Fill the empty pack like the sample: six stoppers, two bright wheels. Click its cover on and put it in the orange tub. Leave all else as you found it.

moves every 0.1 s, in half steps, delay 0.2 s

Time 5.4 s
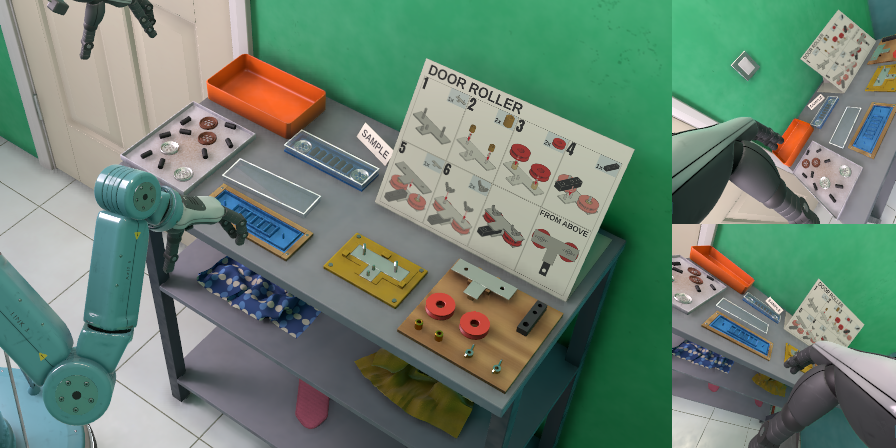C546 R448781506500600500583500556096t515488623i521606624m504606625e411785446 L409739585500600500417500444096t515512623i521394624m504394625e345702628

hold
B501497500
B503489500
B505479500
B508468500
B510458500
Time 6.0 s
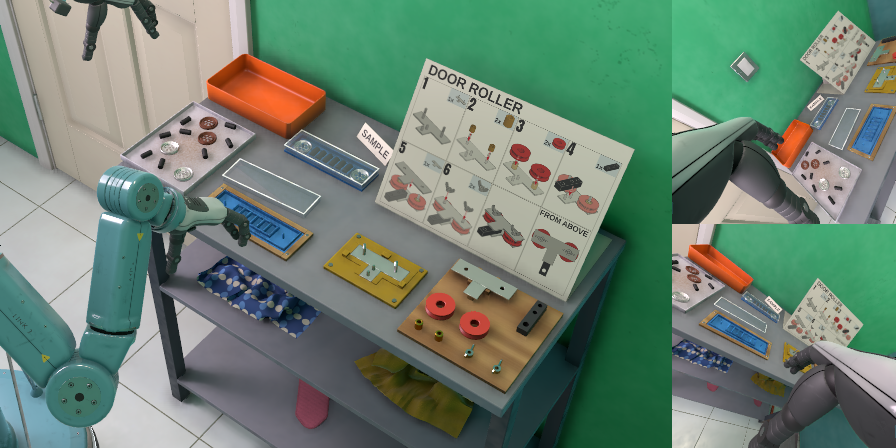C546 R450781505500600500583500556096t515488623i521606624m504606625e412785445 L411739583500600500417500444096t515512623i521394624m504394625e346702627

B512451500
B513445500
B514441501
B515438501
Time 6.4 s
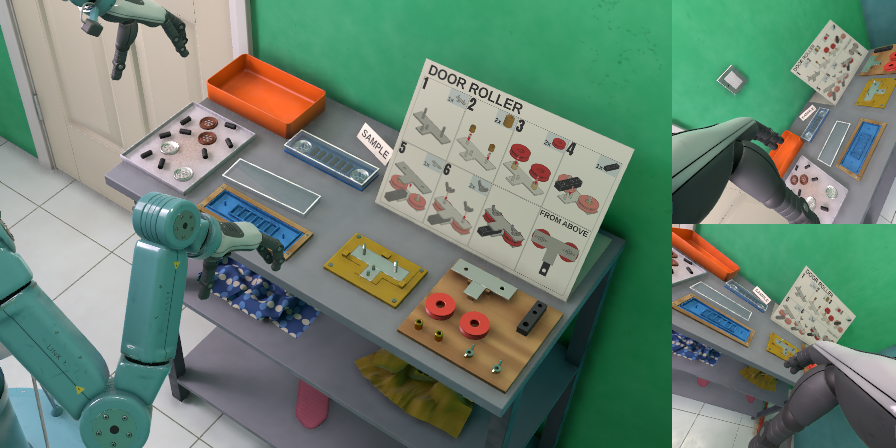C546 R465781491500600500583500556096t515488623i521606624m504606625e425785433 L427739569500600500417500444096t515512623i521394624m504394625e359702615

B516438500
B515439500
B514442500
B513447500
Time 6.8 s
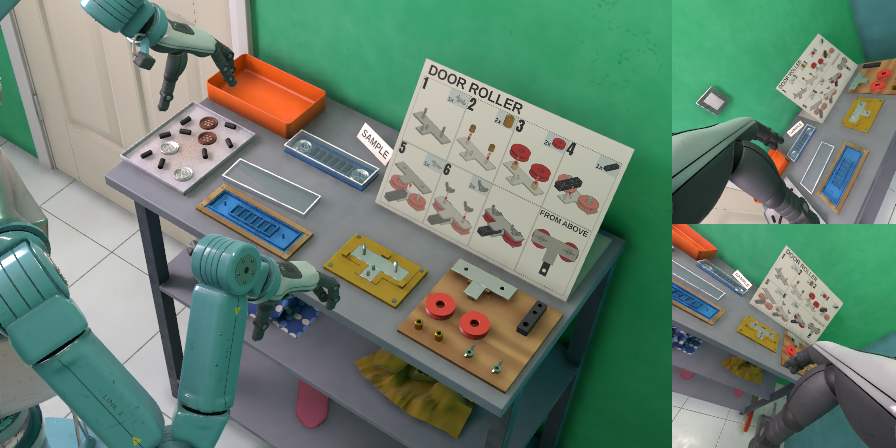C546 R487781472500600500583500556096t515488623i521606624m504606625e447785414 L448739550500600500417500444096t515512623i521394624m504394625e380702596

B512453500
B510461500
B507470500
B504481500
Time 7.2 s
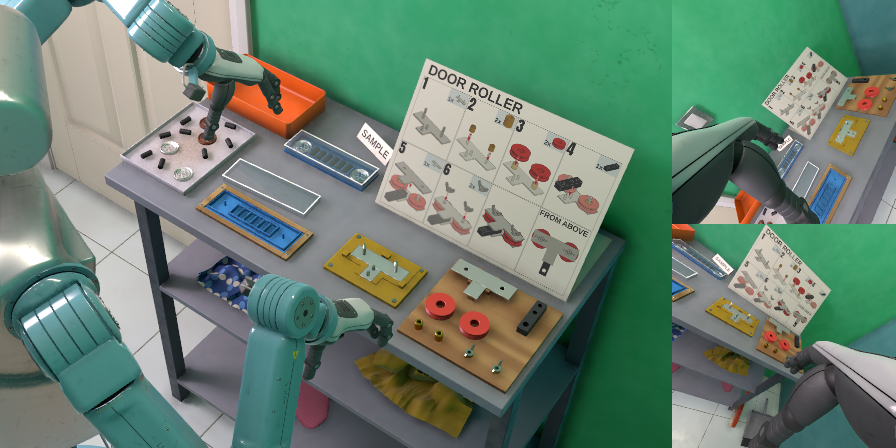C546 R504781456500600500583500556096t515488623i521606624m504606625e465785397 L466739534500600500417500444096t515512623i521394624m504394625e399702579

B502491500
hold
hold
hold
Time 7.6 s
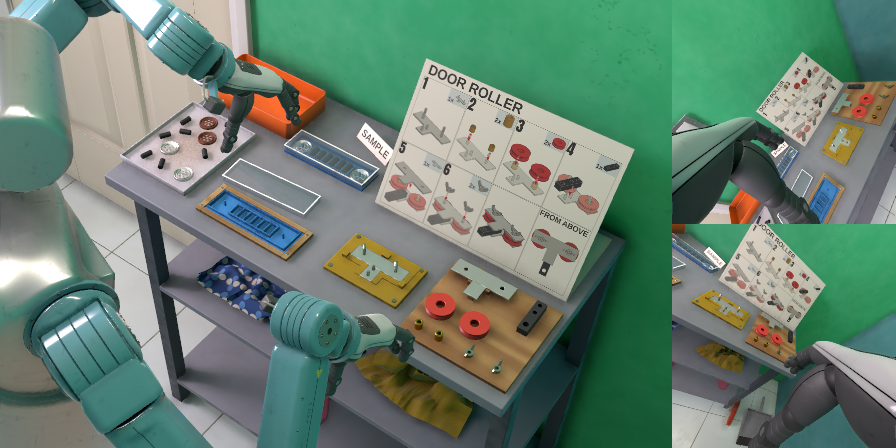C546 R510781451500600500583500556096t515488623i521606624m504606625e472785390 L471739529500600500417500444096t515512623i521394624m504394625e406702573

hold
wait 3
Lm500503500
Li498500500m500520498
Li496500500m500547483
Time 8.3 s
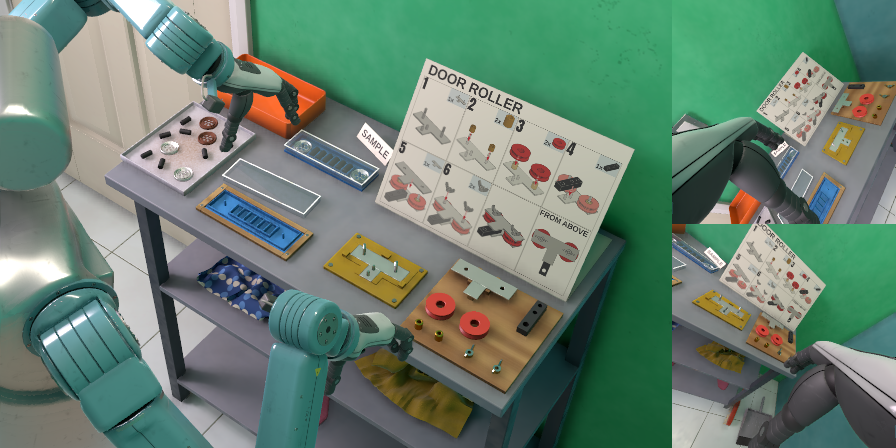C546 R509781451500600500583500556096t515488623i521606624m504606625e472785391 L471739529500600500417500444096t515512623i521394624m504394625e406702573

Li495500500m502555459
Lm502538455
Li498500500m502514469
hold
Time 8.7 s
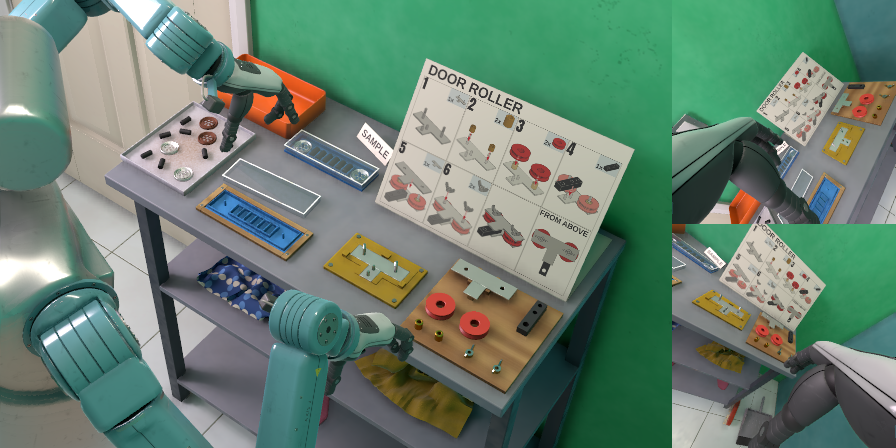C546 R510781451500600500583500556096t515488623i521606624m504606625e472785391 L471739529500600500417500444079t515512623i517394624m504442606e406702573

Lm500500496
Lt500499500i500501500
L495494509500496500500t500494501i500507501
L490484522500492500500t500489501i500512501
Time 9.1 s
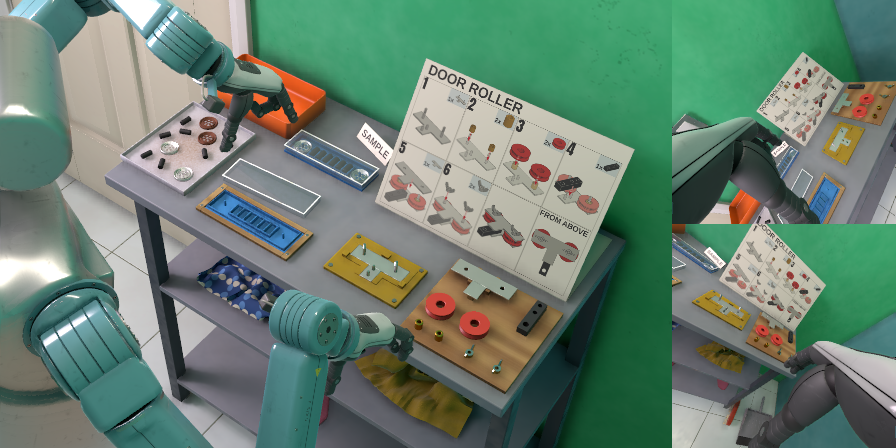C546 R510781451500600500583500556096t515488623i521606624m504606625e472785391 L471739529500600500417500444072t515512623i516395624m506456575e406702573

L481474538500484500500t500485501i500515501
L471468556500478500500t500487500i500514500e462480518
L462470574500474500500t500488500i500513500e441470525
L456478587500472500500t500487500i500512500e435480531
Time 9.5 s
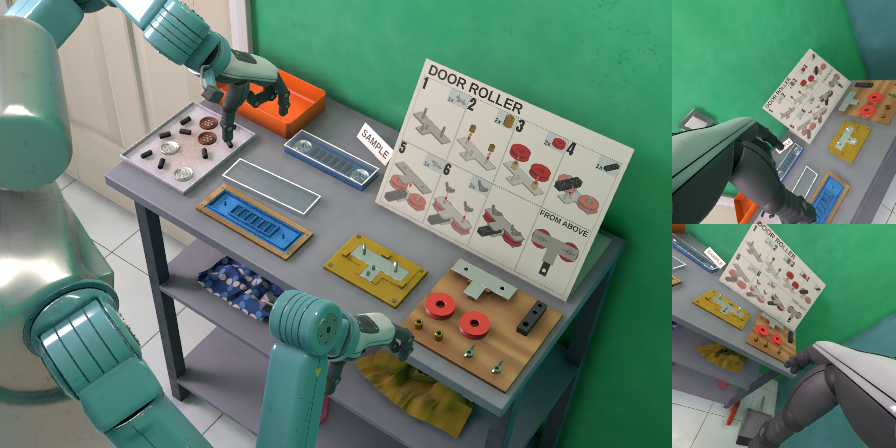C546 R510781451500600500583500556096t515488623i521606624m504606625e472785391 L469736534500600500421500439054t515501624i516408625m506456575e403700574

L453490593500472500500t500487500i500512500e438500536
L453506593500472500500t500489500i500511500e434502533
L455520591500472500500t500491500i500505500e433504531
L456532587502472501500t500497500e439514530
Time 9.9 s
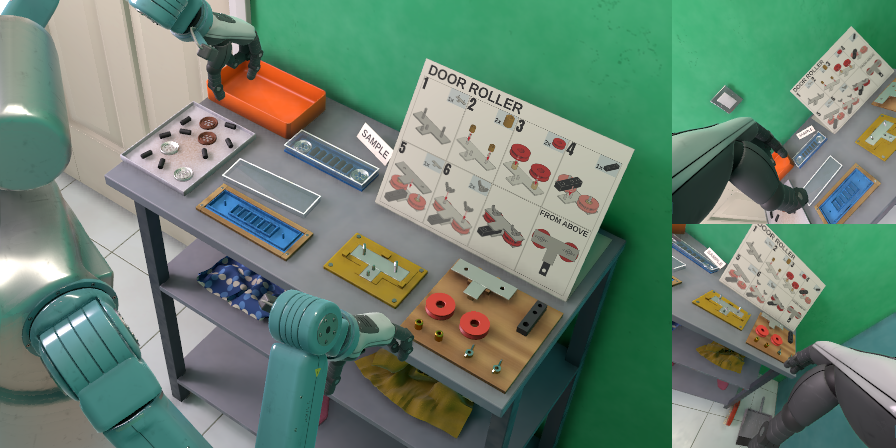C546 R509781451500600500583500556096t515488623i521606624m504606625e472785391 L460732551500600500435500424030t515485624i516424625m506456575e390697581

L457548583501474502500t500494499i500509499m500500498e450526529
L461560578499474502500t500499500i500502500m500500499
L465570571500472500500t500495499i500504499
L467578563502472501500t500500501i500497500m500500501
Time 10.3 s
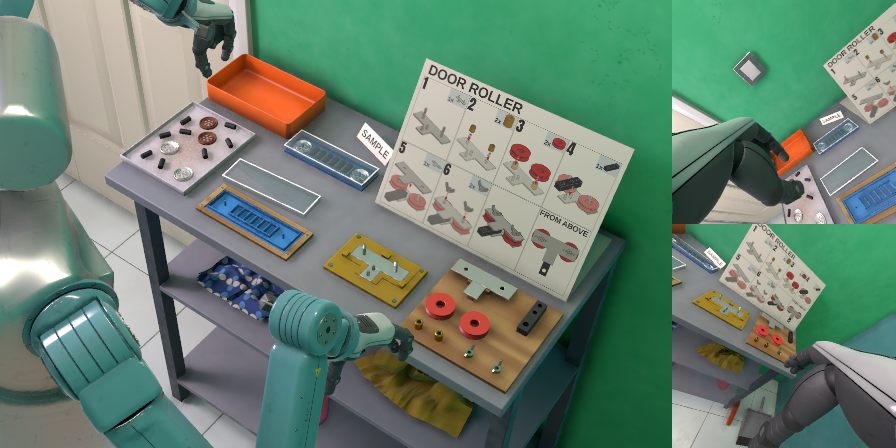C546 R509781451500600500583500556096t515488623i521606624m504606625e472785391 L450738570500600500451500413018t515477624i516431625m506456574e377700588

L471584556502472501500
L475588549500472500500i499498501
L477594543500472500500e490538512
L481596538500474500500
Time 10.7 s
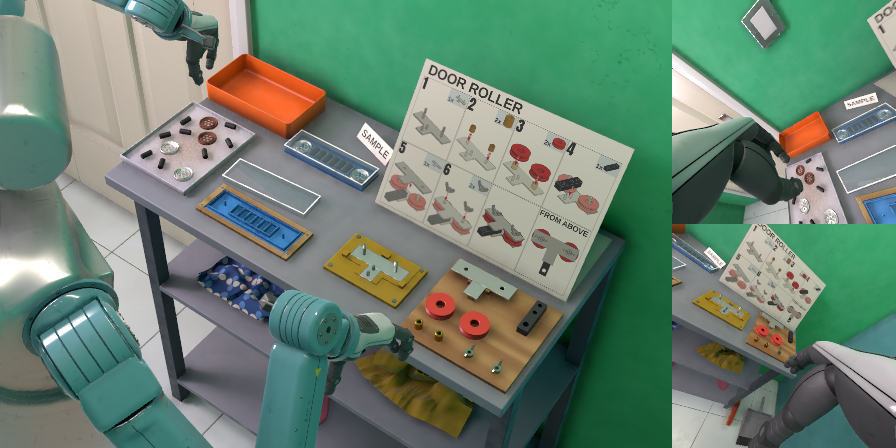C546 R510781451500600500583500556096t515488623i521606624m504606625e472785391 L443755584500600500470500404016t515475625i516432625m506456574e370710593

L484598533500474500500
L485600529500472500500
L487596523502472501500
L490586520502472501500e523532500
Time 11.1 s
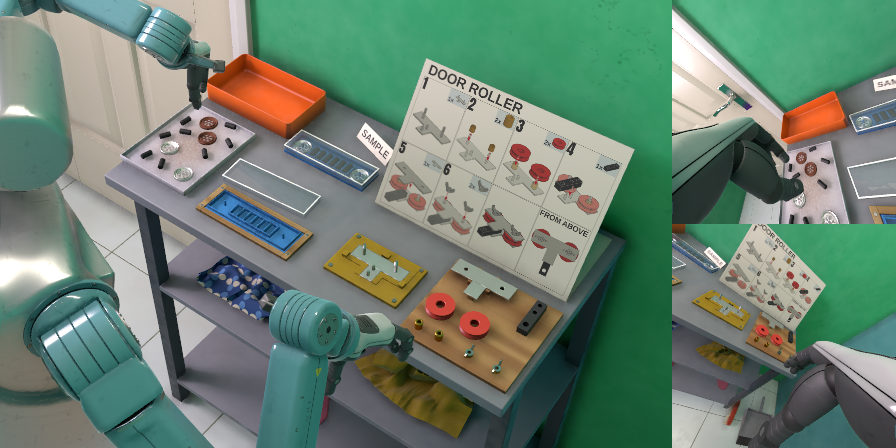C546 R510781451500600500583500556096t515488623i521606624m504606625e473785391 L439775592500600499490499400017t515476625i515431626m506456574e369719595

L494572515500474500500e523526498
L495560509501474498500e521524498
L496544505501480498500
L496530505500486500500
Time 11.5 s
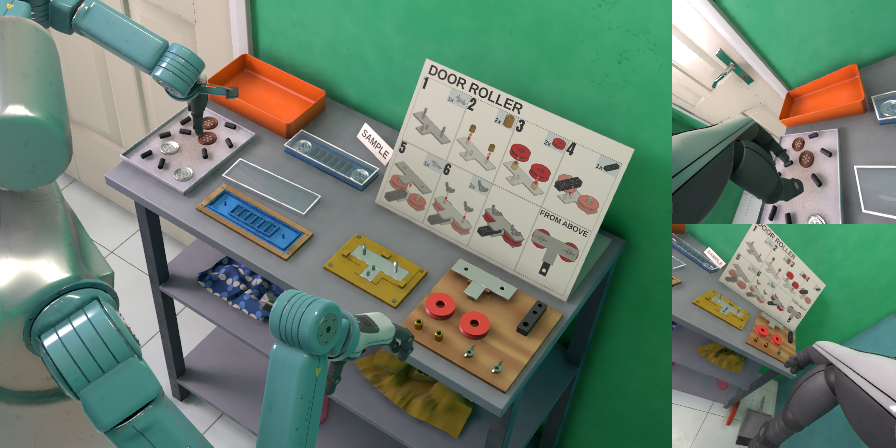C546 R510781451500600500583500556096t515488623i521606624m504606625e472785391 L437794597500600500511500401017t515476625i515431626m506456574e373726596

L499516502
L500506500
hold
hold
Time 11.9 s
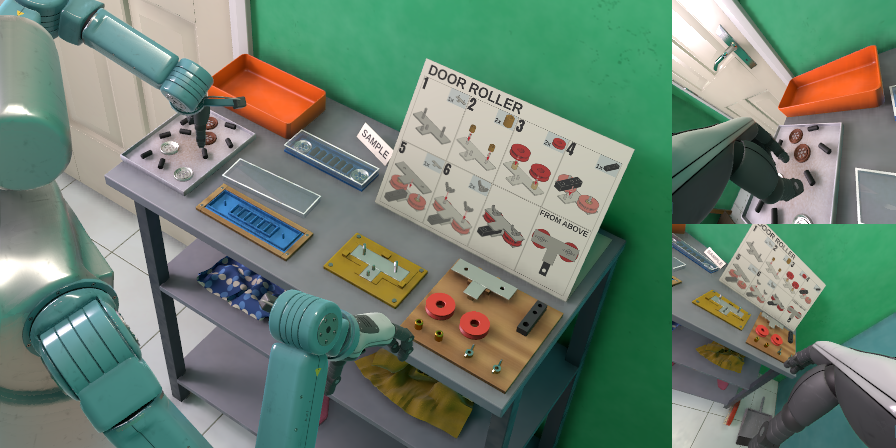C546 R510781451500600500583500556096t515488623i521606624m504606625e472785390 L436801598500600500522500402017t515476625i515431626m506456574e376730595

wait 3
L502516499
L507532498
L507540498
L504536499500502500500
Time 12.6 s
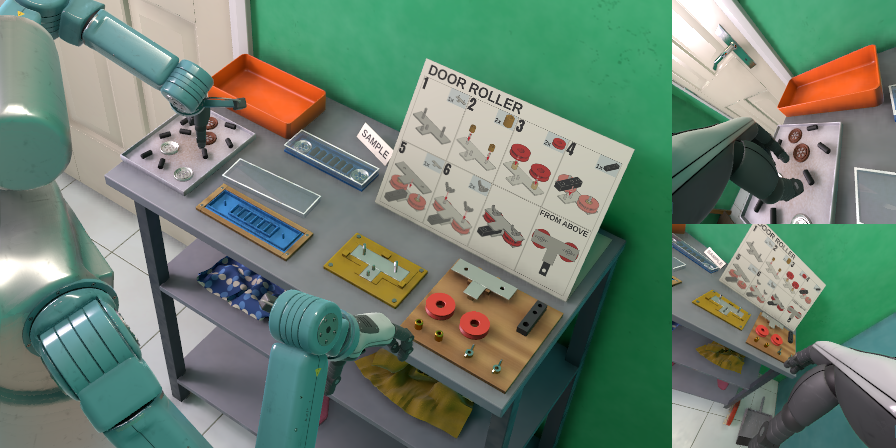C546 R509781451500600500583500556096t515488623i521606624m504606625e472785391 L436802598500600500522500402017t515476625i515431626m506456574e377731595

L502528499
L500520500
L500510500
hold
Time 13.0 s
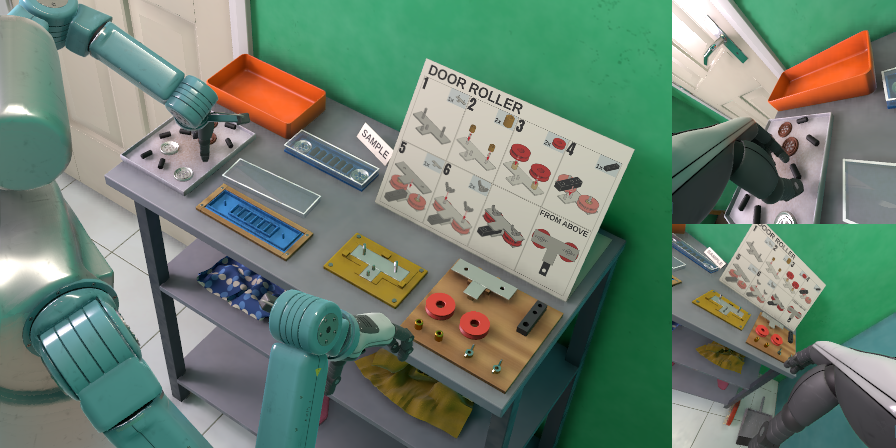C546 R510781451500600500583500556096t515488623i521606624m504606625e472785390 L437810597500600500521500402017t515476625i515431626m506456574e379735595

hold
L500502500t500495500i500504500
Lt500493500i500506500
L500504500t500493500i500507500
Lt500493499i501507499
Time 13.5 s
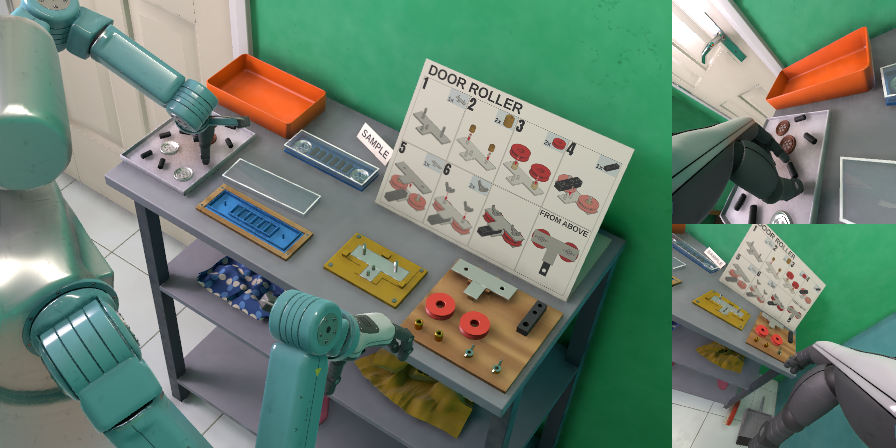C546 R510781451500600500583500556096t515488623i521606624m504606625e472785390 L437811597500600500521500402016t515475625i515431626m506456574e379735595

Lt500496499
L501504498t500495498i501507498
Lt500492497i501511497m500500497
Lt501490497i502512497
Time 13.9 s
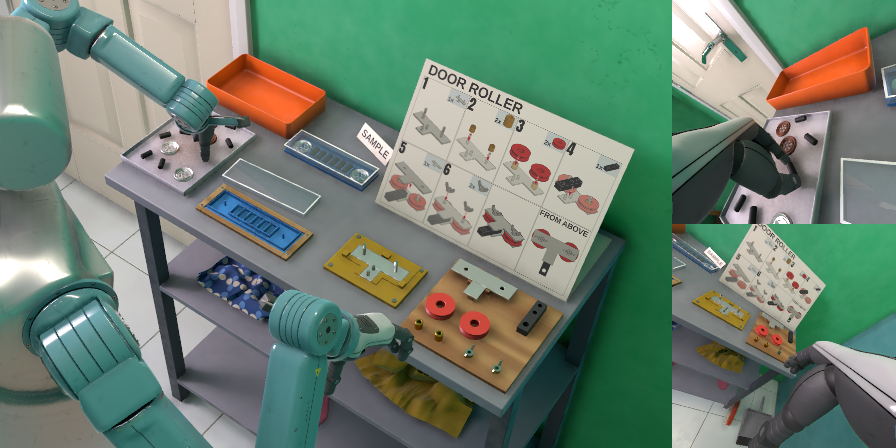C546 R509781451500600500583500556096t515488623i521606624m504606625e472785390 L437811598500600500521500402008t515469625i515435626m506456574e379735595

Lm500500497
Lm500500497
L501500498m500500497
L501488498500506500500
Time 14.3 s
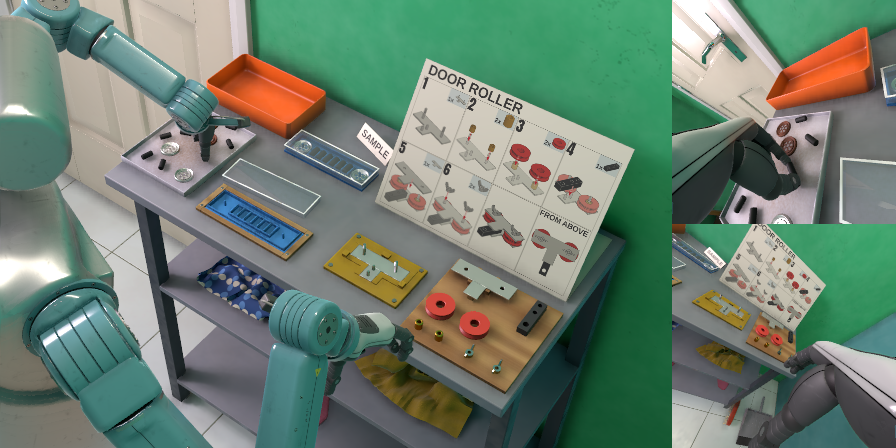C546 R509781451500600500583500556096t515488623i521606624m504606625e472785391 L437811598500600500521500402007t515468624i516436626m506456571e379735595

L504472493500512500500i501510497m500500497
L518466472500522500500e504476499
L538470446500530500500m500500497e527478493
L552478428500534500500e546486486
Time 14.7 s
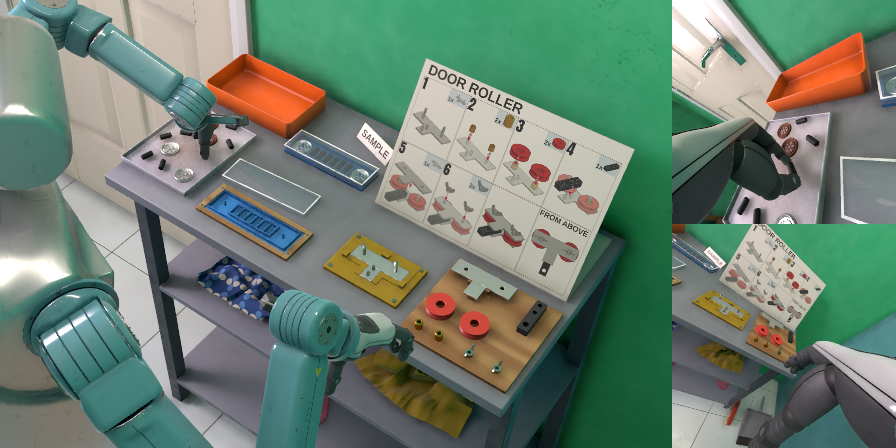C546 R510781451500600500583500556096t515488623i521606624m504606625e472785391 L438808597500600500517500401007t515469624i516437626m506456568e378734595

L557486417498534499500m500500497e556492481
L560492413498534499500e561496476
L560496413500534500500e565500471
L560500413500534500500e566502465
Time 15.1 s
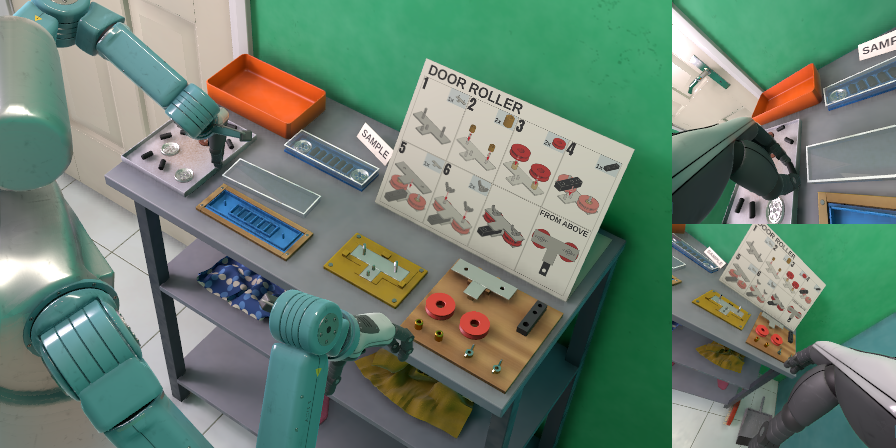C546 R510781451500600500583500556096t515488623i521606624m504606625e472785391 L447803583500600500493500400007t515469624i516437626m506456565e387731592

L560504415500534500500e562504464
L554506420498534499500e554506465
L548508428498534499500e544506469
L539510443500534500500
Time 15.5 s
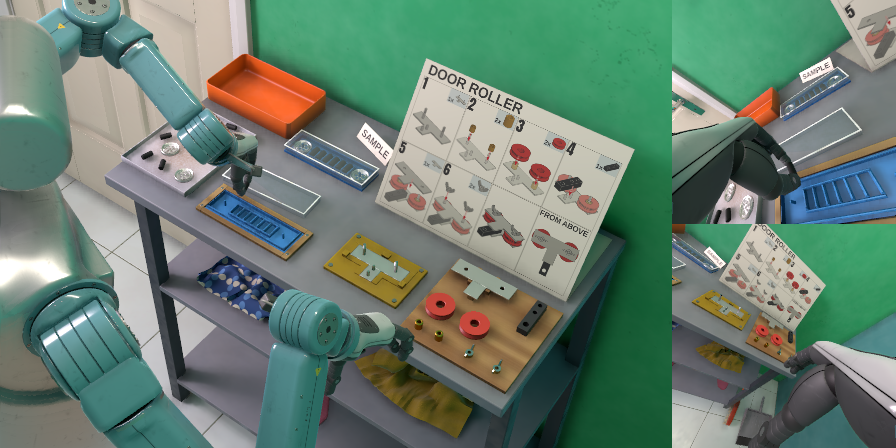C546 R510781451500600500583500556096t515488623i521606624m504606625e472785391 L460803564500600500468500405007t515469624i516437626m506456563e401731585

L532512455501532498500
L521510469501524498500
L514508481500514500500
L507504490498506499500
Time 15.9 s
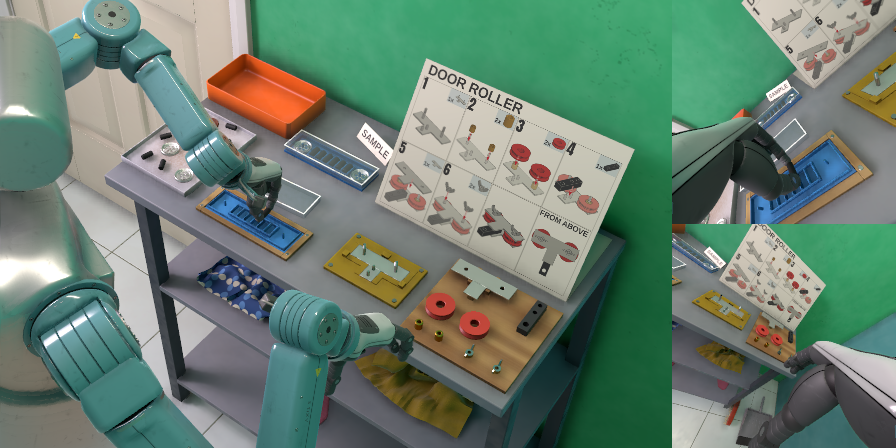C546 R510781451500600500583500556096t515488623i521606624m504606625e472785391 L469805551500600500446500416007t515469624i516437626m506456563e408732580

hold
hold
L499500502500500500500
hold
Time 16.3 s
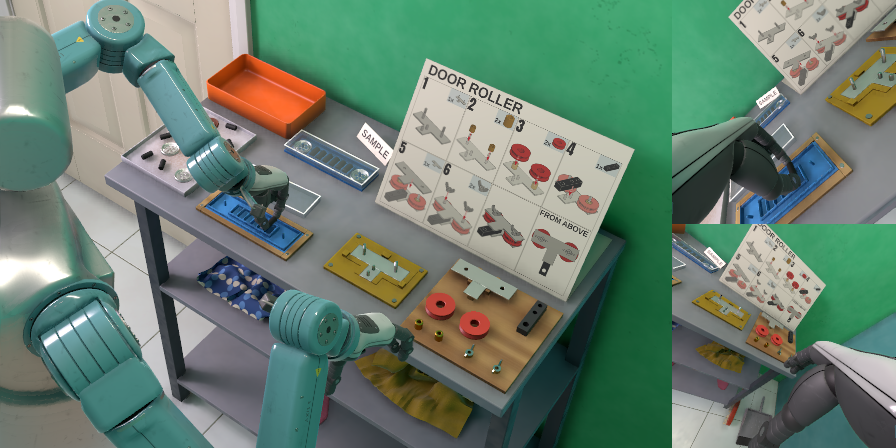C546 R510781451500600500583500556096t515488623i521606624m504606625e472785391 L471806548500600500441500419007t515469624i516437626m506456563e409733579

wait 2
L498510499500498500500
L498520501500496500500
L498522501
L499516502t502490497m500499499
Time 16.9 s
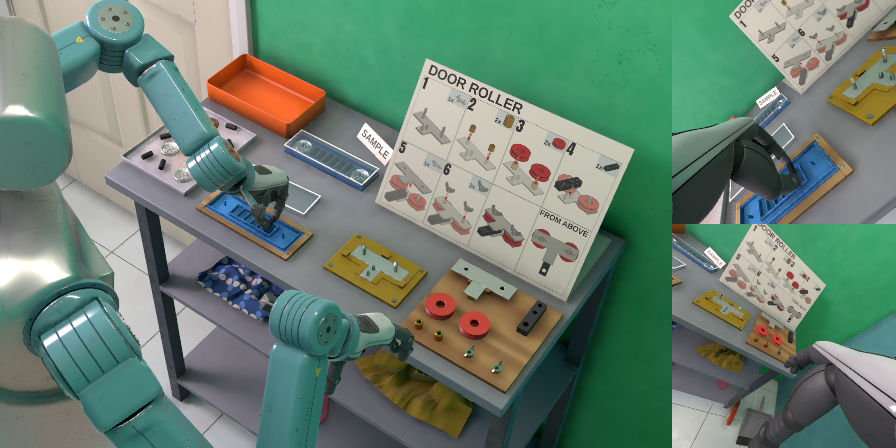C546 R510781451500600500583500556096t515488623i521606624m504606625e472785391 L471807549500600500441500419007t515469624i516437626m506456563e409734579

hold
L500502500
hold
hold
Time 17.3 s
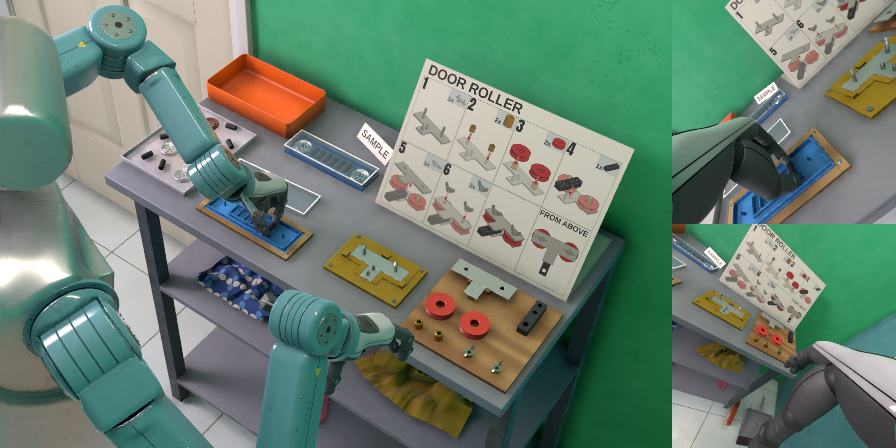C546 R510781451500600500583500556096t515488623i521606624m504606625e472785391 L471811549500600500442500419007t516468624i515437626m506455563e410736579

Lt500495499i500505499
L500502500t499500500i500501500
Lt500501500i500499500
L500498500t500501500i500499500
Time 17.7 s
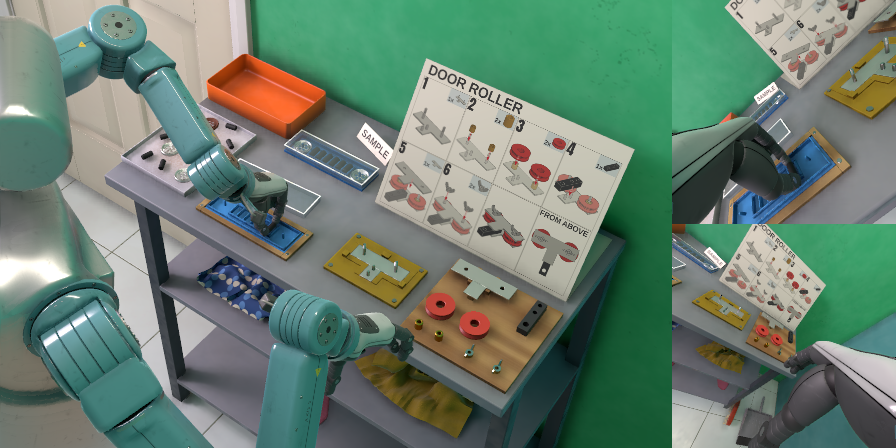C546 R510781451500600500583500556096t515488623i521606624m504606625e472785391 L471810549500600500442500419008t516469624i515436626m506455562e410736579

L498486501500498500500t500502500i500498500e503486497
L494472505500494500500t500503500i500497500
L474468519500488500500t500505500i500496500m500501504
L450474538500486500500
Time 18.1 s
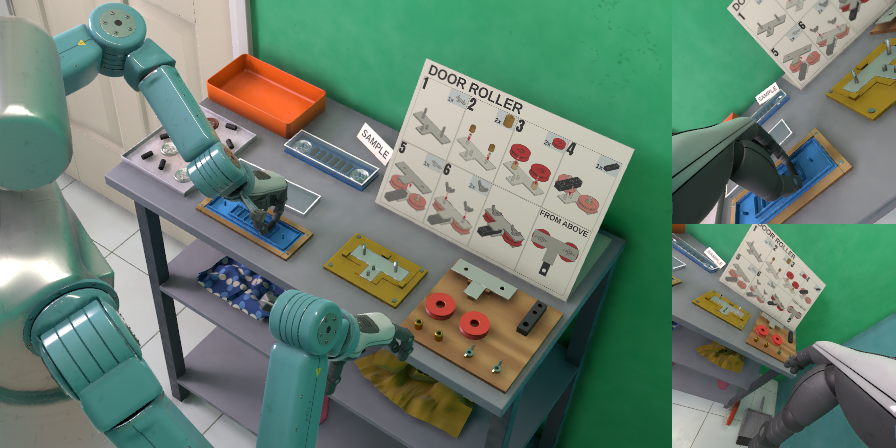C546 R510781451500600500583500556096t515488623i521606624m504606625e472785391 L470809549500600500443500418011t516471624i515434626m506455562e410735579

L431482553499484502500t499502500m500500506
L422488561499484502500i500500499m500500505e431484545
L420492562500484500500m500500503e426484541
L420494562502484501500m500500502e420490539
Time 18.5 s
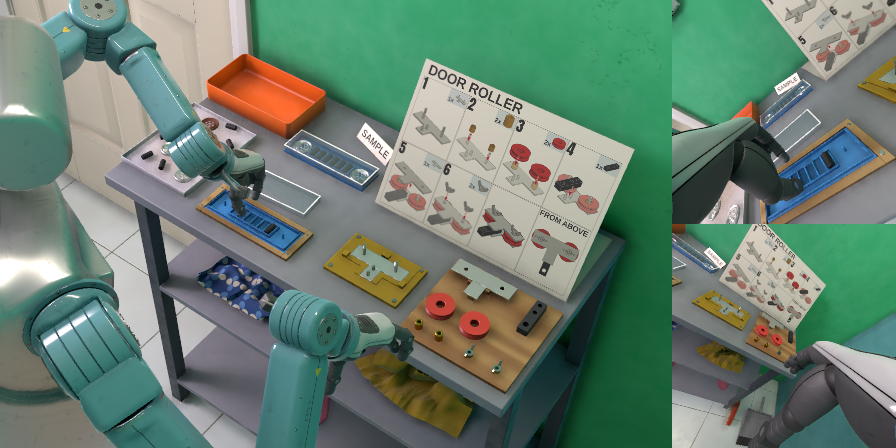C546 R510781451500600500583500556096t515488623i521606624m504606625e472785391 L459804558500600500452500412017t515475624i515430626m506456568e402731585

L417496564501484502500m500500502e413496535
L419500564499484502500m500500502e408498530
L420502562500484500500m500500502e408502522
L423502559500484500500m500500502e406504517
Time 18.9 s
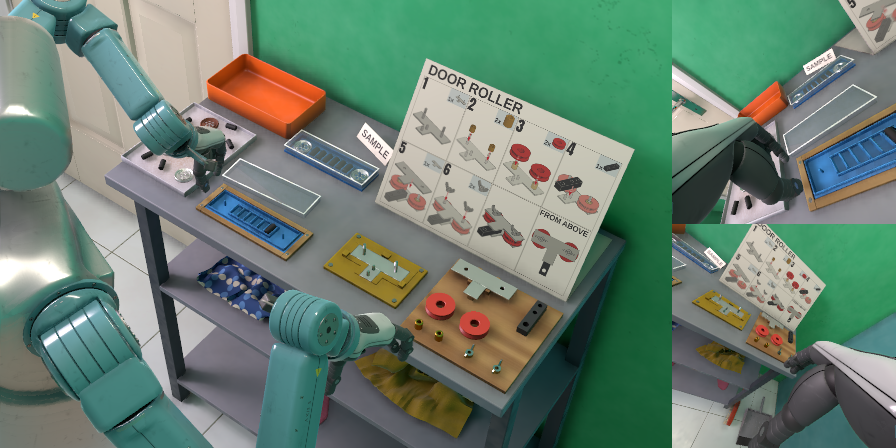C546 R510781451500600500583500556096t515488623i521606624m504606625e472785391 L442802571500600500463500407017t515475624i515431625m506456571e384729593

L428504554499484502500m500500502e416502509
L436508548500484500500m500500502
L446512543502484501500
L457516535501484502500
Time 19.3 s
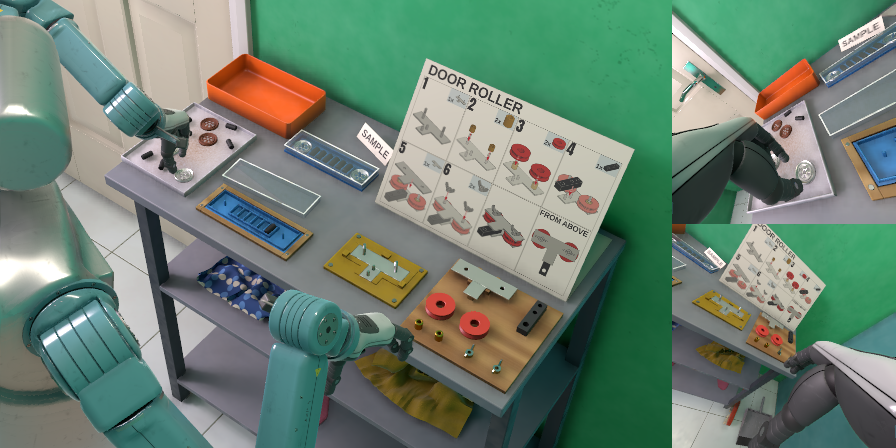C546 R509781451500600500583500556096t515488623i521606624m504606625e472785391 L426803583500600500474500403016t515475624i515431625m507456573e364729597

L474524519499484502500
L491530508500484500500
L500528500
L502520501
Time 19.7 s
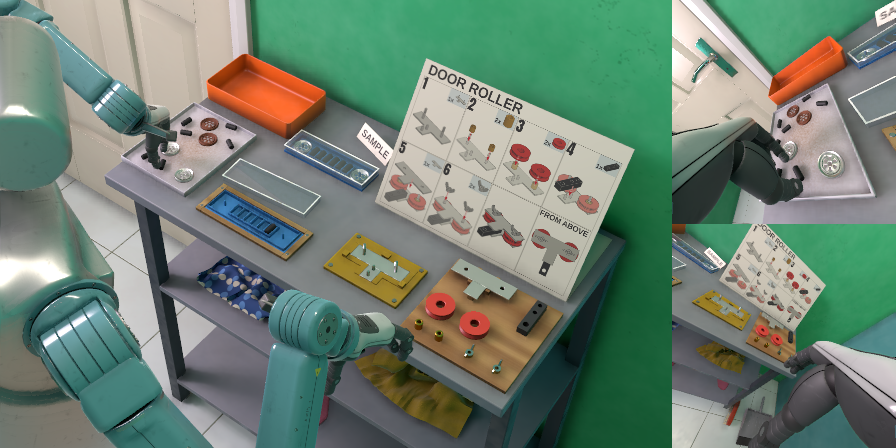C546 R509781451500600500583500556096t515488623i521606624m504606625e472785391 L418807589500600500485499401016t515475624i515431625m507456574e354732597

L500510500
L500504500
hold
hold
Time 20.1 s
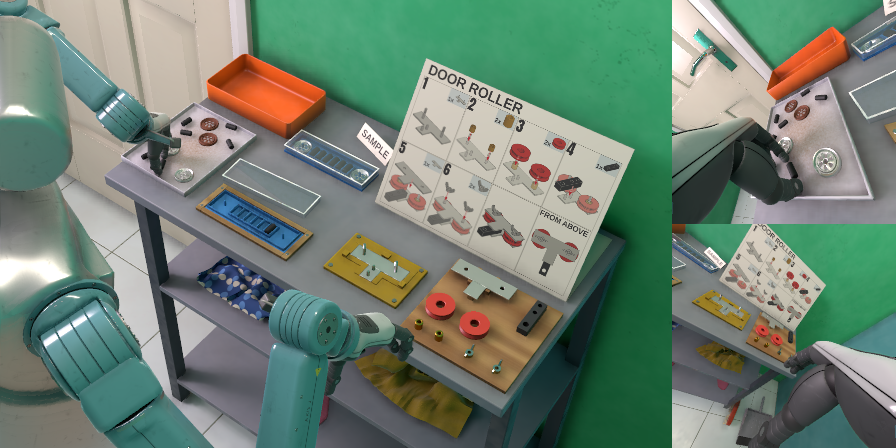C546 R510781451500600500583500556096t515488623i521606624m504606625e472785391 L418811589500600500488500401016t515475624i515431625m507456574e357734597

hold
Lt500495500i500504500
L500502500
Lt500495500i500504500
Lt500495500i500504500
Lt500495500i500504500
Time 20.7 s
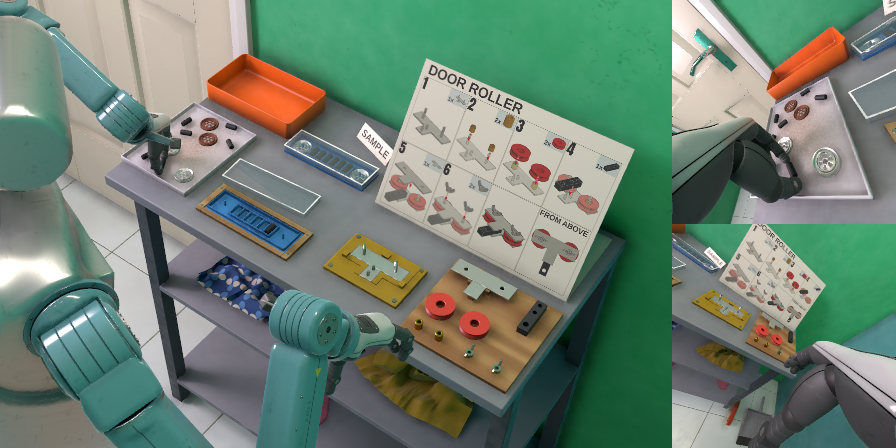C546 R510781451500600500583500556096t515488623i521606624m504606625e472785391 L418811589500600500488500401012t515472625i515433625m507456574e357734597

Lt500497499i500502500
Lt500495498i500503499
Lt501492497i501507498m500500497
Lt501490497i501508497
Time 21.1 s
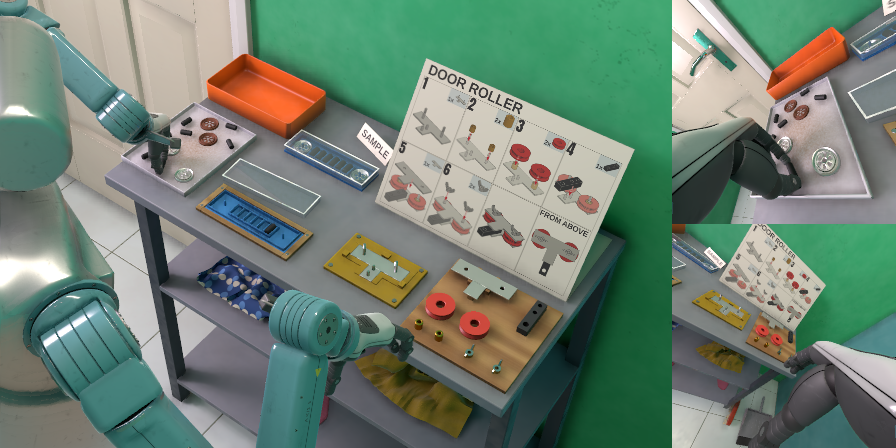C546 R510781451500600500583500556096t515488623i521606624m504606625e472785391 L418811589500600500488500401009t515470625i515436626m507456574e357734597

Lt501491498i501508498m500500497
L501500498m500500497
L501486498500504500500m500500497
L508470494500508500500m500500497
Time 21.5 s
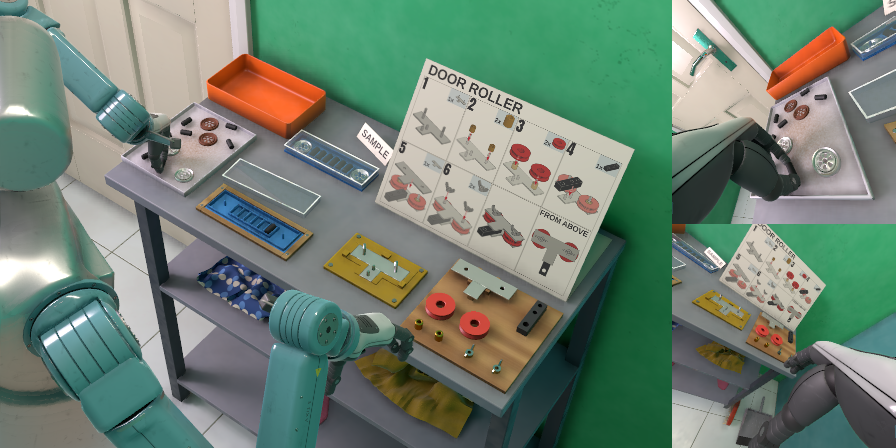C546 R510781451500600500583500556096t515488623i521606624m504606625e472785391 L418811589500600500488500401007t515469624i515436625m507456571e357734597

L531464478500514500500e523480500
L556470458500518500500m500500497e561478499
L575480442500520500500e587484496
L583488436500520500500m500500497e599492489
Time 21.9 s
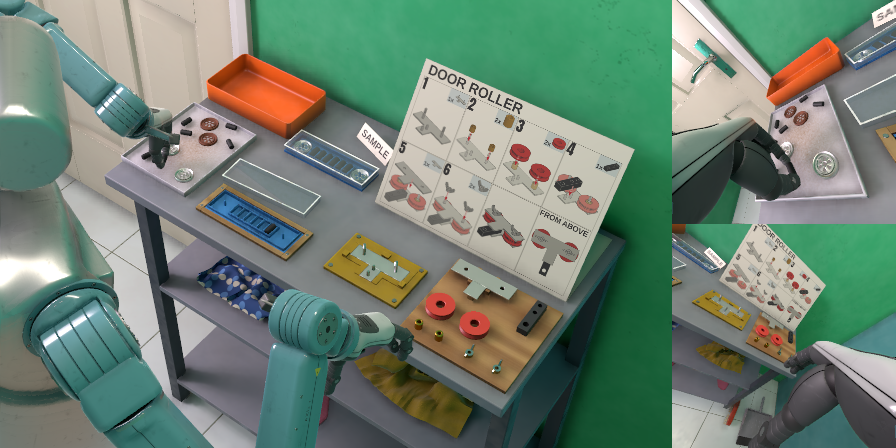C546 R509781451500600500583500556096t515488623i521606624m504606625e472785391 L421806587500600500482500402007t515468624i515436625m507456568e358732597

L588494434500522500500e601496481
L588496432500522500500m500499498e599498474
L588500432500522500500e594500469
L586502433498520499500e588506463
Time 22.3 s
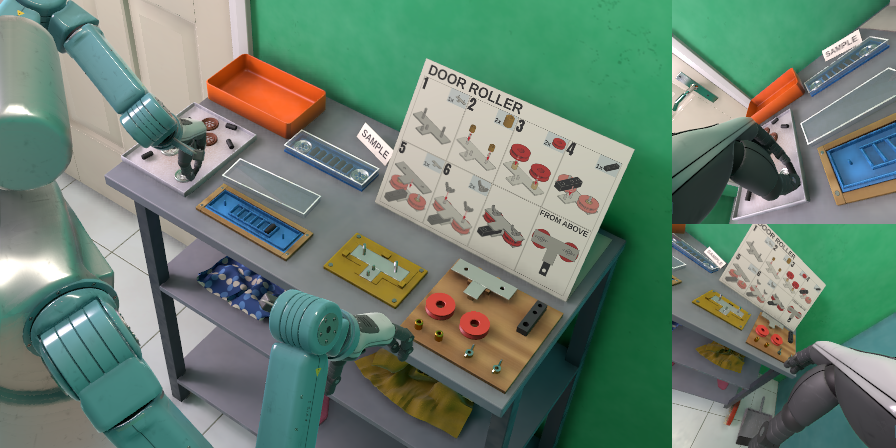C546 R510781451500600500583500556096t515488623i521606624m504606625e472785391 L438803574499600500467500405007t515468624i515436625m507456565e378729595

L580506440498520499500e575506463
L572508446501522498500e562506466
L559510454501522498500e548506470
L546510463501520498500
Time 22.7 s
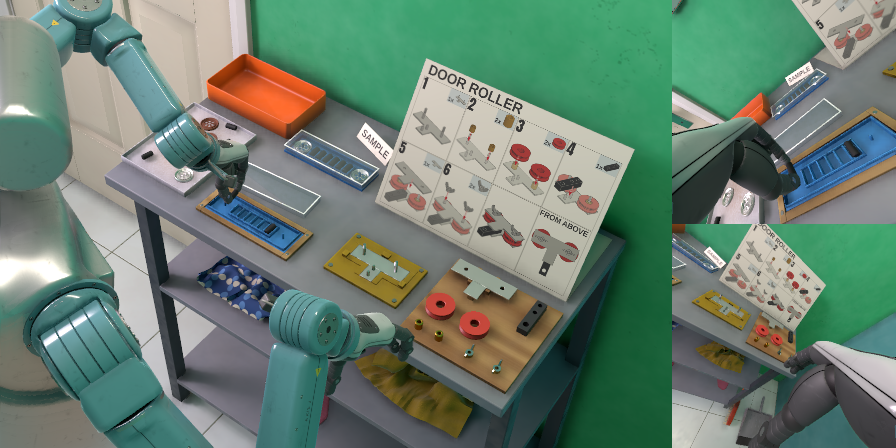C546 R510781451500600500583500556096t515488623i521606624m504606625e472785391 L456804560499600500453500411008t515468624i515436625m507455563e397730587

L532510476498514499500
L521508485498508499500
L510504493
L503502497501502498500
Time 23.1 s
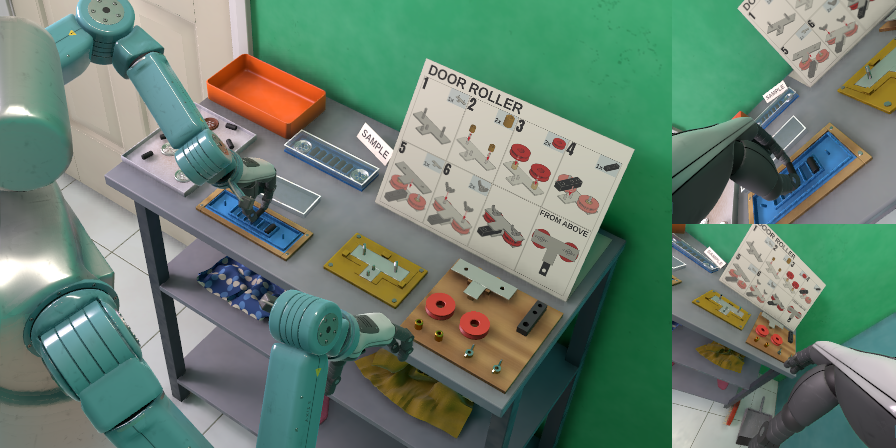C546 R510781451500600500583500556096t515488623i521606624m504606625e472785391 L466806552499600500442500419008t515468624i515436625m507455563e405732582

hold
hold
hold
hold
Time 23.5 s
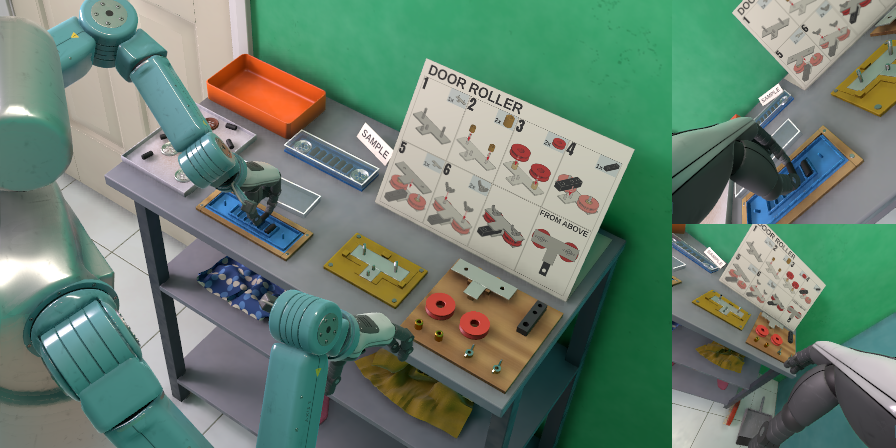C546 R510781451500600500583500556096t515488623i521606624m504606625e472785391 L468807551500600500440500420008t515468624i515436625m507455563e406732581

hold
L500508500
L501518498
L501520498499500502500
L500514500
L500506500
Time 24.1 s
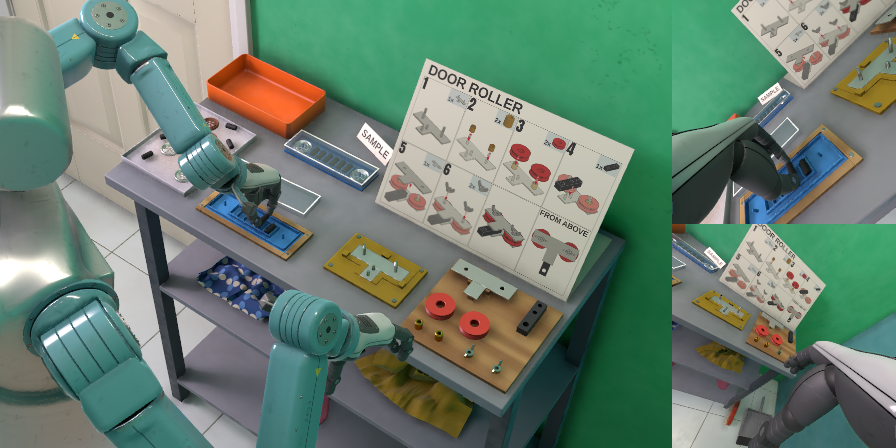C546 R510781451500600500583500556096t515488623i521606624m504606625e472785391 L468808551500600500440500420008t515468624i515436625m507455563e407733581

hold
Lt500493498i502509497m500500499
hold
Lt500494498i501507498
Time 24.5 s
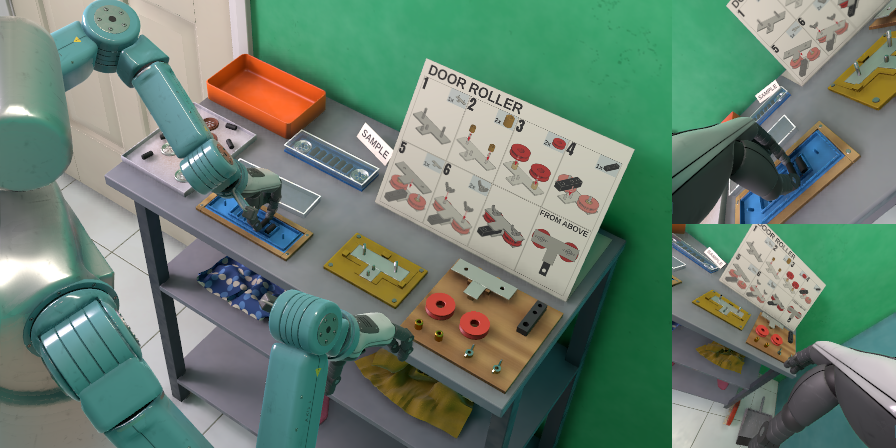C546 R510781451500600500583500556096t515488623i521606624m504606625e472785391 L468810551499600500440500420008t515468624i515436625m507455563e407735581

L500502500t500497500i500502500
Lt501500500i499499501m500500501
Lt501501500i500498500
L500498500t500501500i500498500
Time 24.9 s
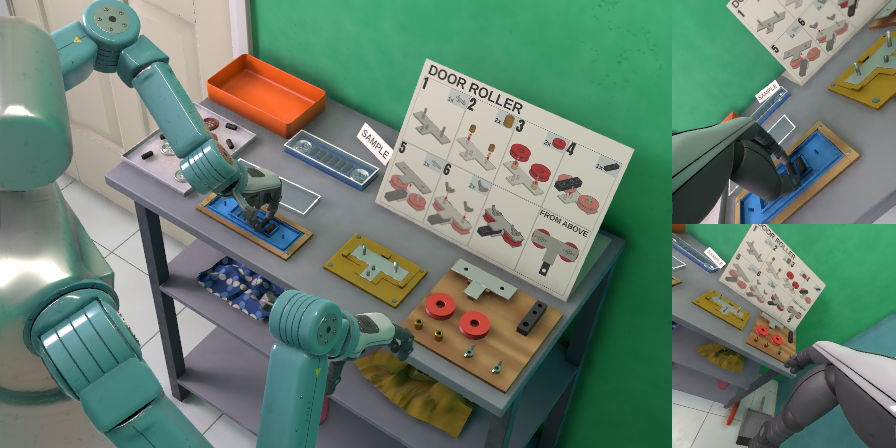C546 R510781451500600500583500556096t515488623i521606624m504606625e472785391 L468810551499600500440500420009t515469624i516436625m507455563e407735581

L500484500500504500500t500502500i500498500
L498466506500508500500t500504500i500496500
L490454526500514500500t500504500i500497500m500501503e464462525
L481450551500518500500t500503500m500501506e439458539
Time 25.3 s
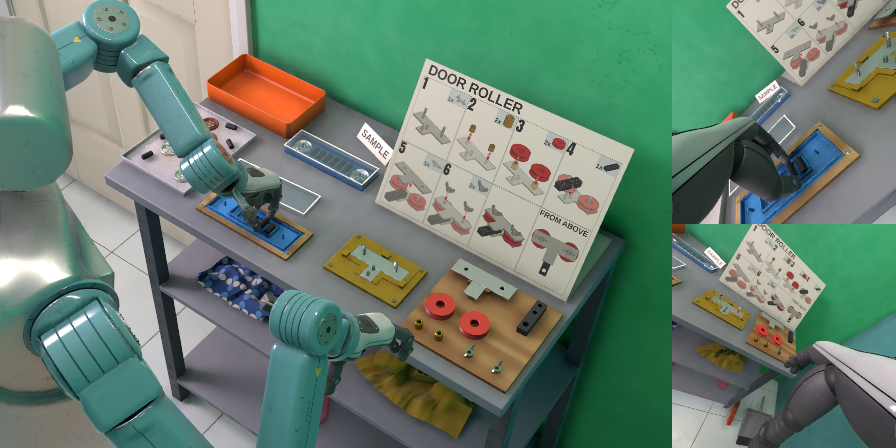C546 R510781451500600500583500556096t515488623i521606624m504606625e472785391 L468809551499600500439500421011t515471624i515434625m507455563e407734581

L474458578500520500500t500502500m499500506e418466545
L469472593500522500500m499500506e401476549
L467482601500522500500m500500502e397486541
L464488602500520500500m500500502e397494533
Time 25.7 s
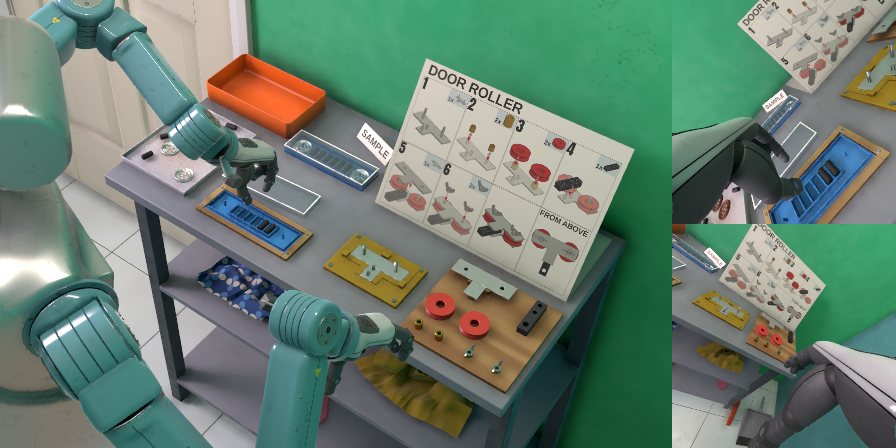C546 R510781451500600500583500556096t515488623i521606624m504606625e472785391 L464800561499600500430500429016t515475624i515431625m507456569e395726589

L464494604500520500500m500500502e406498523
L464502602500522500500e412504516
L469506595500522500500m500500502e426508510
L472508583500520500500e445508505
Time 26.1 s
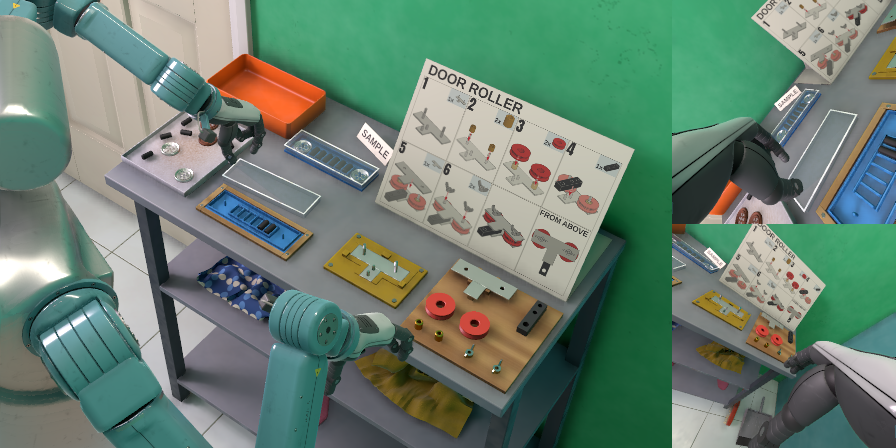C546 R509781451500600500583500556096t515488623i521606624m504606625e472785391 L457797583499600500420500441017t515475624i515430626m506456572e373725596

L476510568500520500500e462504502
L480512555502520501500e473502501
L487514538502514501500
L493512525501508498500
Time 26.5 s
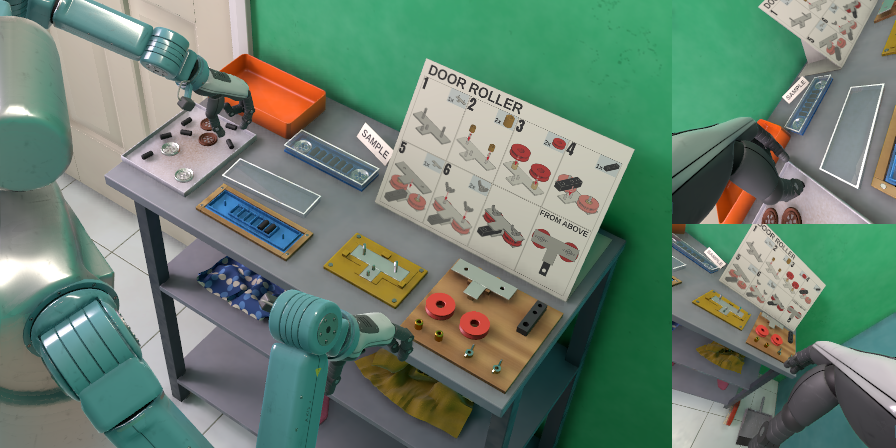C546 R510781451500600500583500556096t515488623i521606624m504606625e472785391 L451798601500600499411499454017t515475624i515430626m506456574e361726597

L496506513500504500500
hold
hold
L501500498
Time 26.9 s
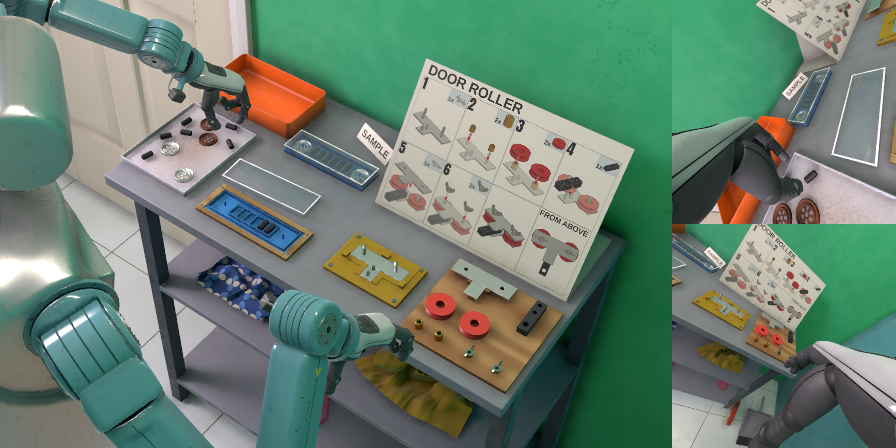C546 R510781451500600500583500556096t515488623i521606624m504606625e472785391 L449801607500600500408500461017t515475624i515430626m506456574e358727597

hold
hold
hold
L502518494t500499500i500503500
L501534488t500495499i500505499
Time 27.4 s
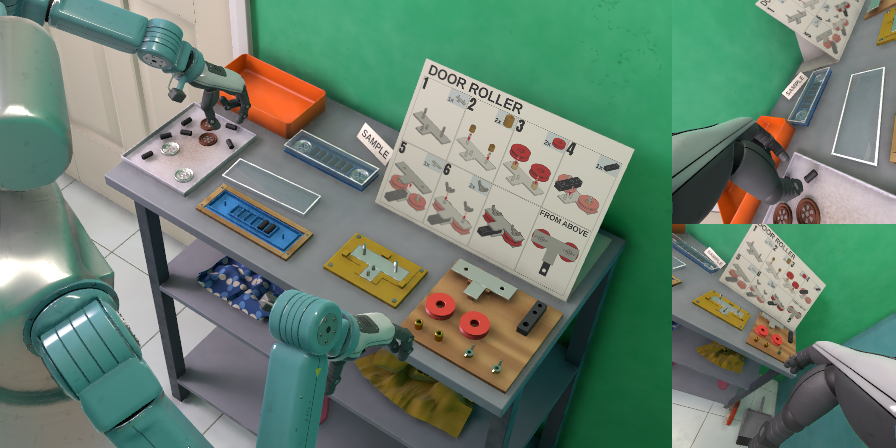C546 R510781451500600500583500556096t515488623i521606624m504606625e472785391 L449801607499600500408500461017t515475624i515430626m506456574e358727597

L501540488t500498500i500502500
L500536492501500498500t500499500i500501500
L501530496t500496499i500505499m500500499
L501522498t500499500i500501500m500500501
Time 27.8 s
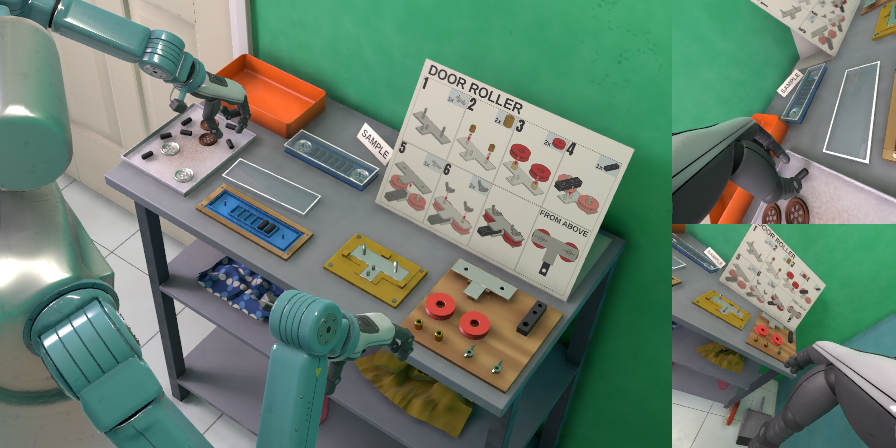C546 R510781451500600500583500556096t515488623i521606624m504606625e472785391 L449806605499600500408500461012t515472624i515434625m506456574e360729597

Lt500496499i500504499m500500499
Lt500501501i500499501m500500501
L500500500t500499500i500502500
Lt501495499i501505499m500500498
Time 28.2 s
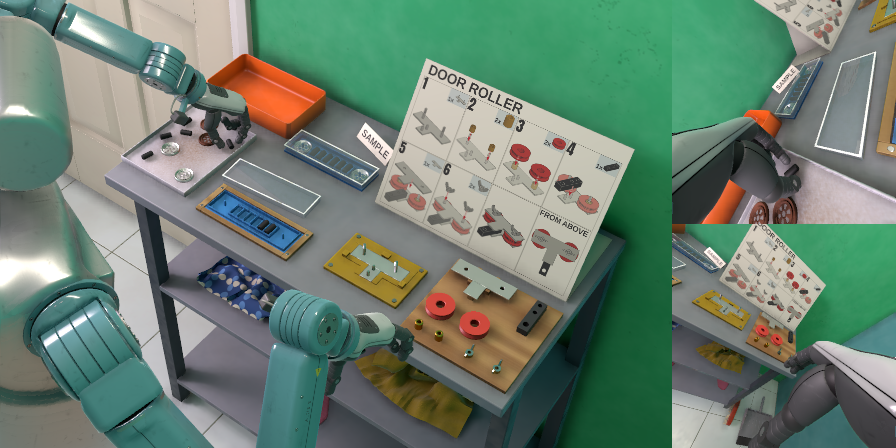C546 R510781451500600500583500556096t515488623i521606624m504606625e472785391 L449811604500600501408500461009t515471624i516436625m506456574e361731597

Lt500501500i500499500m500500501
Lm500500501
Lt499500501i499500501
L500502500t500497500i500503500
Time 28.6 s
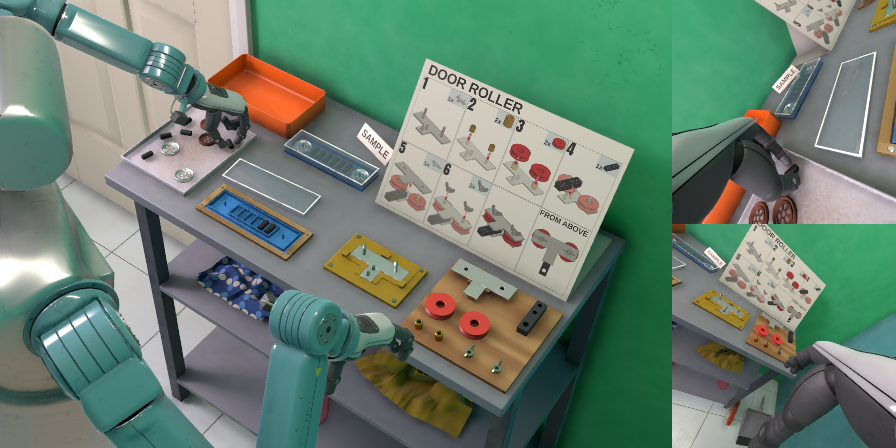C546 R510781451500600500583500556096t515488623i521606624m504606625e472785391 L449811604500600501408500461007t515469624i516437625m506457574e361731597

Lt500495500i500505500
L500502500t500495500i500505500
Li500505500
Lt500496500i501506500
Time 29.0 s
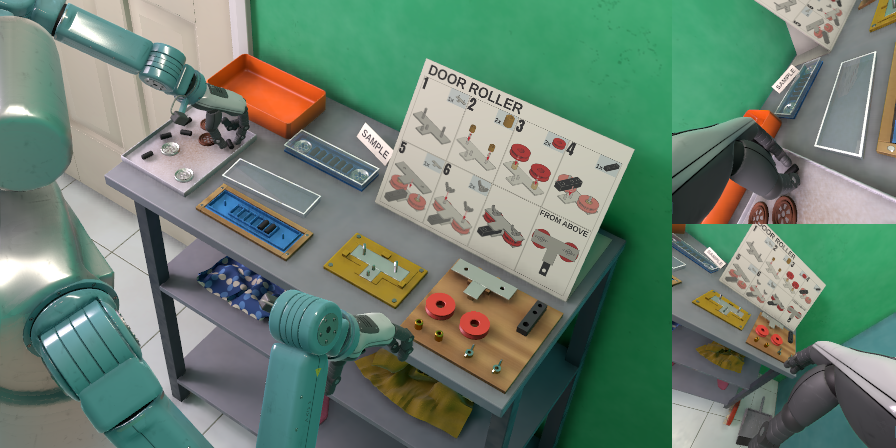C546 R510781451500600500583500556096t515488623i521606624m504606625e472785391 L449811604500600501408500461004t515467624i516440626m506456574e361732597

Lt500496500i501506500
Lt500499500i500503499
Lt500496498i501507497m500500498
Lt500494498i501507497m500500497
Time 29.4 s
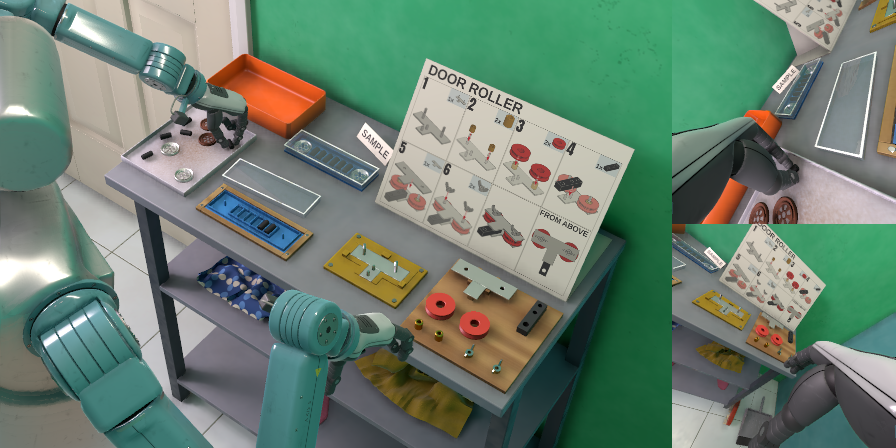C546 R510781451500600500583500556096t515488623i521606624m504606625e472785391 L449811604501600501408501461000t515464625i516443627m506456574e361732597

Lt501492498i501508498m500500497
L500498500498502499500i501507498m500500497
L501486498500510500500m500500497
L502470492500520500500m500500497
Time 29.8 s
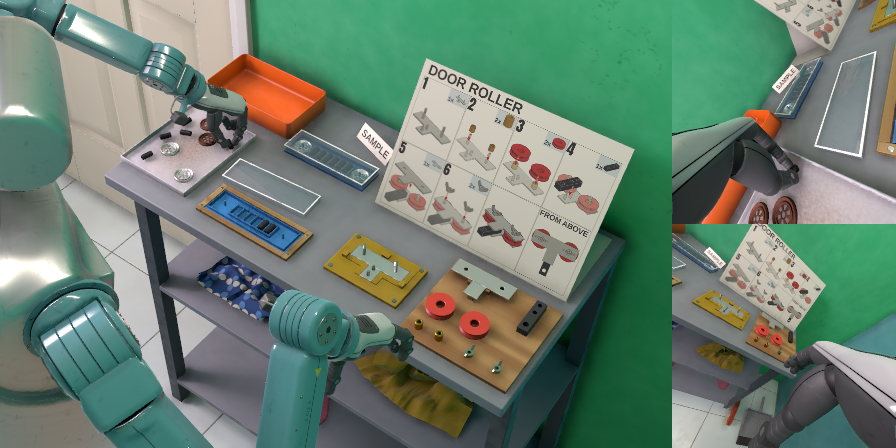C546 R510781451500600500583500556096t515488623i521606624m504606625e472785391 L449811604500600500408500461000t515463624i516444626m506456571e361732597

L508464465500532500500
L517468434500542500500m500500498
L523478411500548500500
L527486398500550500500
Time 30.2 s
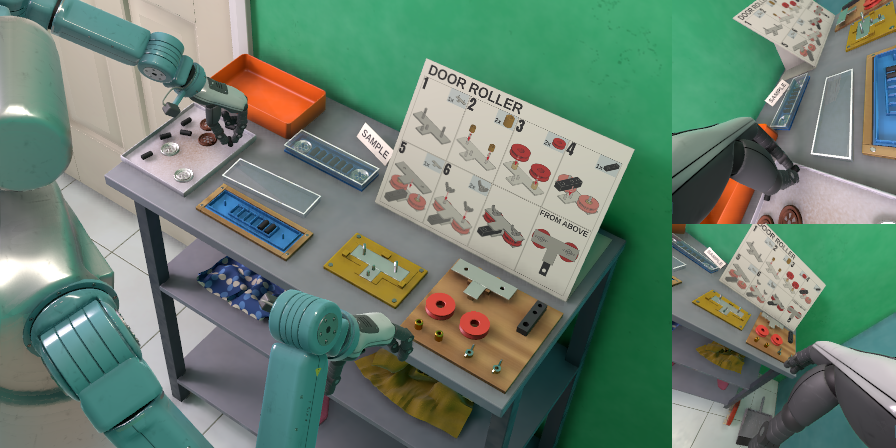C546 R509781451500600500583500556096t515488623i521606624m504606625e472785391 L450805599500600500402500478000t515463625i516445626m507456568e360729597

L528494394500550500500
L528500396500550500500
L526504401498548499500
L521508412498548501500
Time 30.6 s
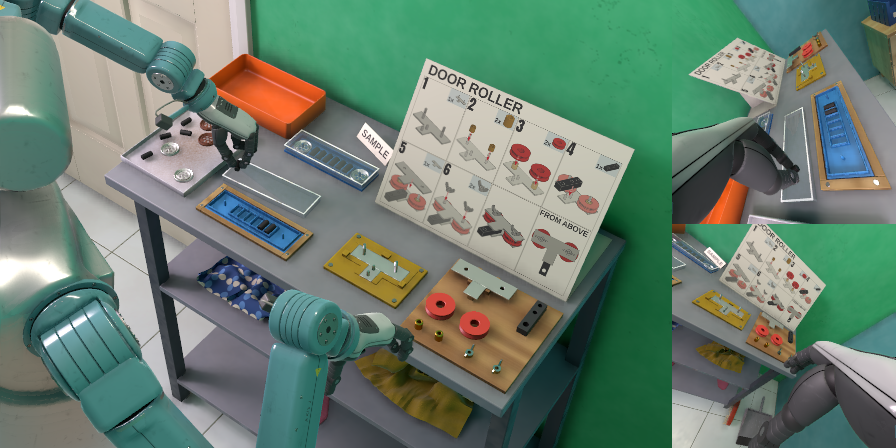C546 R510781451500600500583500556096t515488623i521606624m504606625e472785391 L456803578500600501401500515000t515463625i516445626m507456567e366727597

L517510428500548500500
L515510442500544500500
L512510460500534500500
L507510475498522499500
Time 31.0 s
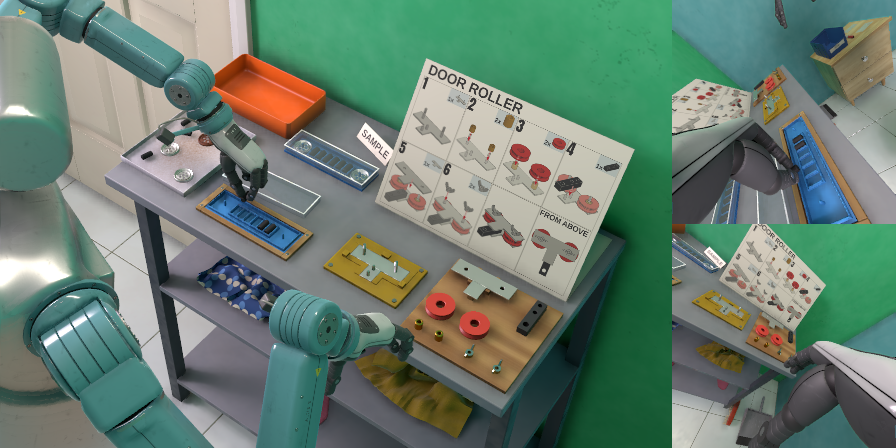C546 R510781451500600500583500556096t515488623i521606624m504606625e472785391 L460805560500600500412500548000t515463625i516445626m507456567e376729595

L503506488
L501502496
hold
hold
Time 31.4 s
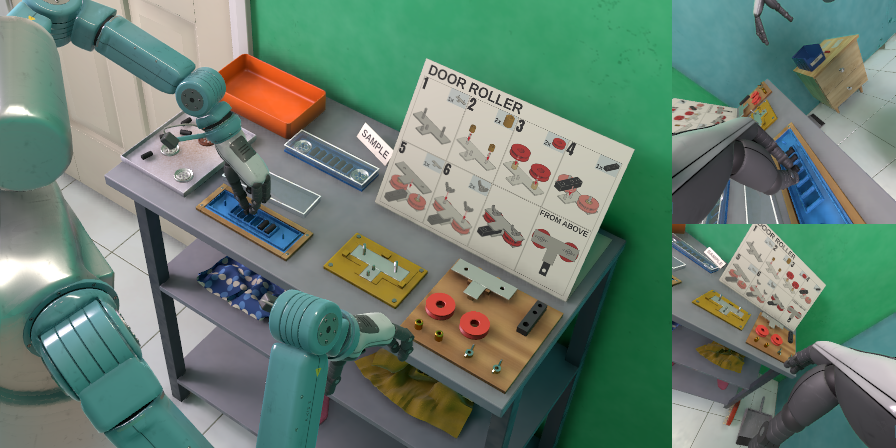C546 R510781451500600500583500556096t515488623i521606624m504606625e472785391 L462806555500600499420501559000t515463625i516445626m507456567e381732594

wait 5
L499500502502500501500
hold
hold
hold
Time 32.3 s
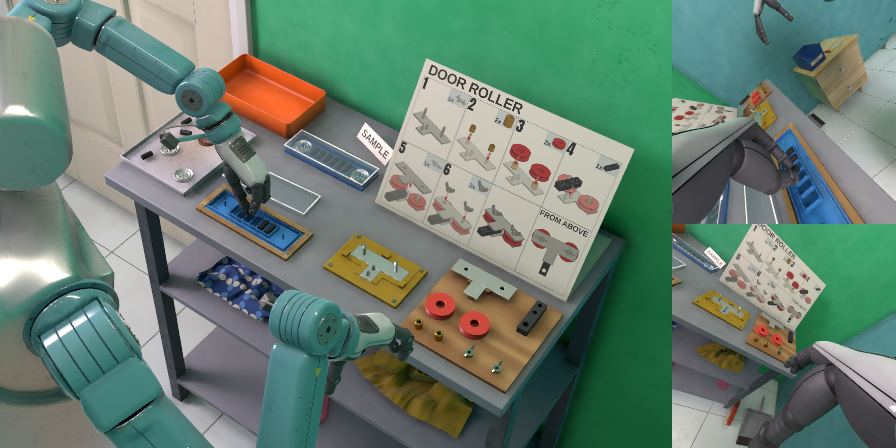C546 R510781451500600500583500556096t515488623i521606624m504606625e472785391 L462806555500600500419500559000t515463625i516445626m507456567e381732594

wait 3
L500510500500498500500
L500520500498496499500e507502498
L500520500e507502498
L502514501e507504498
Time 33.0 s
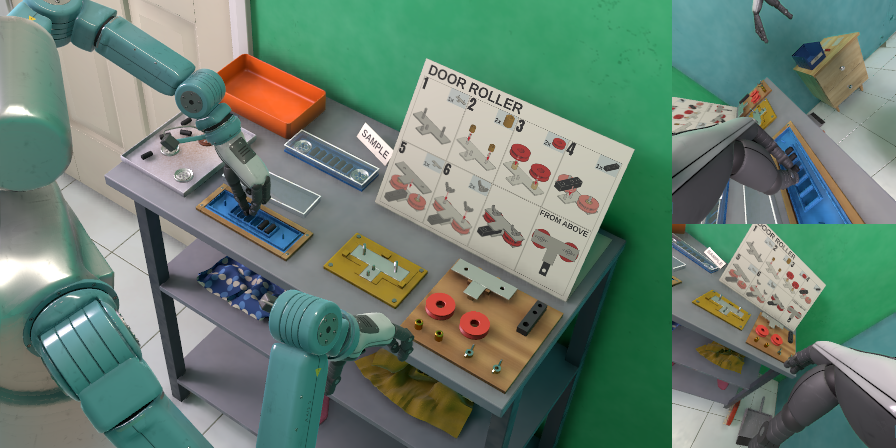C546 R510781451500600500583500556096t515488623i521606624m504606625e472785391 L462808555500600500419500559000t515463625i516445626m507456567e381732594

Le502504499
hold
L500500500
hold
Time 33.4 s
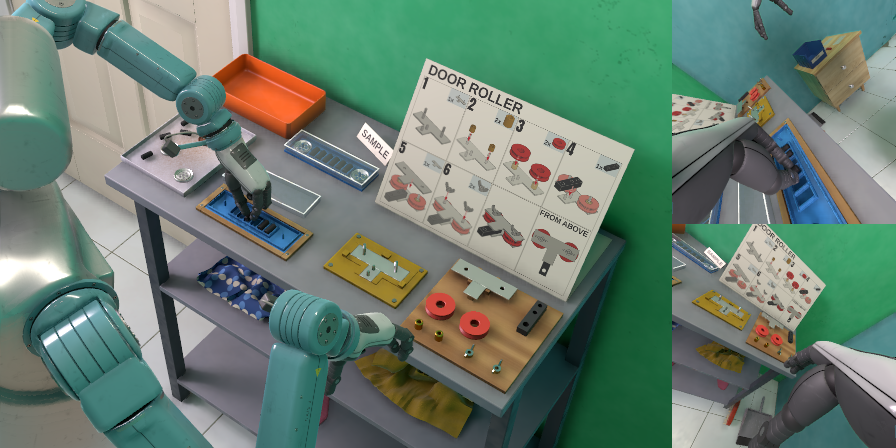C546 R510781451500600500583500556096t515488623i521606624m504606625e472785391 L462810555500600499418501558000t515463625i516445626m507456567e382733594

Lt502494498i501505498
L500500500t500498499i500502499
Lt500501500i500499500
L500502500t500501500i500499500
L500498500502498501500t500502500i500498500
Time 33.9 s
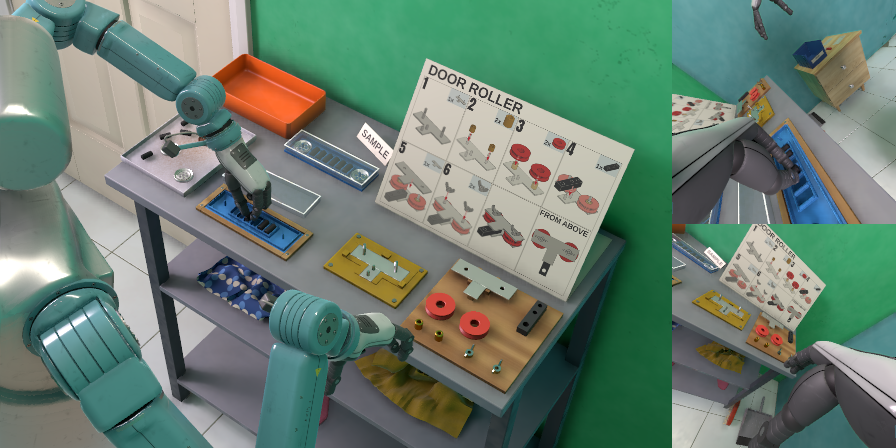C546 R510781451500600500583500556096t515488623i521606624m504606625e472785391 L462810555500600499418501558000t516464624i516444626m507456567e382733594

L500484500502496501500t500502500i500498500
L496468505500494500500t500505500i499494500m500500501
L485458525500490500500t500510500i499489500m500500502
L472454546500486500500t500508500m500499503
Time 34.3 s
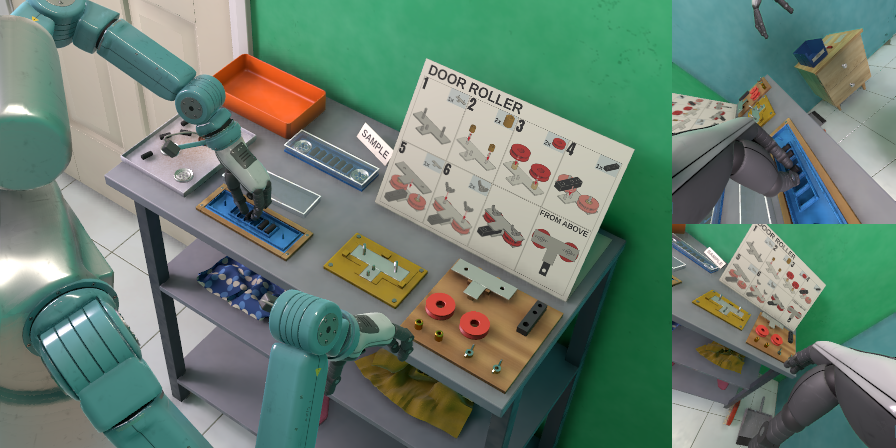C546 R510781451500600500583500556096t515488623i521606624m504606625e472785391 L462809555500600500418500557002t515466625i516442626m507456567e382731594

L460462568500484500500m500499503
L452472582500484500500m500500502
L447480589500484500500m500500502e423498507
L447488591500482500500m500500502e429500502
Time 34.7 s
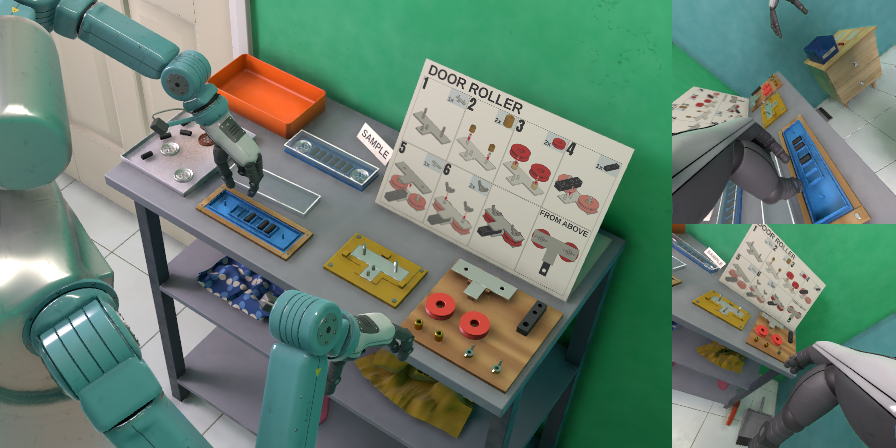C546 R510781451500600500583500556096t515488623i521606624m504606625e472785391 L456800564500600500413500549016t515475625i515432626m507455570e371728596

L447494591500482500500e432506499
L447496591500484500500m500500502
L447500591500484500500
L447506589499484502500m500501501
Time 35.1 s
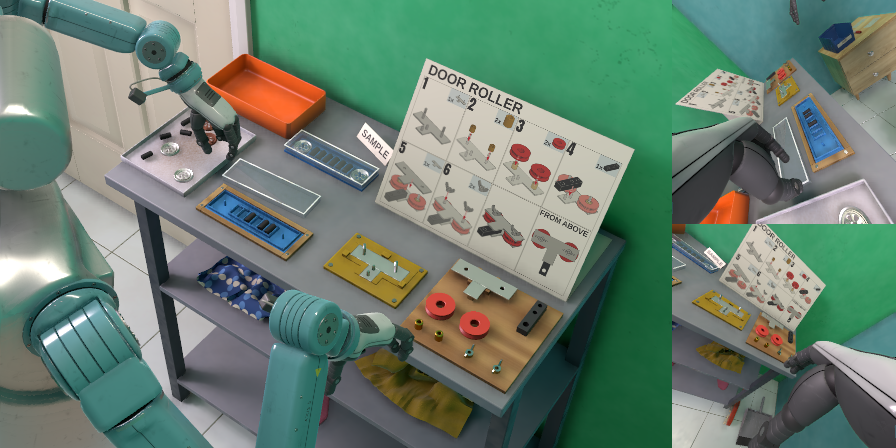C546 R510781451500600500583500556096t515488623i521606624m504606625e472785391 L445797584501600500407501537017t515475625i515431626m507456572e355728597

L452508582501484502500
L457510571502484501500
L466510559500484500500
L472512548500484500500
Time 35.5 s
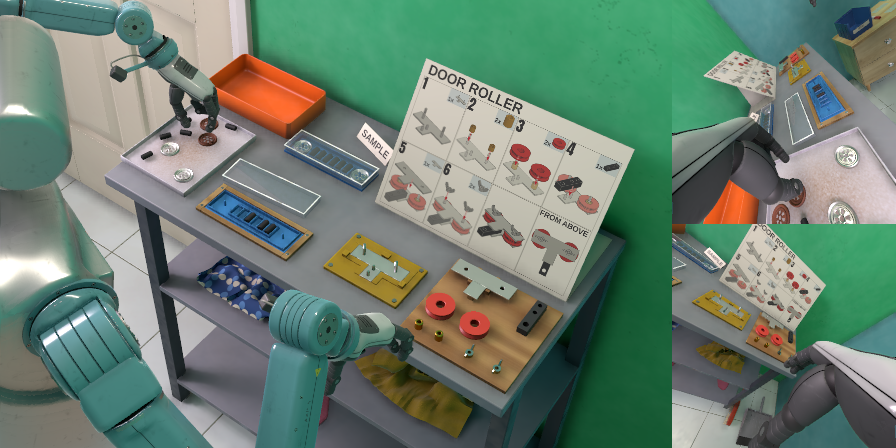C546 R510781451500600500583500556096t515488623i521606624m504606625e472785391 L434798602500600500403500526016t515475625i515431626m507456574e344731596

L480512534500488500500
L488510521500492500500
L495506509
hold
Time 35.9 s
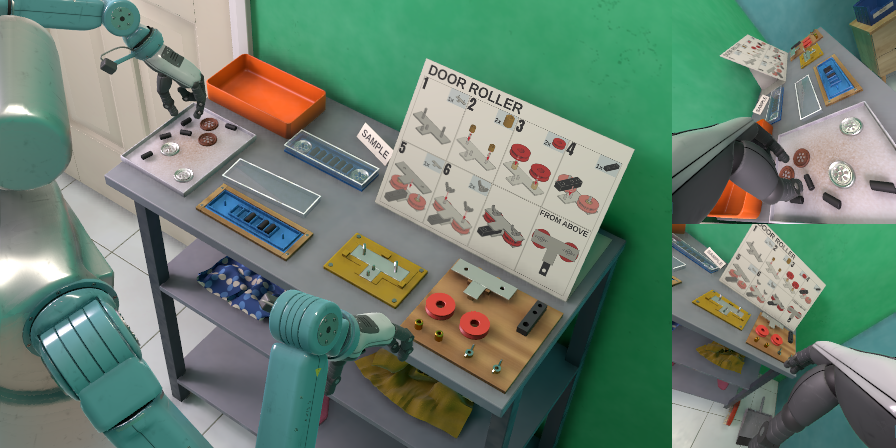C546 R510781451500600500583500556096t515488623i521606624m504606625e472785391 L428800613501600499401501515016t515475625i515431626m507457574e340733595

hold
hold
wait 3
L499516498502504501500
L499534496502508501500e512500503
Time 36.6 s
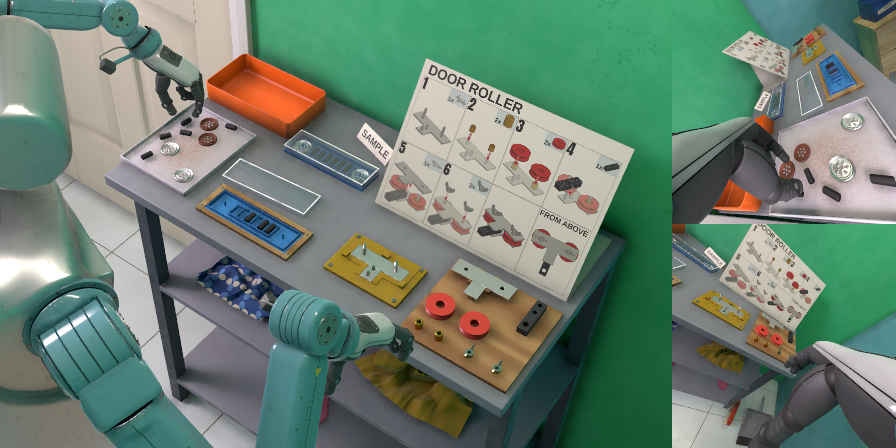C546 R510781451500600500583500556096t515488623i521606624m504606625e472785391 L427801614501600500401501514016t515475625i515431626m507457574e340733595

L499540496499512502500
L501534496500514500500
L499528498
L499520498
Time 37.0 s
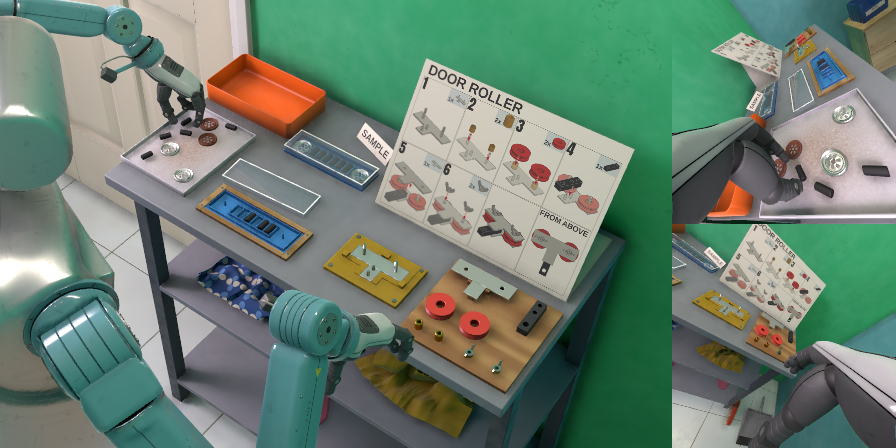C546 R510781451500600500583500556096t515488623i521606624m504606625e472785391 L427807613500600500402500520016t515475625i515431626m507457574e342733595

L498510499
L500504500
hold
hold
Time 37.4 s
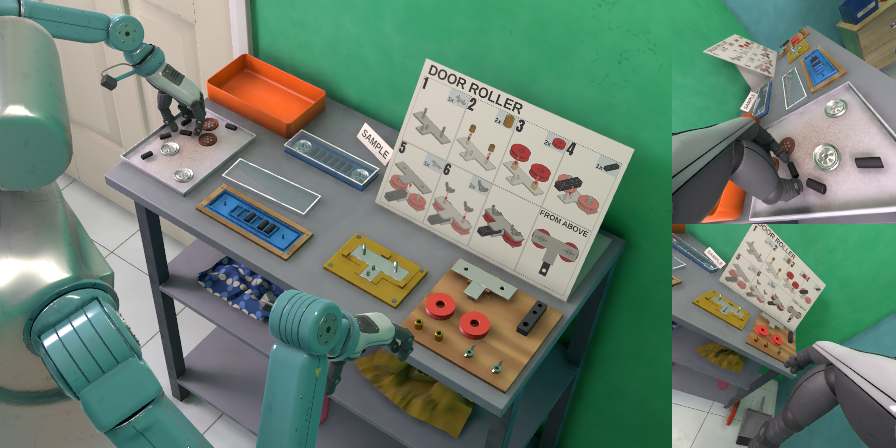C546 R510781451500600500583500556096t515488623i521606624m504606625e472785391 L427811613500600500403500523016t515475625i515431626m507457574e343735596

hold
Lt500494500i500506500
L500502500
L500502500499502502500t500494500i500507500
Lt500495500i501507500
Lt500498499i501505499
L498502499t500494498i501508497m500500498
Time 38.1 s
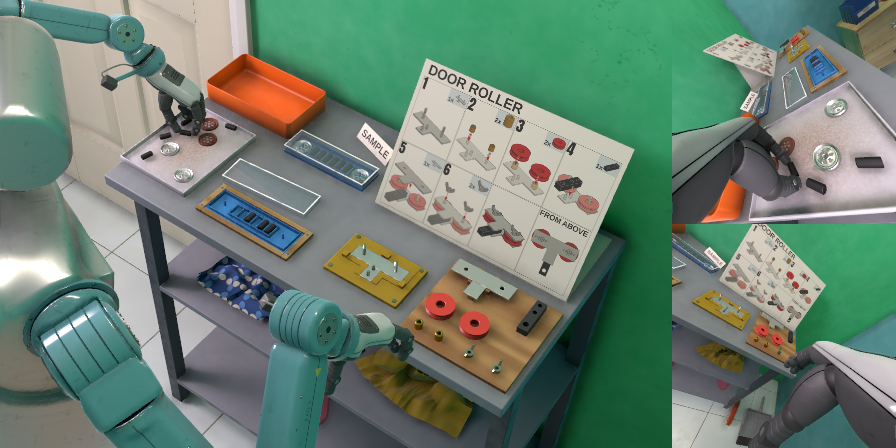C546 R510781451500600500583500556096t515488623i521606624m504606625e472785391 L427811613500600500403500523009t515470625i515436626m507457574e344735596

Lt501490497i502510496m500500497
Li501509497m500500497
Lt501489497m500500497
Lm500500497
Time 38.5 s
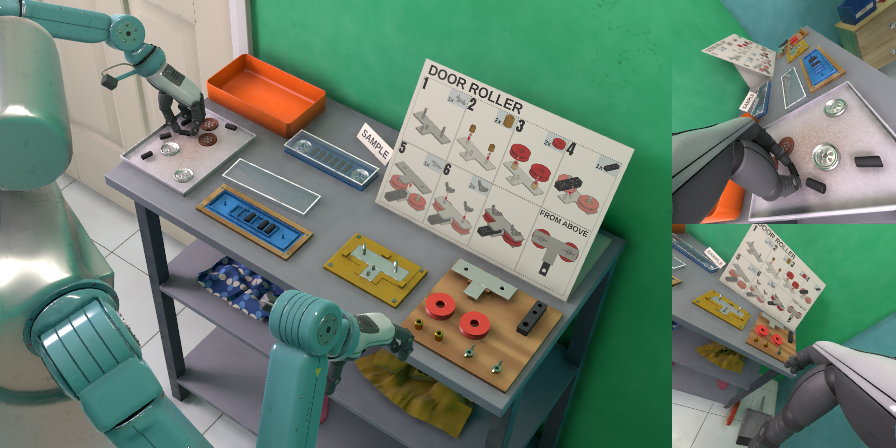C546 R510781451500600500583500556096t515488623i521606624m504606625e472785391 L427811613500600500403500524008t515470625i515438625m507456572e344735596

L500498500500498500500i501509498m500500497
L502486499501492498500
L506472493500484500500m500500497
L519468470500474500500
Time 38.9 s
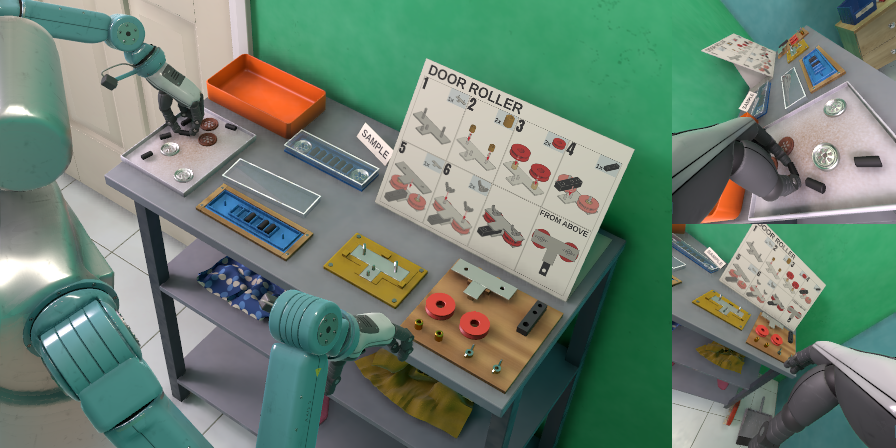C546 R510781451500600500583500556096t515488623i521606624m504606625e472785391 L427811613499600500403499523007t515470624i515438626m507456568e344735596

L534472445500464500500i502510497m500500497
L545480430500462500500
L549486425500464500500m500499498e526496505
L552490419500462500500e541506508
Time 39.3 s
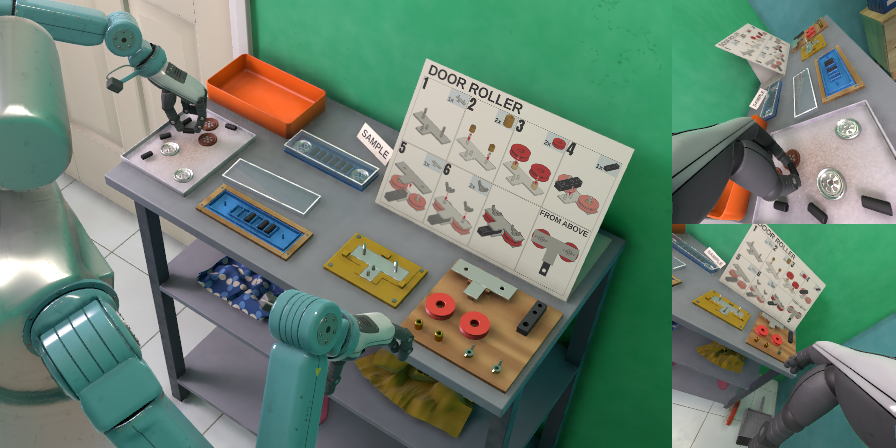C546 R509781451500600500583500556096t515488623i521606624m504606625e472785391 L430805607499600500400499505007t515469624i515438626m507456565e341732595

L555494416498458499500e560512509
L558496413499458498500
L558498413501458498500
L558500413501458498500
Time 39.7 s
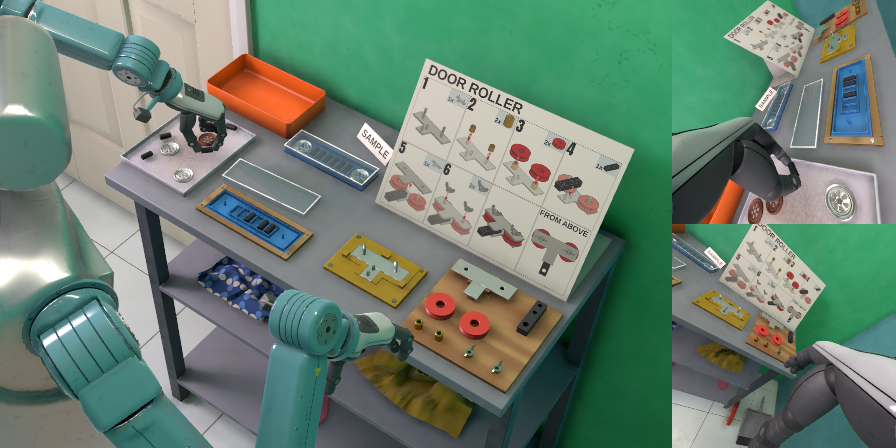C546 R509781451500600500583500556096t515488623i521606624m504606625e472785391 L441803590499600500403499478008t515469624i516438626m507455564e350732597

L558504413501458498500e622514487
L555508418498458499500e626512476
L548508426498458499500
L539510438500460500500
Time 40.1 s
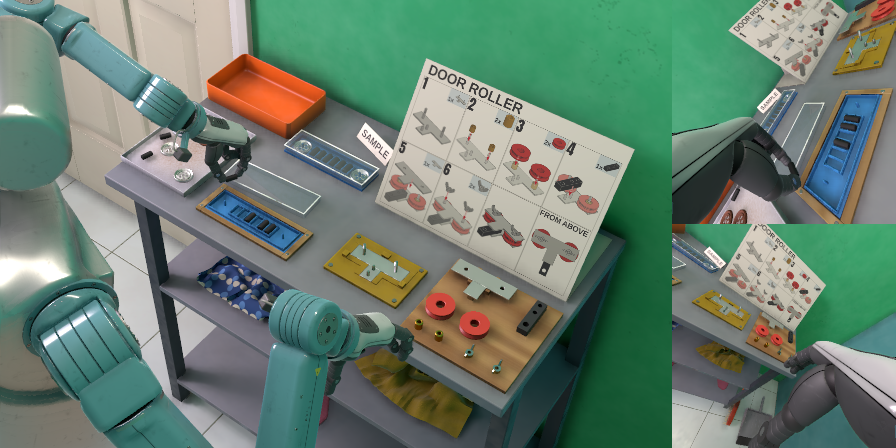C546 R510781451500600500583500556096t515488623i521606624m504606625e472785391 L454803571500600500414500450008t515469624i516438626m507455564e372736596

L531510451500460500500
L523510463500468500500
L515508475500480500500
L508506488500490500500
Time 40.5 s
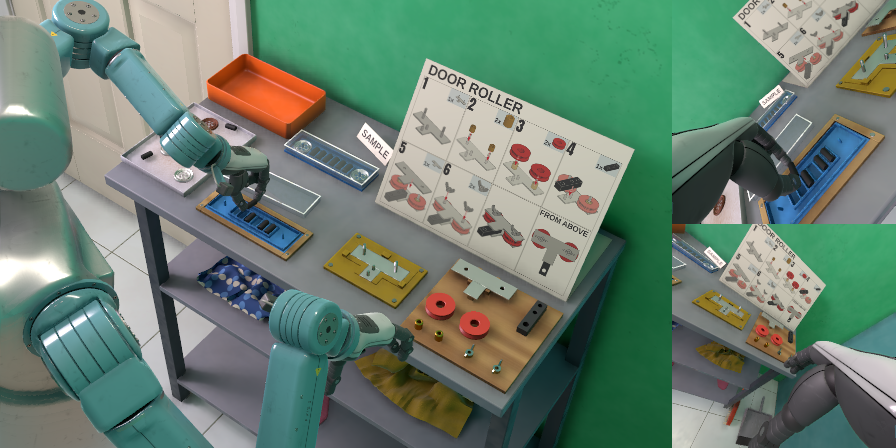C546 R510781451500600500583500556096t515488623i521606624m504606625e472785391 L463805557500600500433500426008t515469624i516438626m507455564e394740589

L503502497
hold
hold
hold
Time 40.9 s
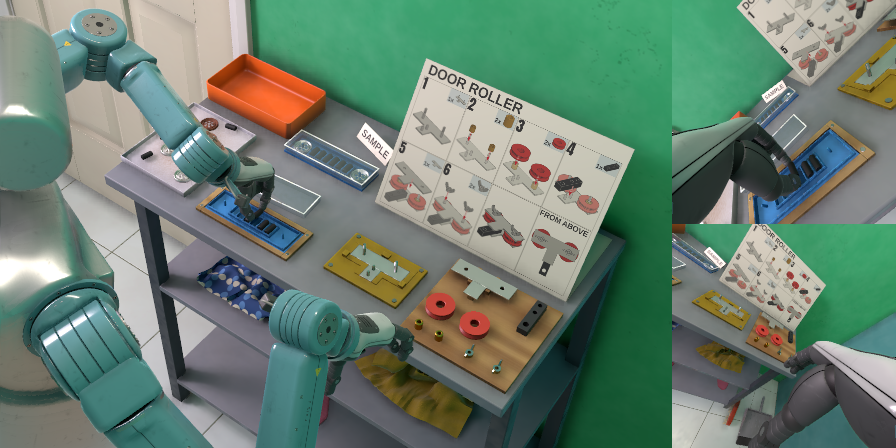C546 R510781451500600500583500556096t515488623i521606624m504606625e472785391 L465806554500600500440500420008t515469624i516438626m507455564e400742585

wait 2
L498510499500498500500
L496520501500494500500t502491498i501510497m500500499
L496520501
L498516499e503502497
L500508500
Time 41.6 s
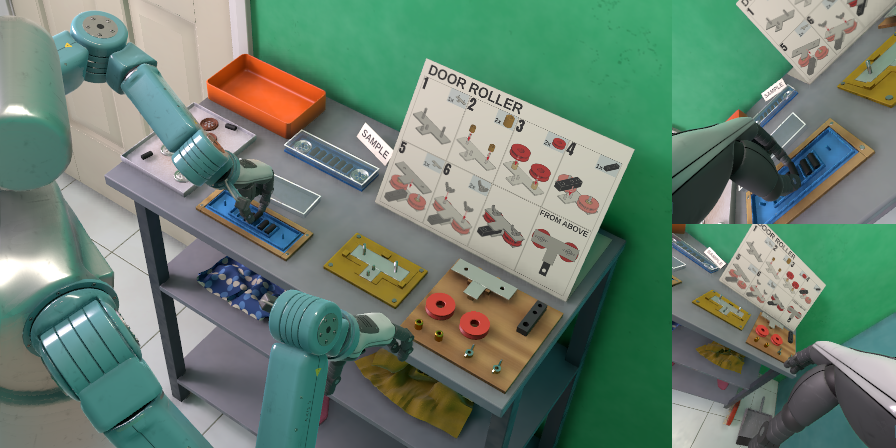C546 R510781451500600500583500556096t515488623i521606624m504606625e472785391 L464808554500600500442500419008t515470624i516438626m507455563e400743585

hold
hold
hold
L500500500t500495499i501505499
L500502500t499500500i500501500
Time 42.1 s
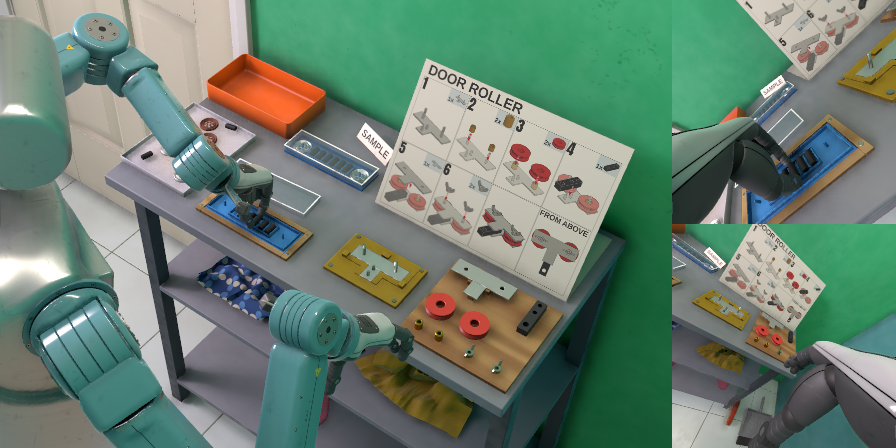C546 R510781451500600500583500556096t515488623i521606624m504606625e472785391 L464810554500600500442500418008t516470624i515438626m507455563e400744584

Lt500501500i500499500
L500498500t500502500i500499500
L498484501500504500500i500498500
L491470508500508500500t501503500i500497500
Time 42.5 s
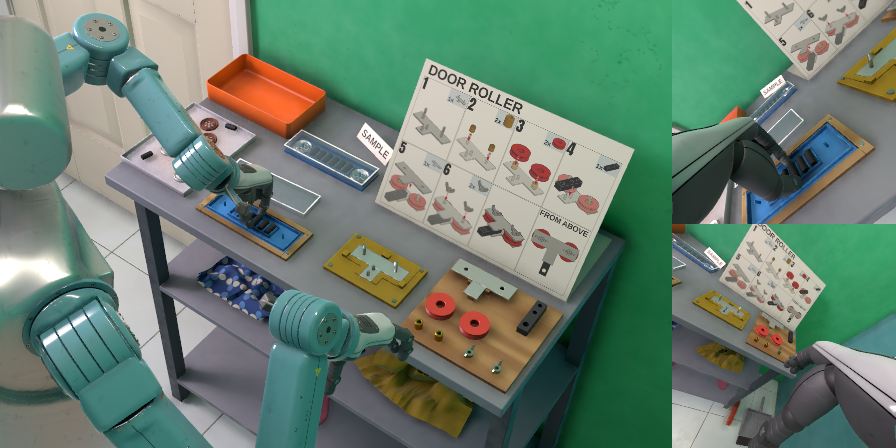C546 R510781451500600500583500556096t515488623i521606624m504606625e472785391 L464811554500600500442500418010t516471625i515437626m507455563e400744584

L475468530500512500500t500506500i500493500m500501504
L455476554500514500500t500504500m500502507
L442482573500516500500t499502500m499502507e399472548
L433488581500518500500i500499500m499500506
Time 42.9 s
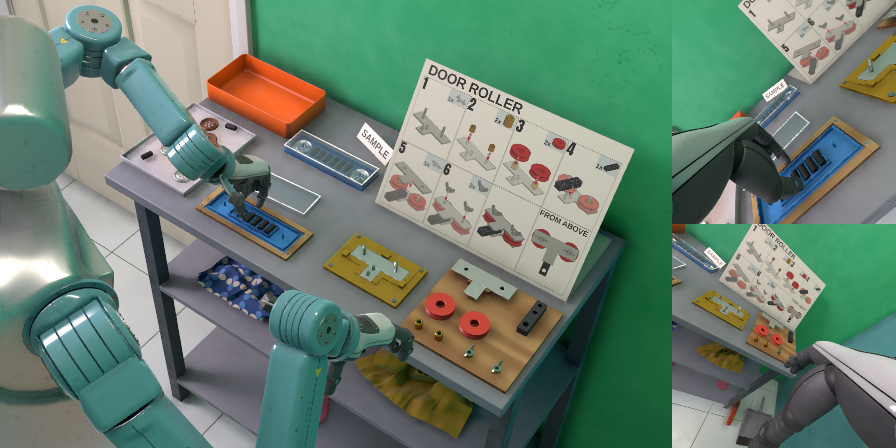C546 R510781451500600500583500556096t515488623i521606624m504606625e472785391 L462806556500600500438500421015t516475625i515433626m507456564e396741588

L431492582500518500500m499499505
L430494584500518500500
L430496584500516500500i500501499
L430500584500516500500e378488496
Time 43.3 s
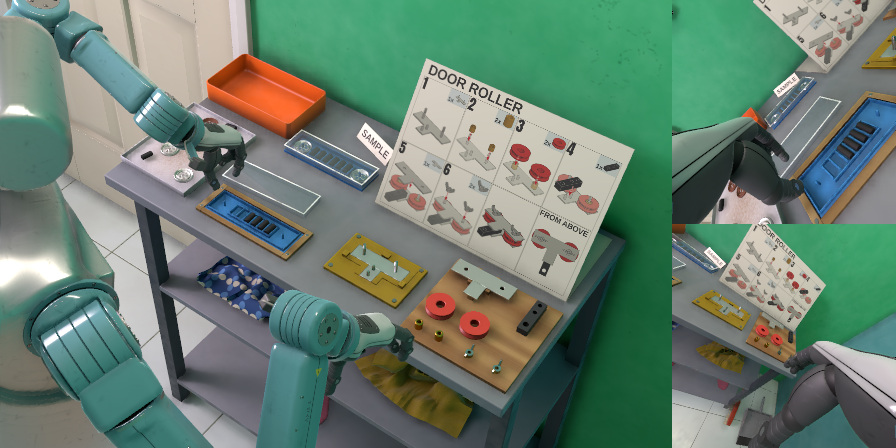C546 R510781451500600500583500556096t515488623i521606624m504606625e472785391 L448803573500600500429500430019t516477625i515429626m506457572e372736596

L430502584500518500500e387488486
L433502583500518500500
L436504577502516501500
L442506571502516501500
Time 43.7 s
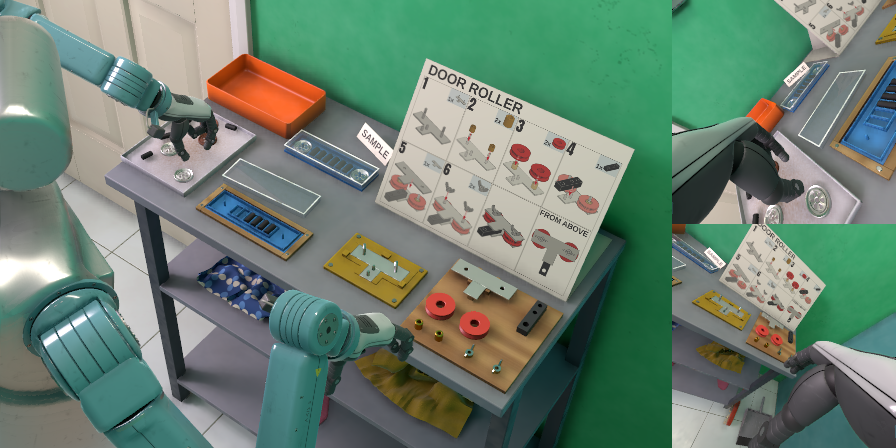C546 R510781451500600500583500556096t515488623i521606624m504606625e472785391 L433802591500600500420500440019t516477625i516430625m506456574e345734596

L449508560499518502500
L459514549500518500500
L475524530502516501500
L490532514502516501500
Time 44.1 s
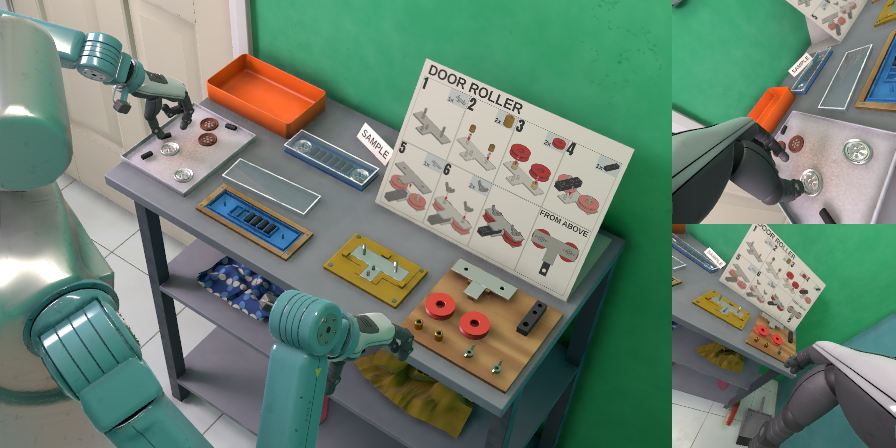C546 R509781451500600500583500556096t515488623i521606624m504606625e472785391 L421804606500600500413500450019t516477625i516430625m506456574e330735591

L499530504
L500522500500504500500
L499512498
hold
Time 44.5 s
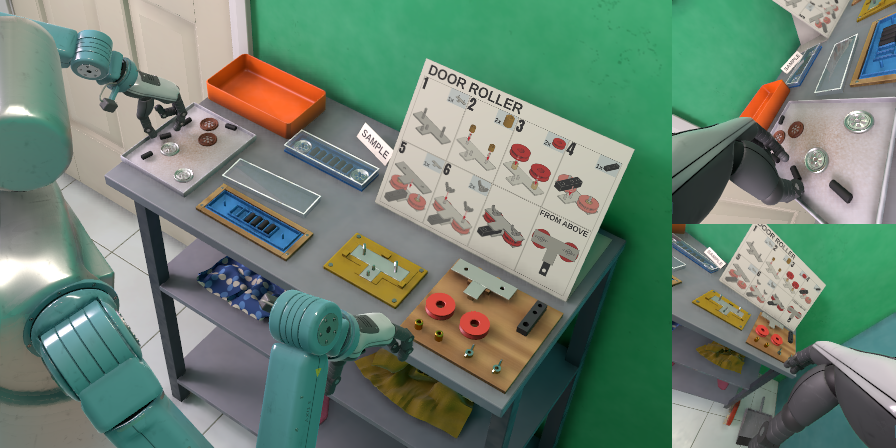C546 R510781451500600500583500556096t515488623i521606624m504606625e472785391 L418809610500600500408500460019t516477625i516430625m506456574e328736590

L500500500
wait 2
L502500501500498500500t500494499i500504500
L501502502
Lt500495500
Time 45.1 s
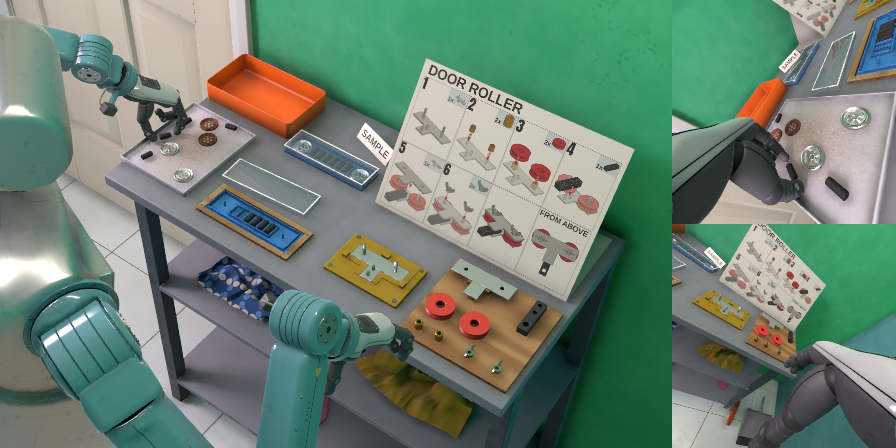C546 R510781451500600500583500556096t515488623i521606624m504606625e472785391 L417811610500600500408500460019t516477625i516430625m506456574e328736591

L500502500t499497500i499504500
Lt499497500
Lt500496500i500504500
Lt500496500i500505500
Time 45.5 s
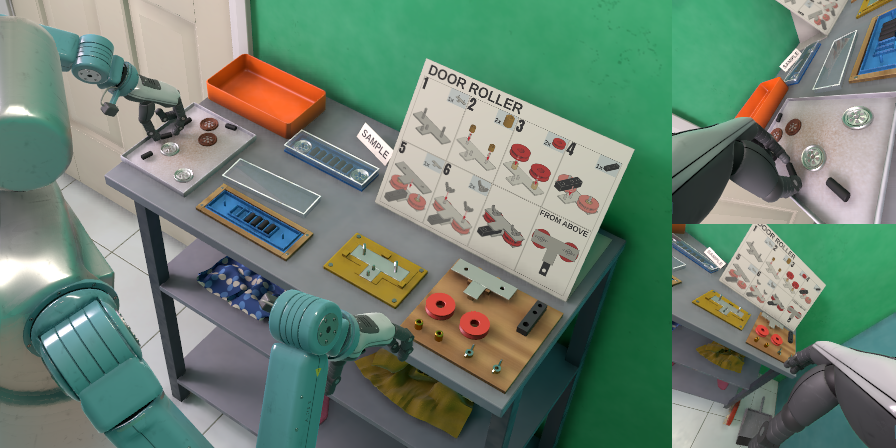C546 R510781451500600500583500556096t515488623i521606624m504606625e472785391 L417811610500600500409500459011t516471624i516434625m506456574e329736591

Lt500498499i500504499
Lt501494498i501507498m500500498
Lt501492497i502509497m500500497
L498498499i501508498
L501484498500496500500t501491498i501508498m500500497
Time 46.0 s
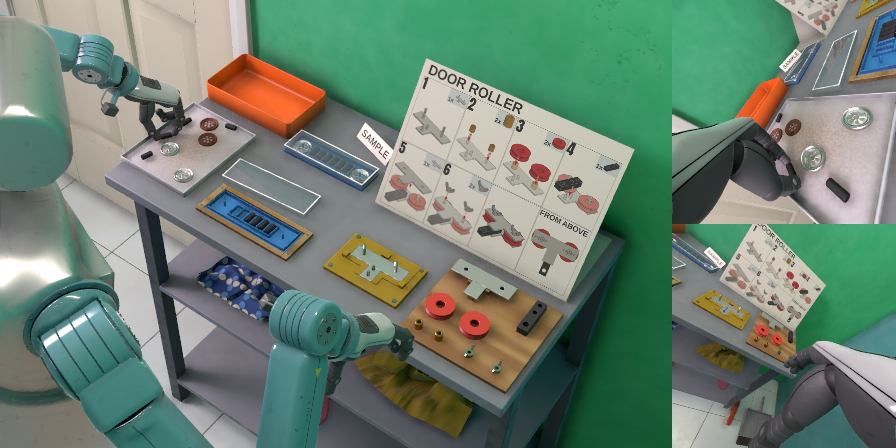C546 R510781451500600500583500556096t515488623i521606624m504606625e472785391 L418811610500600500409500459008t515470624i515437625m506456573e329736591

L509468492500492500500m500500497
L526464466500486500500m500500497
L546472440499482502500
L562480422500480500500m500500497e564492525
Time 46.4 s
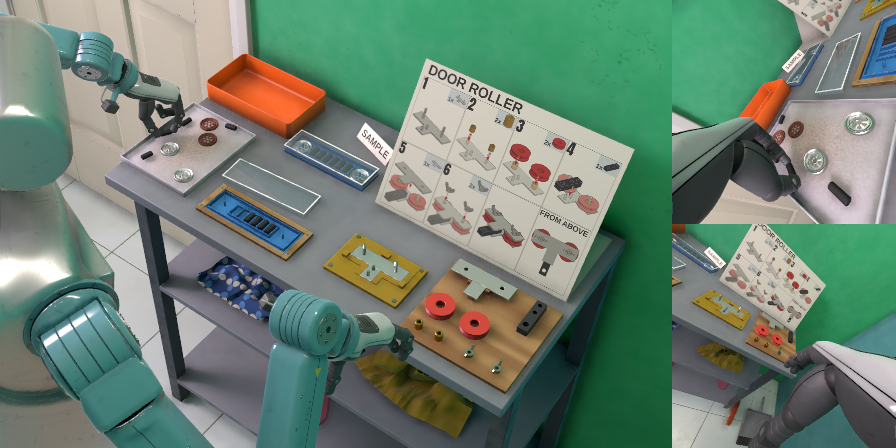C546 R509781451500600500583500556096t515488623i521606624m504606625e472785391 L418808609500600500410500457007t515469624i515437625m506456569e328736590

L569488414500478500500
L571492412500478500500m500500497
L572498410498480499500
L572500410498480499500m500499498e629506508
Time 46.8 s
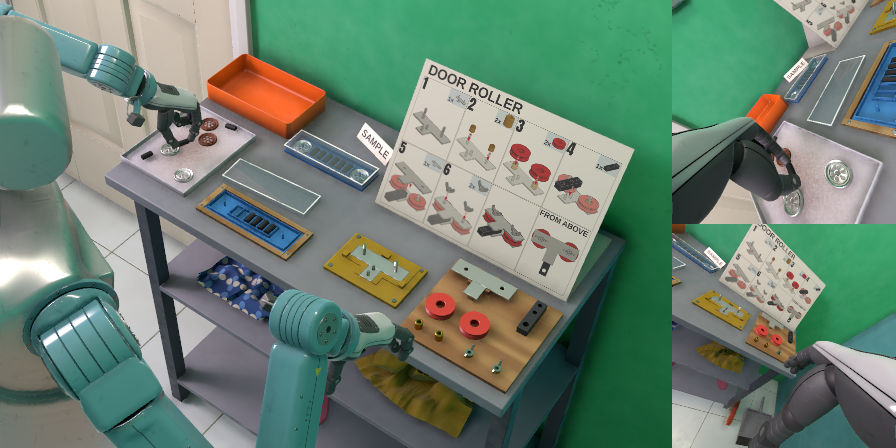C546 R510781451500600500583500556096t515488623i521606624m504606625e472785391 L430803594500600501417500444007t515469624i515437625m506456566e340734595

L570504410500478500500e636506497
L565506417500478500500e631510486
L561508424500480500500e619514476
L549510437500480500500
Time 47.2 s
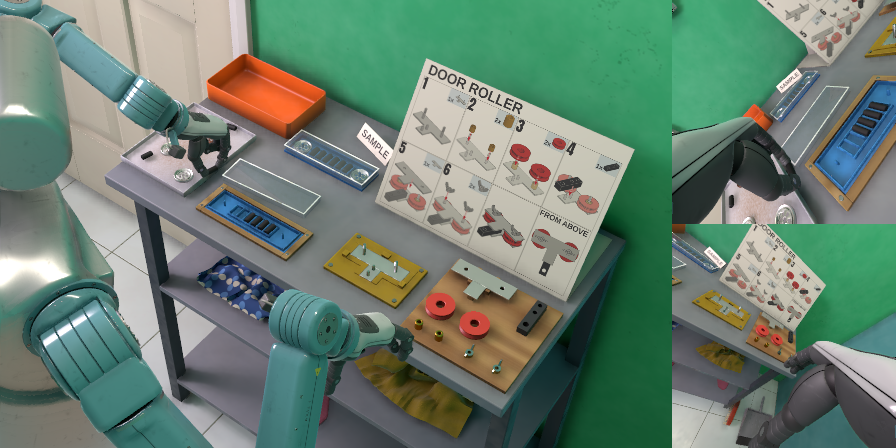C546 R510781451500600500583500556096t515488623i521606624m504606625e472785391 L445803575500600500427500432008t515469624i515437625m506455564e367736597

L540510449500482500500
L527510464500486500500
L517510478500492500500
L509506490500496500500
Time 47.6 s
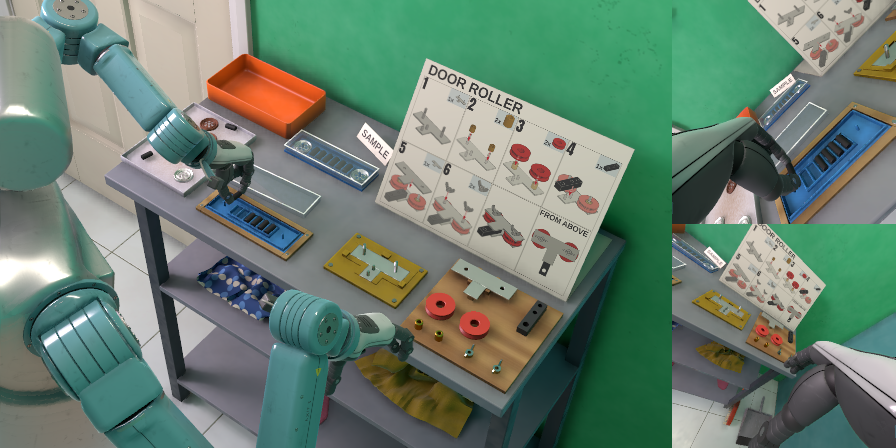C546 R510781451500600500583500556096t515488623i521606624m504606625e472785391 L456805561500600500437500422008t515469624i515437625m506455564e389739591

L503502497
hold
hold
hold
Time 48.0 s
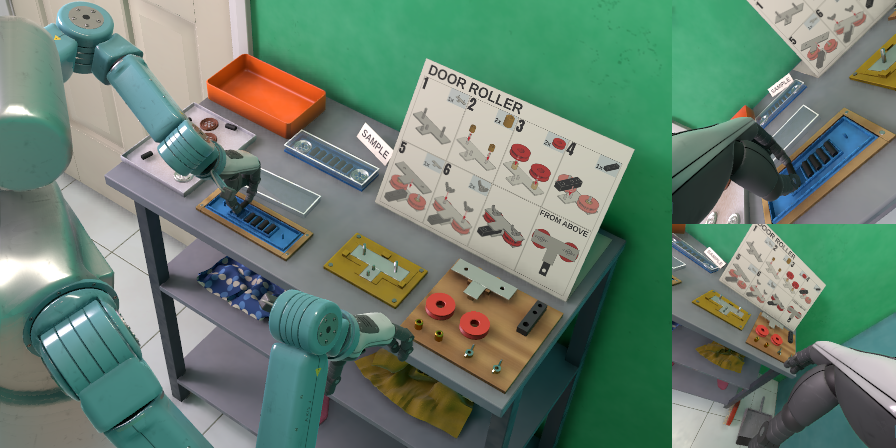C546 R510781451500600500583500556096t515488623i521606624m504606625e472785391 L459806558499600500441500419008t515469624i515437625m506455564e394741589

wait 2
L501510498498492499500
L502520499499486498500
L502520499501488498500
L501514498
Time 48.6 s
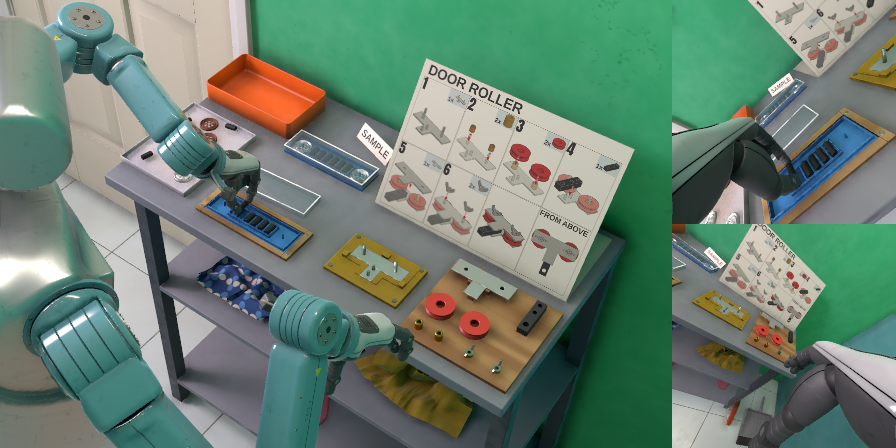C546 R509781451500600500583500556096t515488623i521606624m504606625e472785391 L458807558500600500442500418008t515469624i515437625m506455564e394742589

L500508500
hold
hold
hold
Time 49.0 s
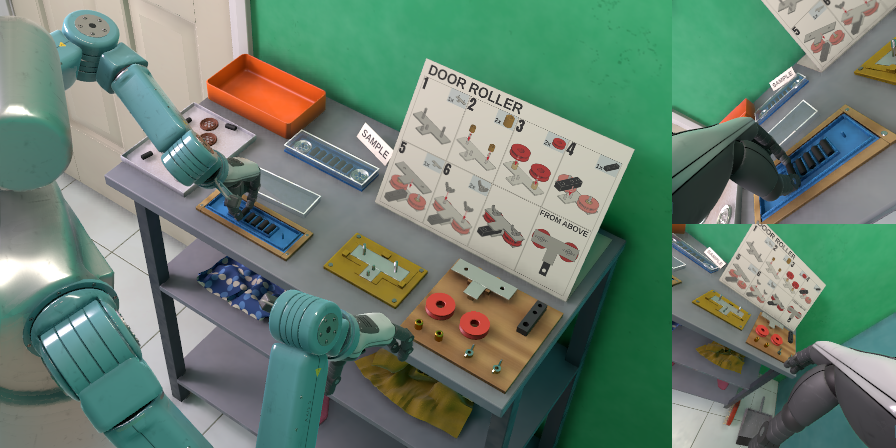C546 R510781451500600500583500556096t515488623i521606624m504606625e472785391 L459810558501600500447500415008t515469624i515437625m506455564e396744587

Lt500496499i500504499
L500502500t500499500i500501500
Lt500501500i500499500
L500498500t500502500i500498500
L498484501t500502500i500498500
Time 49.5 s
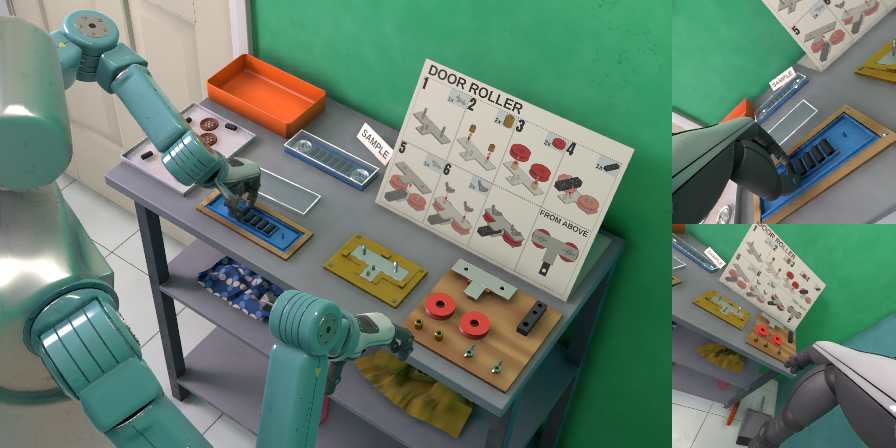C546 R510781451500600500583500556096t515488623i521606624m504606625e472785391 L459810558501600500447500415009t515470624i515436626m506455564e396744587

L495470509500502500500t500503500i500497500e489476509
L484468533500504500500t500505500i500495500m500500502e465470521
L468476560499504502500i500496500m500501507e437474532
L458482582499504502500m500500506e412478537
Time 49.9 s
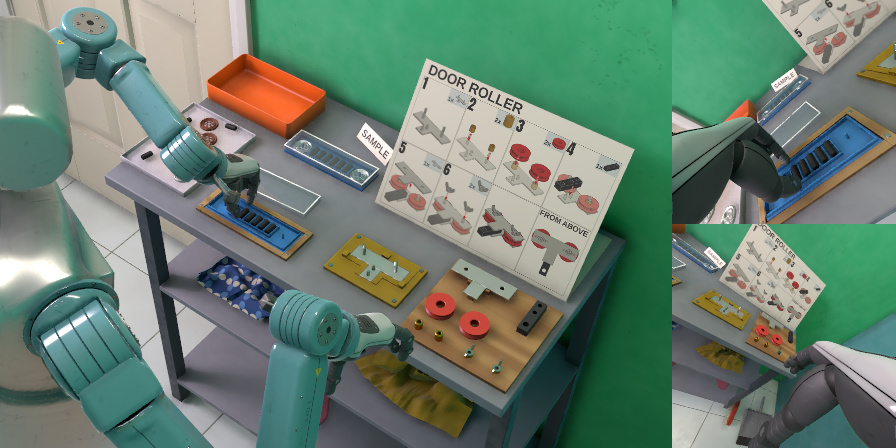C546 R510781451500600500583500556096t515488623i521606624m504606625e472785391 L458807559501600500446501416013t515472624i515434626m506455564e395742588

L453488591500506500500m500499504e401482532
L450492594500506500500t500501500m500500502e397484525
L450494596500506500500m500500502e398490516
L452496596m500500502e404490510
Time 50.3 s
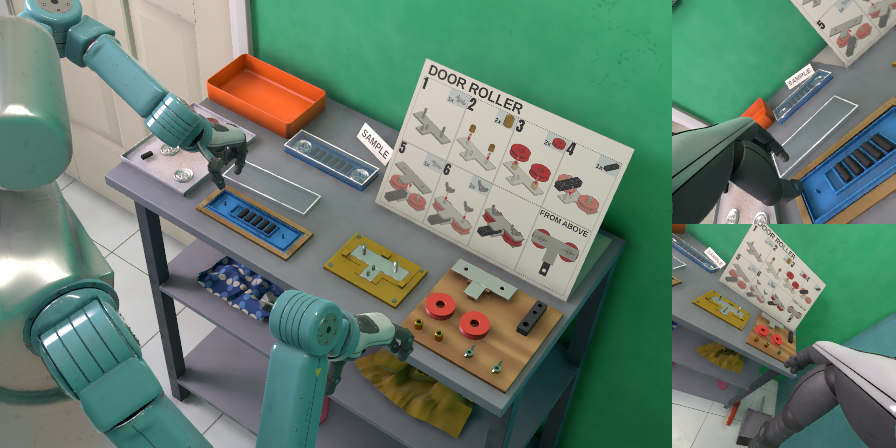C546 R510781451500600500583500556096t515488623i521606624m504606625e472785391 L450803574500600500443500418019t515476624i515429626m506455570e378737595

L452498594500504500500m500500502e414490502
L452500594500506500500m500500502
L453502593
L455506585500504500500m500500502
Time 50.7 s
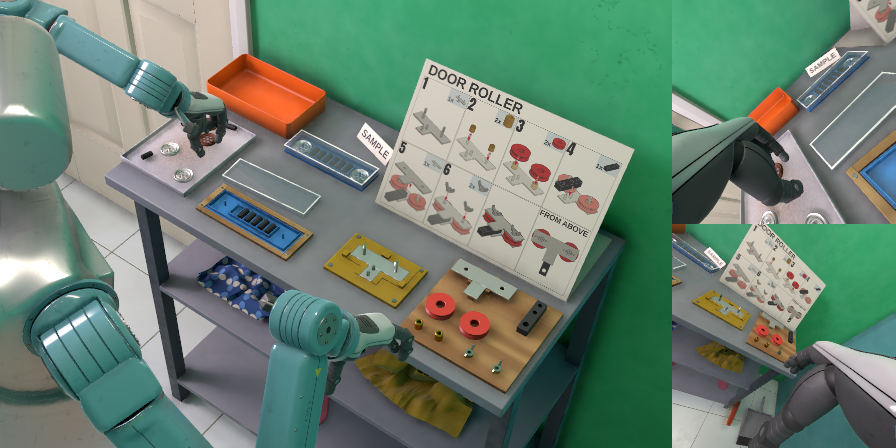C546 R510781451500600500583500556096t515488623i521606624m504606625e472785391 L440802595500600500440500420019t515477624i515429626m506456572e357735597

L461506576500506500500
L467510565
L472514554500504500500
L482524532502506501500
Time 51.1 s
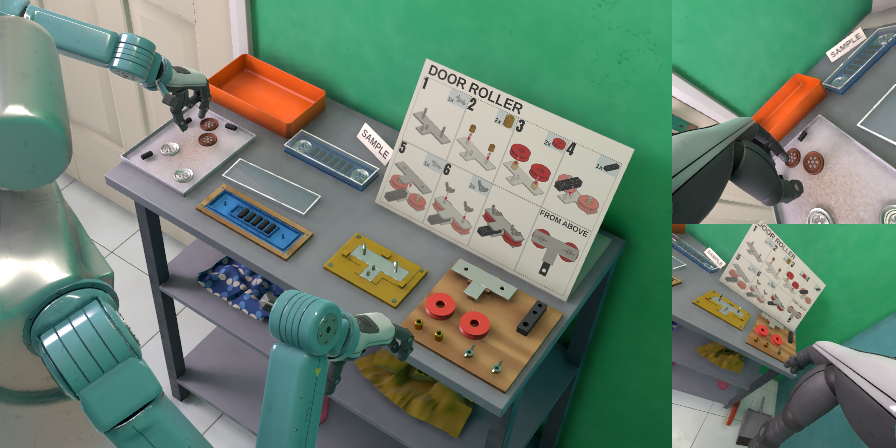C546 R510781451500600500583500556096t515488623i521606624m504606625e472785391 L430803613500600499437499422019t515477624i515429626m506456574e344735596

L492532512
L499530502500502500500
L502520501
L500510500
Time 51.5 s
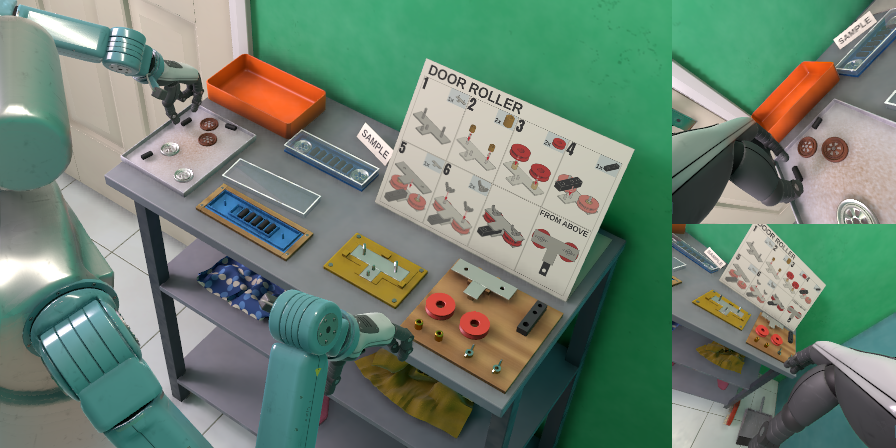C546 R509781451500600500583500556096t515488623i521606624m504606625e472785391 L426808621500600500435499424019t515477624i515429626m506456574e341736595

L500504500
hold
hold
hold
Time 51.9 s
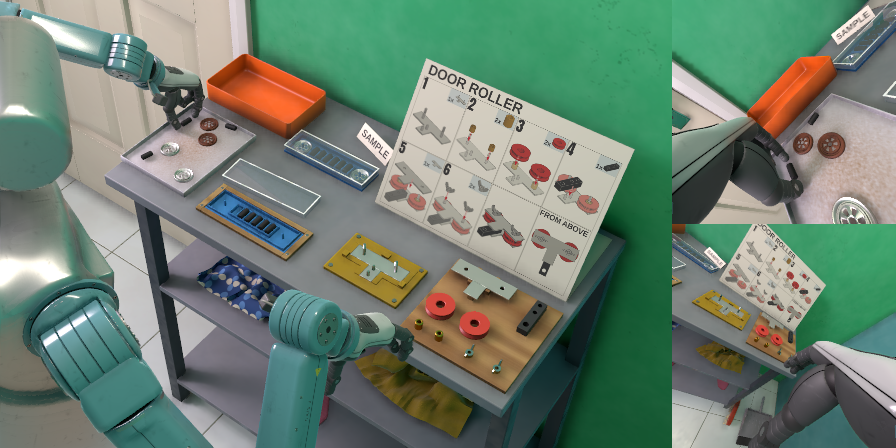C546 R510781451500600500583500556096t515488623i521606624m504606625e472785391 L426811621500600499434499425019t515477624i515429626m506456574e342737595

L500500500t500495500i500506500
L500502500500502500500
Lt500495500i500506500
Lt500496500i500507500
Lt500496500i500507500
Lt500499500
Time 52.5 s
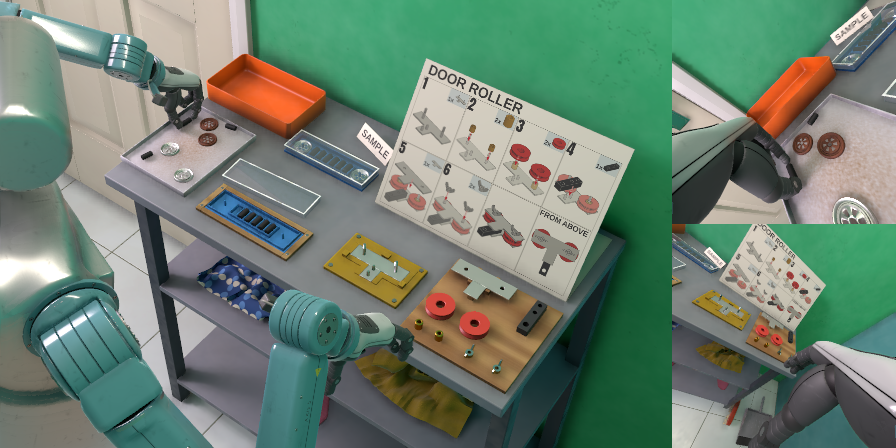C546 R510781451500600500583500556096t515488623i521606624m504606625e472785391 L426811621500600500434500425012t515472624i515434626m506456574e342737595

Lt500497499i501506498m500501499
Lt501492498i502509497m500500497
Lt501490497i502510496
Lt501489497i501510497m500500497
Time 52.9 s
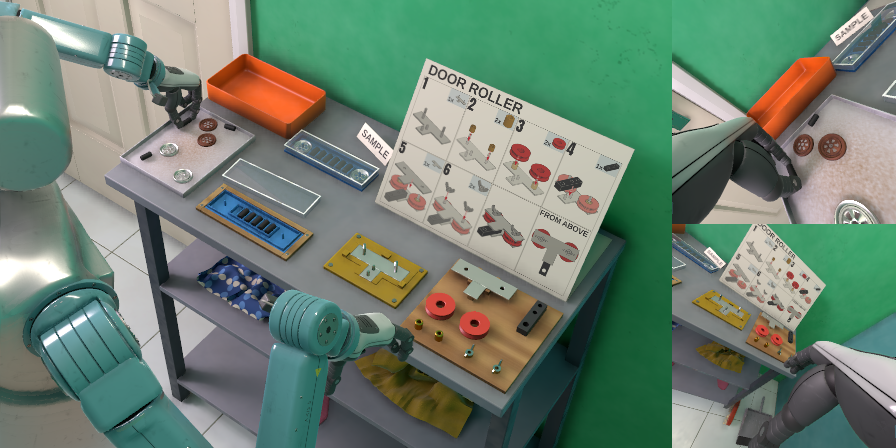C546 R510781451500600500583500556096t515488623i521606624m504606625e472785391 L426811621500600500434500425009t515471625i515438626m506456574e342737595

L500500500m500500497
L500486500t501490498m500500497
L504472495500498500500m500500497
L515466471
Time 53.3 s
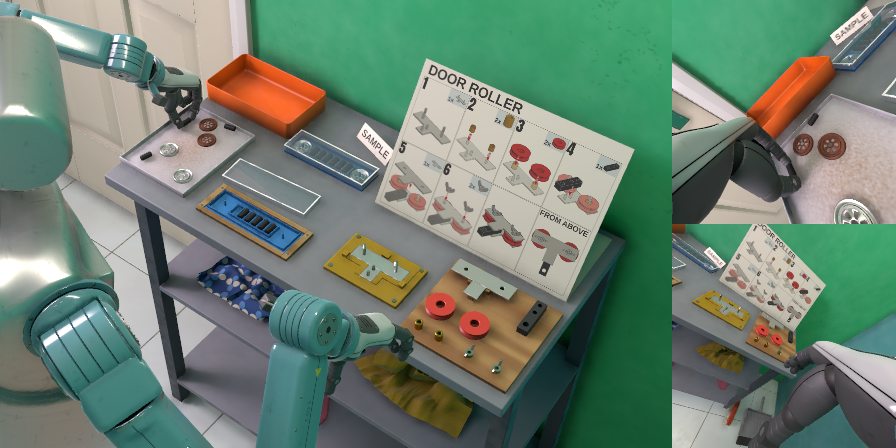C546 R510781451500600500583500556096t515488623i521606624m504606625e472785391 L426811621500600499434499425008t515470624i515439626m506456570e342737595

L526472445500498500500m500500497e515488504
L536480425500498500500e533490507
L543486415500496500500m500500497e547496509
L545492409e560500509
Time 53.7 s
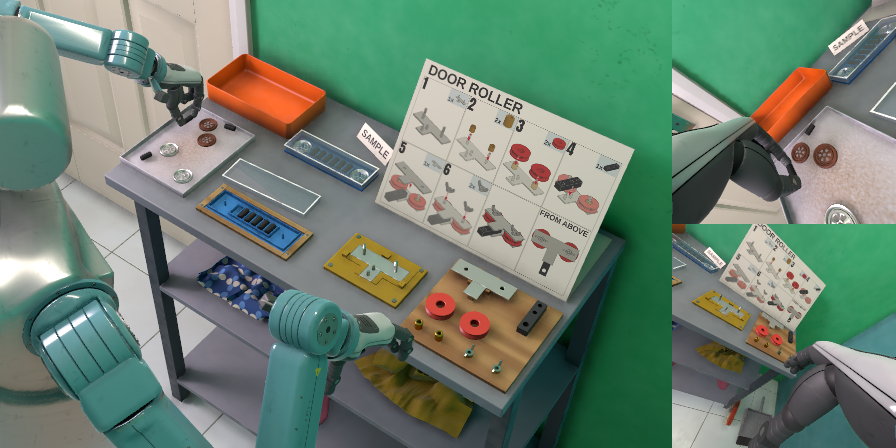C546 R509781451500600500583500556096t515488623i521606624m504606625e472785391 L429805615500600499435500424008t515470625i515439626m506456567e342735595

L545496407500498500500m500500497
L545498407500498500500
L545500409500496500500
L545502409e589506494
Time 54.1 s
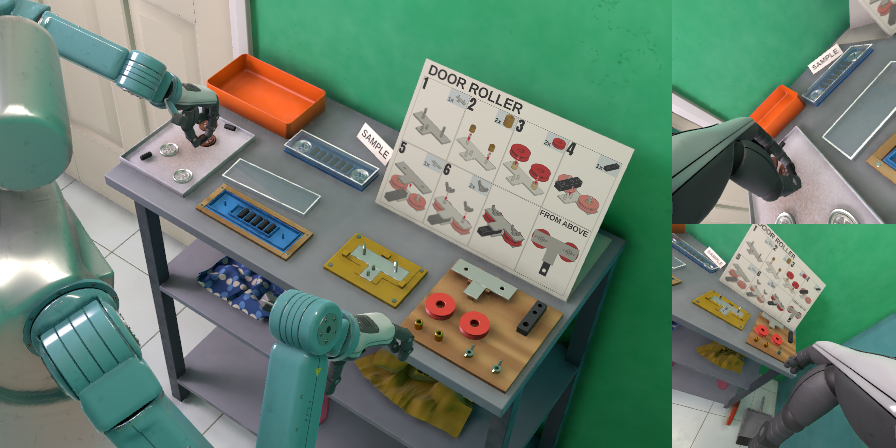C546 R510781451500600500583500556096t515488623i521606624m504606625e472785391 L438803596500600500436500423008t515470625i515439626m507456564e354735597

L542506410e591506489
L540506420500498500500
L535508429
L529510442498496499500
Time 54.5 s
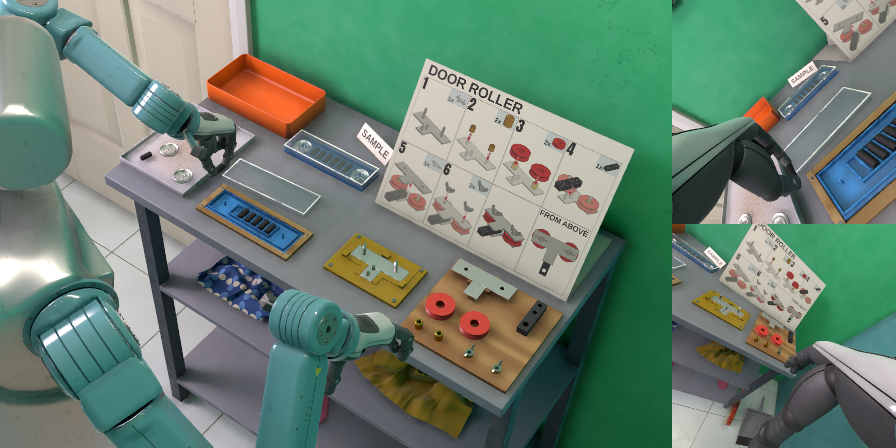C546 R510781451500600500583500556096t515488623i521606624m504606625e472785391 L448803576500600500438500422008t515470625i515439626m507456563e373737596

L521510454
L516510467500498500500
L510508478
hold
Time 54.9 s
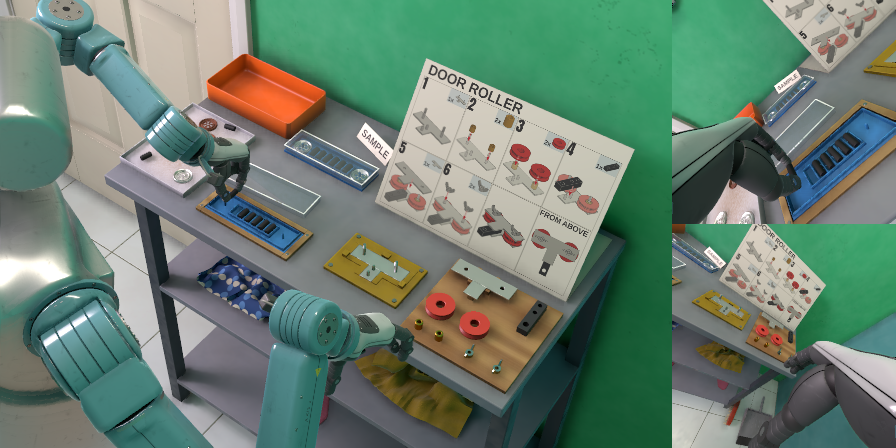C546 R510781451500600500583500556096t515488623i521606624m504606625e472785391 L454805563500600499440500420008t515470625i515439626m507456563e386740592

hold
L500500500
Le504492499
hold
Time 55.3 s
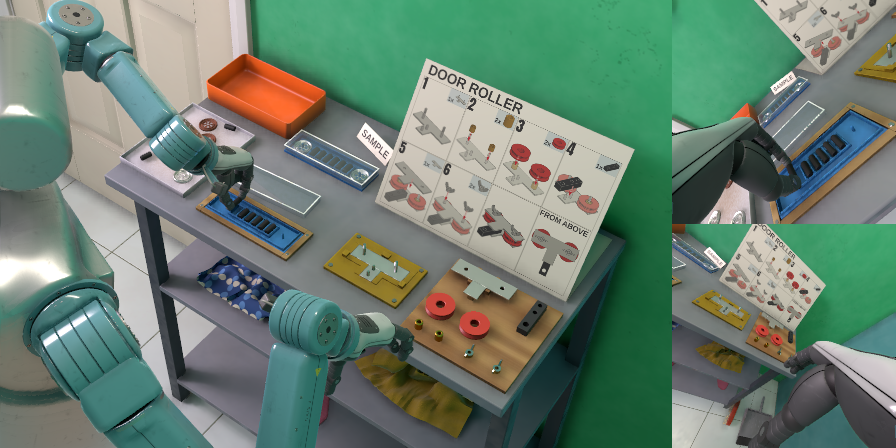C546 R510781451500600500583500556096t515488623i521606624m504606625e472785391 L456806561500600500440500420008t515470625i515439626m507456563e389741591

hold
hold
L502510501499502502500
L502520499499504502500
L502522499
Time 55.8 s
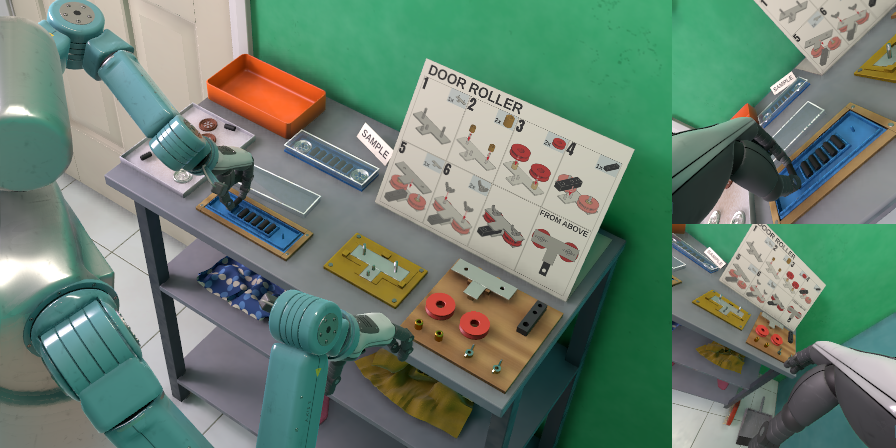C546 R510781451500600500583500556096t515488623i521606624m504606625e472785391 L456806560501600500440500420008t515470625i515439626m507456563e390740591

L502516501
hold
hold
hold
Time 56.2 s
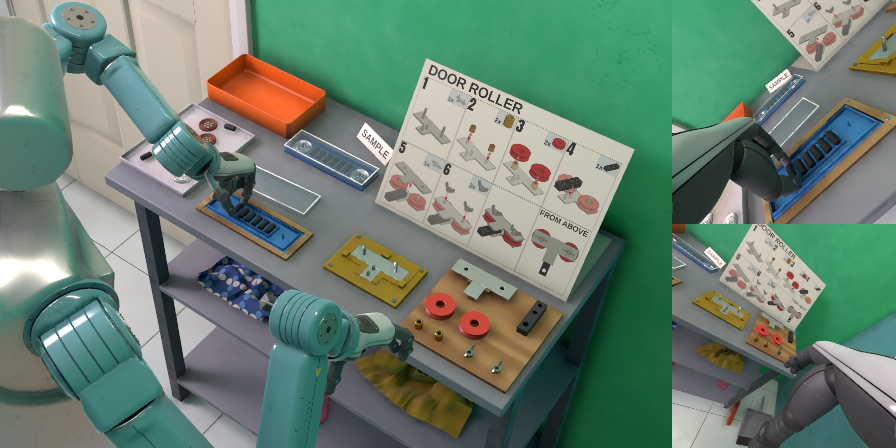C546 R510781451500600500583500556096t515488623i521606624m504606625e472785391 L456810560500600500439499421008t515470625i515439626m507456563e390742590

hold
L498502499t501495499i501505499
Lt500499500i500501500
Lt500501500i500499500
L500498500t500502500i500499500
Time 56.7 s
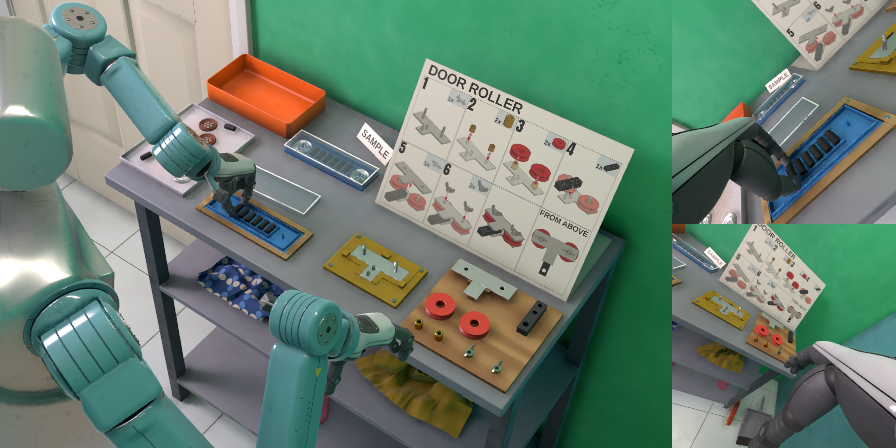C546 R510781451500600500583500556096t515488623i521606624m504606625e472785391 L456811560500600500439499421009t515471625i515438626m507456563e390743590

L500486500t500502500i500498500
L497470503t500503500i500497500
L485456515t500506500i500493500m500500503
L469450529502502501500t500504500m500501504
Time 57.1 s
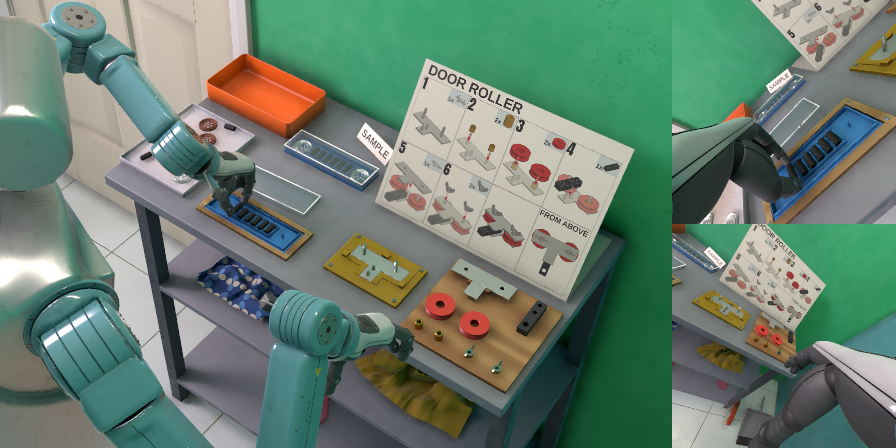C546 R510781451500600500583500556096t515488623i521606624m504606625e472785391 L456809560500600499439499421012t515473625i515436626m507456563e390742591

L447458545m500501509e428468525
L434472556500502500500i500499499e405476525
L434488556m500500506e403484520
L439500551m500500502
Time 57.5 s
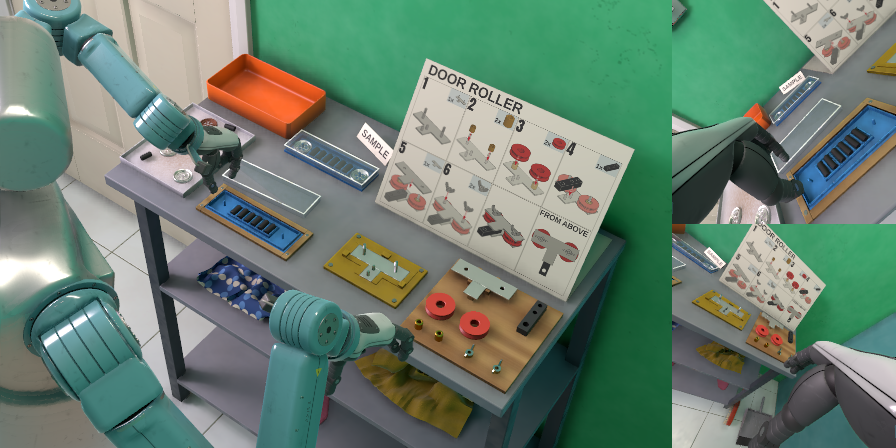C546 R510781451500600500583500556096t515488623i521606624m504606625e472785391 L448799568500600500438500422019t515477625i515429626m507457570e380737594

L450506542500502500500m500500502
L461510533
L472512523
L483510514
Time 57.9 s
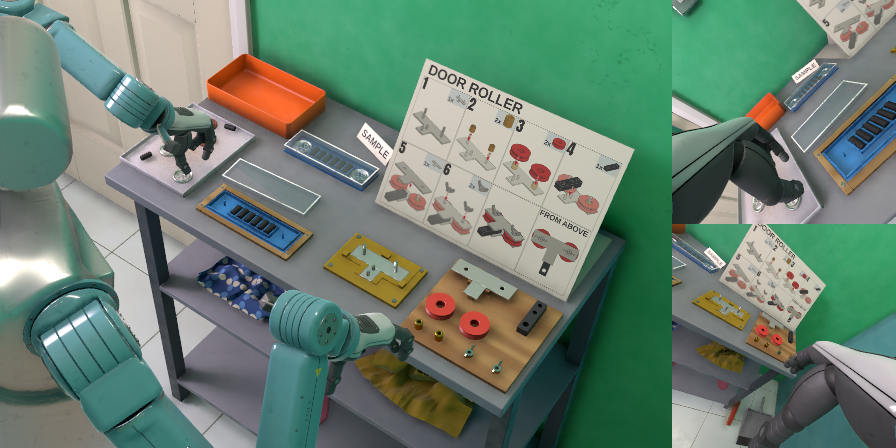C546 R510781451500600500583500556096t515488623i521606624m504606625e472785391 L436799578500600500437500422019t515477625i515430625m507457573e361735597

L492506506
hold
hold
hold
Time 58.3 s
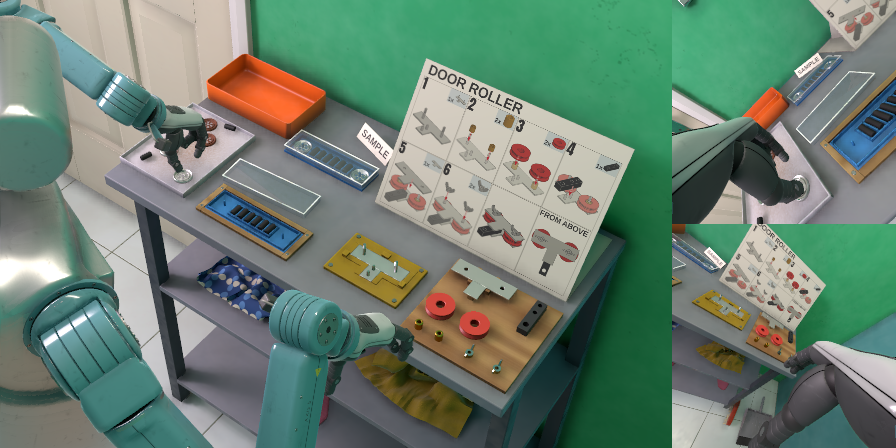C546 R510781451500600500583500556096t515488623i521606624m504606625e472785391 L432801580500600500437500423019t515477625i515430625m507457574e355736597

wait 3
L502516501
L501534502
L501540502500502500500
L499536502
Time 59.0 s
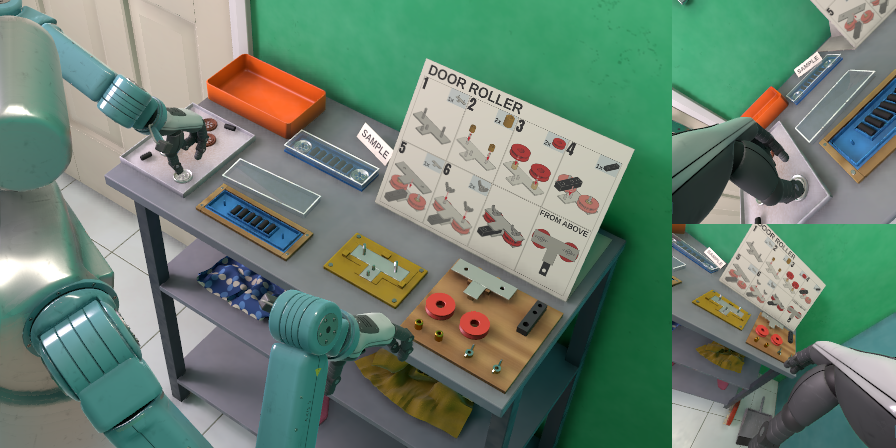C546 R510781451500600500583500556096t515488623i521606624m504606625e472785391 L433803580500600500437500422019t515477625i515430625m507457574e355736597

L500528500
L500520500
hold
hold
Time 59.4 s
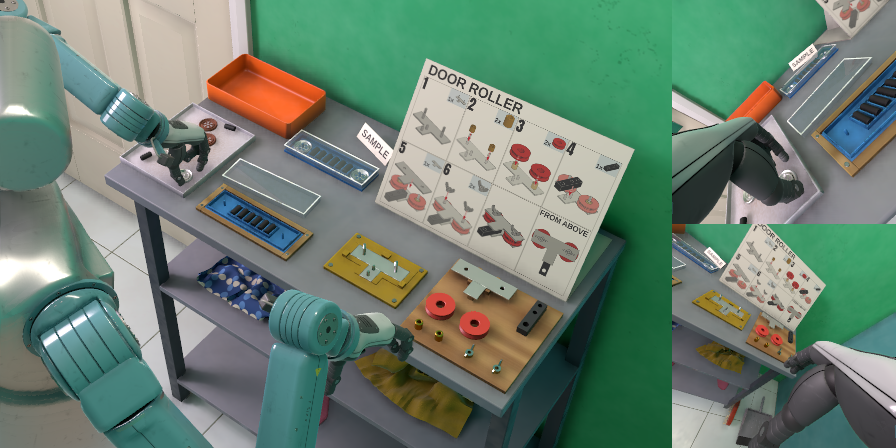C546 R510781451500600500583500556096t515488623i521606624m504606625e472785391 L433810581500600500436500423019t515477625i515430625m507457574e356740597

hold
L500500508
L499500518
L498500520
L497500518
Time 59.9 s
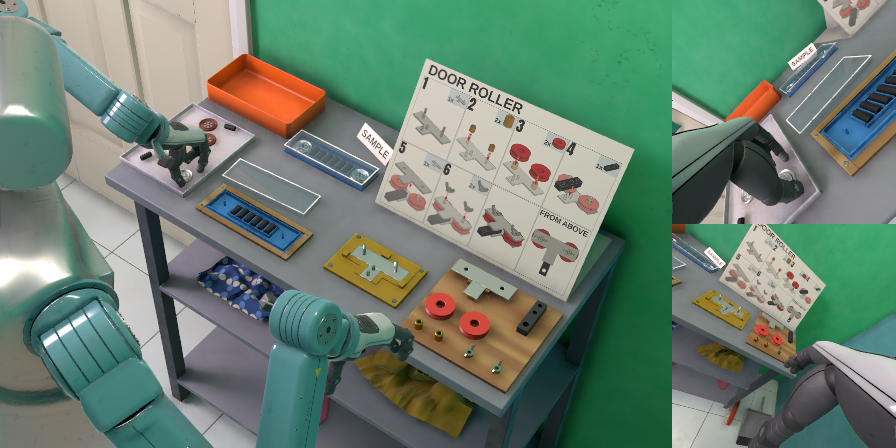C546 R510781451500600500583500556096t515488623i521606624m504606625e472785391 L433811581500600500436500423019t515477625i515430625m507457574e356740597

L499500510
hold
hold
L500500500
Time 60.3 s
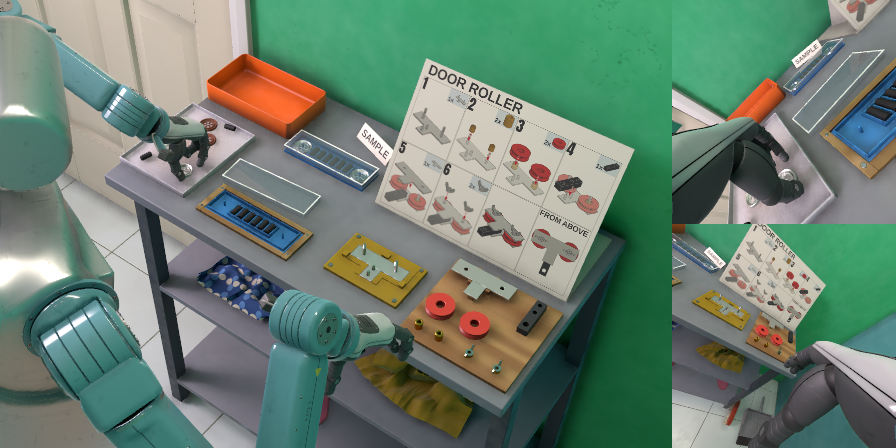C546 R510781451500600500583500556096t515488623i521606624m504606625e472785391 L432811585500600500436500423019t515477625i515430625m507457574e354740597

L500498500
L500488500e502488501
L499476502
L498464508
L496460515
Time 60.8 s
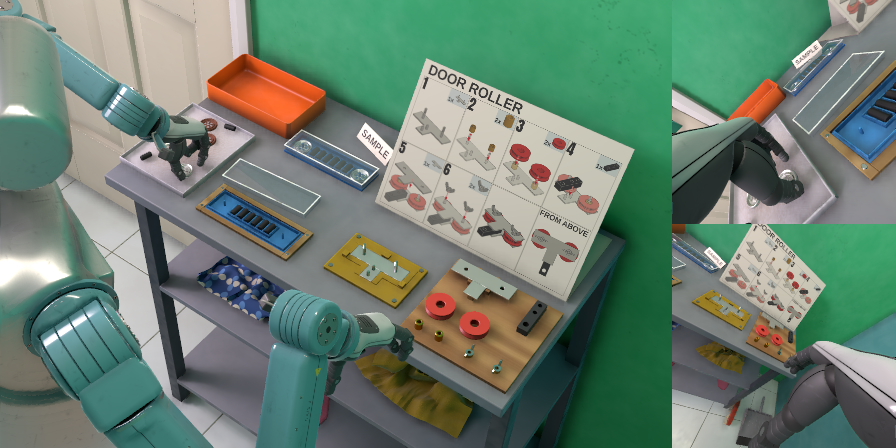C546 R510781451500600500583500556096t515488623i521606624m504606625e472785391 L432810585500600500436500423019t515477625i515430625m507457574e354739597

L495472524
L497490526
L497500518
hold
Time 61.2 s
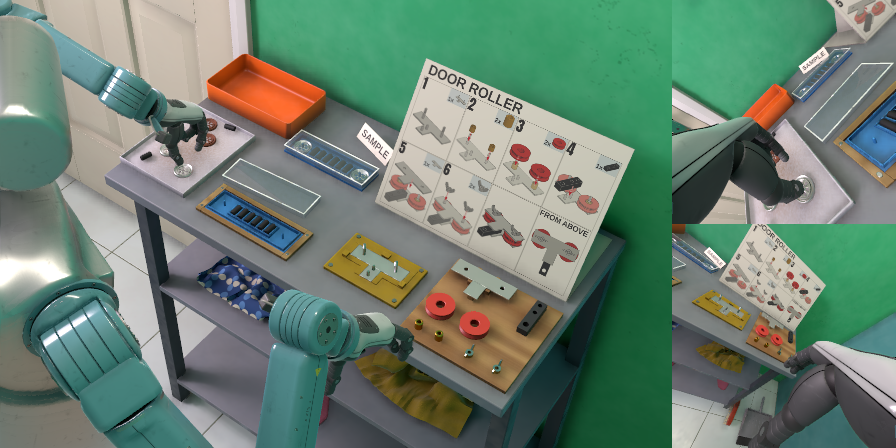C546 R510781451500600500583500556096t515488623i521606624m504606625e472785391 L432803588500600500436500423019t515477625i515430625m507457574e350736597

hold
L500500500
hold
Lt500503500i499495501
Lt500514502i499485502
Lt500525501i499473500
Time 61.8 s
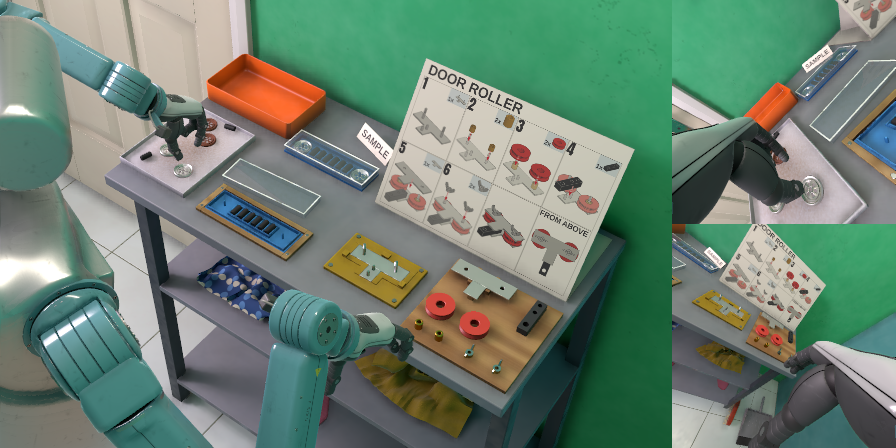C546 R510781451500600500583500556096t515488623i521606624m504606625e472785391 L431803590500600500436500423019t515477625i515429625m507457574e349736597

Lt501528498i501472497
Lt500521496
Lt500512497i501491498
hold
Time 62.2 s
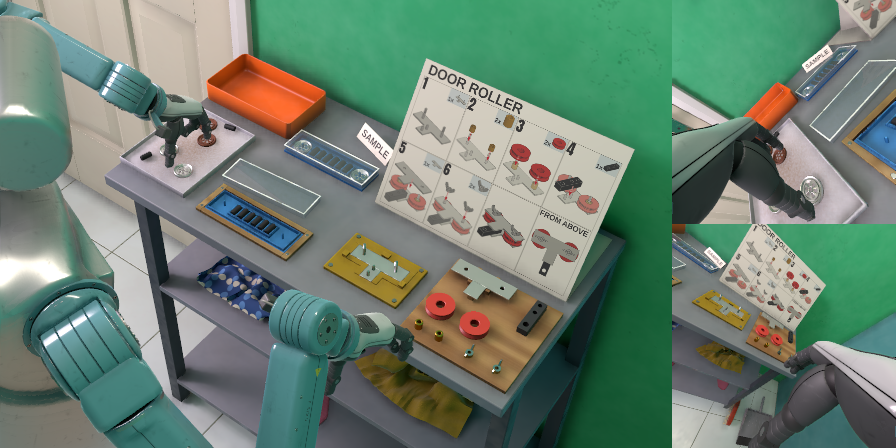C546 R510781451500600500583500556096t515488623i521606624m504606625e472785391 L431803590500600500436500423061t515504625i515400625m507457574e349736597

hold
hold
L498498499500508500500t500497501i500503501
L495496496500516500500t500492502i500508502
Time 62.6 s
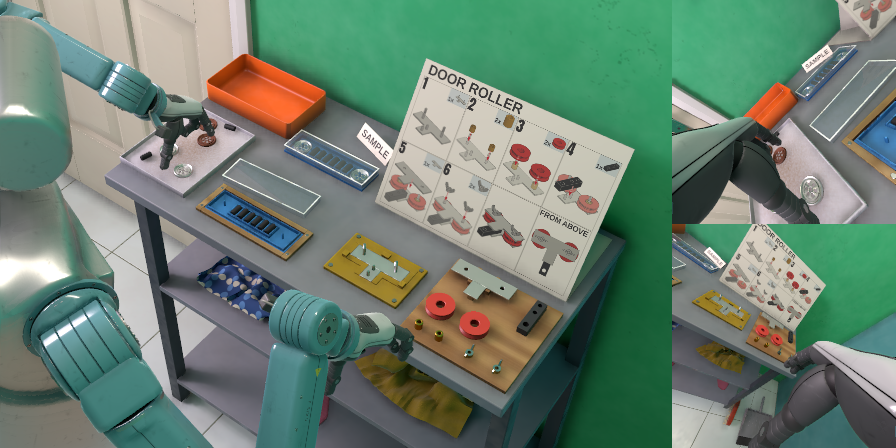C546 R510781451500600500583500556096t515488623i521606624m504606625e472785391 L431803590500600500436500423072t515513623i515394624m507457574e349736597

L491498495500528500500t500489501i500511501
L491500493500538500500t500488501i500512500
L491502495500542500500t500491498i500512493
L491504495501542498500t500491493i500513486
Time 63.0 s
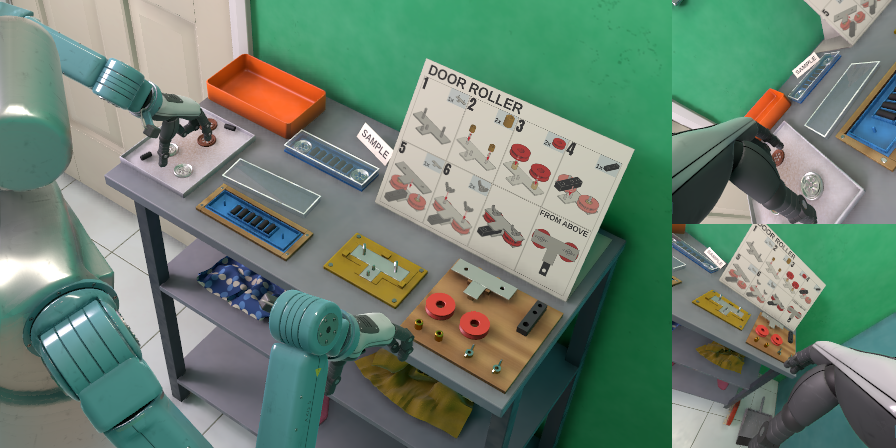C546 R510781451500600500583500556096t515488623i521606624m504606625e472785391 L430803589500600500425500434057t515503625i515405625m507457574e345735596

L493506496501542498500t500489486i500512484
L493508496500540500500t501489484i500503492
L496508499500540500500t500496491i500502495
L498506499500538500500t499499498i500499500
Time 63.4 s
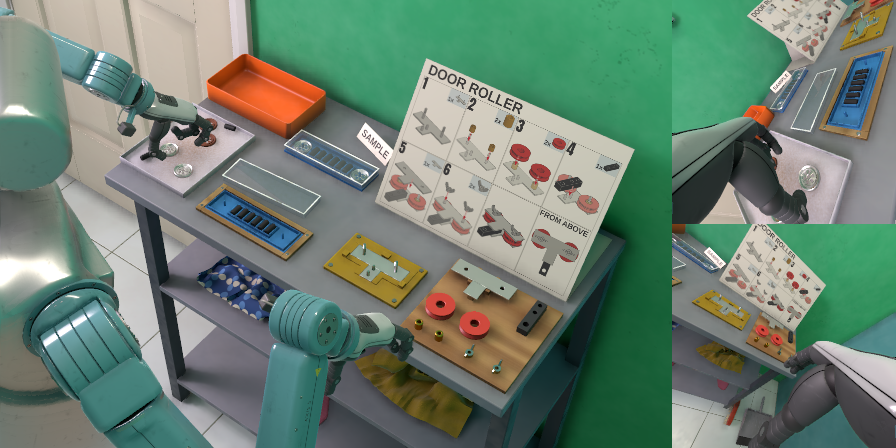C546 R509781451500600500583500556096t515488623i521606624m504606625e472785391 L428804588500600501408500460034t515488615i516422610m507457574e338735594

L498504499500528500500t499498500i500503499m500500499
L498504499500518500500t500498498i500501499m500499500
Lt500499499i500501499
Lt501496498i501503499m500500498
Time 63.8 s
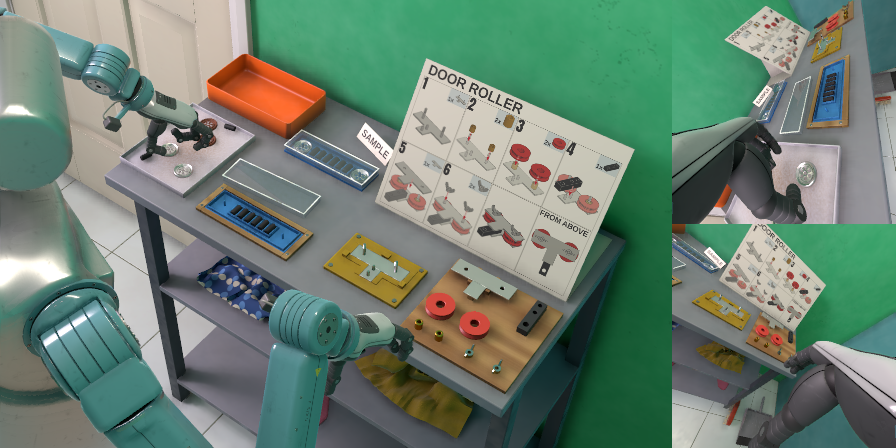C546 R510781451500600500583500556096t515488623i521606624m504606625e472785391 L428805588500600500401500483030t515485609i516423608m507457574e335735593

L500500500500500500500t501499499i500499500m500500501
Li500499500
hold
Lt500501500
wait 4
L501502498
hold
hold
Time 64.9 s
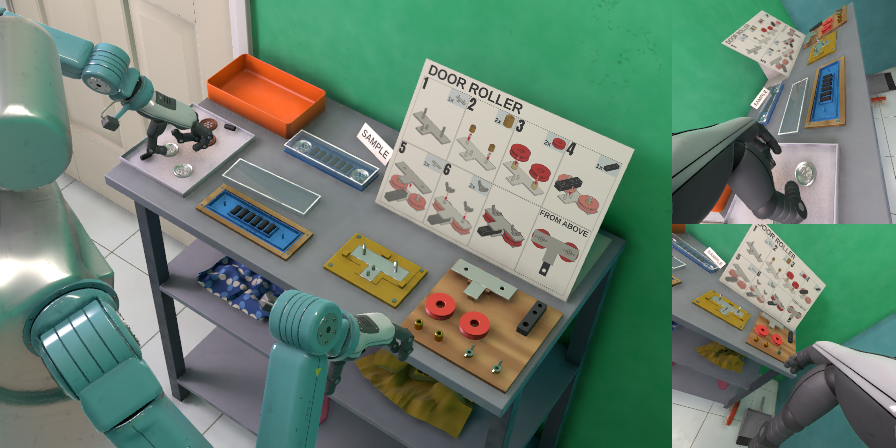C546 R510781451500600500583500556096t515488623i521606624m504606625e472785391 L428805588500600500401500485028t516483607i516423608m507456575e335735593

hold
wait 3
L501516496
L502534494
L502540494499502502500e519504506
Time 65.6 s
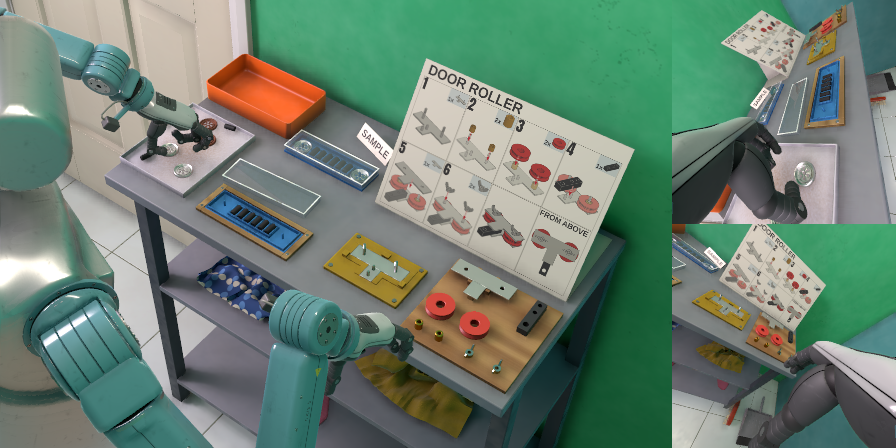C546 R510781451500600500583500556096t515488623i521606624m504606625e472785391 L428805588501600501401501485028t516483607i516423608m507456575e335735593

L501536496e517502505
L501528498
L501520498
L500510500
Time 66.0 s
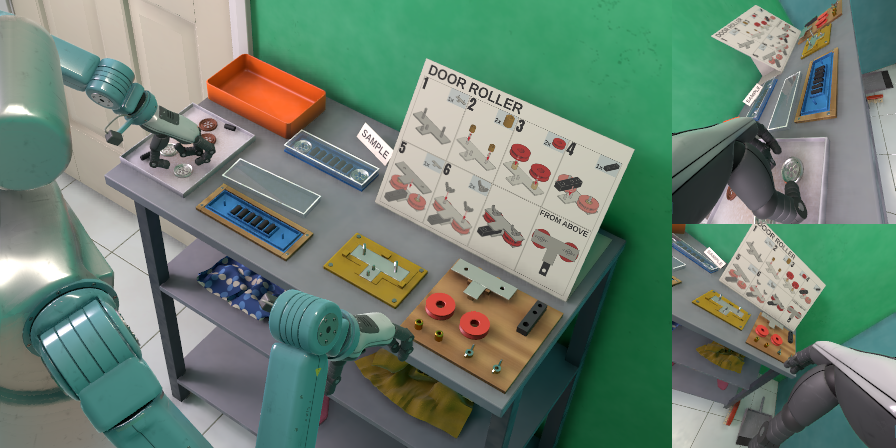C546 R510781451500600500583500556096t515488623i521606624m504606625e472785391 L428813587500600500401500486028t516483607i516423608m507456575e338736594

hold
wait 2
Lt501494499i501505500
L500502500
Li500505500
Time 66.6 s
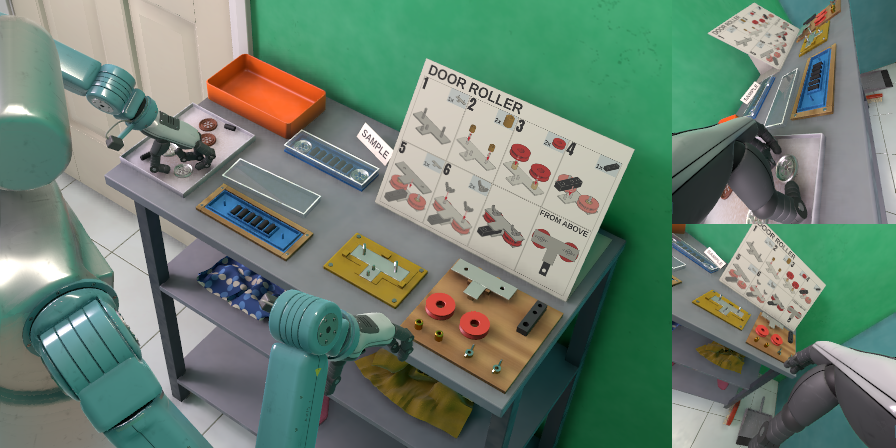C546 R510781451500600500583500556096t515488623i521606624m504606625e472785391 L428815587500600500401500486028t516483607i516423608m507456575e339737594

Lt500498500i500505500
Li500505500
Lt500499500i501505500
Lt499502500i500501500m500500499
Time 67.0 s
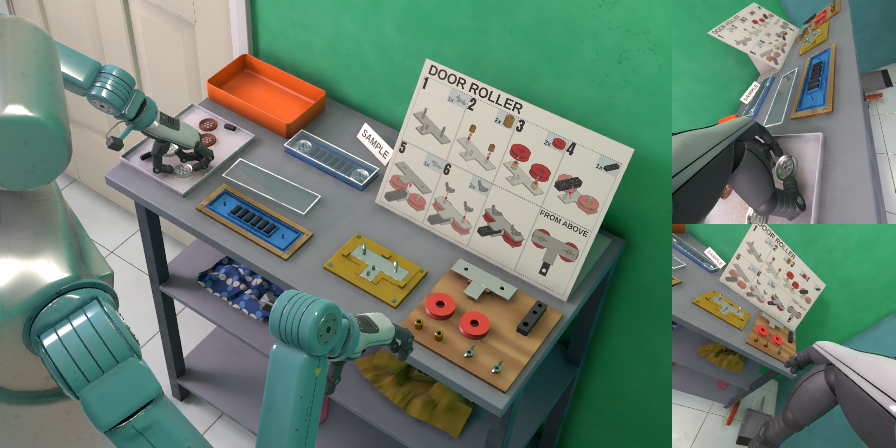C546 R510781451500600500583500556096t515488623i521606624m504606625e472785391 L428816587500600500401500486019t517477606i517429608m507456575e339737594

Lt500499499i501502498m500500497
Lt500498499i500503498
Lt500496499i500504499m500500497
Lt500496499m500500497
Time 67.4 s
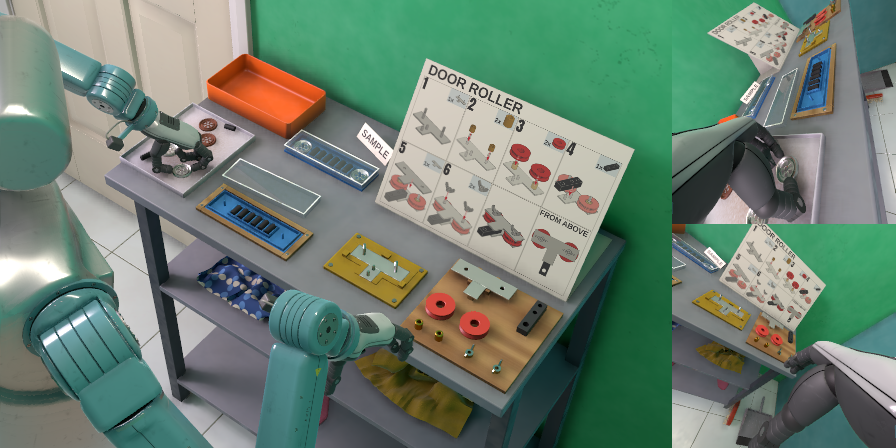C546 R510781451500600500583500556096t515488623i521606624m504606625e472785391 L428816587500600500401500486020t516479606i517432608m507456573e339737594

Li501505499m500500497
Lm500500497
Lm500500497
L500498500
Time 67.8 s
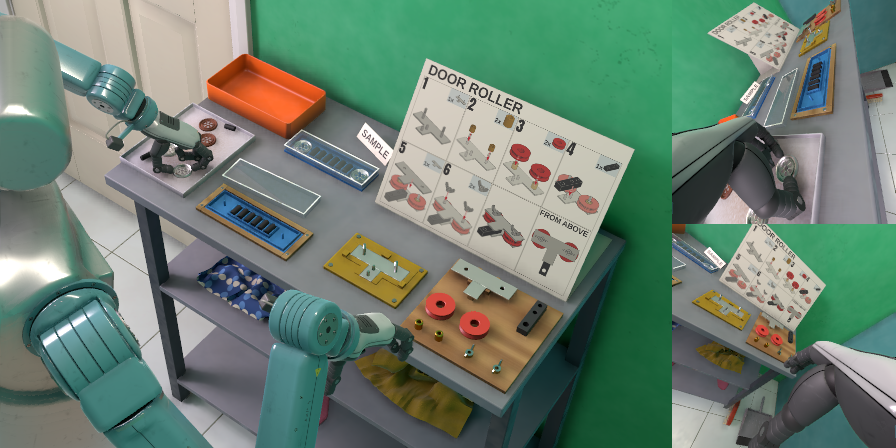C546 R510781451500600500583500556096t515488623i521606624m504606625e472785391 L428815587500600500401500486019t517477607i517431608m507456570e339737594

L500490500m500500497
L502478499498498499500
L510466493500496500500m500500497
L520460483500496500500
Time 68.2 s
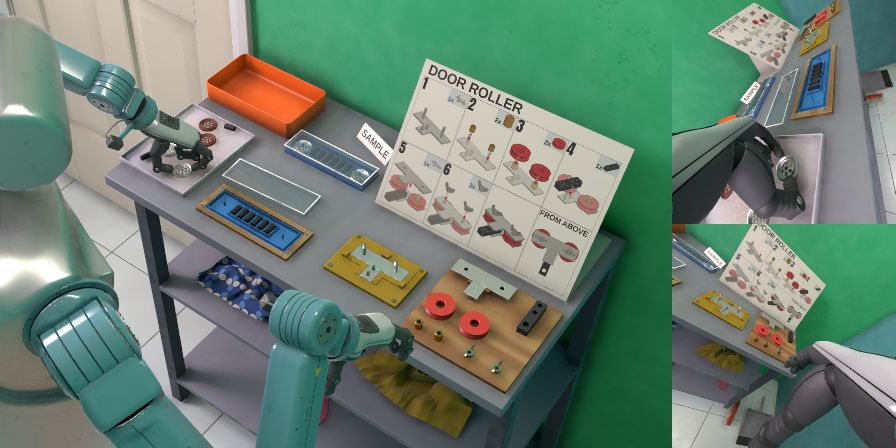C546 R510781451500600500583500556096t515488623i521606624m504606625e472785391 L428815587500600500401500486019t517477607i517431608m507456566e339737594

L539464467500494500500
L555470453500494500500m500499499
L569478441500494500500e587494515
L576484432500494500500
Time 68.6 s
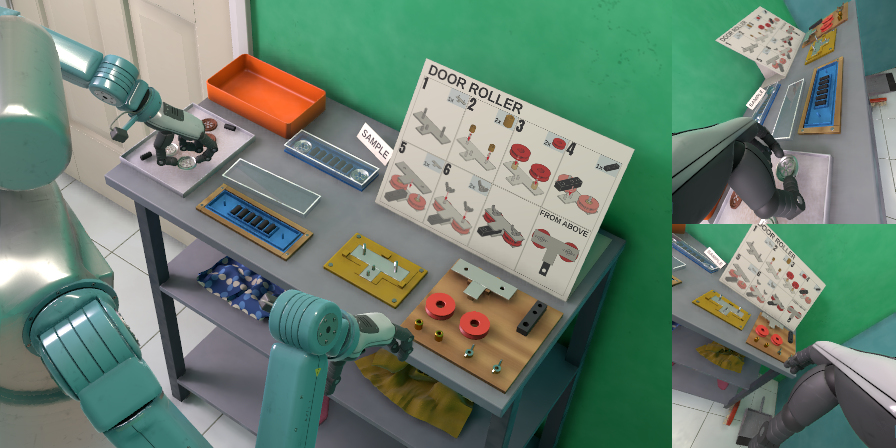C546 R509781451500600500583500556096t515488623i521606624m504606625e472785391 L433807583500600500402500482019t517477607i517431608m507456563e342736595

L581490429500494500500
L583494428500494500500
L583498428500494500500e617506484
L581500428501494498500e613506474
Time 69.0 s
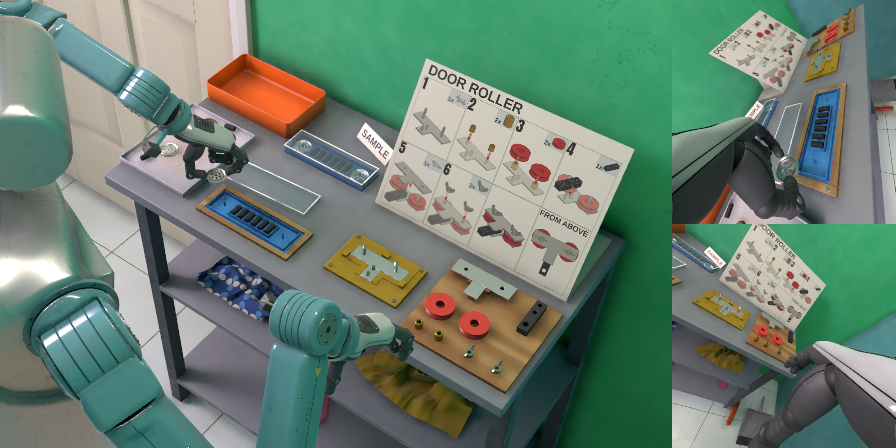C546 R510781451500600500583500556096t515488623i521606624m504606625e472785391 L448803569499600500402499478019t517477607i517431608m507455563e362735597

L575504434501494498500e603510469
L567508442500492500500e589510467
L556508451500494500500
L543508460501494498500
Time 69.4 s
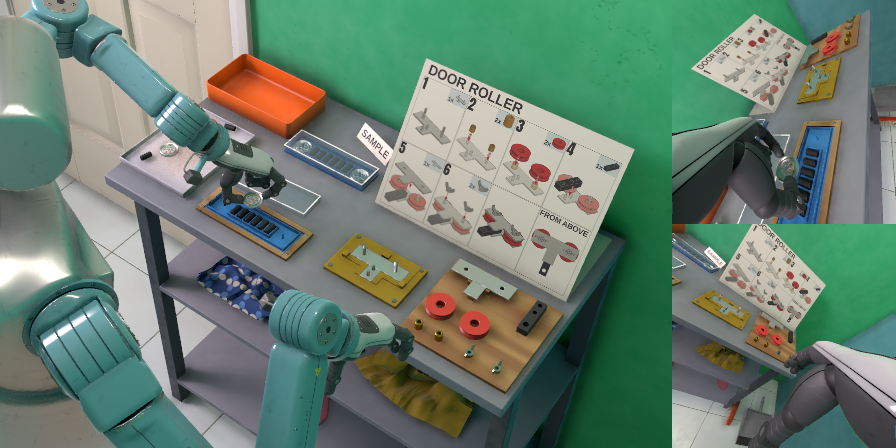C546 R510781451500600500583500556096t515488623i521606624m504606625e472785391 L466804554500600500404500473019t517477607i517431608m507455563e386737592

L531508471
L520508483500498500500
L510504493
hold
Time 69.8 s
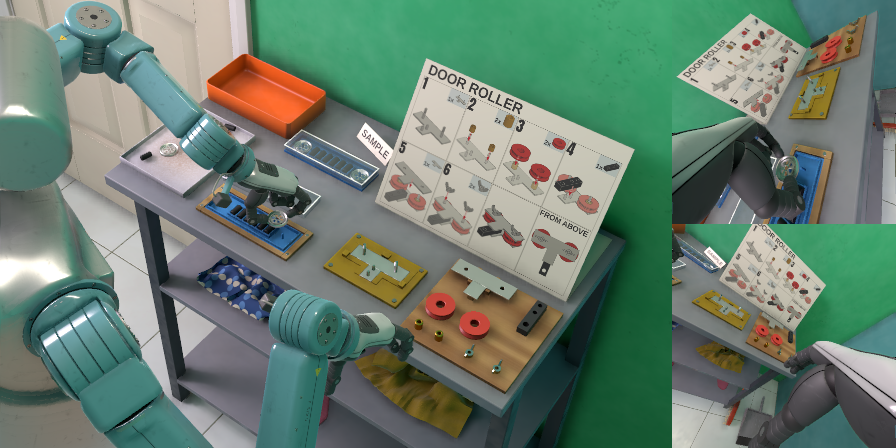C546 R510781451500600500583500556096t515488623i521606624m504606625e472785391 L475805545500600500405500469019t517477607i517431608m507455563e399740586

hold
hold
hold
hold
hold
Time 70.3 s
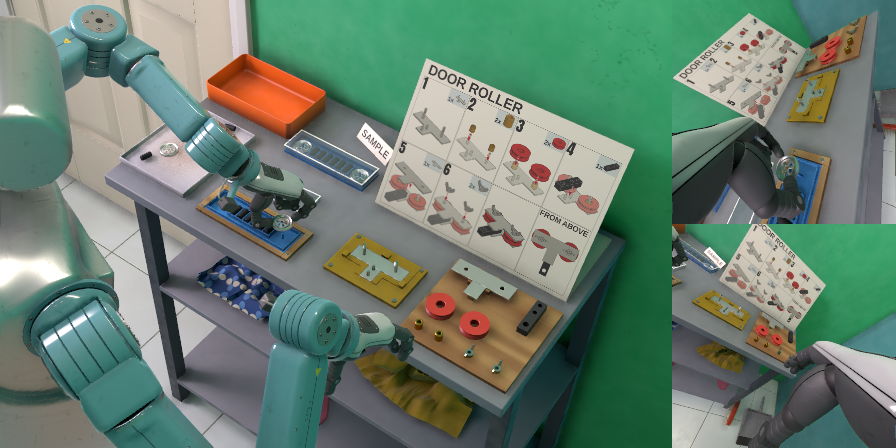C546 R510781451500600500583500556096t515488623i521606624m504606625e472785391 L477806545500600500405500469019t517477607i517431608m507455563e400740585

L500512500
L500524500
L498528499501498498500
L500524500
L500522500
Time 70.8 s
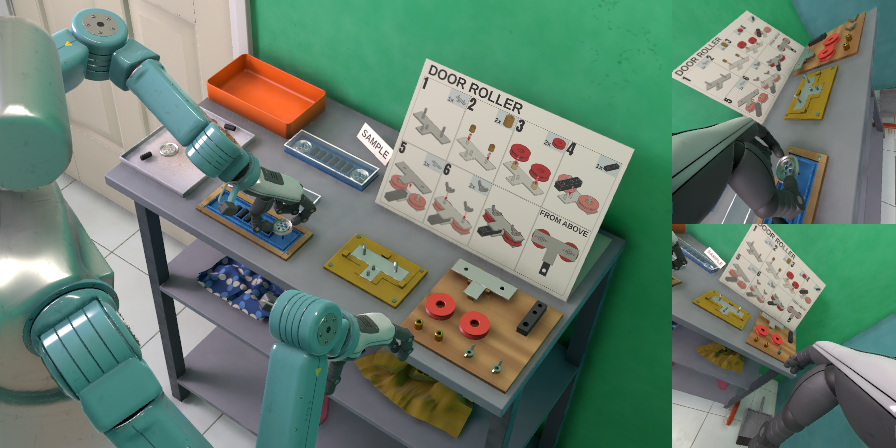C546 R510781451500600500583500556096t515488623i521606624m504606625e472785391 L477809544500600500405500469019t517477607i517431608m507455563e400742585

L499518502
L499514502
L500510500
L501506498
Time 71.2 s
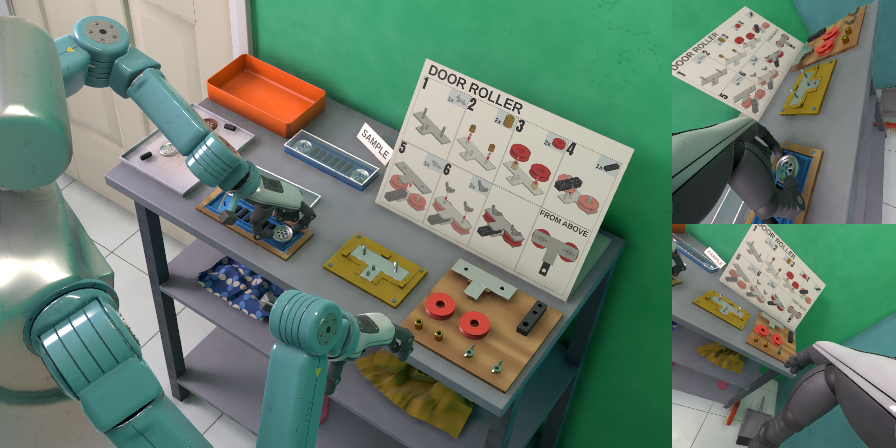C546 R510781451500600500583500556096t515488623i521606624m504606625e472785391 L477813545500600500405500468019t517477607i517431608m507455563e400745584

hold
hold
hold
hold
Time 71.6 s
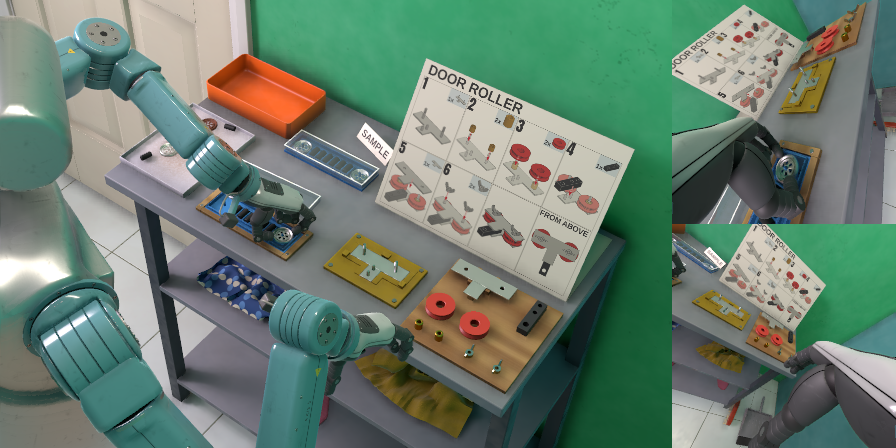C546 R510781451500600500583500556096t515488623i521606624m504606625e472785391 L477814545500600500405501468019t517477607i517431608m507455563e400746584

hold
L500502500t500499499i500503499
Lt499500500i500501500
Lt500501500i500499500
L499500502t500502500i500498500
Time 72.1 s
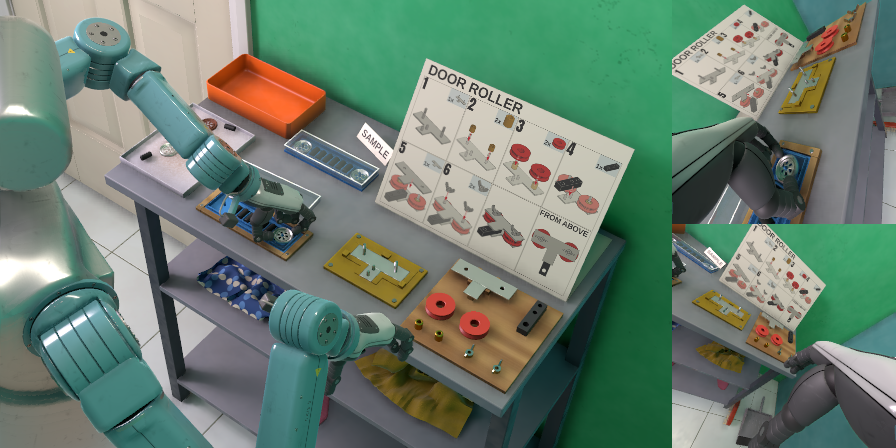C546 R510781451500600500583500556096t515488623i521606624m504606625e472785391 L477814545500600500405501468019t517477607i517431608m507455563e400746584

L498486501500498500500t500503500i500497500e499486502
L492472506500494500500t500504500i500496500e496478507
L474470526500488500500t499505500i499493499m500501504e476480518
L455476549500484500500i499495499m500501506e452484530
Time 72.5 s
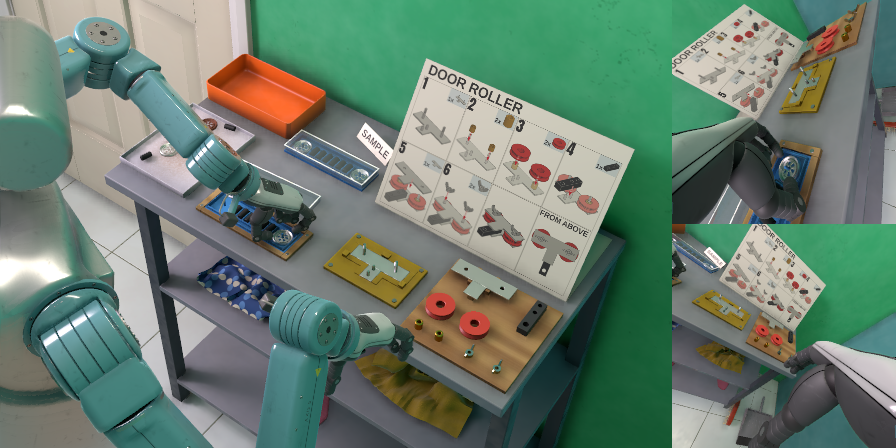C546 R510781451500600500583500556096t515488623i521606624m504606625e472785391 L476813545500600500405500467022t517479607i517429608m507455563e400745584

L438482563500482500500m500500506e431486536
L430488571500482500500m500500506e421488538
L427492575500482500500m500500505e413488533
L427494575499482502500m500501504
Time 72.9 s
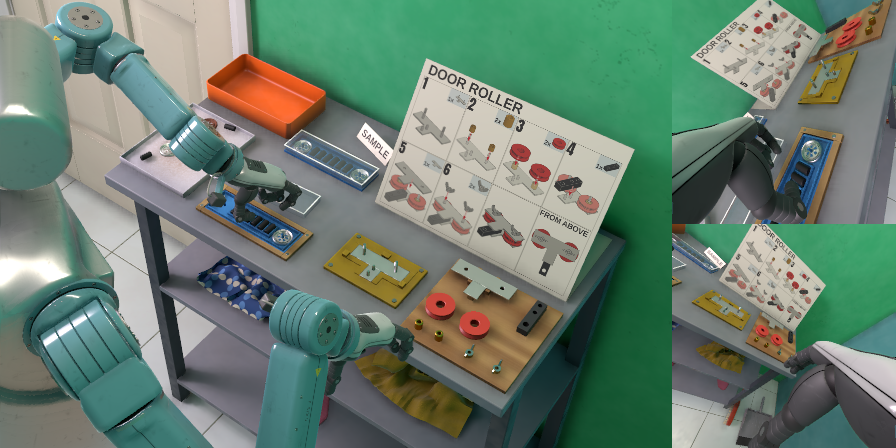C546 R510781451500600500583500556096t515488623i521606624m504606625e472785391 L468808554501600500409501458029t516483607i516423607m507456568e391741590

L425494574499482502500
L425498574500482500500
L427500575500484500500
L427502575499484502500e410490501
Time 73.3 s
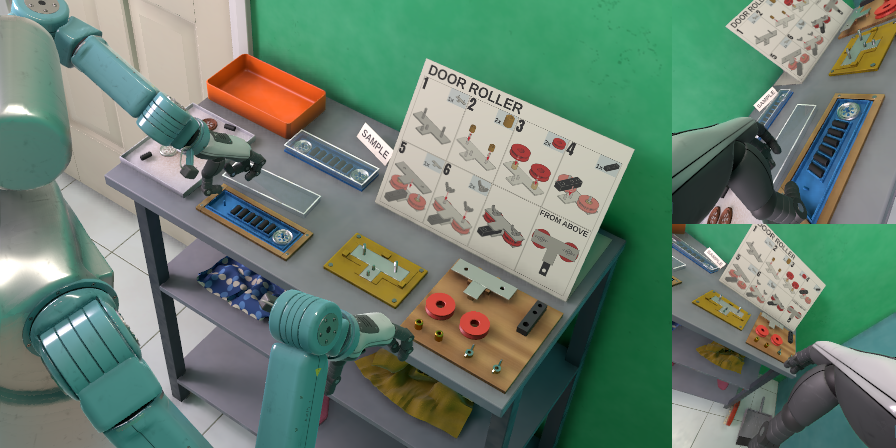C546 R510781451500600500583500556096t515488623i521606624m504606625e472785391 L452806570501600500416500446029t516484607i516423607m507457574e372739596

L427502573499482502500e414488496
L430504569502482501500e419492491
L435506567502482501500
L441508560500482500500
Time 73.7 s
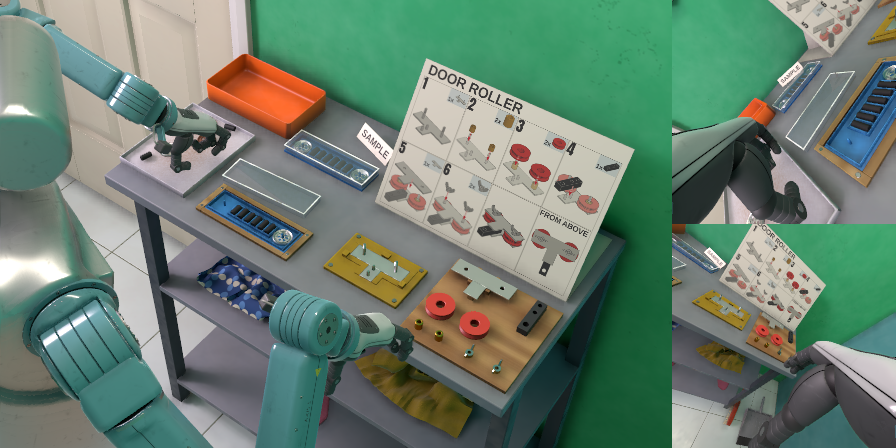C546 R510781451500600500583500556096t515488623i521606624m504606625e472785391 L436807585500600499423500436029t516484607i516423607m507457574e351738597

L448510552500482500500
L459514542500482500500
L476524524500484500500
L491532510500486500500
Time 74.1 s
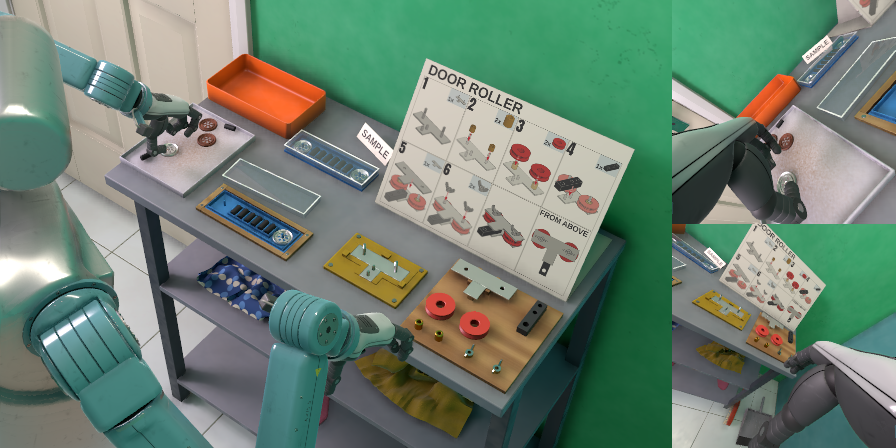C546 R510781451500600500583500556096t515488623i521606624m504606625e472785391 L423808598501600500433501426029t516484607i516423607m507457574e337737594

L499530502499490502500
L500522500
hold
hold
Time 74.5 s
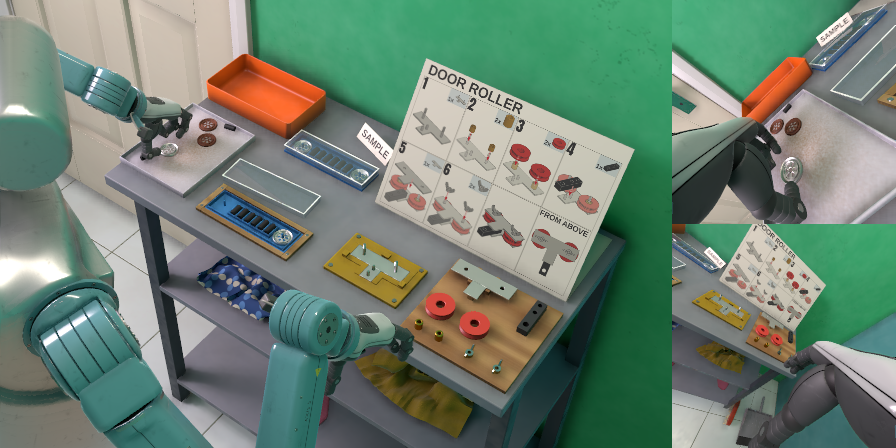C546 R510781451500600500583500556096t515488623i521606624m504606625e472785391 L420814602501600500441500420029t516484607i516423607m507457574e337739594

hold
hold
hold
L502500501
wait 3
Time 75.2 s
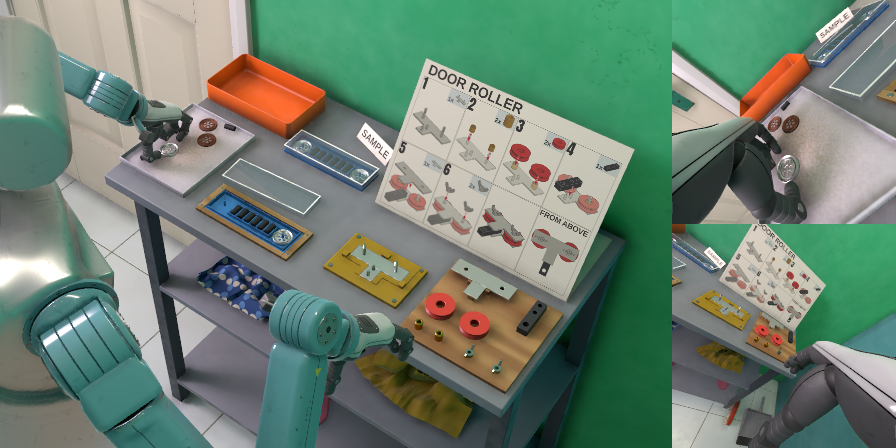C546 R510781451500600500583500556096t515488623i521606624m504606625e472785391 L420815601500600500441500419029t516484607i516423607m507457574e338739594

Lt501495500i501505500
L500502500
Li501505500
Lt500497500i500505500
Li500505500
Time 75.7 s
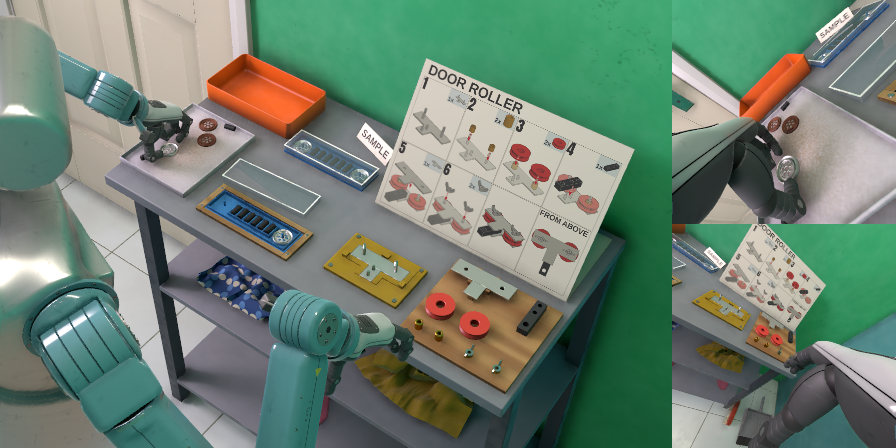C546 R510781451500600500583500556096t515488623i521606624m504606625e472785391 L420815602500600500441500419023t516480607i517427607m507457574e338739594

Li500505500
Lt500503500i500501500
Lt500500499i500502499m500500499
Lt500498499m500500497
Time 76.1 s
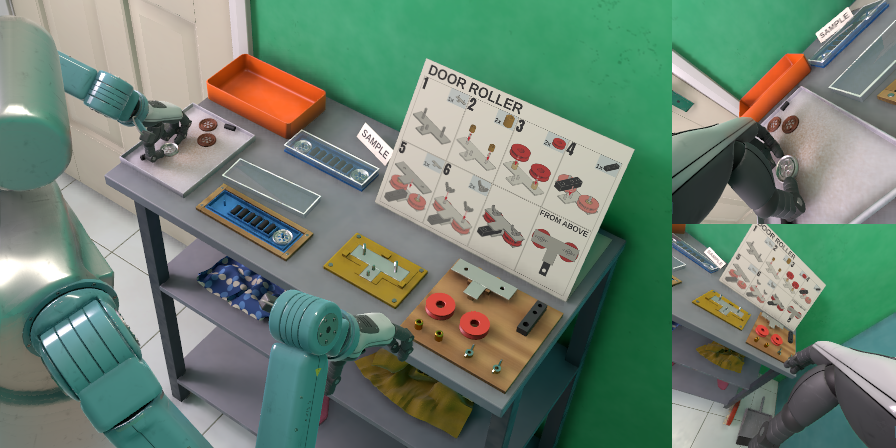C546 R510781451500600500583500556096t515488623i521606624m504606625e472785391 L420815602500600500441500419019t516478607i517432608m507457574e338739594

Lt501496499i501504499
Lm500500497
Lt500496499i501505499m500500497
Lm500500497
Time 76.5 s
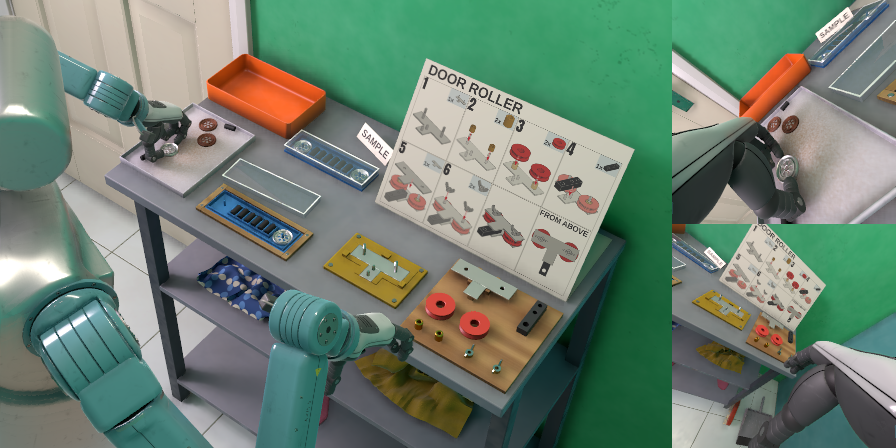C546 R510781451500600500583500556096t515488623i521606624m504606625e472785391 L420815602500600500441500419019t517478607i517432608m507457571e338739594

Lm500500497
L500500500
L500492500m500500497
L500480500
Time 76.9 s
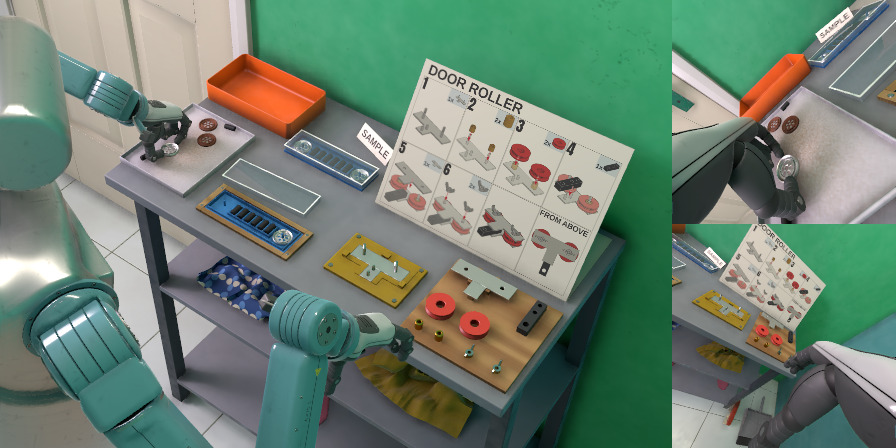C546 R510781451500600500583500556096t515488623i521606624m504606625e472785391 L420815601500600500441500419019t517478607i517431608m507457567e338739594

L506468495
L513460485m500499498
L526462468
L539468451e546492513
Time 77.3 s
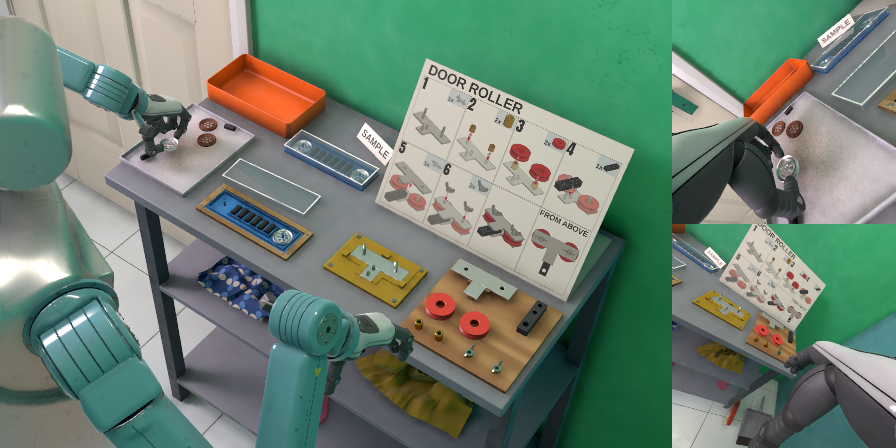C546 R509781451500600500583500556096t515488623i521606624m504606625e472785391 L421810601500600500441500419018t517478607i517431608m507457565e337738594

L552476436e570494516
L560482428e587498515
L562490422e602504508
L562496420e606508501
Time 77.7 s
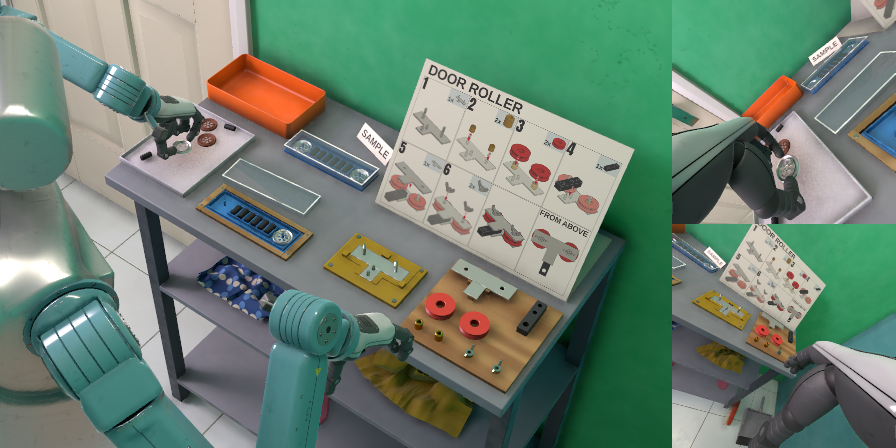C546 R510781451500600500583500556096t515488623i521606624m504606625e472785391 L430804590500600500441500419019t517477607i517431608m507456563e346737596

L559502425e602510494
L552506436
L542508448
L534508460
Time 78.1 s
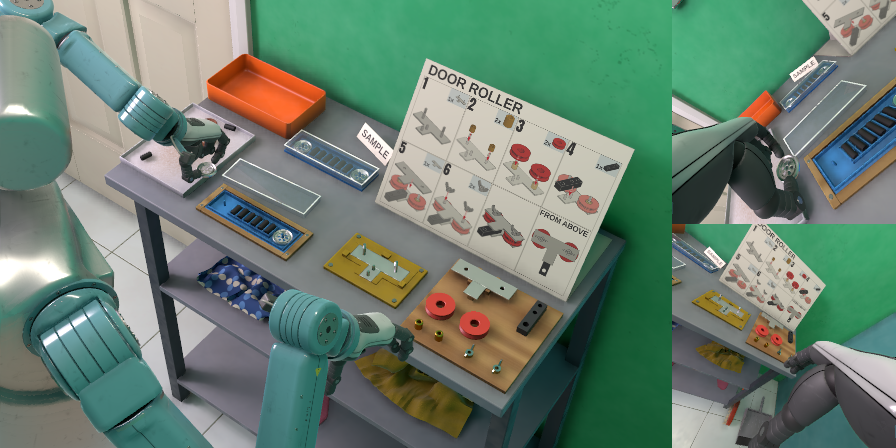C546 R510781451500600500583500556096t515488623i521606624m504606625e472785391 L442803573500600500441500419019t517477607i517431608m507456563e368738597

L523510471
L516508482
L507504490
hold
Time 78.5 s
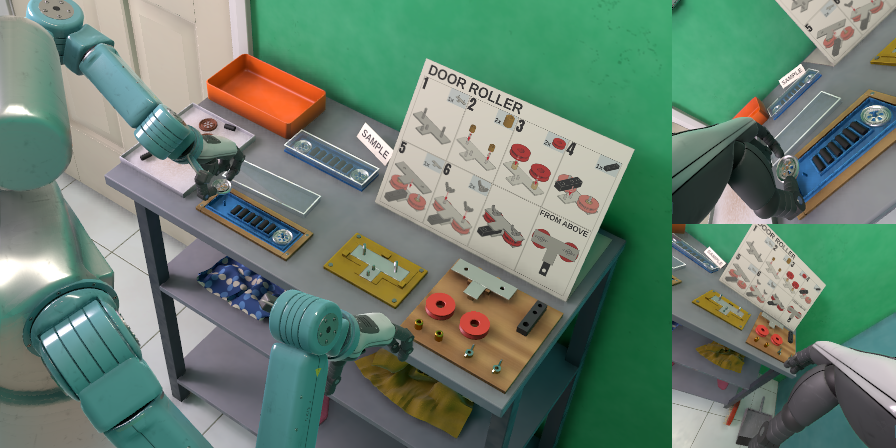C546 R510781451500600500583500556096t515488623i521606624m504606625e472785391 L449805565500600500441500419019t517477607i517431608m507456563e380741594

hold
hold
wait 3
L499512502
L499524502
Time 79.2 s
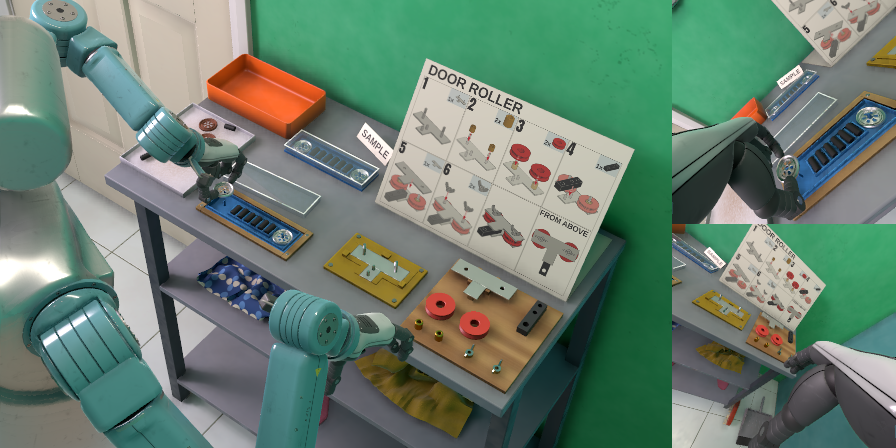C546 R510781451500600500583500556096t515488623i521606624m504606625e472785391 L449806565500600500441500419019t517477607i517431608m507456563e382741594

L499528502502500501500e505510497
L500526500e504506499
L500522500
L500518500
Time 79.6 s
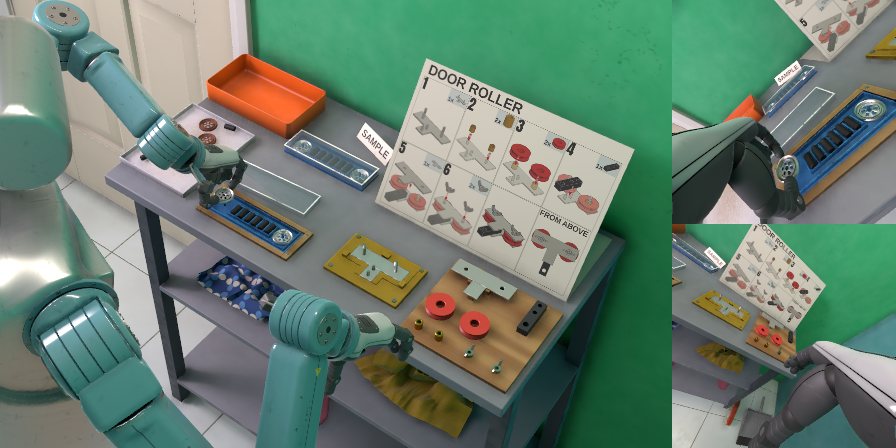C546 R510781451500600500583500556096t515488623i521606624m504606625e472785391 L449810565500600500441500419019t517477607i517431608m507456563e382743593

L500514500
L500510500
L500506500
hold
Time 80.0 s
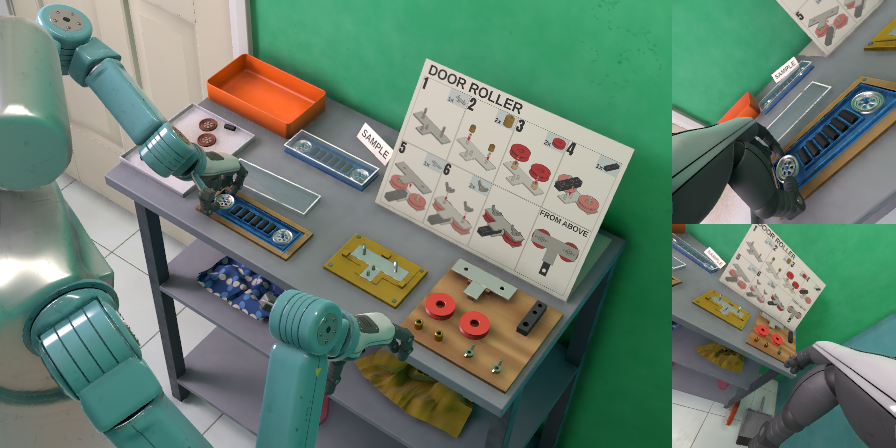C546 R510781451500600500583500556096t515488623i521606624m504606625e472785391 L449814565500600501441500419019t517477607i517431608m507456563e383745593

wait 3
L500504500t499499499i500503499
Lt500501500i500501500
Li500499500
L498502499t500502500i500498500
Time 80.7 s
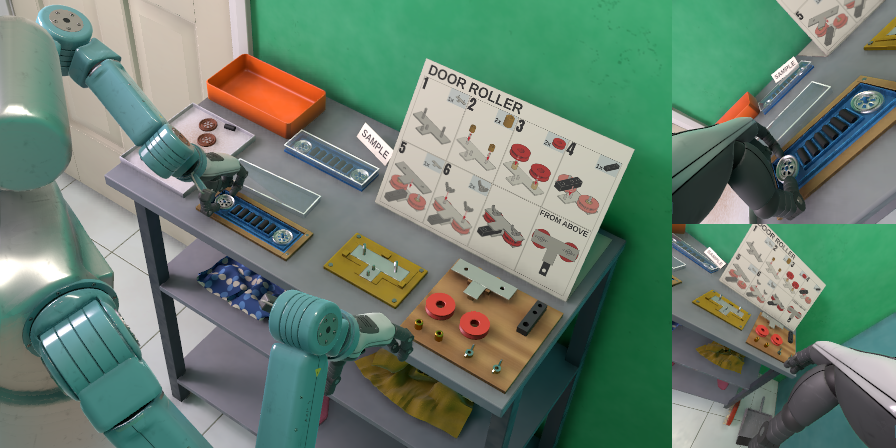C546 R509781451500600500583500556096t515488623i521606624m504606625e472785391 L449814565500600501441501419019t517478607i517431608m507456563e383745593

L498486499t500503500i500497500
L501468502t500504500i500496500
L511448505t499505500i499493500m500501504
L520442510t499503500m500500506
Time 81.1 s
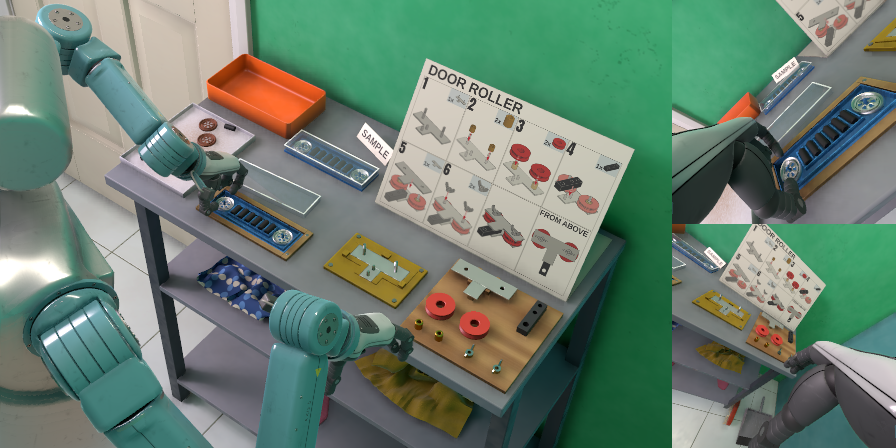C546 R510781451500600500583500556096t515488623i521606624m504606625e472785391 L449812565500600500441500419023t517480607i517429608m507456563e383745593

L527460514m500500506e510472501
L531486515m500500506
L522498510m500500505
hold
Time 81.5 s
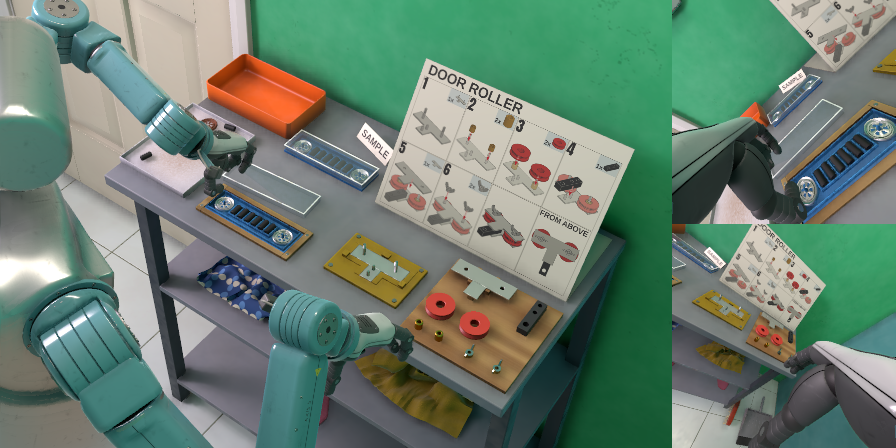C546 R509781451500600500583500556096t515488623i521606624m504606625e472785391 L454803567500600500441500419029t516484607i516423608m507456570e383740593

hold
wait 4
L500502500
hold
hold
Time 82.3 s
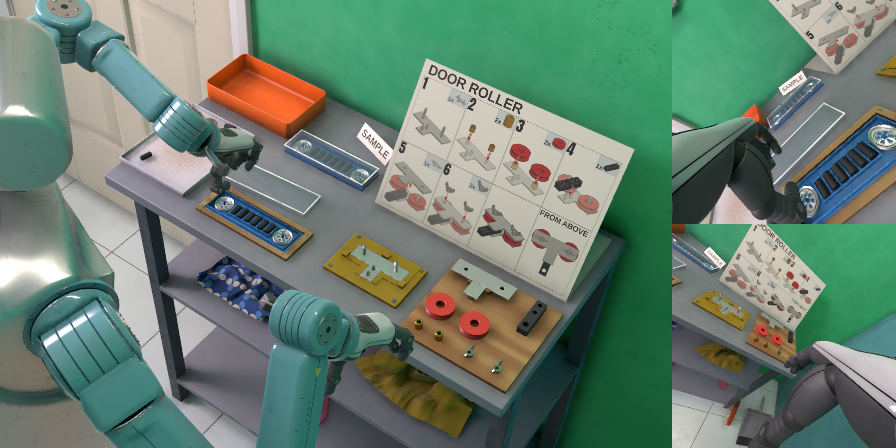C546 R510781451500600500583500556096t515488623i521606624m504606625e472785391 L456803568500600501441500419029t516484607i516423608m507456574e385739593

hold
Lt501500501i500499502m499500501
Lt502504508i500493510m499499512
Lt502513515i501483516m498489533
Lt498522515i503478513m498461547
Lt498522508i505484506m499441536
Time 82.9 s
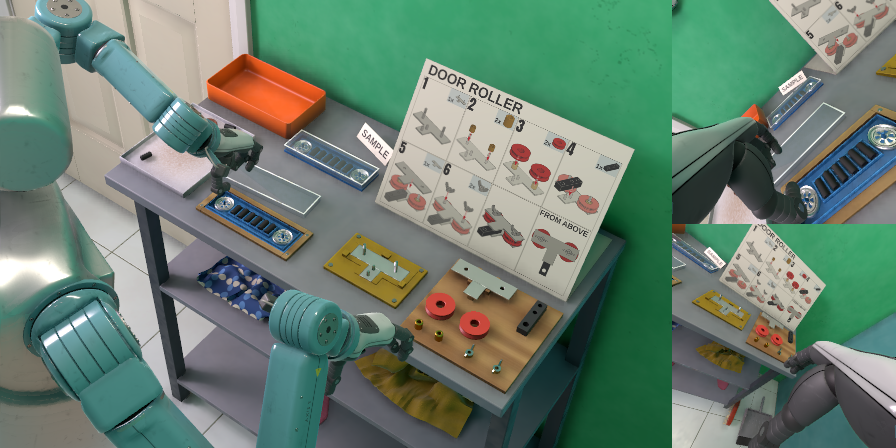C546 R510781451500600500583500556096t515488623i521606624m504606625e472785391 L456803568500600501441500419031t517485610i516420612m506457577e385739593

Lm500450516
Lt499507498i502496499m500477501
Lm500491499
hold
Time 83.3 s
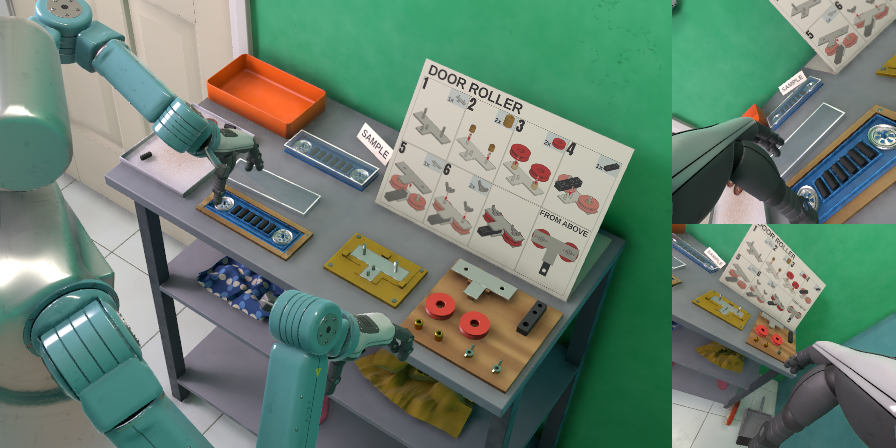C546 R510781451500600500583500556096t515488623i521606624m504606625e472785391 L456803568500600501441500419095t516509624i520397625m504402626e385739593

Lt500501500
hold
hold
L511494505t500493502i500506501m500502500
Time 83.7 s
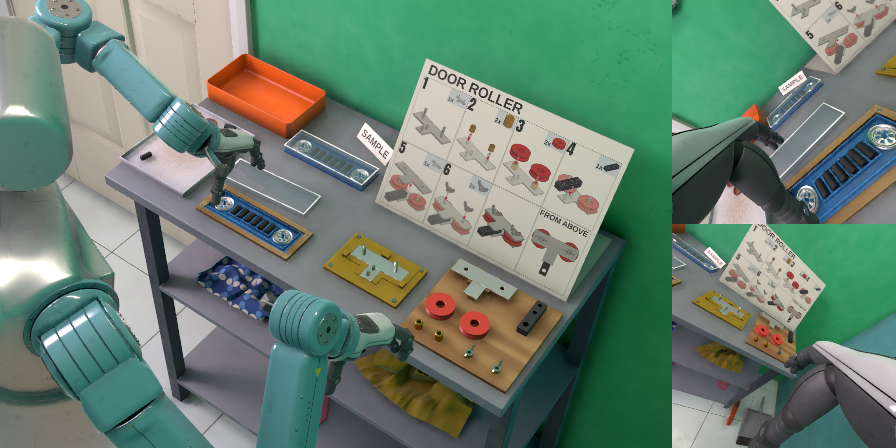C546 R510781451500600500583500556096t515488623i521606624m504606625e472785391 L456803568500600501441500419096t515513623i521394624m504394625e385739593

L525488513501498498500t500488501i500512501m500508500
L542488520501496498500i500515501m500512500
L551490525500494500500t500489500i500512500m500512500
L549496525500494500500i500505500m500512500
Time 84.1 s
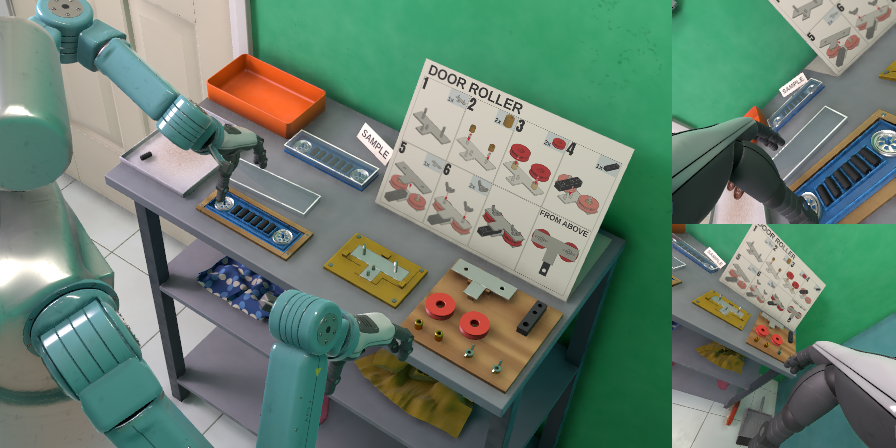C546 R510781451500600500583500556096t515488623i521606624m504606625e472785391 L458802570500600501441501419092t515506624i521401625m504397625e386739593

L542502520501494498500t500494500i500504500m500505500e527498487
L531506515t500495500m500505500e522496490
L520506510t500497500m500501500e512500493
L509506505t500493500i500505500m500503500
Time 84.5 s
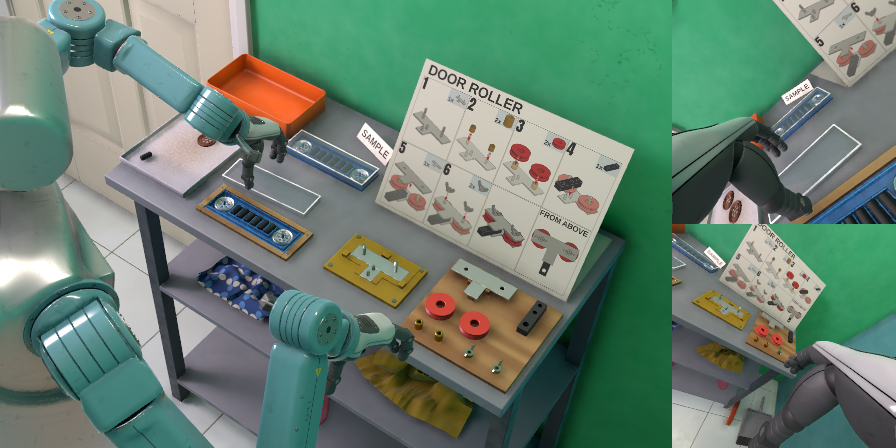C546 R510781451500600500583500556096t515488623i521606624m504606625e472785391 L468801575500600501445501417069t515496624i521412625m504411625e392739590

Lt500499500i500501500m500501500
L500500500i500499500m500502500
Lm500501500
hold
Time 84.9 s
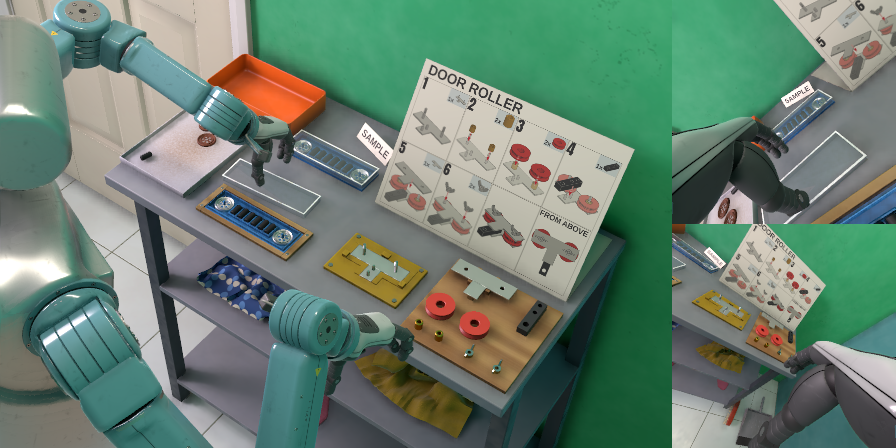C546 R510781451500600500583500556096t515488623i521606624m504606625e472785391 L471802576501600501445501416061t515490624i521416625m504414625e394739589

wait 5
L498516499500498500500
L498534499
L498540499
L500536500502500501500
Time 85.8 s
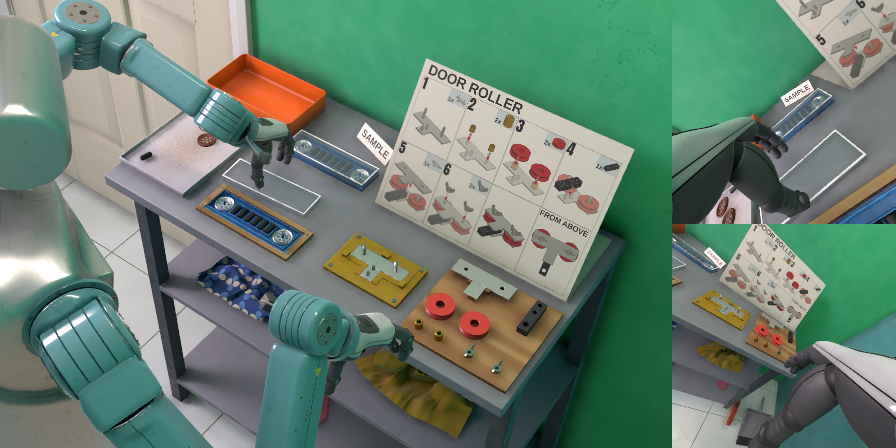C546 R510781451500600500583500556096t515488623i521606624m504606625e472785391 L471804576501600501446501416062t515492624i521414625m504414625e394739589

L501528498
L500518500
L500508500
L498504499
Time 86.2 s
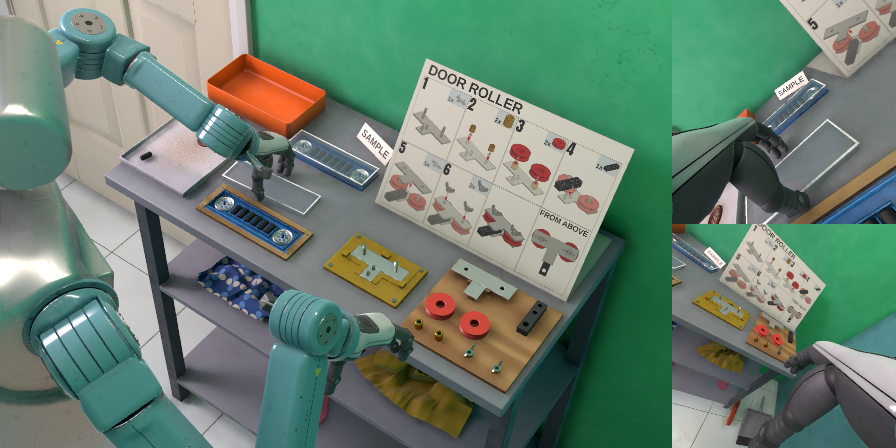C546 R510781451500600500583500556096t515488623i521606624m504606625e472785391 L471811576501600502446502416062t515492624i521414625m504414625e395744588

hold
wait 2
Lt500495500i500505500m500505500
L500502500
Lt500495500i500505500m500505500
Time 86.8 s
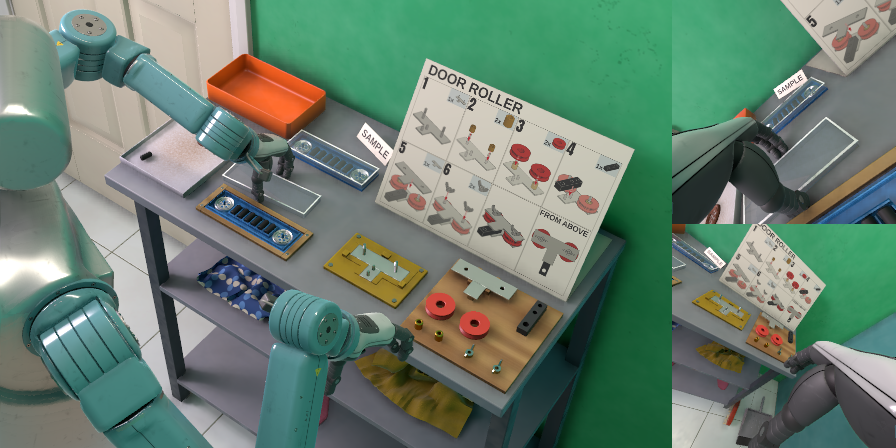C546 R510781451500600500583500556096t515488623i521606624m504606625e472785391 L471812576501600502446502416062t515492624i521414625m504414625e394744588

Lt500496500i500505500m500505500
Lt500501500i501500500m500501500
Lt500496500i500502500
Lt500491499i500504499m500501499
Lt501488499i500506499m500503499
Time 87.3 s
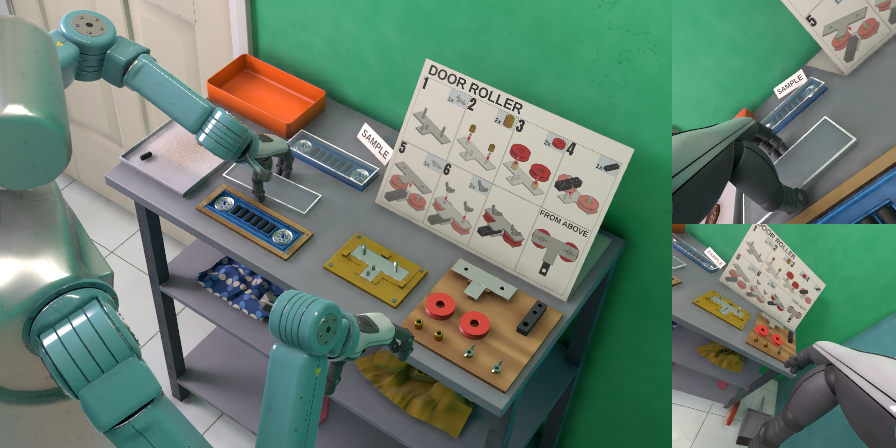C546 R510781451500600500583500556096t515488623i521606624m504606625e472785391 L471812576501600502446502416054t515489624i521420626m504420626e394744588

hold
Lt501489499i500507499m500505499
L502498501
L502486501
L499470498m500504500
L492460479500502500500e498476506
L484458454500504500500e503476503
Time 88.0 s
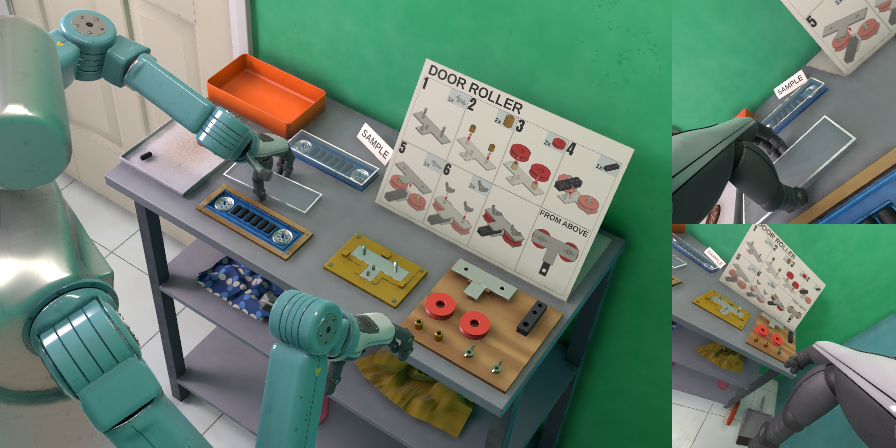C546 R510781451500600500583500556096t515488623i521606624m504606625e472785391 L471811576501600502446502416052t515487624i521421625m504420625e395744588

L479470436500506500500e509486496
L477484429e515496492
L477498435500504500500e518504488
L482506447499504502500e517508490
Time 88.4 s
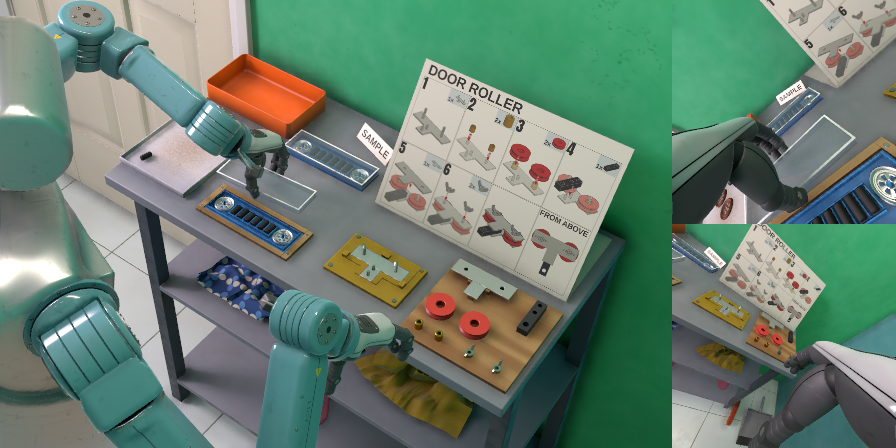C546 R510781451500600500583500556096t515488623i521606624m504606625e472785391 L468803567501600502444502417052t515487624i521421625m504420625e395740588

L488508463499504502500e513506491
L493508475
L495504488
hold
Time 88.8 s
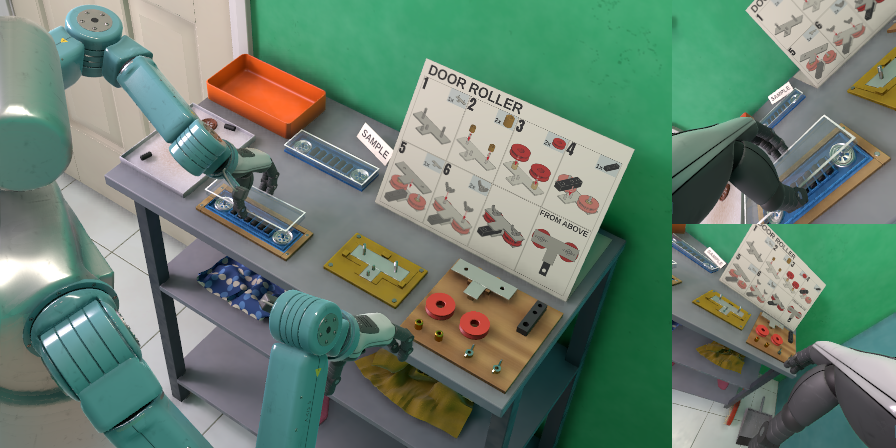C546 R510781451500600500583500556096t515488623i521606624m504606625e472785391 L464804556501600502441502419052t515487624i521421625m504420625e399741586

hold
hold
hold
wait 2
L500508500501500502500
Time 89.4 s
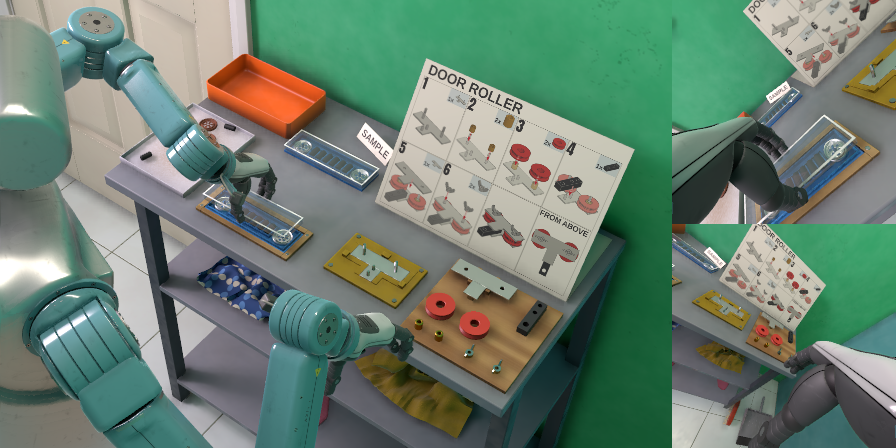C546 R510781451500600500583500556096t515488623i521606624m504606625e472785391 L463804554501600502441502419052t515487624i521421625m504420625e399742586

L500518500503502505500
L501522498503502505500
L501520498
L500514500
L500510500
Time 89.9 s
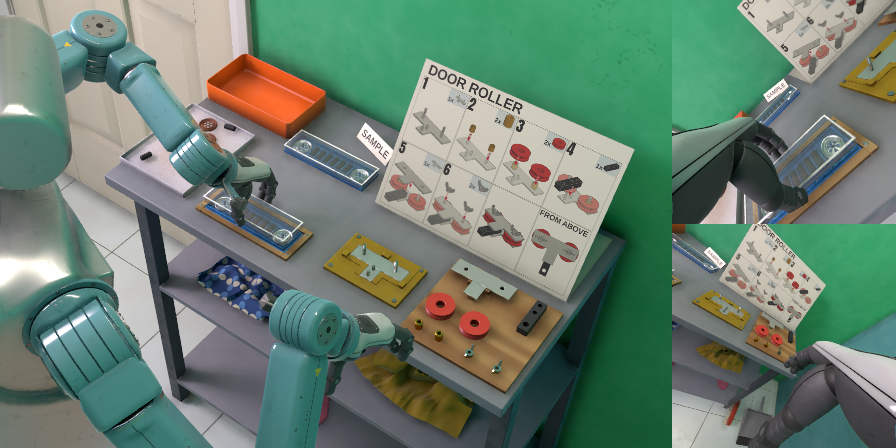C546 R510781451500600500583500556096t515488623i521606624m504606625e472785391 L463807554498600503440501420052t515487624i521421625m504420625e400743585

L500508500
hold
L502502501
L502502501
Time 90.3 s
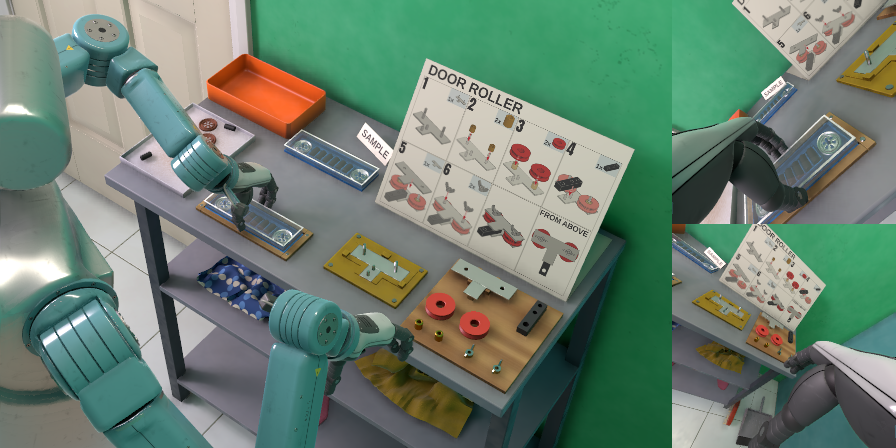C546 R510781451500600500583500556096t515488623i521606624m504606625e472785391 L463810554498600503440501420052t515487624i521421625m504420625e400744584

L502504501
hold
L500502500
L500502500
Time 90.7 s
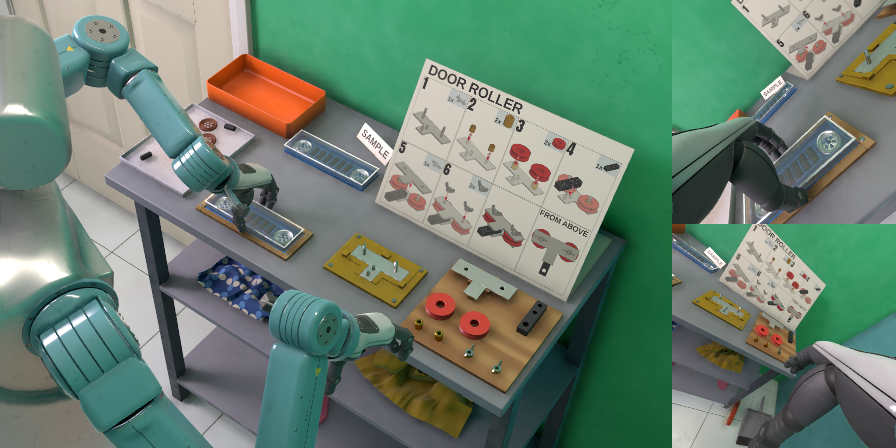C546 R510781451500600500583500556096t515488623i521606624m504606625e472785391 L464810554498600503440501420052t515487624i521421625m504420625e400745584

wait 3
Lt500494500i500503500m500502500
L500500500t500499500i500501500m500501500
Lt500501500i500499500m500499500
L500498500t500502500i500498500m500498500
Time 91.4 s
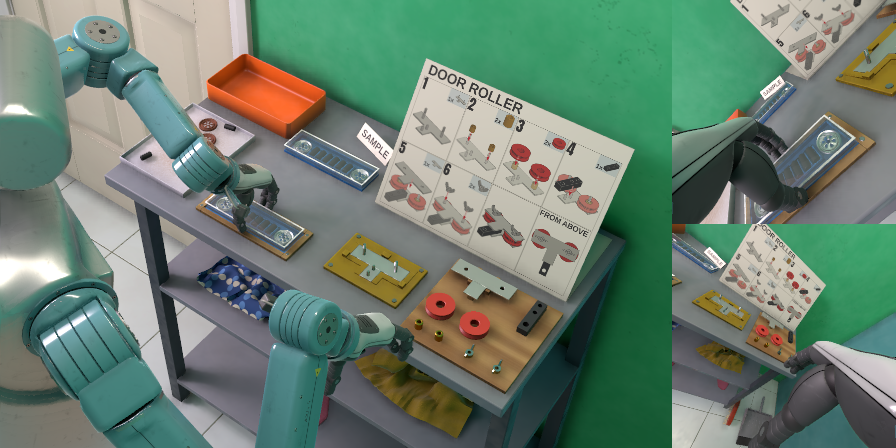C546 R510781451500600500583500556096t515488623i521606624m504606625e472785391 L464810554498600503440501420052t515487624i521420625m504420626e400745584

L499486502499500498500t500502500i500498500m500497500
L498474499495500494500t500503500i500497500m500497500
L490476491t500504500i500495500m500495500
L483484479499500498500
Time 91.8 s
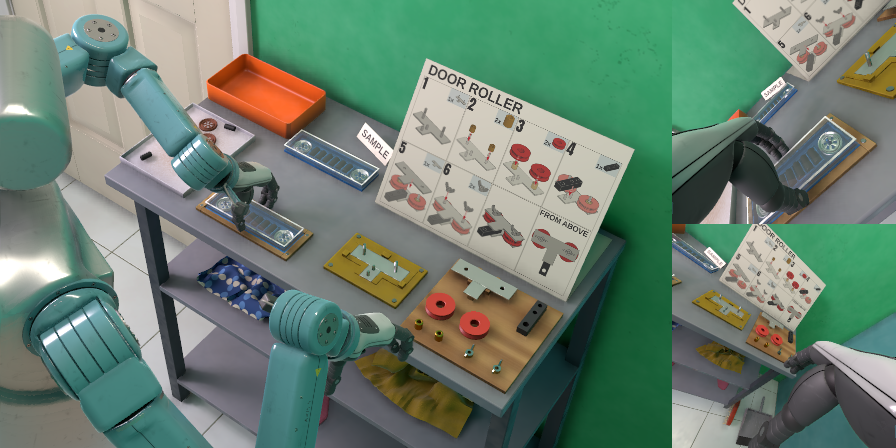C546 R510781451500600500583500556096t515488623i521606624m504606625e472785391 L464809554499600502440501420057t515490624i521418625m504417626e400744585

L480492469e509496496
L477498464e512498493
L482506474
L489514487
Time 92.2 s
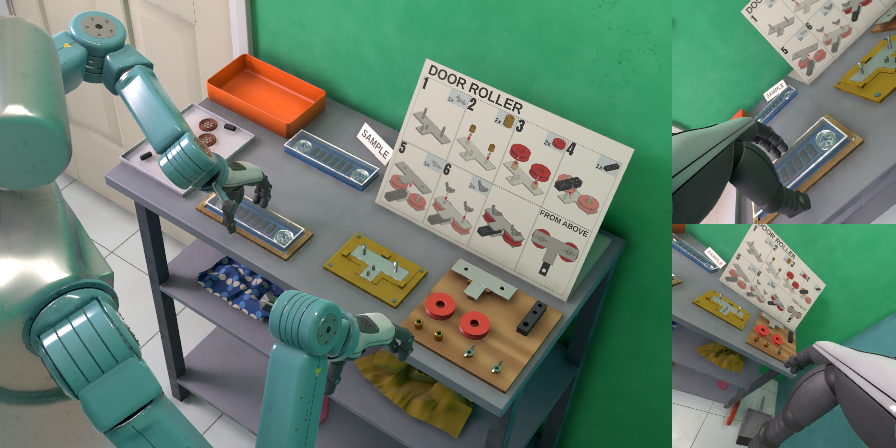C546 R509781451500600500583500556096t515488623i521606624m504606625e472785391 L460806549501600501440501420064t515493624i521414625m504413626e399743585

L495518496
L500520500
L500520500
L499524498
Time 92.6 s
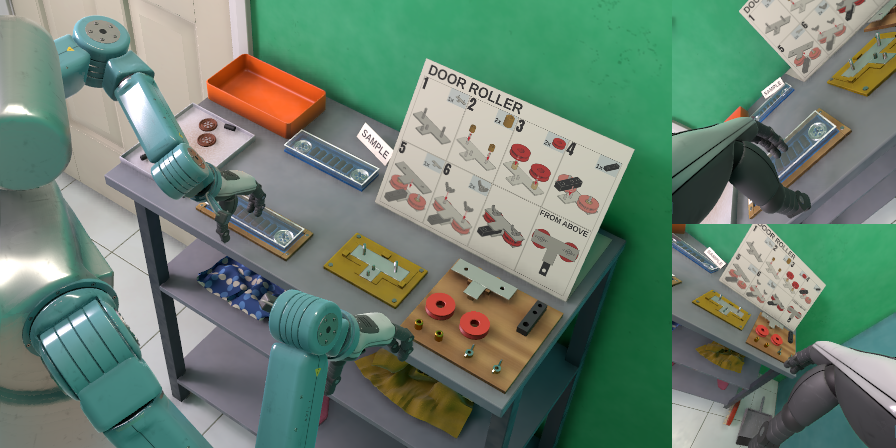C546 R510781451500600500583500556096t515488623i521606624m504606625e472785391 L458808547501600501440502420064t515493624i521413625m504414625e401745584

L498526499
L498528499i500499501
hold
Lm501497502
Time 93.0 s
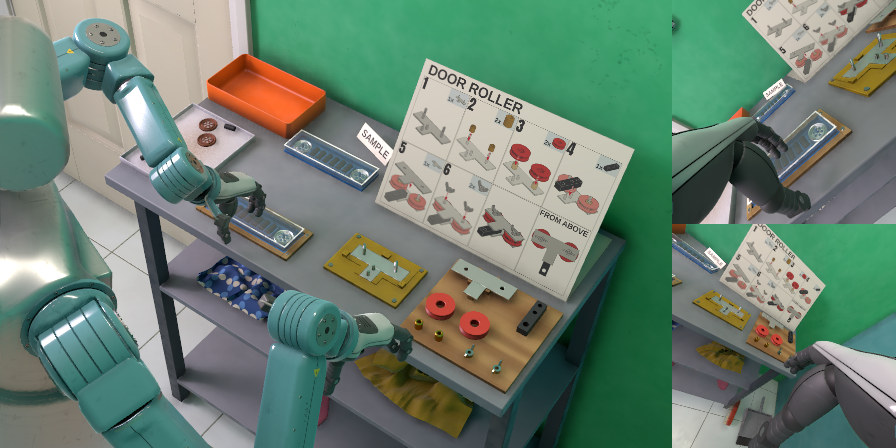C546 R509781451500600500583500556096t515488623i521606624m504606625e472785391 L459808547504600503441505420064t515493624i521414625m504414624e401746584

hold
hold
L498508499i500498501m501496502
L498492499
L503484505i500499500
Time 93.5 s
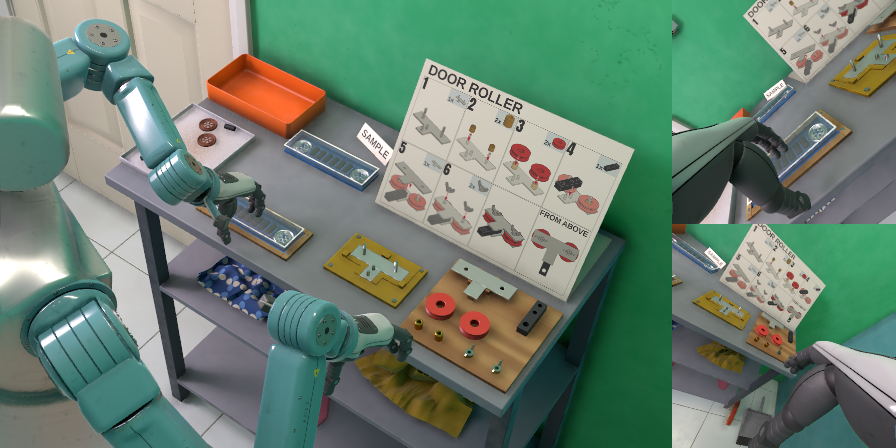C546 R509781451500600500583500556096t515488623i521606624m504606625e472785391 L459808547504600504441506419064t515493624i521414625m504414625e401746584

L508484509
L515490521i500501499m500501499e494484507
L524498534m500502499e491486508
L525504536e491492508
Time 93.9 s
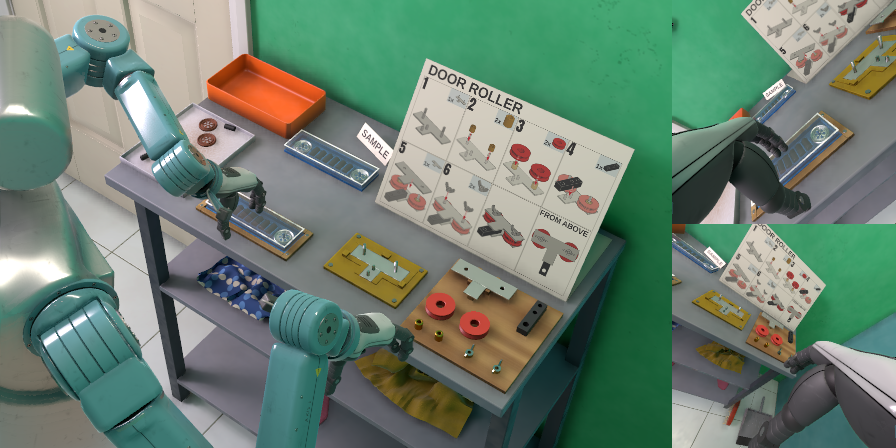C546 R510781451500600500583500556096t515488623i521606624m504606625e472785391 L459806547501600501440502420067t515493624i521412626m505411627e400744584

L519510528
L510516515
L503520505
L500520500
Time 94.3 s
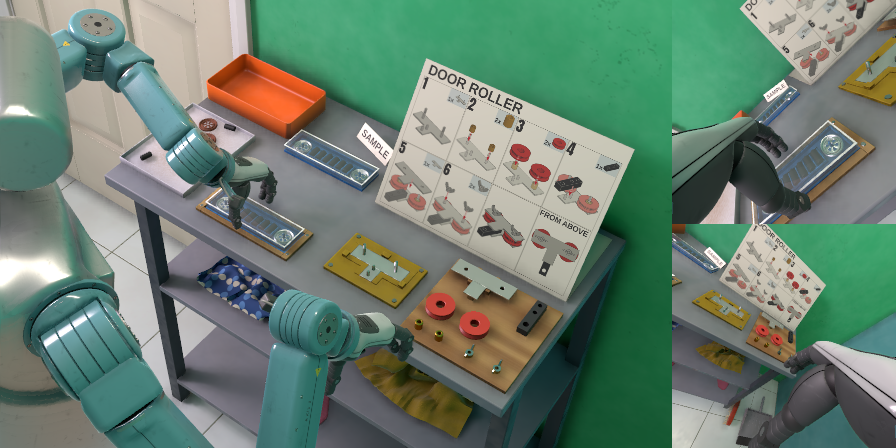C546 R510781451500600500583500556096t515488623i521606624m504606625e473785391 L463806554501600501440501420065t515493624i521413625m505413626e399743586

L500514500
L500508500
hold
hold
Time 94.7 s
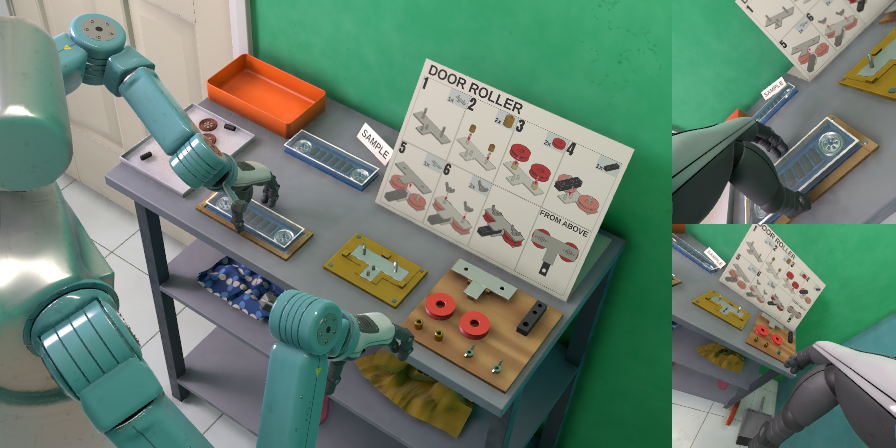C546 R510781451500600500583500556096t515488623i521606624m504606625e473785391 L464810555501600501440501420065t515493624i521413625m505413626e399745586

hold
Lt500495500i500505500m500505500
L500502500
Lt500495500i500505500m500505500
Lt500496500i500505500m500505500
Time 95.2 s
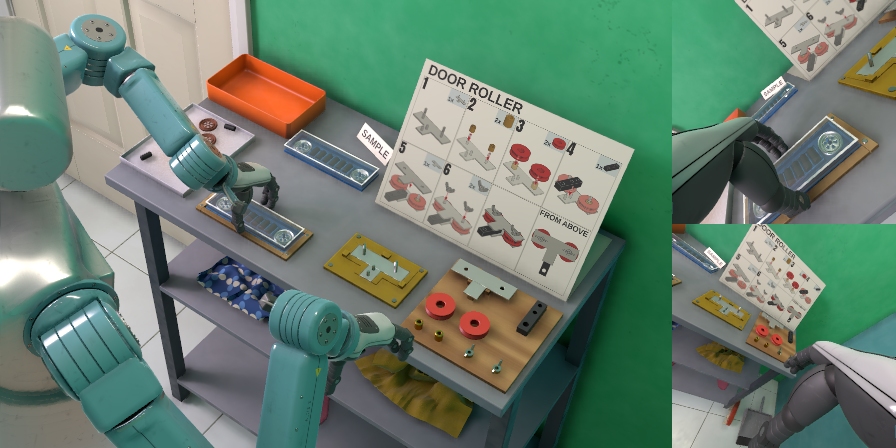C546 R510781451500600500583500556096t515488623i521606624m504606625e472785391 L464810555501600501440501420060t515491624i521416625m505415626e399745585

Lt500496500i500505500m500505500
Lt500496500i500505500m500505500
Lt500501500i500499500m500505500
Lt500496500i500501500m500501500
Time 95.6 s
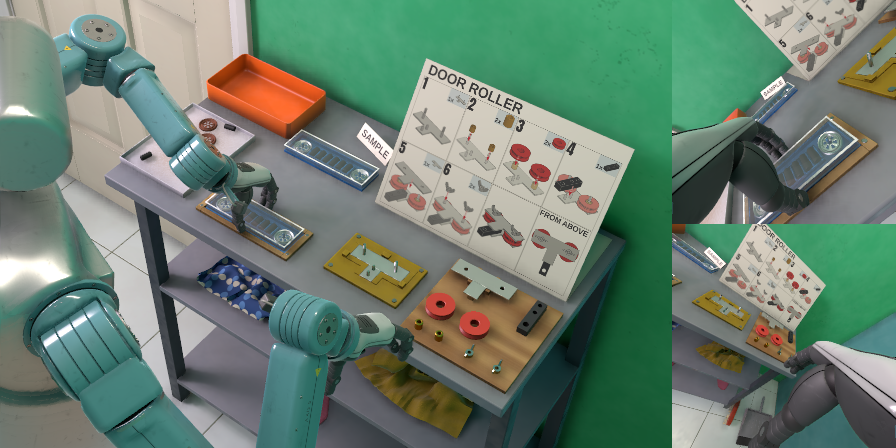C546 R510781451500600500583500556096t515488623i521606624m504606625e472785391 L464810555501600501440501420054t515490624i521421625m505420626e399745585

Lt500492499i500504499m500501499
Lt501487499i500507499m500502499
L500500500
L502490501t501487499m500504499
L502480501t500488499i500507499
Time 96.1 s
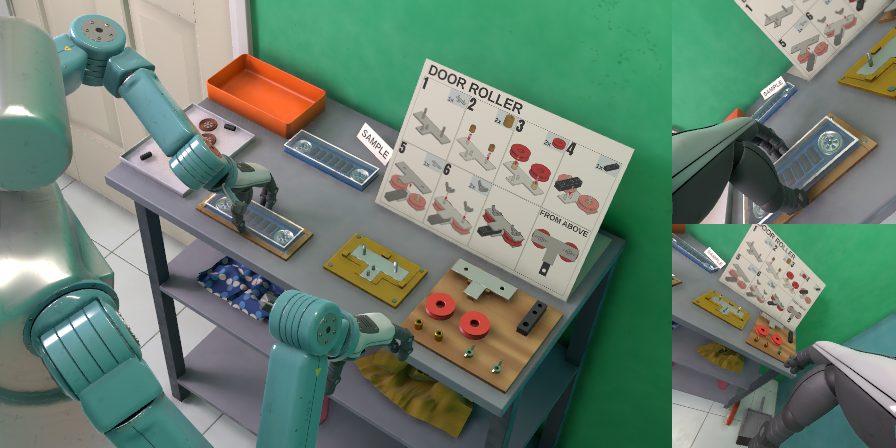C546 R509781451500600500583500556096t515488623i521606624m504606625e472785391 L464811555501600501440501420052t515489624i521422625m505421625e399745585

L500470500
L500468500
L500478500
hold
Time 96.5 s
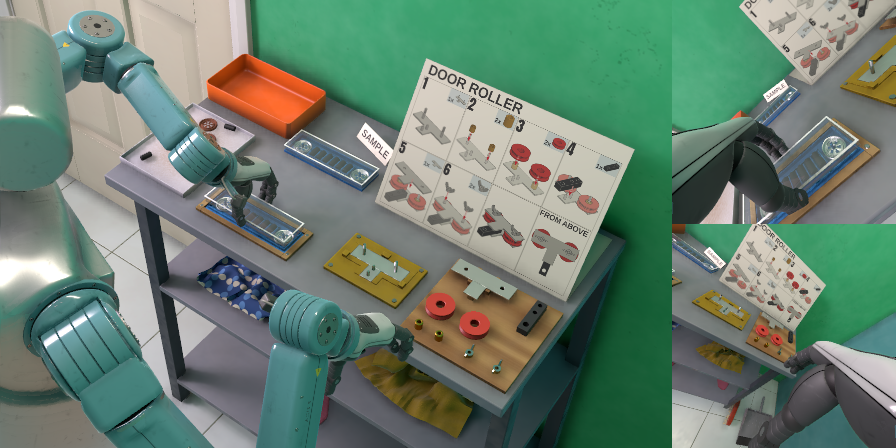C546 R510781451500600500583500556096t515488623i521606624m504606625e472785391 L464806555501600501440501420051t515488624i521422625m505422625e399743586

hold
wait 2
L500510500500498500500
L500520500
L500524500e503506497
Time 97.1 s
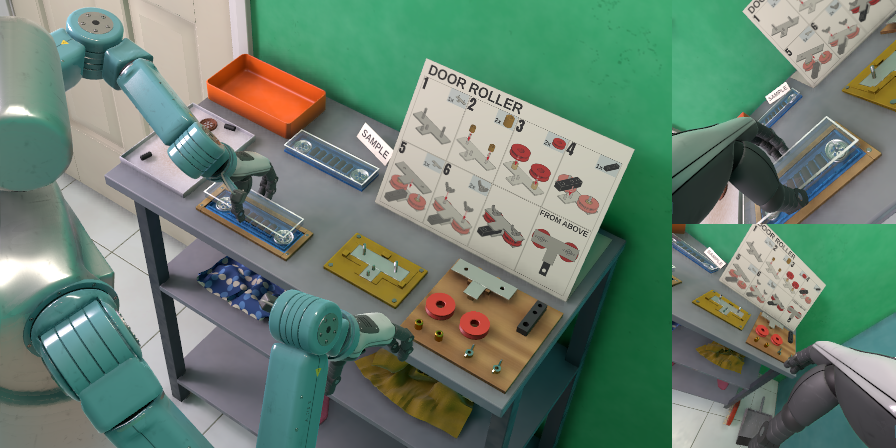C546 R510781451500600500583500556096t515488623i521606624m504606625e472785391 L464804555501600501440501420051t515488624i521422625m505422625e398742586

L500520500
L500514500
L500512500
L500506500
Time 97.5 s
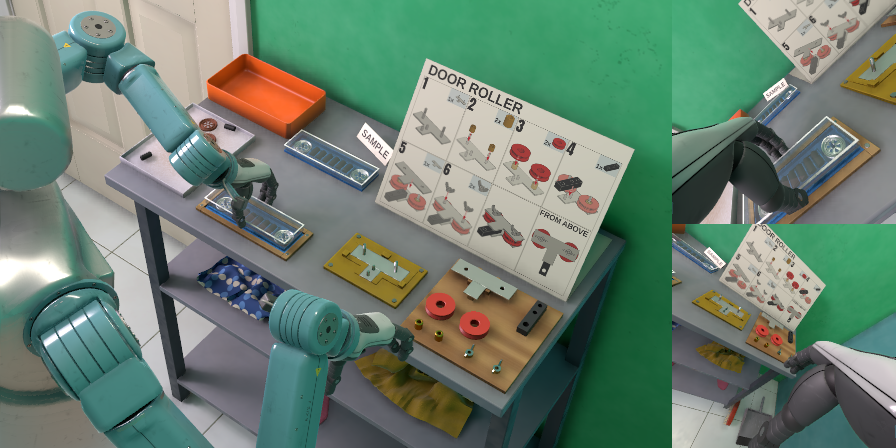C546 R510781451500600500583500556096t515488623i521606624m504606625e472785391 L464808555501600501441501419051t515488624i521422625m505422625e399744586

L500504500
hold
L499502502
L498504501
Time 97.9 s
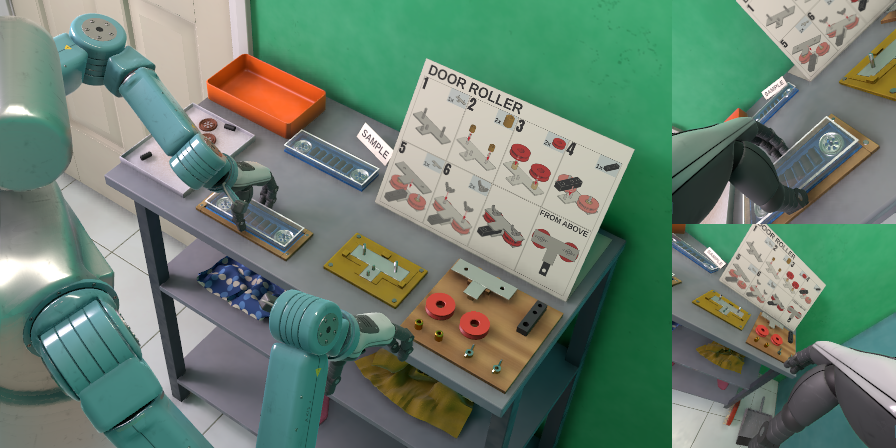C546 R510781451500600500583500556096t515488623i521606624m504606625e472785391 L464810555501600501441501419051t515488624i521422625m505422625e399745585

hold
L500504500
hold
hold
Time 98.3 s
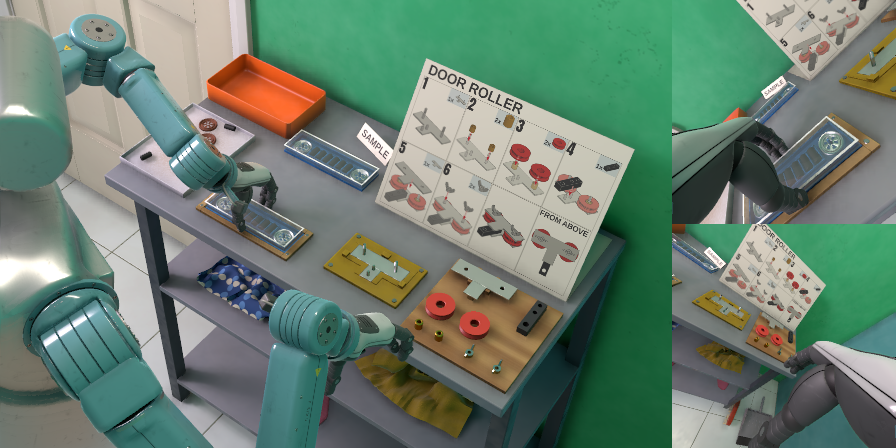C546 R510781451500600500583500556096t515488623i521606624m504606625e472785391 L464811555501600501441501419051t515488624i521422625m505422625e399745585

Lt502488499
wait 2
Lt501494500i500503500m500502500
L500502500t499500500i500501500m500501500
Lt500501500i500499500m500499500
L500500500t500502500i500498500m500498500
L498488499t500502500i500498500m500497500
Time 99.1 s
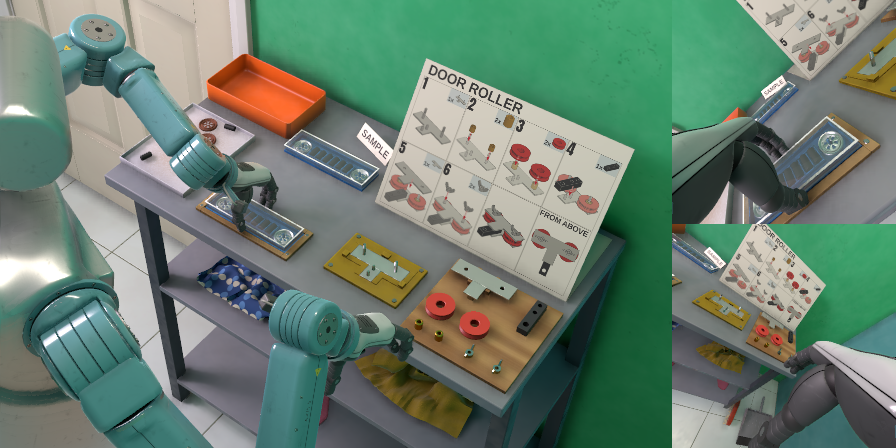C546 R510781451500600500583500556096t515488623i521606624m504606625e472785391 L464811555501600501441501419053t515490624i521422625m505421625e399745585

L499476498t500503500i500497500m500497500
L493474488502502499500t500504500i500494500m500494500
L484482477t500502500i500494500
L476490466500500500500
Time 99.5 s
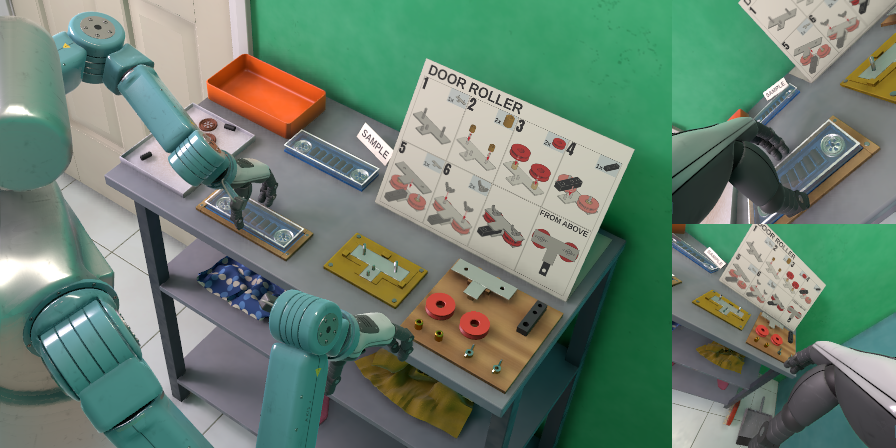C546 R510781451500600500583500556096t515488623i521606624m504606625e472785391 L463807555501600501441501419059t515492624i521418625m505418625e399744586

L474498466e510500493
L482506474
L491514487
L497520495
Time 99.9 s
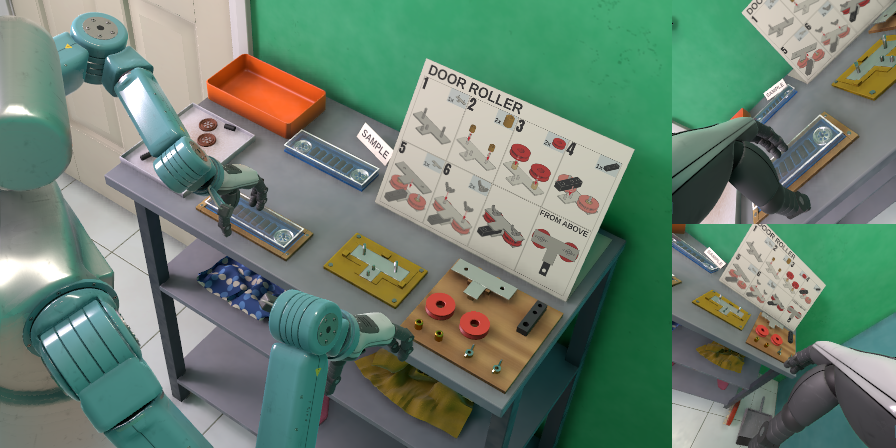C546 R510781451500600500583500556096t515488623i521606624m504606625e472785391 L459806548501600501441502420065t515493624i521413625m505414625e400744585

L500522500
L498524499
L498528499m500498501
L498528499
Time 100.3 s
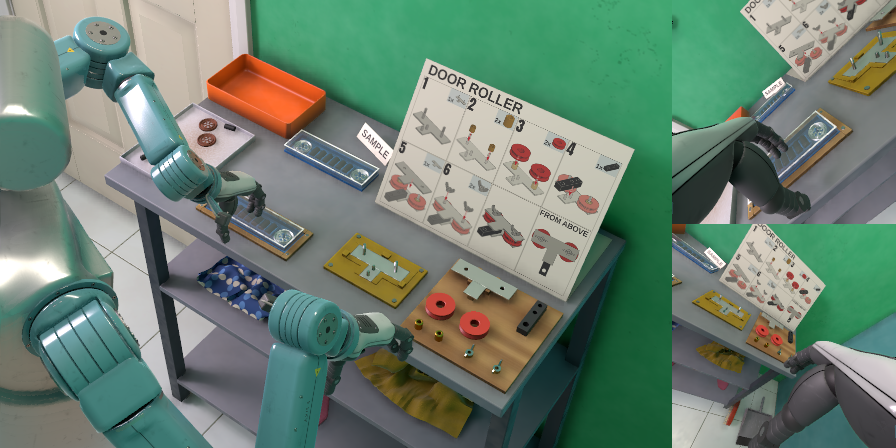C546 R509781451500600500583500556096t515488623i521606624m504606625e472785391 L458808547502600502441503419065t515493624i521413625m504414624e401745584

L498530499i500499501
Lm500497502
hold
Lm500496502
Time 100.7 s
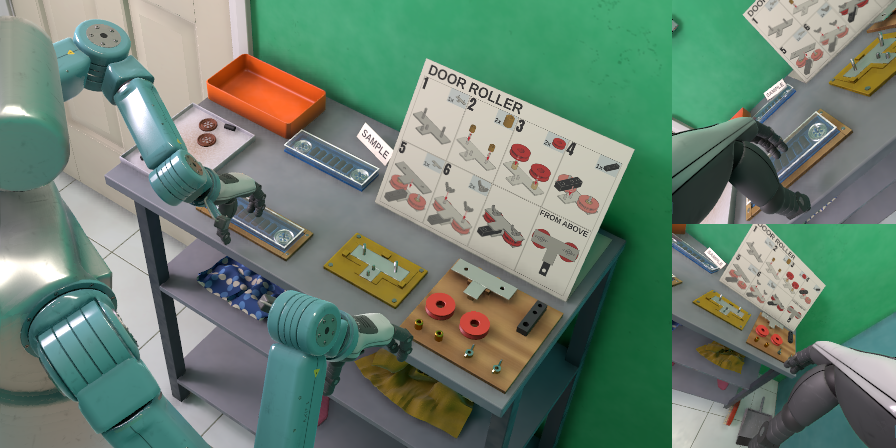C546 R509781451500600500583500556096t515488623i521606624m504606625e472785391 L459809547504600504441506419064t515494624i521414625m504415624e401746584

hold
Li501498501m501496503
Lm501495503
L496526501
L498510501
L498490501m501495502
L501484504i500499499m501495502
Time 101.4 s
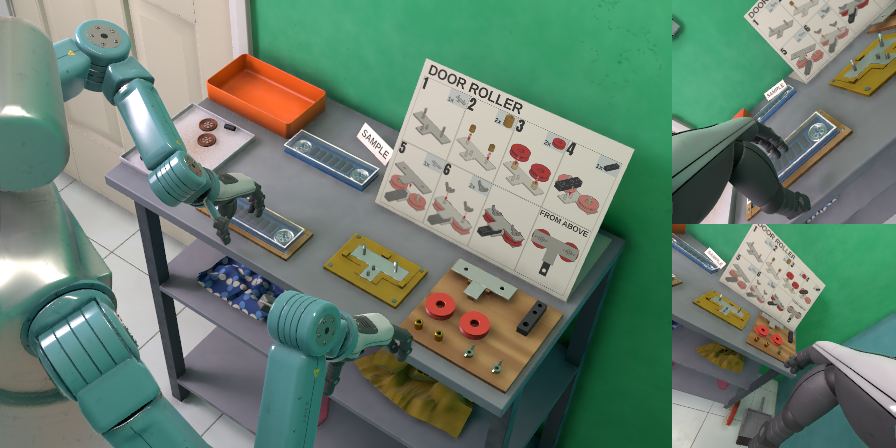C546 R509781451500600500583500556096t515488623i521606624m504606625e472785391 L458809547505600505441507419065t515494624i521414626m504414625e401746583

L505482510i500500499m500498500
L515490521i500501499m499502498e491482508
L526498534m499503498e491484508
L525506536
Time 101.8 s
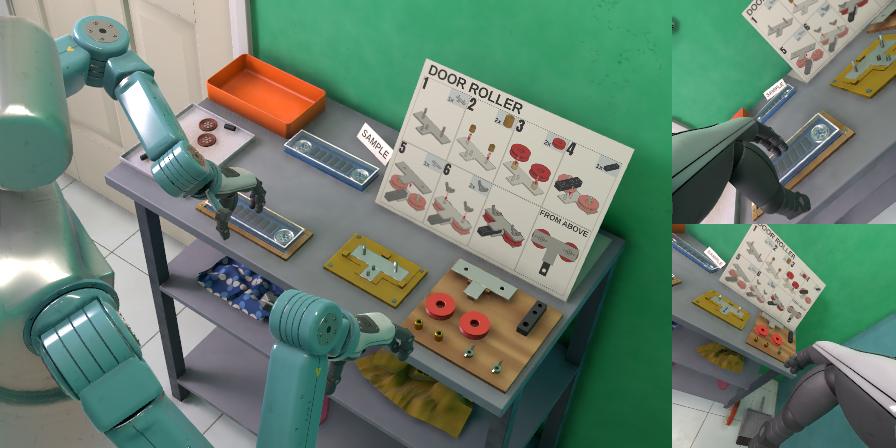C546 R510781451500600500583500556096t515488623i521606624m504606625e472785391 L458806548501600502441502420068t515494624i521412625m505409627e400744585

L519510528m500501500
L510516515
L503522505
L500520500
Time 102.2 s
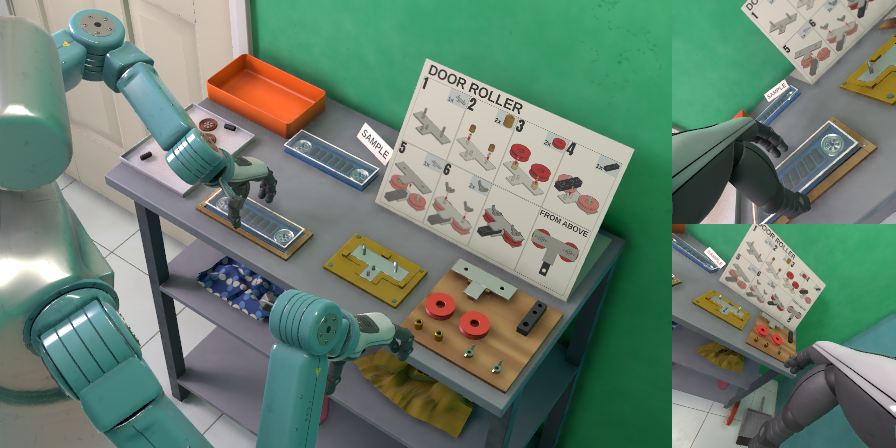C546 R510781451500600500583500556096t515488623i521606624m504606625e472785391 L463806554501600501441502420066t515494624i521413625m504412625e399743586

L500514500
hold
hold
hold
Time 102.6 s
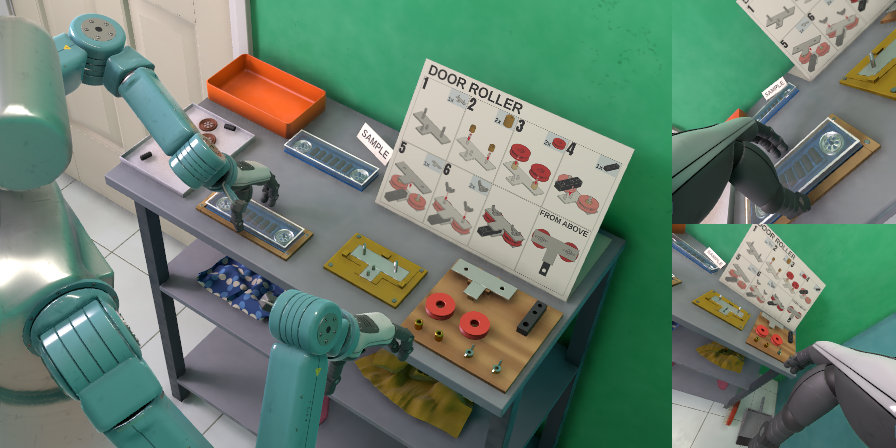C546 R510781451500600500583500556096t515488623i521606624m504606625e472785391 L464810555501600501441502420066t515494624i521413625m504413625e399745586

L500502500t501495500i500506500m500505500
hold
Lt500495500i500506500m500505500
Lt500495500i500505500m500501500
L502502501t500495500i500505500m500499500
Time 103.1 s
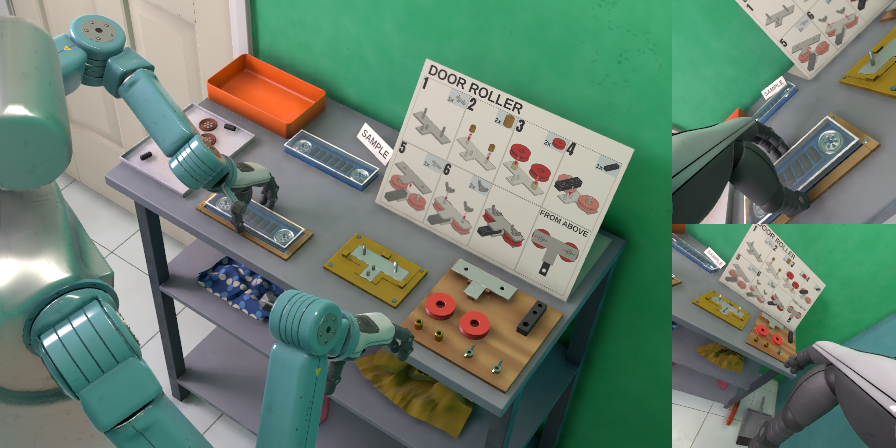C546 R510781451500600500583500556096t515488623i521606624m504606625e472785391 L464811555501600501441502420060t515492624i521418625m504416625e398745585

Li500505500
Lt501497500i500501500m500501500
Lt501492500i500502500m500503500
Lt501488499i499505499m500505499
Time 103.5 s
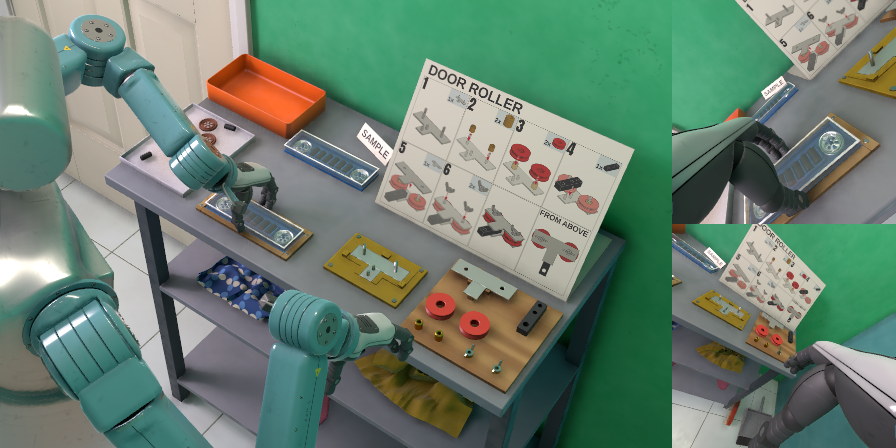C546 R509781451500600500583500556096t515488623i521606624m504606625e472785391 L464811555501600501441501420056t514491624i521422625m504416625e399745585

Lt501487499
Lt501487499i500506499m500503499
L501500502i500507499m500502500
L501492502
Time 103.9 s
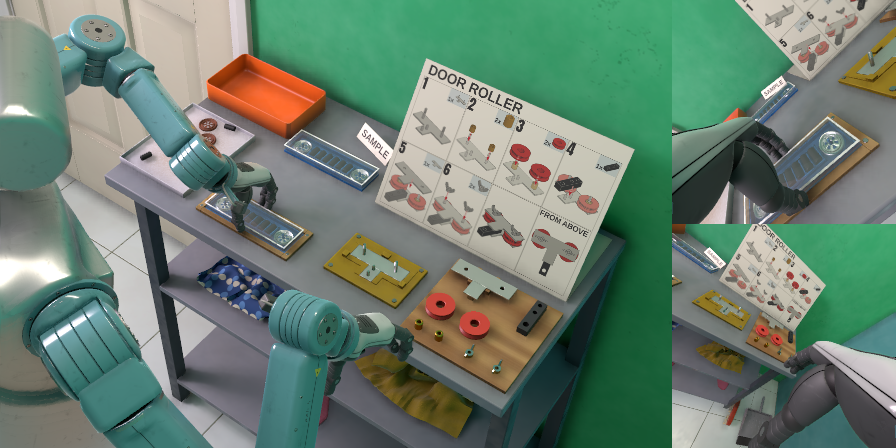C546 R509781451500600500583500556096t515488623i521606624m504606625e472785391 L464811555501600501441501420053t514490624i521423625m504421625e399745585

L500480500m500502500
L500470500
L500468500
L500478500
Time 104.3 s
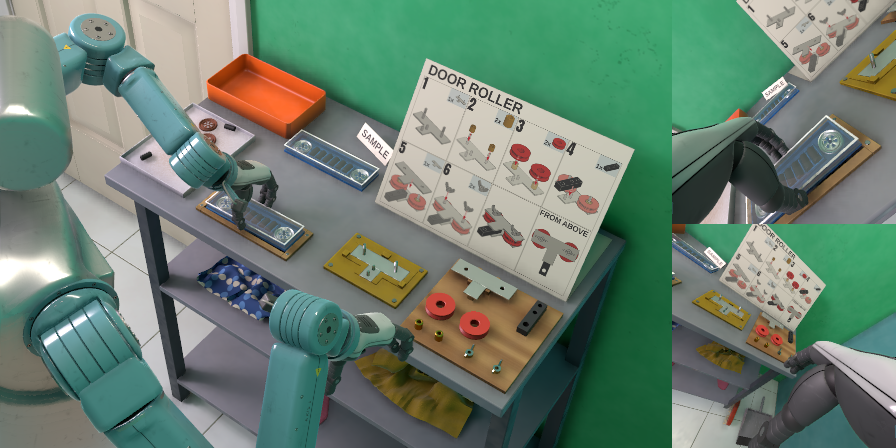C546 R510781451500600500583500556096t515488623i521606624m504606625e472785391 L464809555501600501441502419052t515489624i521422625m504421625e398744586

hold
hold
hold
hold
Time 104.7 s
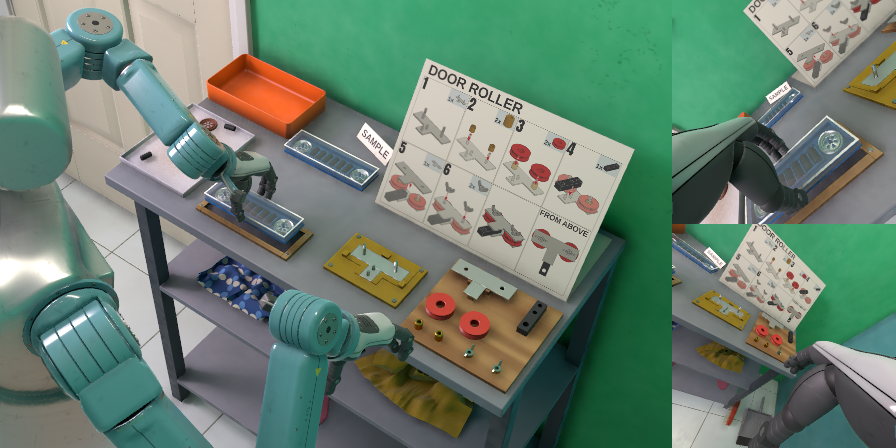C546 R510781451500600500583500556096t515488623i521606624m504606625e472785391 L464804555501600501441502420052t515488624i521422625m504421625e398742586

hold
L501484502e499484502
L501468511e494474507
L500462535
L501466563
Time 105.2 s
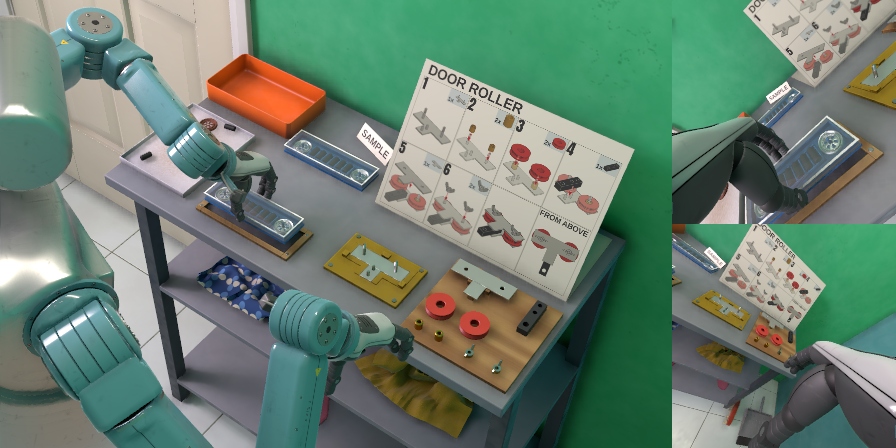C546 R510781451500600500583500556096t515488623i521606624m504606625e472785391 L464803555501600501441502420052t515488624i521422625m504421625e398741586

L502472588
L500480600
L501486606e446484522
L501490606e456486516
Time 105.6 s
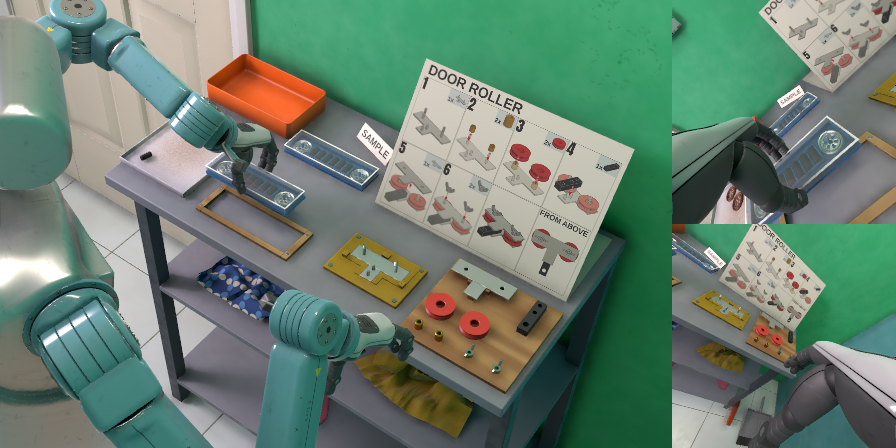C546 R510781451500600500583500556096t515488623i521606624m504606625e472785391 L464796567501600501441501420052t515488624i521422625m504421625e391736591

L501492606e459492513
L501494606500500500500e464496510
L501496606
L501498604
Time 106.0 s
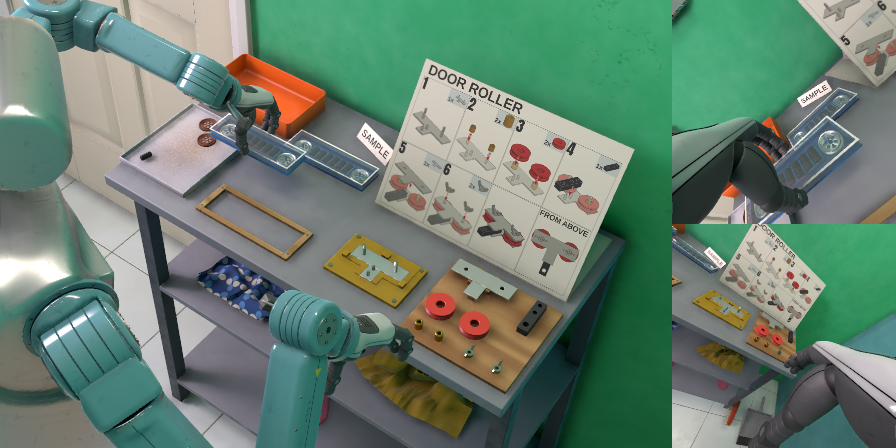C546 R510781451500600500583500556096t515488623i521606624m504606625e472785391 L464794590501600501441501420052t515488624i521422625m504421625e380734594

L501500604
L501502604500498500500
L502504596
L500504585
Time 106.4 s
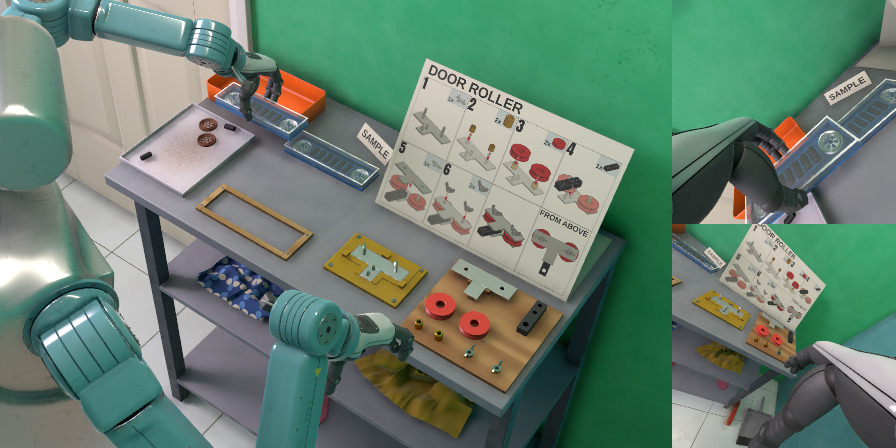C546 R510781451500600500583500556096t515488623i521606624m504606625e472785391 L464794613500600500441501420052t515488624i521422625m504421625e377734595

L499506570e518500497
L501506554
L502504538
L501504525
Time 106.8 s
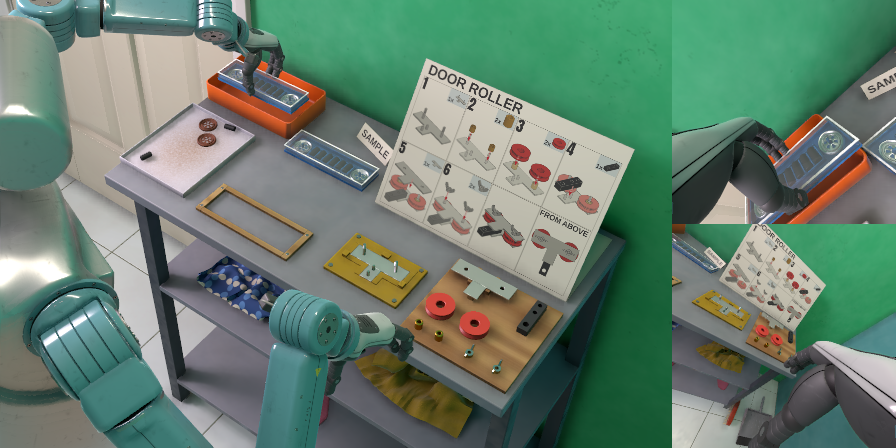C546 R510781451500600500583500556096t515488623i521606624m504606625e472785391 L464795631500600500441500419052t515488624i521422625m504421625e379736595

L501502513
hold
hold
hold
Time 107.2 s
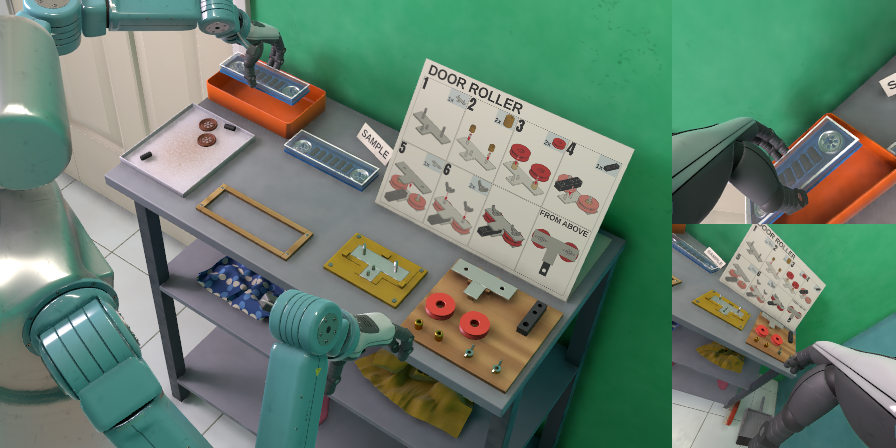C546 R510781451500600500583500556096t515488623i521606624m504606625e472785391 L465796637500600500441500419052t515488624i521422625m504421625e381736594

hold
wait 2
L499508498502500501500
L500520494504500501500
L499534496
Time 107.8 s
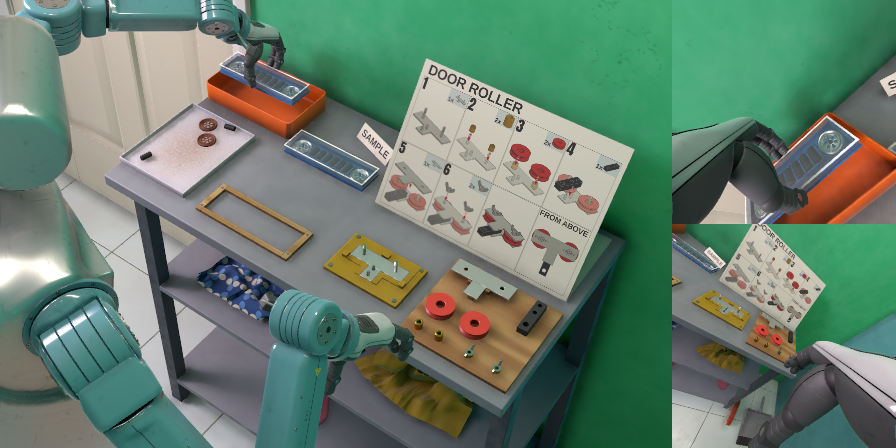C546 R510781451500600500583500556096t515488623i521606624m504606625e472785391 L465796637500600501441501419052t515488624i521422625m504421625e381736594

L501542498
L500540500
L500534500
L500526500
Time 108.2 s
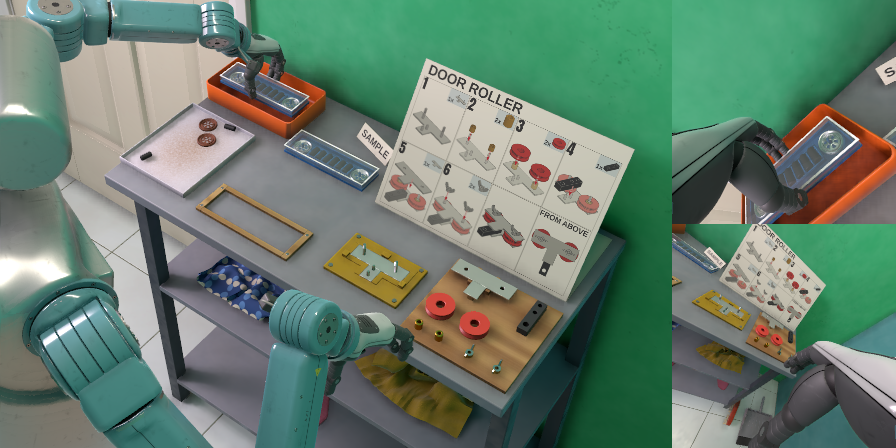C546 R510781451500600500583500556096t515488623i521606624m504606625e472785391 L464803637500600502441502419052t515488624i521422625m504421625e382739594

L501520498
L500512500
L500508500
hold
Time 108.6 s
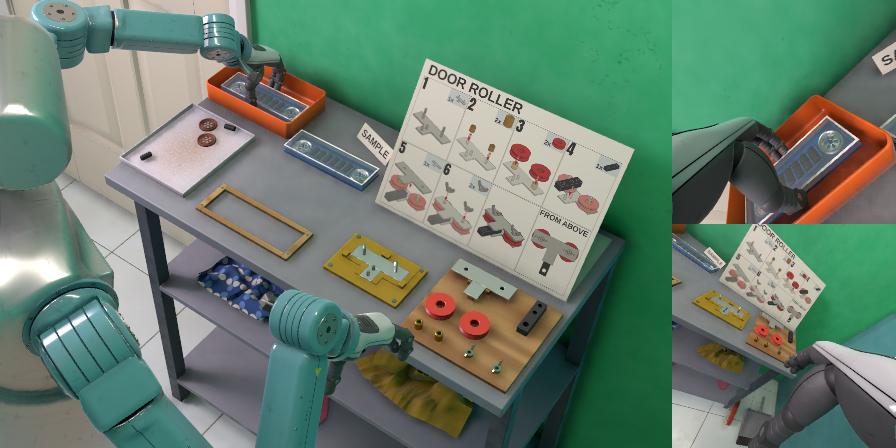C546 R510781451500600500583500556096t515488623i521606624m504606625e472785391 L464809636500600502441502419052t515488624i521422625m504421625e383742593

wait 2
L500500500t501494500i500504500
L500502500t499500500i500501500m500501500
Lt500501500i500499500m500499500
L500498500t500501500i500498500m500498500
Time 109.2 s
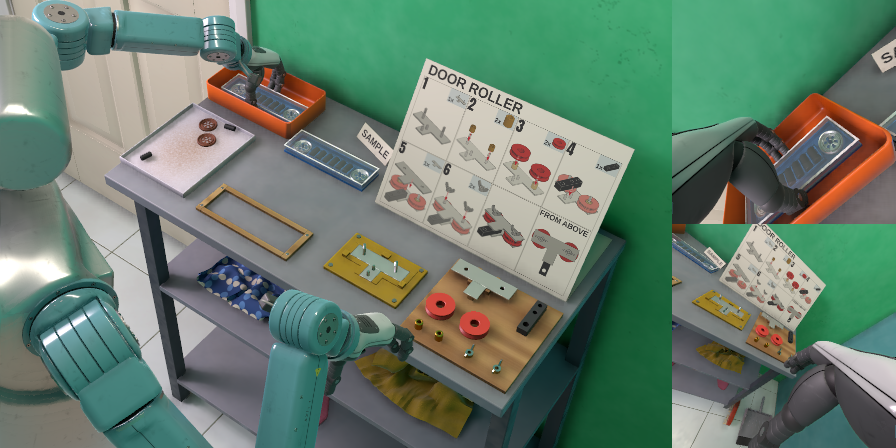C546 R510781451500600500583500556096t515488623i521606624m504606625e472785391 L464810637500600502441502419052t515489624i521422625m504421625e383743593

L500484500t500502500i500498500m500497500
L500462500t500503500i500497500m500497500
L500438500t500504500i500494500m500495500e491466508
L497422497t501502500e487458509
L486418483499500502500t501500500
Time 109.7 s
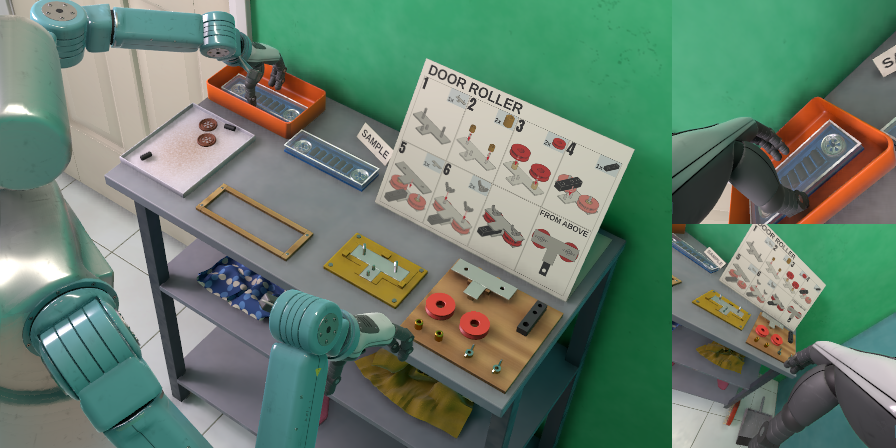C546 R510781451500600500583500556096t515488623i521606624m504606625e472785391 L464806637500600502441502419058t514492624i521419625m504418625e382741593

L476426466
L469450456
L467476455
L471496463
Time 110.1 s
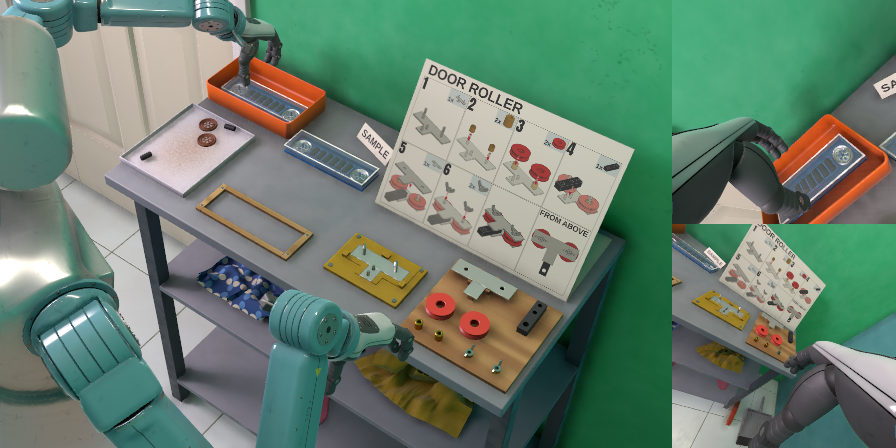C546 R510781451500600500583500556096t515488623i521606624m504606625e472785391 L462790633499600502441502419064t515493624i521414625m504414625e376733596

L479504473
L489506487
hold
hold
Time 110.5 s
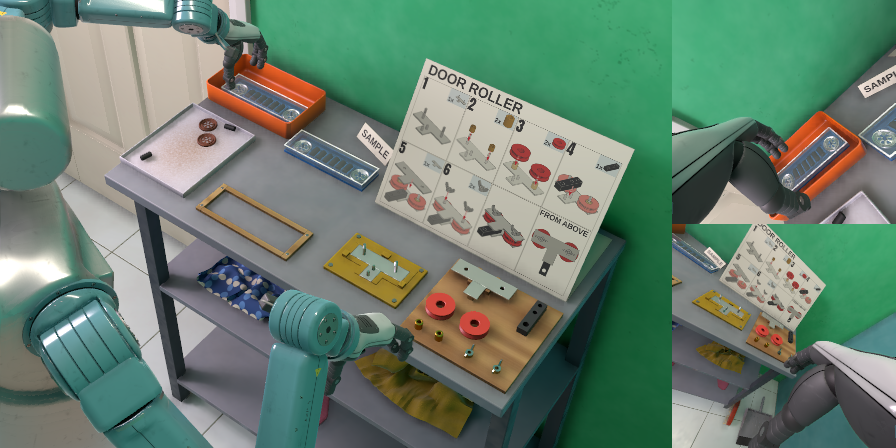C546 R510781451500600500583500556096t515488623i521606624m504606625e472785391 L456787625500600503441502419064t515493624i521414625m504414625e368732597

hold
hold
hold
hold
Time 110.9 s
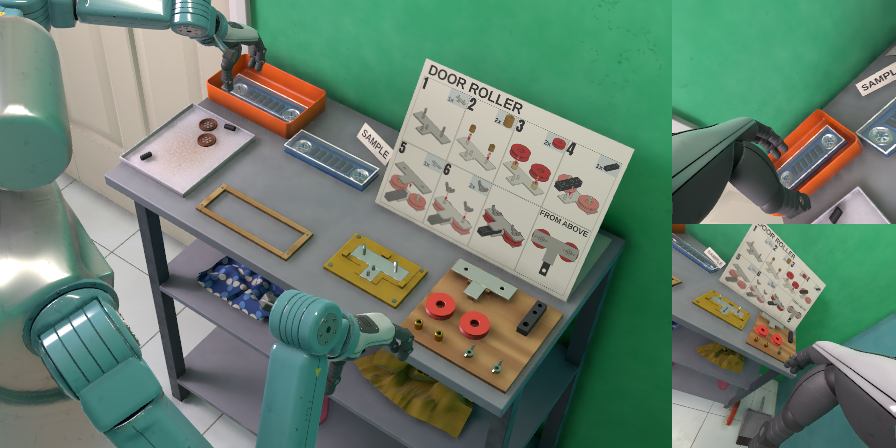C546 R510781451500600500583500556096t515488623i521606624m504606625e472785391 L455787625499600502441501419064t515493624i521414625m504414625e368732597

hold
hold
hold
hold
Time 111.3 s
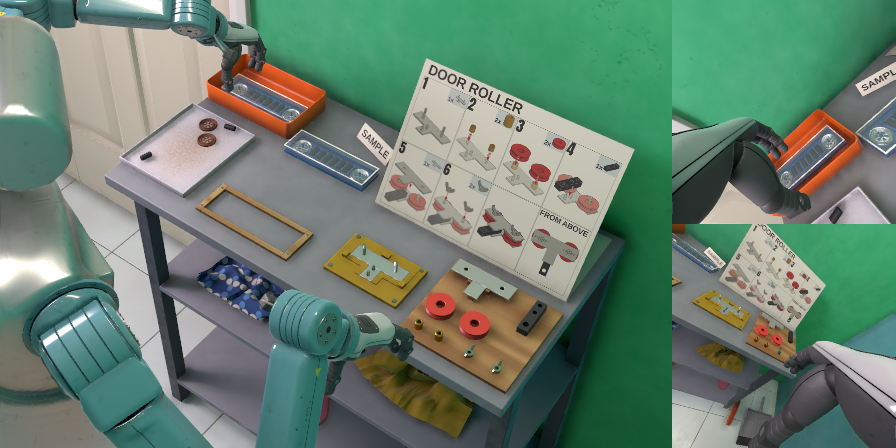C546 R510781451500600500583500556096t515488623i521606624m504606625e472785391 L455787625499600502441501419064t515493624i521414625m504414625e368732597

done
